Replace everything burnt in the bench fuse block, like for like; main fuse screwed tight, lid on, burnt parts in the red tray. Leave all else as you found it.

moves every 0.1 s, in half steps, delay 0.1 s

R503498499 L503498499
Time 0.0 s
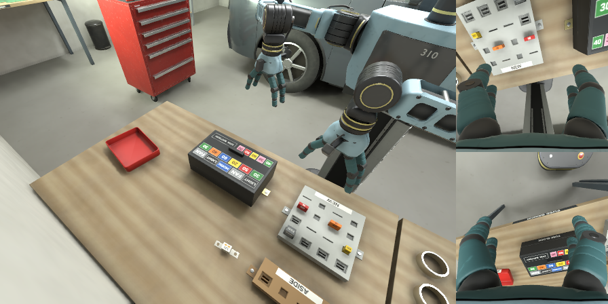C548 R535596409500600500562500422112t519434631i519566631m481566631r481434631e543553485 L567600331500600500438500578112t519566631i519434631m481434631r481566631e636555300

R503494499 L503494499
R503484499e499484497 L503484499e498484499
R503466499e499468497 L503468499e498468499
R504448502e499452497 L504448500e499452502
R504438502e499448497 L504438500e497446501
R504436502e499446497 L504436500e497446501
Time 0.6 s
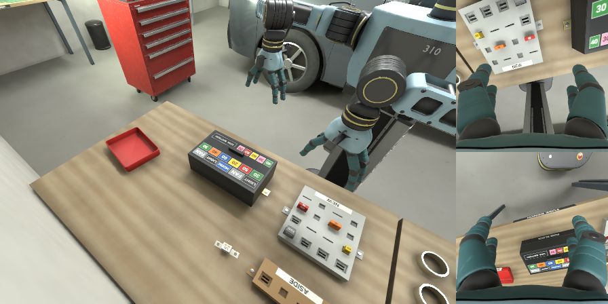C548 R535592409500600500562500422112t519434631i519566631m481566631r481434631e543549485 L567597331500600500438500578112t519566631i519434631m481434631r481566631e636552300

R503438499e497446496 L502440501e497446501
R503440499e497442496 L502440501e497442501
R503438499e497438496 L502438501e499438502
R503438499e499436497 L503436499e500436500
R504440500e499440497 L504440500e500442500
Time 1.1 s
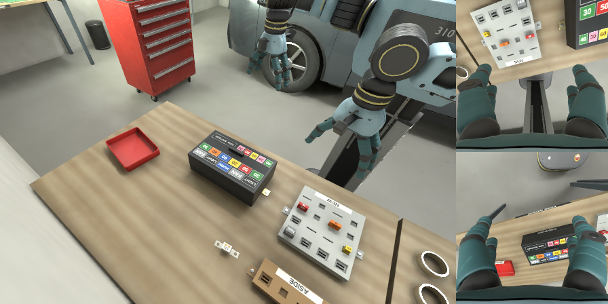C548 R535581409500600500562500422112t519434631i519566631m481566631r481434631e543538484 L567585331500600500438500578112t519566631i519434631m481434631r481566631e636541300

R504444500e499446497 L504446500e500446500
R503450499e499450497 L504452500e498452499
R503454499e499452497 L503454499e498452499
R502462501e498452499 L503462499e500458500
hold
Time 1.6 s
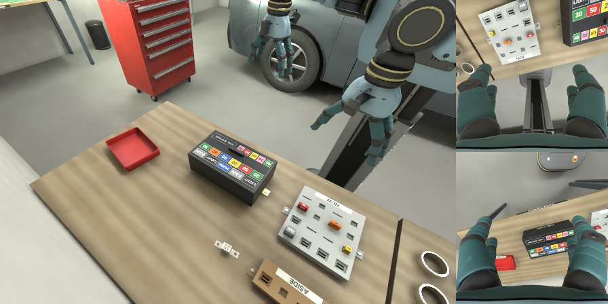C548 R535570409500600500562500422112t519434631i519566631m481566631r481434631e543526484 L567574331500600500438500578112t519566631i519434631m481434631r481566631e636528300

hold
hold
hold
hold
B501499500
B504495501
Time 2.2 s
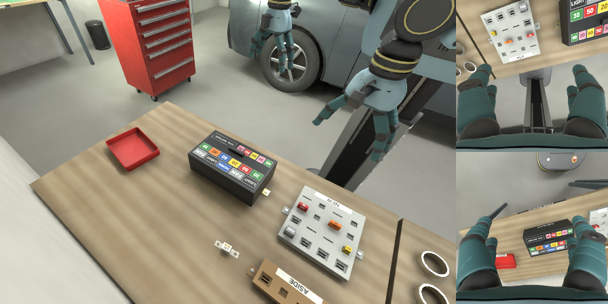C548 R535568410500600500562500422112t519434631i519566631m481566631r481434631e543524485 L567572331500600500438500578112t519566631i519434631m481434631r481566631e636527300

B510488502
B518480503
R495502502 B526472504
B532464505
B537458506
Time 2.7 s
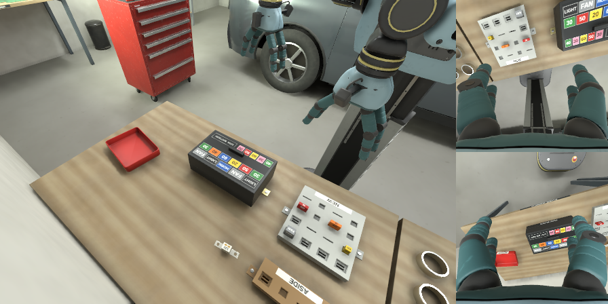C548 R526567410500600500563500422112t519434631i519566631m481566631r481434631e533524485 L559571332500600500437500578112t519566631i519434631m481434631r481566631e627527302

B541453507
B545450508
B547448508
B548447508
B547447508
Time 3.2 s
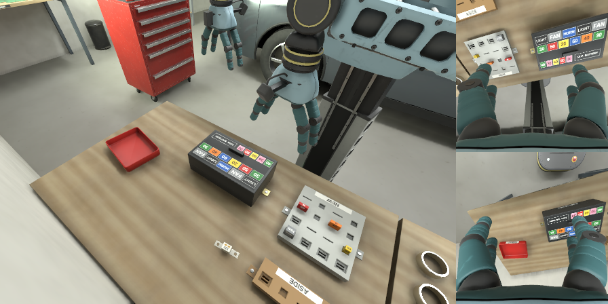C548 R494567412500600500565500424112t519434631i519566631m481566631r481434631e500524488 L528572335500600500435500576112t519566631i519434631m481434631r481566631e599527307

B546449508
B543452507
B538457507
B533462506
B527469505
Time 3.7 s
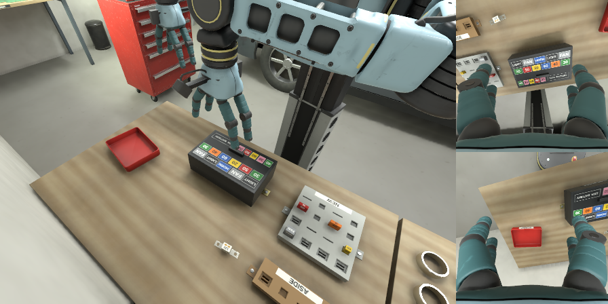C548 R460568414500600500567500425112t519434631i519566631m481566631r481434631e464524489 L496572338501600500433500575112t519566631i519434631m481434631r481566631e568527311

B521477503
B513485502
B506493501
hold
hold
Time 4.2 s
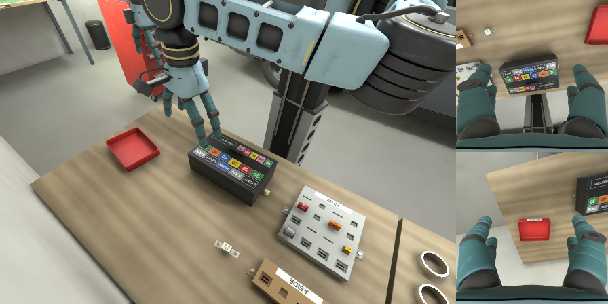C548 R446568414500600500568500426112t519434631i519566631m481566631r481434631e449524490 L483572338501600500433500574112t519566631i519434631m481434631r481566631e555527312

hold
hold
hold
E507504
R504498500 E528517
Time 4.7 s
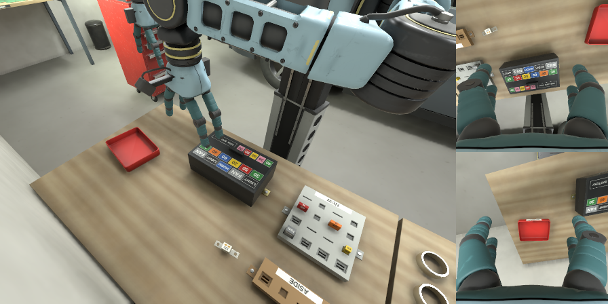C548 R446568414500600500568500426112t519434631i519566631m481566631r481434631e449524490 L483572338500600500433500574112t519566631i519434631m481434631r481566631e555527312

E555533
E575545
E575544
E553531
hold
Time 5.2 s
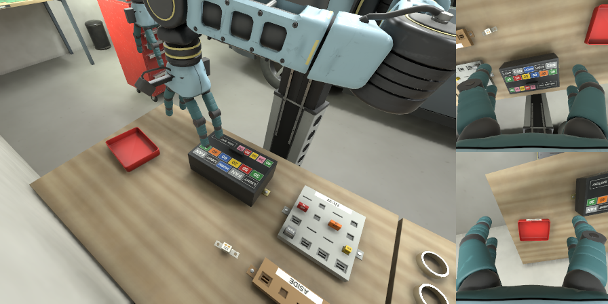C548 R447567414500600500568500426112t519434631i519566631m481566631r481434631e449524490 L484572338500600500433500574112t519566631i519434631m481434631r481566631e555527312

hold
hold
hold
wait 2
L517506496503490500500t500494500i500506500m500506500r500494500
L535514492508480501500t500488500i500512500m500512500r500488500
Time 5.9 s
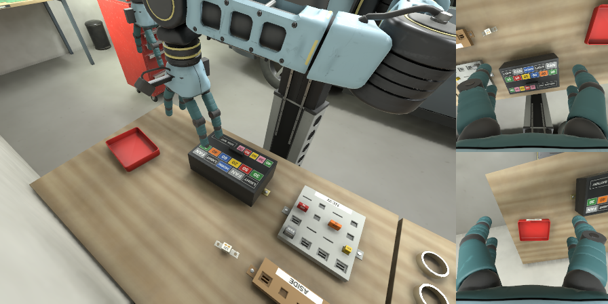C548 R446567414500600500568500426112t519434631i519566631m481566631r481434631e449524490 L484572338500600500433500574112t519566631i519434631m481434631r481566631e555527312

L561526484514462501500t500488500i500512500m500512500r500488500
L584538476520448502500t500489500i500511500m500511500r500489500
L601546469524436501500t500489500i500511500m500511500r500489500
L613554465527428501500t500489500i500511500m500511500r500489500
L618556464528424500500t500489500i500511500m500511500r500489500
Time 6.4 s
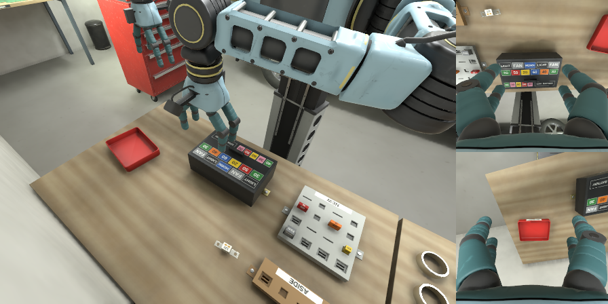C548 R446567414500600500568500426112t519434631i519566631m481566631r481434631e449524490 L494577335498600508417493556084t519549631i519449631m481449631r481551631e568531307

L621558461528422500500t500489500i500511500m500511500r500489500
L621558461528422500500t500489500i500511500m500511500r500489500
L622558460530422499500t500488500i500511500m500511500r500489500
L622556460528422500500t500495500i500512500m500512500r500488500
L624556459528420500500t500494500i500505500m500505500r500495500
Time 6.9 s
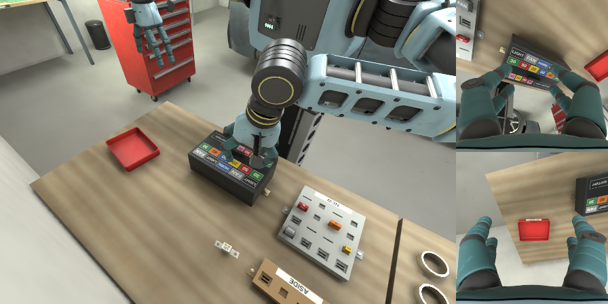C548 R447567414500600500568500426112t519434631i519566631m481566631r481434631e449524490 L518589328487596525401486501047t519530631i519467632m481467632r481533632e605537305

L622558457528420500500i500505500m500505500r500494500
L624558456528420500500t500492498i500510497m500510497r500490497
L623558455528422500500t500498499i500502499m500502499r500498499
L623556455528422500500t500501500i500501500m500501500r500499500
L615552458526428500500i500498501m500498501r500503501
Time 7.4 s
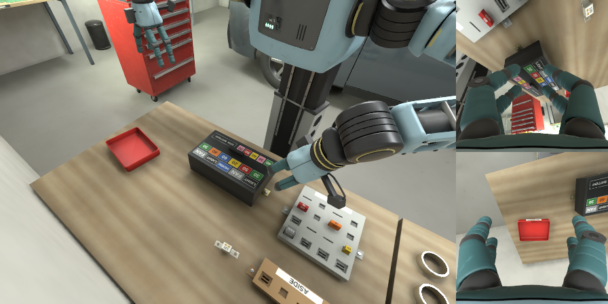C548 R447567414500600500568500426112t519434631i519566631m481566631r481434631e449524490 L538599320472591532412490453031t519523630i519476630m481476630r481524630e628532314

L604548460521436501500
L583538469517450502500
L561528477513464500500
L536516487507478499500
hold
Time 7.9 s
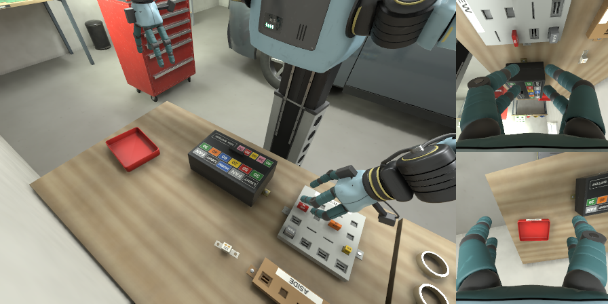C548 R447567414500600500568500426112t519434631i519566631m481566631r481434631e449524489 L557608313458585531439499421036t519526631i519474631m481474631r481526631e641524325

L507502499
L503500503500498500500
hold
L501498502
hold
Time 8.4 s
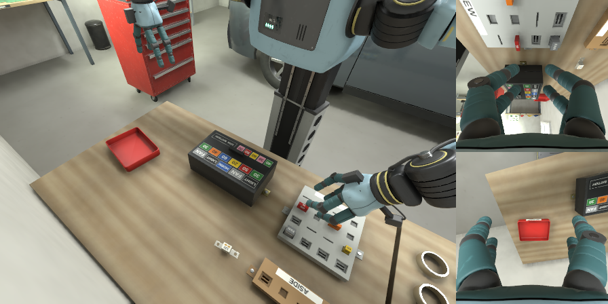C548 R447567414500600500568500426112t519434631i519566631m481566631r481434631e449524489 L559609312457585530442500419036t519526631i519474631m481474631r481526631e641523326

R506500498499496498500
R519504485494490492500
R540508467488478482500
R567510446480466470500e490496478
R593510424472454459500e485496466 Le500508500
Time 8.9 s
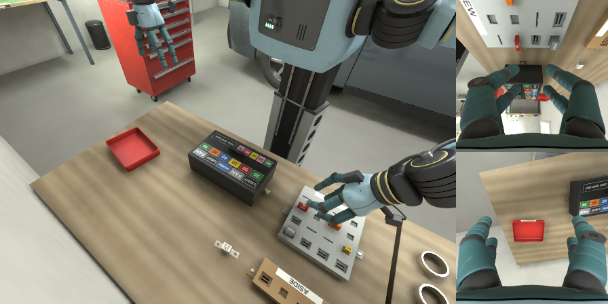C548 R450568411505600497572494431112t519434631i519566631m481566631r481434631e449524489 L559608312457585530442500419036t519526631i519474631m481474631r481526631e641523326

R622506406461444449500e482494455
R648496390448438439500e481494448
R669478378436438431500e480496437
R680458367426444424500e479496430
R680440357417458420500e480498421
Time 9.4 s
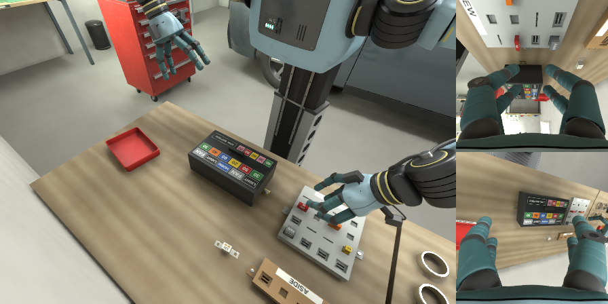C548 R479567388549584477580446474112t519434631i519566631m481566631r481434631e445523477 L559608312457585530442500419036t519526631i519474631m481474631r481526631e642524326

R664428347411476422500e484496413
R637428335412500430500e487500405
R598442325418526443500e492500398
R556472318430550464500e497500397
R512516321444568491500e504504391
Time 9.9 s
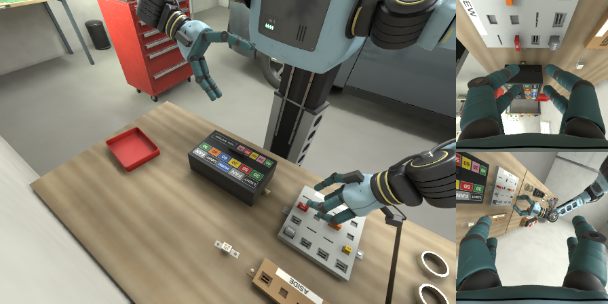C548 R505554360577539450552416515112t519434631i519566631m481566631r481434631e442522463 L559608312457585530442500419036t519526631i519474631m481474631r481526631e642524326

R477560336460576524500
R455592364477572554500e515512401
R449604399492560579500e516516412
R453606435506540596500e520516420
R464606468520520605500e522516426
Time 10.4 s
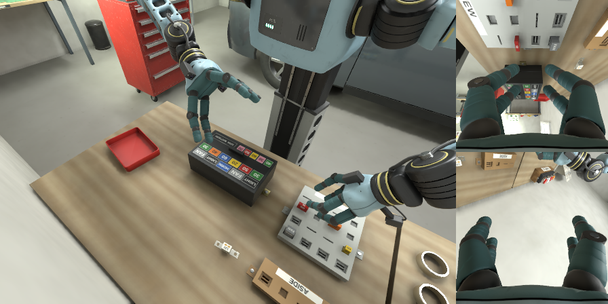C548 R500565330541534415573432508112t519434631i519566631m481566631r481434631e444523443 L559609312457585530442500419036t519526631i519474631m481474631r481526631e642524326

R479608496536500608500e525518429
R492606522547482603500e526518433
R509602546560466596500e528518436 Le499498498
R521594568566452585500e529516440
R532586584572440573500e527518445
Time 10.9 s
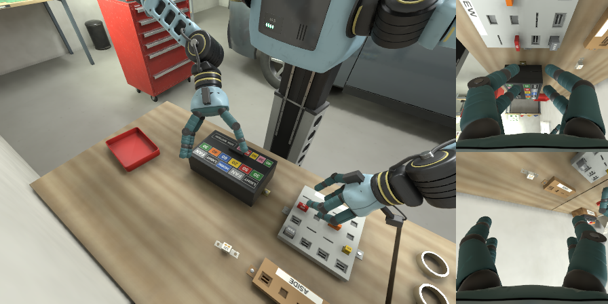C548 R496586330509569429600491504112t519434631i519566631m481566631r481434631e448526431 L559609312457585530442500419036t519526631i519474631m481474631r481526631e642524326

R540572594573430562500e528514446
R545558600573424549500e529516450
R545542600570422539500e526516459
R544528596564426528500e525512461 Le499506498
R541516588556430519500e524508465
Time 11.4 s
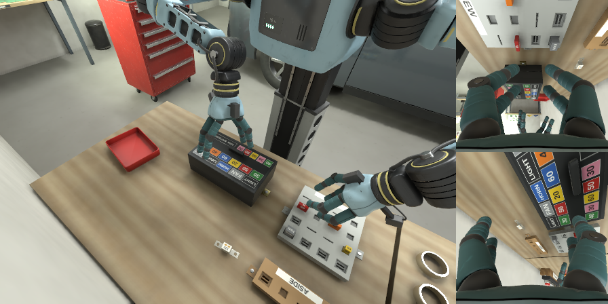C548 R503599348501595469586515549112t519434631i519566631m481566631r481434631e453529422 L559608312457585530442500419036t519526631i519474631m481474631r481526631e641524326

R535510578547440511500e518510475
R529504564539450507500
R522500549530462502500
R514500533520474502500
hold
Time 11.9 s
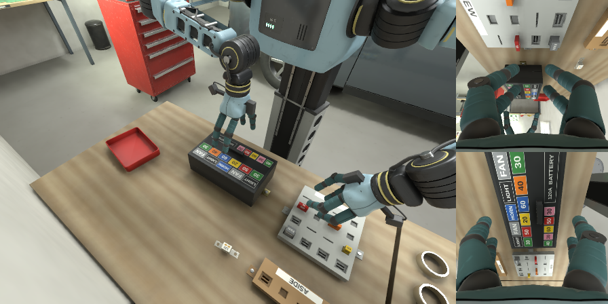C548 R509601362500600498561502580112t519434631i519566631m481566631r481434631e456531416 L559609312457585530442500419036t519526631i519474631m481474631r481526631e642524326

hold
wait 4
R501498504
hold
R501498507
hold
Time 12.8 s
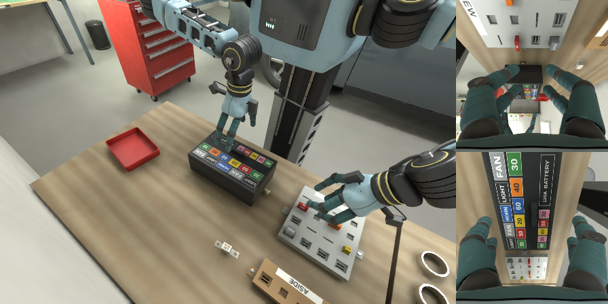C548 R509601363500600500558500581112t519434631i519566631m481566631r481434631e457531416 L559609312457585530442500419036t519526631i519474631m481474631r481526631e642524326

hold
hold
R500502503t500501500i500499500m500499500r500501500
R500516503t500512500i500488500m500488500r500512500
R500534503
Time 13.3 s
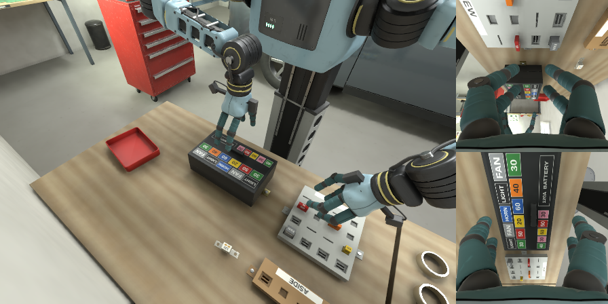C548 R509601363500600500558500581112t519435631i519565631m481565631r481435631e456531416 L559609312457585530442500419036t519526631i519474631m481474631r481526631e642524326

R501554502t500511500i500489500m500489500r500511500
R501568502500500497500t500511499i500490499m500490499r500510499
R500564503t500511500i500489500m500489500r500511500
R501552504t500511500i500489500m500489500r500511500
R501534504t500512500i500488500m500488500r500512500
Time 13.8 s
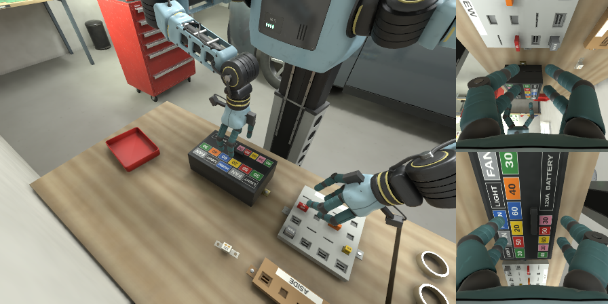C548 R509612363501600500558499581073t519456631i519546631m481546631r481454631e457537416 L559609312457585530442500419036t519526631i519474631m481474631r481526631e642524326

Rt500512500i500489500m500489500r500511500
Rt500512500i500489500m500489500r500511500
Rt500507500i500488500m500488500r500512500
Rt500505500i500494500m500494500r500506500
Rt500504500i500495500m500495500r500505500
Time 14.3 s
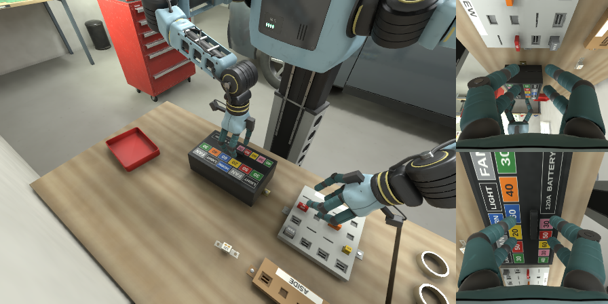C548 R510614363501600500558499581044t519470631i519531631m481531631r481469631e458538416 L559609312457585530442500419036t519526631i519474631m481474631r481526631e642524326

Rt500505499i500494499m500494499r500506499
Rt500502500i500496500m500496500r500504500
Rt500508498i500487497m500487497r500513497
Rt500499500i500499500m500499500r500501500
Ri500502500m500502500r500498500
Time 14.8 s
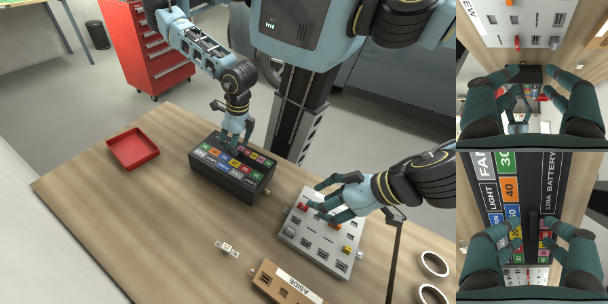C548 R510614363501600500558499581027t519478630i519521630m481521630r481479630e458538416 L559609312457585530442500419036t519526631i519474631m481474631r481526631e642524326

hold
hold
hold
hold
R501516502t500504500i500496500m500496500r500504500
R504532502500500503500
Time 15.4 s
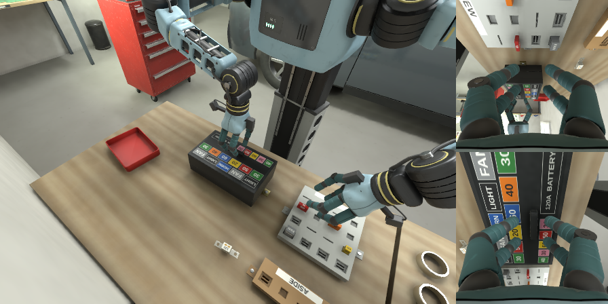C548 R510615363501600500558499581034t519475631i519525631m481525631r481475631e458538416 L559609312457585530442500419036t519526631i519474631m481474631r481526631e642524326

R504540502t500504500i500496500m500496500r500504500
R504534502t500504500i500496500m500496500r500504500
R501518502t500504500i500496500m500496500r500504500
R500506503t500504500i500496500m500496500r500504500
Rt500504500i500496500m500496500r500504500
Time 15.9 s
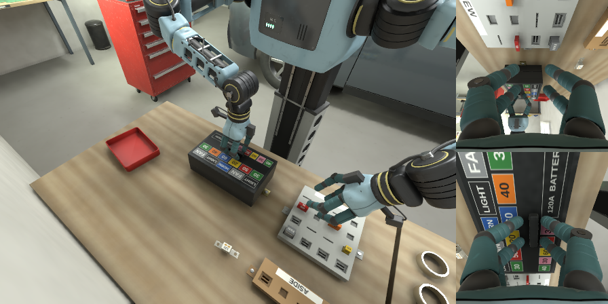C548 R510620363500600500558500581021t519481631i519519631m481519631r481481631e459541415 L559609312457585530442500419036t519526631i519474631m481474631r481526631e642524326

Rt500504500i500496500m500496500r500504500
Rt500504500i500496500m500496500r500504500
Rt500504500i500496500m500496500r500504500
Rt500504500i500501500m500501500r500504500
Rt500504500r500504500
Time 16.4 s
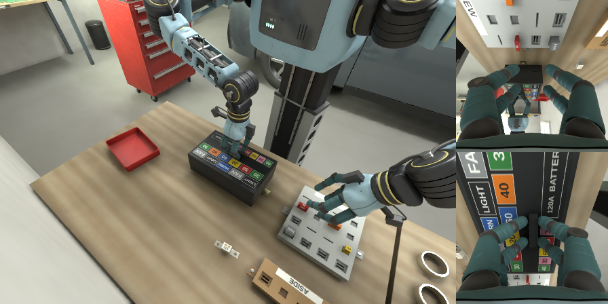C548 R510620363500600500558500581012t519487631i519516631m481516631r481487631e459541415 L559608312457585530442500419036t519526631i519474631m481474631r481526631e642524326

Rt500504500r500504500
Rt500504500r500504500
Rt500499500r500504500
Rt500506497i500488496m500488496r500510496
Rt500520488i500466482m500467482r500529481
Rt500531477i500454463m500454463r500542461
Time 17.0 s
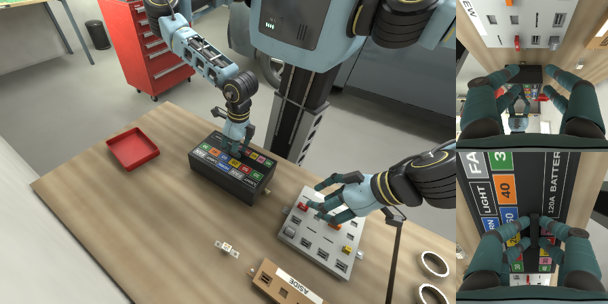C548 R510620363500600500558500581007t519491630i519515631m481515630r481491631e459541415 L559609312457585530442500419036t519526631i519474631m481474631r481526631e642524326

Rt500533474i500453458m500453458r500545455
Rt500532476r500544456
Rm500454459
hold
R500496503
R501486504
R501472504
R501450504
R499432506
R498424504
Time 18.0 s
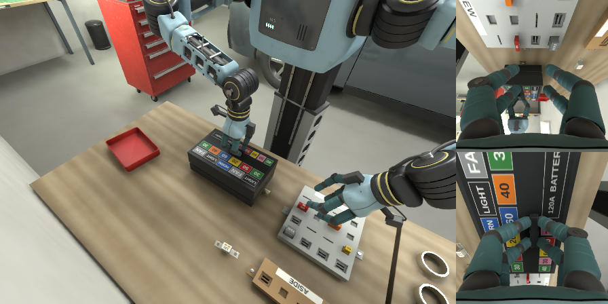C548 R510617363500600500558500581005t519493629i519514630m481514630r481492630e459540415 L559609312457585530442500419036t519526631i519474631m481474631r481526631e642524326

R492422509
R477432526e475458526
R456446551
R427464582
R406478610
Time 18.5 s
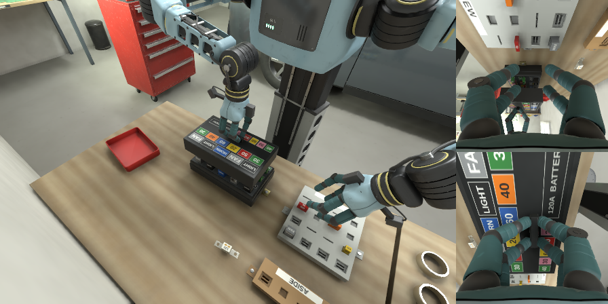C548 R506604367500600500558500581005t519493629i519514630m481514630r481492630e452531422 L559609312457585530442500419036t519526631i519474631m481474631r481526631e642525327

R388490629
R380496638e443482677
R378498642e460482695
R378500645e483482702
R378500645
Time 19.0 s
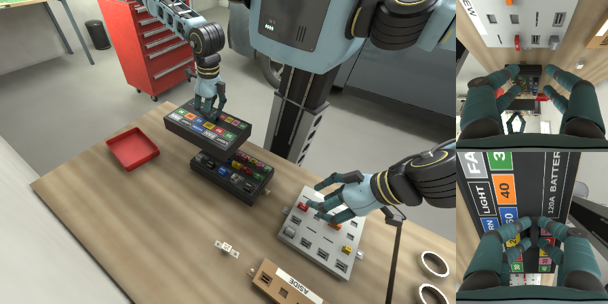C548 R487602387500600499558501581005t519493629i519514630m481514630r481492630e443529447 L559608312457585530442500419036t519526631i519474631m481474631r481526631e642524326

R377500646
R377500646
R380502644
R388510632
R402524618
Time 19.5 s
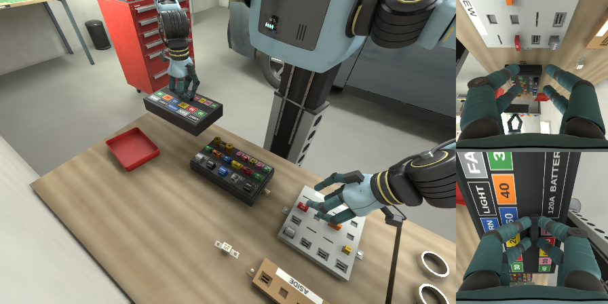C548 R461602417500600499558500581005t519493629i519514630m481514630r481492630e451529493 L559608312457585530442500419036t519526631i519474631m481474631r481526631e642524326

R425550592
R446574567
R469598541
R485608523t500531478r500544456
R496598511
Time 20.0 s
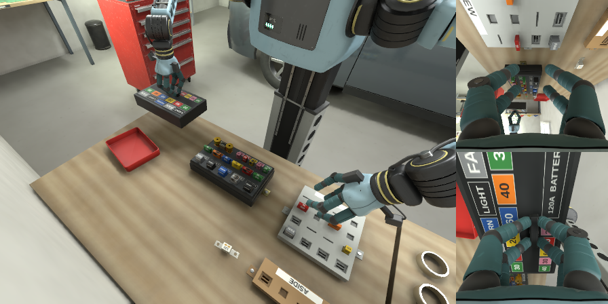C548 R449611431500600500558500581005t519493629i519514630m481514630r481492630e457531502 L559608312457585530442500419036t519526631i519474631m481474631r481526631e642524326

R501580507
R503558503
R503542503
R501526502
hold
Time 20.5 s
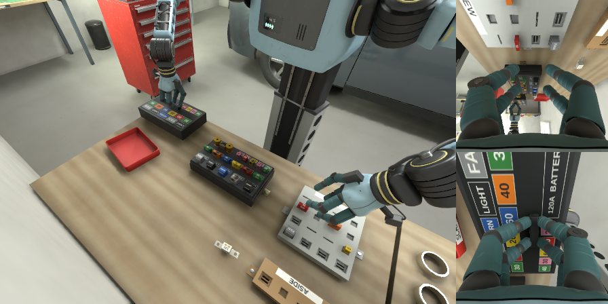C548 R448627432500600500558500581005t519492629i519514630m481514630r481492630e454533498 L559608312457585530442500419036t519526631i519474631m481474631r481526631e642524326

hold
hold
hold
Rt500517491i500471484m500471484r500528482 L483506495t500502500i500497500m500497500r500502500
R501500502t500501500i500501500m500501500r500501500 L464514491
Rt500498500i500502500m500502500r500498500 L440524479t500502500r500502500
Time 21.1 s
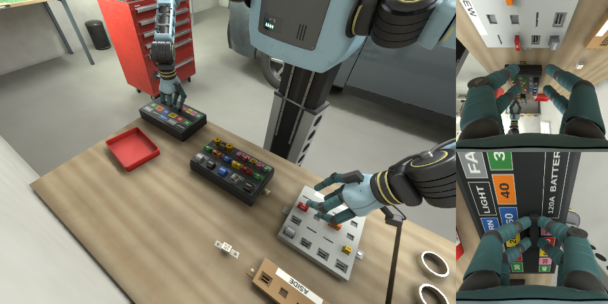C548 R448628432500600500558500581006t519492629i519515630m481515630r481492630e454534497 L558609312457585530442500419037t519527631i519473631m481473631r481527631e640525325

Rt500496500i500504500m500504500r500496500 L426534475500502500500i500499500m500499500
Rt500488500i500509500m500510500r500486500 L427542477
R501498502t500480501i500516500m500517500r500479500 L441548481
R501478502499500498500t500485501i500511500m500511500r500484500 L459554487
R503456503497500497500i500504500m500504500r500492500 L475558492
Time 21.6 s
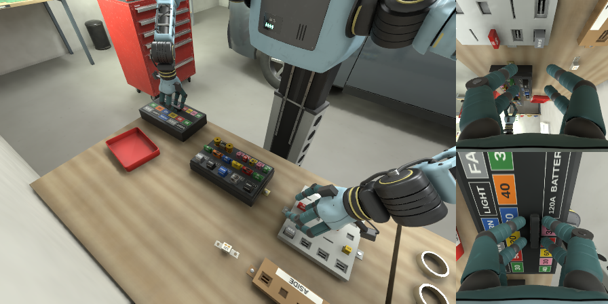C548 R448629432500600500558500581028t519480630i519524631m481525631r481480631e454534497 L546615308458585531441501419040t519528631i519472631m481472631r481528631e632532317

R504440499496500495500 L486558496
R508438494495500494500 L494552499
R518446475494500492500 L498538501
R530458455492500491500
R543470439493500488500e470494460
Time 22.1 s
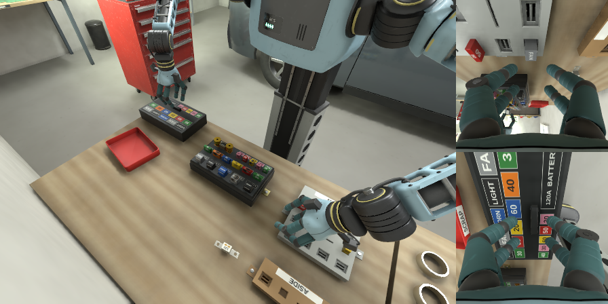C548 R449619431502600498558500581040t519472631i519529631m481529631r481472631e456532501 L543625306458585531441500419040t519528631i519472631m481472631r481528631e626537313

R552478424493500488500
R565486406490500485500
R578490390489500483500
R590492373485500481500
R597494365484500480500
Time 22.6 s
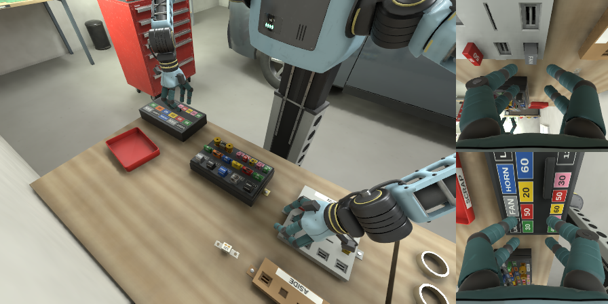C548 R459615415511599493558500581040t519472631i519528631m481529631r481472631e449531490 L543627306458585531441500419040t519528631i519472631m481472631r481528631e625538313

R602494359482500478500e463512368
R602496356483500475500e472514363
R603496354483500475500
R603496354483502475500
R603494354481502477500
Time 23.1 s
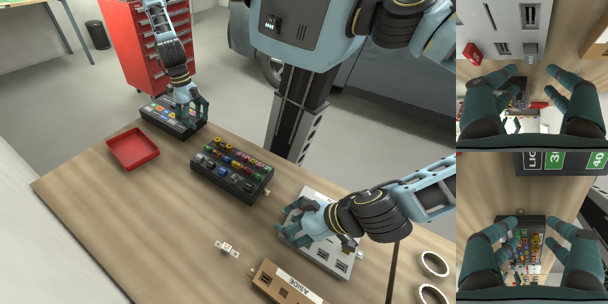C548 R478614389524596484558499581040t519472631i519528631m481529631r481472631e442534465 L543627306458585531441500419040t519528631i519472631m481472631r481528631e625537313

R603494357481502477500
R600496360482500478500e526534376
R595496366482500478500
R584498381483502483500
R572500401487502487500
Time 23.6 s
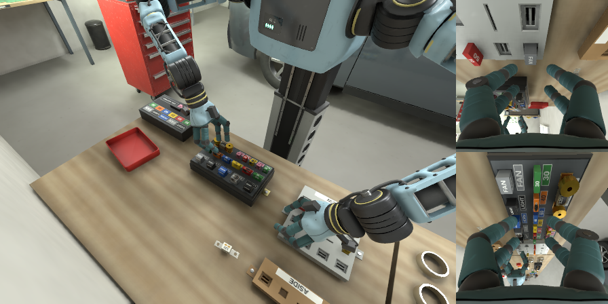C548 R497613361537589475558499581040t519472631i519528631m481529631r481472631e445540441 L543627306458585531441500419040t519528631i519472631m481472631r481528631e626537313

R558502419491502492500 L500498503
R550506431
R542512440
R537520450
R526528466
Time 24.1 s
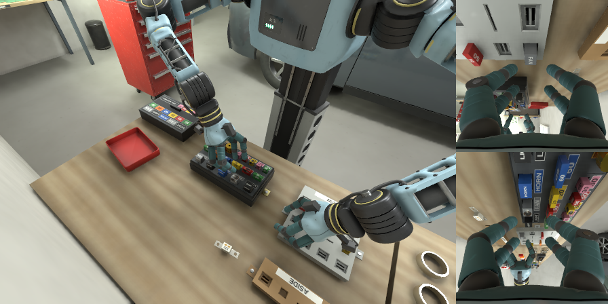C548 R509614344543585470558499581040t519472631i519528631m481529631r481472631e452545427 L543627306458585531441500419040t519528631i519472631m481472631r481528631e625537313

R516532482e521516475
R506526495
R500516500
hold
hold
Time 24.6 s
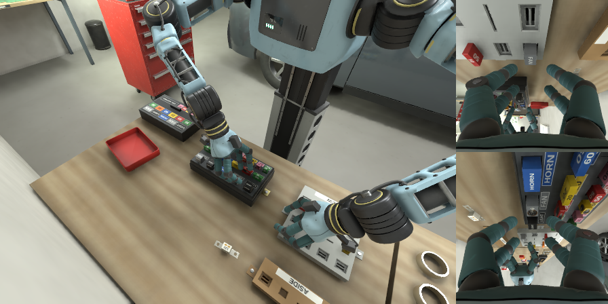C548 R512619340543585470559500581040t519472631i519528631m481529631r481472631e456548422 L543627306458585531441500419040t519528631i519472631m481472631r481528631e625537313

hold
hold
hold
hold
L501496504
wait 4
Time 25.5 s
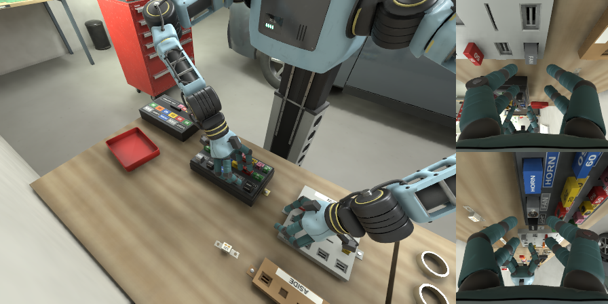C548 R512620340542585469559500581040t519472631i519528631m481529631r481472631e456548422 L543626306458585531441500419040t519528631i519472631m481472631r481528631e626537313

R503514503t500504500i500495500m500496500r500504500 L501516507t500495500i500505500m500505500r500495500
R504530505 L501532507500498500500
R505536506t500504500m500496500r500504500 L502538509t500495500i500505500m500505500r500495500
R504530505t500504500i500496500m500496500r500504500 L501532504t500495500i500505500m500505500r500495500
Rt500504500i500496500m500496500r500504500 Lt500495500i500505500m500505500r500495500
R501506504t500504500i500496500m500496500r500504500 L500506503t500495500i500505500m500505500r500495500
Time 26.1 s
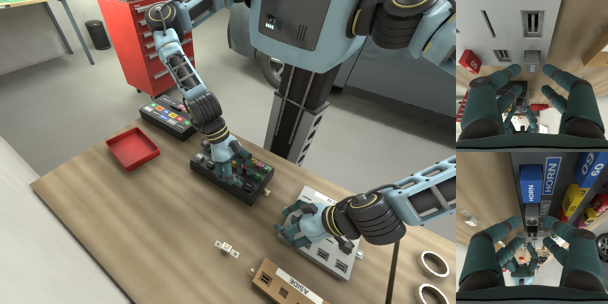C548 R512624340543585469559500581031t519477631i519523631m481525631r481476631e457551421 L543631307457585531442500419029t519522631i519477631m481477631r481523631e624539313

Rt500504500i500496500m500496500r500504500 Lt500495500i500505500m500505500r500495500
Rt500504500i500496500m500496500r500504500 Lt500495500i500505500m500505500r500495500
Rt500504500i500496500m500496500r500504500 Lt500495500i500505500m500505500r500495500
R501498502500498500500t500504500i500496500m500496500r500504500 Lt500495500i500505500m500505500r500495500
Rt500504500i500496500m500496500r500504500 Lt500501500i500500499m500505500r500495500
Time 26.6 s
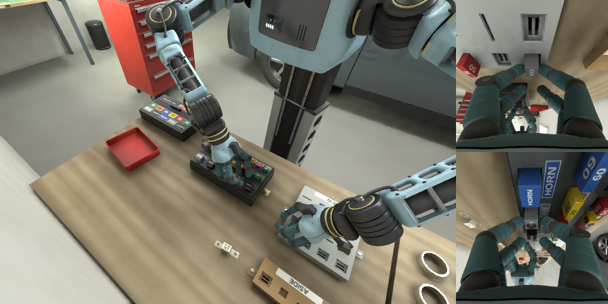C548 R512625340542585469559500581018t519483631i519517631m481518631r481483631e457551421 L543632307457585530442500419015t519515631i519484632m481485631r481515631e624540313

Rt500499500i500496500m500496500r500504500 Lt500493497i500511496m500509497r500491497
Ri500501500m500501500r500504500 Lt500479489i500532483m500528484r500472484
Ri500501500r500504500 Lt500468480i500544467m500539468r500461468
Rr500504500 Lt500467479i500545463m500536468r500464468
Rt500507498i500489496m500490497r500509497 Lt500468480r500465470
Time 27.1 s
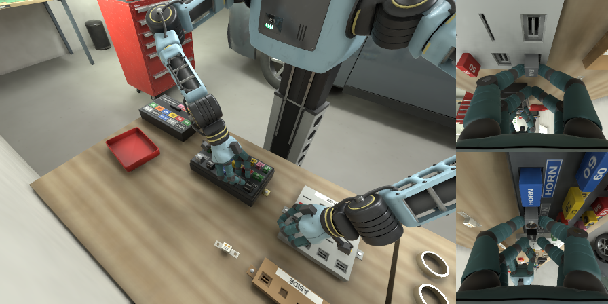C548 R512625340543585470558500581017t519483631i519516631m481516631r481488631e457551421 L543632307457585530442500419011t519513630i519485631m481495628r481505628e624540313

Rt500521490i500468482m500468483r500528482 Lt500468479i500546461m500535468r500465468
Rt500532480i500455464m500455466r500540465 Lm500536468
Rt500534476i500453457m500460463r500537462
Rt500534477i500453457r500537463
Rt500533478r500537464
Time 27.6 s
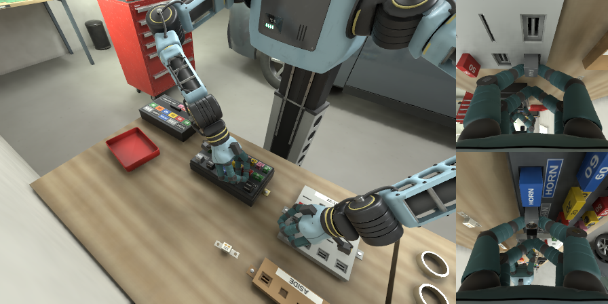C548 R513625340543585470558500581010t519486629i519513630m481507627r481498627e458551421 L543632307457585531442500419011t519512630i519486631m481495628r481505628e624540313

hold
R498496504 L503494503
R498486504 L503484503
R498474504 L501468504
R498450504 L500444503
R498426504 L497420505
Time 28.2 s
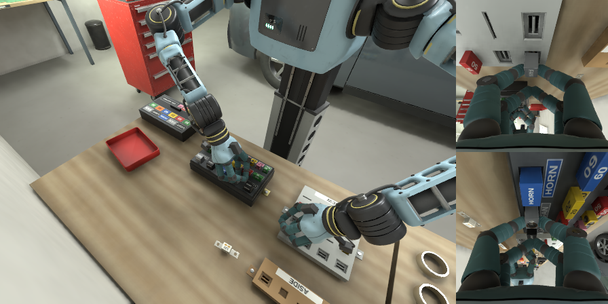C548 R512624340543585470558499582010t519486629i519513630m481507627r481498627e457551421 L543630307457585531442500419011t519512630i519486631m481495628r481505628e625539313

R497418505498502501500e481454505 L490410516
R491430508500504500500 L476414530
R469446515500508500500 L450430553i500547460m500536467r500464467
R440462528500510500500 L425446576
R408476546500512500500 L401464601500502500500
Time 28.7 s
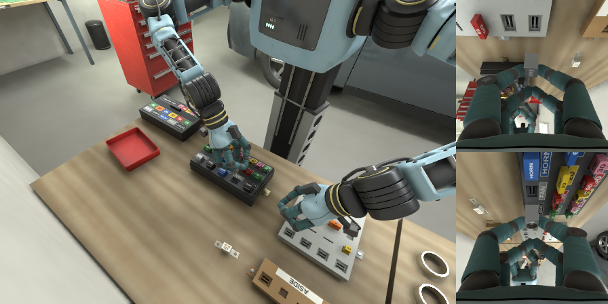C548 R510611341542585468560500580010t519487629i519513630m481507627r481498627e454544423 L539615311457585530442500418011t519512630i519486631m481495628r481504628e628534315

R381486560500514500500e455484591 L387478618e424534464
R359492571500516500500e456486605 L380488625
R344496577500518500500e463488613 L383496623
R337498581502518499500e471492616 L399500607
R331500583502518499500e479492614 L417502588
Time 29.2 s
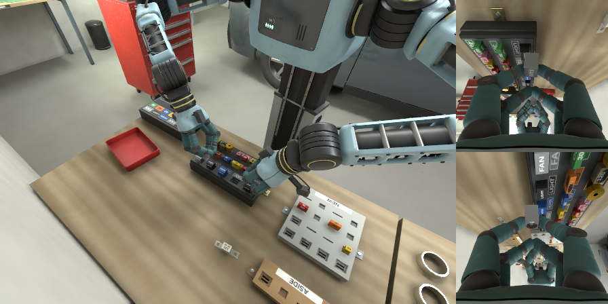C548 R486609352539585464568500573010t519487629i519513630m481507627r481498627e445541440 L518612332458586530441500419010t519512630i519486631m481495628r481504628e615540309

R331500583500518500500e488492605 L439508568
R329500584501520502500e494492595 L457516548
R331500583501520502500e499492581 L473528530
R331500583501520502500 L487534516
R338500580500518500500 L496530508
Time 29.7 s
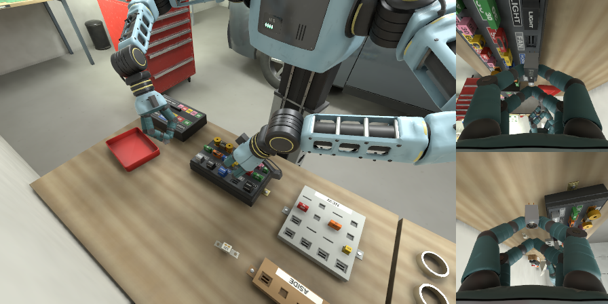C548 R453609367534585460577500564010t519487629i519513630m481507627r481498627e443539461 L507615343458585530441500419010t519512630i519486631m481495628r481504628e601546306

R349502574500518500500
R374504564500514500500
R396508553
R417514541
R428520535e500506487
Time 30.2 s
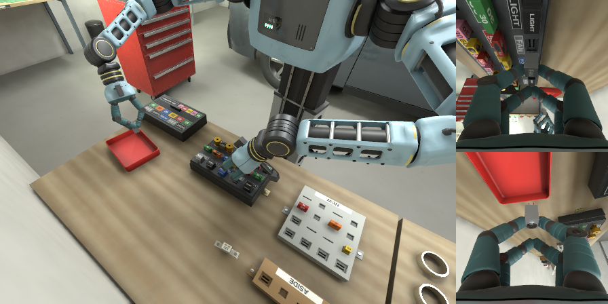C548 R427610380531585457582499557010t519487629i519513630m481507627r481498627e444540469 L506618344458585530441500419010t519512630i519486631m481495628r481504628e600548306

R443534528501502502500
R456546522
R474554516
R489554509
R498540504
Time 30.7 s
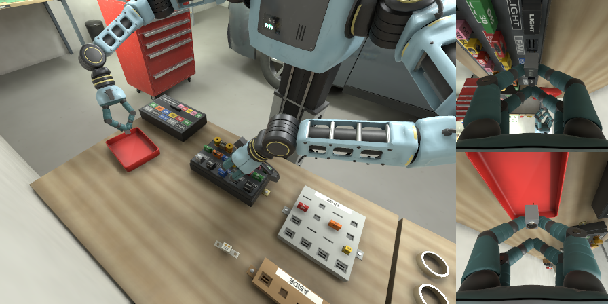C548 R417617384530585457583499556010t519487629i519513630m481507627r481498627e444543466 L506618344458585530441500419010t519512630i519486631m481495628r481504628e600548306

hold
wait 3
R501498502
hold
Rt500532479i500453456 L503498500
L504500499
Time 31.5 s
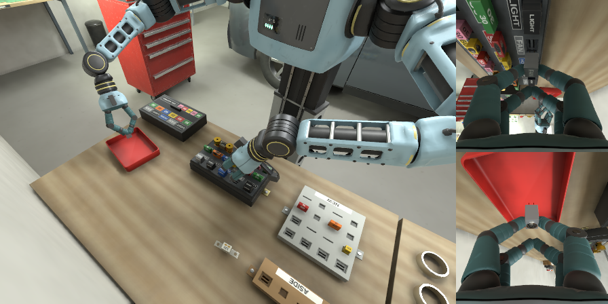C548 R417621385530585457583499556010t519487629i519513630m481507627r481498627e444545465 L506618344458585531441500419010t519512630i519486631m481495628r481504628e600548306

Lt500469480i500547458
hold
hold
hold
R503502500500512500500 L500510500505500496500
R504508499500524500500 L498522501509502495500
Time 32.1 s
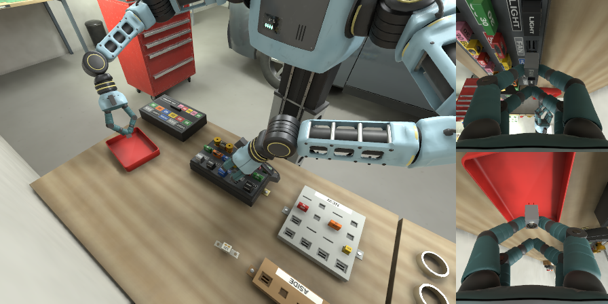C548 R417621384529585457583499555010t519487629i519513630m481507627r481498627e444545465 L507618344458585531441500419010t518512630i519486631m481495628r481504628e600548306

R506514498500538500500 L498528501
R505520496498546501500 L500526500
R504532499498538501500 L501524502
R504544499 L503520500
R503548500e503518485 L503514500
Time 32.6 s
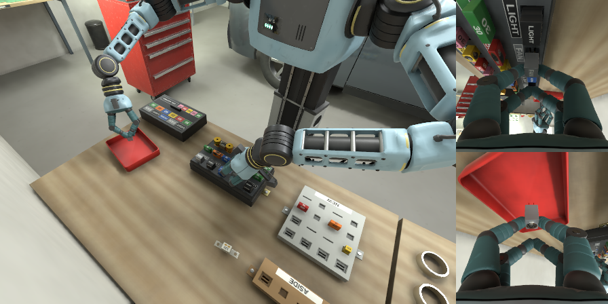C548 R417626384518585451594500534010t519487629i519513630m481507627r481498627e445546469 L506623344460585534441505420010t518512630i519486631m481495628r481504628e598550307

R503542500
R501530502
hold
hold
hold
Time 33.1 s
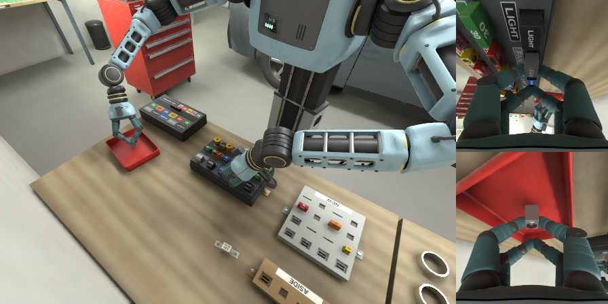C548 R417632384517585450594500533010t519487629i519513630m481507627r481498627e445548467 L506624344460585534441504420010t518512630i519486631m481495628r481504628e598550307

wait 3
R503498497
hold
R503496497
hold
hold
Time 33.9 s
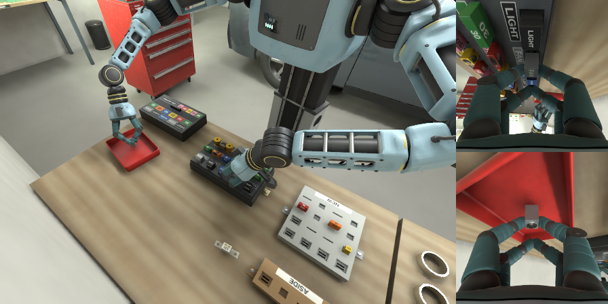C548 R417632384517585450594500533010t519487629i519513630m481507627r481498627e445548467 L506624344460585534441504420010t518512630i519486631m481495628r481504628e598550307

hold
Rt500525486i500460469m500468475r500530475 L501508502t500467479i500548455m500537464r500463464
Rt500509496i500484492m500487493r500512493 L503514500t500467478i500548454m500538463r500462463
Rt500499500i500501500m500501500r500499500 L503520500i500548453
Rt500497500i500503500m500503500r500497500 L503524500
Rt500496500i500505500m500505500r500496500 L503526500
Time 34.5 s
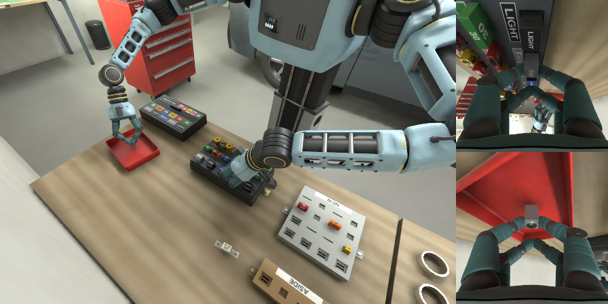C548 R417632384517585450594500533013t519485629i519514630m481508628r481496627e445548467 L506625344460585534441504420010t518512630i519486630m481495628r481504628e598551307

R502500499t500491501i500508500m500511502r500486502 L503528500t501465476i500548457
Rm500512502r500485503 L502526499
R502498499t500496501m500510502r500486503 L503520500
R502486499m500506502 L503514500
R500474497m500504501r500495501 L503506500502500499500
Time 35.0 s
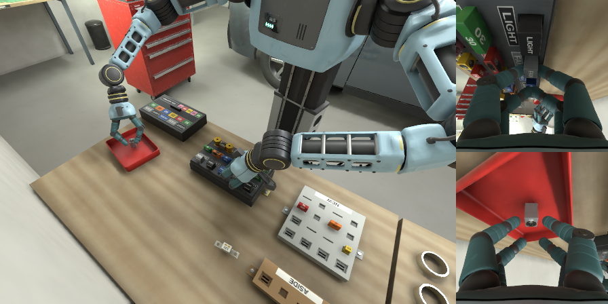C548 R417632384517585450594500533031t519476630i519523631m481520630r481482630e445548467 L506626344460585534441504420010t518512629i519486630m481495628r481504628e597551307

R500458497 L503500500
R502450499 L503494500
R503448500
R503450500
R504464502
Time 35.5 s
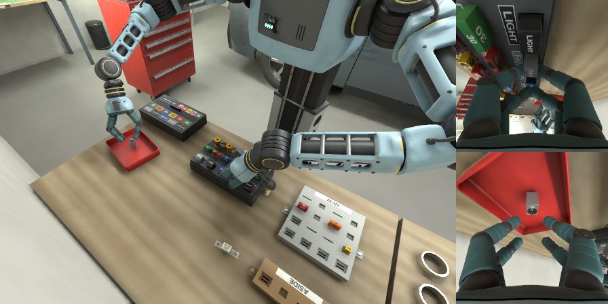C548 R417625383517585450594500533031t519476631i519524631m481524631r481477631e445545469 L506626344461585534441505420010t519512629i519485631m481495628r481504628e597551307

hold
hold
hold
hold
R503498500
hold
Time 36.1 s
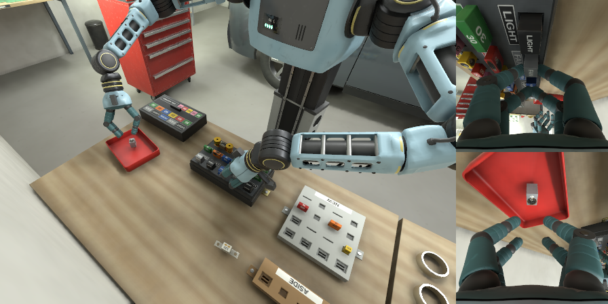C548 R417621383517585450594500533031t519476631i519524631m481524631r481477631e445543471 L506626344460585535441505420010t519512629i519485631m481495628r481504628e598551307

L503498500
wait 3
R503478500 Lt500477487i500535478m500527480r500473480
R506462501500498500500 L503496500t500496499i500507498m500505498r500495498
R517454496500494500500 Lt500502500i500498500m500498500r500502500
R534460491500492500500 Lt500504500i500497500m500495500r500505500
R556472483500488500500r500499500 Lt500508500i500493500m500488501r500512501
R575482475500484500500 L503496500t500510501i500491500m500486502r500514502
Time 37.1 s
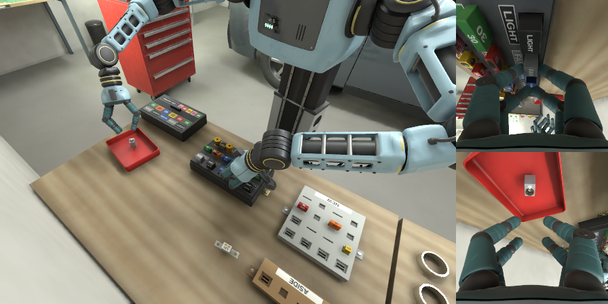C548 R420615383518585451594500535031t519476631i519524631m481524631r481477631e444541473 L506625344460585535441505420018t519516630i519482631m481492628r481508628e598551307

R599488466500482500500 L503480500t500507501i500494500m500487502r500513502
R621492459500478500500e495494481 L506462501i500498500r500509502
R643496451500474500500 L512450498498500501500m500495501
R659496446500470500500 L525450493
R670498442502468499500 L549458484498500501500
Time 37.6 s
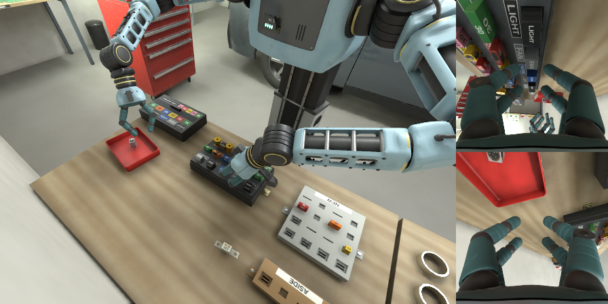C548 R437613376524585453589500546031t519476631i519524631m481524631r481476631e444540472 L507621343460585534441505420032t519524631i519476631m481478630r481523631e599549307

R674498441500468500500e494508433 L574468474498498501500
R677498442499468498500e495506421 L606480463497498503500
R677498442499468498500 L632488453
R678498443499466498500 L651494448497500503500
R677498442500466500500 L654498445497500503500
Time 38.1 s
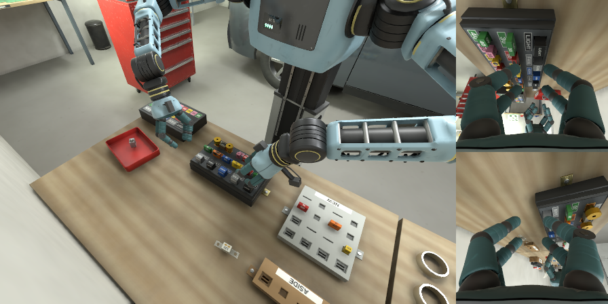C548 R473613364534585460576500565031t519476631i519524631m481524631r481476631e443542456 L524615337458585532442502419032t519524631i519476631m481476631r481524631e620539311

R674498444500468500500 L642504449
R666498445500470500500e529516384 L620510457
R647498453499474498500e534512393 L598518465498500501500
R622500460499480498500 L578524473
R599504469 L564536477
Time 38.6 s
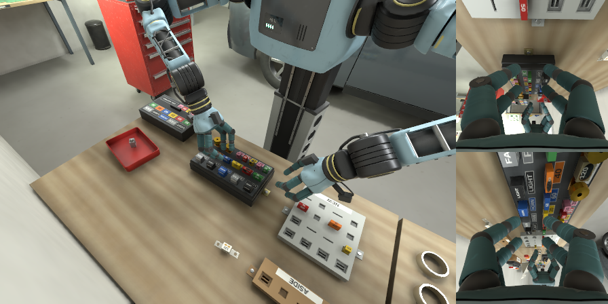C548 R502613354540586468563500578031t519476631i519524631m481524631r481476631e447544438 L546616328457585531442500419032t519524631i519476631m481476631r481524631e635530319

R585506475 L550544483499500498500
R572512478 L534550491
R562518481 L520550496
R544528488 L510538500
R525534493
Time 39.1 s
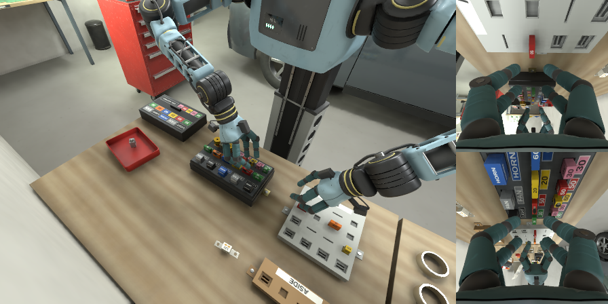C548 R519615348542585470559500581031t519476631i519524631m481524631r481476631e453547426 L556624325457585531442500419032t519524631i519476631m481476631r481524631e637529321

R510526500
R504516502 L500500503
hold
R500502503
hold
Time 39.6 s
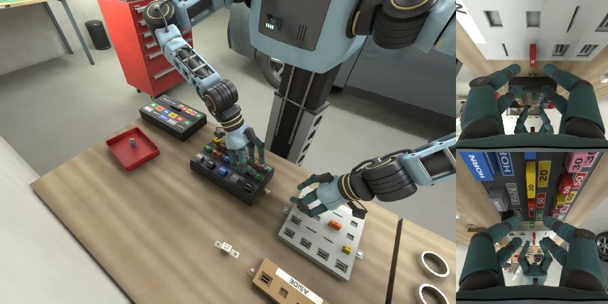C548 R522619347542585469559500581031t519476631i519524631m481524631r481476631e455550423 L556627325457585531442500419032t519524631i519476631m481476631r481524631e636530320

hold
R500498503500498500500
hold
L498498504
hold
hold
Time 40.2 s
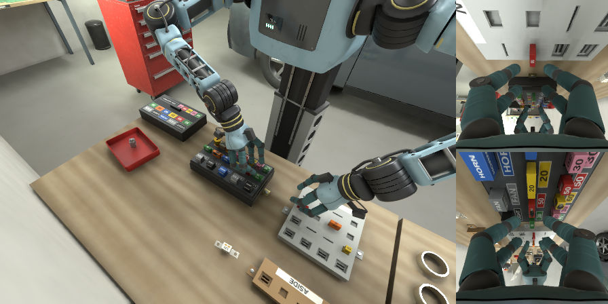C548 R522619347543585470558500581031t519476631i519524631m481524631r481476631e456550423 L556627325457585531442500419032t519524631i519476631m481476631r481524631e636530320

L498498504
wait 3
R499516506t500504500i500496500m500496500r500504500 L500514503t500495500i500506500m500504500r500495500
R498532507 L501528502
R498538507t500504500m500496500r500504500 L501534502i500506500m500504500r500495500
R498532504t500504500i500496500m500496500r500504500 L501528502t500495500i500506500m500504500r500495500
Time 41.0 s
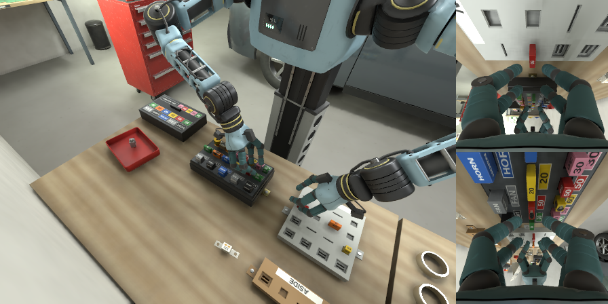C548 R522621347543585470558500581026t519479631i519521631m481521631r481478631e456551423 L556628325457585531442500419025t519520631i519480631m481479631r481521631e635531320

R500516503t500504500m500496500r500504500 Li500506500m500504500r500495500
Rt500504500i500496500m500496500r500504500 L500504503t500495500i500506500m500504500r500495500
R500498503t500504500i500496500m500496500r500504500 Lt500495500i500506500m500504500r500495500
Rt500504500m500496500r500504500 L500498503500502500500t500495500m500504500r500495500
Rt500504500i500496500m500496500r500504500 Lm500504500r500496500
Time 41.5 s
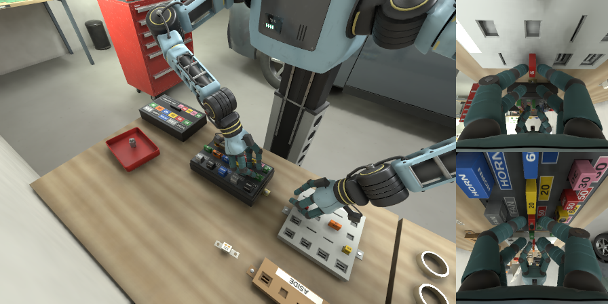C548 R521625347543585470558500581015t519485631i519516631m481516631r481484631e457553424 L556632325457585531442500419010t519514631i519488631m481484631r481514631e634532319

Rt500504500m500496500r500504500 L500498503500500500500t499500500m500504500
Rt500504500i500496500m500496500r500504500 L500498503t500499500i500503499m500500501r500499500
Rt500499500m500496500r500504500 Lt500490496i500516493m500512495r500486494
Ri500496500m500496500r500504500 Lt500482491i500527485m500523487r500475486
Ri500501500m500496500r500504500 Lt500481490i500528483m500524486r500476485
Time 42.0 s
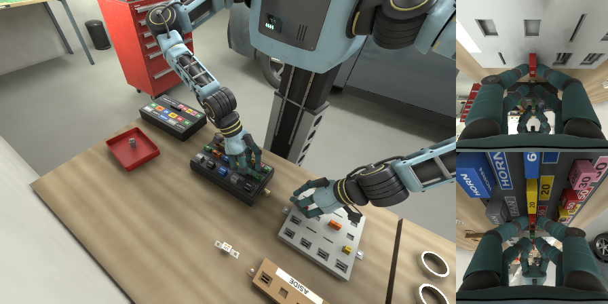C548 R521625347543585470558500581007t519489631i519512631m481510631r481489631e456553424 L556632325458585531442500419005t519511631i519490631m481489630r481508630e634532319

Rm500496500r500504500 Lt500485493i500523487m500516491r500485491
Rt500506498i500490496m500491496r500509496 Lt500488495i500521489m500513493r500487493
Rt500521489i500469482m500472481r500528481 Li500520490r500488494
Rt500532479i500456463m500459462r500541462 Lt500489495i500519490m500512494r500489494
Rt500533475i500455456m500457455r500543456 Lm500511494r500490494
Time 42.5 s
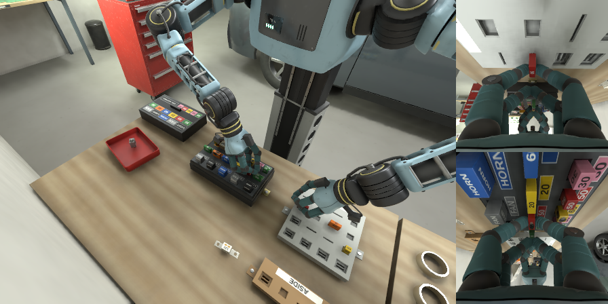C548 R521625347543585470558500581003t519490630i519509630m481505630r481495629e457553424 L556632325457585531442500419003t519510630i519491631m481493629r481504628e634532319

Rm500458456 Lt500490495i500517491m500510495
R498498504t500532476 Lt500490496i500517492r500491495
R498498507t500532477i500455456
Lt500488495i500519490m500512494r500489494
hold
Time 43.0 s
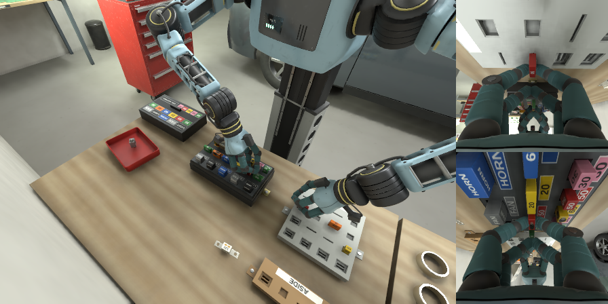C548 R521625347543585470558500581001t519491629i519509630m481504629r481496629e456553424 L556632325457585531442500419003t519511631i519491631m481493629r481504628e634532319

hold
R497488505 L500486503t500489495i500518491m500511494
R497476505 L500472503
R497454505 L500446503
R498432504e486462499 L498424504
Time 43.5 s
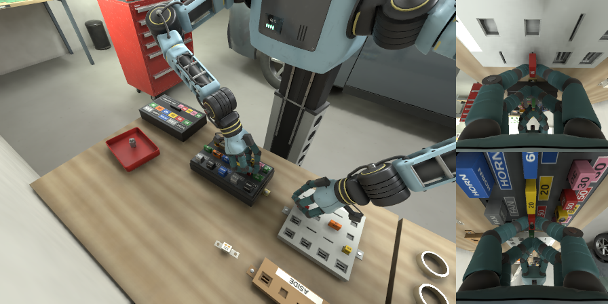C548 R521625348543585470558500581001t519491629i519509630m481504629r481496629e456552424 L556631325458585531442500419003t519510630i519491631m481493629r481504628e634532319

R498420504498504501500 L489414512
R495430507501508502500 L476418522t500488495i499519490m500512494
R476446509501512502500 L448432537
R449460516500516500500 L419446555
R418476525500520500500 L391464575
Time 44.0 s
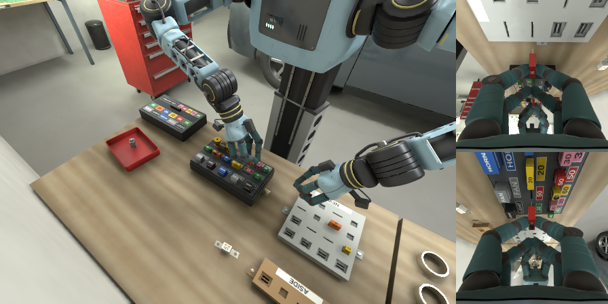C548 R519611348541585468562500579001t519491629i519509630m481504629r481496629e452545427 L552615328458585531442500419003t519510630i519491631m481493628r481504628e637527322

R392484536500526500500 L371478589
R368492543500532500500 L363488595e392574433
R350496550500536500500 L367494593
R337498553500538500500e468476616 L385500580
R331498555500540500500 L408504564
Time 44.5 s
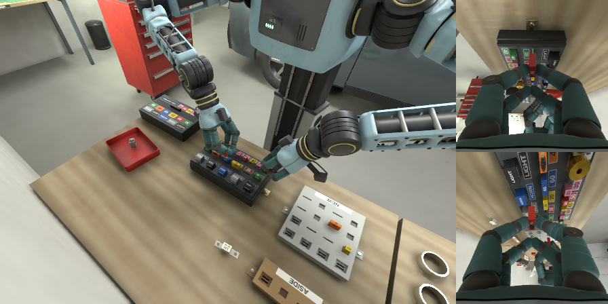C548 R500609354535585462574500568001t519491629i519509630m481504629r481496629e446542440 L530612342458585531441501419003t519510630i519491631m481493628r481504628e624538312

R328498554500540500500 L434512549
R328500557500542500500 L455520534
R326500556500542500500 L475530520
R326500556501542502500 L489536512
R326500556501540502500 L497530505
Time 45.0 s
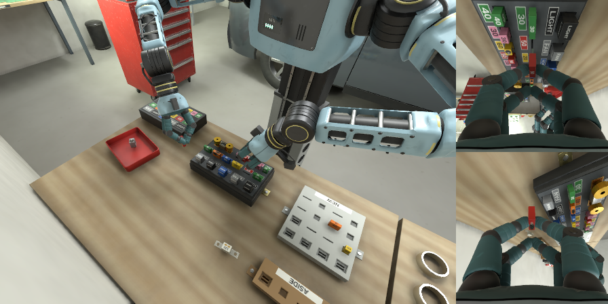C548 R467609364525585453589500546001t519491629i519509630m481504629r481496629e443539462 L516615351458585531441500419003t519510630i519491631m481493628r481504628e608546308

R328498554501540502500e506486555
R329498556500540500500
R332498553500540500500
R350500550501536502500
R370504543500532503500
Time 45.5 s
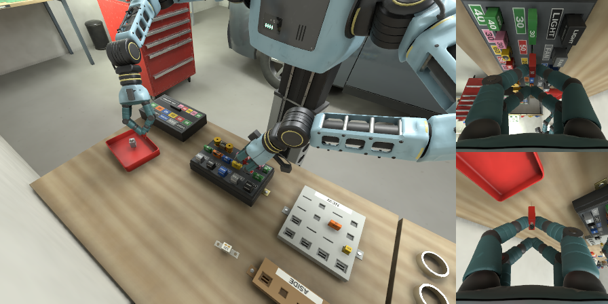C548 R434609374512585449598499521001t519491629i519509630m481504629r481496629e444537473 L516619352458585531442500419003t519510630i519491631m481493628r481504628e607548308

R394506534
R413510529
R428516525
R435524522
R450540517t500531478i500455455
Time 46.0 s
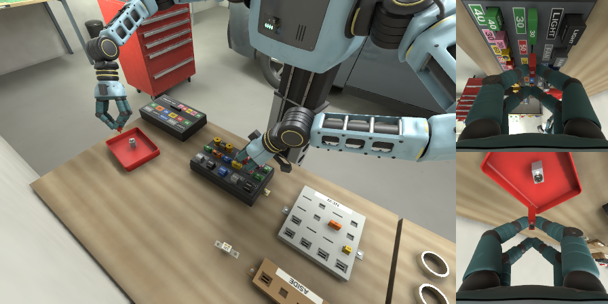C548 R412610380504585448600500508001t519491629i519509630m481504629r481496629e444539473 L516619352458585531442500419003t519510630i519491631m481493628r481504628e607548308

R463550512500502500500e499520470
R481556508
R493552503
R500538503 L503500500
Li499519490m500511494
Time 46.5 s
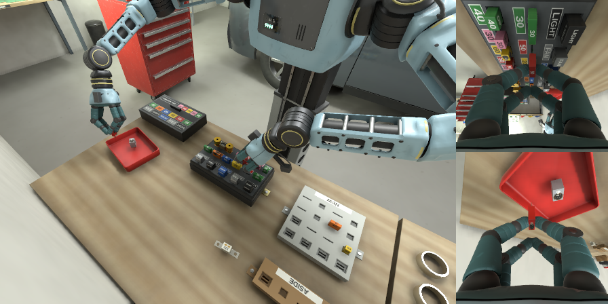C548 R405620383504585448600499507001t519491629i519509630m481504629r481496629e444544468 L516619352458585531442500419003t519510630i519491631m481493628r481504628e607548308

Li499519490
Li499519490
Li499519490
hold
Li499519490m500512494
Li499519490r500488494
R503498500 L503500500i499519490
R504498499 Li499519490
Li499519490
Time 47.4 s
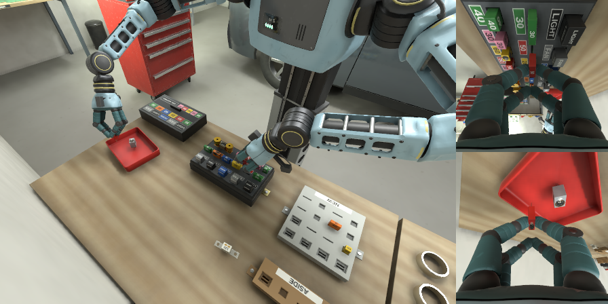C548 R405622383504585448600500507001t519491629i519509630m481504629r481496629e444544468 L516619351458585531442500419003t519510630i519491631m481493628r481504628e607548308

Li499519490
Li499519490r500489494
Li499519490
L503498500i498519490
Li498519490
R499506506 L503504500i498519490
R493518513 L501512502498500501500i498519490
R490532516 L503520503i498519490
R491542515i500455454 L503522503498498501500i498519490
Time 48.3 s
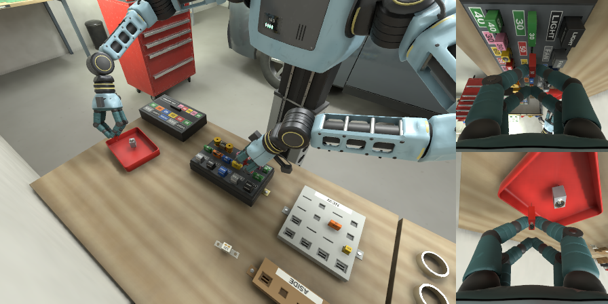C548 R404624383504585448600500507001t519491629i519509630m481504629r481496629e444545468 L516620351457585531442500419003t519510630i519491631m481493628r481504628e607549308

R496546508 L501520502i498519490
R500542503 L503518500i498519490
R501532502 L503514500i498519490
L503510500i498519490
Li498519490
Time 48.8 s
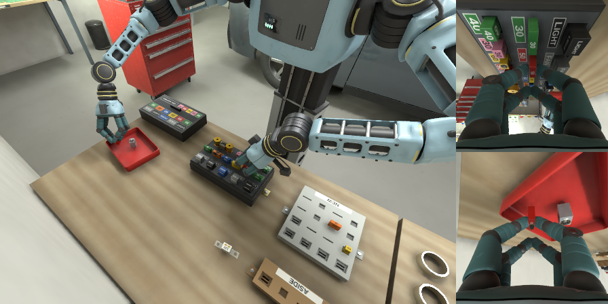C548 R403631384504585448600499507001t519491629i519509630m481504629r481496629e445550465 L516623352457585530442499418003t519510630i519491631m481493628r481504628e607550309

Li498519490r500488494
Li498519490
Li498519490r500488493
Li498519490
Rt500517491i500471481m500474482r500526482 L503508500t500479488i498532479m500525484r500476483
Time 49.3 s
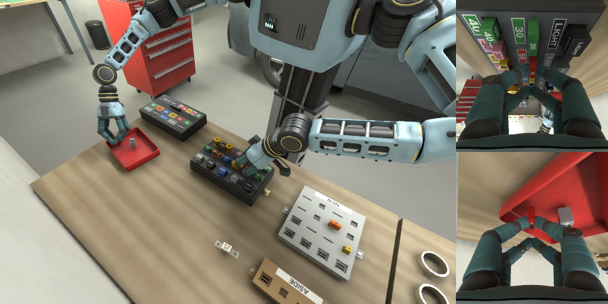C548 R403632385504585448600500507001t519491629i519509630m481504629r481496629e445550465 L516623351457585530442499418003t519510630i519491631m481493628r481504628e607550309

Rt500499500i500499500m500499500r500499500 L503512500t500468478i499544461m500538467r500463466
Rt500498500i500502500m500502500r500498500 L503518500t500466475i499546455m500540462r500461461
Rt500497500i500504500m500504500r500496500 L503522500i499546454
Rt500493500i500508500m500510500r500491500 L502524499i499546454
Rt500491501i500509500m500511501r500490501 L502528499t501468476i499546454
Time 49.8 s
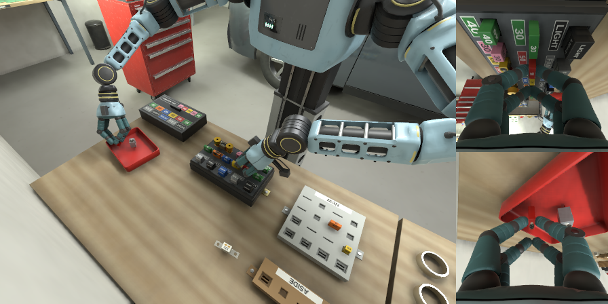C548 R403632385504585448600500507009t519487630i519512630m481508630r481492630e445550465 L516624352457585530442499418001t518509629i519491630m481494628r481503628e606551309

R502500499t500495501i500506501r500491501 L503528497
Rm500506501 L503526497500500500500
R500492497r500497501 L503516497
R502480499 L503508497
R502464499 L503500497
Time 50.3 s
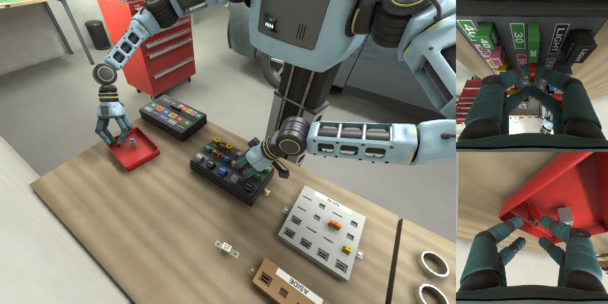C548 R403632385504585448600500507022t519481631i519519631m481519631r481482631e445550465 L516626352457585529442499419001t519509629i519492630m481494628r481503628e606551309

R502452499r500499500 L503494497
R502448499 L504492499
R504448499
R504456502e495476509
hold
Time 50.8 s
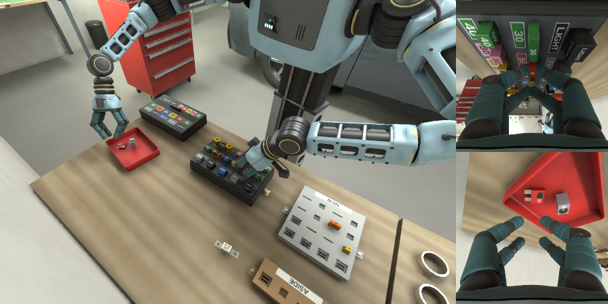C548 R403624384504585448600500507022t519481631i519519631m481519631r481481631e445546468 L516625352457585530442499418001t519509629i519492630m481494628r481503628e606551309

hold
hold
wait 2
L503498500500500500500
hold
hold
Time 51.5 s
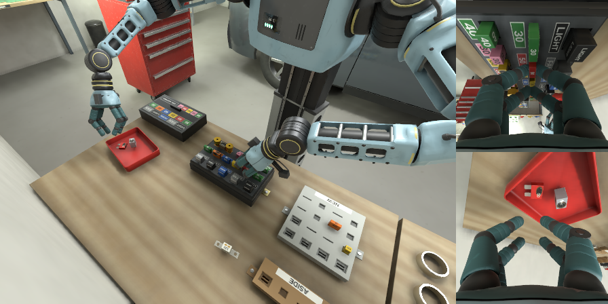C548 R403621384504585448600500507022t519481631i519519631m481519631r481481631e444544469 L516625352457585530442499419001t519509629i519492630m481494628r481503628e607551309

R503498500
L503498500
hold
Lm500539462r500463461
Lm500538462r500464461
Lt499467476
Lm500537462r500465462
Lm500536462r500466462
hold
R503496500t500495501i500505500m500505500r500495500 L501498502t500472482i500540466m500530472r500472472
R503480500500498500500 L503496500t500489495i500518491m500510493r500491492
R506462501500496500500t500496500r500496500 L502494499t500501500i500499500m500493501r500507501
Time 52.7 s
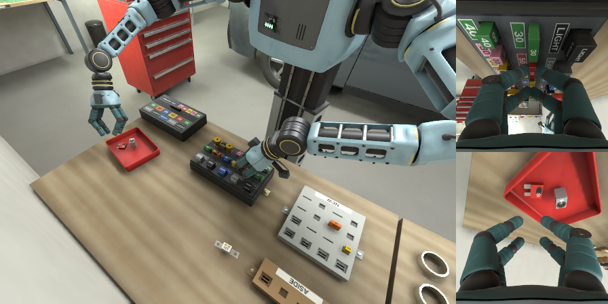C548 R403621384504585448600500507026t519479631i519521631m481521631r481479631e444544469 L516625352457585530442500419002t518509629i519492630m481494626r481503626e606551309

R514456499500490500500 Lt500503500i500497500m500490502r500509502
R530460496500486500500 L502494499t500504500i500496500m500489502r500511502
R552470491500482500500 L503496500t500512500i500487499m500486503r500517503
R574480486500476500500 L503496500t500511501i500486500m500488503r500515503
R599486479500470500500 L503482500i500490500r500511503
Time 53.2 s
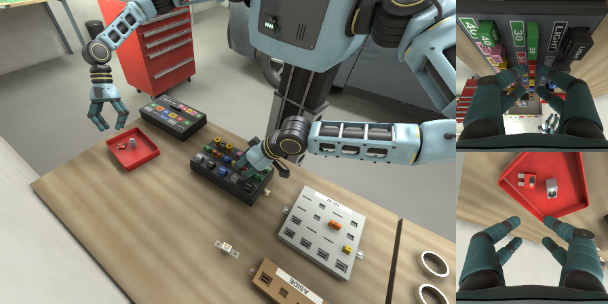C548 R409614383508585448599500516032t519476631i519524631m481524631r481476631e444541472 L516624351457585530442499419025t518521630i519480631m481478629r481520629e607551309

R621492474500464500500 L504462499i500496500
R645494470500458500500e500494503 L513452494
R663496466500452500500e497496490 L527452486m500500501r500501501
R674496464499448498500e496498483 L550462470
R682498464499446498500e496506473 L570472453
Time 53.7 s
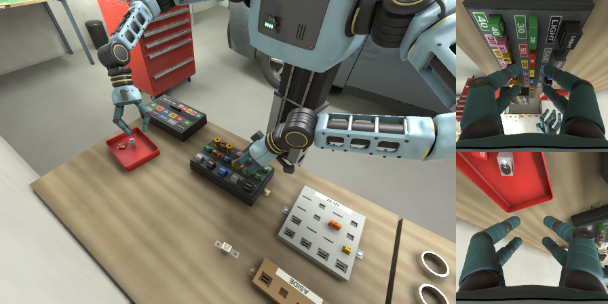C548 R436613377521585453591501542032t519476631i519524631m481524631r481476631e444540473 L519617349457585530442499418031t518524631i519476631m481474631r481526631e611546309

R683500465499446498500e494508458 L596482435m500501500r500499500
R683498465500448500500 L619488419
R680498465500448500500 L638494406
R676498466500448500500 L648496400500502500500m500501500r500499500
R657500471502454499500 L652498398r500499500
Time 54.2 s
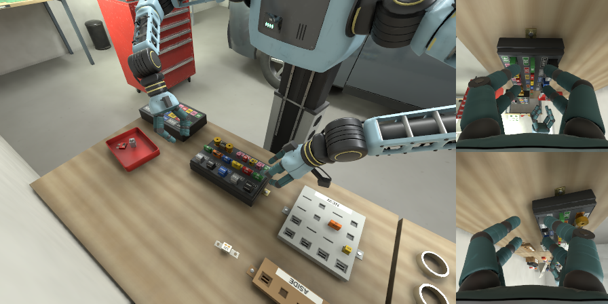C548 R470613370536586463572501570032t519476631i519524631m481524631r481476631e443542463 L541615334457585530442499419031t518524631i519476631m481475631r481525631e632532317

R635502476500462497500e502512426 L647500399m500501500
R607504480499476498500 L632504411
R590506484499486498500 L610508426
R574512486 L589514441e521486526
R564520490 L573520451e514500517
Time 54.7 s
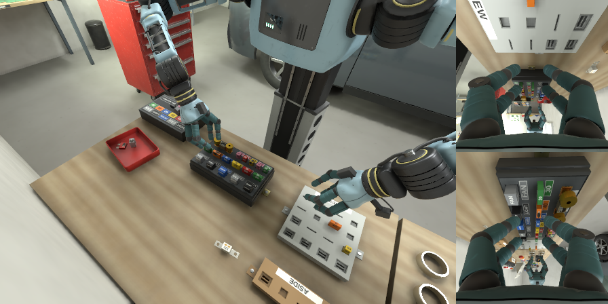C548 R490614366542585469559500581032t519476631i519524631m481524631r481476631e444543453 L563616319457585531441499419031t518524631i519476631m481476631r481524631e642523327

R545528492 L561532461
R526534497 L552542468500500497500
R511528501 L535550479
L521552488
R500508503 L510540497
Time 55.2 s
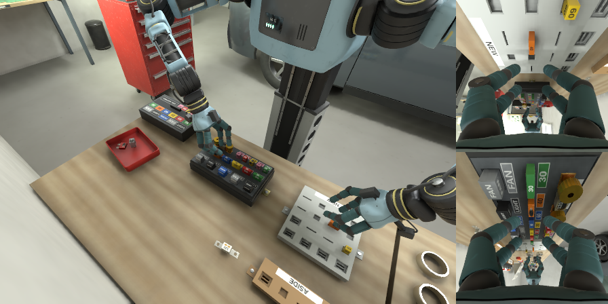C548 R498619365543585470558500581032t519476631i519524631m481524631r481476631e445547448 L574624311457585531441500419031t518524631i519476631m481476631r481524631e642524327

hold
hold
hold
hold
hold
hold
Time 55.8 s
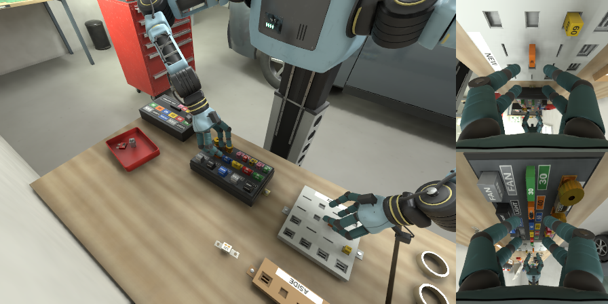C548 R497620365543585470558500581032t519476631i519524631m481524631r481476631e445547448 L575627311458585531441500419031t518524631i519476631m481476631r481524631e641525326

hold
L498498504
R498500504
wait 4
R501512502t500504500i500495500m500495500r500505500 L500514503t500496500i500504500m500505500r500495500
R503526500 L501528502
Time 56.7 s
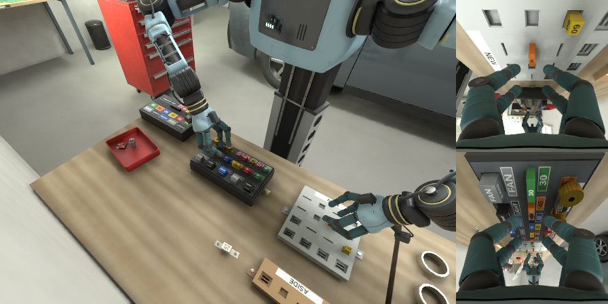C548 R497620365543585470558500581032t519476631i519524631m481524631r481476631e445547448 L574627311458585531441500419031t518524631i519476631m481476631r481524631e641525326

R503532500t500504500i500495500m500495500r500505500 L501532502i500504500m500505500
R501528502t500504500i500495500m500495500r500505500 L501528502t500496500i500504500m500505500r500495500
Rt500504500i500495500m500495500r500505500 Li500504500m500505500
R500504503t500504500i500495500m500495500r500505500 L500504503t500496500i500504500m500505500r500496500
Rt500504500i500495500m500495500r500505500 Lt500496500i500504500m500505500r500495500
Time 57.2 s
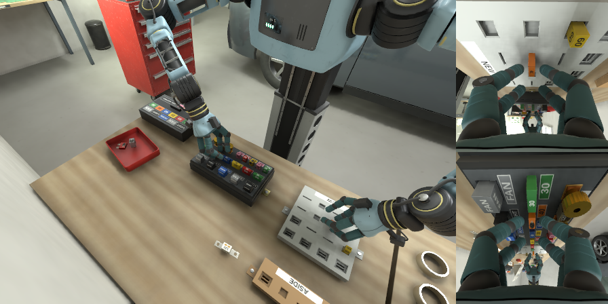C548 R497625365543585470558500581017t519483631i519516631m481516631r481484631e446550447 L575632311458585531441500419019t518517631i519482631m481484631r481517631e639528323

Rt500504500i500495500m500495500r500505500 Li500504500m500505500
Rt500504500i500495500m500495500r500505500 Lt500496500i500504500m500505500r500495500
Rt500504500i500495500m500495500r500505500 Lt500496500i500504500m500503500r500496500
Rt500504500i500497500m500495500r500505500 Li500504500
Rt500499500i500500499m500495500r500505500 Lt500498499i500504499m500506498r500495498
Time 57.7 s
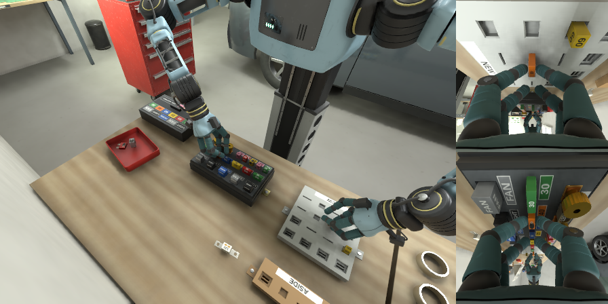C548 R497625365543585470558500581006t519488631i519511632m481509631r481491631e446550447 L575632311458585531441500419008t518512631i519487631m481490631r481511631e639527324

Rt500506498i500488495m500491496r500509496 Lt500490495i500516492m500518491r500483492
Rt500520489i500467480m500472481r500529481 Lt500483491i500526485m500527484r500474485
Rt500532478i500455461m500459461r500541461 Lt500483491i500527484m500525484r500476485
Rt500534473i500453453m500457454r500543454
R500498503t500533475m500458456r500543455 Lr500476485
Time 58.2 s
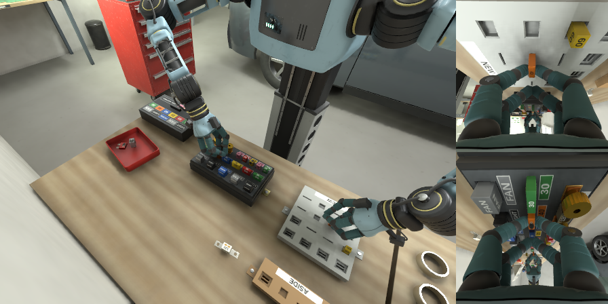C548 R497625365543585470558500581002t519490630i519509631m481505630r481495630e446550447 L575632311458585531441500419003t518509629i519490630m481496629r481506629e639527324

Lm500524484
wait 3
R500496503
hold
hold
R500486503 L500486503
R498474504 L500470503
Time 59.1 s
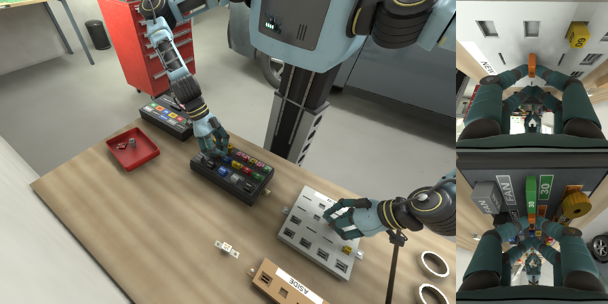C548 R497625365543585470558500581001t519491629i519509631m481504629r481495630e446550447 L574632311458585531441500419003t518509629i519490630m481496629r481506629e639527324

R500450503 L500442503
R498426504498502501500 L498420504
R495422504501512502500 L487412516
R488434504501524502500e488464517 L469418525
R466450502500538500500e490470529 L442434542
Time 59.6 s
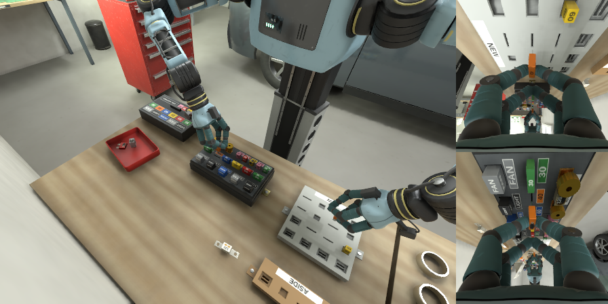C548 R497615365541585468561500580001t519491629i519509631m481504629r481495630e445546449 L574620312458585530442500419003t518509629i519490630m481496629r481506629e643523328

R438466503500550500500e490472544 L417450560
R410478506500564500500 L391468578
R387486509500576500500 L369480593
R371492509500584500500 L357488603
R364496510500588500500 L351492608
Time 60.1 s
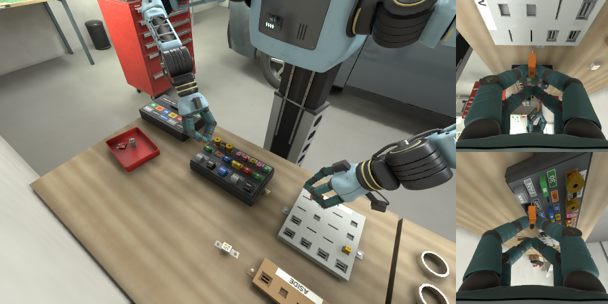C548 R483609365527586456585500552001t519491629i519509631m481504629r481495630e443541457 L556612324459586531441501419003t518509629i519490630m481496629r481506629e641523326

R361498512500590500500 L349494609
R361500512500590500500 L349496609
R359500514498590501500 L349496609e363592433
R359500514498590501500t499532477i500453452 L348496608
R359498514498592501500 L351498608
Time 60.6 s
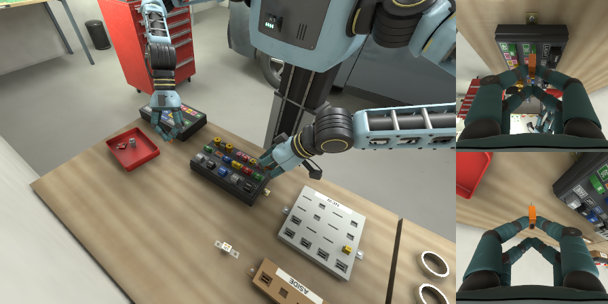C548 R453609367495585448600500490001t519491629i519509631m481504629r481495630e444541468 L524612346458585531441501419003t518509629i519490630m481496629r481506629e618542310

R359500514498592501500 L354498606
R363500515500590500500 L371500594
R370502515501584502500e497502474 L389500579
R385504513501570502500 L415502564
R404508511500552503500 L433506551
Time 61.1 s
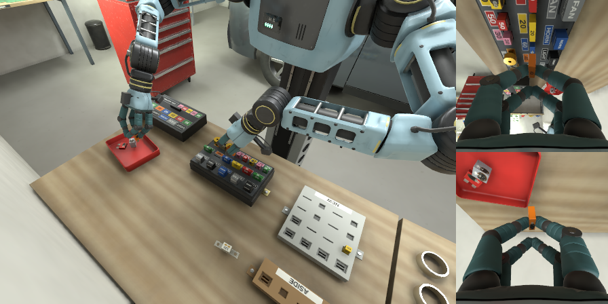C548 R429609369471586457582499442001t518491629i519509631m481504629r481495630e444542467 L501612362458585531441501419003t518509629i519490630m481496629r481506629e593553308

R417514508500532503500 L451512537e434520514
R428522507 L461520529e449516513
R443538505 L477530519
R458550506 L488536510
R477558503 L497532505
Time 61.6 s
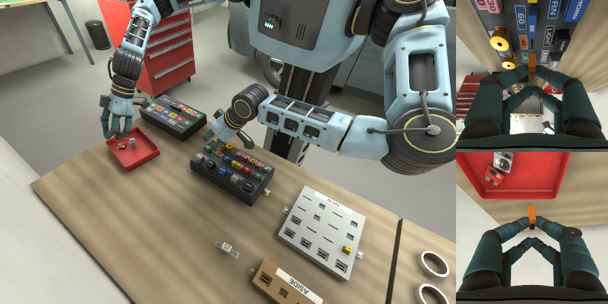C548 R412615371463585464570500428001t518491629i519509631m481504629r481495630e444544463 L492616369458585531441500419003t518509629i519490630m481496629r481506629e579559311

R491554502
R498538501
R501522502
hold
hold
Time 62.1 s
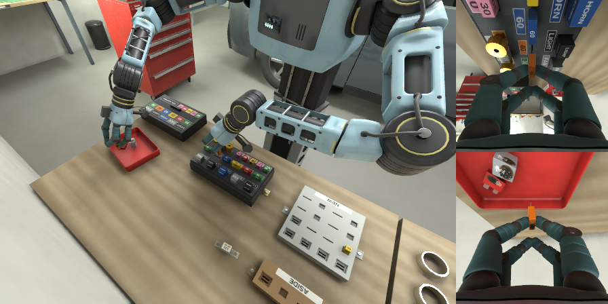C548 R411622371462585464570500428001t518491629i519509631m481504629r481495630e444547461 L492619369458585531441500419003t518509629i519490630m481496629r481506629e579560312

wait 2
Li500527484
hold
R504498499 L504498499
hold
Rt501531478i500453451
R504498499
L503500500
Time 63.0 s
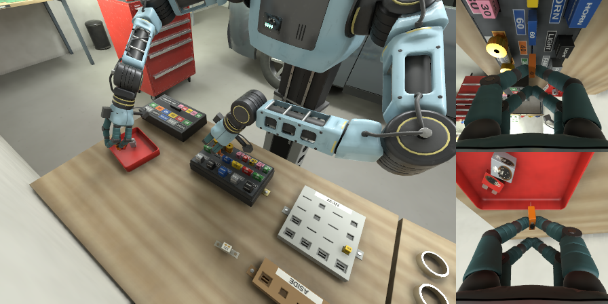C548 R411622370462585464570500428001t518491629i519509631m481504629r481495630e444547461 L492619369458585531441500419003t518509629i519491630m481496629r481506629e580560311

hold
hold
R510512497 L501510502503498500500
R515528493 L500520500504496499500
R515542493 L500524500
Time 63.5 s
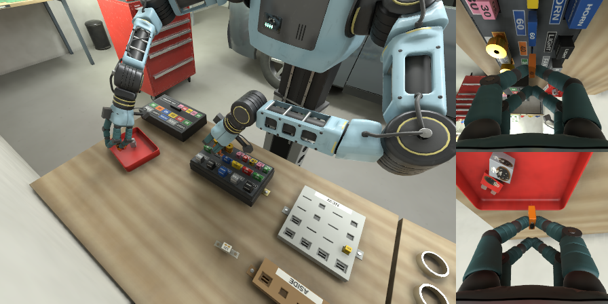C548 R411623370462585463570500428001t519491629i519509631m481504629r481495630e444547461 L492619369458585531442501419003t518509629i519491630m481496629r481506629e580560311

R510548497 L500522500
R504542499 L501518502
R503536500 L501518502500498500500
R503522500
R503512500 L503510500
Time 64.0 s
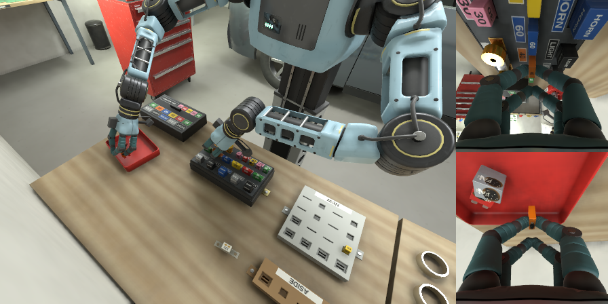C548 R413631369462585464570500428001t519491629i519509631m481504629r481495630e446551458 L492623369458585532443502418003t518509629i519491630m481496629r481506629e580562312

hold
hold
Lt501484492i500527483m500525483r500476484
hold
Rt499525485i500459466m500464470r500536469 Lt501480489i500532477m500530478r500471479
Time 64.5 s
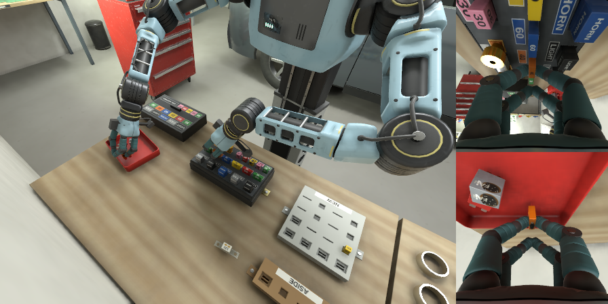C548 R413632369462585463570500428001t519491629i519509631m481504629r481495630e446552457 L492624368458585531443502418002t518509629i519491629m481496629r481506629e580562313

Rt500509496i500483492m500486492r500514492 L503508500t500470480i500543461m500540461r500460462
Rt500499500i500501500m500501500r500499500 L503514500t500469478i500544458m500541458r500459459
Rt500497500i500503500m500503500r500497500 L503520500
Rt500496500i500505500m500505500r500496500 L503524500
Rt500490500i500509499m500511500r500490500 L503528500
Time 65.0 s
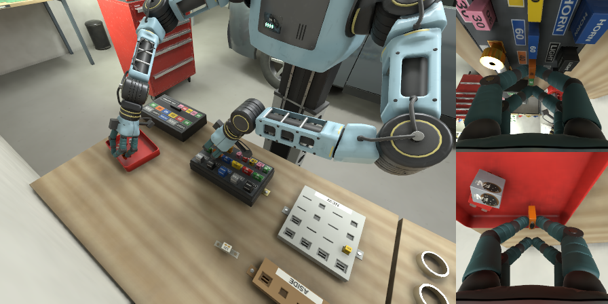C548 R413632369462585463570500428009t519488630i519513631m481508630r481492630e446552457 L492624369457585531443502418001t518509629i519491629m481496629r481505629e580563313

Rt500491501m500511501r500490501 L503530500
Rt500496501i500505500r500491501
R500498500
R500486500 L503514500
R500474500 L503508500
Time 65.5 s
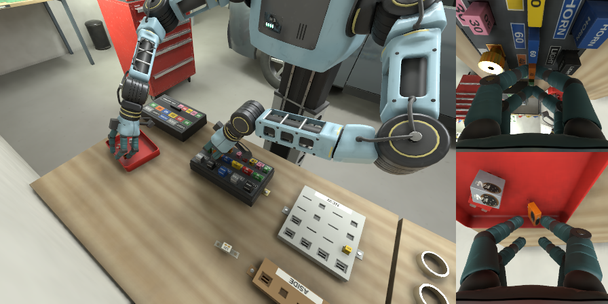C548 R413632369462585463570500428023t519481631i519520631m481518631r481482631e446552457 L492626369457585531443502418001t518509628i519491629m481496629r481505629e580563313

R502458499m500501500 L503500500
R502450499 L503496500
R502448499 L503496500
R501450502e492474506 L503496500
R503464500
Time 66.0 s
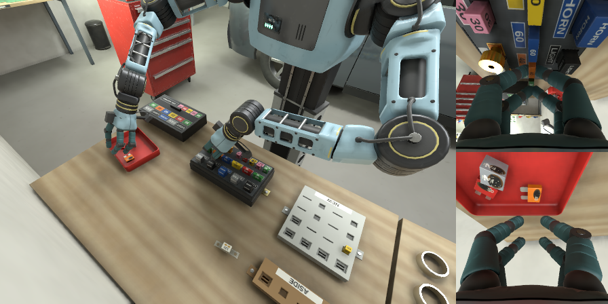C548 R413624369462585463570500428022t519481631i519520631m481519631r481481631e445549459 L492625369458585531443502418001t518509628i519491629m481496629r481505629e580563313

R503478500
hold
hold
hold
R503478500500496500500t500493500i500506500m500506500r500493500 Lt500475485i500537472m500534471r500466472
R506460501500490500500 Lt500491496i500514493m500514493r500486493
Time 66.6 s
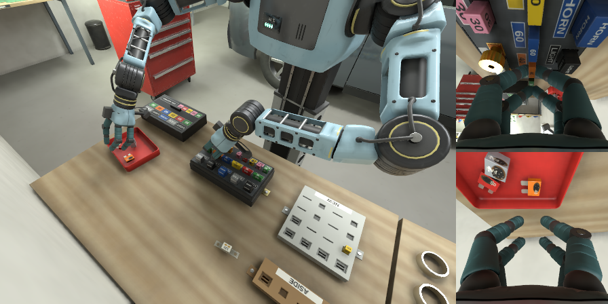C548 R413621369462585463570500428023t519481631i519520631m481519631r481481631e444546460 L492625369458585532443502418001t518509629i519491629m481496629r481505629e580563313

R520452499500482500500 Lt500501500i500499500m500499500r500501500
R540460496500474500500 Lt500503500i500497500m500497500r500503500
R563472492500466500500 Lt500505500i500496500m500495500r500505500
R584482489500458500500m500501500 L503496500t500515501i500486500m500484501r500515501
R610490486500448500500 L503480500i500487501m500483502r500515502
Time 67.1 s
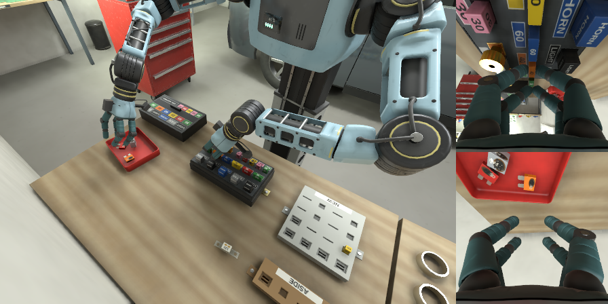C548 R419614368468585459579500439035t519474631i519526631m481525631r481474631e444543464 L492625369458585531443502418011t518514629i519487630m481492629r481510629e580563313

R631494484500436500500 L504460499t500509501m500486501r500512501
R657496481502426499500 L511450494r500507501
R671498480500418497500 L523450484m500496500e521470481
R683498481500412497500e498496478 L540462470e541466477
R687500480499410498500e498500466 L556472455
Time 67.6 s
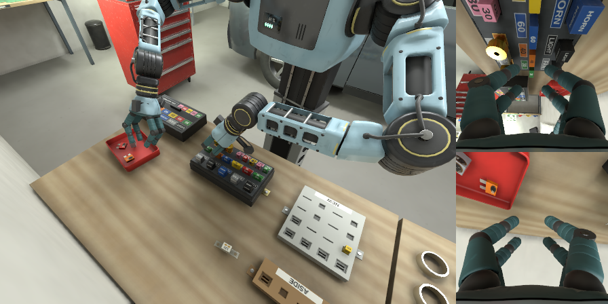C548 R442613365485585450596501473035t519474631i519526631m481526631r481474631e444543465 L493619368457585531443502418034t518525630i519475631m481476631r481524631e581560312

R690498480500410500500e497498451 L575482437500502500500
R690498480500408500500 L590488424
R691498482500408500500 L609494409
R689500483500408497500 L625496396
R688500484500410497500 L634498389
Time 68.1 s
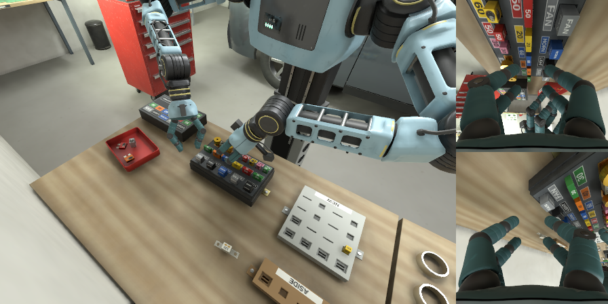C548 R481613361518586451593501536035t519474631i519526631m481526631r481474631e444543453 L509615354457585532443502418034t518525630i519475631m481475631r481525631e604550308

R682500486500414497500 L639498385497502500500
R663500489499424498500 L640500384
R639502490499438498500 L640500381
R613504493499460498500 L642500383
R593508494e530510435 L640500384
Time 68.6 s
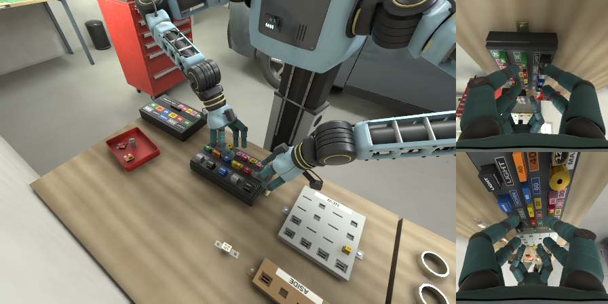C548 R511613358539585466566500575035t519474631i519526631m481526631r481474631e447546438 L532615334458585531442501418034t518525630i519475631m481475631r481525631e626537313

R576514495e527510447 L639498385
R562522497e527516457 L635498388498500501500
R542534497 L625500396e537466537
R523540500500500500500 L609502409e528482529
R510532502 L587506427497502500500
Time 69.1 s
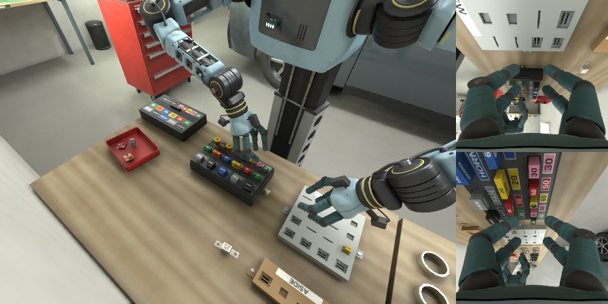C548 R525616357542585469559500581035t519474631i519526631m481526631r481474631e452548428 L558615312457585531442501418034t518525630i519475631m481475631r481525631e639525323

L570510441
R500508503 L561516451
L554526456
R500500503 L547538462
L537548473
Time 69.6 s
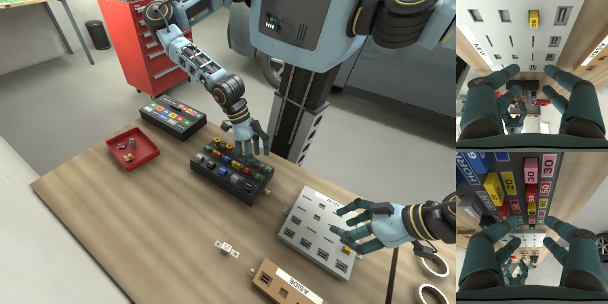C548 R527621357542585469559500581035t519474631i519526631m481526631r481474631e454551427 L573617299457585531442500419034t518525630i519475631m481475631r481525631e641525325

L525554483
L514552491
L504538499
L501522502
hold
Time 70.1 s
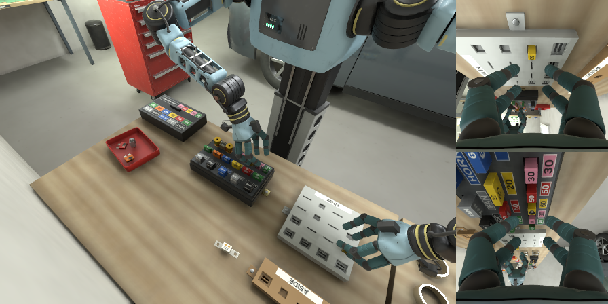C548 R526621357542585469559500581035t519474631i519526631m481526631r481474631e454551427 L578627295457585531442500419034t518525630i519475631m481475631r481525631e638528322

hold
hold
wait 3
R498500504 L498496504
hold
hold
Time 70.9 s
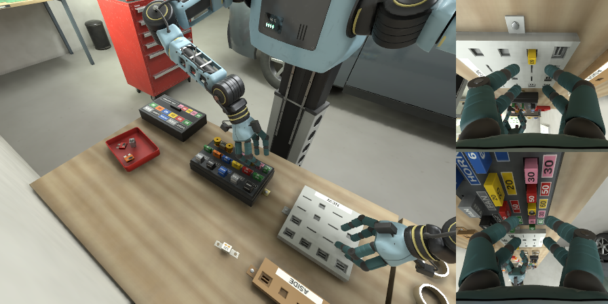C548 R526621357542585469559500581035t519474631i519526631m481526631r481474631e454551427 L578628295458585530442500419034t518525630i519475631m481475631r481525631e637529321

hold
hold
R500514503t500504500i500495500m500495500r500505500 L500516503t501496500i500504500m500505500r500494499
R501530504 L500530503r500494499
R501536504t500504500i500495500r500505500 L498536504t500496501i500504500r500495500
R500530503t500504500i500495500m500496500r500505500 L498530504t500496500i500504500m500505500r500496500
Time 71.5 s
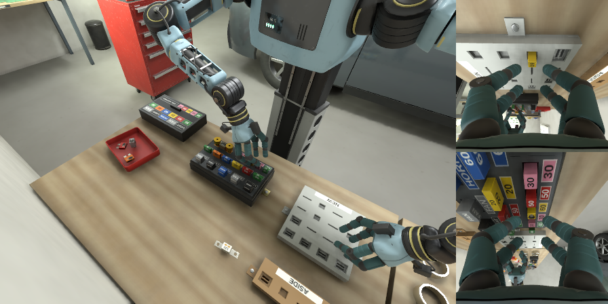C548 R526623357542585470559500581028t519477631i519522631m481522631r481478631e454552428 L577631296458585531442500419028t519522631i519478631m481479631r481521631e637529321

Rt500504500i500495500m500496500r500505500 L500516503t500496500i500504500m500504500r500496500
R500504503t500504500i500495500m500496500r500505500 L500504503t500495500i500504500m500504500r500495500
Rt500504500i500495500m500496500r500505500 Lt500496500i500504500m500504500r500496500
Rt500504500i500495500m500496500r500505500 Lt500496500i500504500m500504500r500496500
R500498503t500504500i500495500m500496500r500505500 Lt500495500i500504500m500504500r500496500
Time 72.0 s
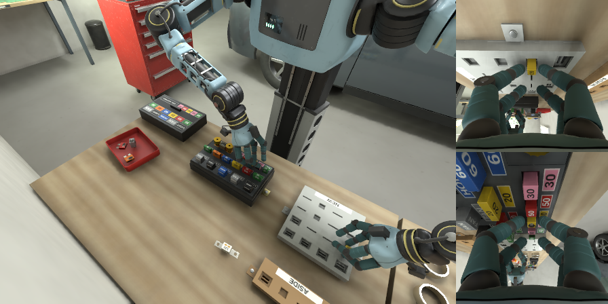C548 R526626357542585469559500581014t519484631i519515631m481516631r481485631e455553428 L577633296458585530442500419016t519515631i519484631m481485631r481514631e635531320

Rt500504500i500495500m500496500r500505500 Li500504500m500504500r500496500
Rt500504500i500494500m500496500r500505500 Lt500496500i500504500m500504500
Rt500502500i500500499m500496500r500505500 Li500504500r500498500
Rt500499500i500500499m500496500r500505500 Lt500491496i500514494m500513494r500487494
Rm500496500r500505500 Lt500482490i500527485m500525485r500474485
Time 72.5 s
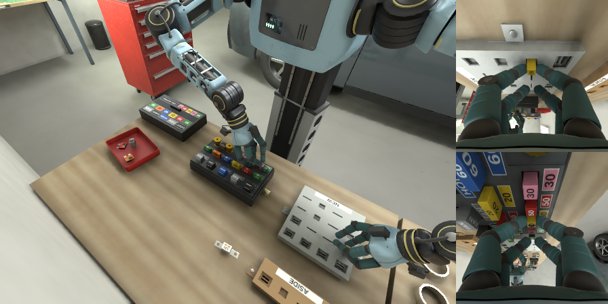C548 R526626357542585469559500581010t519487631i519513632m481511631r481492631e455553428 L577633295458585530442500419009t519512631i519487631m481490631r481510631e635531320

Rm500496500 Lt500479488i500531481m500527482r500472482
Rm500498500 Lt500486493i500523488m500517490r500483490
Rt500515494i500478489m500480489r500520488 Lt500493497i500514493m500508496r500492496
Rt500528484i500461472m500463471r500537469
Rt499535475i500453455m500455454r500544452
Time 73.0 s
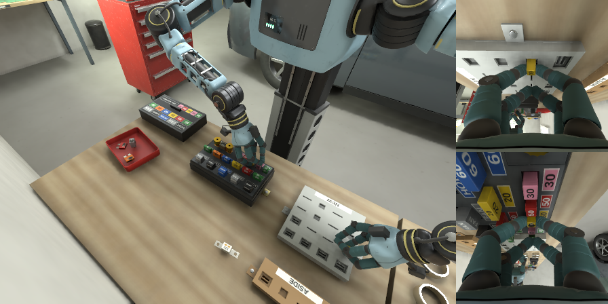C548 R526626357542585469559500581006t519488630i519511631m481507630r481496631e455553428 L577633295458585530442500419006t519510630i519488631m481494628r481505628e635531320

Li500515493r500491495
Rt500533476 Lt500491496m500510495r500490495
Li500516493
R500496503 L500496503
R500488503 L500486503
R500476503 L500470503
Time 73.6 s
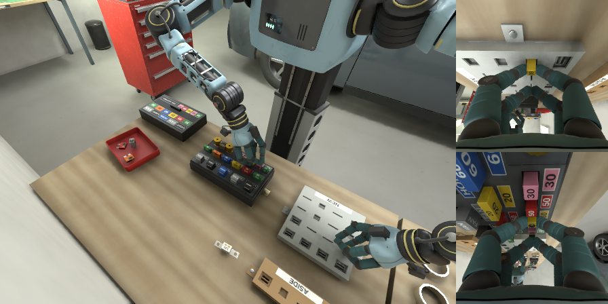C548 R526626357542585470559500581004t519490629i519510630m481506630r481497630e455553428 L577633295458585530442500419007t519511630i519488630m481494628r481505628e635531320

R500452503 L501446504
R498432504 L498426507
R494428505498506501500 L488418517
R485438507498512501500 L474422531t500490496i500518492m500512494r500488494
R459454510497522500500 L454436555t500487494i500522489m500516491r500484491
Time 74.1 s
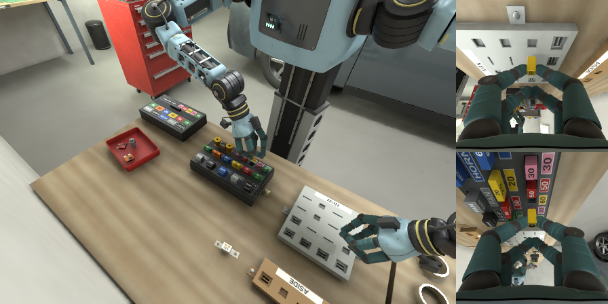C548 R526617357542585468560500580004t519490629i519511630m481506630r481497630e453550428 L577622296458586530442500419007t519511630i519488630m481494628r481505628e639526323

R428468512496530498500 L435452578t500485493i500525486m500519489r500481489
R394482519496542498500 L414468603t500483491i500528483m500522486r500478486
R367490523495550497500t499532477i500453454 L398480622t500481490i500530481m500524484r500475484
R342494527493560498500 L388488632t500479488i500533478m500527481r500473481
R327496532493564498500 L383494638t500481490i500530481m500524484r500476484
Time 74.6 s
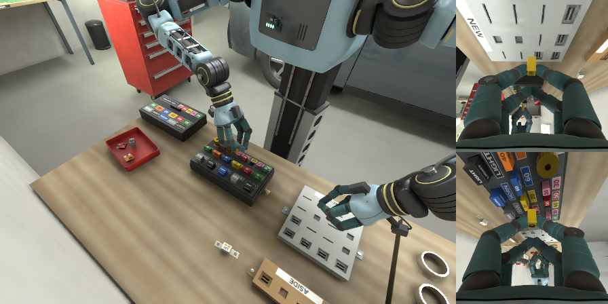C548 R509611359534584457577501564004t519490629i519510630m481506630r481497630e447546440 L562615312458586530442500419005t519510630i519488630m481494628r481504628e641523325

R319498534492568499500 L382496640t500484493i500526485m500520488r500480488
R314500535492570499500 L383496641t500482491i500529482m500523485r500477485
R312500534492570499500 L383496641t500480489i500532479m500526482r500474482
R312500534492572499500 L385496637t500479488i500533477m500527480r500473480e409584445
R312500534494572499500 L393498625i500533478m500527481
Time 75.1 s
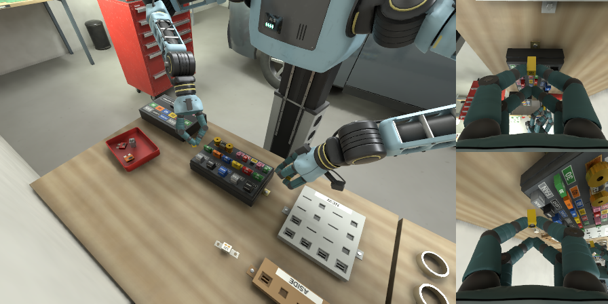C548 R474611364513581442597502524004t518490629i519510630m481506630r481497630e444544464 L540615339459586530441500419005t519510630i519488630m481495628r481504628e633531318

R310498535493572501500 L408498608
R312498534492570499500e507488543 L427502588t500478488i500534477m500528480r500472480
R316498536492570499500 L444504568
R329500533492566499500 L459512551t500480490i500532480m500525483r500475483
R347502531494558499500 L471520537t500486493i500524486m500518489r500482489
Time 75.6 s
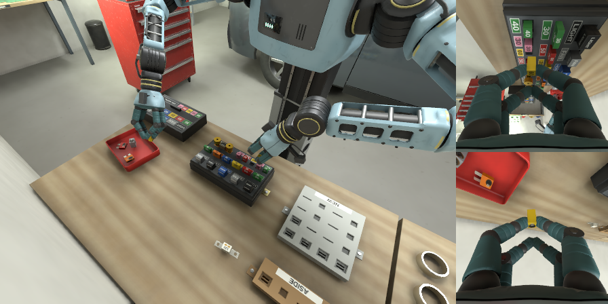C548 R438611371486578439598501478004t518490629i519510630m481506630r481497630e445542476 L524615357458586530441500419005t519510629i519488630m481495628r481504628e615546310

R374504525496542501500 L482532525t500492497i500516492m500510495r500490495
R397508519 L493536513
R416514514498512501500 L497530505
R428522512 L501518502t500490496r500489494
R442536511t501531478
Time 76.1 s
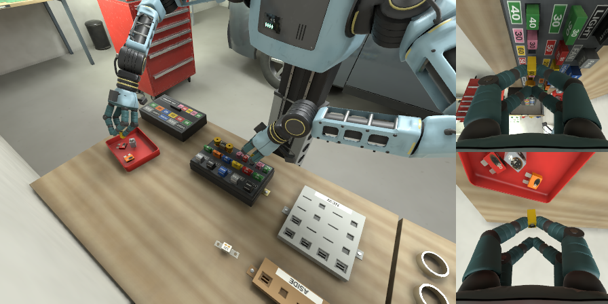C548 R415613375473577442590500457004t518490629i519510630m481506630r481497630e446542476 L521621361458585530442500419006t519511630i519488630m481494628r481505629e609552310

R458548508
R477556506
R490554503
R497540503
hold
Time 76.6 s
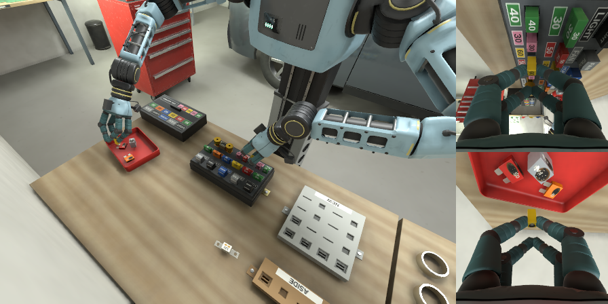C548 R408622376472576442590500457004t519490629i519510630m481506630r481497630e445545473 L521621361458585530442500419006t519511630i519488630m481494628r481505629e609553310

hold
Lt500491497i500515493m500510495r500490495
R503498500
hold
hold
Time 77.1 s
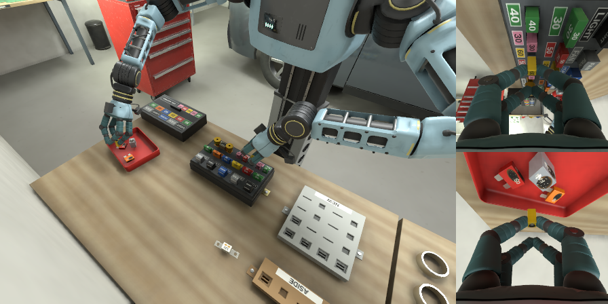C548 R407624376472576442590500457004t519490629i519510630m481506630r481497630e446546472 L521621361458585530442500419007t519511631i519488630m481494628r481505629e609553310

hold
R503498500 L503500500i500514494m500509496r500491496
R504498499 Lt500492497r500492496
Li500513494m500508496
L503500500
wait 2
R501514504 L501510502500500503500r500493496
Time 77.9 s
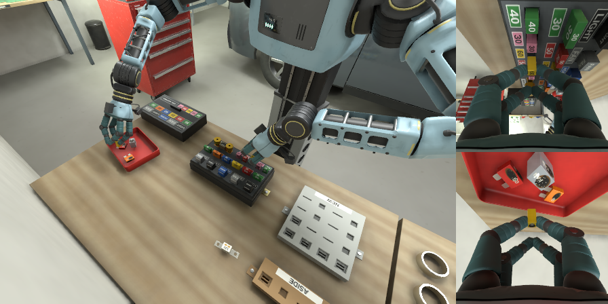C548 R408624376472576442590500457004t519490629i519510630m481506630r481497630e446546472 L521621361458585530442500419007t519511631i519488630m481494629r481505629e609553310

R498530507 L503520503498500504500
R498542507 L503526503
R499546506 L503524503r500492496
R500542503 L501518502
R501534502t499531479i500453453
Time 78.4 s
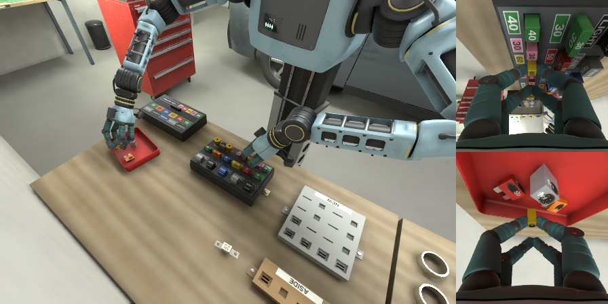C548 R407630376472576442590500457004t519490629i519510630m481506630r481497630e446549470 L521625361456585530442498419007t519511631i519488630m481494628r481506629e609554311

R501522502 Lt500489495i500516492m500511494r500488494
Lt500487494i500519490m500515492r500485492
R503504500 Lt500485493i500523488m500518490r500482490
Lt500482491i500527484m500522486r500478486
Lt500480489i500531481m500525483r500475483
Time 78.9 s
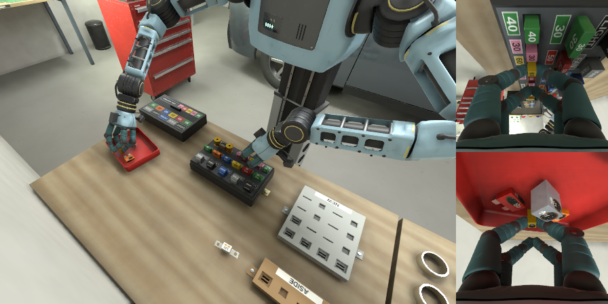C548 R407634377472576442590500457004t519490629i519510630m481506630r481497630e446551469 L521625361456585530442498419006t518510630i519489630m481494628r481505628e609554311

Lt501479488i500532480m500526482r500474481
Rt500525486i500460468m500463470r500537468 Lt501475485i500537473m500531476r500469475
Rt500509496i500484492m500485492r500515492 L503508500t501469478i500544461m500538464r500462463
Rt500499500i500501500m500501500r500499500 L503514500t500468477i500545459m500539462r500461462
Rt500497500i500503500m500503500r500497500 L504518502i500545458m500539461r500461461
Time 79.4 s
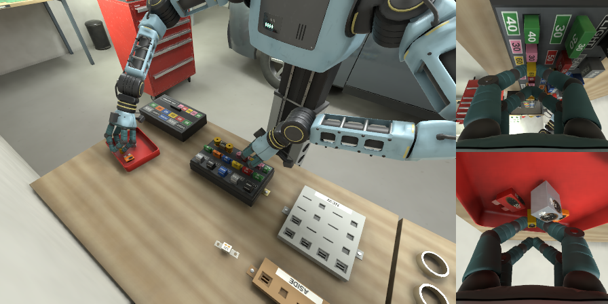C548 R407634377472576442590500457006t519489630i519511630m481507630r481496630e446551469 L521625361456585530442498419004t519509629i519489629m481495628r481504628e609554311

Rt500496500i500505500m500505500r500495500 L506522501500500500500
Rt500490500i500509500m500511500r500486500 L504526499
Rt500490501r500486500 L504526499t501468477
Rt500496501i500505500m500508500 L504526499
R502496499t500500501r500494500 L503524497
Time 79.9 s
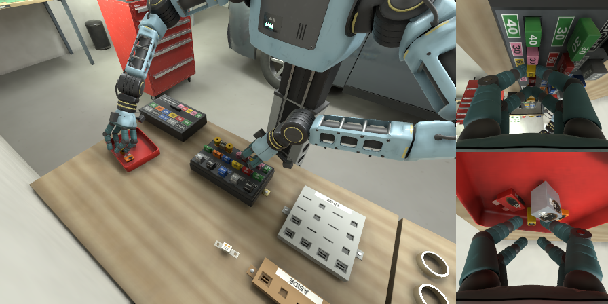C548 R407634377472576442590500457026t519478630i519520631m481518630r481483631e446551469 L521627361456585529441498419004t518509629i519489629m481495628r481504628e609555311

R500486497 L503516497500500500500
R500472497 L503510497
R500458497 L503502497e497494497
R503448497m500501501 L503498497
R503446500 L504496499
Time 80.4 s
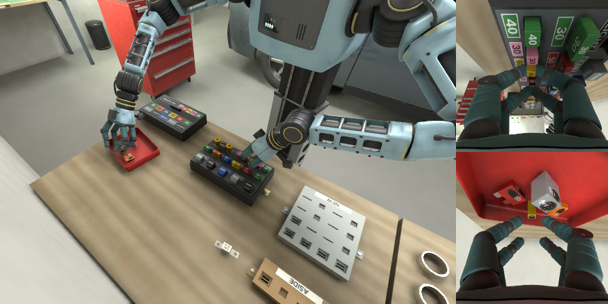C548 R407629376472576442590500457026t519479631i519521631m481520631r481479631e446549470 L521627361457585530441498419004t519509629i519489629m481495628r481504628e608555311

R503450500
R503464500
hold
R503490500
hold
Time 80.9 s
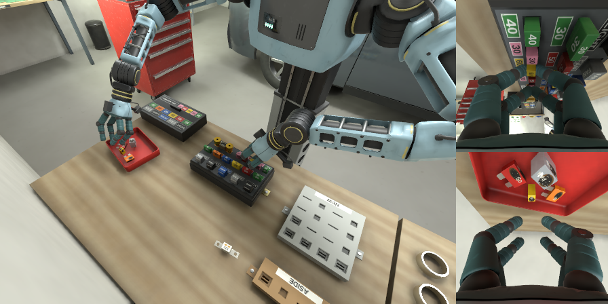C548 R407623376472577442590500456026t519479631i519521631m481521631r481479631e446546473 L521626361456585530441498419004t519509629i519489629m481495628r481504628e609554311

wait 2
L504504499
L504508499
L504514499
L504518499
L504524499
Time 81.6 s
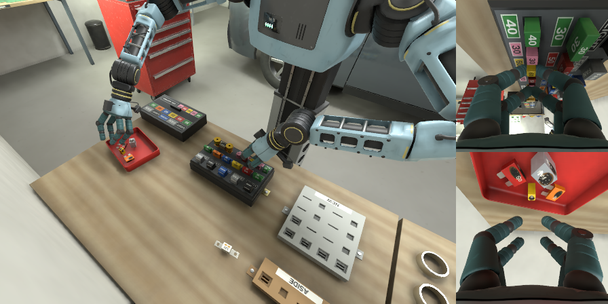C548 R407623377472576442590500457026t519479631i519521631m481521631r481479631e446546473 L521627361456585530441498419004t519509629i519489629m481495628r481504628e609554311

L503528497
L503528497
L503528497
hold
hold
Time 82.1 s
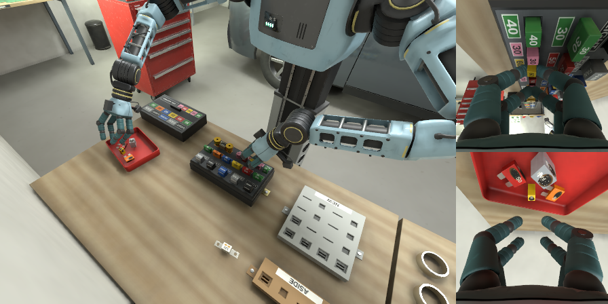C548 R407623377472576442590500457026t519479631i519521631m481521631r481479631e446546472 L521627361456585529441498419004t519510629i519489629m481495628r481504628e608554311

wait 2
L503520497
L503512497
L503504497
L503498497
L504496499
L504496499
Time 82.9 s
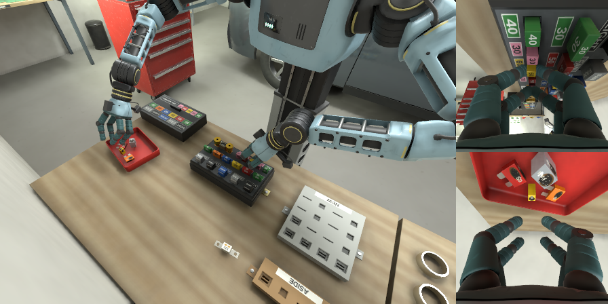C548 R407623376472577442590500457026t519479631i519521631m481521631r481479631e446546473 L521627361457585530441498419004t519510629i519489629m481495628r481504628e608555311

hold
R504498502
hold
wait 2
L504494499
L504490499
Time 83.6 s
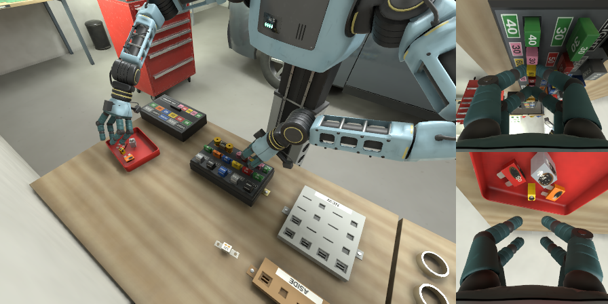C548 R407623376472576442590500457026t519479631i519521631m481521631r481479631e446546473 L521626361456585530441498419004t519510629i519489629m481495628r481504628e609554311

L503486500
L503482500
L503478500
L504500502
Lt499472481i500542465m500536468r500464468
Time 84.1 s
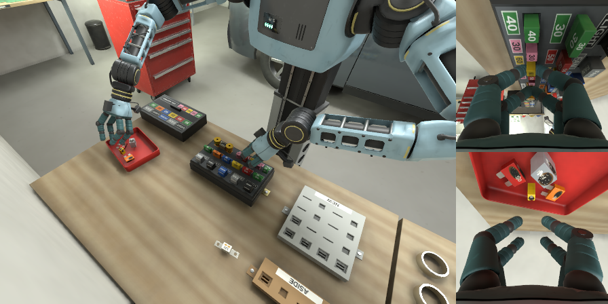C548 R407623376472576442590500457026t519479631i519521631m481521631r481479631e446546473 L521624361456585530441498419004t519509629i519489629m481495628r481504628e609554311

Lt499472482i500541466m500535470r500465469
L500506500
hold
hold
L502496499502500499500t500471481i500543464m500537467r500463467
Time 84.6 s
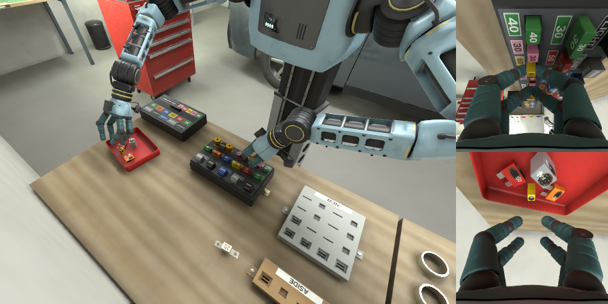C548 R407623376472576442590500457026t519479631i519521631m481521631r481479631e446546473 L521625361456585530441498419005t518509629i519489629m481495628r481504628e609554311

L502486499t500468478i500545458m500539462r500461461
L500478500503500497500
L501472502503500497500t500470479i500544461m500538465r500462464
L503478503t500474485i500539470m500533474r500467473
Lt500479489i500533478m500527481r500473481
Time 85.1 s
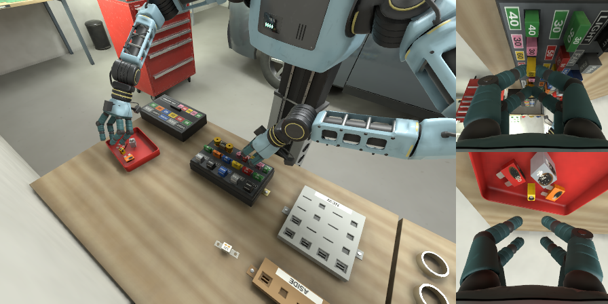C548 R407623376472576442590500457026t519479631i519521631m481521631r481479631e446546473 L521622361458585531441500419005t518509629i519489629m481495628r481504628e609553310

L501494502t500485493i500526485m500520488r500480488
Lt500485493i500525486m500519489r500481489
hold
hold
L502508499502500499500
L500518497503498497500
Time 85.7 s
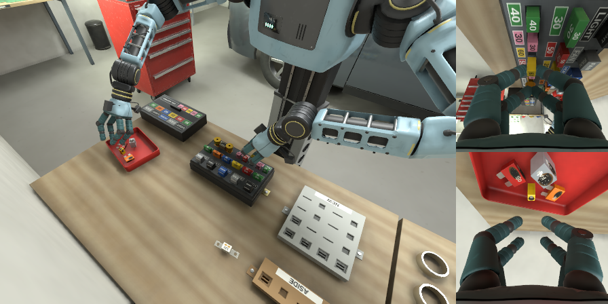C548 R407623376472576442590500457026t519479631i519521631m481521631r481479631e446546473 L521621361458585531441501419006t518510629i519488630m481495628r481505628e609552310

L500524497
L500522500
L501518502
L501516502
hold
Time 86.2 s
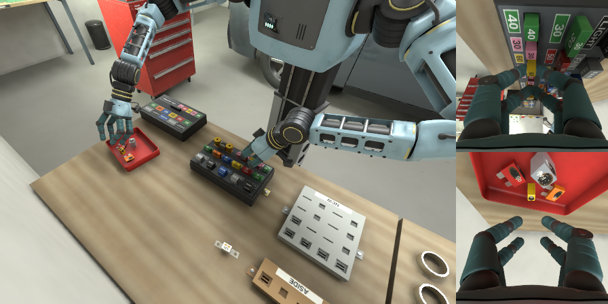C548 R407623376472577442590500457026t519479631i519521631m481521631r481479631e446546473 L521625361459585532442502418006t518510629i519488630m481495628r481505628e608554310

Lt501481490i500530481m500524484r500476483
Lt501478488i500535477m500529480r500471479
Lt501474485i500538472m500532475r500468474
Lt500472482i500542466m500536469r500464469
Lt500469479i500544460m500538464r500462463
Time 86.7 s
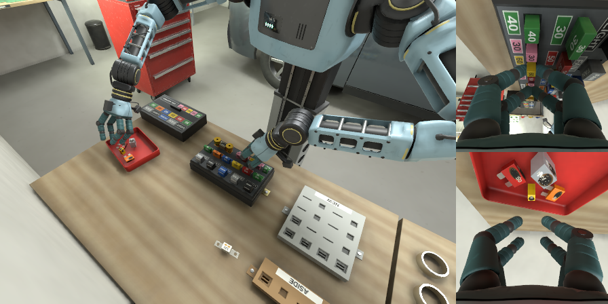C548 R407623377472576442590500457026t519479631i519521631m481521631r481479631e446546473 L520626361459585532442502418005t519510629i519489629m481495628r481504628e608554311

Lt500468477i500546457m500539461r500460460
L503510500
L503514500
L504518499
L504522499
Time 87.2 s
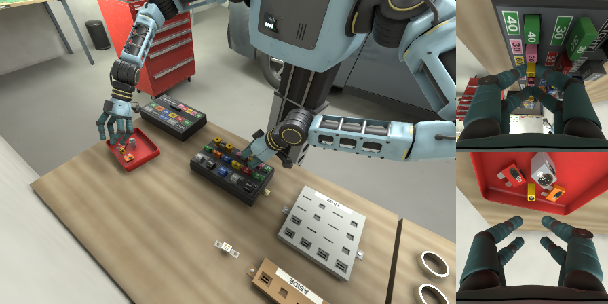C548 R407623377472576442590500457026t519479631i519521631m481521631r481479631e446546473 L520626361458585532442502418004t518509629i519489629m481495628r481504628e608554311

L504526499
L504528499i500545458
hold
hold
hold
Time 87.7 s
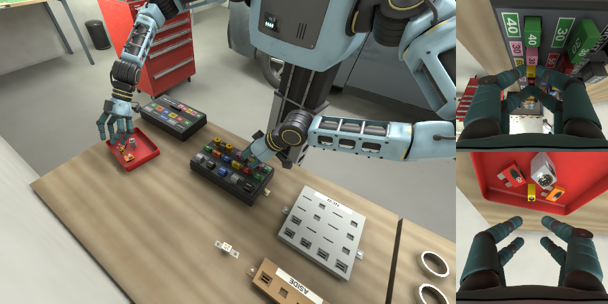C548 R407623377472576442590500457026t519479631i519521631m481521631r481479631e446546473 L520627361459585532442502418004t518509628i519489629m481495628r481504628e608555311

L505526496503500500500
L503526495
L503526495504500499500
L504526492
hold
hold
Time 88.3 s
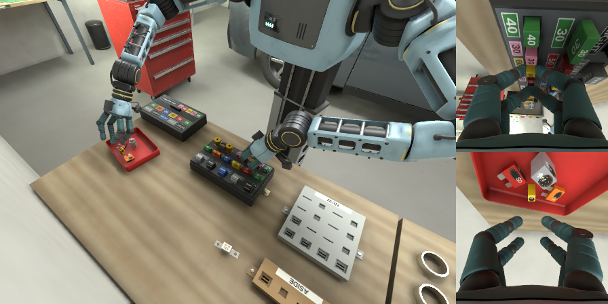C548 R407623377472576442590500457026t519479631i519521631m481521631r481479631e446546472 L520627361459585533442504419004t518509628i519488629m481495628r481504628e608555311

hold
L503526495500500500500
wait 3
L505518496
L506512498498500501500
L506504498497500503500
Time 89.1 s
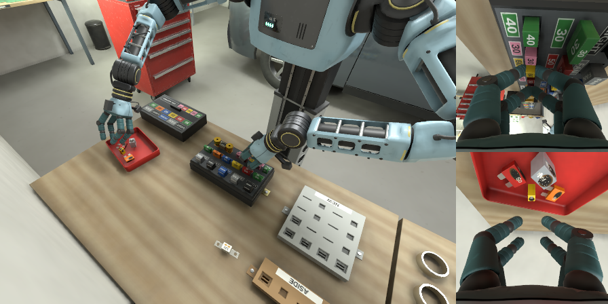C548 R407623377472576442590500457026t519479631i519521631m481521631r481479631e446546473 L520627361460585534442505419004t518509628i519488629m481495628r481504628e607555311

L506500501
L506498501498500504500
hold
hold
hold
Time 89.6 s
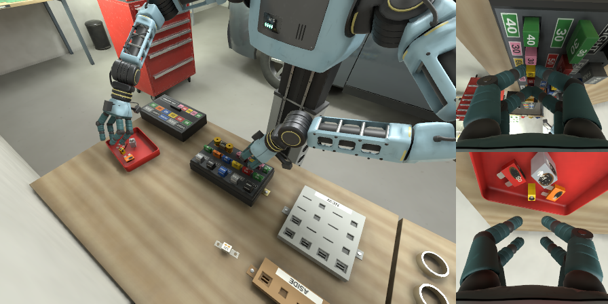C548 R407623376472577442590500457026t519479631i519521631m481521631r481479631e446546473 L520627361459585533442503419004t519509628i519488629m481495628r481504628e608555311

hold
Lt500475485i500538472m500533473r500467473
Lt500491496i500515493m500513493r500487493
Lt500501500i500499500m500499500r500501500
L503498500t500503500i500497500m500497500r500503500
L503492500
L503482500
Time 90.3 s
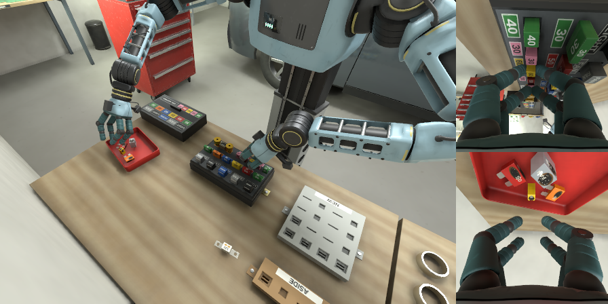C548 R407623376472576442590500457026t519479631i519521631m481521631r481479631e446546473 L521626361458585533442503419010t519512629i519486630m481493629r481507629e608555311

L503474500496502501500
L503472500
L503478500i500501500
Lm500496501r500505501
L501496502498500501500t500502502i500500501m500494502r500507502
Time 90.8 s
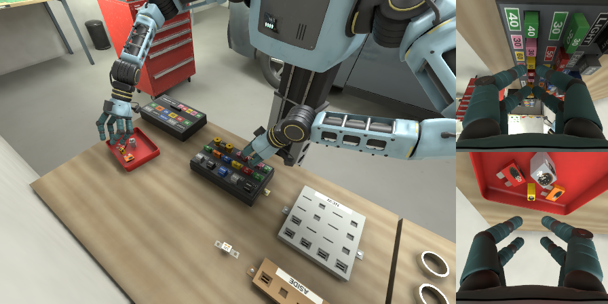C548 R407623376472576442590500457026t519479631i519521631m481521631r481479631e446546473 L521622360458585531441501419011t519512629i519485629m481492628r481508628e609553310

Lt500503502i500498501m500493502r500507502
L501500502t500503502i500498501r500505502
Lt500502501m500496501r500504501
Lt500496501i500503501m500503501r500497501
L503498500t500495500m500503501
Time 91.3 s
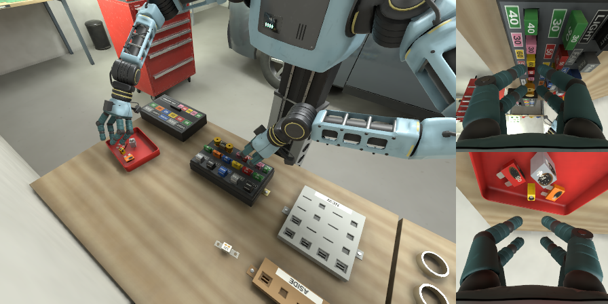C548 R407623376472576442590500457026t519479631i519521631m481521631r481479631e446546473 L521622360458585531442501419015t519516631i519484630m481485630r481515631e609553310

L504498502t500494499i500504500m500504500r500495500
Lt500494500i500505500m500505500r500495500
Lt500495500i500505500m500505500r500495500
Lt500496500i500505500r500495500
Lt500497500i500505500m500505500r500495500
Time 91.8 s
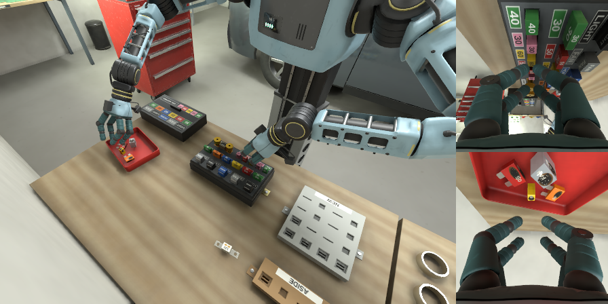C548 R407623376472576442590500457026t519479631i519521631m481521631r481479631e446546473 L521622361458585531442501419002t519507631i519490631m481490631r481509631e610553310

L501504502i500505500m500505500
L501510502t500491495i500514493m500514493r500486493
L501514502t500485492i500522488m500521488r500478487
L503518500t500484492i500522487m500522487r500477487
L503522500t500473483i500537471m500536471r500463470e492504499
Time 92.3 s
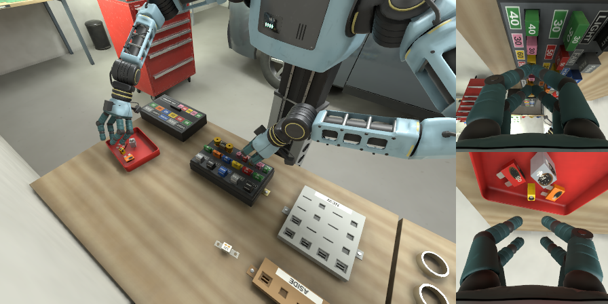C548 R407623376472576442590500457026t519479631i519521631m481521631r481479631e446546473 L521622361458585531441500419000t518505631i519494631m481495631r481505631e609553311

L503526500t500465471i500546452m500545452r500454451
hold
hold
hold
hold
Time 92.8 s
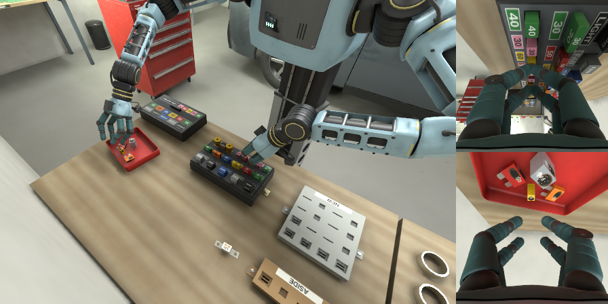C548 R407623377472576442590500457026t519479631i519521631m481521631r481479631e446546473 L521623361458585530441500419000t518505631i519494631m481495630r481504631e609553310

hold
L503516500
L503506500
L503500500
L503494500
L503492500
hold
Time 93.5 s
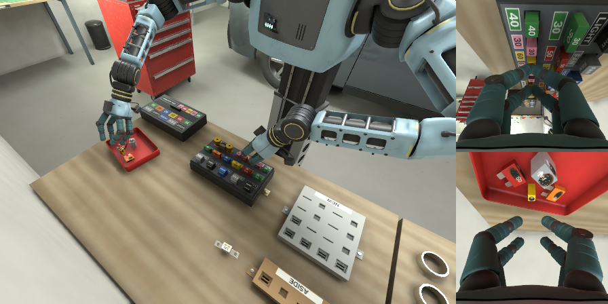C548 R407623376472577442590500457026t519479631i519521631m481521631r481479631e446546473 L521623360458586531442501419000t518505631i519494631m481495630r481504631e609553310

Lt501467475i500544458m500542459r500458458
Lt500465472i500546452m500544453r500455452
hold
hold
L501498502
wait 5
Lm500543453r500456452
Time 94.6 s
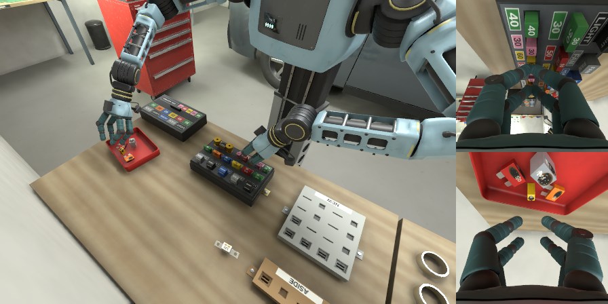C548 R407623376472577442590500457026t519479631i519521631m481521631r481479631e446546473 L521623360458585531442501419000t518505630i519494631m481495630r481504631e609553310

Lt500466472i500545452r500457452
R501494502t500499500i500501500m500501500r500499500 Lt500467473i500544454m500542455r500458454
R504478502 L501496502t500480484i500532472m500529473r500470472
R510460502500504500500 L501494502t500505497i500503494m500499495r500501495
R528450503503522497500 Lt500522501i500480500m500477501r500524501
R547450503506544495500 Lt500524503i500476502m500475503r500526503
R564458502509578492500 Lt500518502i500479503m500479503r500521503
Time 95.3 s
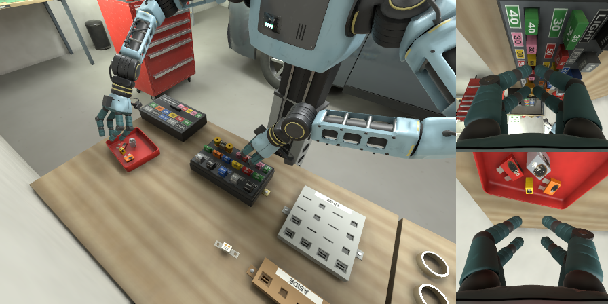C548 R409618377470577444588500452027t519478631i519522631m481522631r481478631e446544475 L521622361458585531442501419013t518517630i519487629m481486629r481514629e609552310

R577468502511606491500 Lt500506500i500490501m500490501r500510501
R595476503510624490500 Li500498500m500498500r500503500
R616482506508634488500e502546388 L503494500t500499500r500500499
R640488510507638487500e510552373 L503474500m500501500r500499500
R661494514505638483500e524558365 L503454500
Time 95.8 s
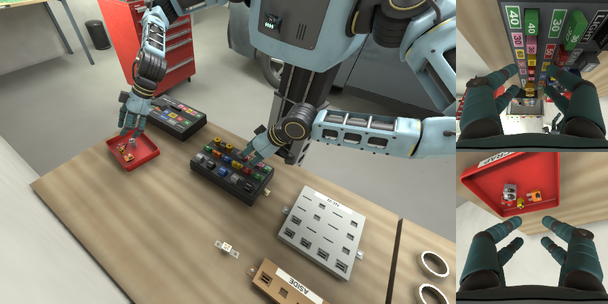C548 R425613378449584479537499407028t519478631i519522631m481522631r481478631e446549466 L521622360458585531442501419039t518527631i519473631m481472631r481528631e609552310

R675496516502638483500e539566368 L503440497499500498500t500499500m500501500r500499500
R682498518499636483500e541550376 L504440489497500497500i500501500m500501500r500499500
R684498518497636484500e537526387 L506448467m500501500
R684500518495636484500e529500399 L511462437496500495500r500499500
R682500518493636485500e520482417 L518474401495500494500m500501500r500499500
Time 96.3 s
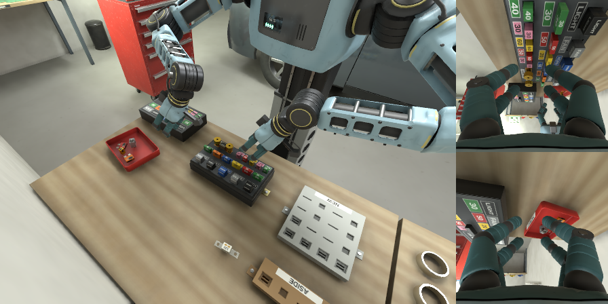C548 R457613382460589521451498413028t519478631i519522631m481522631r481478631e451559443 L522612358459586530442500419037t518527631i519473631m481473631r481527631e611548309

R672500518489638486500e510468436 L524484370494500492500m500501500r500499500
R649502516487638490500e497456458 L527490346494500492500
R626506516485638491500e493470485 L530494334492500491500
R603510512484638493500e493494511 L528496338494500492500
R583518510483634495500e495518532 L527498352494500492500
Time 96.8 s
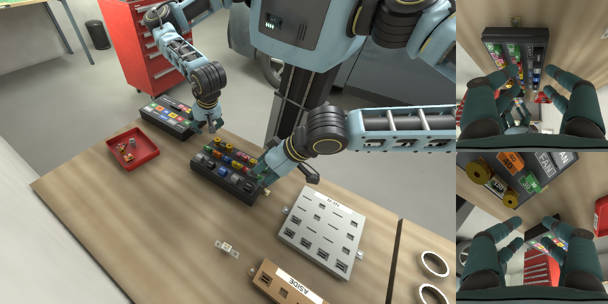C548 R487614384492594533401498483028t519478631i519522631m481522631r481478631e453554432 L526609331464589527442500419037t518526631i519473631m481473631r481526631e619540310

R559528506485618497500 L522498384495500494500
R537534504489592499500 L516498418495500494500
R518528503494560499500 L509498451
hold
hold
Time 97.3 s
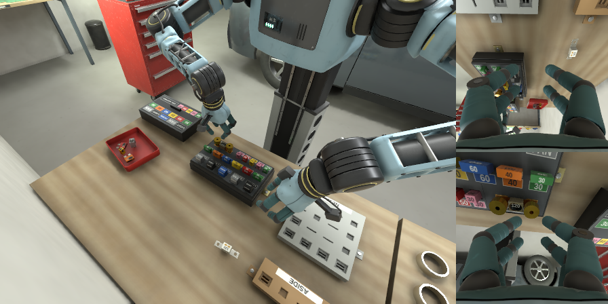C548 R497619385512597523412500548028t519478631i519522631m481522631r481478631e452558438 L530609311467591525441501419037t518526631i519473631m481473631r481526631e620537310

hold
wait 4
R500500503
R498502504 L499498506
hold
hold
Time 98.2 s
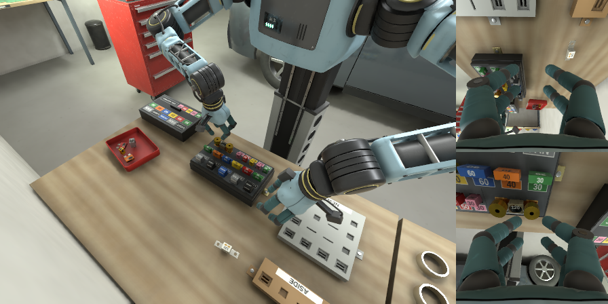C548 R497619385513597523413500550028t519478631i519522631m481522631r481478631e452558438 L530609311467591524442501419037t518526631i519473631m481473631r481526631e620537310

hold
hold
R501506502498510501500
R503514500498520501500
R504518499500528500500
R503518497500528500500
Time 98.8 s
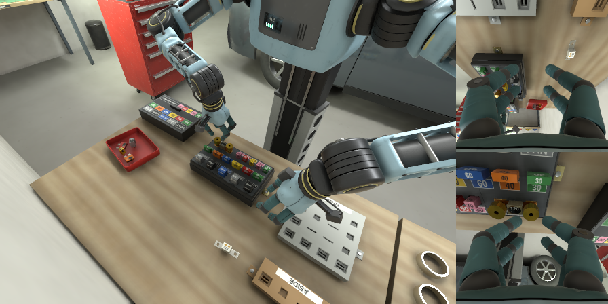C548 R497621385514597522416500555028t519478631i519522631m481522631r481478631e453559439 L530609311467591524442501419037t518526631i519473631m481473631r481526631e620537310

R502514499
hold
hold
hold
hold
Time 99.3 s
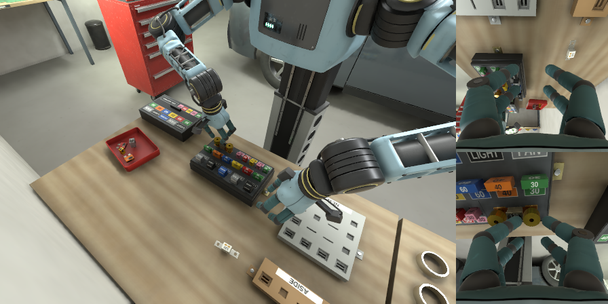C548 R497623384516597520422500563028t519478631i519522631m481522631r481478631e453561440 L530609311467591524442501419037t518526631i519473631m481473631r481526631e620537310

Rt500505500i500496500m500494500r500504500
hold
Rt500505500i500496500r500504500
Rt500501499i500498500m500499499r500501500
Rt500510496i500486495m500486494r500513495
Rt500519492i500473488m500474487r500525488
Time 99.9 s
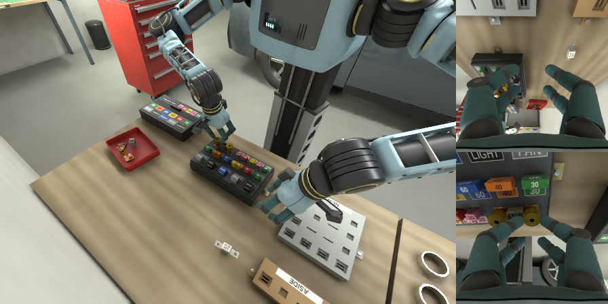C548 R497623384516597520422500563022t519481631i519519631m481516631r481482631e453561440 L530609311467591524442501419037t518526631i519473631m481473631r481526631e620537310

R500500503500494500500t500524488i500467481m500468481r500531482
R494500505500452500500t500522490i500469483m500479487r500521488
R489502509500406500500t500515493i500477488m500483491r500517491
R483504508500364500500t500513495i500479490m500486493r500514493e502472455
R481504505500344500500t500511496i500482492m500489495r500512495e501466453
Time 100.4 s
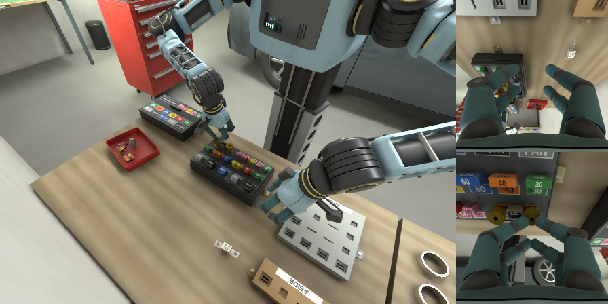C548 R497622384512597522413500548008t518488628i519512629m481504626r481494626e453560438 L530609311467591524442500419037t518526631i519473631m481473631r481526631e620537310

R480504501500336500500t500510497i500485494m500491496r500509496e499462454
R480504498500334500500t500508498i500488495m500493497r500507497e500462462
R482504494502332499500t500505499i500491497m500496499r500504499e498460468
R484504490503332500500t501503499i500494498m500499500r500500501e494458477
R486504486501332502500t501501500i500497499m500502501r500498501e492456483
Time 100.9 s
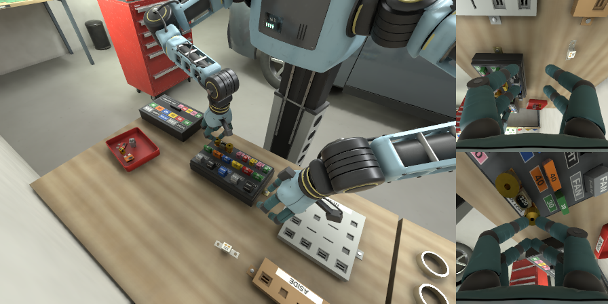C548 R493622384487597521414499450007t518488629i519512629m481505628r481493628e453553431 L530609311467591524442500419037t518526631i519473631m481473631r481526631e620537310

R490504485501332502500t501500501i500499500m500504501r500496501e488454492
R496504483501332502500t500499501i500501501m500505501r500495501e486454499
R499504483501332502500t500498501i500502501m500505501r500495501e482450507
R505504483500332500500i500503501m500504501r500496501e482448512
R507504484498332501500t500497501m500503501r500497501e481446518
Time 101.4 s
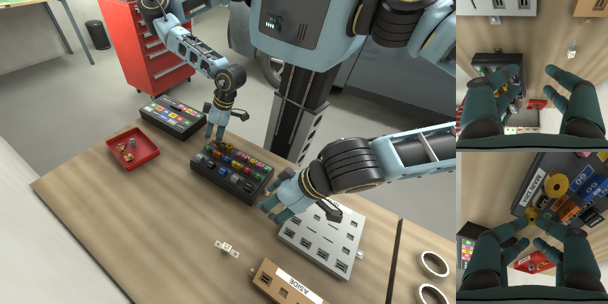C548 R491622380475597496516500401008t518488629i519512629m481510629r481487629e450542430 L530609311467591524442501419037t518526631i519473631m481473631r481526631e620537310

R511504488498332501500t500499501i500502501m500500501r500500501e482442519
R515504490498332501500t500501500i500498500m500496499r500504499
R518506493498332501500t500503500i500496499m500493498r500507498
R519506498498332501500t500502500i500497499m500496498r500504498
R520506502498332501500t500500501i500499500m500500499r500500499e495444509
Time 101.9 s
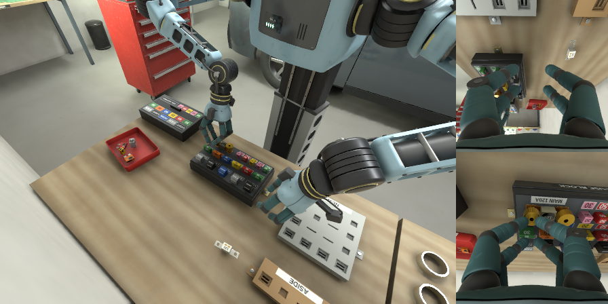C548 R493622377490597477591500458008t518488629i519512629m481509629r481489629e447533433 L530609311467591524442501419037t518526631i519473631m481473631r481526631e620537310

R519506505497332500500t500499501i500501501m500503501r500497501e496472514
R518506509499332498500t500498501i500502501m500504502r500496502e498476507
R516506513499332498500i500503501m500504502r500496502e496502511
R514506517497332497500i500504501m500504501r500496501e498512501
R511506520497332497500t501497501 L500500503
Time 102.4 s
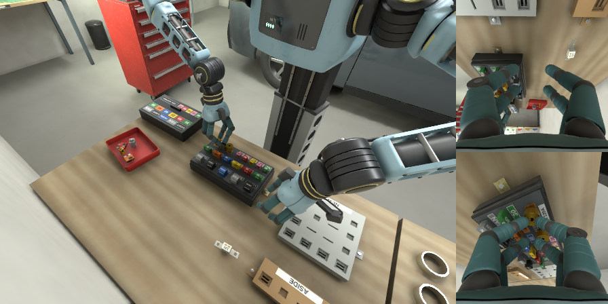C548 R497622377515597481579500561008t518488629i519512629m481510630r481487630e446525434 L530609311467591524442500419037t518526631i519473631m481473631r481526631e620537310

R506506521497332497500
R505506522497340497500t500498501i500502501m500499500r500501500
R501506517497380497500t500501500i500498500m500495498r500505498
Rt500502499i500495499m500492497r500508497
R501506507500466497500
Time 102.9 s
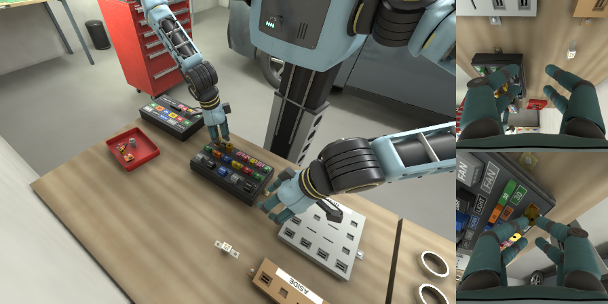C548 R499622381524597503488500599008t518488629i519513629m481512630r481486630e447528432 L530609311467591524442500419037t518526631i519473631m481473631r481526631e620537310

Rt500502500i500497499m500497499r500503499
Rt500502500
Rm500501501r500499501
Rt500501500i500498500m500502501r500498501
Rt500500501i500499500m500503501r500497501
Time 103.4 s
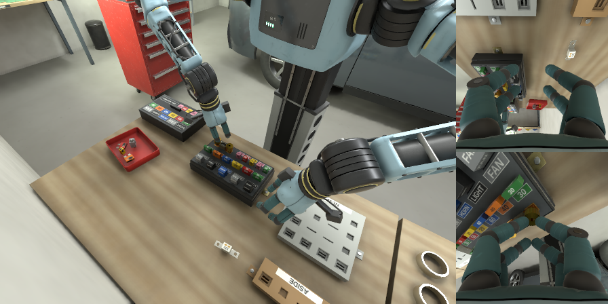C548 R499622382524597507473500596008t518488629i519513629m481508629r481490629e447528431 L530609311467591524442501419037t518526631i519473631m481473631r481526631e620537310

R503502503t500497501i500502501m500505501r500496501
R503498503t500493501i500506502m500510502r500492502
Rt500490502i500509502m500512502r500490502
R503498503500508500500t500490502i500510503m500510502r500491502e498496501
R502498499500550500500i500508502e494488512
R501498492500596500500t500498500i500503500
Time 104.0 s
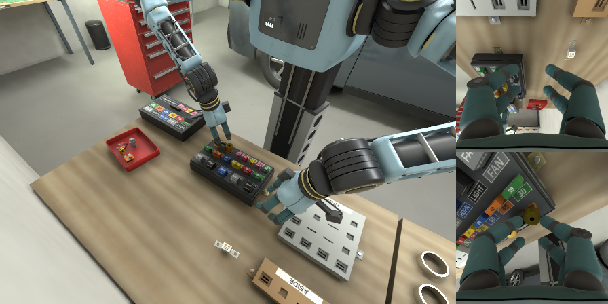C548 R499622382525597506475500597025t518479631i519520631m481520631r481480631e447528431 L530609311467591524442501419037t518526631i519473631m481473631r481526631e620537310

R497498487500634500500i500501500r500499500
R496500485499654498500
R491500486499662498500
R490500488499666498500
R487502490499666498500
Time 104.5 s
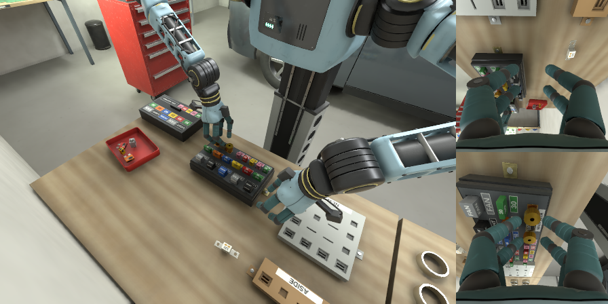C548 R498622378520597485558500581028t518478631i519522631m481521631r481478631e446527436 L530609311467591524442501419037t518526631i519473631m481473631r481526631e620537310

R485500491499668498500e497546513
R483500495499668498500e503552503
R482500499497668500500
R480500504498668501500
R481500508498668501500
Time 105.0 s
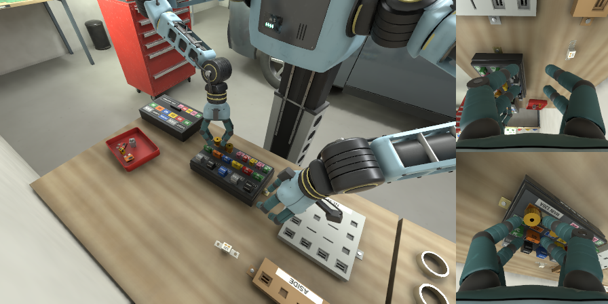C548 R494622377497597475599500486028t518478631i519522631m481521631r481478631e445535438 L530609311467591524442501419037t518526631i519473631m481473631r481526631e620537310

R484500513498668501500e523562474
R487500516498666501500e524556473
R491500520498666501500e525554474
R495500522498666501500e526554479
R500502523498666501500e527556486
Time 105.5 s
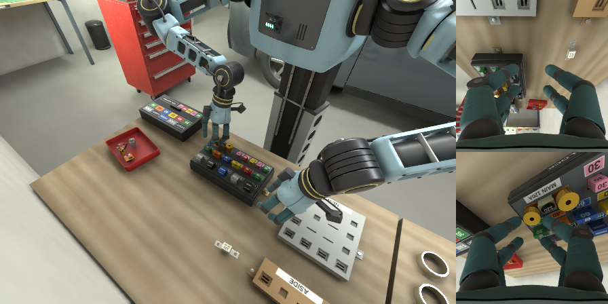C548 R491622379476597492533500406028t518478631i519522631m481521631r481478631e449547434 L530609311467591524442501419037t518526631i519473631m481473631r481526631e620537310

R503502523501666502500e526554491
R508502522501666502500e524552498
R511500520501666502500e521550506
R514500517500666500500e517546515
R517500515500666500500
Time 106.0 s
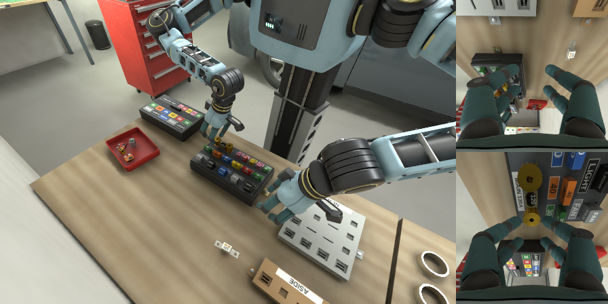C548 R492622384484597520424500435028t518478631i519522631m481521631r481478631e455559433 L530609311467591524442501419037t518526631i519473631m481473631r481526631e620537310

R519502511500666500500
R519502508501666502500
R520502502501666502500
R519502498501658502500e508534545
R513502497500616500500
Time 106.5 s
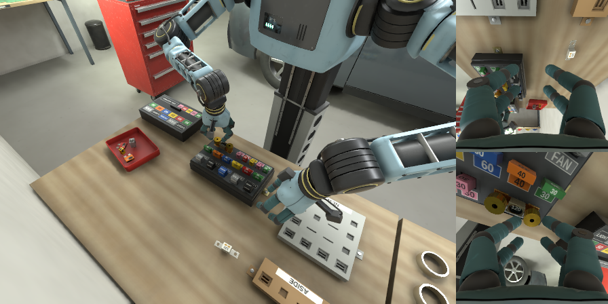C548 R496623384507597524404500527028t518478631i519522631m481521631r481478631e457566438 L530609311467591524442501419037t518526631i519473631m481473631r481526631e620537310

R507500499500570500500
hold
hold
hold
hold
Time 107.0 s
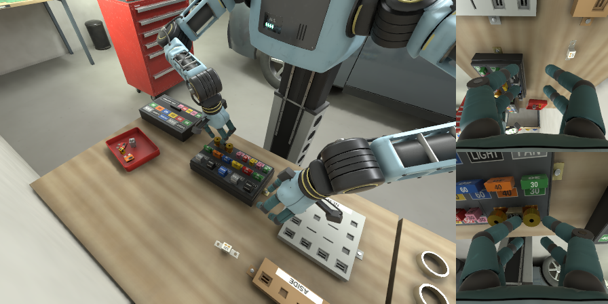C548 R497623384516597520423500563028t518478631i519522631m481521631r481478631e457568443 L530609311467591524442501419037t518526631i519473631m481473631r481526631e620537310

Rt500505500i500495500m500495500r500505500
R500500503
Rt500505500i500495500m500495500r500505500
R498500501500492500500t500503499i500494498m500494498r500506498
R494500505500452500500t500511495i500482493m500484493r500516493
R489500506500404500500t500518491i500472486m500475486r500525486
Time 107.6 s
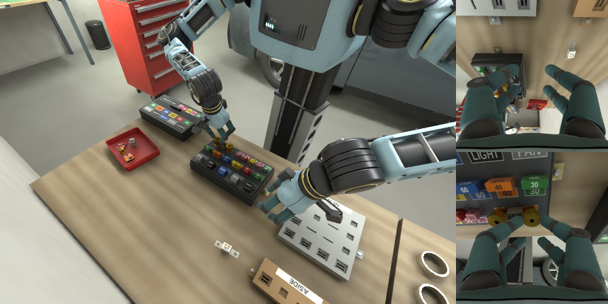C548 R497623384516597520421500562021t518481631i519519631m481515630r481485630e457568442 L530609311467591524442501419037t518526631i519473631m481473631r481526631e620537310

R485500507500364500500t500518492i500472486m500478488r500522488
R481500505500344500500t500519492i500471485m500483491r500517491e491462454
R480500501500338500500i500470485m500483491r500517491e489458458
R480504498500336500500t500512496i500476489m500486493r500514493e488456463
R482504494501334502500t500512495i500479490m500485492r500515492e487456472
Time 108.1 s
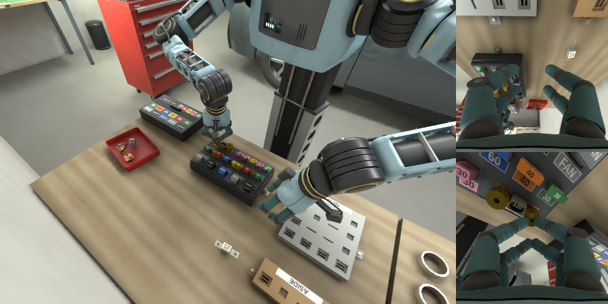C548 R494622384497597525401500490007t519488628i519512628m481505626r481495626e456563436 L530609311467591524442500419037t518526631i519473631m481473631r481526631e620537310

R482504491501334502500t500511496i500482491m500488493r500512493e485456479
R487506487501334502500t500509497i500485493m500490495r500510495e483454485
R489506486501334502500t500507498i500487495m500493497r500507497e479452494
R493506485501334502500t500506499i500489496m500494498r500505498e477448500
R497506484501332502500t500505499i500491496m500496498r500504498
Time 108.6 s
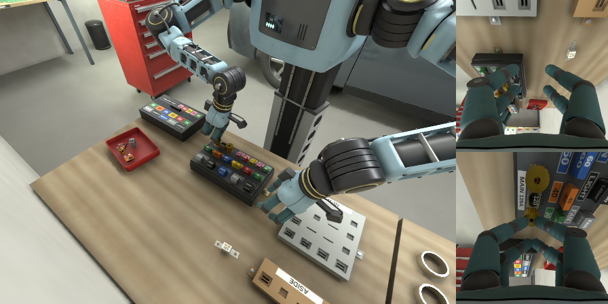C548 R491622382477597509462499407007t518488628i519511629m481506627r481494627e453554432 L530609311467591524442500419037t518526631i519473631m481473631r481526631e620537310

R502506483501332502500t500504499i500493497m500497499r500503499
R506506485500332500500t500503500i500494498m500499500r500501500
R510506487498334501500t500502500i500496498e476446525
R512506490498334501500t500501500i500497499m500500499r500499500e476440525
R515506493498334501500i500497499m500501500r500499500e481440521
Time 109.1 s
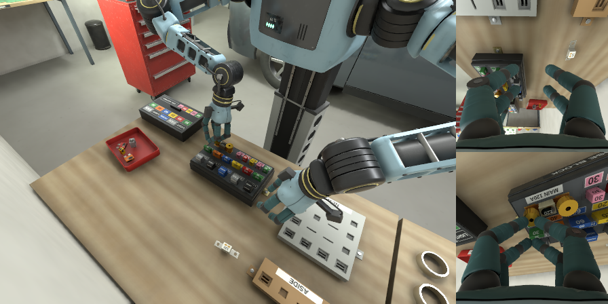C548 R492622378483597482573500432007t519488628i519511629m481507628r481493628e447542436 L530609311467591524442500419037t518526631i519473631m481473631r481526631e620537310

R517506496497334500500t500500501i500498500m500502501r500498501e486436514
R518506501497334500500i500497499m500501500r500501500e491440508
R518506503497334500500t500501500i500495498m500498499r500502499e495436497
R518506509497334500500i500496498m500498499
R516506510497334500500i500497499m500499500r500500499
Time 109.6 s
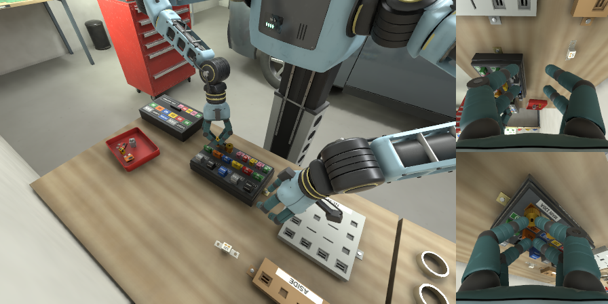C548 R496622377506597476597500522007t519488628i519511629m481508628r481492628e445532437 L530609311467591524442501419037t518526631i519473631m481473631r481526631e620537310

R513506516497334497500i500496499m500499500r500501500
R509506518497334497500t500502500i500494498m500497499r500502499
R506506521497334497500i500493498m500496498r500504499
R504506520499342496500
R503506516499380496500m500498499r500503499
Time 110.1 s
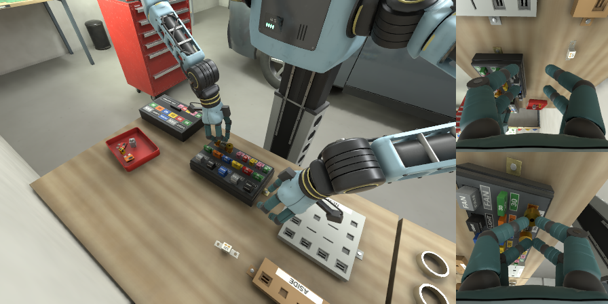C548 R499622380523597494526500597007t519488628i519512629m481506628r481493628e447525433 L530609311467591524442500419037t518526631i519473631m481473631r481526631e620537310

R500506510i500494498r500501499
Rt500501501i500495499m500499500
Rt500500501i500496499m500501500r500499500
Ri500497499
Rt500498501i500498500m500503501r500497501
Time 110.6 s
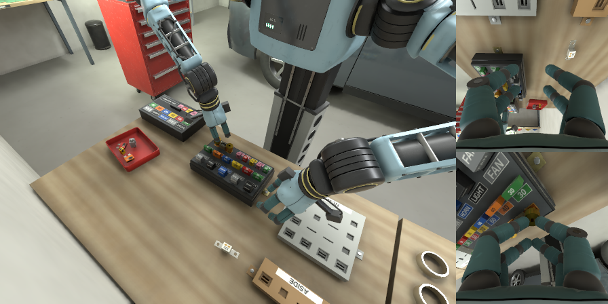C548 R499622382525597506474500597007t519489629i519512629m481507628r481492628e448527430 L530609311467591524442500419037t518526631i519473631m481473631r481526631e620537310

Rt500497501i500499500m500503501
R503502503t500495502i500502501m500505502r500495502
R503498503t500492502i500506501m500509502r500491502e502492496
Rt500490502i500510502m500512502r500489502e502492496
R501498502500508500500t500489502i500510502r500491502
R502500499500548500500t500494501i500509502m500506501
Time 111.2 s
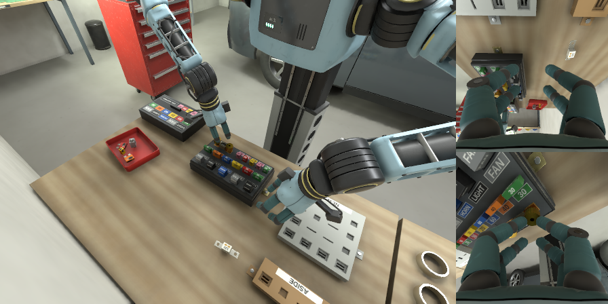C548 R499622382525597506474500596016t519483630i519516630m481516630r481484630e448526430 L530609311467591524442501419037t518526631i519473631m481473631r481526631e620537310

R501498492500596500500t500498501i500504501
R500500487500634500500i500501500
R496500485500654500500r500499500e483516539
R494500487499662498500e486524537 Le500504500
R490500488499666498500
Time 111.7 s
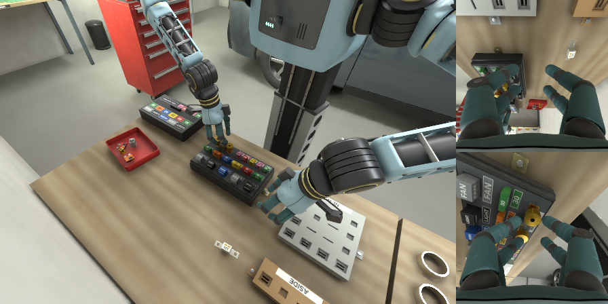C548 R498622379523597490539500592028t518478631i519522631m481522631r481478631e446527435 L530609311467591524442501419037t518526631i519473631m481473631r481526631e620537310

R487500490499668498500
R484500493499668498500
R482500497499668498500
R482500499497668500500
R480500504497668500500e514560486
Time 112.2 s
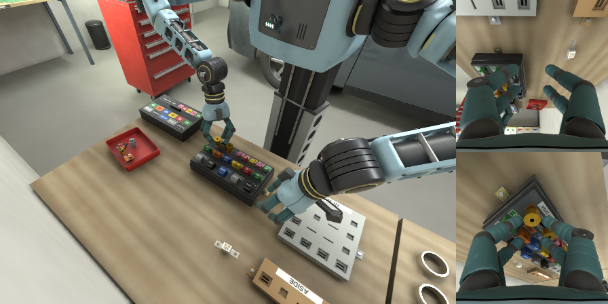C548 R495622377505597476598500519028t518478632i519522631m481522631r481478631e445534439 L530609311467591524442501419037t518526631i519473631m481473631r481526631e620537311

R481502508498668501500e520560476
R484502513498668501500e523558471
R488502517498666501500e526558471
R492500519498666501500e528558475
R495500522498666501500e525544474
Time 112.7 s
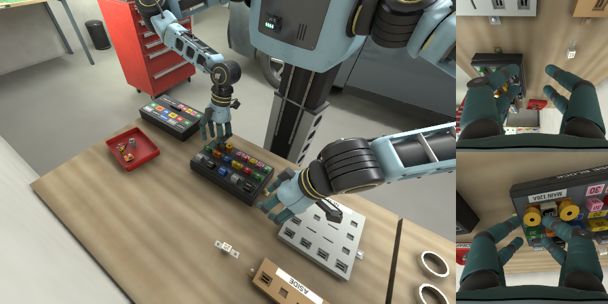C548 R491622378480597485561500421028t518478632i519522631m481522631r481478631e448545435 L530609311467591524442501419037t518526631i519473631m481473631r481526631e620538311

R498500523500666500500e525544480
R503500523501666502500e523544487
R508500522501666502500e523548497
R511500520501666502500e522548505
R514502517501666502500e519546513
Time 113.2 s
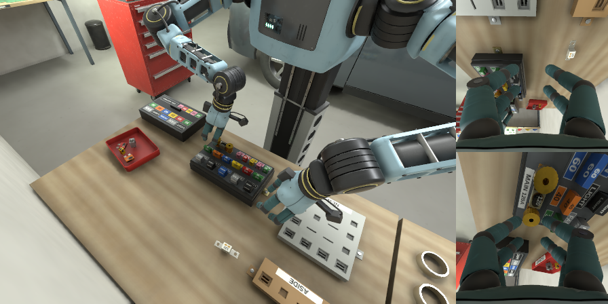C548 R491622382477597511458500409028t518478632i519522631m481522631r481478631e453554432 L530609311467591524442501419037t518526631i519473631m481473631r481526631e620538311

R517502515501666502500e515544521
R519502511501666502500
R521500506501666502500
R518500501501666502500
R517502499500656500500
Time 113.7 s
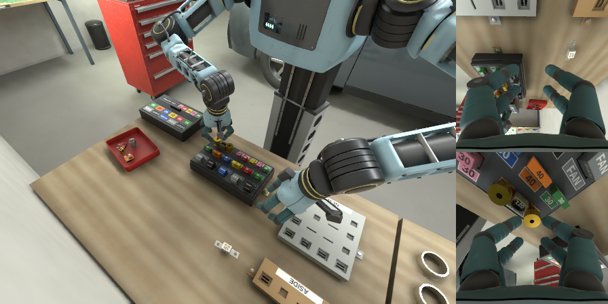C548 R495623385499597526400501495028t518478632i519522631m481522631r481478631e456563436 L530609311467591524442501419037t518526631i519473631m481473631r481526631e620538311

R512502498500616500500e503524539
R507502499500570500500
hold
hold
hold
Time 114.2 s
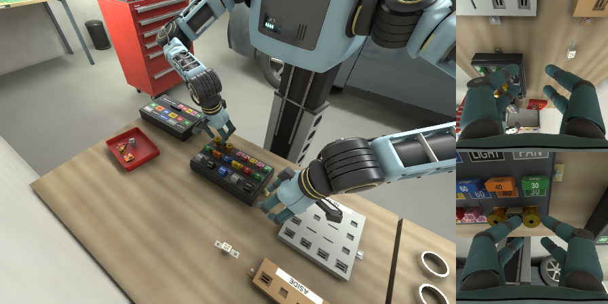C548 R497623384516597520422500562028t518478632i519522631m481522631r481478631e457568443 L530609311467591524442501419037t518526631i519473631m481473631r481526631e620538311

hold
Rt500506499i500495500m500495500r500505500
R501498504
Rt500505500i500495500m500495500r500505500
R501498504500492500500t500503499i500495498m500495498r500505498
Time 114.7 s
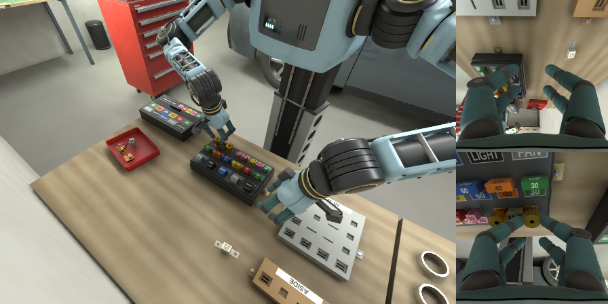C548 R497623384517597520423500563021t519482631i519519631m481518631r481482631e457568443 L530609311467591524442501419037t518526631i519473631m481473631r481526631e620538311

R495500507498452501500t500511495i500483493m500485493r500516493
R489500509498404501500t500518491i500473487m500475487r500525487
R483498508498366501500t500518491i500473486m500478488r500523488
R481498505500346500500t500519492i500471485m500483491e492460452
R480498501500338500500t500520492i500470485r500516491e490456456
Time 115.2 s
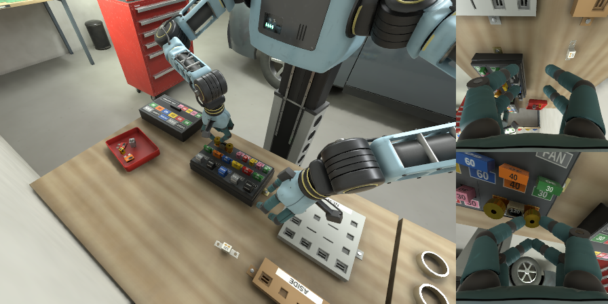C548 R495623385503597525401500511017t519484630i519517630m481505626r481495626e456565438 L530609311467591524442501419037t518526631i519473631m481473631r481526631e620538311

R480498498500334500500r500517491e487452462
R481498492500334500500
R484498490500334500500t500519492i500472486m500485492r500515492
R487498487500334500500t500517493i500474488m500486493r500514493
R490498485500334500500t500516494i500476489m500488494r500512494e479448494
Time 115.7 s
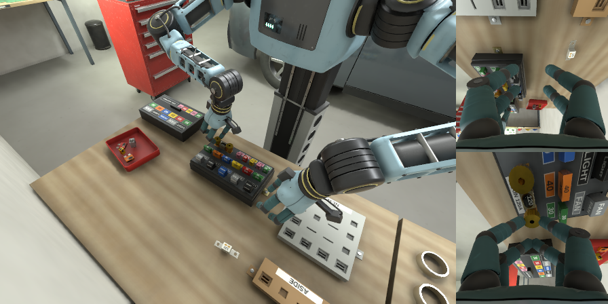C548 R492623383481597516435500424017t519484630i519517630m481505626r481495627e454558433 L530609311467591524442501419037t518526631i519473631m481473631r481526631e620538311

R496498483500334500500t500515494i500477489m500489494r500511494e476446502
R499498483500334500500i500478491m500491495r500510495e475442507
R505498483500334500500t500514495i500479492m500492496r500509496e473444517
R507498484500334500500t500513495i500480492r500508496e475444520
R513498487498334501500m500493496e475440523
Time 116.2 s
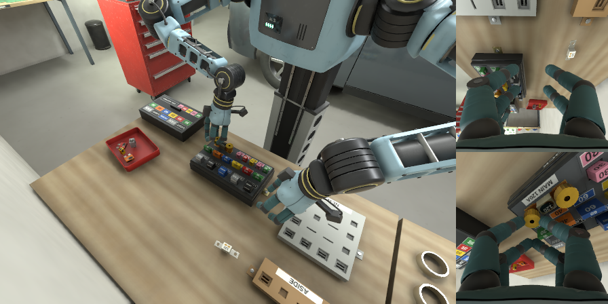C548 R491623379477597490538500407018t519483630i519517631m481506627r481494627e450548433 L530609311467591524442501419037t518526631i519473631m481473631r481526631e620537311

R515498490498334501500t500512496i500481492m500493497r500507497
R518498493500334500500m500494497r500506497
R520498496500334500500i500482492
R520498502500334500500i500482493
R521498506499334498500t500511496i500483493m500495497r500505497e498432491
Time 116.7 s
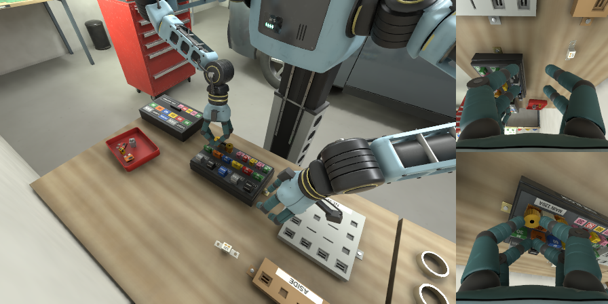C548 R494623377498597475600500490018t519483630i519517631m481506627r481494627e446537437 L530609311467591524442501419037t518526631i519473631m481473631r481526631e620538311

R519498511499334498500m500495498e503434482 Le497504500
R516498513497334500500r500505498
R514498517497334500500
R511498520497334500500t500512496m500494497r500506497
R506498521499334498500i501483493
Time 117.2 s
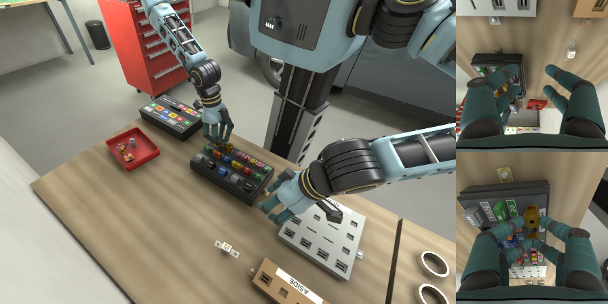C548 R498623378521597486555500584018t519483631i519517631m481506627r481494627e446526434 L530609311467591524442501419037t518526631i519473631m481473631r481526631e621538311

R504498520499342498500
R501498517499382498500
R499498511499428498500m500495498r500505498
hold
R501498504t499511497i501484494m500496498r500504498
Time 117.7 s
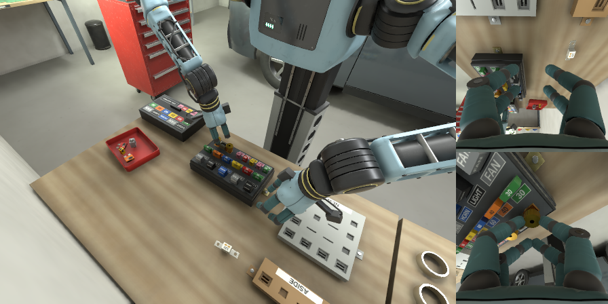C548 R499623382525597506475500597018t519483631i519517631m481506627r481494627e448527430 L530609311467591524442501419037t518526631i519473631m481473631r481526631e620538311

hold
hold
Rt500508498i501488496m500497499r500503499
Rt500502499i500496499m500499500r500501500
Rt500499500i500501500m500501500r500499500
R500500503500508500500t500497500i500503500m500503500r500497500
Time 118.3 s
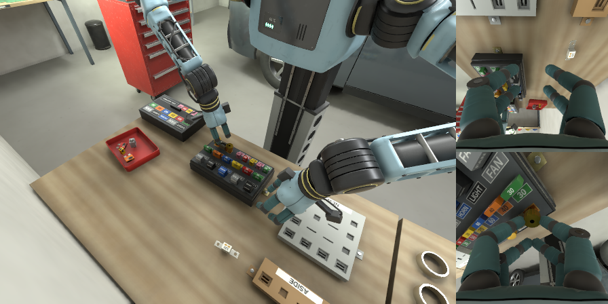C548 R499623382525597506474500596020t518482631i519518631m481507628r481493628e448527430 L530609311467591524442501419037t518526631i519473631m481473631r481526631e620538311

R500500497500548500500t500496500i500504500m500505500r500496500
R501498492500596500500m500504500r500496500
R497498487500634500500i500501500m500506501r500493501
R496498485500654500500m500508502r500492502
R491500486500662500500m500508503r500492503
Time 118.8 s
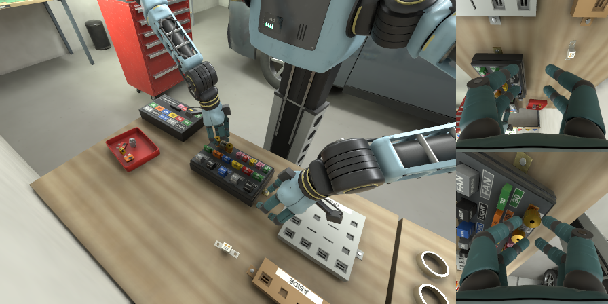C548 R498623379524597492530500595028t518478631i519522631m481514628r481486629e446527434 L530609311467591524442501419037t518526631i519473631m481473631r481526631e621538311

R490500488499666498500m500507502r500493502
R488498489499668498500m500505502
R485498491499668498500
R482498497499668498500e504556505
R480498501497668500500r500499501e507558497
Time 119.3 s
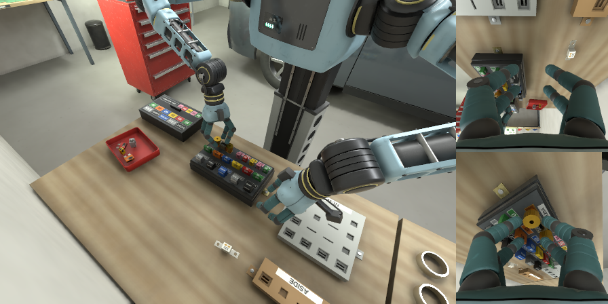C548 R496623377507597477596500529028t518478631i519522631m481521631r481479631e445531437 L530609311467591524442501419037t518526631i519473631m481473631r481526631e620538311

R480500504497668500500e513558487
R481500508498668501500
R484500513498668501500
R488500517498666501500
R492498519498666501500e527558476
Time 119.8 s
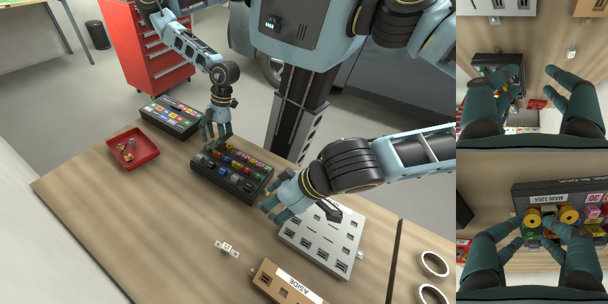C548 R492623378482597483570500428028t518478631i519522631m481521631r481478631e447543436 L530609311467591524442501419037t518526631i519473631m481473631r481526631e620538311

R495500522498666501500e526552479
R498498523500666503500
R503500523501666502500
R508500522500666500500
R512500521500666500500e522550508
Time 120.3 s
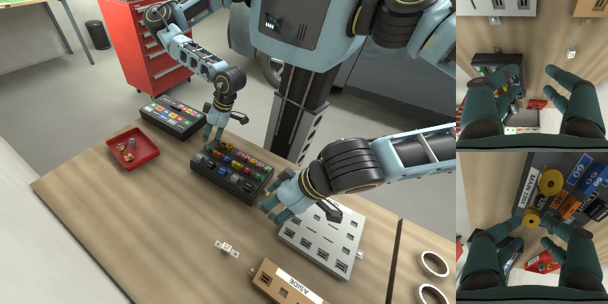C548 R491623382476597508469500405028t518478631i519522631m481521631r481478631e452553432 L530609311467591524442501419037t518526631i519473631m481473631r481526631e620538311

R514500517500666500500e517544515
R517500515501666502500
R519500511501666502500
R521500506501666502500
R520500502501664502500e510538544
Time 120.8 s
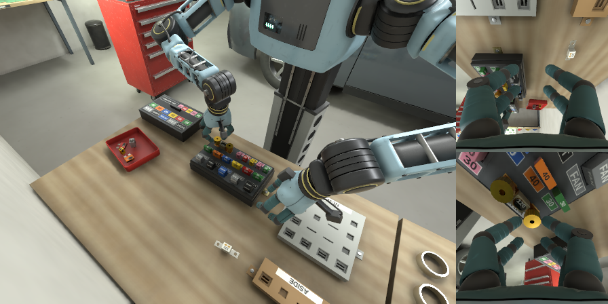C548 R494623385496597525401500484028t518478631i519522631m481521631r481478631e456562435 L530609311467591524442501419037t518526631i519473631m481473631r481526631e620538311

R517500499500656500500e507532546
R512500498500616500500
R507500499500570500500
hold
hold
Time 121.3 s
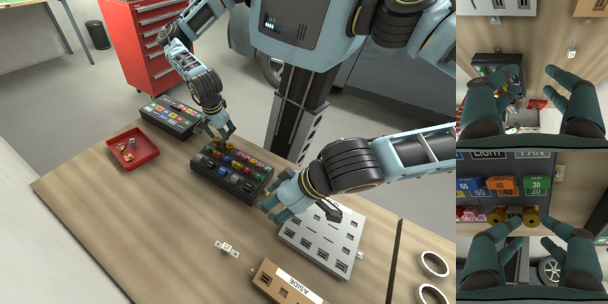C548 R497623384516597520422500562028t518478631i519522631m481521631r481478631e457569443 L530609311467591524442501419037t518526631i519473631m481473631r481526631e620538311

hold
hold
R500500503500500500500t500505500i500495500m500495500r500506500
R498500501
Rt500505500i500495500m500495500
R498498501500492500500t500506498i500491497m500491497r500509497
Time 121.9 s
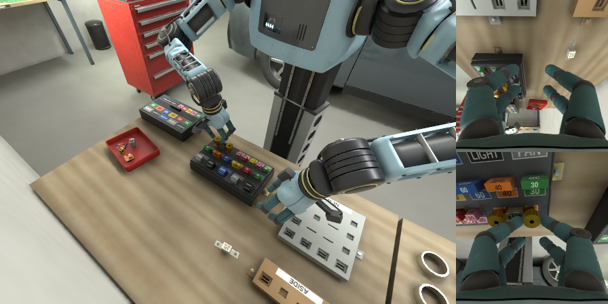C548 R497623384516597520422500563022t518481631i519519631m481519631r481482631e457569443 L530609311467591524442501419037t518526631i519473631m481473631r481526631e620538311

R494500505500452500500t500513494i500480491m500481491r500519491
R488500507500404500500t500516492i500474487m500477488r500523488
R483498508498366501500t500513494i500478490m500486493r500514493
R481498505500346500500t500514495m500490496e492462455
R480498501500338500500t500517494i500475489m500488494r500513494e489458458
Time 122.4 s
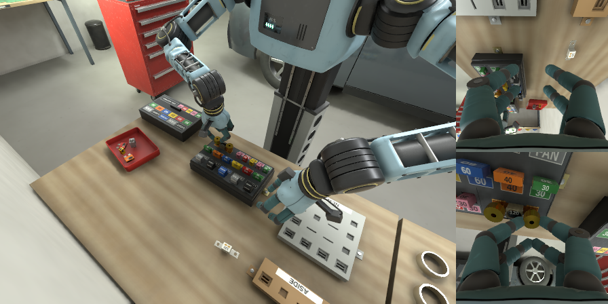C548 R496623385505597525402500522018t518483630i519517631m481506626r481495627e457565438 L530609311467591524442501419037t518526631i519473631m481473631r481526631e620538311

R480498498500334500500t500518493i500474488m500486493r500514493e485454463
R482498494500334500500t500517493i500475488m500487493e485454471
R484498490500334500500t500516494i500476489m500488494r500512494e484452477
R487498487500334500500t500515495i500478491m500490496r500510495e481450487
R490498485500334500500t500514495i500479491m500491496r500509495e478448495
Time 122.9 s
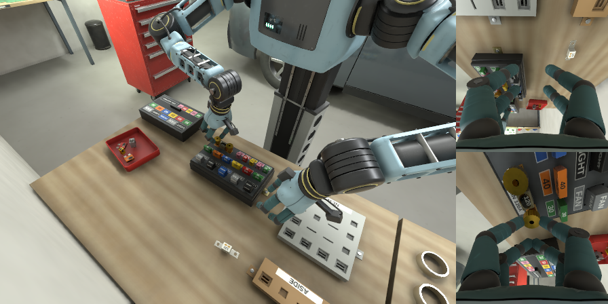C548 R492623383481597516435500424018t518483630i519517631m481506627r481495627e454557432 L530609311467591524442501419037t518526631i519473631m481473631r481526631e620538311

R495498484500334500500i500480492m500492496r500508496
R499498483500334500500t500513496i500482493m500493497r500507497
R503498482500334500500t500512496i500483493m500494497r500506497
R507498484500334500500i500484494m500495498r500505498e474444521
R511498486500334500500t500510496i500485494m500496498r500504498e473440524
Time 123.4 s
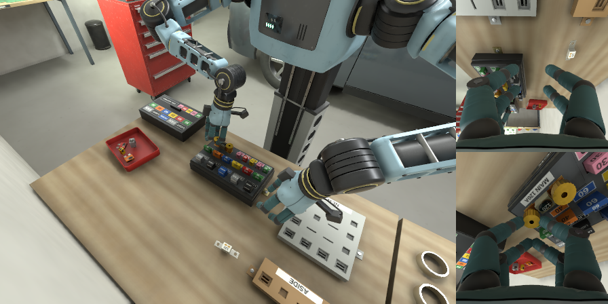C548 R491623379476597493527500404018t518482631i519517631m481506627r481494628e450549433 L530609311467591524442501419037t518526631i519473631m481473631r481526631e620538311

R514498489500334500500t500510497i500486495m500497499r500503499e476436522
R517498492500334500500t500509497i500487495m500498499e478436523
R519498498500334500500r500503499e484436515
R520498502499334498500e489434509
R519498505499334498500t500508498m500498499r500502499
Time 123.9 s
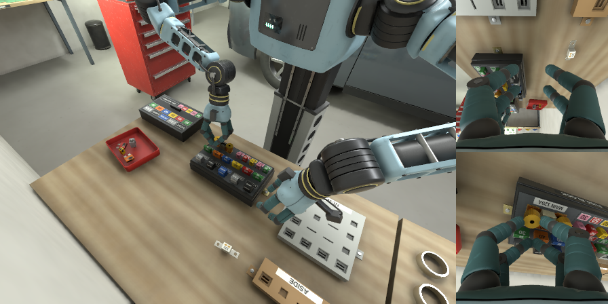C548 R494623377495597476598500480019t519483631i519518631m481507628r481494628e446538437 L530609311467591524442501419037t518526631i519473631m481473631r481526631e620538311

R518498509499334498500
R516498513499334498500
R513498516499336498500i500487495m500499499
R509498518499336498500t500507498i500488496r500501500
R505498519499334498500i500489496m500501500r500499500
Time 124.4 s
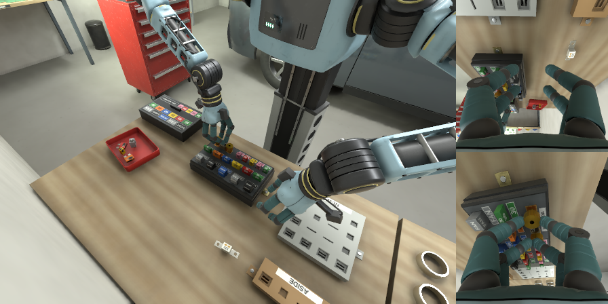C548 R498623378519597485563500577019t519483631i519518631m481507628r481493628e446527435 L530609311467591524442501419037t518526631i519473631m481473631r481526631e620538311

R502498522499342498500t500506498i500490497
R501498517500380497500m500501501
R500498510500428497500e506506485
Ri500488496m500499500r500501500e504502489
hold
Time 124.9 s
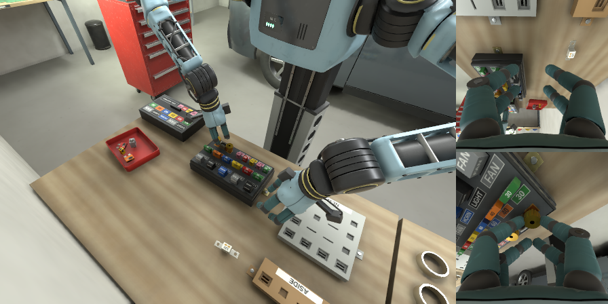C548 R499623381525597505478500598019t518483631i519518631m481509628r481493628e448528431 L530609311467591524442501419037t518526631i519473631m481473631r481526631e620538311

hold
Ri500489496
hold
Rt500504499i500492498m500501500r500499500
Rt500501500i500497499m500501500r500499500
Rt500499500i500501500
Rt500497500i500503500m500503500r500497500
R500500503500508500500t500495500i500504500m500505501r500495501
R500500497500548500500
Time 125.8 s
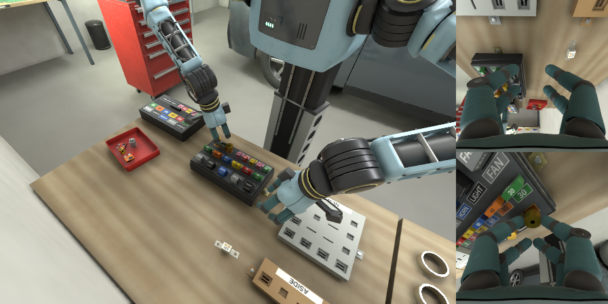C548 R499623381525597507474500596023t519481631i519521632m481509628r481492628e448527430 L530609311467591524442501419037t518526631i519473631m481473631r481526631e620538311

R499498493500596500500t500499500m500506501r500493501e492488519
R498498488500634500500i500500499m500507501r500492501e487494531
R497498487500654500500m500507502r500492502e483512539
R494498487500662500500i500499500 Le496500498
R490498488499666498500t500499500m500504501r500496501
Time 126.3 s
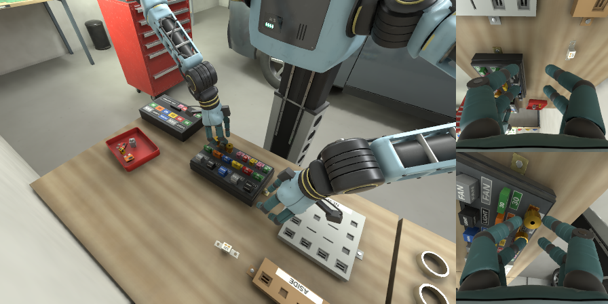C548 R498623379523597490540500592028t519479631i519523631m481519630r481481630e446528435 L530609311467591524442501419037t518526631i519473631m481473631r481526631e621538311

R487498490499666498500
R484500493499668498500
R482500497497668500500
R480500498498668501500
R481498502498668501500
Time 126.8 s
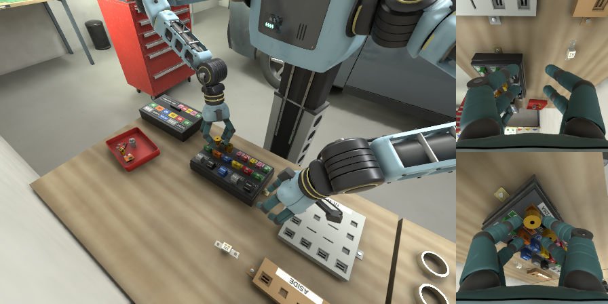C548 R495623377502597475600500508028t519478631i519522631m481522631r481478631e445537439 L530609311467591524442501419037t518526631i519473631m481473631r481526631e620538311

R482498507498668501500
R484498513498668501500e522560477
R487500519498668501500e525556474
R491500520498666501500e527554476
R495500522498666501500e525544474
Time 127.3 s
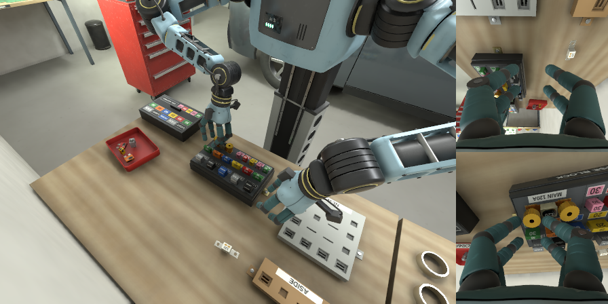C548 R491623378480597485562500421028t519478631i519522631m481522631r481478631e448547436 L530609311467591524442501419037t518526631i519473631m481473631r481526631e620538311

R500500523498666501500e526544479
R503500523500666503500e524544485
R508500522501666502500e525548495
R511500520501666502500e522548505
R514500517500666500500e519546513
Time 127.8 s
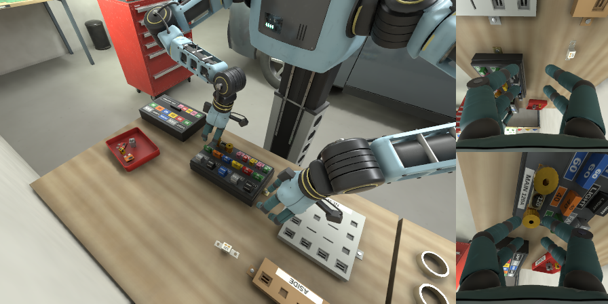C548 R491623382478597513449500414028t519478631i519522631m481522631r481478631e454557432 L530609311467591524442501419037t518526631i519473631m481473631r481526631e620538311

R517500515500666500500e516544523
R519500511500666500500e514542530
R521498506501666502500e512540537
R520500502501666502500e511540542
R519500498501656502500e509536546
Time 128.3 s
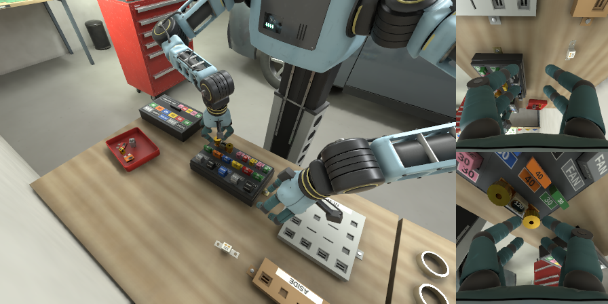C548 R495623385499597525400500495028t519478631i519522631m481522631r481478631e456564437 L530609311467591524442501419037t518526631i519473631m481473631r481526631e620538311

R512502498500616500500
R507500499500570500500
hold
hold
hold
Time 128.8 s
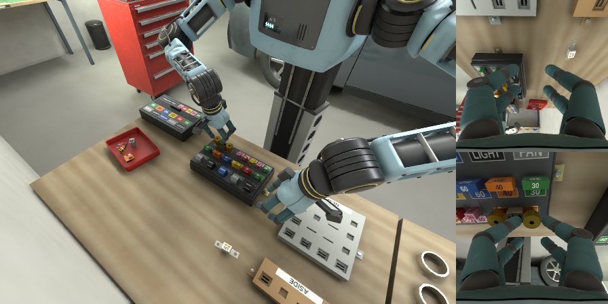C548 R497623384516597520422500563028t519478631i519522631m481522631r481478631e458569443 L530609311467591524442501419037t518526631i519473631m481473631r481526631e620537311

hold
Rt500505500i500494500m500495500r500505500
R501500504
Rt500505500m500495500r500505500
R499500506500492500500t500503499i500495498m500497499r500503499
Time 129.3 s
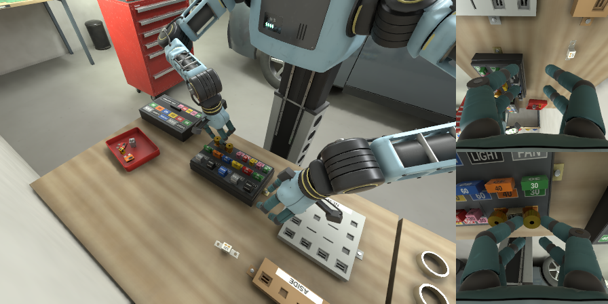C548 R497623384516597520423500563021t519481631i519519632m481518631r481482631e458569443 L530609311467591524442501419037t518526631i519473631m481473631r481526631e620537311

R495500507500452500500t500507497i500488495m500490496r500510496
R491500508500406500500t500512495i500481492m500484493r500516493
R485500507500368500500t500512495i500481492m500485493r500515493
R481498505500348500500t500513495i500480492m500489495r500511495e491462454
R481498502500340500500m500493497r500507497e488458456
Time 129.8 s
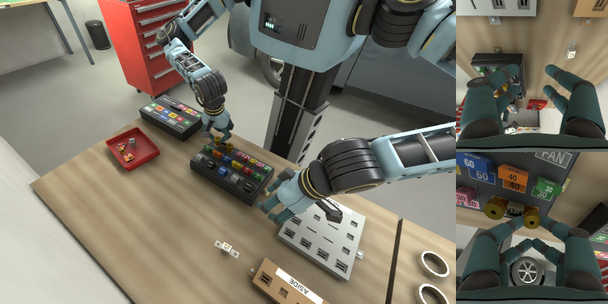C548 R496623385506597525403500522018t519483630i519517631m481506626r481494626e457567440 L530609311467591524442501419037t518526631i519473631m481473631r481526631e620537311

R480498498500338500500e485454463
R482498494500338500500e485456471
R484498490500338500500e484454480
R487498487500338500500e481452487
R490498485500338500500e479450494
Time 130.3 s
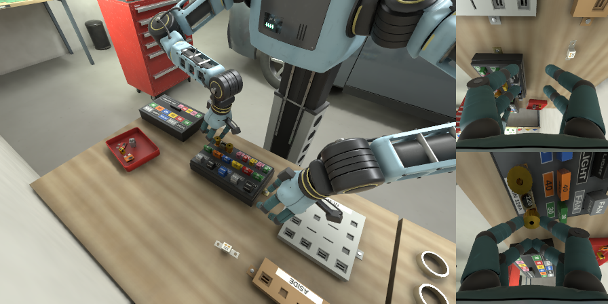C548 R492623383479597514441499419018t519483630i519517631m481506627r481494627e454557433 L530609311467591524442501419037t518526631i519473631m481473631r481526631e620538311

R495498484500338500500e476450502
R497498484500338500500e475448507
R502498483500336500500e473444514
R506498485500336500500
R510498487500336500500
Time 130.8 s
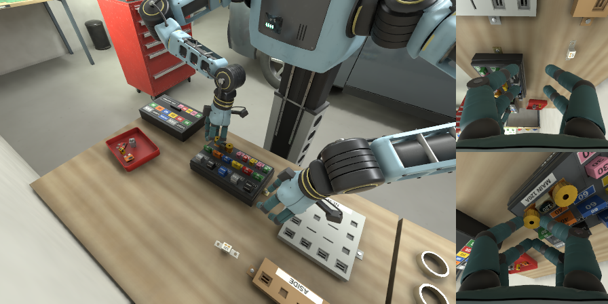C548 R491623379476597491533499406018t519483630i519517631m481506627r481494627e450549433 L530609311467591524442501419037t518526631i519473631m481473631r481526631e620538311

R514498489500338500500
R517498492500338500500e479440522
R517498496500338500500e484438515
R518498501498338501500e488436510
R519498505497336500500e496438498
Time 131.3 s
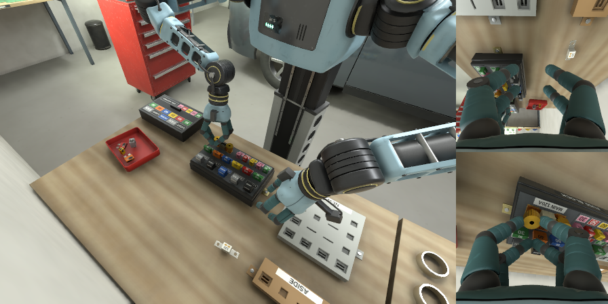C548 R494623377496597475599500483018t519483630i519517631m481506627r481494627e446539437 L530609311467591524442501419037t518526631i519473631m481473631r481526631e620538311

R519496508497336500500
R516494510499344498500
R512492508499384498500
R507492505
R503492503
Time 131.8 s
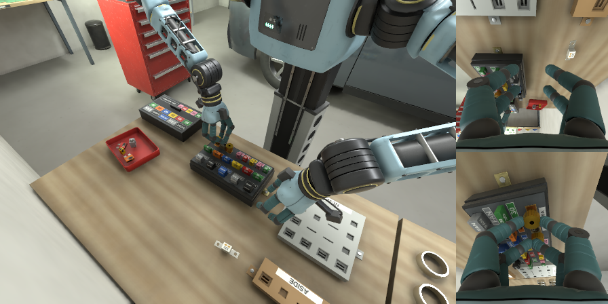C548 R498623378519597483570499572018t519483630i519517631m481506627r481494627e446527436 L530609311467591524442501419037t518526631i519473631m481473631r481526631e620538311

hold
hold
hold
hold
R501488504
R502478506
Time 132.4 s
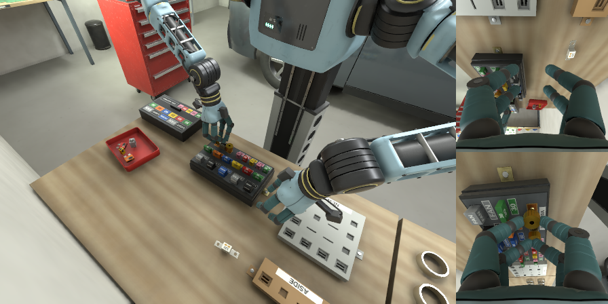C548 R498622378520597484564500577018t519483630i519517631m481506627r481494627e446526435 L530609311467591524442501419037t518526631i519473631m481473631r481526631e620538311

R509470514
R517470527
R533476553
R547488577
R555502590
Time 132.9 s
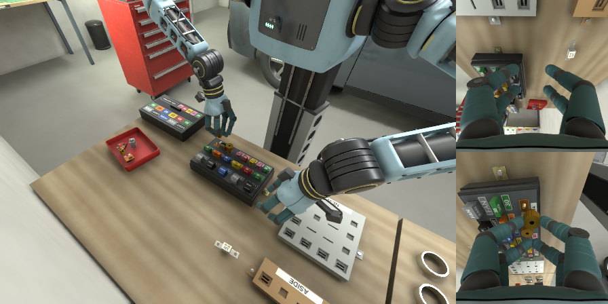C548 R502617384520597484564500577018t519483630i519517631m481506627r481494627e445523439 L530609311467591524442501419037t518526631i519473631m481473631r481526631e620538311

R552518587
R541536567
R529552546e499556506
R516564526e499566508
R509568514e503576513
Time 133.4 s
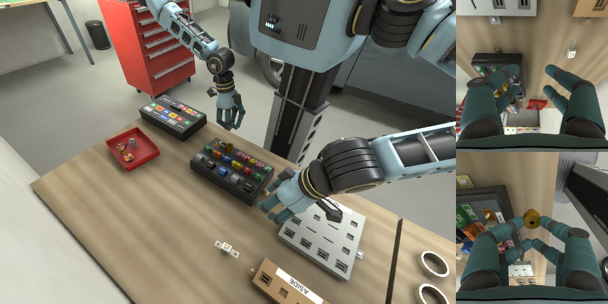C548 R509622395520597484564500577018t519483630i519517631m481506627r481494627e444529441 L530609311467591524442501419037t518526631i519473631m481473631r481526631e620538311

R503564507e505574516
R501554504e506560513
R499538506
hold
R500508503
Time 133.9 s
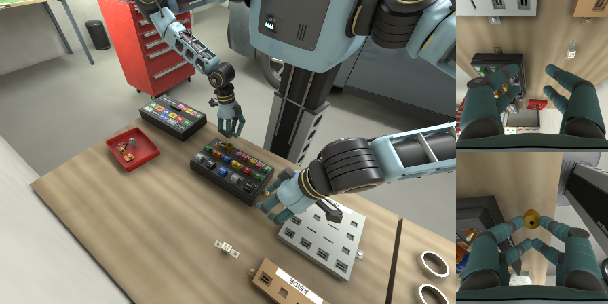C548 R509633396520597484564499577018t519483630i519517631m481506627r481494627e445541444 L530609311467591524442501419037t518526631i519473631m481473631r481526631e620538311

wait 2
Rt500512496i501479491
hold
R501504502
R501508502
R500514500
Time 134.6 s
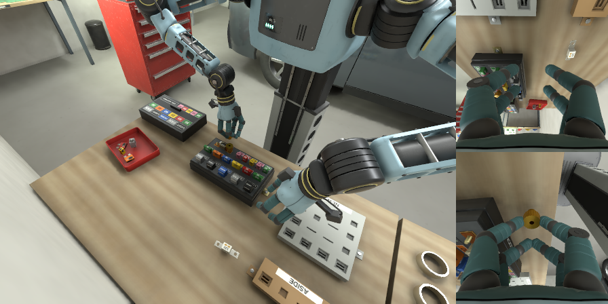C548 R509634396520597484564499577018t519483630i519517631m481506627r481494627e445542444 L530609311467591524442501419037t518526631i519473631m481473631r481526631e620538311

R498514501498500501500
R498512501
R500506503
hold
hold
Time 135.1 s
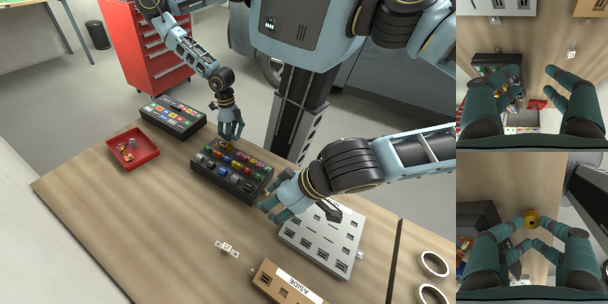C548 R509636396520597483564500577018t519483630i519517631m481506627r481494627e445544443 L530609311467591524442501419037t518526631i519473631m481473631r481526631e620538311

Rt500509497i500484494m500495498r500505498
Rt500503499i500495498m500498499r500502499
Rt500499500i500501500m500501500r500499500
Rt500497500i500503500m500503500r500497500
Rt500497500i500503500m500503500r500497500
R501498502m500503500r500497500
R501482502i500502500m500506501r500494501
R501462502m500508503r500491503
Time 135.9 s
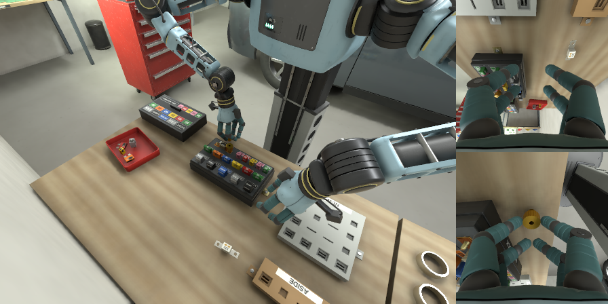C548 R509636396520597483564500577026t519479631i519521631m481510627r481490627e445544443 L530609311467591524442501419037t518526631i519473631m481473631r481526631e620538311

R500440503m500509503r500491503
R501426502m500508503r500492503
R502422496
R501424489500504500500
R497442477500528500500m500502501
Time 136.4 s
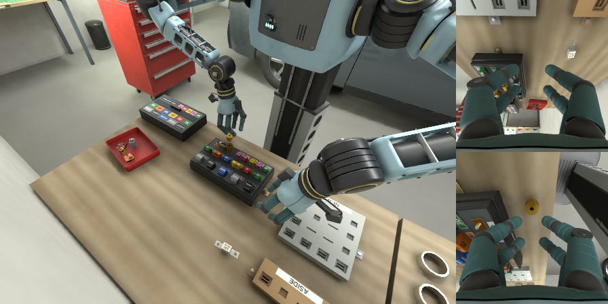C548 R509625396520597483564500577027t519479631i519522631m481520631r481480631e443536445 L530609311467591524442501419037t518526631i519473631m481473631r481526631e620538311

R494460467500560500500r500499500
R490476462500600500500
R486484460500630500500r500499500
R481488461500650500500
R480488462499660498500e524560465
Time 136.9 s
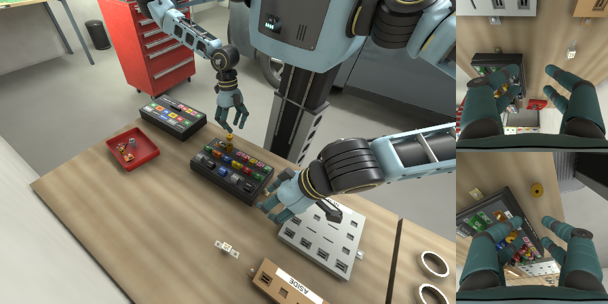C548 R508618390511597478589500545027t519479631i519522631m481522631r481479631e444538444 L530609311467591524442501419037t518526631i519473631m481473631r481526631e620538311

R480492462497664500500
R482494465497666500500
R482498468498666501500
R486498473498664501500
R490498478498664501500e549564453
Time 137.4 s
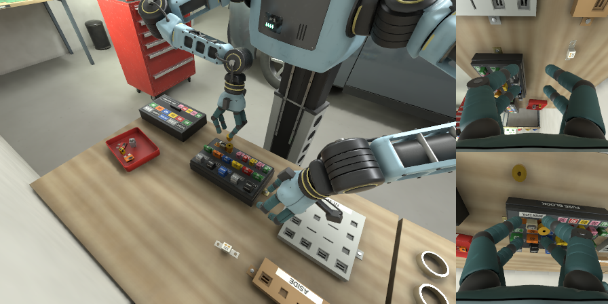C548 R503617382486597479583500444027t519479631i519522631m481522631r481478631e449550437 L530609311467591524442501419037t518526631i519473631m481473631r481526631e620538311

R492500483498664501500e550558457
R496500488498664501500e539526450
R499502493500664500500e527494447
R505502493500664503500e518476449
R508502491500664503500e514480460
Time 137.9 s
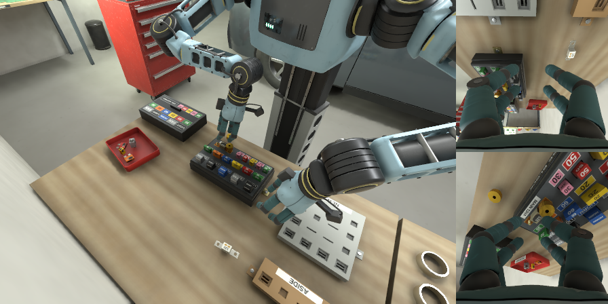C548 R501617379476597506479500402027t519479631i519522631m481522631r481478631e458558426 L530609311467591524442501419037t518526631i519473631m481473631r481526631e620538311

R512502493500664503500e515502480
R515504496500664500500e508506494
R517506499500664500500e502514509
R517508499500660500500e499522521
R517510496500646500500e499528527
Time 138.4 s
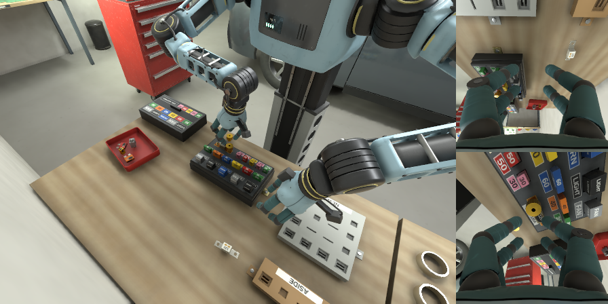C548 R504618378491597524408500462027t519479631i519522631m481522631r481478631e460558423 L530609311467591524442501419037t518526631i519473631m481473631r481526631e620538311

R513510494500624500500
R510506497500584500500
hold
hold
R501500502
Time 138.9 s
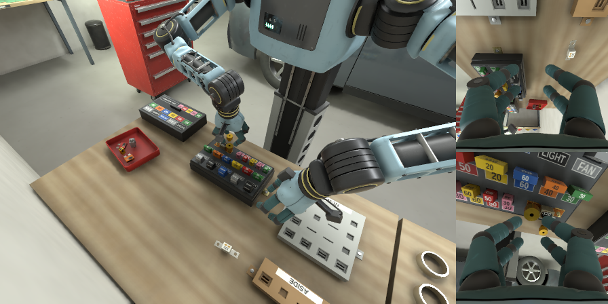C548 R507619377509597524406500535027t519479631i519522631m481522631r481478631e460562428 L530609311467591524442501419037t518526631i519473631m481473631r481526631e620538311

hold
hold
R500504503500508500500
R501508502500516500500
R501514502500526500500
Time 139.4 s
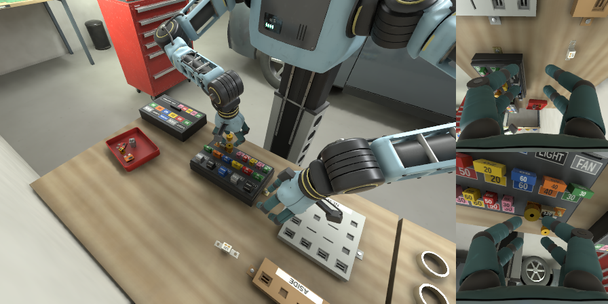C548 R507620377510597524408500539027t519479631i519522631m481522631r481478631e460563428 L530609311467591524442501419037t518526631i519473631m481473631r481526631e620538311

R503518500500532500500
R504516502500530500500
R504514502500526500500
hold
hold
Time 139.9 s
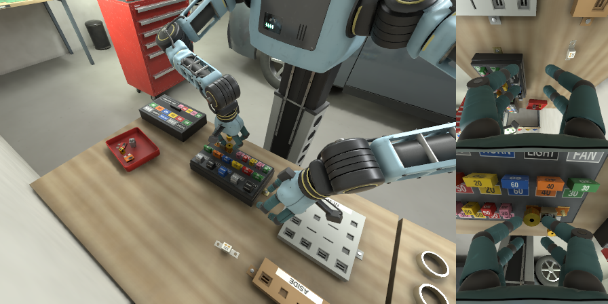C548 R508623376515597522417500555027t519479631i519522631m481522631r481478631e460565430 L530609311467591524442501419037t518526631i519473631m481473631r481526631e620538311

hold
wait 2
Rt500504501i500495500m500494500r500504501
hold
Rt500504500i500495500r500505500
Rt500505498i500492497m500493497r500507497
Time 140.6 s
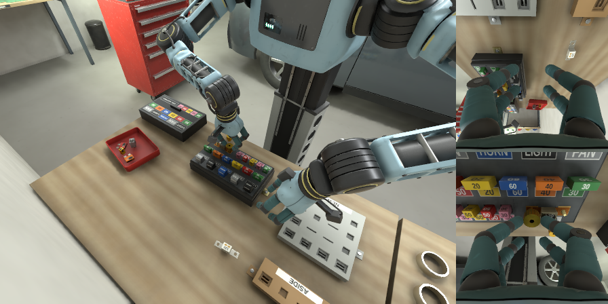C548 R508623376515597521418500557022t519481631i519519631m481518631r481480631e460566430 L530609311467591524442501419037t518526631i519473631m481473631r481526631e620538311

Rt500514493i500478490m500480490r500521490
Rt500521490i500468483m500471483r500529484
R498500504498474501500t500515494i500477489m500484492r500516492
R493500508498428501500t500510497i500482493m500495498r500505498
R488500507498382501500t500506499i500489496m500501501r500499501
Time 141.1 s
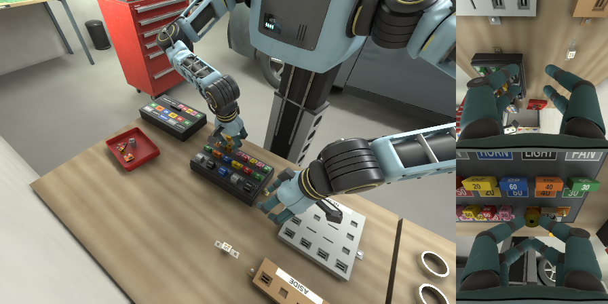C548 R507623376514597522415500553017t519483630i519517630m481505626r481494626e460565429 L530609311467591524442501419037t518526631i519473631m481473631r481526631e620538311

R482500507500352500500t500503499i500494498m500505502r500494502e503460453
R481500502500340500500t500503499r500495502e502456455
R480500498500336500500e500452459
R481500495500336500500e498454466
R482500491501334502500t500505499i500492498m500499500r500501500e495452471
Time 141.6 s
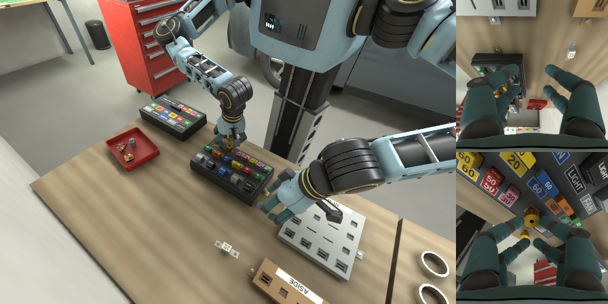C548 R504623376490597523408500461019t519482630i519517630m481510628r481489629e460557422 L530609311467591524442501419037t518526631i519473631m481473631r481526631e620538311

R484500490501334502500t500506498r500502499e491452479
R489500486501334502500t500507498i500491497m500497499r500503499e486448486
R493500485501334502500t500508498i500490497m500497499r500504499
R496500483501334502500t499509497i500488496m500495498r500505498
R502500483500334500500t499510497
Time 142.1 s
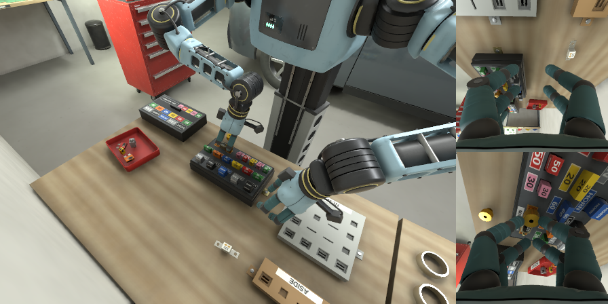C548 R502623374475597504481500402018t519482630i519517630m481508628r481491628e459550419 L530609311467591524442501419037t518526631i519473631m481473631r481526631e620538310

R505500483500334500500e474446513
R509500485500334500500t500509498e473442517
R513500487498334501500t500505499i500492498m500502501r500498501e474440519
R515502490498334501500t500504500i500493498m500503502r500497502e477440519
R516502495499334498500t500504499m500503501r500497501e484436513
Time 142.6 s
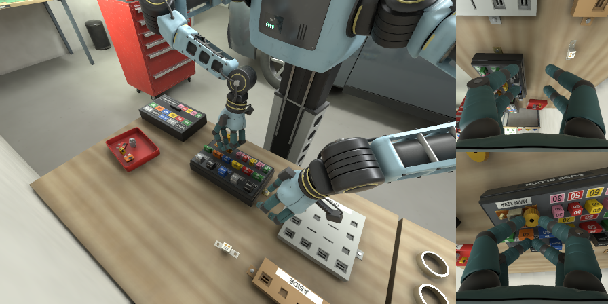C548 R503623370484597480578500438017t519483630i519517631m481506627r481492627e454539421 L530609311467591524442500419037t518526631i519473631m481473631r481526631e620538310

R517502499499334498500
R518500503499334498500i500491497m500499500r500500499
R519500508499334498500t500505498i500489496m500498499r500502499
R516500510499334498500t500506498i500488496m500497499r500503499
R514500514497336497500t500507498i500486495m500496498r500504499
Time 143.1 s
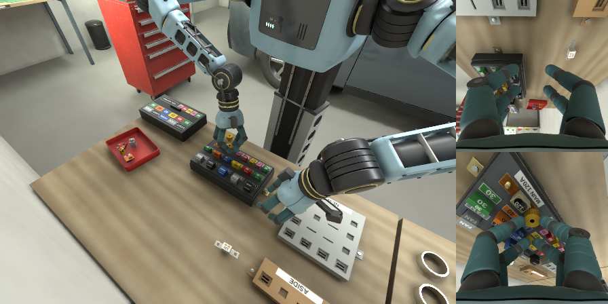C548 R507623369510597478591500541018t519483630i519518631m481508628r481490628e452527422 L530609311467591524442501419037t518526631i519473631m481473631r481526631e620538311

R511500517497336497500
R508500519497336497500
R504500520499334496500
R501500517500358497500e509528485
R500500513500404497500t500504499i501490497m500501501r500499501e509520485
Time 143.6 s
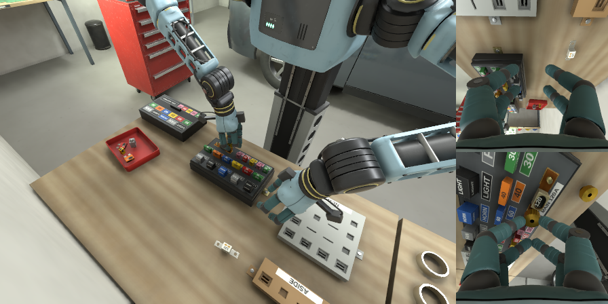C548 R509623373524597498508500600017t519484630i519517631m481506627r481493628e453525420 L530609311467591524442500419037t518526631i519473631m481473631r481526631e620538310

Rt500503499i501492497m500503501r500497501e505510491
Ri501492497
Ri501492497
hold
Ri501492498
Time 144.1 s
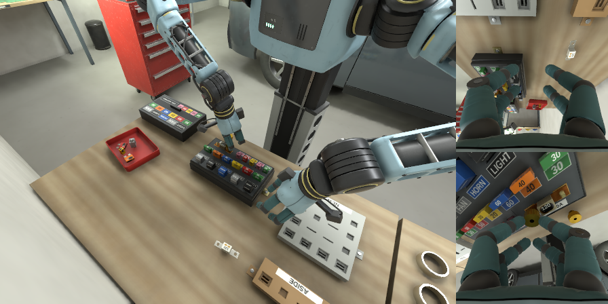C548 R509623374524597508466500594018t519483630i519517631m481509628r481490629e454527419 L530609311467591524442501419037t518526631i519473631m481473631r481526631e620538311

Rt500502500i500496499
Rt500500501i500500499
Rt500498500i500502500m500502500r500498500
Rt500496500i500503500m500504500r500496500
R502500499502528499500
R502500493500574500500t500499500i500502500e492488512
R501498489500618500500m500503501r500497501e493474511
R500498487500646500500m500506502r500495502e496468508
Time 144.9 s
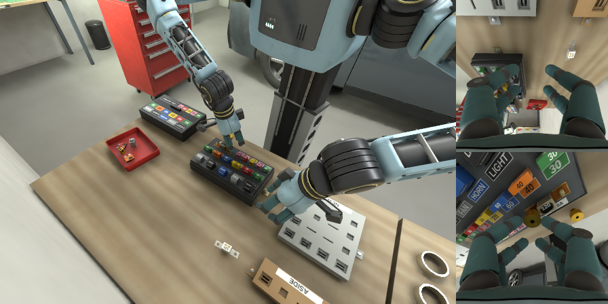C548 R509623374525597506477500597026t519479631i519521631m481513628r481486629e454527419 L530609311467591524442501419037t518526631i519473631m481473631r481526631e620538311

R496498485499660498500r500495501
R494500487499664498500m500504501
R490498488499666498500t500499500m500503501r500497501
R487498490499666498500m500503501
R484498493499668498500
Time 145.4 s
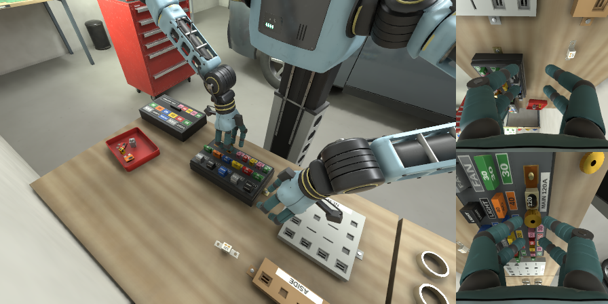C548 R508623370518597483569500572026t519479631i519522631m481518630r481481630e453523421 L530609311467591524442501419037t518526631i519473631m481473631r481526631e620538311

R482500497497668500500m500502500r500498500
R482498499497668500500m500502500
R481498505497668500500e513558487
R482498509497668500500r500499500
R483500514498668501500
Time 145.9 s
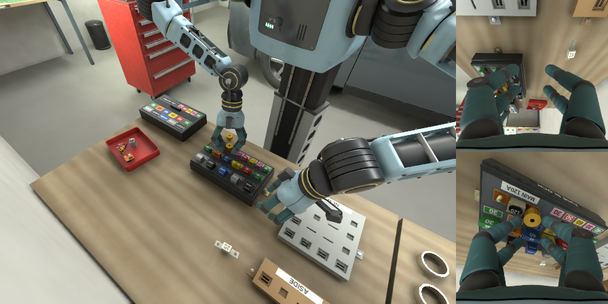C548 R504623369493597476596500472027t519478631i519522631m481521631r481479631e453534421 L530609311467591524442501419037t518526631i519473631m481473631r481526631e620538311

R488500517498668501500
R491500520498666501500e526556484
R496500524498666501500e526552487
R499500524500666500500
R505500522500666500500
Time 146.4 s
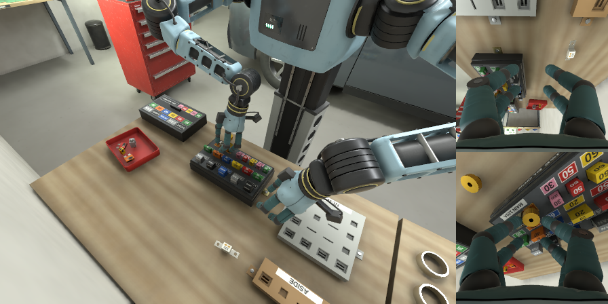C548 R501623372475597498508500400027t519478631i519522631m481522631r481478631e458546418 L530609311467591524442501419037t518526631i519473631m481473631r481526631e620538311

R508500522501666502500
R511500520501666502500e513548513
R514500517501666502500e508544519
R517500515500664500500e503540526
R519500511500664500500e498542535
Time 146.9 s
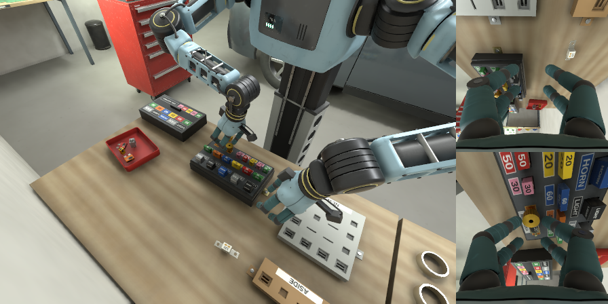C548 R503623376484597520422500438027t519478631i519522631m481522631r481478631e460554420 L530609311467591524442501419037t518526631i519473631m481473631r481526631e620538311

R519500505500664500500e494540541
R518500501501666502500e494540546
R517500499501640502500e494532541
R510500500501594502500
hold
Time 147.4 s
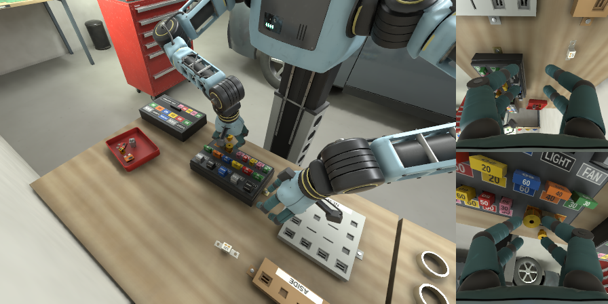C548 R507623377510597523408500538027t519478631i519522631m481522631r481478631e459562427 L530609311467591524442501419037t518526631i519473631m481473631r481526631e620538311

hold
R501498502499506498500
hold
hold
R500500503500500500500
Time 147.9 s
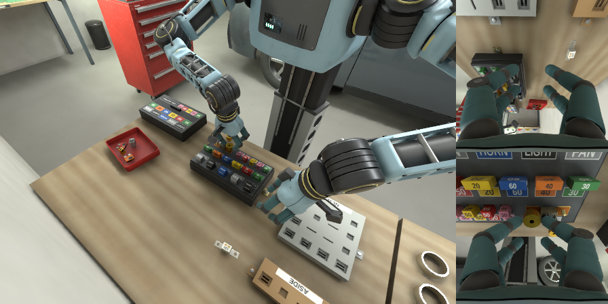C548 R508623376515597521418500557027t519478631i519522631m481522631r481478631e459563429 L530609311467591524442501419037t518526631i519473631m481473631r481526631e620538311

Rt500504500i500496500m500496500r500504500
hold
R501498504t500504500m500496500
Rt500499500i500496500m500496500r500504500
R497498505500474500500t500507498i500489497m500490497r500510497
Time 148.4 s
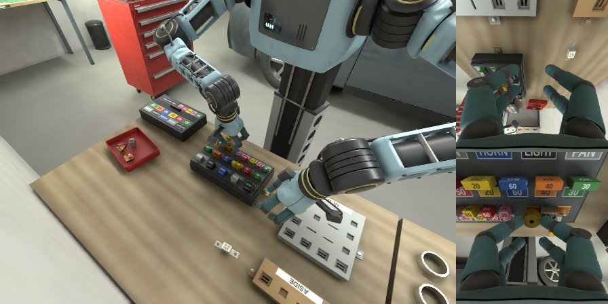C548 R508623376515597521418500557021t519481631i519519631m481518631r481482631e459563429 L530609311467591524442501419037t518526631i519473631m481473631r481526631e620538311

R492500506500428500500t500515494i500478490m500479491r500521491
R488500507500382500500t500522490i500471484m500473485r500527485
R484498505500352500500t500520491i500472485m500480489r500519489e508464452
R481498502500340500500t500520492i500472486r500515492e505458455
R480498498500336500500m500485492e503454459
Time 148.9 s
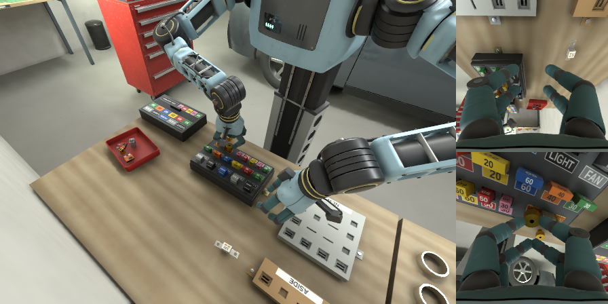C548 R506623377504597525401500514017t519483630i519517630m481505626r481495626e460560425 L530609311467591524442501419037t518526631i519473631m481473631r481526631e620538311

R482498494500336500500t500519492e501454466
R484500490500334500500t500518493i500473487m500486493r500514493e497454474
R487500487500334500500t500517493i500474487m500487493r500513493e492452481
R490500485500334500500t500516494i500475488m500488494r500511494e488454489
R495498484500334500500i500477489m500489494r500510495e485450494
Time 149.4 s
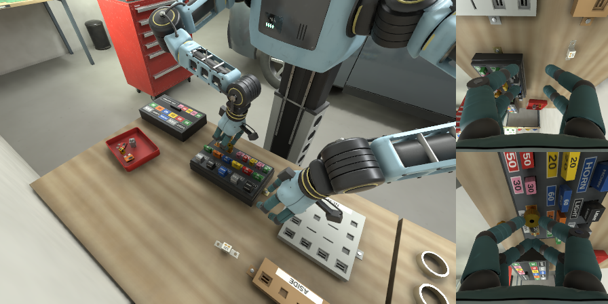C548 R502623375479597515441500419017t519483630i519517631m481505627r481494627e460552419 L530609311467591524442501419037t518526631i519473631m481473631r481526631e620538311

R499498483500334500500t500515494i500477490m500490495e482446499
R502498483500334500500t500515495i500478491m500491496r500509496
R507498484500334500500t499514495i500479491r500508496
R511498486500334500500m500492496e475446517
R514500489498334501500t500513495i500480491m500493496r500507496e477444519
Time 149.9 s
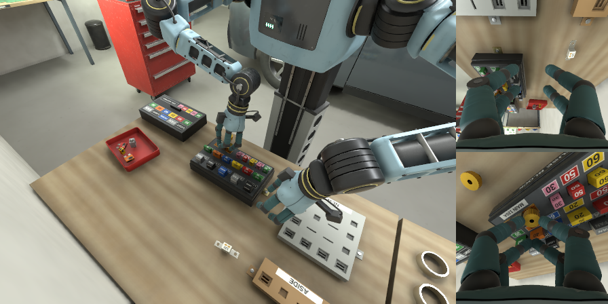C548 R502623371478597488544500410018t519483631i519517631m481506627r481494627e456542419 L530609311467591524442501419037t518526631i519473631m481473631r481526631e620538311

R517500492498334501500t500513496i500481492m500494497r500506497e480438516
R517500496498334501500t500512496i500482493e486436511
R518498501500334500500
R519498505500334500500m500495497r500505498
R518498509500334500500i500483493m500495498
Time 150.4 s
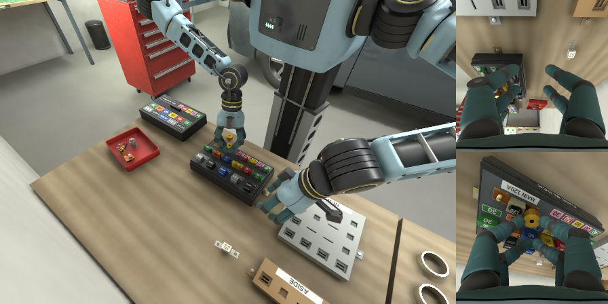C548 R506623369502597475600500509018t519483631i519517631m481506627r481494627e453528422 L530609311467591524442501419037t518526631i519473631m481473631r481526631e620538311

R516498513499334498500
R513498516499336498500t500511496m500496498r500504498
R509498518499336498500
R506498521499334498500t500510497i500484494e504520492
R505500522499332498500r500503499e506528488
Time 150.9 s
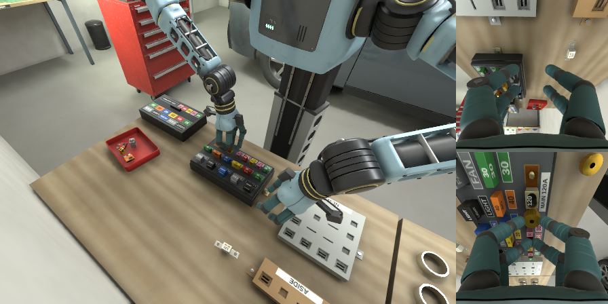C548 R509623371522597488549500587018t519483631i519517631m481506627r481494627e454523420 L530609311467591524442501419037t518526631i519473631m481473631r481526631e621538311

R501500520500358497500e509526485
R501500514500404497500e507520487
Rt500509497i500485494m500498499r500503499e505510493
Rr500502499
Rt500508498i500486495m500499500
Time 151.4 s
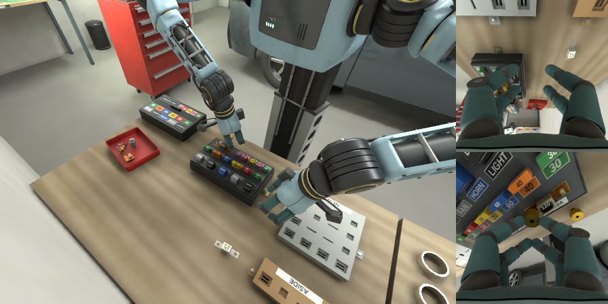C548 R509623374524597508469500595018t519483631i519518631m481506627r481493627e455526418 L530609311467591524442501419037t518526631i519473631m481473631r481526631e620537311

Rr500501499
Ri500487495
Rt500504499i500493498m500499500r500501500
Rt500500499i500499500r500501500e497510505
Rt500498500i500502500m500502500r500498500
Rt500496500i500504500m500504500r500496500e492520512
R500498500500526500500t500496500i500504500m500505500r500496500
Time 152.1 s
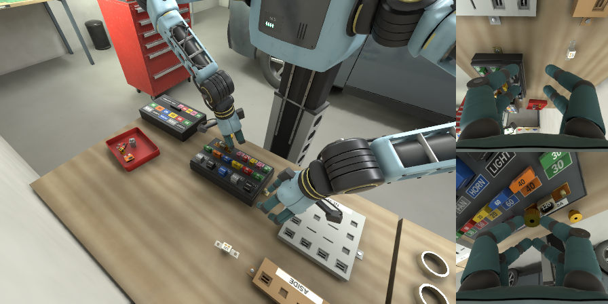C548 R509623374524597509466500594022t519481631i519520631m481508628r481492628e455528419 L530609311467591524442501419037t518526631i519473631m481473631r481526631e620538311

R501498494500572500500
R498498488498618501500t500499500i500501500m500508502r500492502
R499498486500646500500m500508502r500491503e490478516
R496498485499660498500m500508502r500492503e491482515
R494498487499664498500r500494502 Le496496498
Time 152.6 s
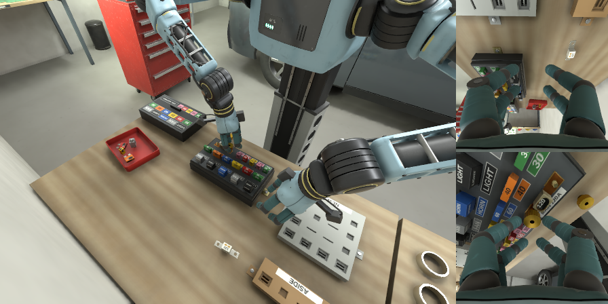C548 R509623372524597494523500597028t519478631i519523631m481517630r481483630e452526422 L530609311467591524442501419037t518526631i519473631m481473631r481526631e620538311

R490498488499666498500m500504501
R487498490499666498500
R485500494499668498500
R482500497499668498500
R480500501497668500500
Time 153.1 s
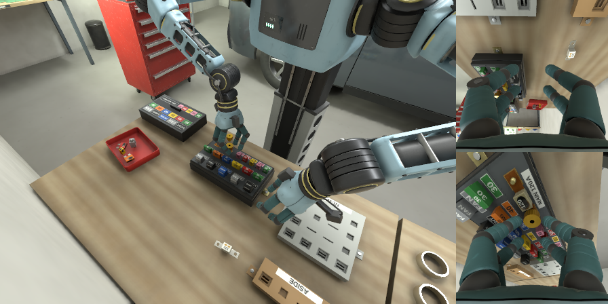C548 R507623369509597477593500537028t519478631i519523631m481521631r481479631e451529423 L530609311467591524442501419037t518526631i519473631m481473631r481526631e620537310

R481500505497668500500
R482498509498668501500e520560484
R483498514498668501500e525556480
R488498517498666501500
R491500520498666501500
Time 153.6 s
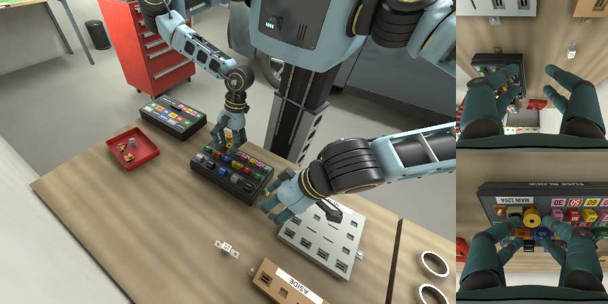C548 R502623370481597483567500426028t519478631i519523631m481522631r481479631e455544421 L530609311467591524442501419037t518526631i519473631m481473631r481526631e620537310

R495500522500666500500e527550486
R499500524500666500500e526540487
R503500523501666502500
R509500521501666502500
R514500520501666502500
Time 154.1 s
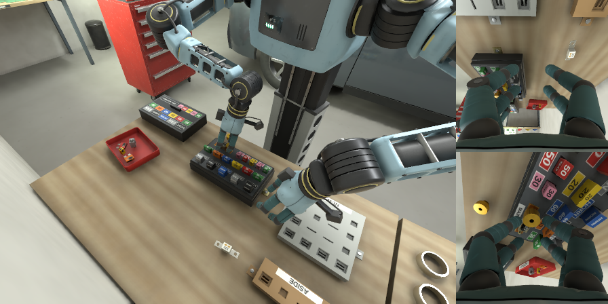C548 R501623374476597506476500403028t519478631i519523631m481522631r481479631e459551419 L530609311467591524442501419037t518526631i519473631m481473631r481526631e620537310

R515500516501666502500e511546520
R517500515500666500500
R519500511501664502500
R518500506501664502500
R518500501501664502500e497540547
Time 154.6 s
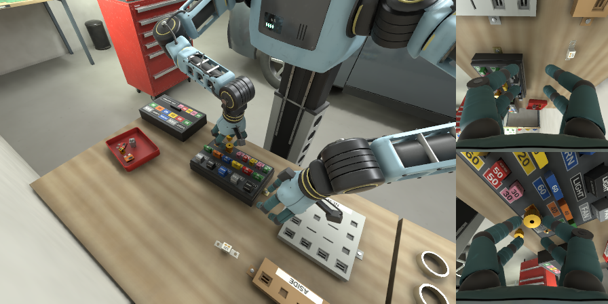C548 R505623377495597525403501477028t519478631i519523631m481522631r481479631e461560423 L530609311467591524442501419037t518526631i519473631m481473631r481526631e620537310

R516500500501640502500
R510500500500594500500
hold
hold
hold
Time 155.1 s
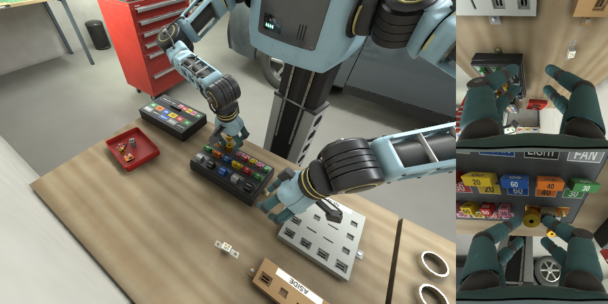C548 R508623377515597521417500556028t519478631i519523631m481522631r481479631e460566431 L530609311467591524442501419037t518526631i519473631m481473631r481526631e620537310

hold
hold
Rt500505500i500494500m500496500r500505500
hold
Rt500505500i500494500m500496500r500505500
R500500503500492500500t500501500i500498499m500499500r500501500
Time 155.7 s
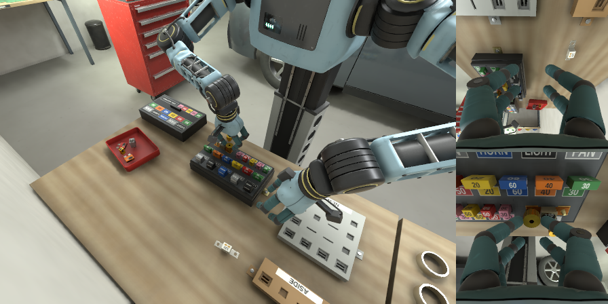C548 R508623376515597521418500557022t519481631i519519631m481519631r481482631e460566431 L530609311467591524442501419037t518526631i519473631m481473631r481526631e620537310

R495500504500452500500t500508497i500487495m500489496r500512496
R489500506500406500500t500516493i500476488m500478490r500522489
R485498507498366501500t500519491i500472485m500475487r500525486
R483498504498346501500t500517492i500474487m500484492r500516491e502458452
R482498499500338500500t500517493i500474488m500488494r500512494e500452456
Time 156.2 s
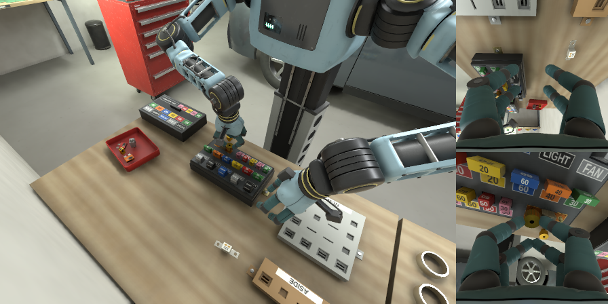C548 R506623377504597525401500514017t519483630i519517631m481506626r481495626e461562426 L530609311467591524442501419037t518526631i519473631m481473631r481526631e620537310

R481498495500334500500e497450461
R482498491500334500500e495450468
R486498489500334500500e491452476
R489498486500334500500e486448483
R492498483500334500500t500516494i500475489m500489495r500511495
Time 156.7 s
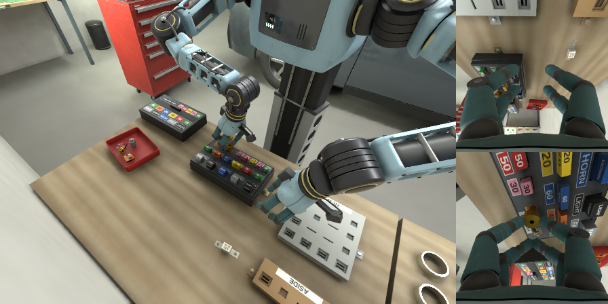C548 R502623376481597517433500426017t519483630i519517631m481506626r481495626e460555420 L530609311467591524442501419037t518526631i519473631m481473631r481526631e620537310

R496498483500334500500
R501498482500334500500
R505498483500334500500t500515494i500477490m500490495r500509495e475444510
R509498485500334500500t500514495i500479491m500492496r500508496e474442513
R513498487500334500500i500480492m500493497r500507497e474438516
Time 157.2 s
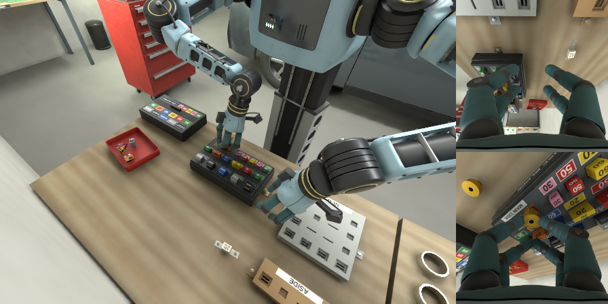C548 R502623371477597489544500410018t519483630i519517631m481507627r481495627e455543420 L530609311467591524442501419037t518526631i519473631m481473631r481526631e620537310

R515498490500334500500t499513496i500481492m500494497r500506497e477438516
R516498495500334500500t499512496e480438516
R520498499497334500500i500482493m500495498r500505497e486436511
R518498503499334498500t500511496i500483493m500496498r500504498e491438508
R519498508499334498500t500510497i500484494m500497499r500503499
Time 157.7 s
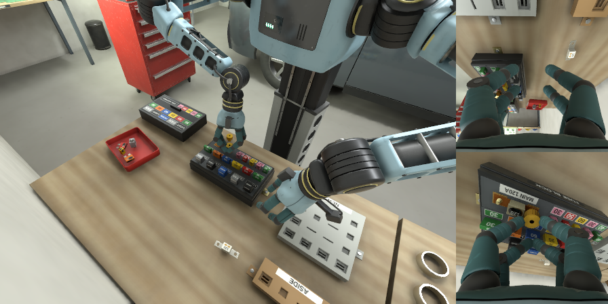C548 R505623369499597475600500498018t518483631i519517631m481507627r481495627e452531423 L530609311467591524442501419037t518526631i519473631m481473631r481526631e620538310

R516498510499334498500i500485494
R516498513499334498500m500497499r500502499
R511498517497336500500t500509497i500485495m500498499
R509498518499336498500i500486495r500501499
R504498520499334498500m500499499
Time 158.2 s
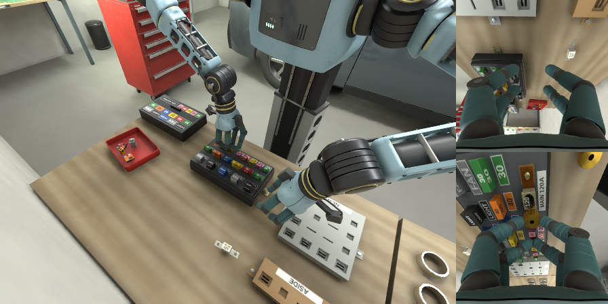C548 R509623371521597486557500582018t518483631i519517631m481507627r481494628e453524421 L530609311467591524442501419037t518526631i519473631m481473631r481526631e620537310

R502498522500340497500t500508497i500486495e511528481
R501498517500380497500m500499500e510520484
Rt500509497i500485494m500498499r500502499
Rt500510497i500484494m500496499r500503499
Ri500483494
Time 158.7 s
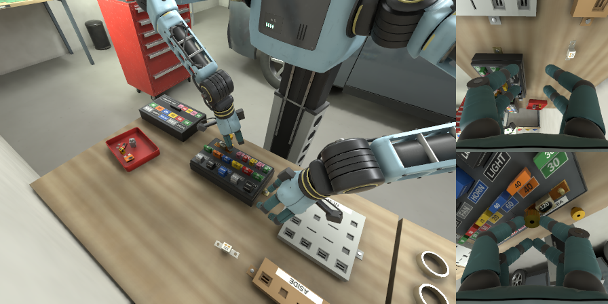C548 R509623374525597508471500596018t518483631i519518631m481508628r481494627e454528419 L530609311467591524442501419037t518526631i519473631m481473631r481526631e620537310

hold
Rt500509497i500484494m500498499
Rt500507498i500489496m500499499r500502499
Rt500502500i500496499m500499500r500501500
Rt500499500i500501500m500501500r500499500
Rt500497500i500503500m500503500r500497500
R500500503500508500500t500495500i500504500m500505500r500495500
R500500497500548500500
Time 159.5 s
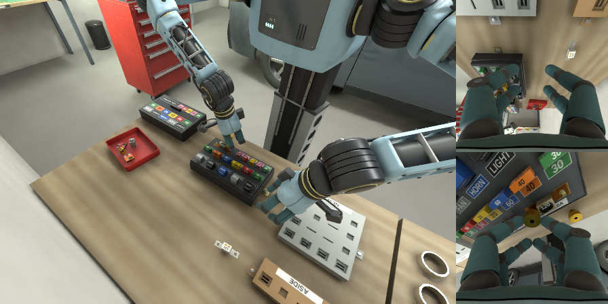C548 R509623374524597509467500594023t519480631i519520632m481509628r481492628e454528419 L530609311467591524442501419037t518526631i519473631m481473631r481526631e620537310

R501498492500594500500t500499500m500506502r500492502e493480511
R499498486498634501500m500507502r500491502
R497498484500654500500m500508503r500492503
R493498485499662498500r500494502
R491498486499666498500i500499499m500504501r500496501
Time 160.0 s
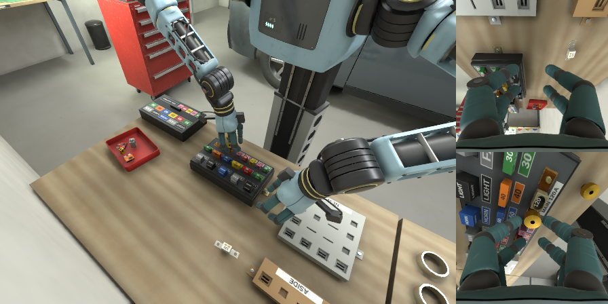C548 R509623371523597492533500594028t519478631i519523632m481518630r481482630e453524420 L530609311467591524442501419037t518526631i519473631m481473631r481526631e620537310

R488500492499666498500
R487500493499668498500
R483498495499668498500m500501500r500499500
R482498497497668500500
R480498501497668500500e511558488
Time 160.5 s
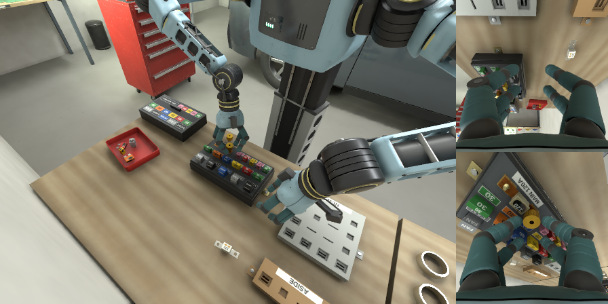C548 R506623369504597476599500515027t519478631i519521631m481521631r481479631e452528422 L530609311467591524442501419037t518526631i519473631m481473631r481526631e620537310

R481498508498668501500
R483498511498668501500
R487498516498666501500
R489500519498666501500e524558485
R492500522498666501500e526554487
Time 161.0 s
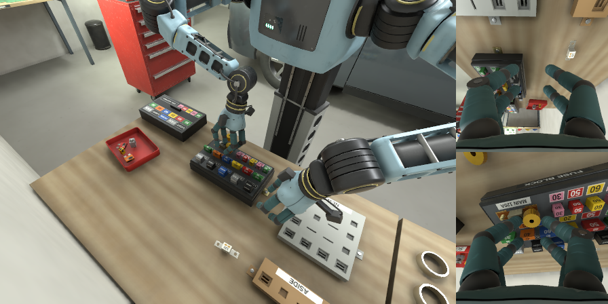C548 R502623370480597485559500419027t519478631i519521631m481521631r481478631e455540420 L530609311467591524442501419037t518526631i519473631m481473631r481526631e620538310

R498500523498666501500e524552491
R500500523500666500500e522552498
R506500521500666500500e518552503
R509500521501666502500e514550511
R512500518501666502500e511548517
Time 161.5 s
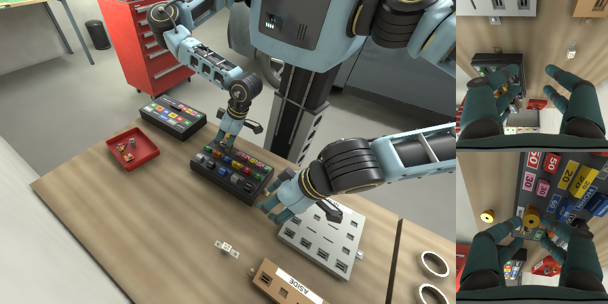C548 R502623375479597514446500416027t519478631i519521631m481521631r481478631e460552419 L530609311467591524442501419037t518526631i519473631m481473631r481526631e620537310

R515500516501666502500e506546523
R517500512501666502500e501544530
R519500508501666502500e497542538
R520500502500664500500e495540545
R518500501500656500500
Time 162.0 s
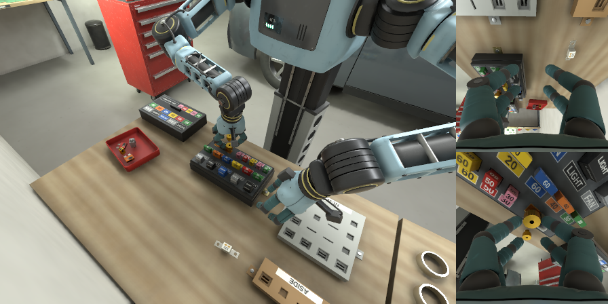C548 R506623377503597525400500509027t519478631i519521631m481521631r481478631e460560425 L530609311467591524442501419037t518526631i519473631m481473631r481526631e620537310

R513500500500616500500
R508500501501570502500
hold
R501500502
R500500503500504500500
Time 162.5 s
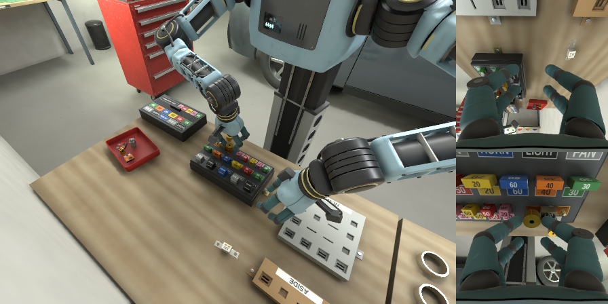C548 R508623376514597521418500557027t519478631i519521631m481521631r481478631e460564430 L530609311467591524442501419037t518526631i519473631m481473631r481526631e620537310

hold
hold
Rt500506499i500496500m500496500r500504500
Rt500506499
Rt500505500m500496500r500504500
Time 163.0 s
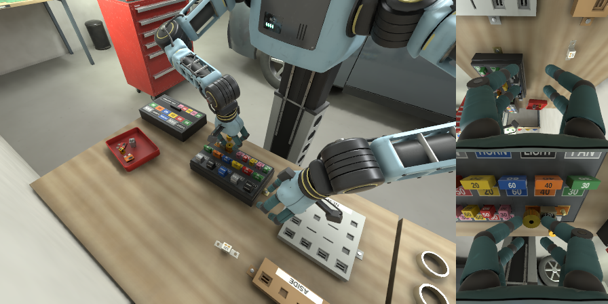C548 R508623376515597521418500557022t519481631i519519631m481519631r481481631e459564430 L530609311467591524442501419037t518526631i519473631m481473631r481526631e620537310

R498498504500492500500t500501500
R494498505500452500500t500509496i500487495m500487495r500513495
R488500507500404500500t500517493i500475489m500477489r500523489
R485500507500364500500t500521490i500471484m500473485r500526485e505466455
R481498505500344500500i500472486m500482490r500518490e503458453
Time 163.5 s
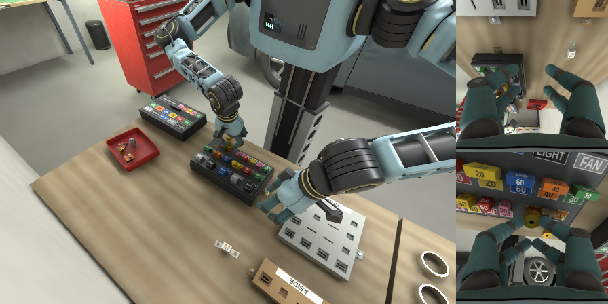C548 R506623377506597525403500524018t519483630i519517630m481505626r481494626e460562426 L530609311467591524442501419037t518526631i519473631m481473631r481526631e620537310

R480498501500338500500t500520491i500471486r500516492e502454458
R479498496500336500500m500485492r500515492e499454464
R482498491500334500500e496452470
R484498490500334500500e492452478
R489498486500334500500t500518493i500473487m500486493r500514493e489450483
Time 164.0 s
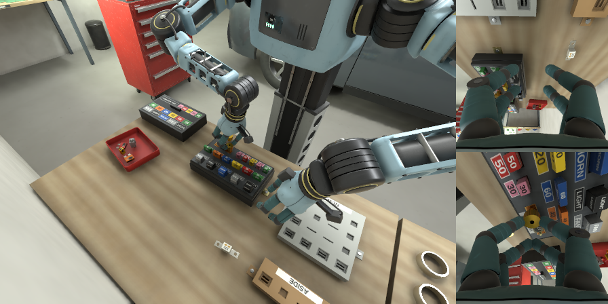C548 R503623376483597519425500434017t519483630i519517630m481505626r481495626e460555420 L530609311467591524442501419037t518526631i519473631m481473631r481526631e620537310

R492498483500334500500i500474487m500487493r500513493
R496498483500334500500
R501498482500334500500t500517494i500476489m500488494r500512494
R505498483500334500500t499516494m500489495r500510495e476442509
R509498485500334500500i500477490m500490495
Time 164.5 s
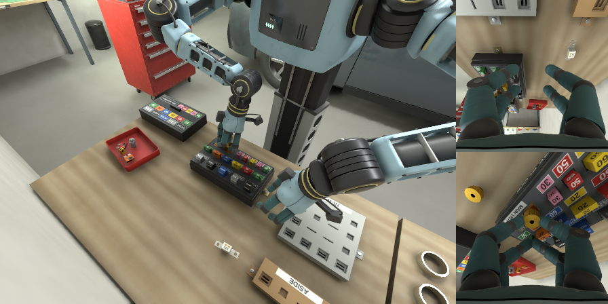C548 R501623372475597493524500403018t519483631i519517630m481506627r481494627e457546419 L530609311467591524442501419037t518526631i519473631m481473631r481526631e620537310

R511498488500334500500t500515495i500479491m500491496r500508496
R515498490500336500500t500513495i500480492m500493497r500507497
R517498496500336500500i500481492m500494497r500506497e483442517
R520498499498334501500t500512496i500482493m500495498r500505498e488436510
R519498505497334500500t500511496i500483493m500496498r500504498e494432502 Le499498498
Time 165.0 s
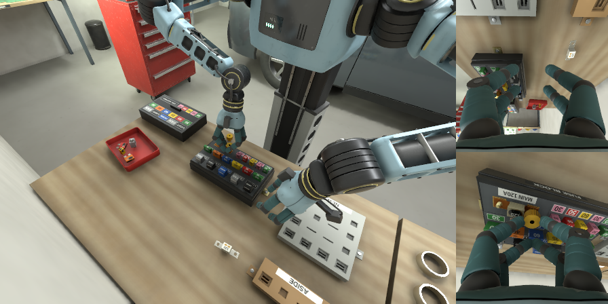C548 R504623369494597476597500476018t519483631i519518631m481506627r481494627e453535422 L530609311467591524442501419037t518526631i519473631m481473631r481526631e620537310

R519498508499334498500t500510496i500484494r500503498e502434496
R517498512499334498500i500485494m500497498
R514498514500334500500t500510497r500503499
R511498517499334498500t500511496i500484493m500496498r500504498
R508498519499334498500t500512495i500482492m500494497r500506497
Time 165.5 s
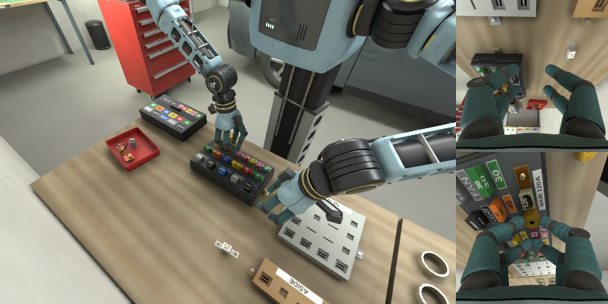C548 R508623370519597484566500575018t519483631i519518631m481506627r481493627e453523421 L530609311467591524442501419037t518526631i519473631m481473631r481526631e620537310

R505498522499334498500
R502498522499342498500t500512496i500481492e509530485
R499498518500382497500t500513495i500479491m500492496r500508496e510524484
Rt500514495i500478491m500491496r500509496
hold
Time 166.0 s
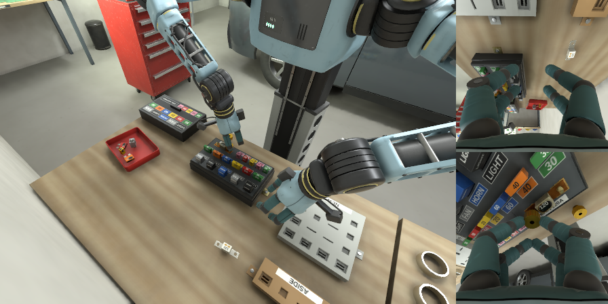C548 R509623374525597507471500596018t519483630i519517630m481506627r481494627e455526419 L530609311467591524442501419037t518526631i519473631m481473631r481526631e620537310

Ri500479491m500492496r500508496
R501498504500496500500
Rt500513495i500481492m500493497r500507497
R500498503m500494497r500506497
hold
Rt500512496i500482493
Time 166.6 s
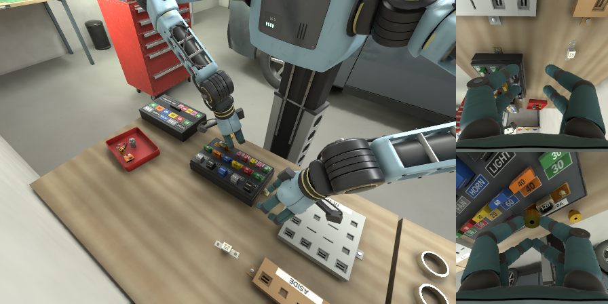C548 R509623374525597509466500594020t519482631i519518631m481507627r481493627e455527418 L530609311467591524442501419037t518526631i519473631m481473631r481526631e620537310

Rt500509497i500486495m500496498r500504498
Rt500503499i500495498m500499499r500501499
Rt500499500i500501500m500501500r500499500
Rt500497500i500503500m500503500r500497500
R500500503500508500500t500496500i500504500m500504500r500496500
R500500497500548500500
R501498492500596500500t500499500i500501500m500507502r500493502e495480509
R500498487500636500500m500509503r500492503
R499498486500654500500m500509503r500491503e491478515
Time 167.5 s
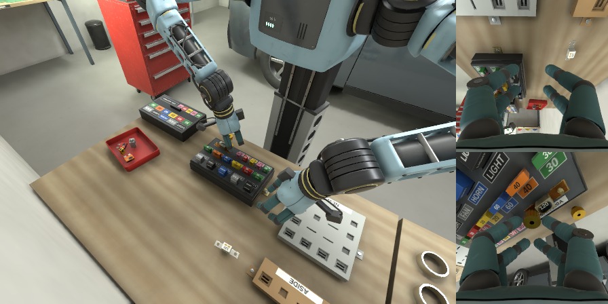C548 R509623373526597502493500600027t519478631i519522631m481512628r481487628e454525420 L530609311467591524442501419037t518526631i519473631m481473631r481526631e620537310

R494498487500662500500m500507502r500493502e490498516
R493498488502666499500e485518520
R488498489499666498500m500503501r500497501
R485500491499668498500t500499500
R482498494497668500500
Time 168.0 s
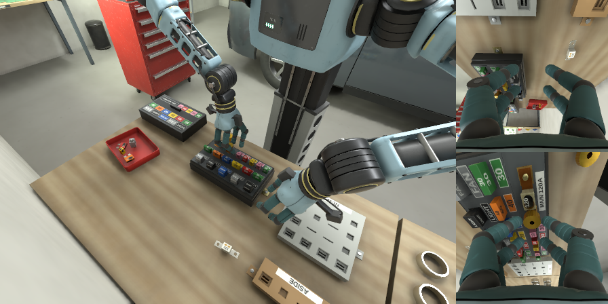C548 R508623370516597481576500564027t519479631i519522631m481521631r481479630e452525422 L530609311467591524442501419037t518526631i519473631m481473631r481526631e620537310

R480498498497668500500
R481498502497668500500e511560491
R482500507498668501500e517558483
R483500511498668501500e524556478
R484500515498666501500
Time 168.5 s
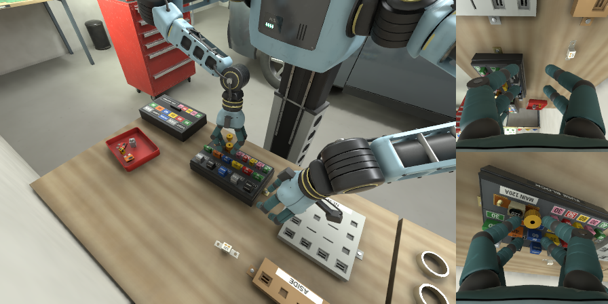C548 R504623369491597477592500462028t519478631i519522631m481521631r481478631e453536422 L530609311467591524442501419037t518526631i519473631m481473631r481526631e620537310

R489500519498666501500
R492500522498666501500
R498500523501666502500e526546487
R502500524501666502500e522538490
R506498523501666502500e517536496
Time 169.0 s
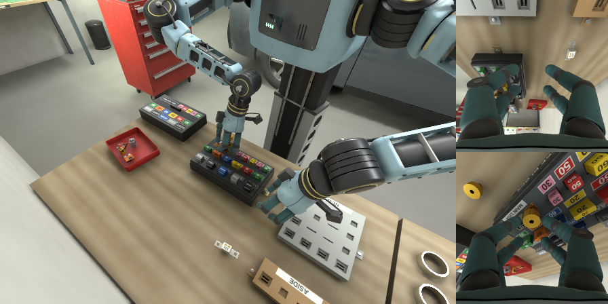C548 R501623373475597501498500400028t519478631i519522631m481521631r481478631e458549419 L530609311467591524442501419037t518526631i519473631m481473631r481526631e620537310

R509498521501666502500e513542507
R512498518500666503500e508544517
R515500516500666503500e505544525
R517500512500666500500e502544532
R521500506500666500500e499544540
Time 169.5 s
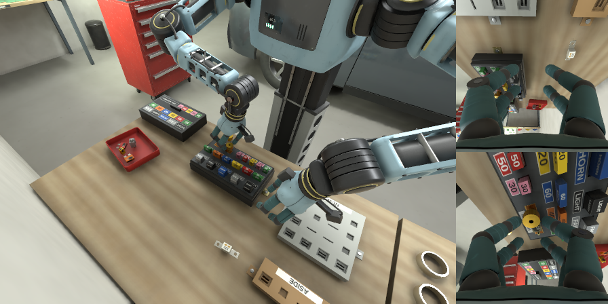C548 R503623377489597523410500456028t519478631i519522631m481521631r481478631e460557422 L530609311467591524442501419037t518526631i519473631m481473631r481526631e620537310

R520500502500666500500e495542545
R517502499501658502500e499548550
R512500498501618502500e500538541
hold
R504500502500530500500
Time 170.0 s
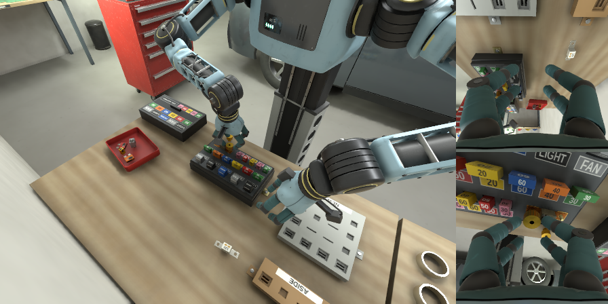C548 R507623377512597523411500546028t519478631i519522631m481521631r481478631e460564429 L530609311467591524442501419037t518526631i519473631m481473631r481526631e620537310

hold
hold
hold
Rt500504500i500496500m500495500r500505500
hold
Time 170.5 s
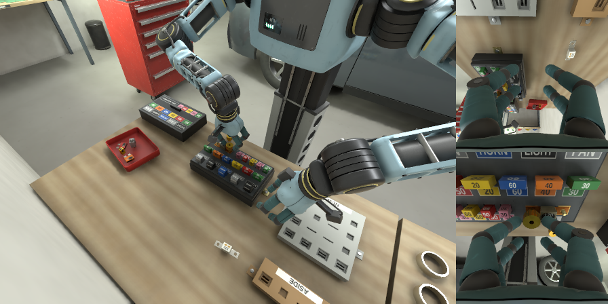C548 R508623376515597521418500557027t519478631i519521631m481521631r481478631e460565430 L530609311467591524442501419037t518526631i519473631m481473631r481526631e620537310

Rt500504500i500496500m500495500r500505500
R500500503500492500500t500501500i500499500m500499500r500501500
R495500504500452500500t500505499i500493498m500493498r500507498
R489498506500406500500t500509497i500486495m500486495r500513495
R484498505500366500500t500512495i500481492m500482492r500517492
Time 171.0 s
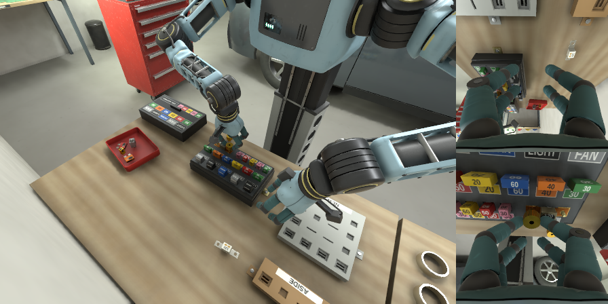C548 R507623377513597523412500548020t519481631i519518631m481514630r481486630e460565430 L530609311467591524442501419037t518526631i519473631m481473631r481526631e620537310

R483498504500346500500m500487494r500513494e503460453
R480498501500338500500t500513496i500480492m500491496r500509496e500454456
R482498497500336500500e498452463
R484498493500336500500e496452470
R486498489500336500500e492452478
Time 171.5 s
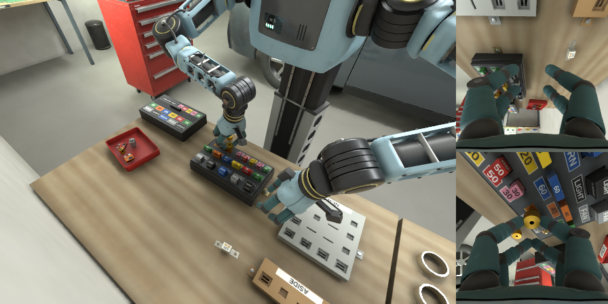C548 R503623377488597522412500452018t519483631i519517631m481506627r481494627e461558422 L530609311467591524442501419037t518526631i519473631m481473631r481526631e620537310

R489498486500336500500e489450483
R492498483500336500500t500511496i500482493m500494497r500507497e484448490
R496498483500336500500i500483494m500495498r500506498e480450498
R499498483500336500500t500510496i500484494r500505498e477446503
R505498483500336500500i500485494m500496498e475446510
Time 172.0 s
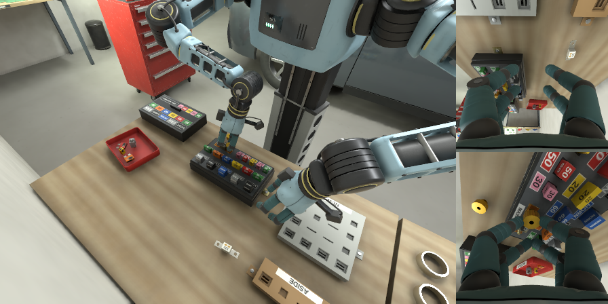C548 R501623373475597500500500400018t519482631i519517631m481506628r481494627e458549419 L530609311467591524442501419037t518526631i519473631m481473631r481526631e620537310

R509498485500336500500t500510497r500504498e474442513
R511498488500336500500r500505498e475444517
R515498490500334500500t500511496i500483493m500494497r500506497e477444519
R516498495500334500500e478444520
R520498499500334500500i500484494e486438511
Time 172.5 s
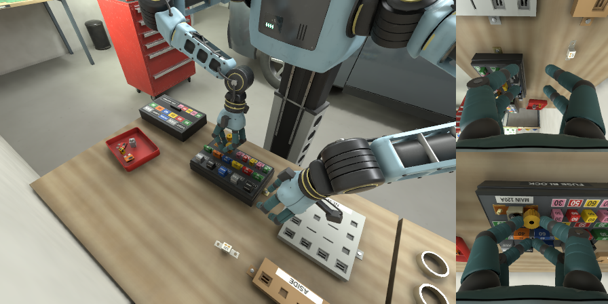C548 R503623369488597478588500453018t519482631i519517631m481506628r481494627e454538421 L530609311467591524442501419037t518526631i519473631m481473631r481526631e620537310

R518498503497336500500e491436505
R519498508497336500500e500436497 Le496500498
R517498512499336498500e505444493
R516498513499336498500e510458487
R513496516499336498500
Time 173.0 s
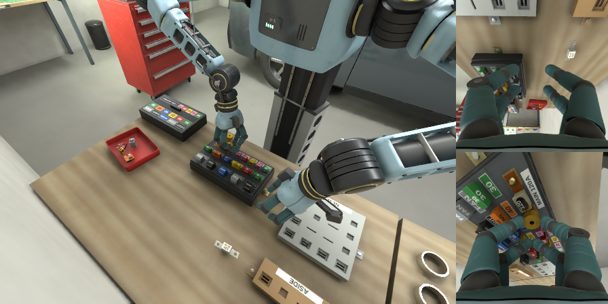C548 R508623370516597481576500565018t519483630i519517631m481506628r481494627e453525422 L530609311467591524442501419037t518526631i519473631m481473631r481526631e620537310

R510494515497344500500
R507492515497382500500
R505492509499428498500
R502492506
hold
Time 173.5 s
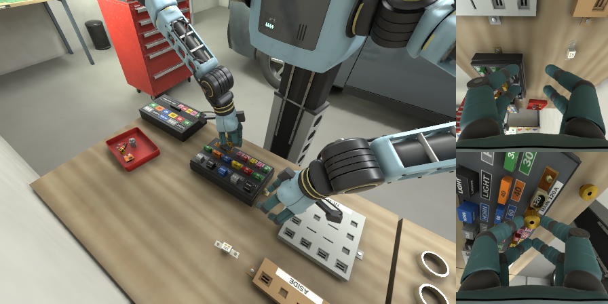C548 R509622372525597496516500599018t519483630i519517631m481506628r481494627e453524421 L530609311467591524442501419037t518526631i519473631m481473631r481526631e620537310

hold
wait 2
R500488503
R502478506t500510497i500483493
R509472514
R521472526e498474507
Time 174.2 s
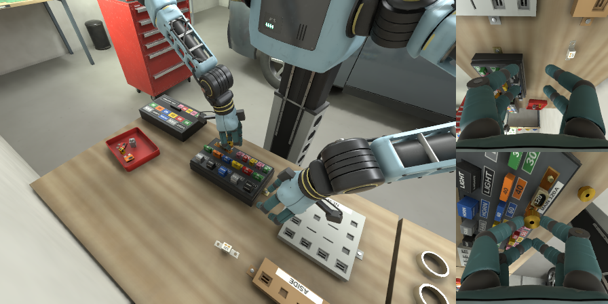C548 R509621372526597497513500599018t519483630i519517631m481506628r481494627e453524421 L530609311467591524442501419037t518526631i519473631m481473631r481526631e620537310

R540478550e503472500
R558486571e506474495
R565502581t500510497i501484494m500495498r500505498e510484487
R563518578
R549536561
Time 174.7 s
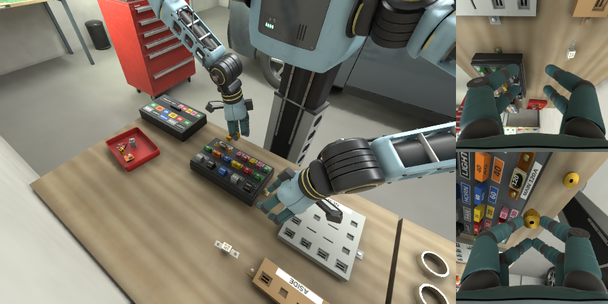C548 R518617383525597496514500599018t519482631i519517631m481506628r481494627e454519420 L530609311467591524442501419037t518526631i519473631m481473631r481526631e620536310

R532552543t500509497i501485494m500496498r500504498
R517562525i501486495m500497499r500503499
R509566514t500508497i501487495r500502499
R503562507i501487495m500498499
R501554504i501487495e503552497
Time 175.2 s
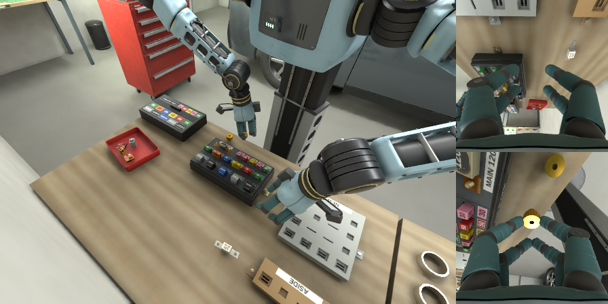C548 R523626389526597497513500599019t519482631i519517631m481506628r481493628e456525417 L530609311467591524442501419037t518526631i519473631m481473631r481526631e620536310

R500538503i501487495
Rt500509497i501485494m500496498r500504498
R500508503i501484494m500495498r500505498
Rt500510497i501484494
Ri501484494
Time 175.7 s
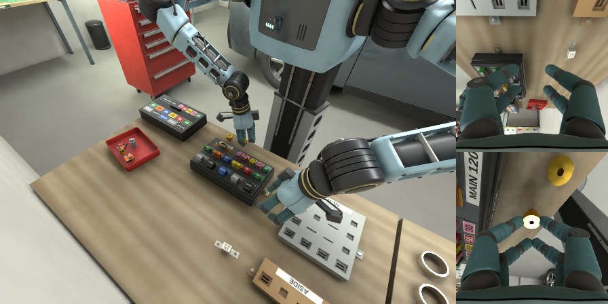C548 R523634389526597497513500599019t519482631i519517631m481506628r481493628e456532417 L530609311467591524442501419037t518526631i519473631m481473631r481526631e620537310

hold
Rt500509497i501485494m500496498r500504498
R500504503
R500510503t500508498i501486495m500497499r500503499e496520508
R500514503e493528513
R500516503e491534518
Ri501488495m500498499r500502499e496524511
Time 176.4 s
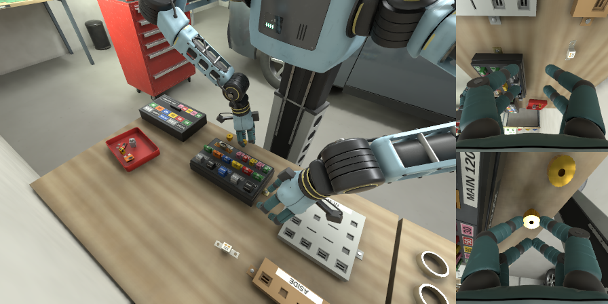C548 R523635389526597497513500599019t519482631i519517631m481506628r481493628e456534417 L530609311467591524442501419037t518526631i519473631m481473631r481526631e620537310

Rt500507497i501489496m500499499r500501499
Rt500506498i501490497m500501500r500499500
Ri501491497
Rt500507498i501488496m500498499r500502499
Rt500509497i501485494m500495498r500505498
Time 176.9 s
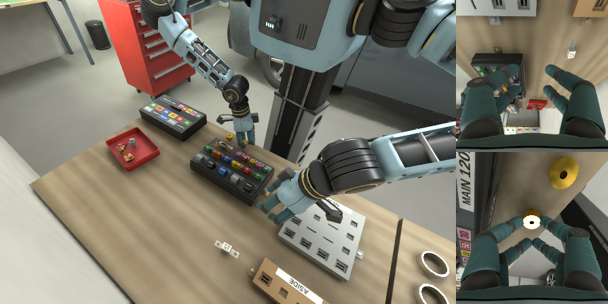C548 R523636389526597497513500599019t519482631i519517631m481507628r481493628e455537419 L530609311467591524442501419037t518526631i519473631m481473631r481526631e620536310

Rt500507498i501488496m500496498r500504498 L496498501t500504500i500496500m500496500r500504500
Rt500502500i500496499m500499500r500501500 L479502494500494500500
Rt500499500i500501500m500502500r500498500 L456506481500488500500
Rt500497500i500504500m500504501r500496501 L424510464500478500500
Rt500495500i500505500m500506501r500494501 L396516451500468500500
Rt500487500i500512500m500517502r500483502 L379522443498464501500
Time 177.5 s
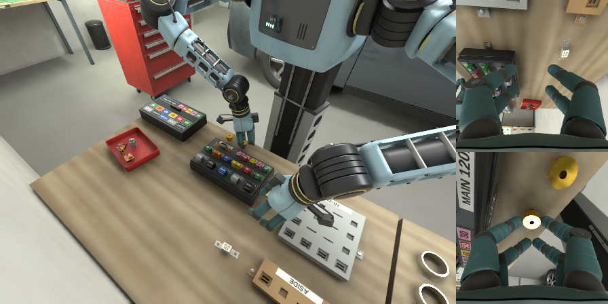C548 R523636389525597497513500599024t519480631i519520631m481509628r481491628e455537419 L523610308466591522447501415044t518530631i519470631m481470631r481530631e616538309

Rt500492500i500509500m500517502r500483502 L379528443498462501500
Ri500506500m500514502r500486502 L397536452498470501500
R503496503m500508501r500492501 L421544463
R503480503 L447552476
R503460503499502498500m500503500 L467560485497494500500
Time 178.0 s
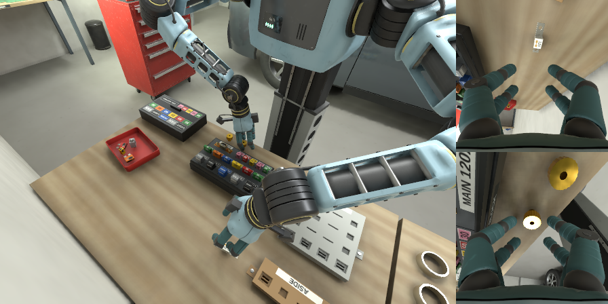C548 R523636389526597497513500599042t519471631i519529631m481527631r481473631e455537419 L502618297462591516464502407044t518530631i519470631m481470631r481530631e595547306

R498438501497512497500 L482568494
R498424501497522493500r500499500 L492570499
R495422497495530491500 L497564503
R487426493497532490500 L501556504498500501500
R467440478496536488500 L503536503
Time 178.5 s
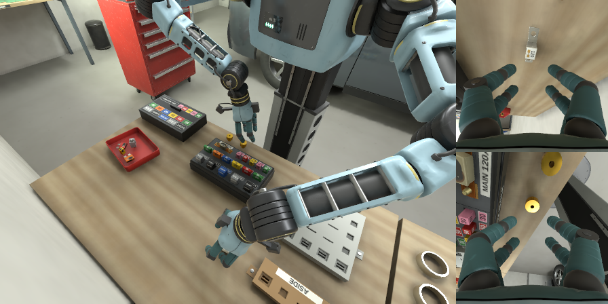C548 R523623388528595491526501597042t519471631i519529631m481529631r481471631e451530425 L500631296462592515466501406044t518530631i519470631m481470631r481530631e589552307

R445454464496540488500 L503520503
R420472449494546487500
R408486441495548484500
R411498444494542487500 L500500503
R427508454495530491500
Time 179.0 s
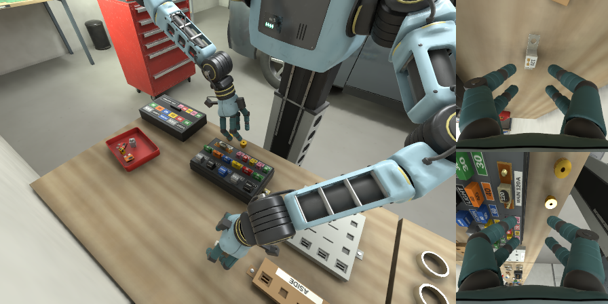C548 R511617380533593481550500587042t519471631i519529631m481529631r481471631e446527435 L500633296462591514466501406044t518530631i519470631m481470631r481530631e589554308

R453520471496518495500
R475528485e500514500 L501498502
R491524495e502508493
R497516500e502504493
hold
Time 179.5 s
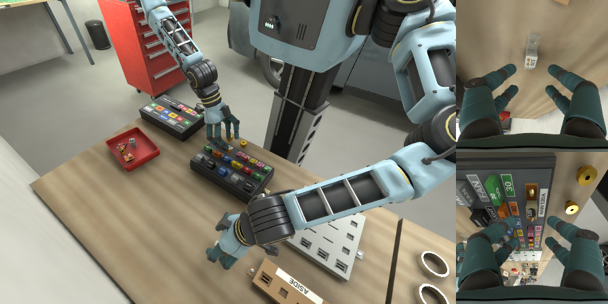C548 R503621375533591476559500581042t519471631i519529631m481529631r481471631e445529439 L500634296462591514466501406044t518530631i519470631m481470631r481530631e589554308

hold
hold
hold
R503514503t500506500i500494500m500494500r500505500 L502514506498516501500t500494500i500506500m500506500r500494500
R503526503t500512500i500488500m500488500r500511500 L503528510498530501500t500488500i500512500m500512500r500488500
R501532504t500512500i500488500m500488500r500511500 L503534510498532501500t500488500i500512500r500488500
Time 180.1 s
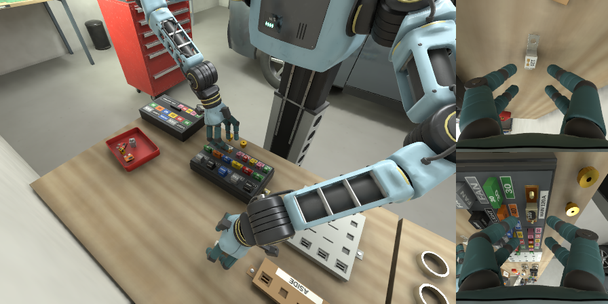C548 R503622375533591476559500581036t519474631i519527631m481527631r481473631e445530438 L500634296462591515463500407039t518527631i519472631m481472631r481528631e589554308

R500526503t500512500i500488500m500488500r500511500 L502528506t500488500i500512500m500512500r500488500
Rt500505500i500494500m500495500r500504500 Lt500498499i500503499m500503499r500497499
Rt500504500i500495500m500495500r500504500 L503504503t500494498i500509497m500509497r500491497
R501500502t500503499i500496498m500498499r500502499 L501498504t500499500i500502500m500501500r500498500
Rt500508497i500489496m500491497r500509497 Lt500494499i500509498m500508498r500492498
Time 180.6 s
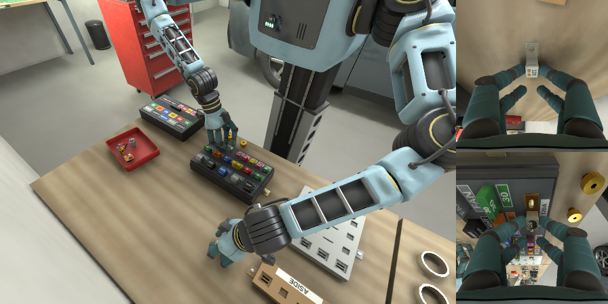C548 R503626375533591476559500581014t519486632i519516632m481514631r481485631e445533437 L500639297464591519452500412014t518515630i519485630m481486629r481514630e586556309

Rt500512494i500482492m500485493r500515493 Lt500490496i500515494m500513495r500487495
Rt500511495i500483493 Lt500488495i500518492m500516493r500484493
Rt500511496i500482493m500491496 Lm500511495
Rr500507497 Lt500489496i500518492m500509496
hold
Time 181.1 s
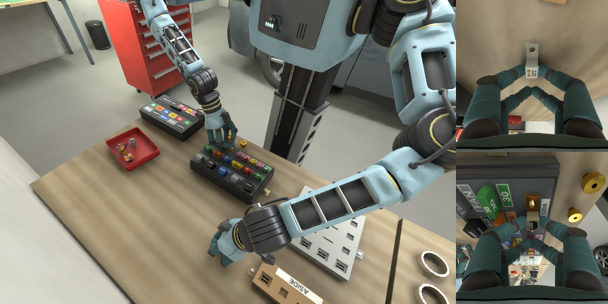C548 R503626375533591476559500581010t519488630i519514631m481505627r481493627e445533437 L500638297464591519452500412011t518513630i519486630m481494627r481505627e586556309

hold
R500490503 L501486502
R501480504 L501470502
R503466503 L501442502500502500500
R503456503 L501420504
R500448503500502500500 L501408514500504500500
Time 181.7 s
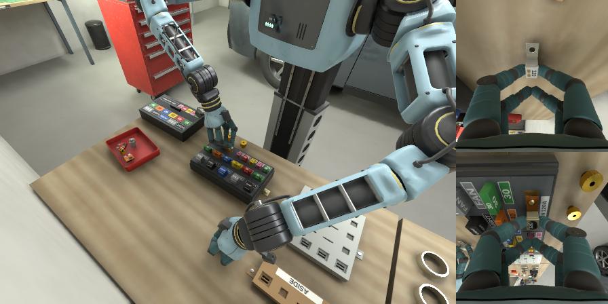C548 R503624375533591476559500581010t519487631i519514631m481505628r481493627e445531438 L500635297464591519452500412010t518513630i519486630m481494627r481505627e587555308

R494444502499506498500 L500408531
R474452503497512497500 L498422558500506500500
R447462502497516497500 L496436588500506500500
R412476502495522497500 L495458625502506499500
R380484502495528497500 L494472652502506499500
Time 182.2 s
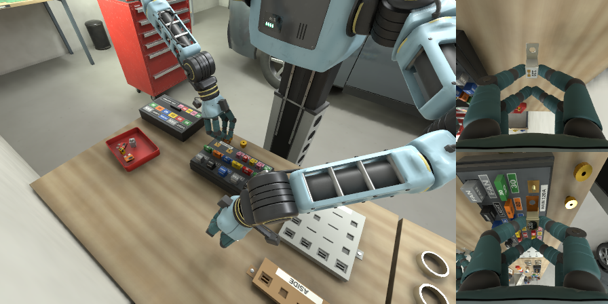C548 R500615375533591473563500578010t519487631i519514631m481505628r481493627e443526443 L500620304465591520450499414010t518513630i519486630m481494627r481505627e592548306

R353490503493534495500e491500587 L494486670502508499500e494504499
R335494503492538493500e495506586 L494492677500508500500e477518503
R324498501492540493500e499510578 L495496682501508502500
R321498501491542495500 L495498682503508500500
R319498502491542495500i500481492r500508497 L495498682503508500500
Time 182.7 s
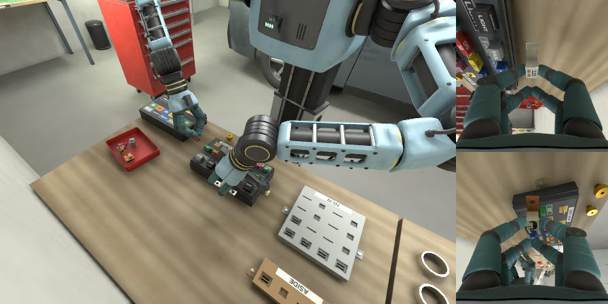C548 R470613374529588462579500561010t519488631i519514631m481505628r481493627e442527462 L498616338466592521446499416010t518513630i519486630m481494627r481505627e589551307

R322498503492544496500t500512495i500481491m500492496r500509496 L496498673502508499500
R330500504492540496500 L497500655500508500500
R345504502492536496500t500511495r500508496e501522504 L498502631
R370508502495528497500 L499504604501504502500
R398512501 L500504582
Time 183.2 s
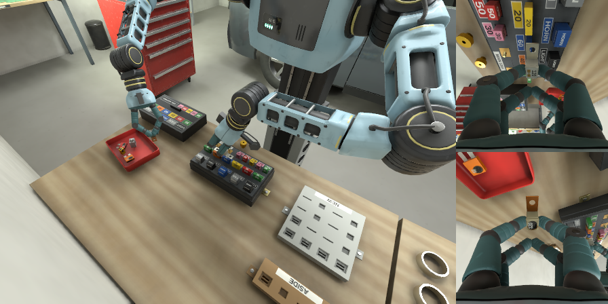C548 R440613374522585452591500541010t519487631i519514631m481505628r481494627e442531467 L497617366467592523442500418010t518513630i519486630m481494627r481505627e578557310

R418520500498510501500 L502512566
R433526500t500512495i500480490m500491495r500509495 L502518553
R450540499 L501528536
R469552500 L501534520
R484558500 L502528509
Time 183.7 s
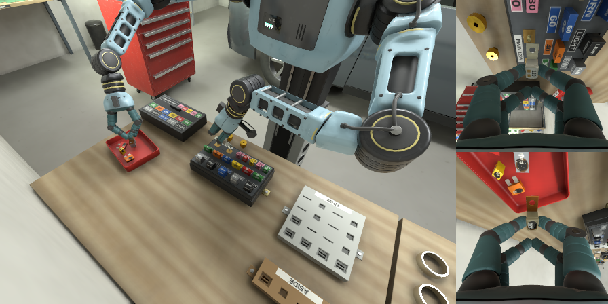C548 R422617374518584449594500533010t519487631i519514631m481505627r481494627e442536464 L497619379467591524441500419010t518513630i519486630m481494627r481505627e572562315

R496554501
R500538500
hold
R503506500
hold
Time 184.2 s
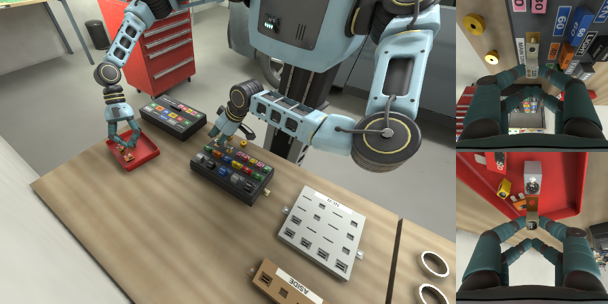C548 R420626374518584449594500533010t519487631i519514631m481505627r481494627e443542460 L497623380467591524441500419010t518513630i519486630m481494627r481505627e571564316

hold
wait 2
R504498499 L503498497
R506496498 L505498496
hold
hold
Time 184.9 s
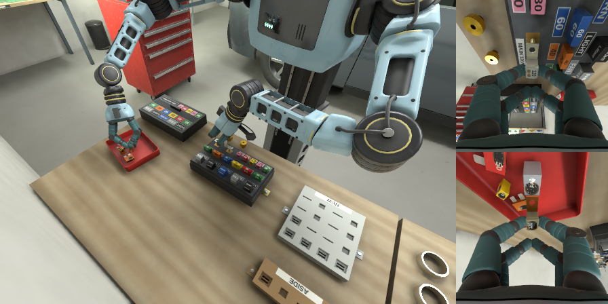C548 R420626374518584449594500533010t519487631i519514631m481505627r481494627e443542460 L497623379467591524441500419010t518513630i519486630m481494627r481505627e572564316

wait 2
R503500500 L503500500
R503504500 L503502500
R501508502 L502504499499500498500
R500512500 L502504499
R500512500 L502504499500498497500
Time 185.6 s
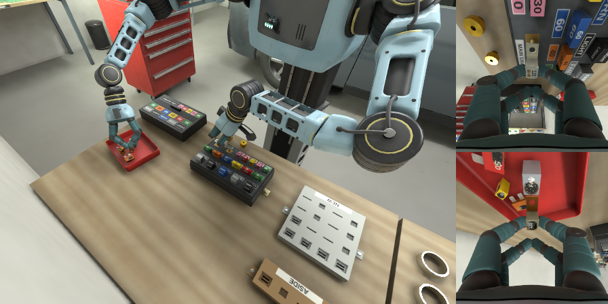C548 R420627374518584449594500533010t519487631i519514631m481505627r481494627e443542460 L497623379467591524441500419010t518513630i519486630m481494627r481505627e572564316

R500514500 L503504500
R501514502 L503504500
R501516502e501506486 L503504500
R501516502 L503504500
R501516502 L503504500
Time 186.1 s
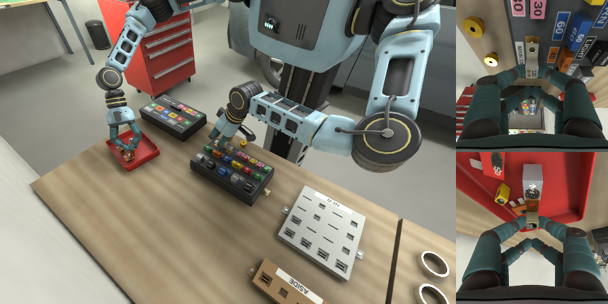C548 R420630374518584449594500533010t519487630i519514631m481505627r481494627e444544459 L497624379468592524442501418010t518513630i519486630m481494627r481505627e572564316

R503514500 L503506500
R501514502
R501516502 L501506502
R503516500 L501506502
R503498500 L503498500
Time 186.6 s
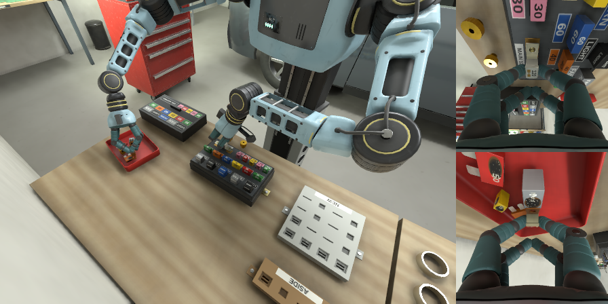C548 R420633374518584449594500533010t519487630i519514631m481505627r481494627e444545457 L497625379468592524442501418010t518513630i519486630m481494627r481505627e572564316

hold
hold
L503498500
hold
hold
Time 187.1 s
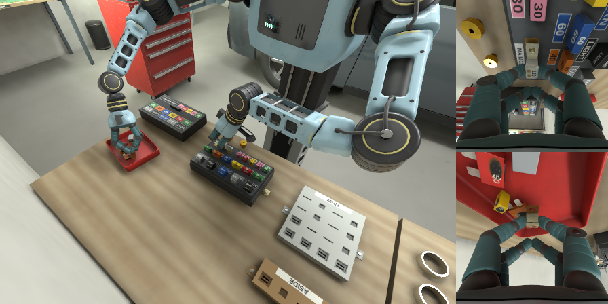C548 R420632374518584449594500533010t519487630i519514631m481505627r481494627e444545458 L497625379468592524442501418010t518513630i519486630m481494627r481505627e572564316

hold
L501502502
L501506502
L501510502
L501512502
hold
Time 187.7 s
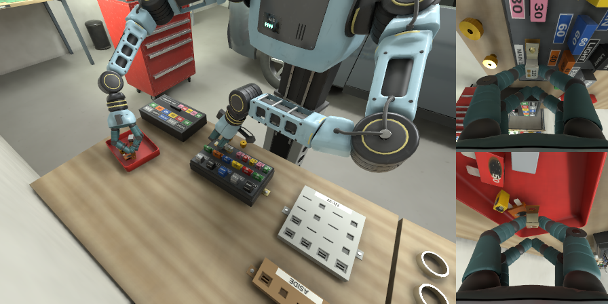C548 R420632374518584449594500533010t519487630i519514631m481505627r481494627e444545458 L497626379468592524442501418010t518513630i519486630m481494627r481505627e572565316

L503506500
hold
hold
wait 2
R504496502
R508496504
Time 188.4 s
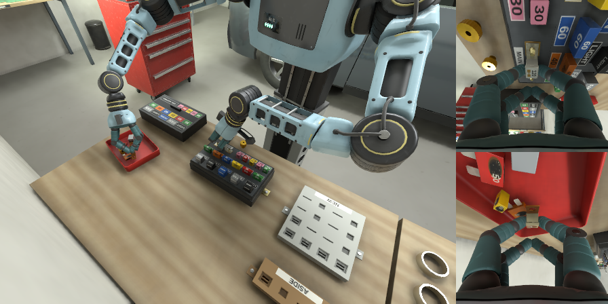C548 R420632374518584449594500533010t519487630i519514631m481505627r481494627e444545458 L497627379468592524442501418010t518513630i519486630m481494627r481505627e572565317

R512496506
R515496506
R515500506
R517502505
R511506504
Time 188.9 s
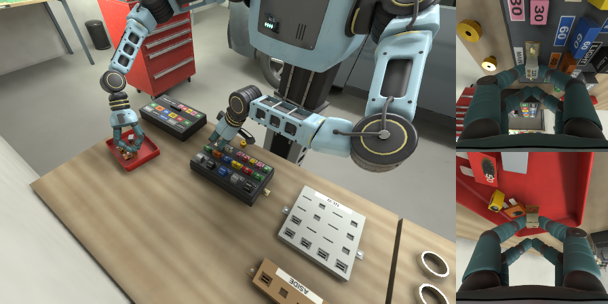C548 R422632375518584449594500533010t519487630i519514631m481505627r481494627e444544459 L497627379468592524442501418010t518513630i519486630m481494627r481505627e572565317

R510510502
R504512502
R503512500
R503508500
hold
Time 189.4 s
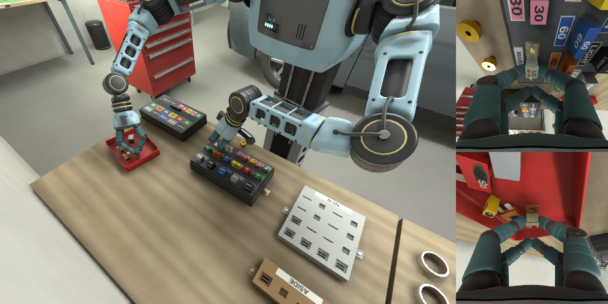C548 R423634375518584449594500533010t519487630i519514631m481505627r481494627e444545459 L497627379468592524442501418010t518513630i519486630m481494627r481505627e572565317

R503502500
hold
hold
hold
Rt500508497i500486494m500494497r500506497 Lt500493497i500512495m500506497r500494497
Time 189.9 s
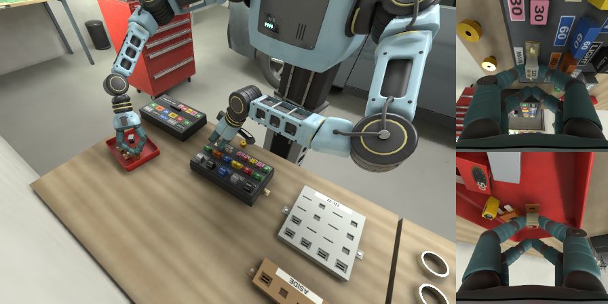C548 R423635375518584449594500533010t519487630i519514631m481505627r481494627e444546459 L497627379468592524442501418010t518513630i519486630m481494627r481505627e572565317

Rt500502499i500497499m500499499r500501499 Lt500498499i500503499m500501499r500499499
Rt500498500i500502500m500502500r500498500 Lt500502500i500498500m500498500r500502500
Rt500497500i500503500m500503500r500497500 Lt500503500i500496500m500496500r500503500
Rt500494500i500506500m500508501r500493501 Lt500505500i500495500m500495500r500504500
Rt500480500i500519500m500522503r500479503
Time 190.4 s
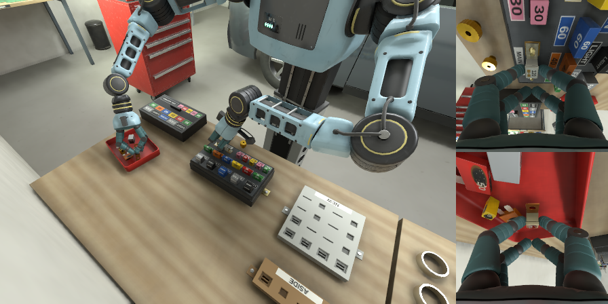C548 R423635375518584449594500533016t519484631i519517631m481508628r481491627e444546459 L497627379468592524442501418016t518516630i519483630m481491627r481508627e572565317

Rt500482500i500517500m500523503r500478503 Lm500494502r500507502
R503494500t500488500i500512500m500519502r500482502 L503496500t500502501m500493503r500509503
R503476500r500490501 L503478500i500499501m500493503r500509503
R503456500 L502456499m500494502
R503434500m500503500r500497500e492458519 L500436500t500501500r500504501
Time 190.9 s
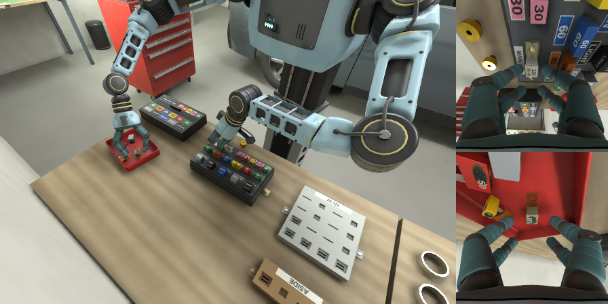C548 R423634375518584449594500533050t519466631i519533631m481532631r481468631e444546459 L497626379468592524442501418024t518520631i519480631m481483630r481518630e572565317

R504418502r500498500e489450519 L503426497i500499500
R515414503 L508426488
R528416506 L517434471
R547430511503506500500 L527450450m500499500
R568444514506512501500 L536462433
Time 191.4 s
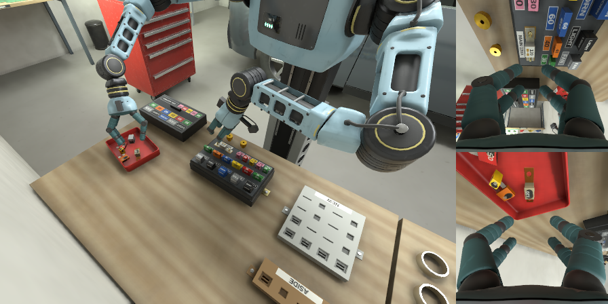C548 R425618376517584449595501533051t519466631i519534631m481534631r481466631e442535466 L498612376468592524442501418026t518521631i519479631m481480631r481520631e574559312

R593462520508522501500 L547476408
R617474526513530503500e506466542 L557482387e607450467
R639484532514536501500e506482536 L568490368e624442472
R657492535517540502500e503494523 L573494356
R665496536516542500500 L576498349
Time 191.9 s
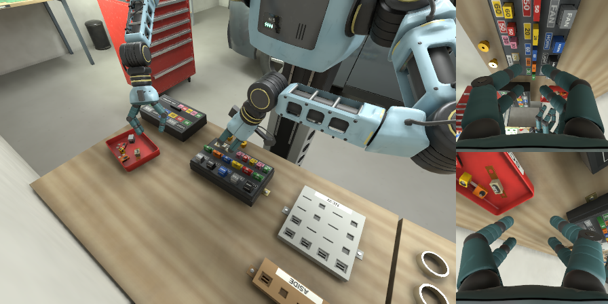C548 R446613381507589454599500515051t519466631i519534631m481534631r481466631e443528474 L509609355468592524442501419026t518521631i519479631m481479631r481520631e594550306

R670496538516542500500 L576498346498502501500
R671498536520542499500 L577500345
R670498538524544498500 L577500347
R668502536527544496500 L572500357500500500500
R664504537529542495500 L565498373
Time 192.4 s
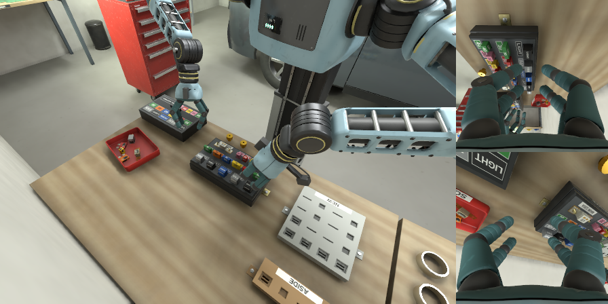C548 R478613388495594467599500487051t519466631i519534631m481534631r481466631e442532465 L523609326468591524441501419026t518521631i519479631m481479631r481520631e615541309

R650508536528542493500 L549498401
R630510534525540493500 L536498430
R599516528515536496500 L521498460
R572522522506528498500
R544538516494518502500
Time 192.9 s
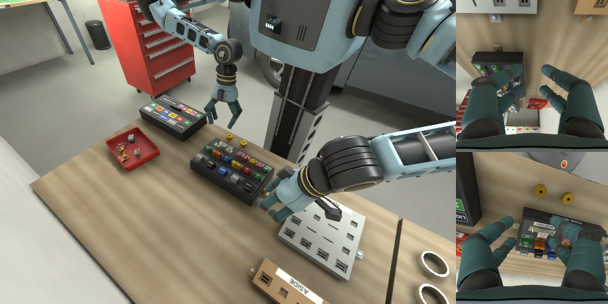C548 R501615393492598482593501464051t519466631i519534631m481534631r481466631e444539447 L530609311467591524441501419026t518521631i519479631m481479631r481520631e620538310

R522552511488510504500
R509564508488504504500
R504568505e510532497
R503564503
R501554504497500500500 L501500502
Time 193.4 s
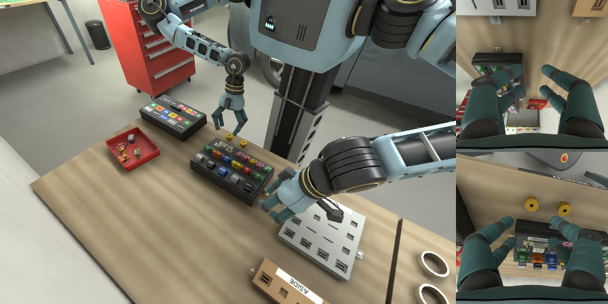C548 R504626395489597477591501458051t519466631i519534631m481534631r481466631e447548442 L530608311468591524442501419026t518521631i519479631m481479631r481520631e620538311

R501538504
hold
hold
hold
hold
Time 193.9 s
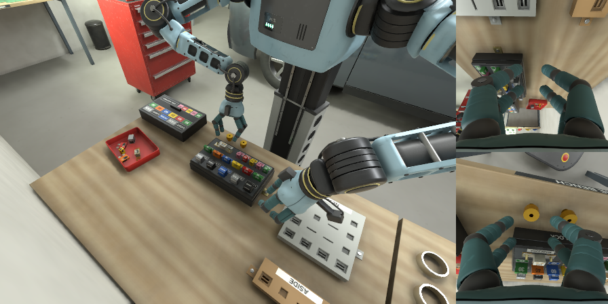C548 R505632395489597476591500458051t519466631i519534631m481534631r481466631e448551442 L530609311468591524442501419026t518521631i519479631m481479631r481520631e620537311

hold
hold
R497500503 L498498504
hold
hold
L498498504
R500500503
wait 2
R500514503t500512500i500488500m500488500r500512500
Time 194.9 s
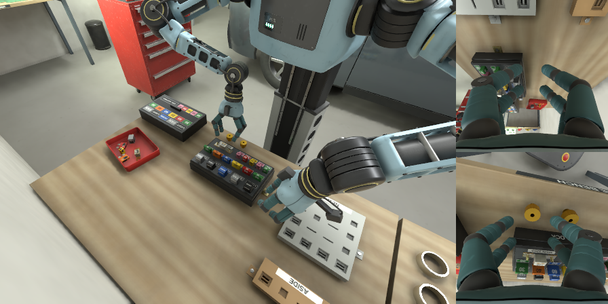C548 R504632395489597476591500458051t519466631i519534631m481534631r481466631e448551442 L530609311468591524442501419026t518521631i519479631m481479631r481520631e620537310

R503526503
R503530503t500512500i500488500m500488500r500512500
R503526503t500505500i500492500m500491500r500508500
R501514502t500504499i500494498m500494499r500506499
Rt500504500i500495500m500496500r500504500
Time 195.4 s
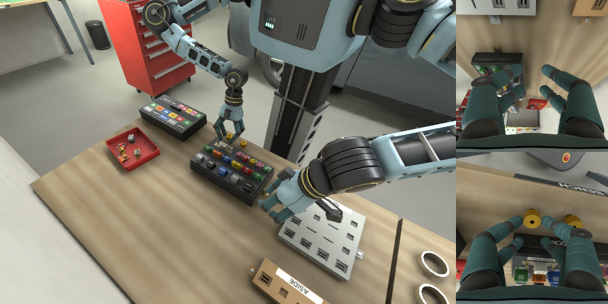C548 R504636395489597477591500458024t519480631i519520631m481520631r481480631e449553442 L530609311468591524442501419026t518521631i519479631m481479631r481520631e620537310

Rt500501500i500497500r500502500
R500498503t500505499i500492498m500493498r500507498
Rt500509496i500486494m500487495r500512495
Rt500510496i500484493m500486494r500514494
Rt500511497i500483494m500489496r500511496
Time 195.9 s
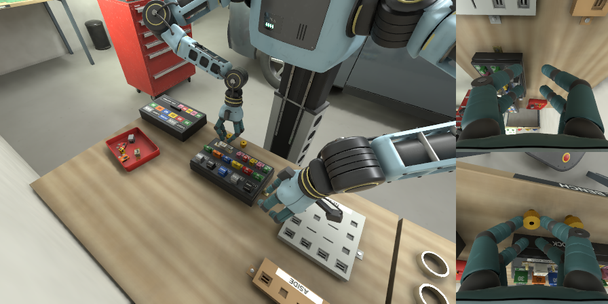C548 R504637395489597477591500458019t519482630i519517631m481510628r481489628e449554442 L530609311468591524442501419026t518521631i519479631m481479631r481520631e620537310

Rr500506498
Rm500496499
Rt500510496
hold
hold
R501488502
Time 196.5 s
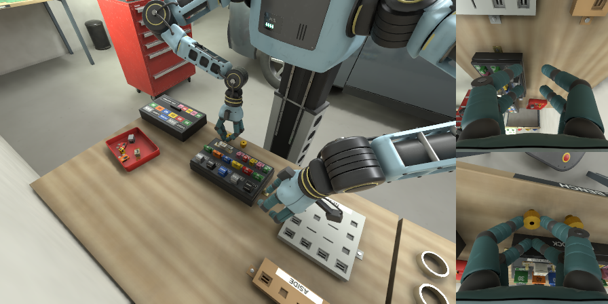C548 R504636395489597476591500458018t519483631i519517631m481506627r481493627e449553442 L530609311468591524442501419026t518521631i519479631m481479631r481520631e620537310

R501472502
R501446502
R501424502500496500500
R500414497502474499500
R498418488504444499500
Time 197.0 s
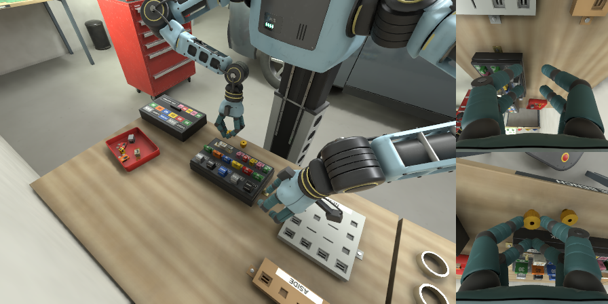C548 R504630395489597476591500459018t519483630i519517631m481506627r481493627e448551442 L530609311468591524442501419026t518521631i519479631m481479631r481520631e620537310

R494432474503404500500e479402499
R491448461502374499500
R483464450499352498500
R477478444496342498500
R474488446496338498500
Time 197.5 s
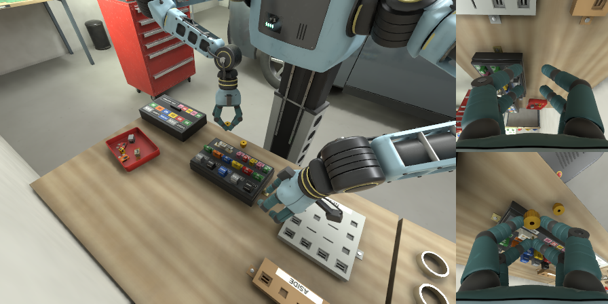C548 R504618390504597477599500516018t519483630i519517631m481506627r481493627e444534442 L530609311468591524442501419026t518521631i519479631m481479631r481520631e620537310

R475496450496338498500
R480502462496338498500
R484508477496340498500
R490516490497356497500
R494522502499382498500 L501498504
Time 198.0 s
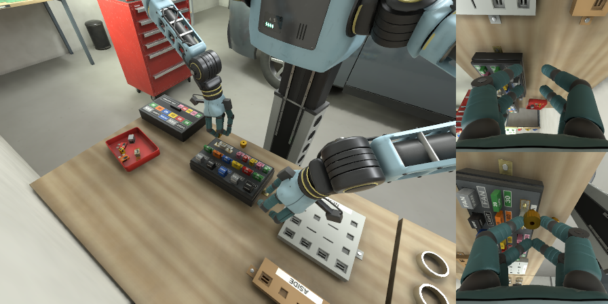C548 R499618381523597492535500594018t519483630i519517631m481506627r481493627e446523436 L530609311468591524442501419026t518521631i519479631m481479631r481520631e620537310

R499518506499422498500
hold
R502504506t500509497i500482492
hold
hold
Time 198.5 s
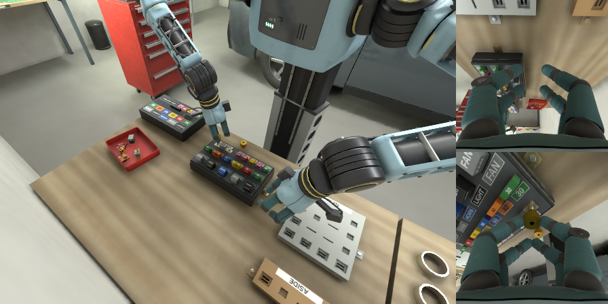C548 R499621382525597505482500598018t519483630i519517631m481506627r481493627e447527432 L530609311468591524442501419026t518521631i519479631m481479631r481520631e620537310

R500500503500498500500
hold
hold
hold
hold
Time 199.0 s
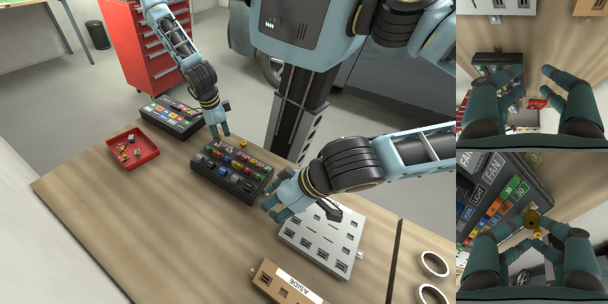C548 R499621382525597505481500598018t519482630i519517631m481506627r481493627e447527432 L530609311468591524442501419026t518521631i519479631m481479631r481520631e620537310

R500502503
R498506501
R498510501
R498510501
R500510503e502504493
R500510503e504500492
Re502500493
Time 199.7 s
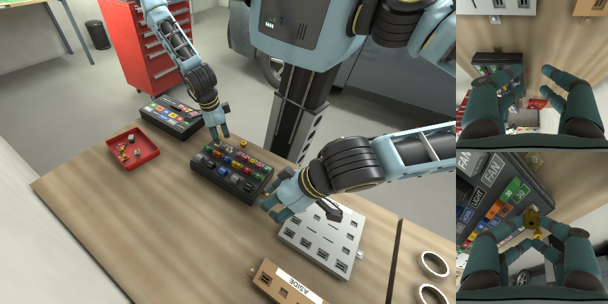C548 R499622381525597505481500598018t519482630i519517631m481506627r481493627e447528431 L530609311468591524442501419026t518521631i519479631m481479631r481520631e620537310

hold
R501500502
hold
hold
R499498496498548501500t500511496i500482492m500495497r500506497
R500498490498594501500t500512496i500481492m500493497r500507497
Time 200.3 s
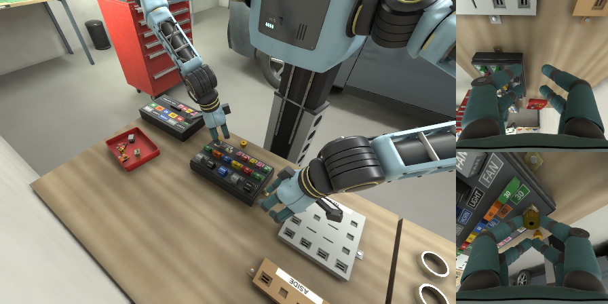C548 R499623382525597505481500598018t519482631i519517631m481506627r481493627e448528431 L530608311468591524442501419026t518521631i519479631m481479631r481520631e620537310

R497496487500636500500i500480492e489488527
R493496485500654500500i500480491
R490498488499660498500
R487498487499662498500
R484498493499664498500
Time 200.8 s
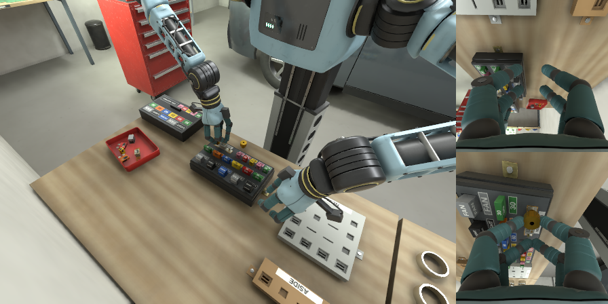C548 R498623378519597484563500578018t519483630i519517631m481506627r481494627e446528435 L530609311468591524442501419026t518521631i519479631m481479631r481520631e620537310

R482498494499664498500
R480498498497664500500
R481498502498664501500
R481498508498666501500e514560486
R482498509498666501500e518560481
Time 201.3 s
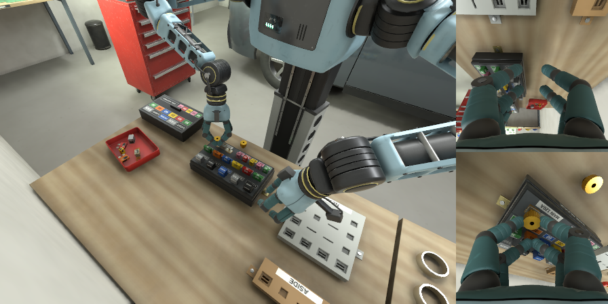C548 R494623377496597475598500483018t519483631i519517631m481506627r481494627e446539437 L530608311468591524442501419026t518521631i519479631m481479631r481520631e620537310

R483498514498666501500e521554475
R485498517498664501500
R491498520498664501500
R495498522498664501500
R498498523500664503500e527554486
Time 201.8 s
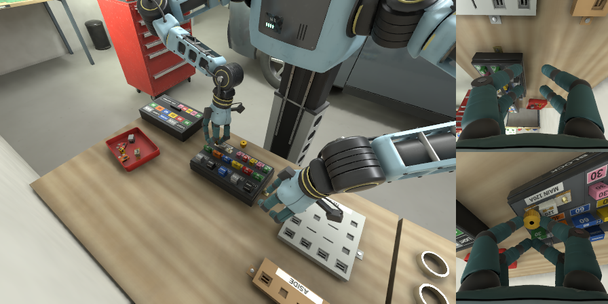C548 R491623379476597492531500405018t519483631i519517631m481506627r481494627e450550433 L530609311468591524442501419026t518521631i519479631m481479631r481520631e620537310

R502498522500662503500e525550490
R506498521501662502500e523546497
R511498520500662500500e521546506
R514498517500662500500e517544515
R516498513498662501500e515542521
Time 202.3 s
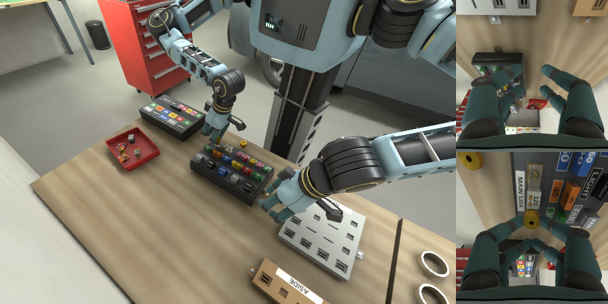C548 R491623383480597516440500420018t519483631i519517631m481506627r481494627e454558432 L530609311468591524442501419026t518521631i519479631m481479631r481520631e620537310

R518498509498664501500e513542528
R519496505498664501500e512540537
R520498502500664500500e510538544
R519496498500656500500
R513498497500616500500
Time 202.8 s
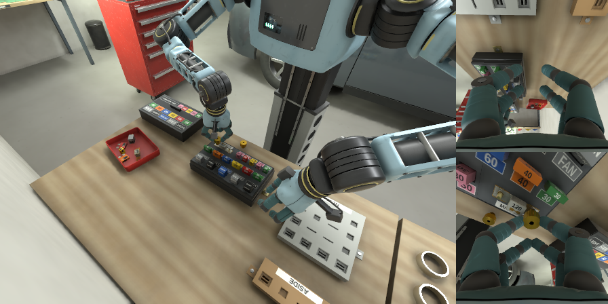C548 R495623385504597525401500515018t519483631i519517631m481506627r481494627e457566438 L530608311468591524442501419026t518521631i519479631m481479631r481520631e620537310

hold
hold
Ri500482493m500495497r500506497
R495498494t502511496i499483494r500505498
hold
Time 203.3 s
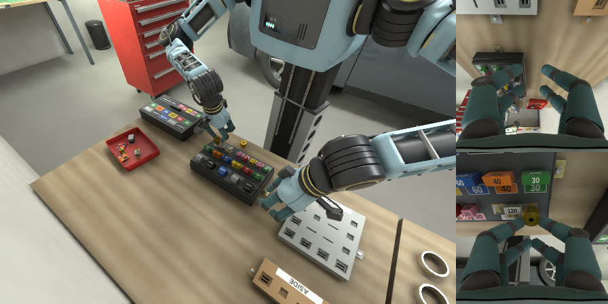C548 R498623385516596521420500560017t517483631i519516630m481506627r481494627e458569443 L530608312468591524441501419026t518521631i519479631m481479631r481520631e620537310

R500500500500500500500t502510496i499484493m500496498r500504498
Ri499484493
Ri498484493
Ri498484494
R501498502500500500500i498484494
Ri498484494
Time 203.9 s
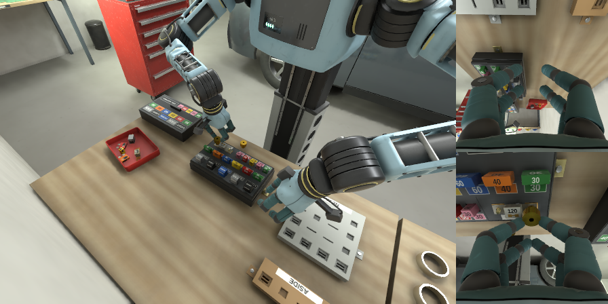C548 R498623385517596522421500561017t517483631i519516630m481506627r481493627e458569443 L530608311468591524442501419026t518521631i519479631m481479631r481520631e620537310

Ri498484494
Rt502509497i497484494
R500498503500500500500i497484494
Ri497484494
Rm500497499
R500500500r500503499
hold
R499500498t500505498i500491497m500499499r500501499
R495500494495500504500t500501500i500499500m500501500r500499500
R494500492t500498500i500502500m500503500r500497500
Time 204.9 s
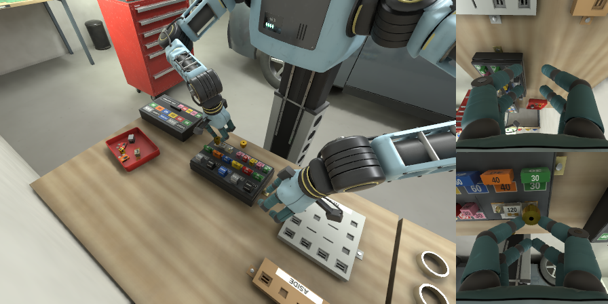C548 R498623385517596523421500561016t518483631i519516630m481506627r481493627e458569443 L530608311468591524442501419026t518521631i519479631m481479631r481520631e620537310

R494500492495500504500t501496500i500504500m500504500r500496500
R491500495495478504500t501495500m500504500r500496500
R487498497496432501500
R482496499496386501500m500501500r500499500
R480496501498354501500t502496500
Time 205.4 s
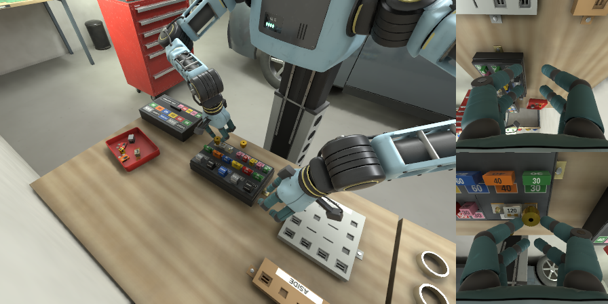C548 R497623385514596522416500554023t517480630i519520631m481511627r481489627e458569442 L530608312468592524441501419026t518521631i519479631m481479631r481520631e620537310

R481496502498340501500e489458455
R483498501500336500500t501500500m500502500r500498500e487454459
R483498498500334500500t500502500i500501500m500506502r500494502e485452466
R482498494501334502500m500508503r500492503e484454474
R486498489501334502500t500501500i500501500m500508503r500493503e481452482
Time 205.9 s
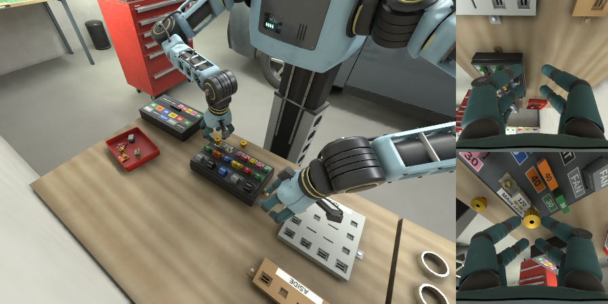C548 R493623384487597521414500448026t519478631i519520631m481514628r481485628e455560433 L530608311468591524442501419026t518521631i519479631m481479631r481520631e620537310

R489500486501334502500i500501500r500495502e480450488
R493500485500334500500r500497501e476448499
R497500484500334500500m500502501r500498501e475448507
R501498486500334500500e474448516
R506498485500334500500r500499500e474444519
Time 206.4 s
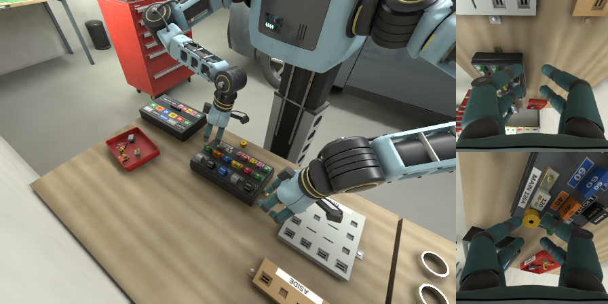C548 R491623381474597501495499400027t519479630i519521631m481521631r481479631e452552433 L530609311468591524442501419026t518521631i519479631m481479631r481520631e620537310

R510498487501334502500r500499500e475442520
R513500487501336502500e475440523
R517498492500336500500e479438522
R519498495500334500500
R518498501500334500500
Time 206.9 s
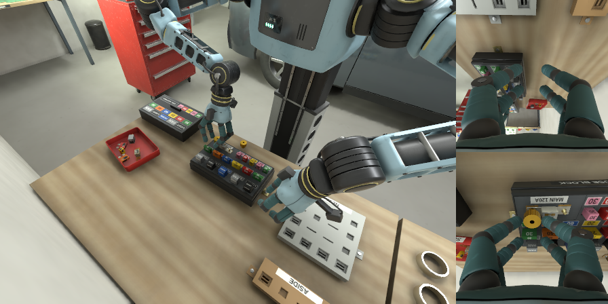C548 R493623377489597477591500459027t519479630i519522631m481522631r481478631e446539437 L530609311468591524442501419026t518521631i519479631m481479631r481520631e620537310

R519498505500334500500
R519498508499334498500
R516498510499334498500
R514498511499334498500
R511498514499334498500
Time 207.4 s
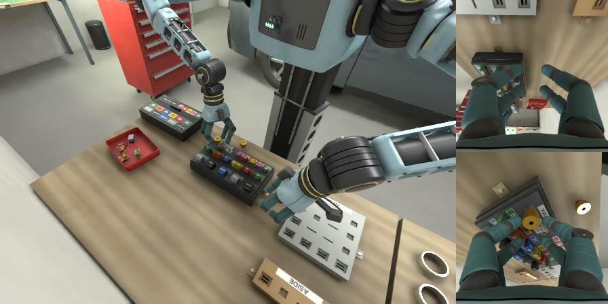C548 R497623378516597481579500562027t519479630i519522631m481522631r481478631e446528436 L530609311468591524442501419026t518521631i519479631m481479631r481520631e620537310

R509498518499334498500
R506498521499334498500e513502469
R504500520499354498500e513506469
R501500514499400498500
hold
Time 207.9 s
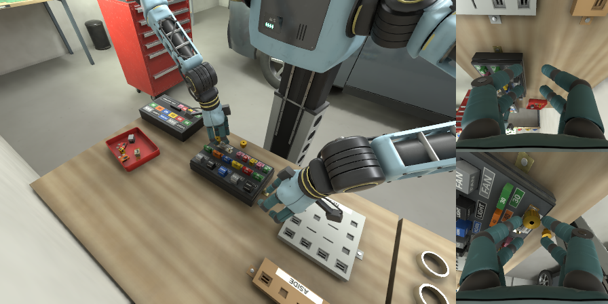C548 R499623381525597501495500600027t519479630i519522631m481522631r481478631e447527431 L530609311468591524442501419026t518521631i519479631m481479631r481520631e620537310

hold
R501498504500492500500
hold
hold
hold
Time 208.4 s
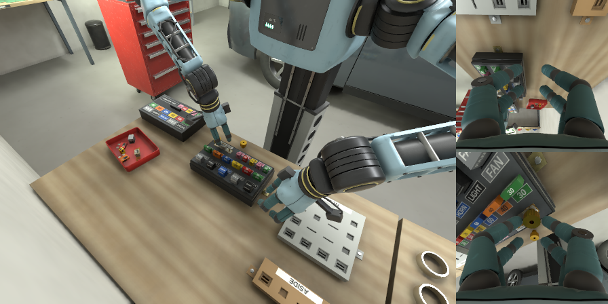C548 R499623382524597507471500596027t519479630i519522631m481522631r481478631e448527430 L530608311468591524442501419026t518521631i519479631m481479631r481520631e620537310

Rt500504501i500496500m500494500r500505500
hold
Rt500504500i500496500r500505500
R500500503500508500500t500503499i500496499m500495499r500504499
R500500497500548500500t500510496i500485495m500486494r500514495
R501500492500596500500t500517493i500475489m500477488r500522489e491490520
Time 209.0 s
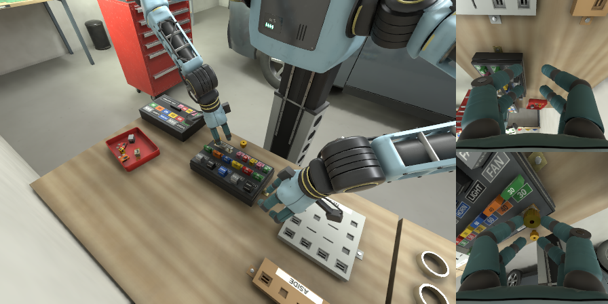C548 R499623382524597507472500596022t519481631i519519631m481516631r481483631e448527430 L530609311468591524442501419026t518521631i519479631m481479631r481520631e620537310

R500500487500636500500t500518492i500474487m500478488r500522489
R496500485499654498500t500518493i500474488m500485493r500515493e483512539
R491498486499662498500t500516494i500476489m500488494r500512494e484526541 Le497504500
R490498488499666498500i500477490
R485498491499666498500t500515495i500478491m500490495r500510495 L500498503
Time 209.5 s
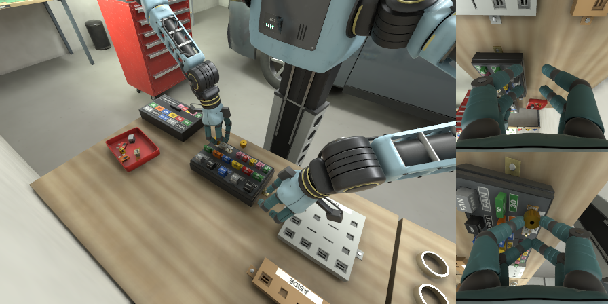C548 R498623378521597486556500583018t519483630i519517630m481505627r481494627e445529436 L530609311468591524442501419026t518521631i519479631m481479631r481520631e620538311

R484498493499668498500t500514495i500479492m500491496r500509496
R482498497497668500500t500513495i500481492m500492496r500508496
R480498501498668501500t500512496i500482493m500494497r500506497
R481500505498668501500t500511496i500484494m500495498r500505498
R482500509498668501500t500510497i500485495m500497499r500504499e519562479
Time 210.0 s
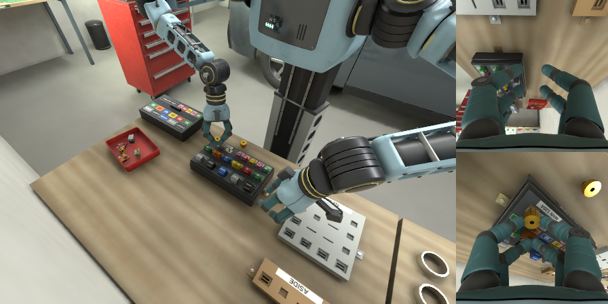C548 R495623377500597475600500500018t518483631i519518631m481505627r481493627e445538439 L530609311468591524442501419026t518521631i519479631m481479631r481520631e620538311

R483498514498668501500t500509497i500486495r500503499e523556474
R485498517498668501500i500487495m500498499r500502499
R489498519498668501500t501508497m500499499r500501499
R494500521498666501500t501507498i499488496e528548475
R498500523498666501500i499489496m500500499r500501500e526544479
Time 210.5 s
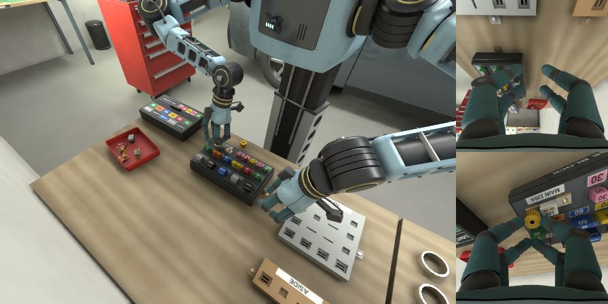C548 R491623379478597489545500411019t518483631i519518631m481506628r481492628e449549435 L530609311468591524442501419026t518521631i519479631m481479631r481520631e620538311

R502500522498666501500i499488496m500499500e526542484
R506498521500666500500t500509497i499487495m500498499r500503499e525546495
R511498520501666502500e524548504
R514500517500666500500i499488496r500502499e520546512
R517500515501666502500
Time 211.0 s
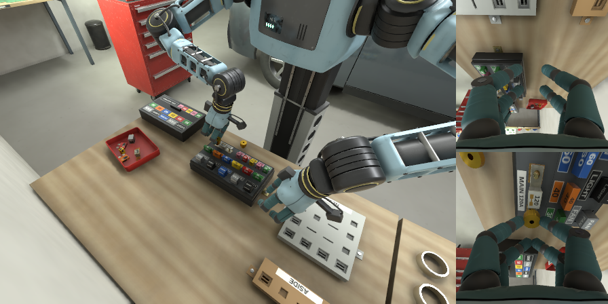C548 R491623383480597515442500419019t519482631i519518631m481506628r481493628e454558433 L530608311468591524442501419026t518521631i519479631m481479631r481520631e620538311

R519498511500666500500
R518498506500666500500t500508497r500501499
R520500502500666500500
R517500499501658502500t500507498i499489496m500499500e510534544
R513498497501618502500t500508498i499488496
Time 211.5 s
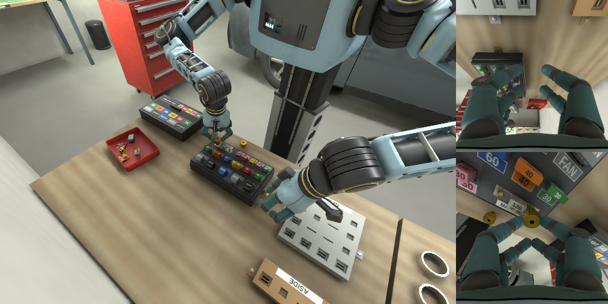C548 R495623385504597525401501514019t519483631i519518631m481506627r481492628e457567439 L530609311468591524442501419026t518521631i519479631m481479631r481520631e620538311

R507498499t500509497i499486495m500497499r500503499
Ri499487495
Rm500498499r500502499
R500500503500504500500t500508498i499489496m500499500r500501500
Ri499489496
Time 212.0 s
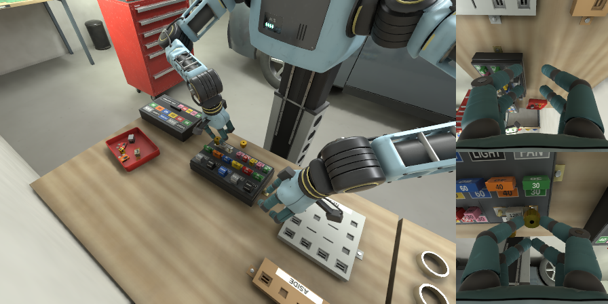C548 R497623384515597521421500561019t519483631i519518631m481506628r481492628e458569443 L530609311468591524442501419026t518521631i519479631m481479631r481520631e620538311

Rt500507498m500500499r500501500
Rt500505498i499492498m500500499r500501500
Rt500502499i500497499m500499500r500500499
Rt500499500i500501500m500501500r500499500
Rt500497500i500503500m500503501r500497500
R500498503500492500500t500495500i500505500m500505501r500495501
R495498507500452500500
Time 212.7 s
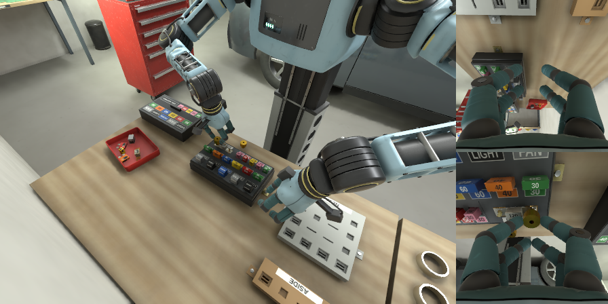C548 R497623384516597520421500561023t519480631i519519631m481507628r481491628e458569443 L530609311468591524442501419026t518521631i519479631m481479631r481520631e620538311

R491496508500404500500i500501500m500503500r500497500
R485496507500364500500t500501500m500508501r500494501
R483496504500344500500t500501500m500509502r500493502e489460455
R480498501500338500500m500508502r500493502e487456459
R480498498500336500500m500505502e485454466
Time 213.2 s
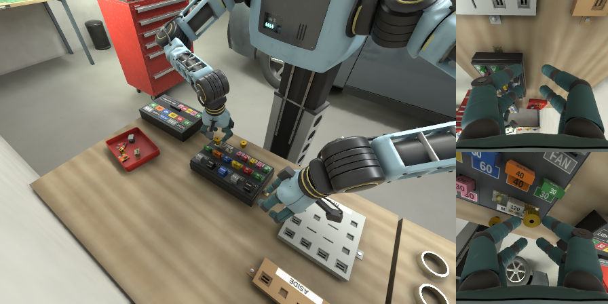C548 R495623385502597525400500508028t519478631i519522631m481516629r481484629e457566438 L530609311468591524442501419026t518521631i519479631m481479631r481520631e620538311

R482500494500336500500m500503501r500497501e483454473
R485500491500334500500e482454481
R488500489500334500500e480452488
R491498486500334500500m500501500r500499500e476450499
R495498484501334502500e476448502
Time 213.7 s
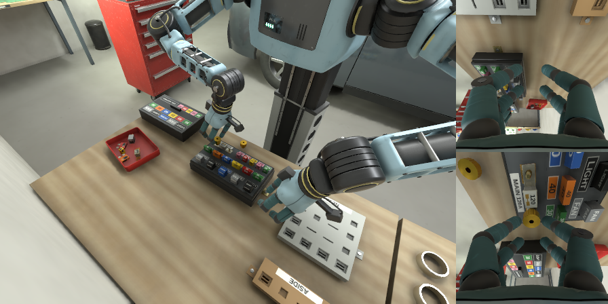C548 R491623383478597513446499416028t519478631i519522631m481521631r481479631e454557433 L530609311468591524442501419026t518521631i519479631m481479631r481520631e620538311

R499498483501334502500e474446509
R505498483501334502500e473444514
R509498485500334500500e474442521
R513498487500334500500e475442526
R515500490500334500500e477442526
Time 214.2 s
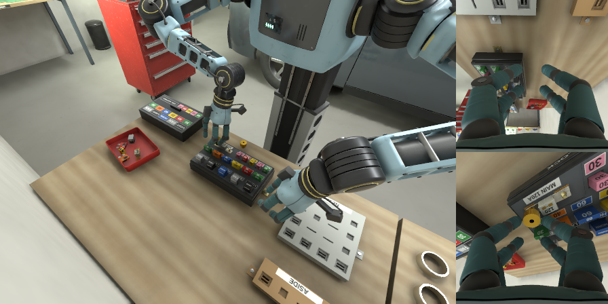C548 R491623378477597487550500413028t519478631i519522631m481522631r481478631e449547434 L530609311468591524442501419026t518521631i519479631m481479631r481520631e620538311

R518500493500334500500e479442525
R519500498500334500500e484436515
R520498502500334500500
R518498506500334500500
R518498509499336498500
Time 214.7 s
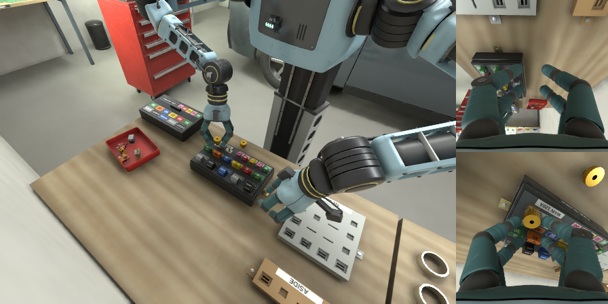C548 R495623377501597475600500504028t519478631i519522631m481522631r481478631e445536438 L530608311468591524442501419026t518521631i519479631m481479631r481520631e620538311

R516498513499336498500
R513498516499334498500
R511498517499334498500
R507498518499332498500
R505498519499340498500
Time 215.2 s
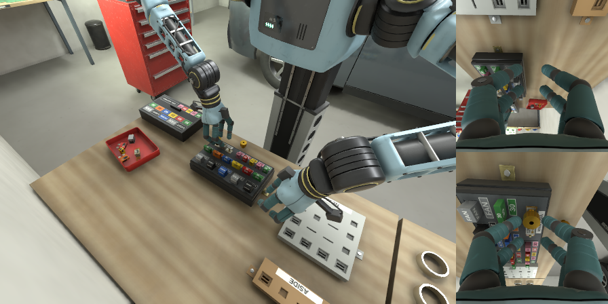C548 R498623379522597489544500590028t519478631i519522631m481522631r481478631e446527434 L530609311468591524442501419026t518521631i519479631m481479631r481520631e620538311

R504498517499380498500e510508474
Re507504484
R501498507499468498500
hold
hold
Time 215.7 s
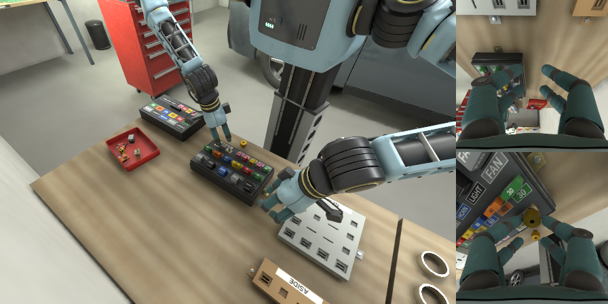C548 R499623382524597507473500596028t519478631i519522631m481522631r481478631e448528430 L530609311468591524442501419026t518521631i519479631m481479631r481520631e620538311

hold
hold
Rt500505500i500495500m500495500r500505500
R501500504
Rt500505500i500495500m500495500
R500500503500508500500t500503498i500494498m500495498r500505498
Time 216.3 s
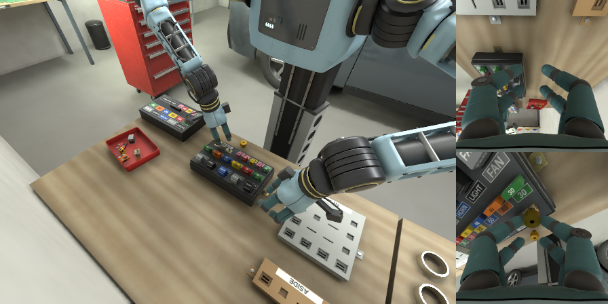C548 R499623382525597507471500596022t519481631i519519631m481519631r481481631e448528430 L530609311468591524442501419026t518521631i519479631m481479631r481520631e620538311

R500500497500548500500t500511495i500484493m500486494r500514494
R501500492500596500500t500517493i500475488m500477489r500523489e494488515
R499500486500634500500t500518492i500473487m500479489r500521489
R496498485500654500500t500519492i500472486m500485492r500515492
R491498486500662500500
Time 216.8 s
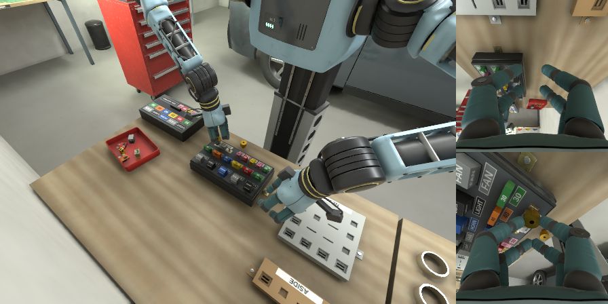C548 R499623380525597498507500600018t518483630i519517630m481505626r481494626e447527432 L530608311468591524442501419026t518521631i519479631m481479631r481520631e620538311

R489498486499666498500
R485498491499668498500
R482498494499668498500
R480498498497668500500
R480498501497668500500
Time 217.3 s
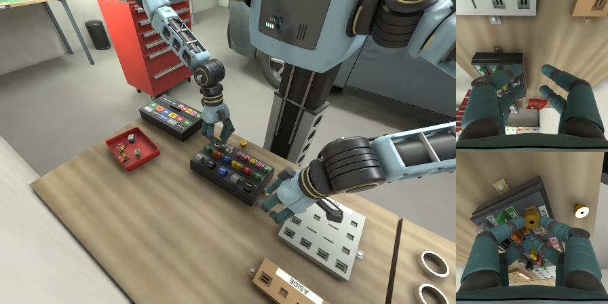C548 R496623377510597478591500542017t518483630i519517630m481505626r481494626e445530437 L530609311468591524442501419026t518521631i519479631m481479631r481520631e620538311

R481498505498668501500
R482498509498668501500t500517493i500473487m500487493r500513493e518562481
R483498514498668501500e521558475
R485498517498668501500e524556473
R489498519498666501500e525558477
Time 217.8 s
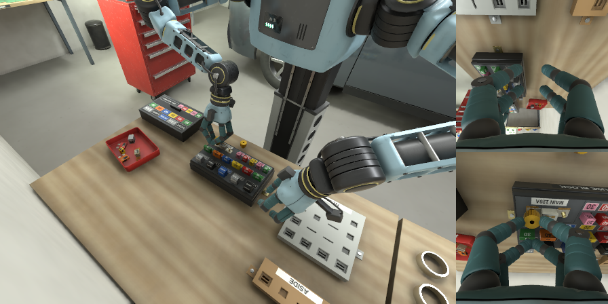C548 R492623377485597480579500438017t518483630i519517631m481505626r481494626e447542436 L530609311468591524442501419026t518521631i519479631m481479631r481520631e620538311

R492498522498666501500e528558480
R498498523500666500500e527556486
R500498523500666500500e526552491
R506498521501666502500
R511498520501666502500
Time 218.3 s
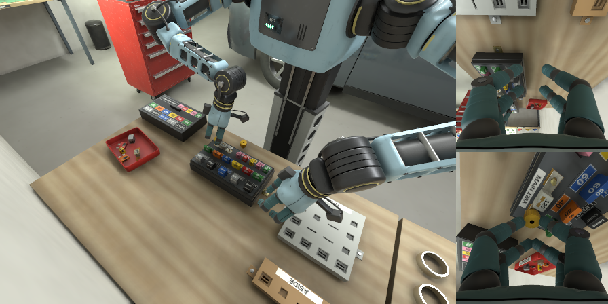C548 R491623381475597505482500402017t518483630i519517631m481505626r481494626e452553432 L530608311468591524442501419026t518521631i519479631m481479631r481520631e620538311

R514498517501666502500
R517498515498666501500e516544523
R519498511498666501500t501517494i499474488m500488494r500512494e513540528
R519498508500666500500e509536536
R520498502500666500500
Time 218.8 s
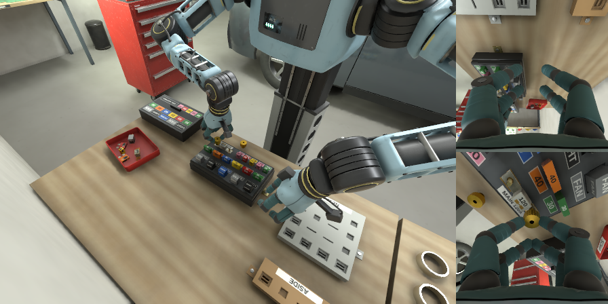C548 R494623384493597524404500471017t518483630i519517631m481505626r481494626e456562435 L530609311468591524442501419026t518521631i519479631m481479631r481520631e620538311

R517498499500658500500t500516494i499476489m500489495r500511495
R512498498500618500500t500514495i499477490m500491496r500509496
R507498499t500513495i499479491m500493497r500507497
Rt500512495i499481492m500494497r500506497
Rt500511496i499483493m500496498r500504498
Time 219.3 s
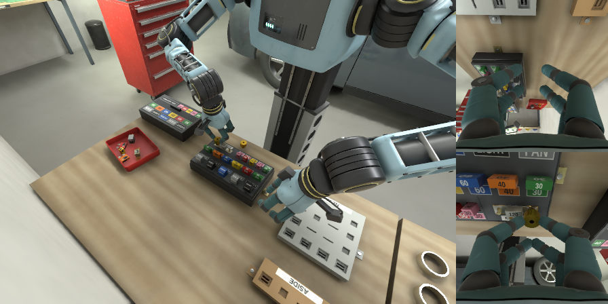C548 R497623384515597521418500557018t519483631i519517631m481506627r481494627e458569443 L530609311468591524442501419026t518521631i519479631m481479631r481520631e620538311

R501500504500504500500t500510497i499484494m500497499r500503499
Ri499484494
Ri499485494
Rt500507498i499489496m500498499r500502499
Rt500503500i500496499m500499500r500501500
Rt500499500i500501500m500501500r500499500
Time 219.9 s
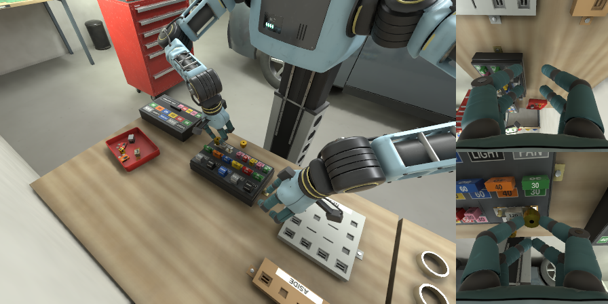C548 R497623384516597520421500561018t519482631i519517631m481506627r481493627e458569443 L530609311468591524442501419026t518521631i519479631m481479631r481520631e620538311

R500500503t500497500i500503500m500503500r500497500
R500500503501492502500t500496500i500504500m500504500r500496500
R494498505500452500500m500504500r500496500
R489496506500404500500t500497500i500501500
R485496507500364500500e491466454
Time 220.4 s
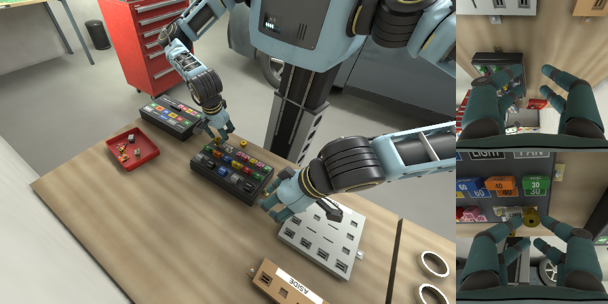C548 R497623384515597521418500557026t519479631i519521631m481510628r481490628e458569443 L530608311468591524442501419026t518521631i519479631m481479631r481520631e620538311

R483498504500344500500t500500499m500505501r500495501e489458452
R480498501500338500500t500501500m500507502r500493502e488456456
R480498498500336500500i500501500m500508503r500492503e487456464
R482498494500336500500m500506502r500494502e486456473
R484498490500334500500m500505501r500496501e484452480
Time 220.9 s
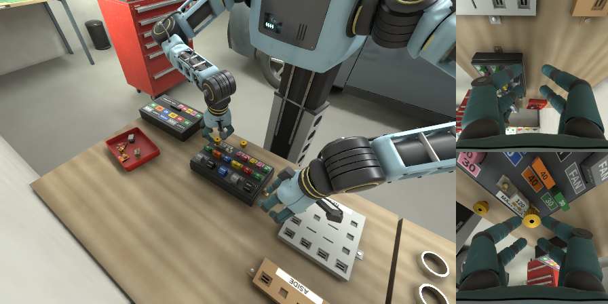C548 R493623384489597523410500456027t519478631i519522631m481518630r481482630e455560434 L530609311468591524442501419026t518521631i519479631m481479631r481520631e620538311

R487498487501334502500m500503501r500497501e481450487
R491500486500334500500e478448495
R496500485500334500500e476446502
R500500484500334500500
R505498483500334500500
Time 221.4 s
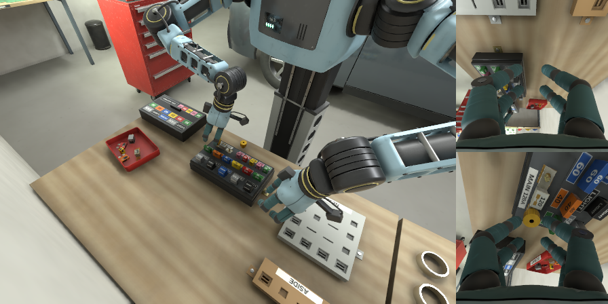C548 R491623381474597500497500400028t519478631i519522631m481522631r481478631e451550433 L530609311468591524441501419026t518521631i519479631m481479631r481520631e620538311

R509498485500334500500
R511498488500334500500e476442525
R515498490500334500500e478438523
R518498493498334501500e481438521
R519498498500334500500e484436515
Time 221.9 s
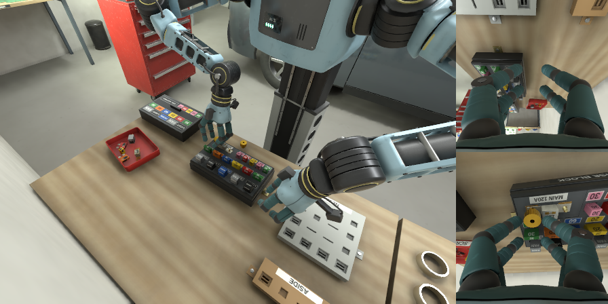C548 R492623377485597479582500442028t519478631i519522631m481522631r481478631e447542436 L530608311468591524442501419026t518521631i519479631m481479631r481520631e620538311

R520500502500334500500e489436506
R519498505500334500500e497434493
R518498509499336498500e502438483
R516498513499336498500
R513498516499334498500
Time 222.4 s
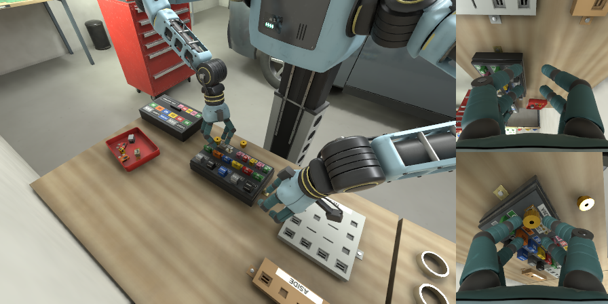C548 R497623377511597478589500546028t519478631i519522631m481522631r481478631e445530437 L530608311468591524442501419026t518521631i519479631m481479631r481520631e620537311

R509498518497334500500
R506498521499332498500
R504498520499340498500
R504500517500380497500
hold
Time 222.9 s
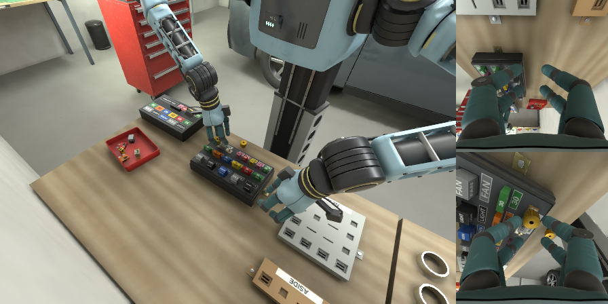C548 R498623381525597500502500600028t519478631i519522631m481522631r481478631e447526432 L530609311468591524442501419026t518521631i519479631m481479631r481520631e620537311

hold
hold
hold
hold
R498498501t500505500i500495500m500495500r500505500
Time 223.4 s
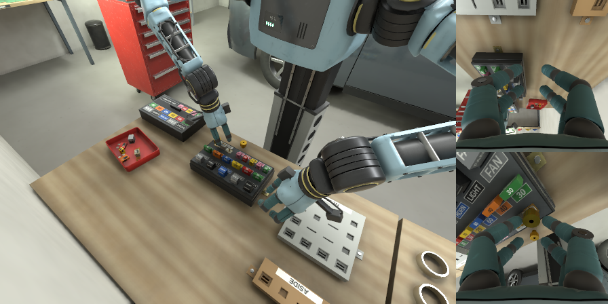C548 R499623382525597508472500596028t519478631i519522631m481522631r481478631e448528430 L530609311468591524442501419026t518521631i519479631m481479631r481520631e620537311

hold
Rt500505500i500495500m500495500r500505500e496512508
R500498500500508500500t500502499i500498499m500497499r500502499
R500498497500548500500t500506498i500491497m500491497r500508497
R501498492498594501500t500511495i500483493m500485493r500515493
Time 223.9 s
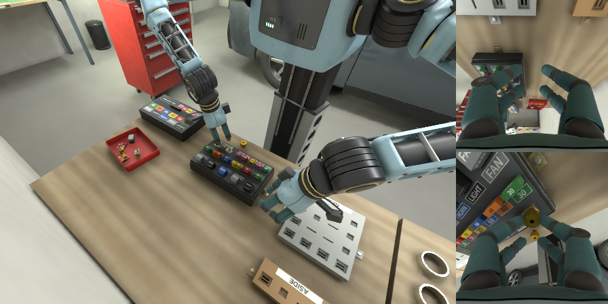C548 R499623381525597506477500597020t519482631i519519631m481515630r481485630e447529431 L530609311468591524442501419026t518521631i519479631m481479631r481520631e620538311

R497498487498634501500t500512495i500481492m500484493r500516493
R496498485498654501500t500513495i500480492m500488495r500513495
R491498486499662498500r500508497
R490498488499666498500i500480492
R487498490499666498500
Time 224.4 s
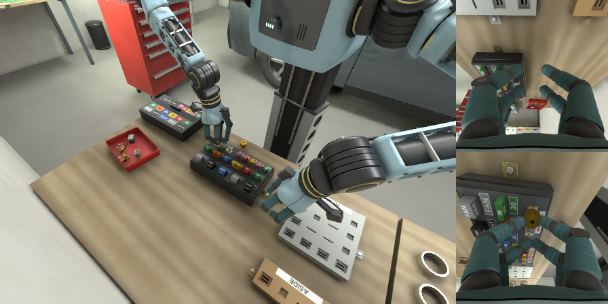C548 R498623378519597484565500576018t518483630i519518631m481506627r481494627e445530437 L530608311468591524442501419026t518521631i519479631m481479631r481520631e620538311

R484498493499668498500
R482498497497668500500t500511496i500481493m500494497r500506497
R480498501497668500500
R481498505497668500500i500482493r500505498e516560487
R481498508497668500500m500495498e519556479
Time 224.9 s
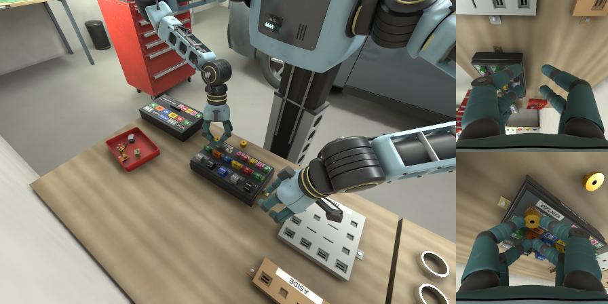C548 R494623377497597475599500489018t518483630i519518631m481506627r481494627e445538439 L530608311468591524442501419026t518521631i519479631m481479631r481520631e620538311

R483498511498668501500t500510497
R486498514498668501500i500483493r500505498
R489498519498666501500e529554472
R494498521498666501500i500484494m500496498r500504498e527544473
R496498521500666500500t500510497i500485495m500497499r500503499e526542479
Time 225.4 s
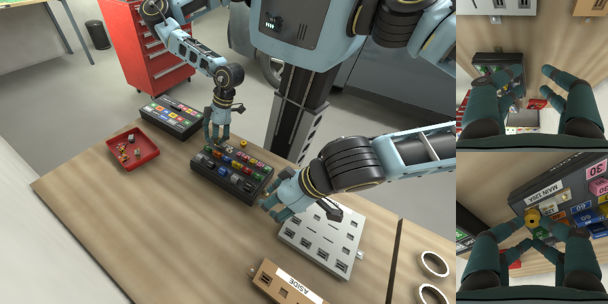C548 R491623379476597491535500406018t518483631i519518631m481506627r481494627e450550435 L530609311468591524442501419026t518521631i519479631m481479631r481520631e620538311

R502498522500666500500t500509497i500486495m500498499r500502499e526544487
R505498522500666500500i500487495e525546495
R509498521500666500500t500509497i500488496m500499499r500501499e522548505
R514498517500668500500t500508497i500489496e520546512
R516498513500668500500m500499500r500501500
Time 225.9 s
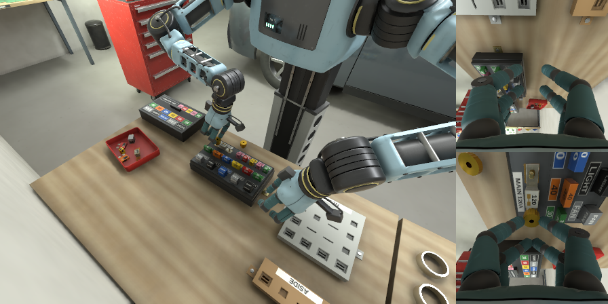C548 R492623384483597519426500433019t518482631i519517631m481507627r481493627e455560434 L530609311468591524442501419026t518521631i519479631m481479631r481520631e620538311

R518498509500668500500
R518500506500666500500t500509497i499488495m500498499r500502499
R520498502500666500500t500510497m500497499
R517498499501658502500t500509497e511534545
R513498500501618502500i499488496m500498499e505522535
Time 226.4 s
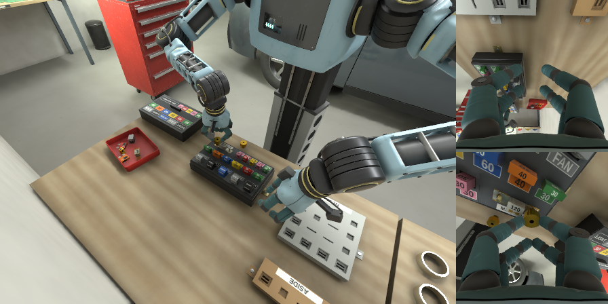C548 R496623384506597524403500524019t518483631i519517631m481507628r481493627e458567439 L530608311468591524441501419026t518521631i519479631m481479631r481520631e620538311

R507498499
R504498502500530500500
hold
hold
R500498503
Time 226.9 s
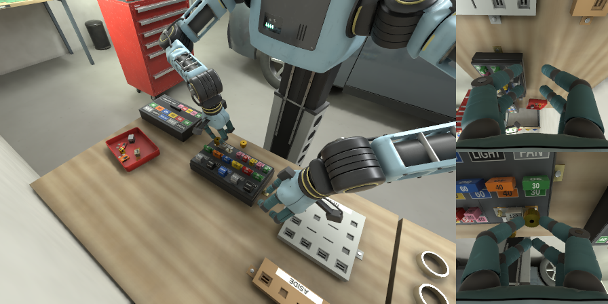C548 R497623384516597520421500561019t518482631i519518631m481507628r481493628e458570443 L530609311468591524442501419026t518521631i519479631m481479631r481520631e620538311

Rt500507498i499490497r500501500
Rt500502499i500497499m500499500
Rt500499500i500501500m500501500r500499500
Rt500497500i500503500m500503500r500497500
R498498504500494500500t500496500i500504500m500505500r500495500
R495498507500452500500r500496500
R491498508500406500500t500499500i500501500m500507501r500494501
R485498507500366500500m500508502r500492502
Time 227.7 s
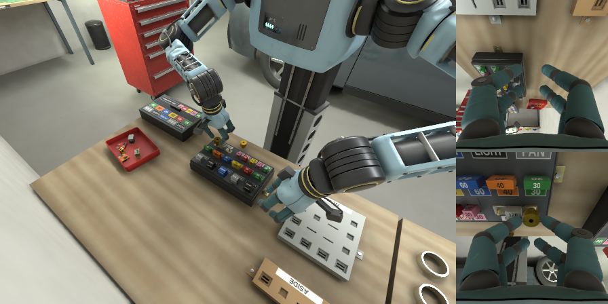C548 R497623384513597522415500552028t518478631i519522631m481511628r481488628e458570443 L530608311468591524442501419026t518521631i519479631m481479631r481520631e620538311

R483496504500346500500m500508503r500492503e489460455
R480498501500338500500m500507502r500494502e487456459
R480498498500334500500r500496502e484452464
R482500494500334500500m500503501e483454473
R485498491500334500500e481452479
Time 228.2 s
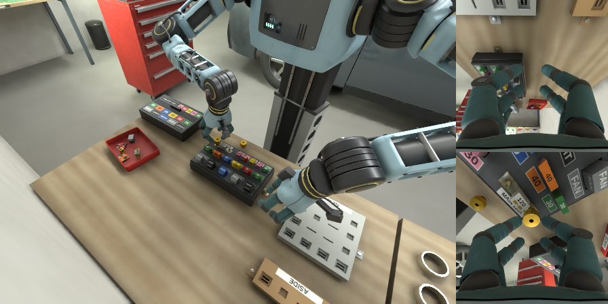C548 R493623384489597522410500456027t518478631i519522631m481521630r481480631e456563435 L530609311468591524442501419026t518521631i519479631m481479631r481520631e620538311

R488498489500334500500r500499500e480452488
R491498486501334502500e476450496
R495500484501334502500e475450505
R499500483501334502500e475448510
R505498483500334500500e473444517
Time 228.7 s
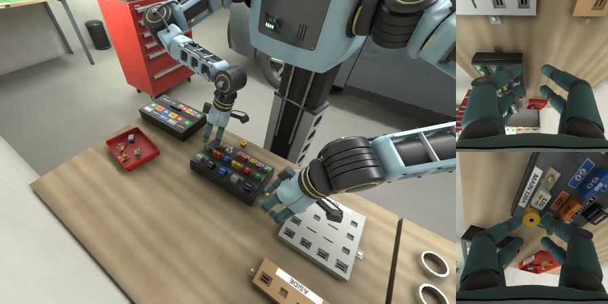C548 R491623380474597497508500400027t518478631i519522631m481522631r481478631e451552433 L530608311468591524442501419026t518521631i519479631m481479631r481520631e620538311

R509498485500334500500e472442523
R513498487500334500500e475440523
R515498490500334500500
R518498493500334500500
R519500498500336500500
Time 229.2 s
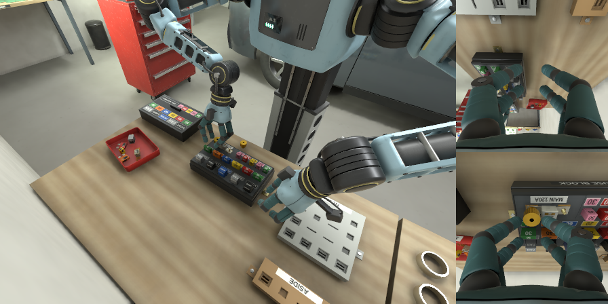C548 R493623377490597476592500461027t518478631i519522631m481522631r481478631e446541437 L530609311468591524442501419026t518521631i519479631m481479631r481520631e620538311

R520498502500334500500
R518498506500334500500e497436493
R518498509499334498500e501432479
R516498513499334498500e505446475
R513498516499334498500
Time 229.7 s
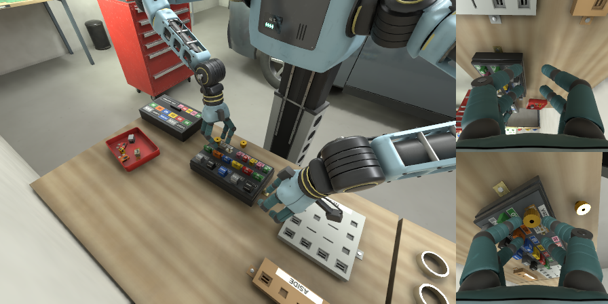C548 R497623377514597479584500555027t518478631i519522631m481522631r481478631e445531438 L530609311468591524442501419026t518521631i519479631m481479631r481520631e620538311

R509498518497334500500
R506500521499334498500
R505500522499342498500
R504498517500382497500
R503498510499428498500
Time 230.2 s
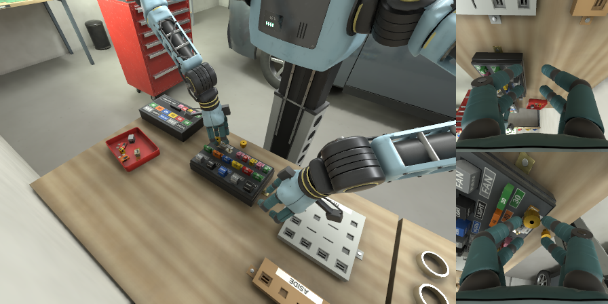C548 R499623381525597504485500599027t518478631i519522631m481522631r481478631e447528431 L530609311468591524442501419026t518521631i519479631m481479631r481520631e620537311

hold
hold
R500500503500496500500
hold
hold
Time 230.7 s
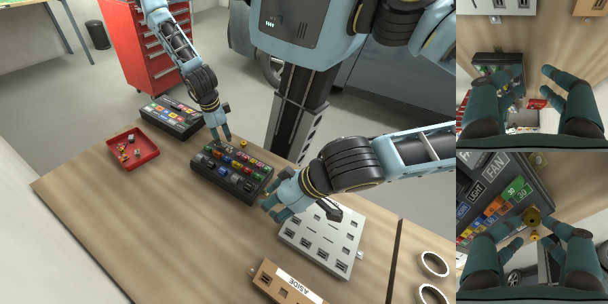C548 R499623382524597507471500596027t518478631i519522631m481522631r481478631e448529431 L530609311468591524442501419026t518521631i519479631m481479631r481520631e620537311

hold
R501498504t500505500i500495500m500495500r500505500
hold
Rt500505500i500495500m500495500r500505500
R500500503500508500500t500502499i500496499m500496499r500504499e500494497
R500500497500546500500t500507497i500488495m500490496r500510496e495492509
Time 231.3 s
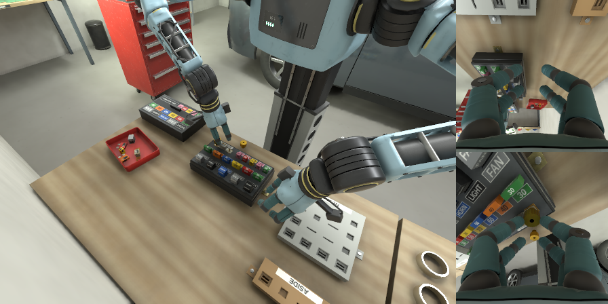C548 R499623382524597507471500596021t518482632i519519632m481518631r481483631e448529431 L530609311468591524442501419026t518521631i519479631m481479631r481520631e620537311

R501500492500590500500t500512495i500482492m500484493r500516493
R498500488500626500500i500482492m500485493
R496498485500646500500t501513495i500480492m500489495r500511495e489492527
R491500486499652498500r500507497e489502527
R490500488499656498500m500493497e492508522 Le497504500
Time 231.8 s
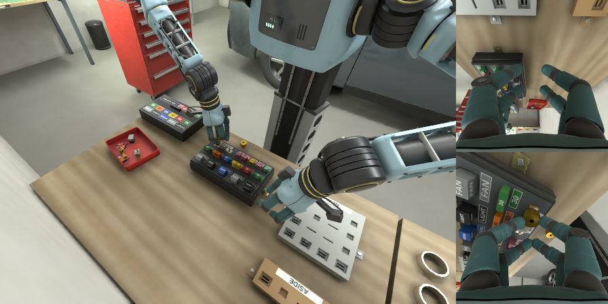C548 R499623380524597494524500597018t518483630i519517631m481506627r481494627e446527434 L530608311468591524442501419026t518521631i519479631m481479631r481520631e620538311

R487500490499656498500
R484500493499658498500
R482500497500658500500
R482500499498658501500
R481500505498658501500
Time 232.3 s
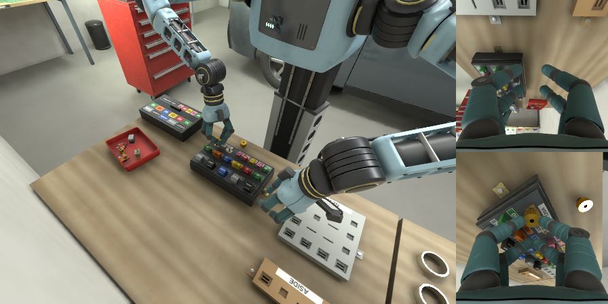C548 R496623377508597476595500531017t519483630i519517631m481506627r481494627e445532438 L530609311468591524442501419026t518521631i519479631m481479631r481520631e620538311

R481500508498658501500e513558487
R483500511498658501500
R484500515498658501500
R488500517498658501500
R491500520498658501500e526556479
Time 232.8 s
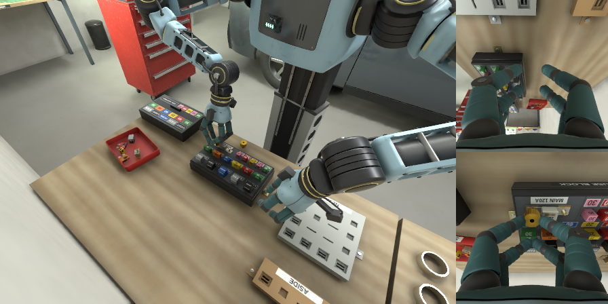C548 R492623378483597481575500434017t519484630i519517631m481506627r481494627e447543436 L530609311468591524442501419026t518521631i519479631m481479631r481520631e620538311

R494500521498656501500e526550479
R498500523501656502500
R502500522501656502500
R505500519501650502500
R505500516498610501500
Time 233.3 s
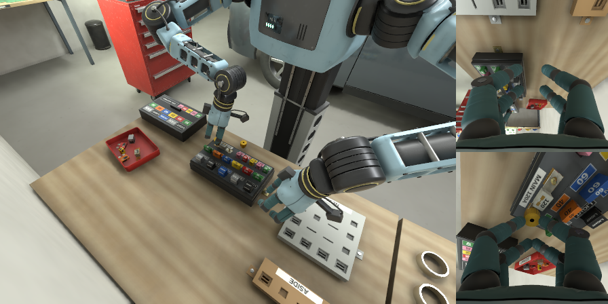C548 R491623381475597505482500402017t519484630i519517631m481506627r481494627e452553432 L530609311468591524442501419026t518521631i519479631m481479631r481520631e620538311

R503500510498566501500
hold
hold
hold
hold
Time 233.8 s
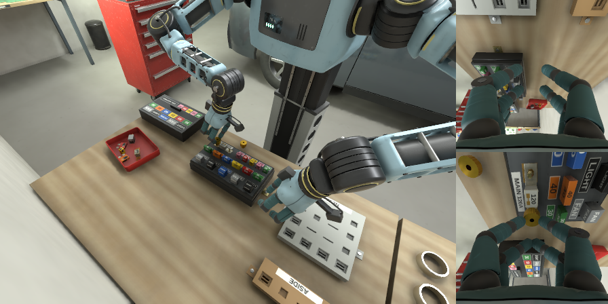C548 R492623383480597516439500421017t519484630i519517631m481506627r481494627e454558433 L530609311468591524442501419026t518521631i519479631m481479631r481520631e620538311

Rt500509497i501485494m500495498r500505498
Rt500503499i500495498m500498499r500502499
Rt500499500i500501500m500501500r500499500
R500500503500496500500t500497500i500503500m500503500r500497500
R497498500500468500500t500497500i500504500m500504500r500496500
R496498495500436500500e491476495
R497498493500408500500i500501500m500505501r500495501
R498498491500400503500m500508502r500492502
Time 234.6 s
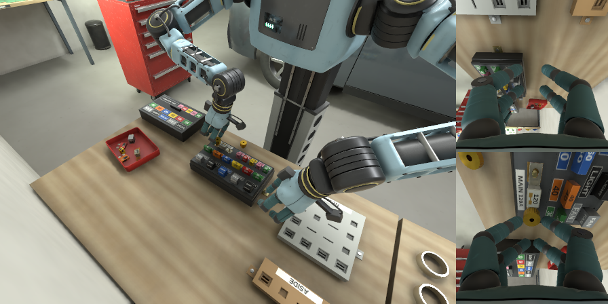C548 R491623382477597510459500409026t519479631i519521631m481511627r481489627e453556433 L530608311468591524441501419026t518521631i519479631m481479631r481520631e620538311

R501502494504422515500t500499500i500501500m500509503r500491503
R503504497505454529500m500508503r500492503
R504504499504480527500
Rm500503501r500497501
R501500502
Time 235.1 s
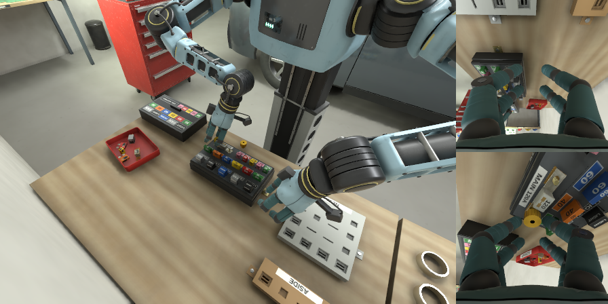C548 R491623381463593503492500400027t519478631i519522631m481520631r481480631e454554428 L530609311468591524442501419026t518521631i519479631m481479631r481520631e620538311

Rr500498500
Rm500501500
hold
Rt500505500i500494500m500495500r500505500
Ri500495499m500495499r500505499
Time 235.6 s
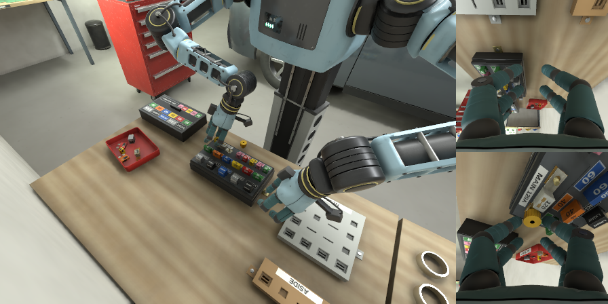C548 R491623381461592503493500400027t519478631i519522631m481521631r481478631e455554427 L530608311468591524441501419026t518521631i519479631m481479631r481520631e620538311

Rt500514495i500476491m500477491r500523491
Rt500499500i500501500m500496500r500504500
R500500503500502500500m500499502r500500502
R501498504500516500500m500504504r500497504
R502500506500532500500t500505499i500490497m500496499r500505499
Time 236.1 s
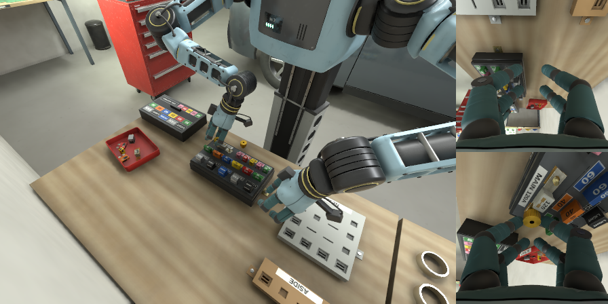C548 R491623381461592503492500400023t519481631i519520631m481511630r481488630e455554427 L530609311468591524442501419026t518521631i519479631m481479631r481520631e620538311

R501500507498544501500t500521491i500468484m500473484r500528484
R501500507498550501500t500533481i500453466m500459465r500541466e511514494
R502498509498552501500t500535477i500451459m500461462r500539462
R506498508500554500500t500535477r500538463e508502488
R508498507500556500500m500462463e506494485
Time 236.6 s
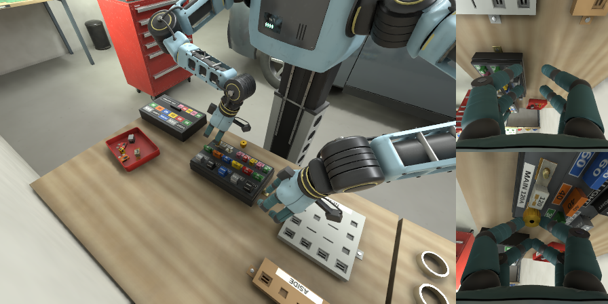C548 R491624382464592515461500408016t518484629i519516630m481505627r481496627e457557426 L529609311468592524441501419026t518521631i519479631m481479631r481520631e620538311

R507498505500556500500t501534478e504494486
R507498505500556500500e501486486
R508498504499556498500e501488489
R508498504499556498500
R508496501499554498500
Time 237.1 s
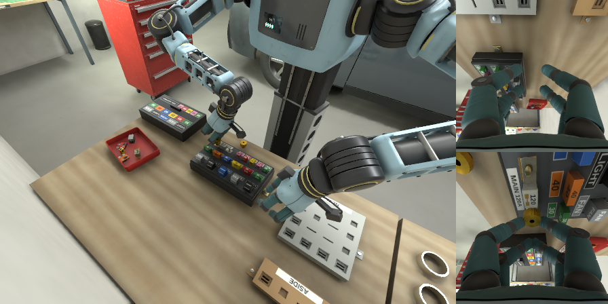C548 R491624384470592526434500425016t518484629i519516630m481505627r481496627e458555424 L530608311468592524442501419026t518521631i519479631m481479631r481520631e620538311

R508496501500544500500
R507496499500534500500
R506498498500526500500
R506498498499522498500
R506496498499522498500
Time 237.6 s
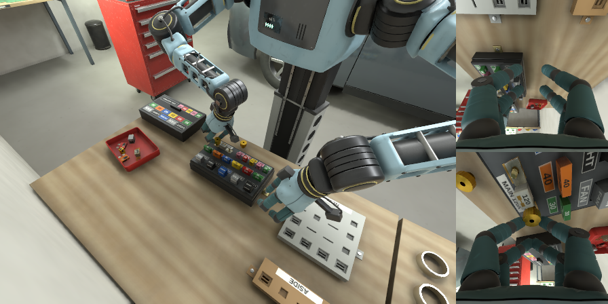C548 R492624385478592533417500445015t518484629i519516630m481505627r481496627e458557425 L529608312468592524442501419026t518521631i519479631m481479631r481520631e620538311

R506496498497520500500
R501500502500498500500
hold
hold
R502498499500496500500
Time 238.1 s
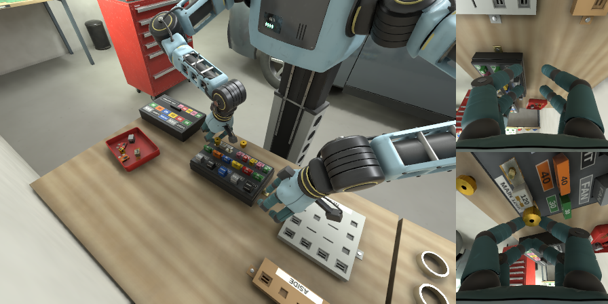C548 R492624385479592534415500447015t518484629i519516630m481505627r481496627e458557425 L530608311468591524442501419026t518521631i519479631m481479631r481520631e620538311

hold
R501500502
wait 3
R500500503500500500500
hold
Rm500463463r500537463
Rm500464463r500536463
R500500503500500500500t500533479i500453459
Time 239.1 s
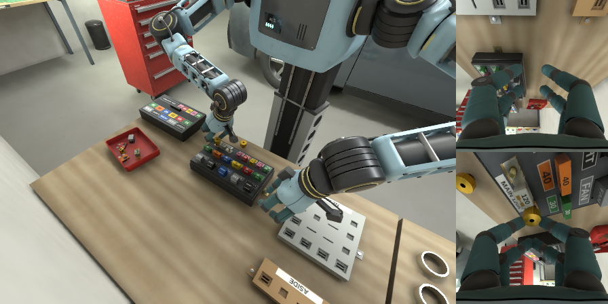C548 R492624385478591534416500445014t518485629i519515630m481504626r481495626e458557425 L530609311468591524442501419026t518521631i519479631m481479631r481520631e620538311

Rr500535464
Rm500465463r500534464
Rm500466463r500533464
Rm500467464
R501498502t501518492i500471485m500483486r500517486
R503498500499502498500t500499500i500501500m500506501r500494501e501494494
Rt500498500i500502500m500509502r500491502e498486491
Rt500496500i500504500m500511502r500489502
Rt500490500i500510500m500519503r500481503e497484493
R501500502t501481501i500518500m500523504r500477504
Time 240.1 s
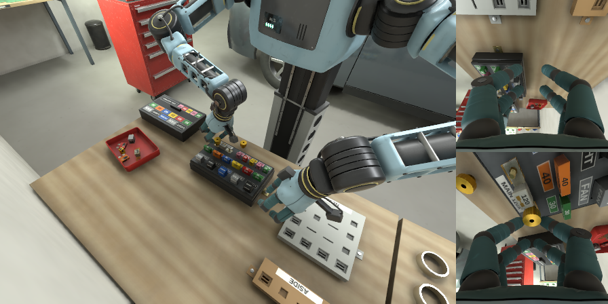C548 R492624385478592533416500446021t518481629i519519630m481511627r481488627e457555424 L530609311468591524442501419026t518521631i519479631m481479631r481520631e620538311

R501490502t501486501i500514500m500520503r500481503
R503472503t500494501i500508501r500488502
R505462503500482500500m500506501e496490498
R508464504499450498500
R510476502499412498500
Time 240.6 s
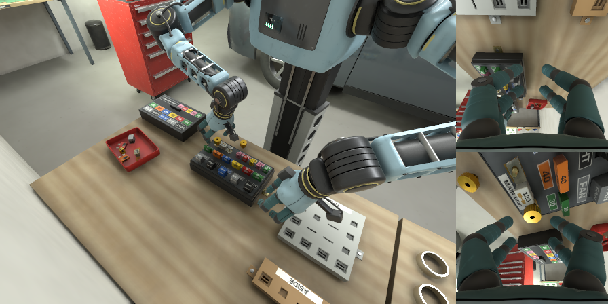C548 R493621385478592533417500445052t518466631i519534631m481535630r481465631e457553424 L530609311468591524442501419026t518521631i519479631m481479631r481520631e620538311

R512484498497378497500m500499500
R513488497497356497500m500499500r500500501e487452493
R515488496497344497500r500501500e480442501
R519488495499338496500r500501500e475438510
R523490494501338494500e471434518
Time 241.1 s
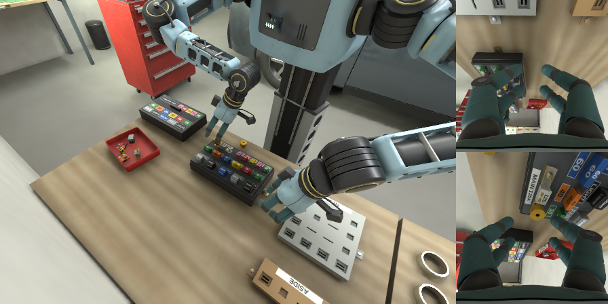C548 R495617383463593504487499401052t518466631i519534631m481535631r481465631e454544423 L530608311468591524442501419026t518521631i519479631m481479631r481520631e620538311

R532492495503336495500m500499500r500501500e474436521
R540494499503336495500e476434525
R548496502505336496500e480436524
R553498506505338496500e484432521
R556498509506338498500e489426514
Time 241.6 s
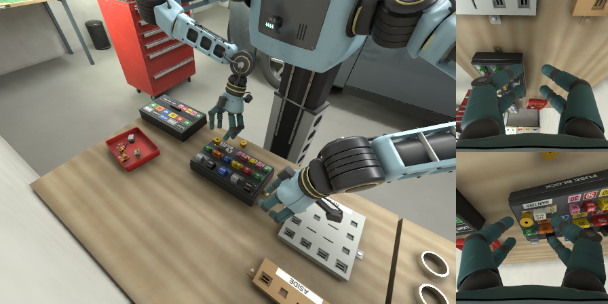C548 R502616381480594473581500441052t518466631i519534631m481535631r481466631e450532427 L530608311468591524441501419026t518521631i519479631m481479631r481520631e620538311

R556498512504336499500e498418504
R555498514504336499500
R552500517506336501500
R549502519504336502500
R543502522504338502500
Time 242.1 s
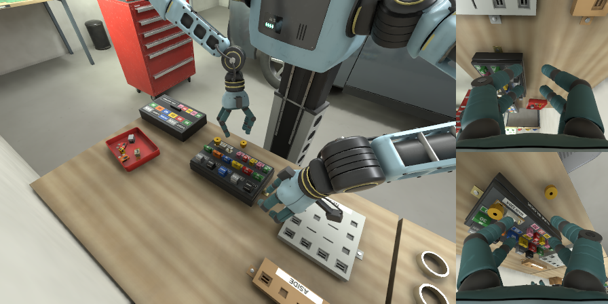C548 R512616383510595471594500534052t518466631i519534631m481535631r481466631e451520426 L530609311468591524442501419026t518521631i519479631m481479631r481520631e620538311

R539504523503340503500e598394421
R530504522501346504500e573440438
R528504521500354503500e538490461
R526504523500364503500e508528478
R525510524500384500500e501542482
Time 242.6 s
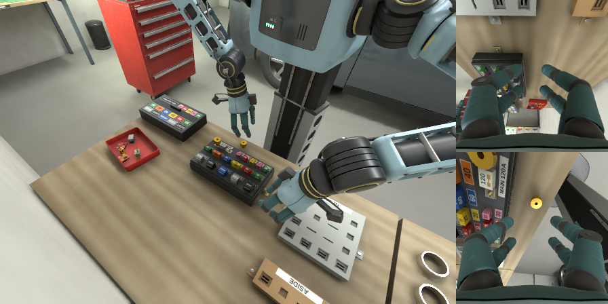C548 R520617388526597497510500599051t518466631i519534631m481535631r481466631e464505413 L530609311468591524442501419026t518521631i519479631m481479631r481520631e620538311

R521524519500422500500e505544478
R516540513e507546477
R511556507500482500500e499558480
R504564505e494572487
R501564504e485576497
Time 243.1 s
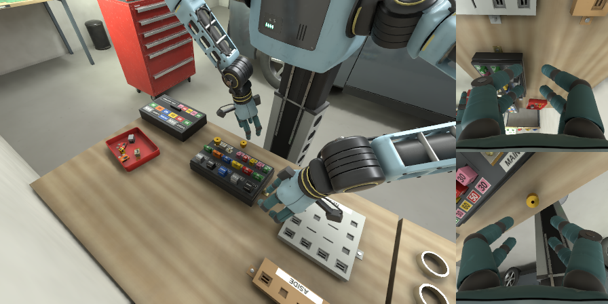C548 R523622390525597508468500595051t518466631i519534631m481535631r481466631e464512410 L530608311468591524442501419026t518521631i519479631m481479631r481520631e620538311

R498552504e485570504
R501534504e487544506
Re493522503
hold
hold
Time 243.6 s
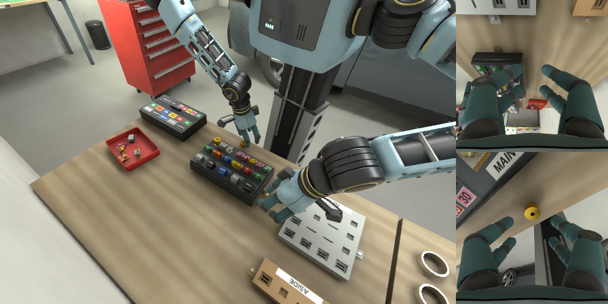C548 R523632391525597509467500595051t518466631i519534631m481535631r481466631e462524410 L530608311468591524442501419026t518521631i519479631m481479631r481520631e620538311

hold
hold
R497514503t500509500i500490500m500491500r500509500e491520508
R495526504t500512500i500488500m500488500r500512500e486540514 Le500506500
R495530504t500512500i500488500m500488500r500512500e484546515
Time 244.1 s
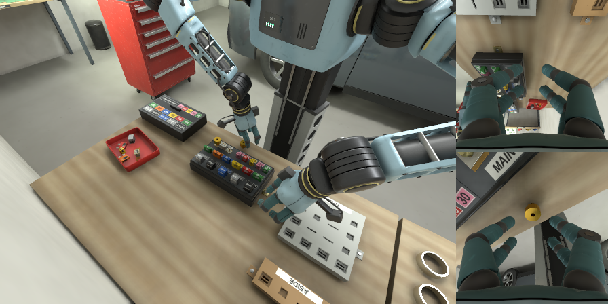C548 R523633391525597509467500595038t518473631i519528631m481529631r481472631e461526410 L530609311468591524442501419026t518521631i519479631m481479631r481520631e620538311

R498524504t500511500i500488500m500488500r500512500e485546517
Rt500502499i500495498m500496499r500504499e489534514
Rt500506498i500490497m500491497r500509497
R500502503t500509497i500485495m500487495r500514495
Rt500511497i500484495m500485495r500515495
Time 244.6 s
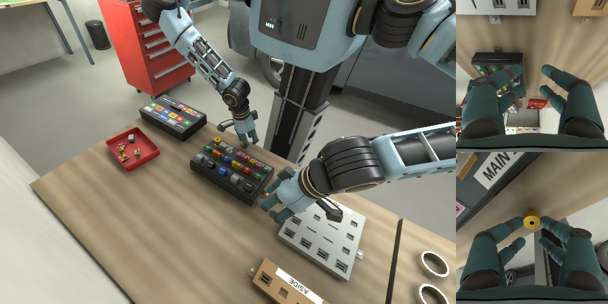C548 R523636391525597509467500595019t518482630i519518630m481515629r481486629e459532413 L530609311468591524442501419026t518521631i519479631m481479631r481520631e620538311

hold
hold
Rm500497499
Rr500502499
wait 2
R500488503
R501472504
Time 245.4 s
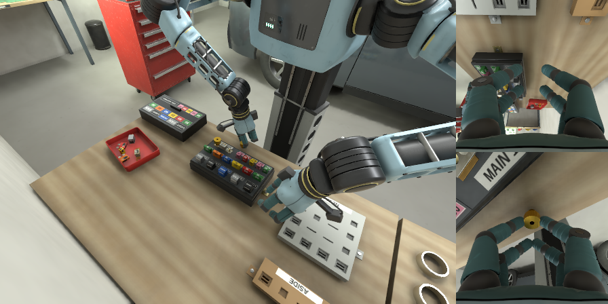C548 R523636391525597509467500595018t518483630i519518631m481507626r481493626e459532413 L530609311468591524442501419026t518521631i519479631m481479631r481520631e620538311

R501446504
R500424503
R496410498
R488410489
R475426469
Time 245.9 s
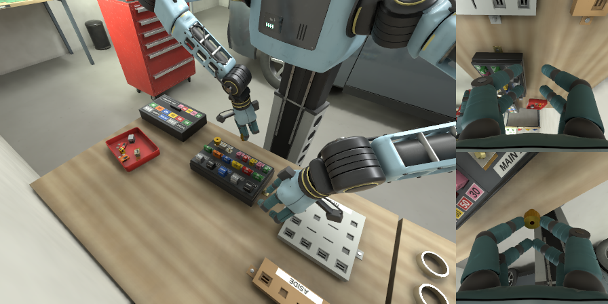C548 R522625391524597508468500595018t518483630i519518631m481507626r481493626e457525415 L530609311468591524441501419026t518521631i519479631m481479631r481520631e620538311

R460446450
R447468435500500500500
R441486430
R446498436
R456508448e500516497
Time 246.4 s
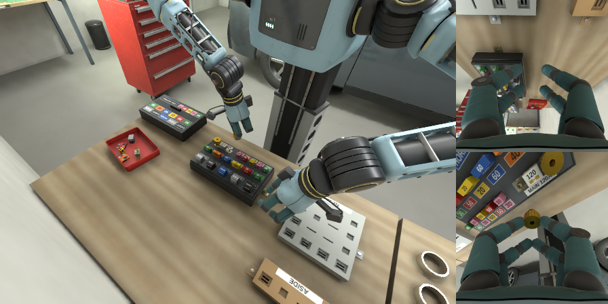C548 R514616380525597509467500595018t518483630i519518631m481507626r481493626e454521420 L530609311468591524442501419026t518521631i519479631m481479631r481520631e620538311

R471518467e505516491
R485526484
R493522495
R497514500
hold
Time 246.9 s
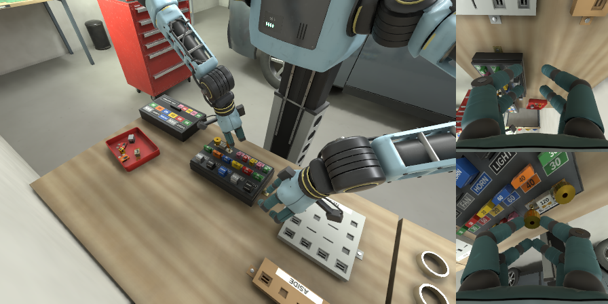C548 R509620374525597509467500595018t518483630i519518631m481507626r481493626e455525419 L530609311468591524442501419026t518521631i519479631m481479631r481520631e620538311

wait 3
R500500503
R500504503
R498508504
R500510503e500512500
R500510503e497520503
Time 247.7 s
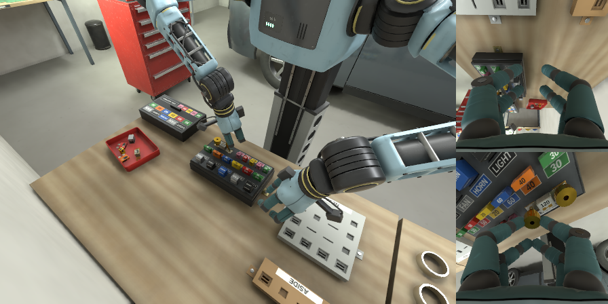C548 R509621374524597508467500595018t518483630i519518631m481507626r481493626e455525418 L530609311468591524442501419026t518521631i519479631m481479631r481520631e620538311

R500510503e497524505
R500508503e497524505
Re497518505
hold
hold
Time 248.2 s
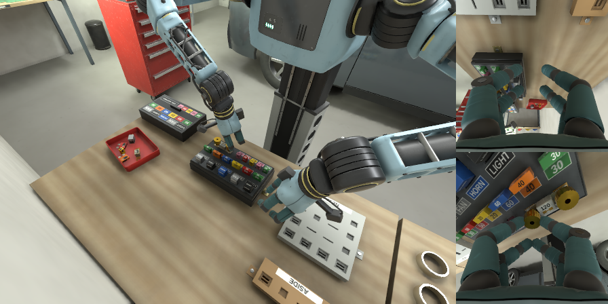C548 R509623374524597508467500595018t518483630i519518631m481507626r481493626e454529419 L530608311468591524442501419026t518521631i519479631m481479631r481520631e621538311

hold
hold
R500500497500548500500t500511496i500482493m500495498r500505498
R501500492498596501500e488488517
R497500487498638501500t501512496e488476517
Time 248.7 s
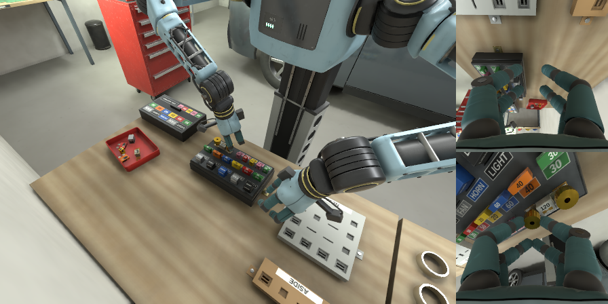C548 R509623374525597506477500597018t518483630i519518631m481506626r481494626e454529420 L530609311468591524442501419026t518521631i519479631m481479631r481520631e620538311

R496500485499656498500i500481492r500505498
R491498486499662498500
R488500489500664497500
R485500491499666498500
R485500494499666498500
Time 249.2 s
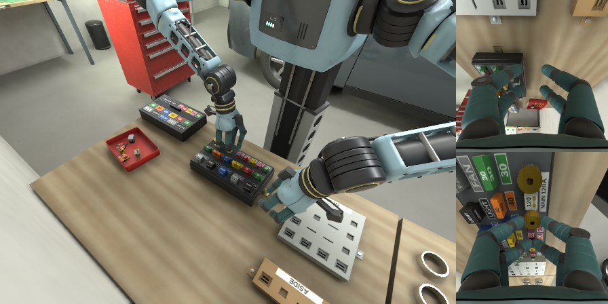C548 R508623370516597481577500564018t519483630i519518631m481506626r481494627e451528423 L530609311468591524442501419026t518521631i519479631m481479631r481520631e620538311

R483500498497666500500
R481500502497666500500e507560497
R481500505497666500500
R483498508498666501500
R484498513498666501500
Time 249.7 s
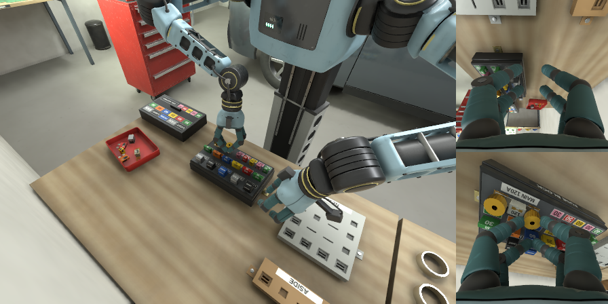C548 R504623369493597476596500473018t519483630i519518631m481506627r481494627e452536424 L530609311468591524442501419026t518521631i519479631m481479631r481520631e620538311

R487500516498666501500e529560479
R489500519498666501500e530556480
R494500521500666500500
R499500521500666500500
R502500522500666500500
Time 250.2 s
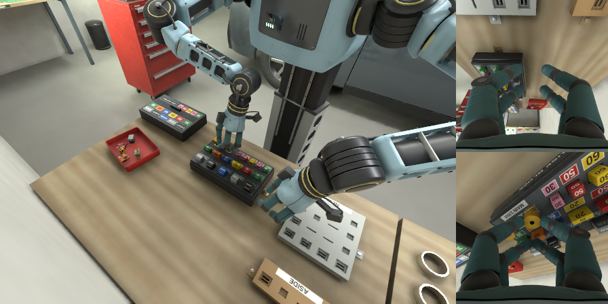C548 R501623372475597495521500402018t519483630i519518631m481506627r481494627e457547421 L530608311468591524442501419026t518521631i519479631m481479631r481520631e620538311

R506500521500666500500e525554503
R509498518501666502500e522550508
R513498516501664502500e517546515
R516500513501664502500e513548523
R518500509500664500500i501482493e508546529
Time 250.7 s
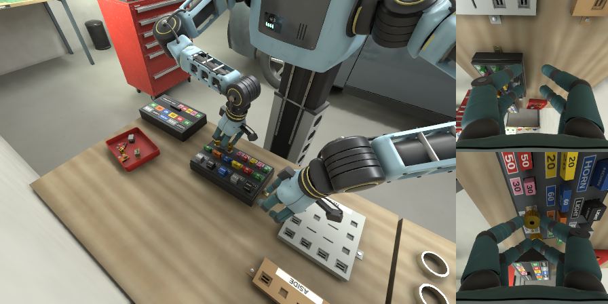C548 R503623376484597520423500436018t519483630i519517631m481506627r481494627e461558422 L530609311468591524442501419026t518521631i519479631m481479631r481520631e620538311

R518500506500666500500i501481493e505544537
R517500502500666500500i501481493
R517498499501658502500i502481493
R512500498501616502500t499511496i502481492
R507500499500570500500i502481492
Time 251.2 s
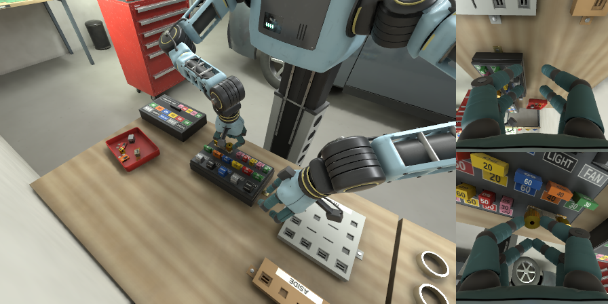C548 R507623377511597523410500543018t519483630i519518631m481506627r481494627e462568430 L530608311468591524442501419026t518521631i519479631m481479631r481520631e621538311

R503500500500530500500i502481492
Ri502481493
R500498503i502481493
Ri502481493
Rt501509497i501486495m500496498r500504498
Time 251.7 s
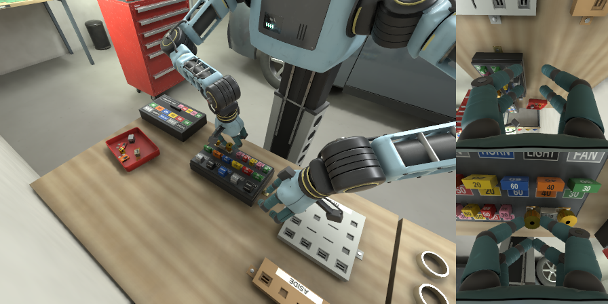C548 R508623376514597521416500555018t518483630i519518631m481506627r481494627e463569431 L530609311468591524442501419026t518521631i519479631m481479631r481520631e620538311

Rt500503499i500495498m500499499r500501499
Rt500499500i500501500m500501500r500499500
R500500503t500497500i500503500m500503500r500497500
R500500503500492500500t500497500i500504500m500504501r500496501
R495498507500452500500m500503500r500497500
R491496508498404501500i500501500
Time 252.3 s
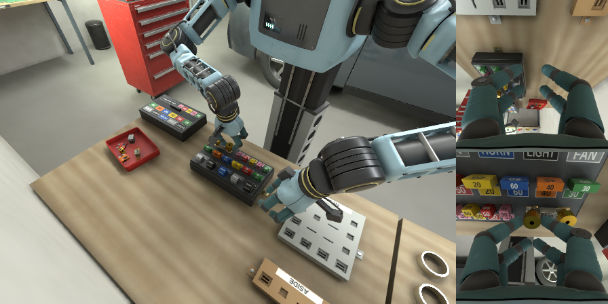C548 R507623376514597522416500554024t518480631i519520631m481509627r481491627e463569431 L530609311468591524442501419026t518521631i519479631m481479631r481520631e620538311

R485496507498366501500m500504501r500496501e496460457
R483496504500346500500m500507503r500493503e495454455
R480498501500338500500m500508503r500491503e493450457
R480498498501336502500t500499500m500507503r500492503e491450464
R482498494500334500500m500505502
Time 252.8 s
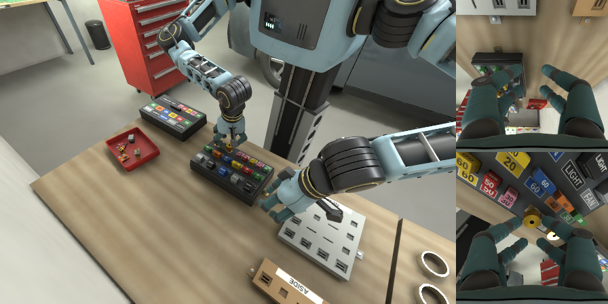C548 R505623377495597524402500480026t518479631i519522631m481516629r481484629e462563425 L530609311468591524442501419026t518521631i519479631m481479631r481520631e620538311

R485498491501334502500m500504501r500496501
R490500488501334502500
R493500485501334502500e481448489
R497500484501334502500e476444496
R502498483501334502500i500501500e473438501
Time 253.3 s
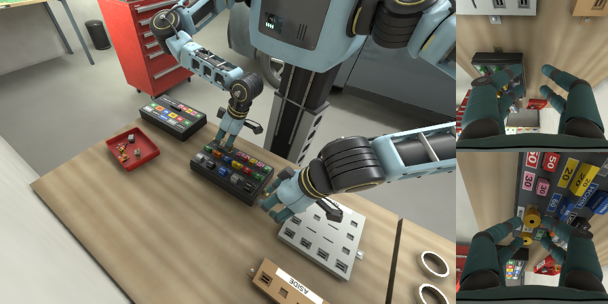C548 R501623374475597506473499404027t518478631i519521631m481521631r481478631e459554421 L530609311468591524442501419026t518521631i519479631m481479631r481520631e620538311

R506498485500336500500t501500500
R509498485500336500500
R514500489500334500500
R517500492501334502500e474440519
R517500496500334500500e479434515
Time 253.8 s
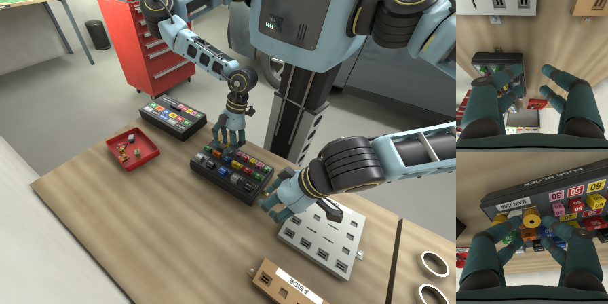C548 R503623370485597479580500440028t519478631i519522631m481522631r481478631e453541423 L530609311468591524442501419026t518521631i519479631m481479631r481520631e620538311

R518498501500334500500e483432511
R518498503500334500500
R519496508500334500500
R516498510500334500500
R516498513499334498500
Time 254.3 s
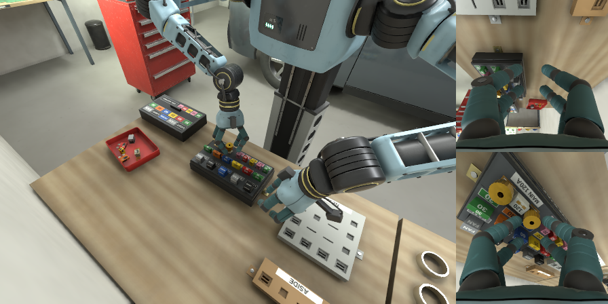C548 R507623370511597478590500543028t519478631i519522631m481522631r481478631e451529424 L530609311468591524442501419026t518521631i519479631m481479631r481520631e621538311

R513498516499334498500
R509498518499334498500
R505498519499334498500
R502500522499342498500e515522477
R501500517499380498500e512516483
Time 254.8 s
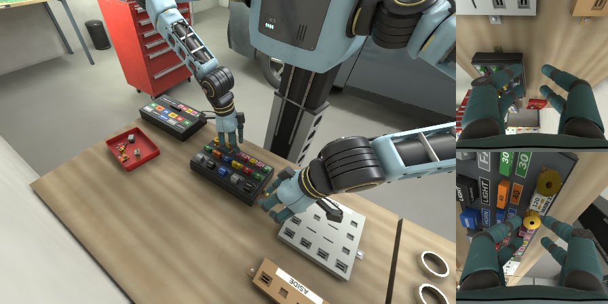C548 R509623373524597499505500600028t519478631i519522631m481522631r481478631e453528421 L530609311468591524442501419026t518521631i519479631m481479631r481520631e621538311

Re508510488
R501498507499468498500
hold
hold
hold
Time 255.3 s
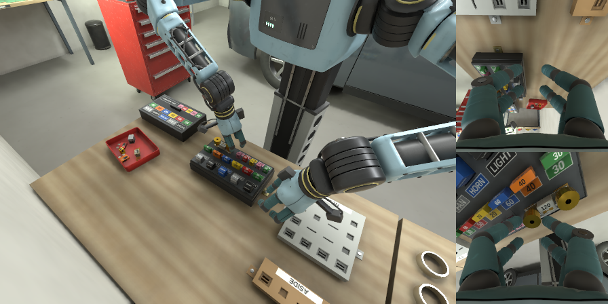C548 R509623375524597509464500593028t519478631i519522631m481522631r481478631e454529419 L530609311468591524442501419026t518521631i519479631m481479631r481520631e620538311

hold
Rt500504500i500495500m500496500r500504500
R500500503
Rt500504500i500495500m500496500r500504500
R498500501500508500500t499500500i500499500m500499500r500501500
R500500497500548500500t500507498i500489496m500490497r500510497e495490504
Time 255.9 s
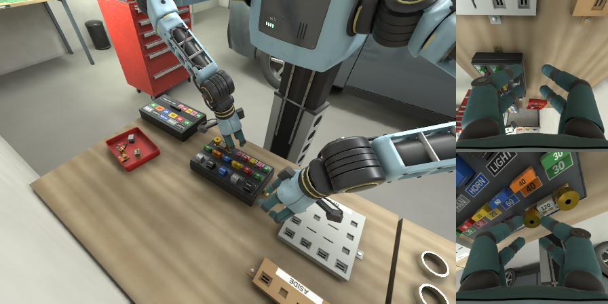C548 R509623375524597509464500593022t519481631i519519631m481518631r481482631e454529419 L530609311468591524442501419026t518521631i519479631m481479631r481520631e620538311

R501500492500596500500t500514494i500478490m500480491r500520491
R499500486500634500500t500518492i500472486m500475487r500525487
R497498484500654500500m500482490r500518490
R493498485499662498500t500518493i500472487m500485493r500514493
R489498486499664498500i500472486m500486493e493500511
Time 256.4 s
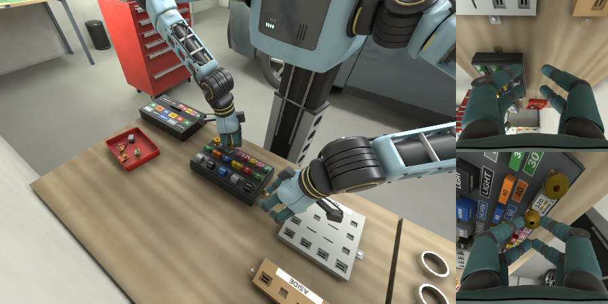C548 R509623372523597492530500595018t518483630i519517630m481505626r481495626e452526422 L530608311468591524442501419026t518521631i519479631m481479631r481520631e620538311

R486498489499666498500e493518511 Le500502500
R484498493499668498500e495538509
R481498495499668498500t500517493i500473487m500487493e499554506
R480498498497668500500t500516494i500474488m500488494r500513494e504560499
R480498504497668500500t500515494m500489494r500512494e512564493
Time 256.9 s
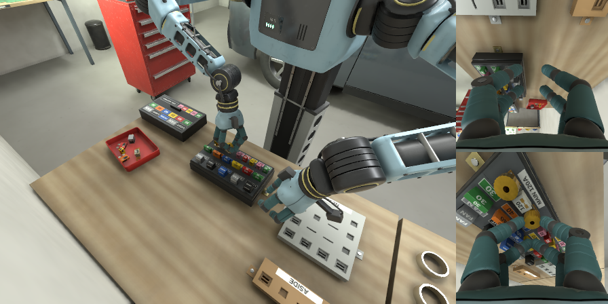C548 R506623369507597476596500529017t518483630i519517631m481505626r481494626e451530423 L530609311468591524442501419026t518521631i519479631m481479631r481520631e621538311

R481498508498668501500i499475488r500511494e519562485
R483498511498668501500t500514495i499476490m500490495r500510495e523560481
R486498514498666501500t500513495i499477490m500491495r500509495e526560481
R488498517498666501500i499478491m500492496r500508496e527558483
R491498520498666501500t500512495i499479491e527558489
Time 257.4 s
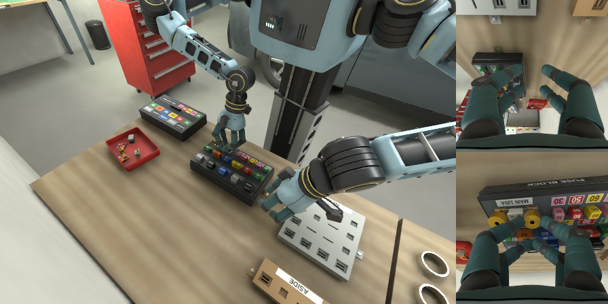C548 R502623370482597483569500428018t518483630i519518631m481506627r481494627e454542421 L530609311468591524442501419026t518521631i519479631m481479631r481520631e620538311

R496498521498666501500i499479492m500493497r500507497e526556491
R499498521498666501500t500512496i499479492e524554498
R505498522500666500500i499479491e521552504
R506498521500666500500e519550511
R512500518500666500500i499481492r500507497e515548516
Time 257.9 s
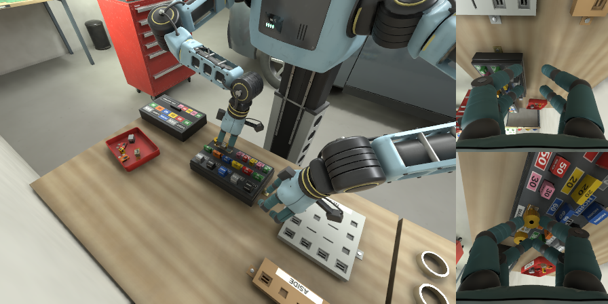C548 R502623375477597510458500409018t518482631i519517631m481506627r481494627e460555420 L530609311468591524442501419026t518521631i519479631m481479631r481520631e620538311

R515498516500666500500i499482492m500494497r500506497e512548524
R517498512500668500500t500512496i499483493m500495498r500505498e507546531
R519498508500668500500i499483493e505546537
R519498505500666500500t500511496i499484493m500496498r500504498e501544543
R518498501500658500500i498484494e499540547
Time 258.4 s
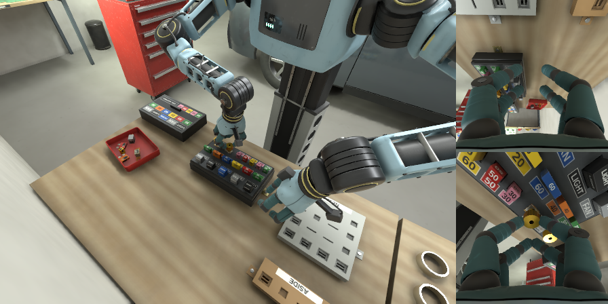C548 R505623377496597525401500484018t518482631i519517631m481506627r481494627e461562425 L530609311468591524442501419026t518521631i519479631m481479631r481520631e620538311

R513498500500618500500t501510496i498484494r500503498
Ri498485494m500497498
Ri498485494
R501498502500510500500t500512496i498483493m500495498r500505498
Rt500513496i498480492m500493497r500507497
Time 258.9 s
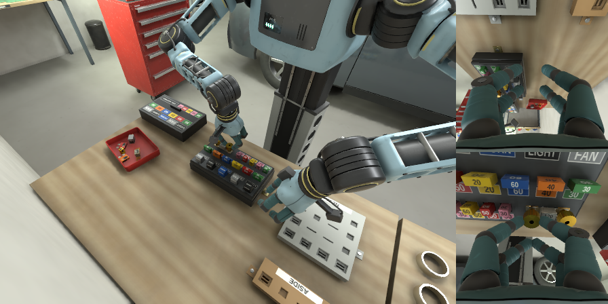C548 R507623377514597521416500554018t519482631i519517631m481506627r481494627e461567431 L530608311468591524442501419026t518521631i519479631m481479631r481520631e621538311

Rt500514495i498479491m500491496r500508496
Rt500510496i499484494m500494497r500506497
Rt500503499i500495498m500498499r500502499
Rt500499500i500501500m500502500r500499500
Rt500497500i500503500m500504500r500497500
R500498503500492500500t500496500i500504500m500504500r500496500
R494498505500452500500
R489498506500406500500t500499500m500507502r500493502
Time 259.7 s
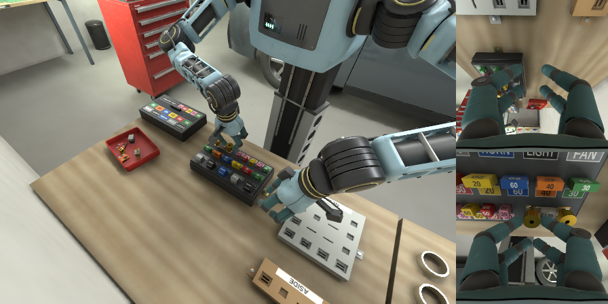C548 R507623376514597521416500554024t519479631i519520631m481509627r481491627e461567431 L530609311468591524442501419026t518521631i519479631m481479631r481520631e621538311

R485498507498366501500m500508503r500491503
R483496504498346501500m500509503r500491503e499456454
R480498501500338500500m500507502r500493502e496452457
R482498497501336502500e494450461
R484500493501334502500m500503501r500497501e493452469
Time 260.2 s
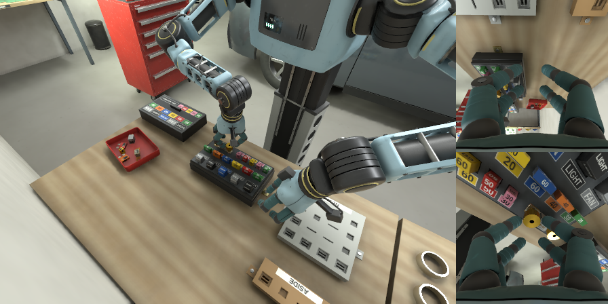C548 R504623377492597524405500469028t519478631i519522631m481519630r481481630e461560423 L530609311468591524442501419026t518521631i519479631m481479631r481520631e621538311

R484498490501334502500e490452478
R489498486501334502500e485448484
R492498483500334500500e481448492
R497498484500334500500e477444498
R500500484501334502500e475444505
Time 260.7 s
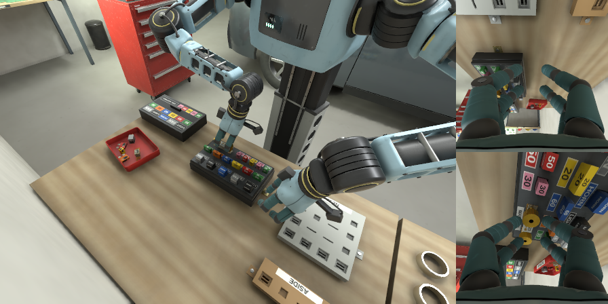C548 R501623373475597504483499401028t519478631i519522631m481521631r481479631e458550420 L530609311468591524442501419026t518521631i519479631m481479631r481520631e620538311

R506500485501334502500e474442509
R510500487501334502500
R514498489500334500500
R517498492500334500500
R517498496500334500500e478436518
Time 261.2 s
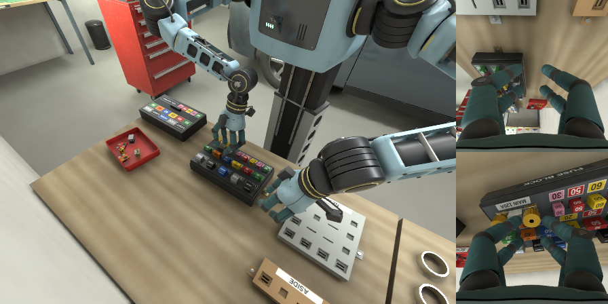C548 R503623370484597479580500440028t519478631i519522631m481521631r481478631e453539422 L530609311468591524442501419026t518521631i519479631m481479631r481520631e621538311

R519498498500334500500
R520498502500334500500
R519498508500336500500
R517498512499336498500
R514498514499334498500
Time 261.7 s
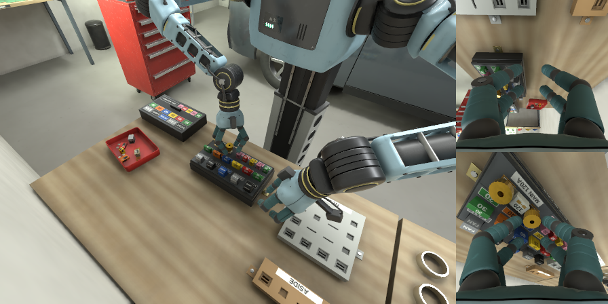C548 R507623369508597476595500533028t519478631i519522631m481522631r481478631e451530423 L530609311468591524442501419026t518521631i519479631m481479631r481520631e621538311

R513498516499334498500
R508498517497334500500
R505498519499334498500
R504498520499340498500e512522480
R501498517500380497500e512518483
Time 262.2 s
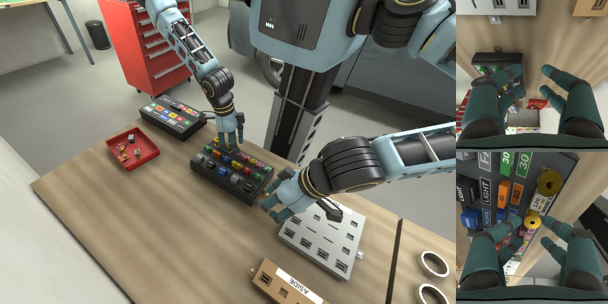C548 R509623372524597496516500599028t519478631i519522631m481522631r481478631e453526421 L530609311468591524442501419026t518521631i519479631m481479631r481520631e621538311

R500498513500428497500
R501500507
hold
hold
hold
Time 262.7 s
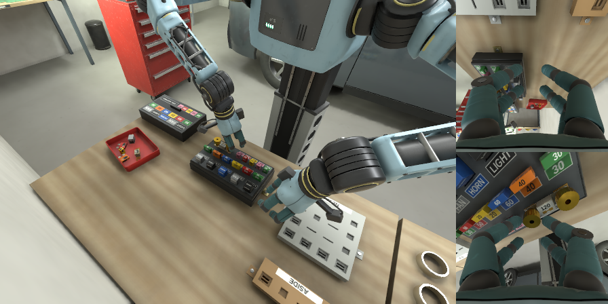C548 R509623375524597509465500593028t519478631i519522631m481522631r481478631e454528419 L530609311468591524442501419026t518521631i519479631m481479631r481520631e621538311

R500498503t499504500i500495500m500495500r500505500
hold
Rt500504500i500495500m500495500r500505500
R500498503498508501500t500502499i500495498m500496498r500504498
R500498497498548501500t500509496i500485494m500486494r500514494
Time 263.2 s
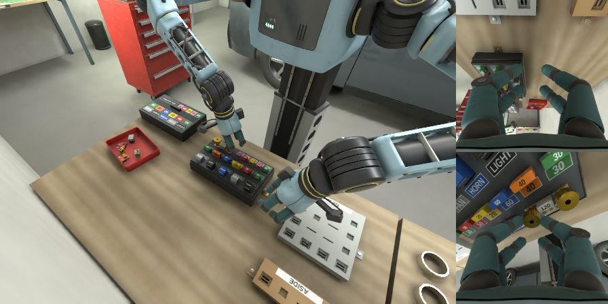C548 R509623375524597509464500593021t519481631i519519631m481517631r481483631e454528419 L530609311468591524442501419026t518521631i519479631m481479631r481520631e621538311

R501498492498594501500t500516493i500475488m500477489r500523489e492480512
R499498486500634500500t500518492i500473486m500477488r500523488
R496498483499654498500t500518493i500472487m500484492r500516492
R493498485499662498500i500472486
R489498486499666498500e493498511
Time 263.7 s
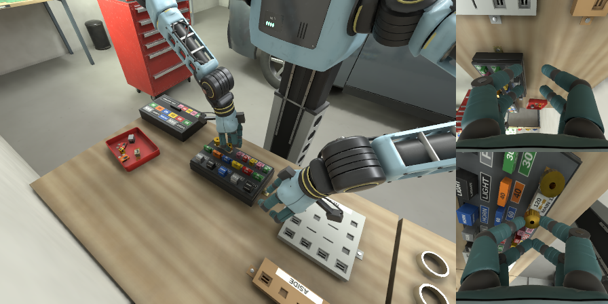C548 R509623372524597492530500595018t518483630i519517631m481505626r481495626e453526421 L530608311468591524441501419026t518521631i519479631m481479631r481520631e620538311

R486498489499666498500e490524513
R484498493499666498500t500516493i500473487m500486492r500514492e491544515
R481498495499668498500t500515494i500474488m500487493r500513493e498548504
R479498499497668500500i500475488m500488493r500512493
R480498504497668500500m500488494r500512494
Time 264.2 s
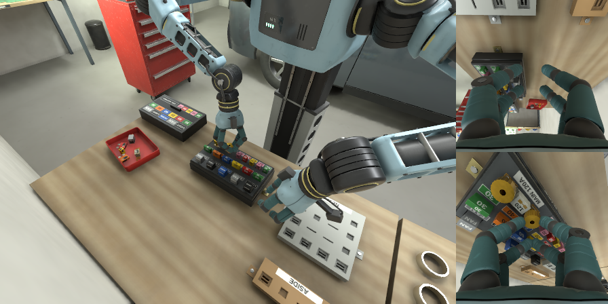C548 R506623369505597476598500518018t518483630i519517631m481505627r481495627e452529423 L530609311468591524442501419026t518521631i519479631m481479631r481520631e620538311

R481496508498668501500t501514495i500475489
R483498511498668501500i500476489m500489494r500511494e522562482
R484498515498668501500e526556479
R488498517498666501500t500513495m500490495r500510495
R491498520498666501500i500477490m500491495
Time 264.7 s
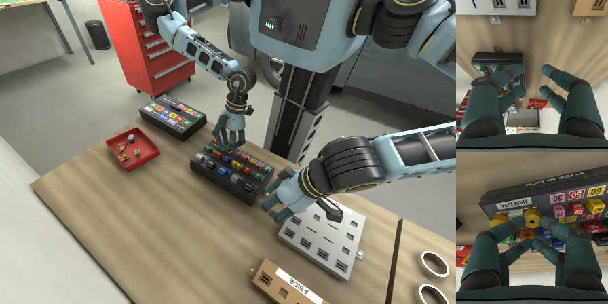C548 R502623371480597485561500421018t519483630i519518631m481506627r481494627e455541421 L530608311468591524442501419026t518521631i519479631m481479631r481520631e620538311

R496498521498666501500t499512496i500478491m500491496r500509496
R499498521500666500500m500492496r500508496e522552498
R505498522500666500500i500479491e520550502
R506498521500666500500i500481491m500493496r500507496e516548510
R511498520500666500500t500512496i500482493m500493497r500507497e511546517
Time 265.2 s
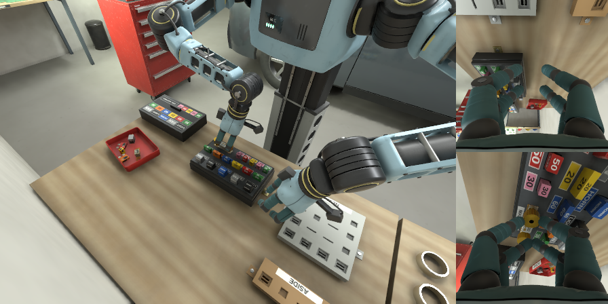C548 R502623375477597511458500409018t518482631i519517631m481506627r481494627e459551419 L530609311468591524442501419026t518521631i519479631m481479631r481520631e620538311

R514498517500666500500t500511496i500483493m500494497r500506497e507546525
R517498512500666500500m500495497r500505497e504544530
R519498508500666500500i500484494m500495498r500505498e502544537
R518498503500668500500t500510496e500542544
R518498501500660500500m500496498r500504498e497538547
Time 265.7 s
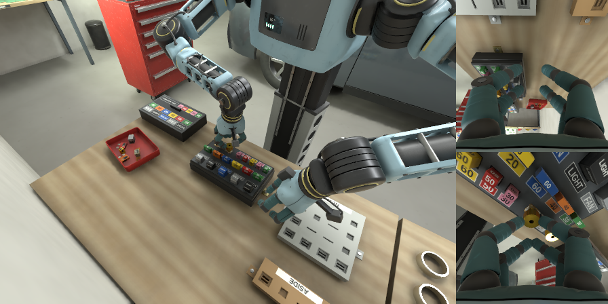C548 R505623377499597525400500495018t518482631i519517631m481506627r481494627e461560424 L530609311468591524442501419026t518521631i519479631m481479631r481520631e620538311

R513498500500620500500i500484494
hold
Rt500513496i500482493m500493497r500507497
Rt500514495i500481492m500492496r500508496
hold
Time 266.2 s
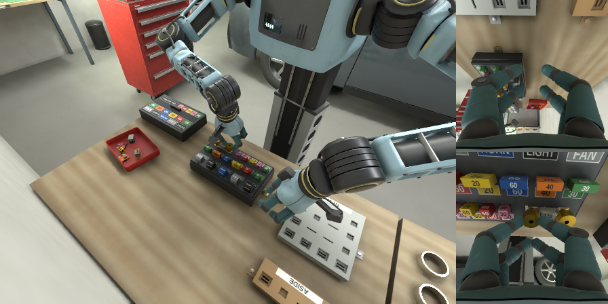C548 R507623376514597522416500554018t518482631i519516631m481506627r481494627e460565430 L530609311468591524442501419026t518521631i519479631m481479631r481520631e621538311

hold
Rt500510496i500486494m500494497r500506497
Rt500503499i500495498m500498499r500502499
Rt500499500i500501500m500501500r500499500
R500498503500492500500t500497500i500503500m500503500r500497500
R495498504500452500500t500496500i500504500m500504500r500496500
R489496506500406500500
R484496505498366501500t500499500m500507501r500493501
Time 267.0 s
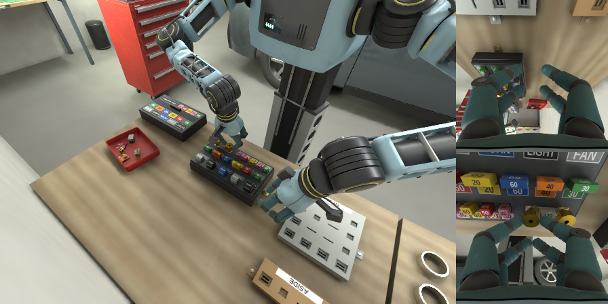C548 R507623377513597522414500550024t518479631i519519631m481509627r481491627e460565430 L530608311468591524442501419026t518521631i519479631m481479631r481520631e621538311

R481496502498346501500t500501500m500509502r500491502e502458455
R482498499500338500500m500509503r500491503e499452457
R482498497500336500500m500507503r500493503
R484498493500334500500
R484498490501334502500m500503501r500497501
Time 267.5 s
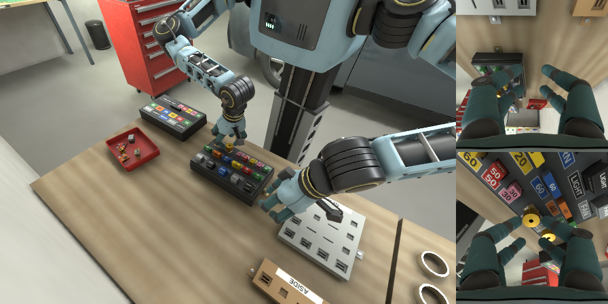C548 R504623377489597523409500459027t518478631i519521631m481519630r481481630e460558422 L530609311468591524442501419026t518521631i519479631m481479631r481520631e621538311

R489498486501334502500e489450483
R493500485501334502500e484446490
R497500484501334502500e481444495
R502500483500334500500e477444503
R506498485500334500500e475444510
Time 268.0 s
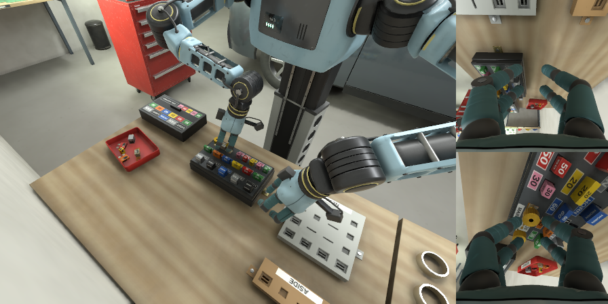C548 R501623373474597501494499400027t518478631i519521631m481521631r481479631e458548419 L530609311468591524441501419026t518521631i519479631m481479631r481520631e620538311

R509498485500334500500e474444516
R512498490500334500500e475440517
R517498492500334500500
R517498496500334500500
R520498499500334500500
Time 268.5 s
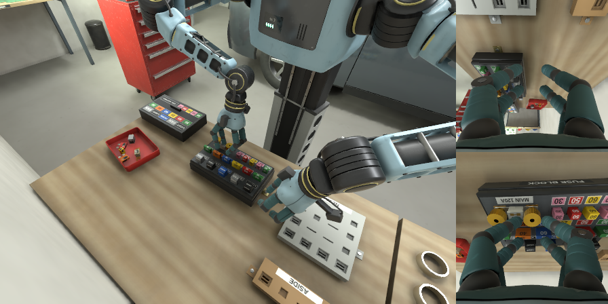C548 R503623369487597478586500449027t518478631i519521631m481522631r481478631e453537421 L530609311468591524442501419026t518521631i519479631m481479631r481520631e620538311

R518498503498334501500
R519498508498334501500e501438494 Le497504500
R517498512497334500500
R516498513499336498500
R510498515499336498500
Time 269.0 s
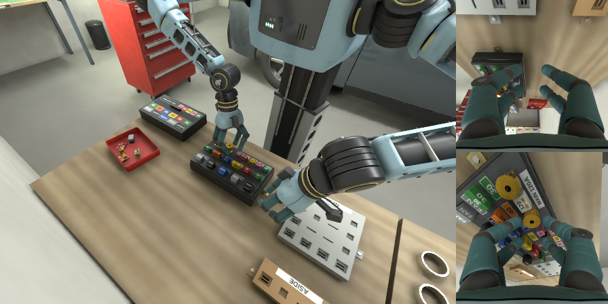C548 R507623370513597479585500552027t518478631i519522631m481522631r481478631e452526422 L530608311468591524442501419026t518521631i519479631m481479631r481520631e621538311

R508498517499334498500
R505500519499332498500
R503500523499340498500e513526481
R502500519499380498500
hold
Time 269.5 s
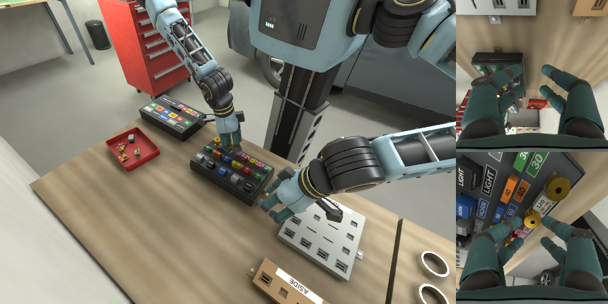C548 R509623373525597501495500600027t518478631i519522631m481522631r481478631e454526420 L530609311468591524442501419026t518521631i519479631m481479631r481520631e621539311

hold
R501498504500488500500
hold
hold
R500500503
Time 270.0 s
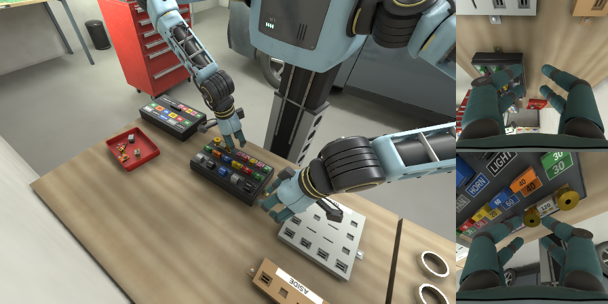C548 R509623375524597509464500593027t518478631i519522631m481522631r481478631e455527418 L530609311468591524442501419026t518521631i519479631m481479631r481520631e621539311

Rt500504500i500495500m500495500r500505500
hold
Rt500504500i500495500m500495500r500505500
R500500503t500501500i500496499m500497499r500503499
R500500503500508500500t500506498i500489496m500491497r500509497
R500500497500548500500t500511495i500482492m500485493r500515493
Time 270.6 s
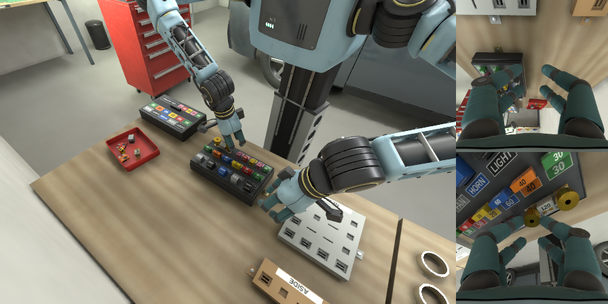C548 R509623375524597509464500593021t518481631i519518631m481516631r481484631e455527418 L530609311468591524442501419026t518521631i519479631m481479631r481520631e621539311

R501500492500596500500t500512495i500481492m500485493r500515493e492482512
R499500486500636500500t500513495i500480492m500488495r500512495
R496500485499656498500m500492497r500508497
R493498485499662498500t501512496
R489498486499664498500m500493497r500507497
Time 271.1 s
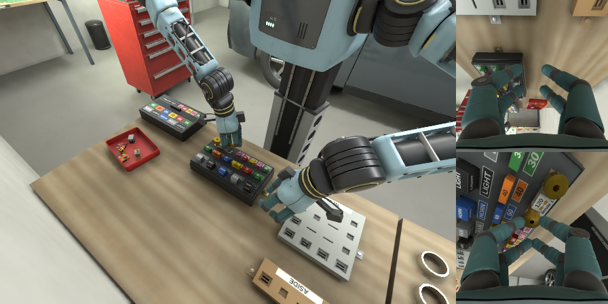C548 R509623372524597492531500595018t518483630i519517631m481506627r481494627e453524420 L530608311468591524441501419026t518521631i519479631m481479631r481520631e620538311

R486498489499666498500
R482500491499666498500
R481500495497668500500e495552507
R479498499497668500500e505556496
R480498504497668500500
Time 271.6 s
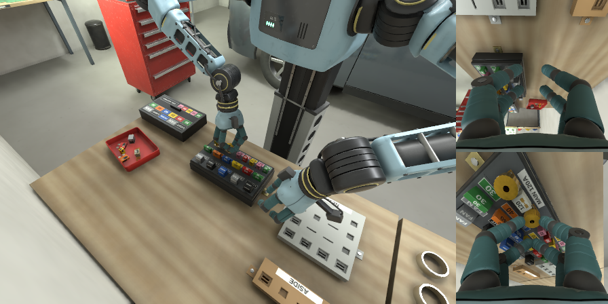C548 R506623369507597476596500529018t519483630i519517631m481506627r481494627e452528422 L530609311468591524442501419026t518521631i519479631m481479631r481520631e620538311

R481498508498668501500
R482500512498668501500
R484500515498668501500e523558481
R487500519498666501500
R491500520498666501500
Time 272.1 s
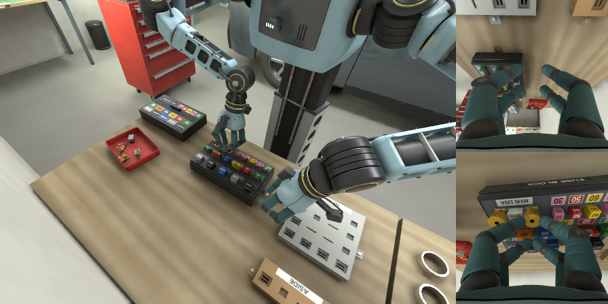C548 R502623370482597483569500428018t519483630i519518631m481506627r481494627e455540420 L530608311468591524442501419026t518521631i519479631m481479631r481520631e621539311

R495500522498666501500
R500500523500666500500e522554498
R505500522500666500500e520550502
R508500519500666500500e516546507
R512500518501666502500e513548516
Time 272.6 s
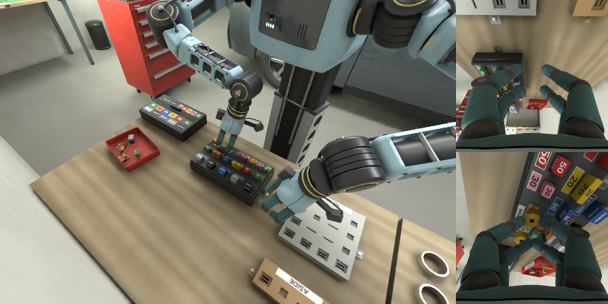C548 R501623374476597508468500405018t519483630i519517631m481506627r481494627e459550419 L530608311468591524442501419026t518521631i519479631m481479631r481520631e620539311

R514500514501666502500e506546523
R517500512501666502500e502546532
R519500508500666500500e499542537
R518500503500666500500
R517500499500658500500
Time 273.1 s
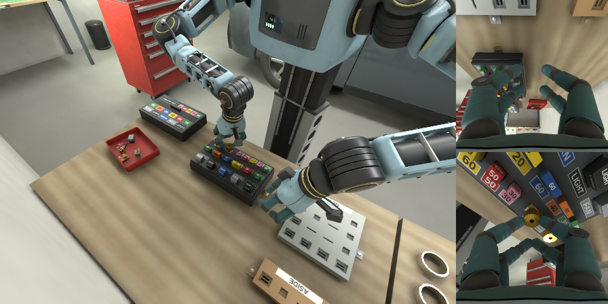C548 R505623377499597525400500495018t519483630i519517631m481506627r481494627e460560425 L530609311468591524442501419026t518521631i519479631m481479631r481520631e621539311

R513500500501618502500
R507498499501570502500
hold
hold
R500500503i501480492
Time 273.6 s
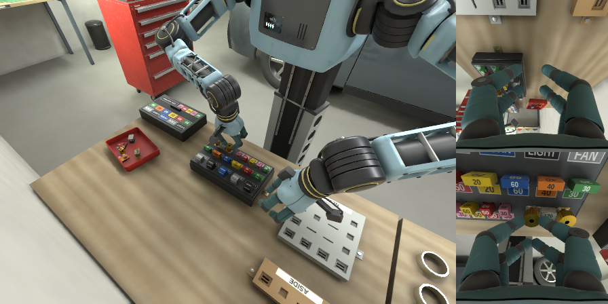C548 R508623377514597522416500554018t519483630i519517631m481506627r481494627e460564430 L530609311468591524442501419026t518521631i519479631m481479631r481520631e621539311

Ri501480492
Rt500509497i501485494m500494497r500506497
Rt500503499i500495498m500498499r500502499
Rt500499500i500501500m500501500r500499500
Rt500497500i500503500m500503500r500497500
R498498504500492500500t500497500i500504500m500504500r500496500
R494498505500452500500
R489496506500406500500i500502500
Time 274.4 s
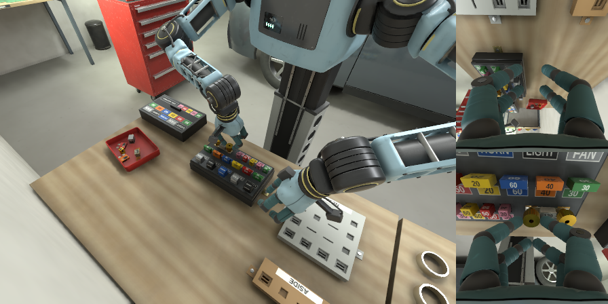C548 R507623377513597522415500553025t519479631i519520631m481509627r481491627e460564429 L530609311468591524442501419026t518521631i519479631m481479631r481520631e621539311

R487496506500366500500m500505501r500495501e503464456
R483496504500346500500m500508503r500492503e504456451
R482498499500338500500m500509503r500491503e500452456
R479500496500336500500m500507503r500493503
R482500494500334500500m500505502r500495502
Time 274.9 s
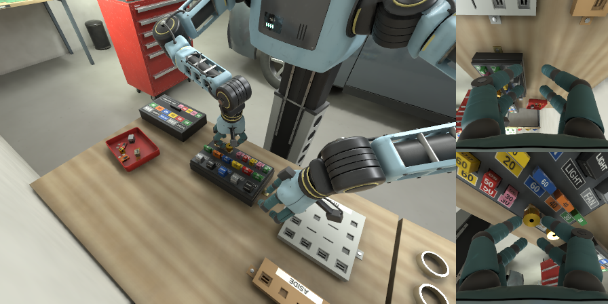C548 R504623377495597525402500480027t519478631i519522631m481516629r481484629e460558423 L530609311468591524442501419026t518521631i519479631m481479631r481520631e621539311

R484500490500334500500m500503501r500497501
R490498488501334502500e489450483
R493498485501334502500e486446489
R497498484501334502500m500501500r500499500e482442494
R502500483501334502500e478442502
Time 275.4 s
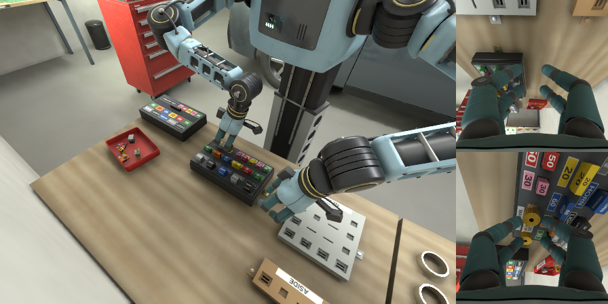C548 R501623374475597506473499404027t519478631i519522631m481521631r481479631e459549419 L530609311468591524441501419026t518521631i519479631m481479631r481520631e621539311

R506500485500334500500
R510498487500334500500
R514498489500334500500
R517498492500334500500e478440518
R518498493500334500500e483436514
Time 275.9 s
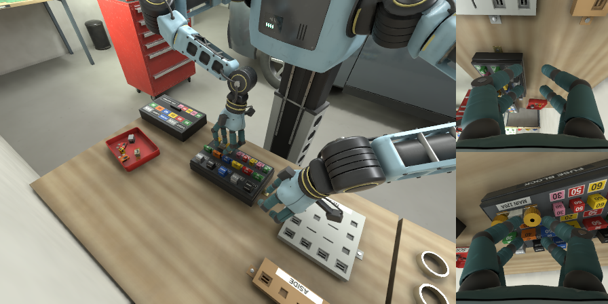C548 R503623370485597479580500440027t519478631i519522631m481522631r481478631e454537421 L530609311468591524442501419026t518521631i519479631m481479631r481520631e621539311

R519498498500334500500e486434511
R518498503500334500500e497430503
R519498508499336498500e503436495
R517498512499336498500e508446491
R516498513499336498500e510464487 Le497496497
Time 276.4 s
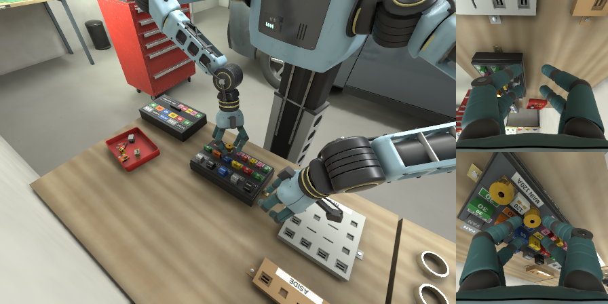C548 R507623369508597477594500533027t519478631i519522631m481522631r481478631e452527422 L530608311468591524442501419026t518521631i519479631m481479631r481520631e621539311

R513498516497334500500
R508496517497334500500
R505498519499332498500
R502500522500340497500e509530485
R502500519500380497500
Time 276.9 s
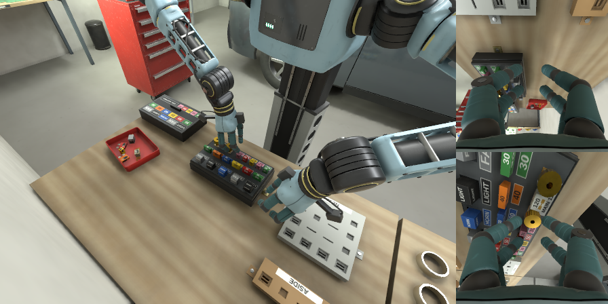C548 R509623372524597496516500599027t519478631i519522631m481522631r481478631e454524420 L530609311468591524442501419026t518521631i519479631m481479631r481520631e620538311

R502500512500428497500
hold
hold
hold
hold
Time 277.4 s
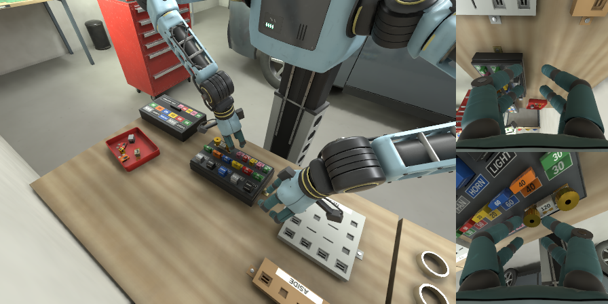C548 R509623374524597509464500593027t519478631i519522631m481522631r481478631e455527418 L530609311468591524442501419026t518521631i519479631m481479631r481520631e620538311

hold
R501498504t500504501i500495500m500495500r500505500
Re495510507
Rt500504500i500495500m500495500r500505500
R500500503500506500500i500496499m500497499r500503499e492520512 Le497506500
R502500499500544500500t500507497i500489496m500490496r500509496
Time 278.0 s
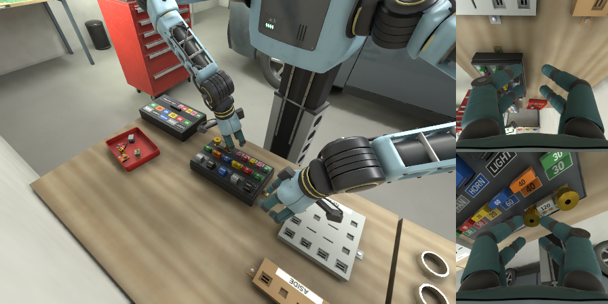C548 R509623375524597509464500593021t519481632i519519631m481518631r481482631e455528419 L530609311468591524442501419026t518521631i519479631m481479631r481520631e621538311

R502500493500588500500t500512495i500483492m500484493r500516493
R500500487498624501500t500512495i500482492m500485493r500516493
R497498487500642500500t500513495i500481492m500489495r500512495e490480516
R494498487499648498500m500493497r500507497e493480511
R491498486499650498500e493494511
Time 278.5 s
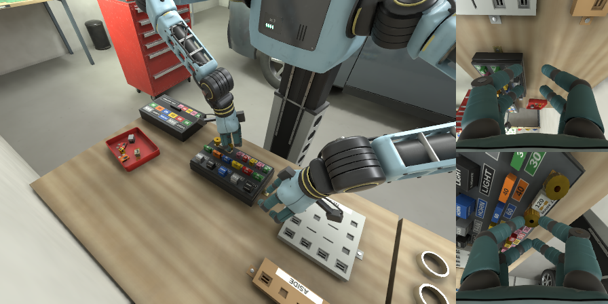C548 R509623372525597496516500599018t519483630i519517630m481506626r481494626e452528422 L530608311468591524442501419026t518521631i519479631m481479631r481520631e621538311

R488500489499652498500
R485500491499652498500
R483500495499654498500
R482500497499654498500
R480500501498654501500
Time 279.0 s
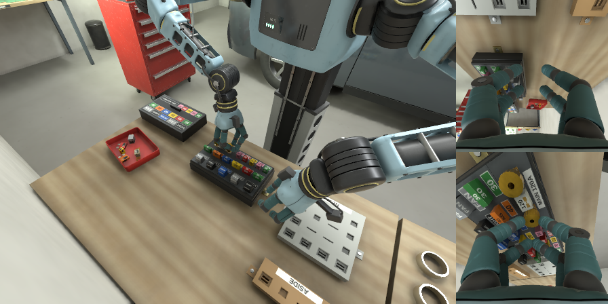C548 R507623369511597477591500542017t519483630i519517630m481506627r481494627e451530424 L530609311468591524442501419026t518521631i519479631m481479631r481520631e620538311

R481500505498654501500e514556489
R481500508498654501500e520556484
R483500511498654501500e523554481
R486500514498654501500e525554483
R488500517498652501500e527554483
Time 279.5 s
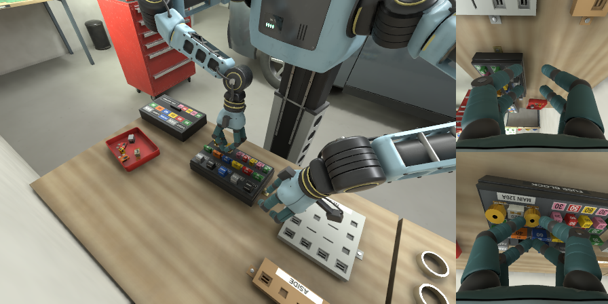C548 R503623370486597479584500445017t519484630i519517631m481506627r481494627e453541423 L530608311468591524442501419026t518521631i519479631m481479631r481520631e620538311

R489500519498652501500e527552486
R495500519500644500500t500510497m500494498r500506498
R497500515500608500500t500505499i500487496m500500501r500500501
Rt500503500i500491498m500504502r500496502
hold
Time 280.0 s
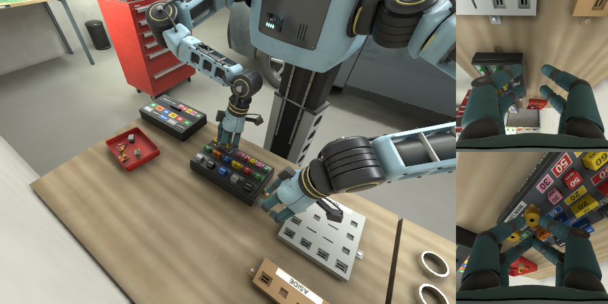C548 R501623373475597500500500400017t519483631i519517630m481507628r481493628e458551421 L530609311468591524442501419026t518521631i519479631m481479631r481520631e620538311

hold
R498502504500504500500t500505498m500501500r500499500
hold
R498502504
Rt500504499i500493498
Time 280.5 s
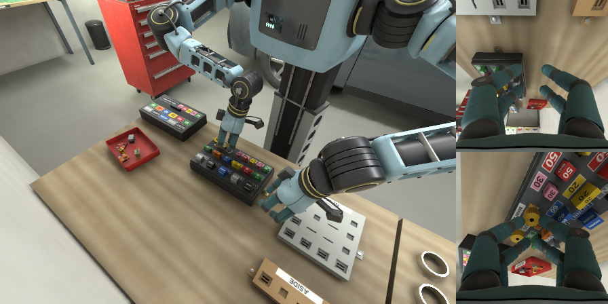C548 R501623373475597502491500400018t518483631i519517631m481510628r481491628e458552421 L530609311468591524442501419026t518521631i519479631m481479631r481520631e620538311

R498500504t500501500i500498499
R498498504t500499500i500501500m500501500r500499500
Rt500497500i500503500m500504500r500496500
R500498503500498503500t500496500i500504500m500505500r500495500
R504502502501498517500
R506506501501498530500t500499500
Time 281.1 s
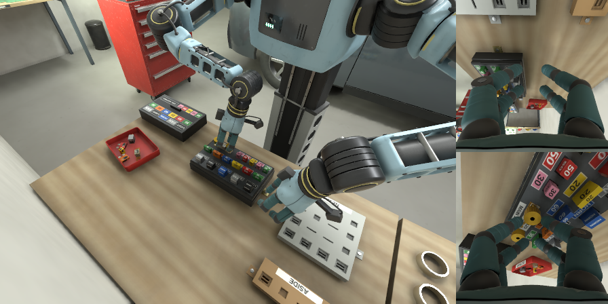C548 R501623374474597502492500400025t518479631i519521631m481513628r481487628e458552421 L530609311468591524442501419026t518521631i519479631m481479631r481520631e620538311

R507506499501498527500m500505502r500495502
Rm500506502r500494502
R503500503499500508500t501500500m500506502r500494502
hold
Rm500503501r500497501
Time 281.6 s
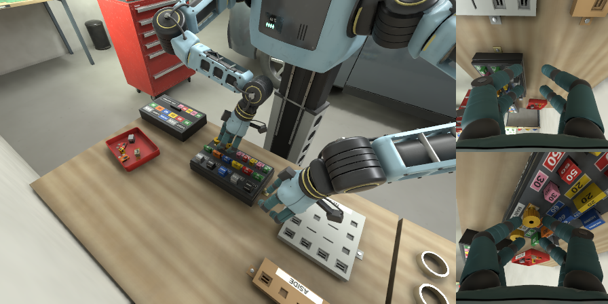C548 R501623373462592503492500400027t518479631i519522631m481519630r481481630e463552415 L530609311468591524442501419026t518521631i519479631m481479631r481520631e620538311

R500500503
hold
hold
R501500502
hold
hold
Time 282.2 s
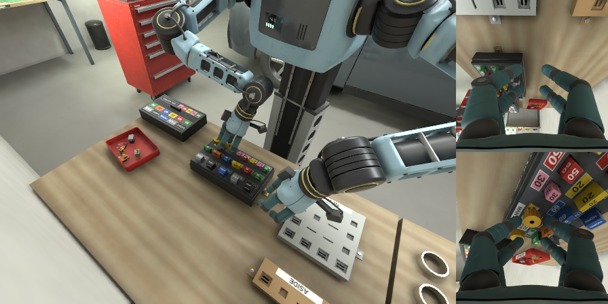C548 R501623373461592502492499400027t519479631i519522631m481521631r481479631e463552415 L530609311468591524442501419026t518521631i519479631m481479631r481520631e620538311

Rt500510500i500489500m500489500r500510500
Rt500509497i500486495m500486495r500514495
Rt499500500i500496500m500496500r500504500
R500500503500502500500i500501500m500497501r500504501
R501500504500516500500t500515494i500479491m500484493r500516493
R501500507500530500500t500530485i500459475m500464476r500536476
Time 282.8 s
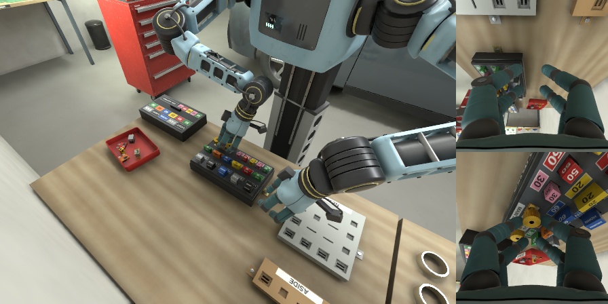C548 R501624373461592503491499400020t518482631i519518631m481509630r481491630e463553415 L530609311468591524442501419026t518521631i519479631m481479631r481520631e620538311

R502500509500544500500t500538475i500450457m500457459r500542459
R503500507500550500500t500536476i500451458m500462463r500537464
R507498505500554500500t501535477
R508498507500556500500m500463464r500537465e510512497
R508498507500556500500e507498492
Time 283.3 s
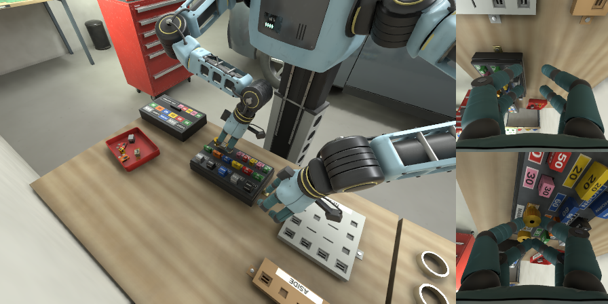C548 R501624375463592514464499407015t518484630i519516630m481505627r481496627e465556415 L529608311468592524441501419026t518521631i519479631m481479631r481520631e620538311

R507498505500556500500e504490489
R508498504500556500500
R508498504499554498500
R508498501499546498500
R508498501499536498500
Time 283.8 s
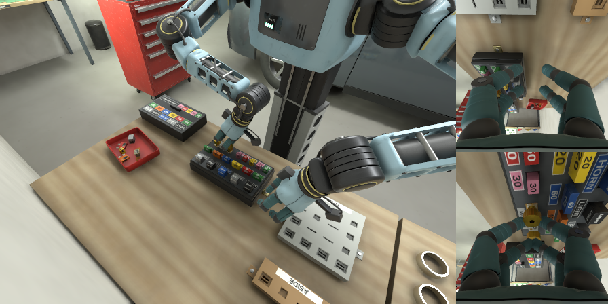C548 R502624376471592526432500426015t518484630i519516630m481505627r481496627e466556415 L529608312468592524442501419026t518521631i519479631m481479631r481520631e621538311

R507498499499528498500e502500499
R507498499499524498500
R506498498499522498500e499488493
R506496498500520500500
R506496498500520500500
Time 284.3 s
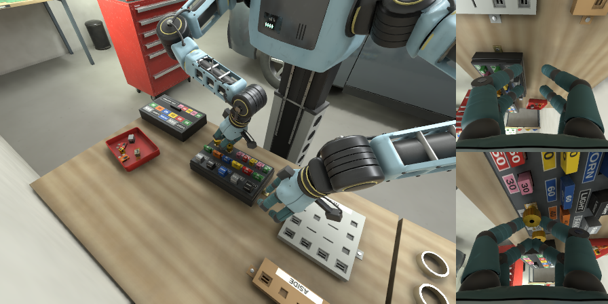C548 R502624377475592530423500436015t517484630i519516630m481505627r481496627e466556415 L529608312468592524442501419026t518521631i519479631m481479631r481520631e620538311

R503500500500498500500
hold
hold
Ri499452458
Ri499452458
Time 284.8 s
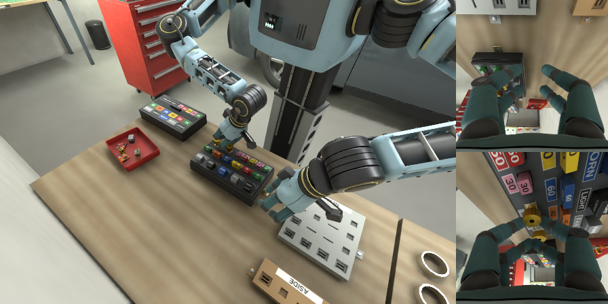C548 R502624377475592530423500436015t518485629i519516630m481505627r481496627e465555414 L530608311468591524442501419026t518521631i519479631m481479631r481520631e621538311

R501500502500500500500i499452458
Ri498452458
Ri498452458
Ri498452458
Rt501530482i498456466m500466470r500533471 Lt500504500i500496500m500496500r500505500
Rt501514494i499478490m500484490r500516490 Lt500516500i500484500m500484500r500517500
R503500500499502498500t500499500i500501500m500501500r500499500 Lt500527500i500473500m500473500r500528500
Rt500497500i500503500m500504500r500496500 Lt500535500i500465500m500464500r500535500
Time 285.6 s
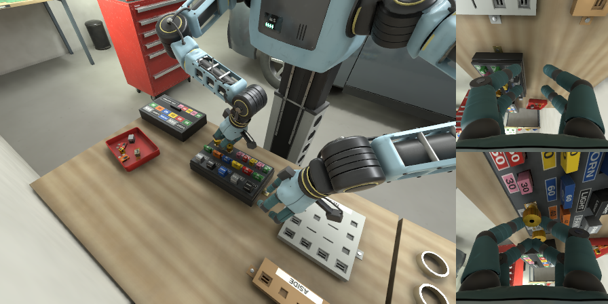C548 R502624377474592530423500436016t518484630i519517630m481505627r481495627e465555414 L530608311468591524442501419044t518531631i519471631m481471631r481529631e621538311

Rt500496500i500504500m500506500r500494500 Lt500529500i500468499m500468500r500532500
Rt500491500i500508500m500515502r500485502 Lt500519499
R500498503t501489501i500509500m500516503r500484503 Li500489499
R500490503t501495501i500505501m500514503r500486503
R500482503t501500501
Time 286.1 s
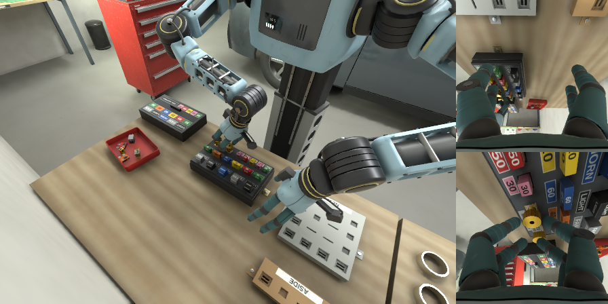C548 R503624377475592530423500436037t518473630i519526631m481520630r481480629e465555414 L530609311468591524442501419112t518566631i519435631m481435631r481565631e620538311

R500468503499490498500e492474493
R499458506499476498500e485454491
R491454515496454495500e473444501
R480456526495434494500e460442517
R467464539494420492500
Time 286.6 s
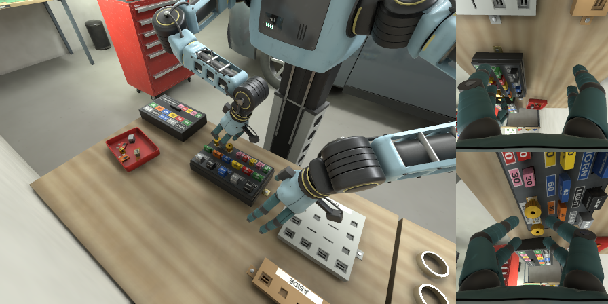C548 R502618377473593526429500429036t519474631i519526631m481525631r481475631e463550414 L530609311468591524442501419112t518566631i519434631m481434631r481566631e620538311

R458474550495412491500
R453482556495410491500
R450488559498408491500
R450492559500408490500
R450494559500408490500
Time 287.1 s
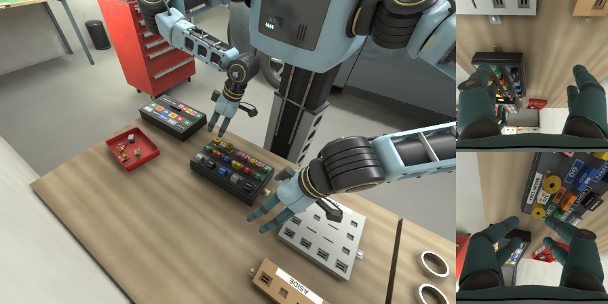C548 R495614385469595506478499403036t519474631i519526631m481526631r481475631e452540425 L530608311468591524441501419112t518566631i519434631m481434631r481566631e620538311

R448496560503410487500
R447498558504410486500
R447498558506408485500
R447498558507408484500
R448498557509408485500
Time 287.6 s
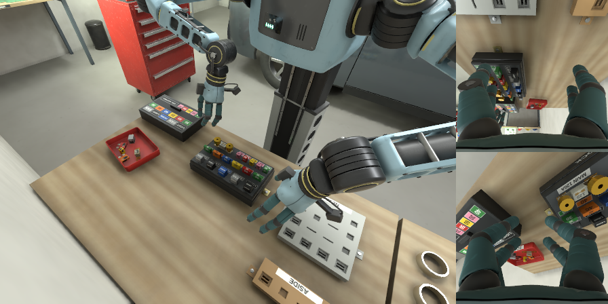C548 R485613395479597491537499407036t519474631i519526631m481526631r481475631e443532447 L530609311468591524441501419112t518566631i519434631m481434631r481566631e621538311

R447498556511408486500
R449500554511408491500e509488619
R449500554508408494500e520502617
R449500554506408498500e526510615
R447500556504408499500e533514607
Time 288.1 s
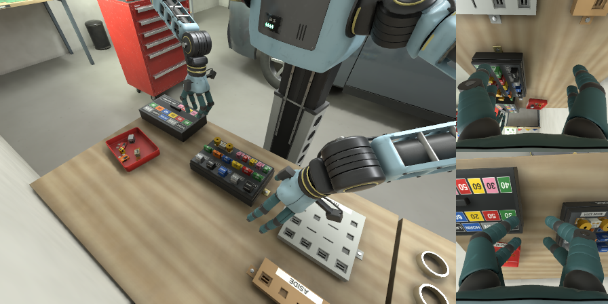C548 R475613405494599489583499444036t519474631i519526631m481526631r481475631e443528472 L530608311468591524442501419112t518566631i519434631m481434631r481566631e621538311

R447500556503406500500
R448502557504406502500
R449500554504406502500
R450502553507408502500
R453504551508408504500
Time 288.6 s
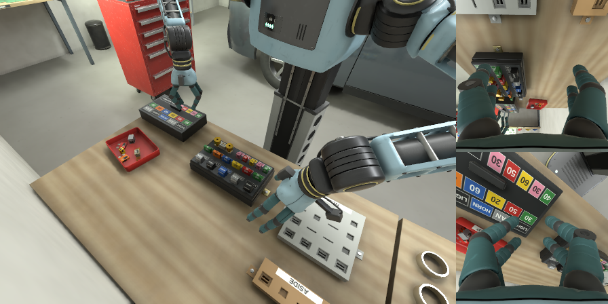C548 R464613416501599490600499508036t519474631i519526631m481526631r481475631e451530493 L530608312468591524442501419112t518566631i519434631m481434631r481566631e620538311

R455506546509408505500
R455508546509406505500
R455514549509408508500
R455522549508418507500
R458532547506432508500
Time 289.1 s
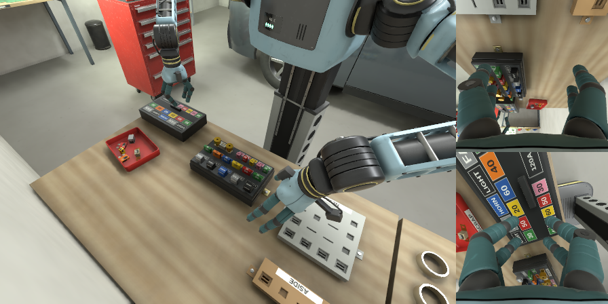C548 R455615426503600497578500563036t519474631i519526631m481526631r481475631e455531499 L530608311468591524442501419112t518566631i519434631m481434631r481566631e620538311

R467542539504454505500
R477548529503474503500
R485540517
hold
hold
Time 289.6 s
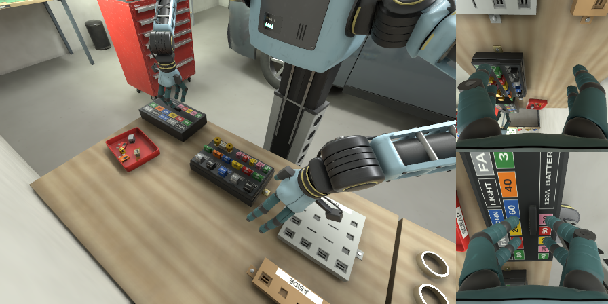C548 R449623432501600500559500581036t519474631i519526631m481526631r481475631e455532499 L530608312468592524442501419112t518566631i519434631m481434631r481566631e620538311

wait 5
R503498500 L503500500
hold
hold
hold
R501514502500498500500t500504500i500496499m500497500r500503500
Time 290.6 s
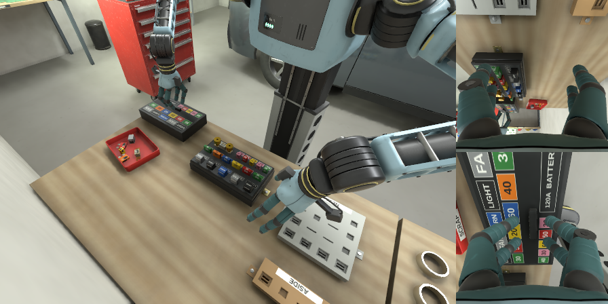C548 R449623432501600500559500581036t519474631i519526631m481526631r481475631e455532499 L530609311468592524441501419112t518566631i519434631m481434631r481566631e621538311

R500528500501498502500t500505500i500494499m500495500r500504500
R498534501t500505500i500494500
R500530500t500505500i500495500m500495500r500504500
Rt500505500i500496500m500495500r500504500
R501506502t500505500i500495500r500504500
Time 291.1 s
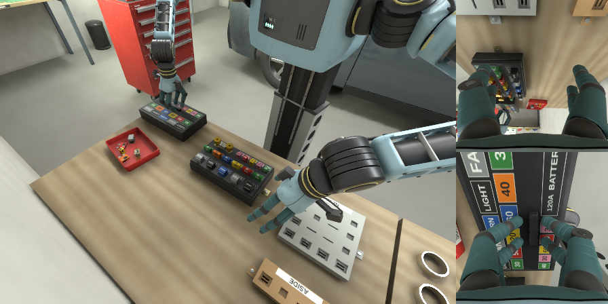C548 R449627432500600500558500581024t519480631i519521631m481521631r481478631e453532497 L530609311468592524442501419112t518566631i519434631m481434631r481566631e621538311

Rt500505500i500495500m500495500r500504500
Rt500505500i500495500m500495500r500504500
Rt500505500i500495500r500504500
Rt500505500i500495500m500495500r500504500
Rt499500500i500500499m500500499r500504501
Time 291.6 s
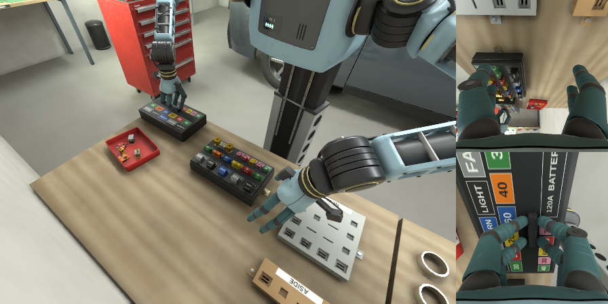C548 R449628432500600500558500581011t519487631i519515631m481515631r481484631e453532496 L530609311468592524442501419112t518566631i519434631m481434631r481566631e621538311

Rm500501500r500504501
Rt500500499i500500499r500504500
Rt500503499i500498499m500498499r500502499
Rt500516492i500477489m500477489r500522488
Rt500529483i500459473m500459472r500539471
Rt500535474i500452456m500452456r500546455
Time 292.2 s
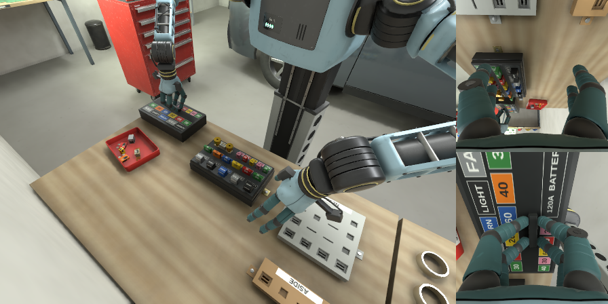C548 R449628432500600500558500581008t518489631i519514630m481514631r481489631e453532496 L530609311468592524442501419112t518566631i519434631m481434631r481566631e621538311

Ri500453457m500453457r500545456
R503496500
R503486500
R503470500
R501444502
R503422500
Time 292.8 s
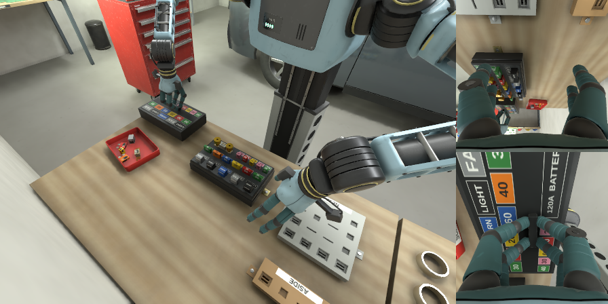C548 R449626432500600500558500581005t518491630i519512630m481512630r481490630e453532497 L530609311468592524442501419112t518566631i519434631m481434631r481566631e621538311

R506404498
R512396490
R530406470
R548424448
R575452418
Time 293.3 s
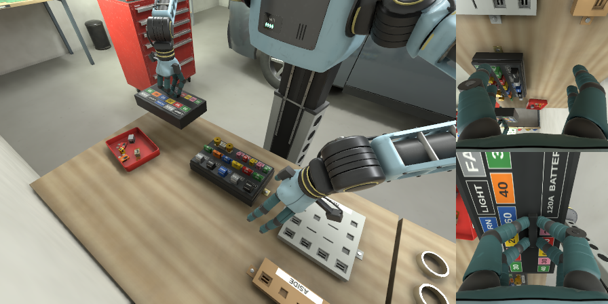C548 R451609429500600500558500581005t518491630i519512630m481512630r481490630e457531502 L530608312468592524442501419112t518566631i519434631m481434631r481566631e621538311

R595474395
R612488378
R620494369e432490318
R627498364e447492301
R628498363e469496291
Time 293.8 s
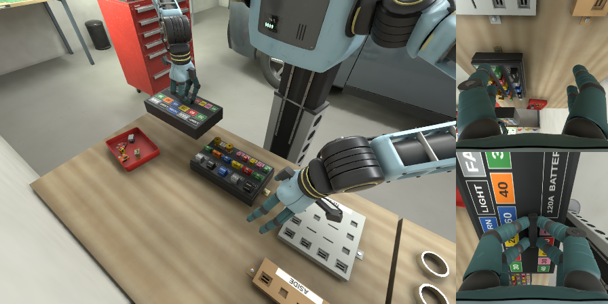C548 R469605409499600501558499581005t518491630i519512630m481512630r481490630e445528481 L530609311468592524442501419112t518566631i519434631m481434631r481566631e620538311

R629498364e495502290
R629498364
R628498366
R623498369
R610498385
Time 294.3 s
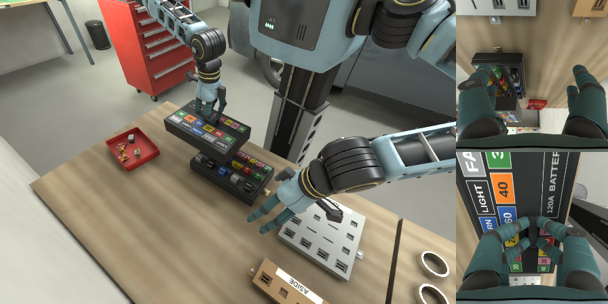C548 R492605383499600502558499581005t518491630i519512630m481512630r481490630e444529442 L530609311468592524442501419112t518566631i519434631m481434631r481566631e621538311

R593498404
R575502424
R559508439t501533476r500545457e549508430
R540518457e535514454
R524526473e524512470
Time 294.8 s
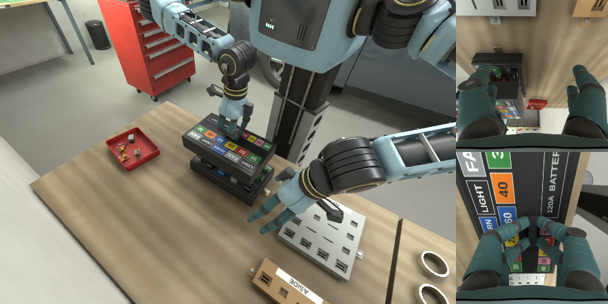C548 R508605366500600501558499581005t519491630i519512630m481512630r481490630e455532418 L530609311468592524442501419112t518566631i519434631m481434631r481566631e621538311

R511522488
hold
hold
hold
hold
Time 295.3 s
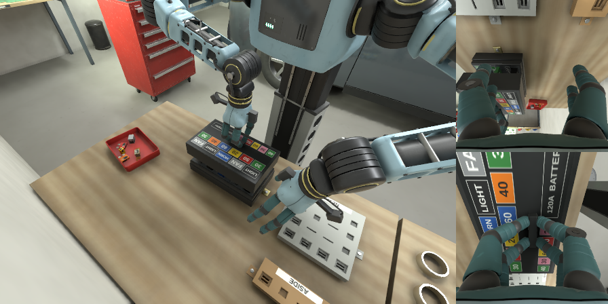C548 R510609363500600501558500581005t519491630i519512630m481512630r481490630e458534415 L530609311468591524441501419112t518566631i519434631m481434631r481566631e621538311

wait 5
R501514504
R501528504
R501536504499498498500
R501536504t499533476i500453456
R501530504
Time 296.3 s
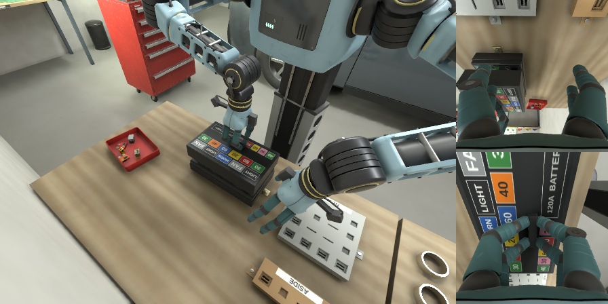C548 R510612363500600500558500581005t519491630i519512630m481512630r481490630e458536415 L530609311468591524442501419112t518566631i519434631m481434631r481566631e621538311

R501526504
R500522503
R500518503
R500514503
hold
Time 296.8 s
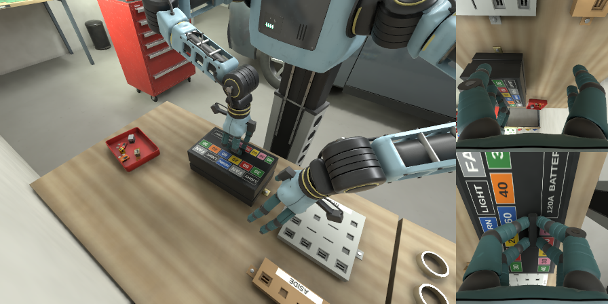C548 R510617363501600500558499582005t518491630i519512630m481512630r481490630e459539415 L530609311468591524442501419112t518566631i519434631m481434631r481566631e621538311

hold
hold
hold
R500504503
R500512503
R500520503
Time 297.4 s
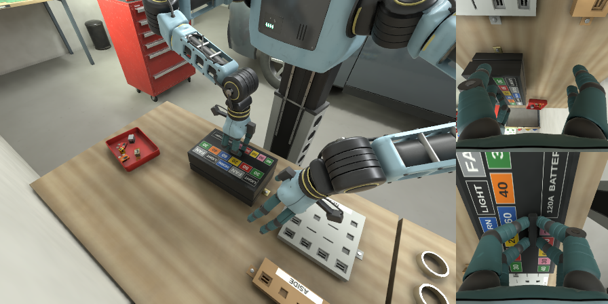C548 R510619363501600500558500582005t518491630i519512630m481512630r481490630e459539415 L530609311468591524442501419112t518566631i519434631m481434631r481566631e621538311

R500522503
R501524504
R501528504
R500528503
Rt501533475i500454457
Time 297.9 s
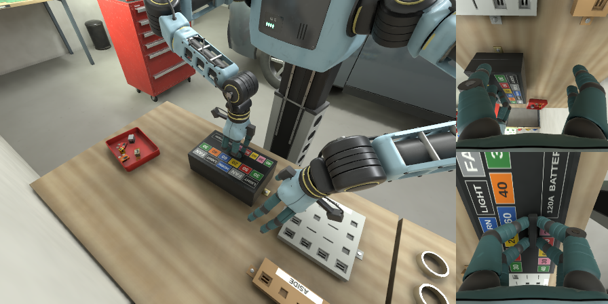C548 R510621363500600500558500582005t518491630i519512630m481512630r481490630e459540414 L530608312468591524441501419112t518566631i519434631m481434631r481566631e620538311

hold
R500524503
R500518503501500502500
R500510503
R500502503
R501496504
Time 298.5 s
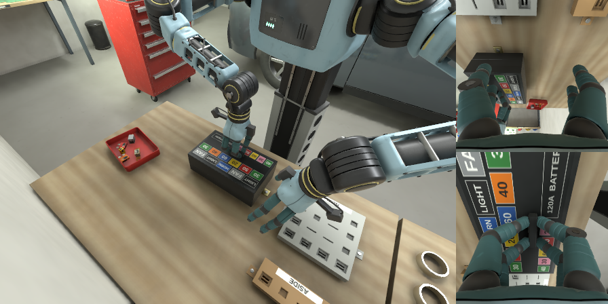C548 R511621363500600500557500582005t519491629i519512630m481512630r481490630e460541414 L530609311468591524441501419112t518566631i519434631m481434631r481566631e620538311

R501494504
hold
hold
hold
R500496503t500519490i500471483m500472483r500528482
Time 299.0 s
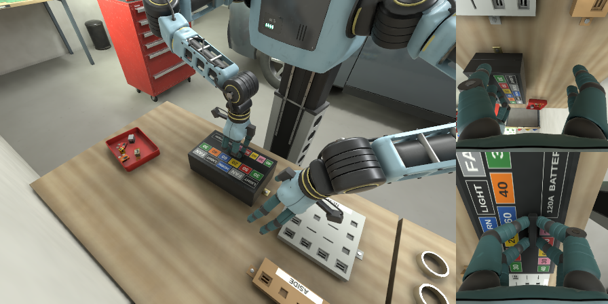C548 R511621363500600500558500582005t519491629i519512630m481512630r481490630e459540414 L530609311468591524442501419112t518566631i519434631m481434631r481566631e621538311

Rt500501500i500501500m500501500r500501500
Rt500498500i500502500m500502500r500498500
Rt500496500i500504500m500504500r500496500
Rt500489500i500510500m500510500r500488500
R501496504t500474500i500524500m500523500r500474500
R500478503t500467500i500532500m500532500r500466500
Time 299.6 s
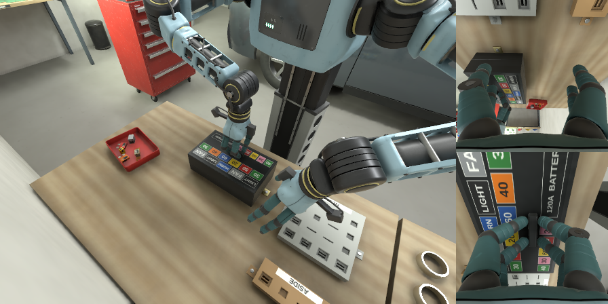C548 R510620363500600500558500582017t519485630i519518630m481517631r481485631e459540414 L530609311468591524442501419112t518566631i519434631m481434631r481566631e621538311

R498456504t500475500i500524500m500525500r500474500
R491434505i500514500
R482422509e478454518
R462422513
R440430518
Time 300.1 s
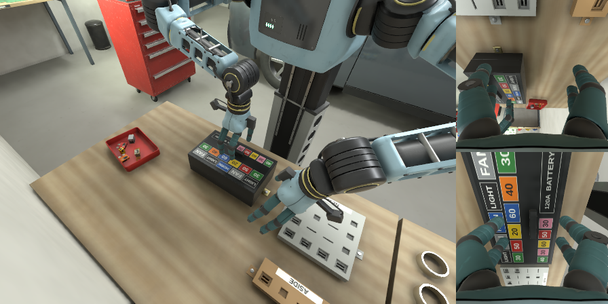C548 R509611363500600500558500582079t519452631i519548631m481548631r481452631e456534417 L530609311468591524441501419112t518566631i519434631m481434631r481566631e621538311

R405440526r500499500
R377450533
R362456537
R365462537 L500498503
R390470533
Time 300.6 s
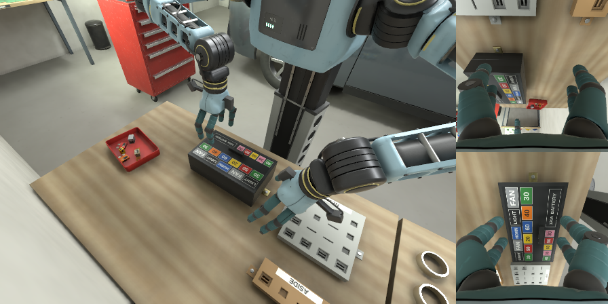C548 R492601367500600500558500582080t519452631i519548631m481548631r481452631e449529429 L530609311468591524442501419112t518566631i519434631m481434631r481566631e621538311

R418478525
R451486516e490490532
Re495492517
hold
R497500503500500500500
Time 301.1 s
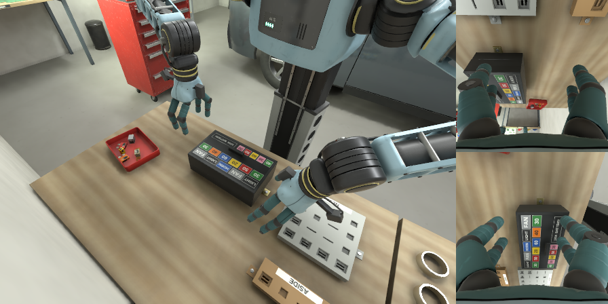C548 R476596372500600500558500582080t519452631i519548631m481548631r481452631e444526440 L530609311468591524441501419112t518566631i519434631m481434631r481566631e621538311

hold
hold
hold
hold
hold
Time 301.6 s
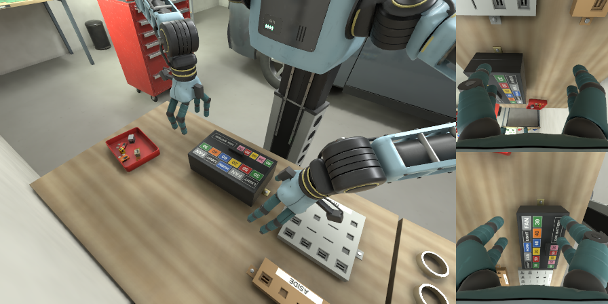C548 R476596372500600500558500582080t519452631i519548631m481548631r481452631e444526440 L530609311468591524442501419112t518566631i519434631m481434631r481566631e621539311

hold
hold
hold
hold
hold
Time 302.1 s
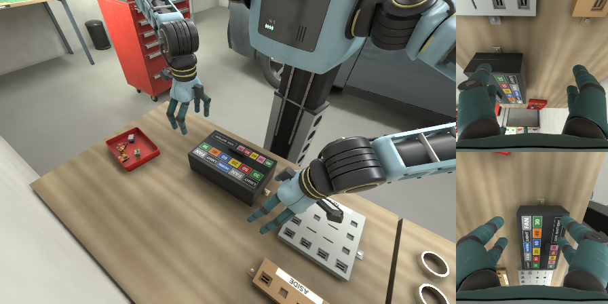C548 R476596372500600500558500582080t519452631i519548631m481548631r481452631e444526440 L530609311468591524442501419112t518566631i519434631m481434631r481566631e621539311

done
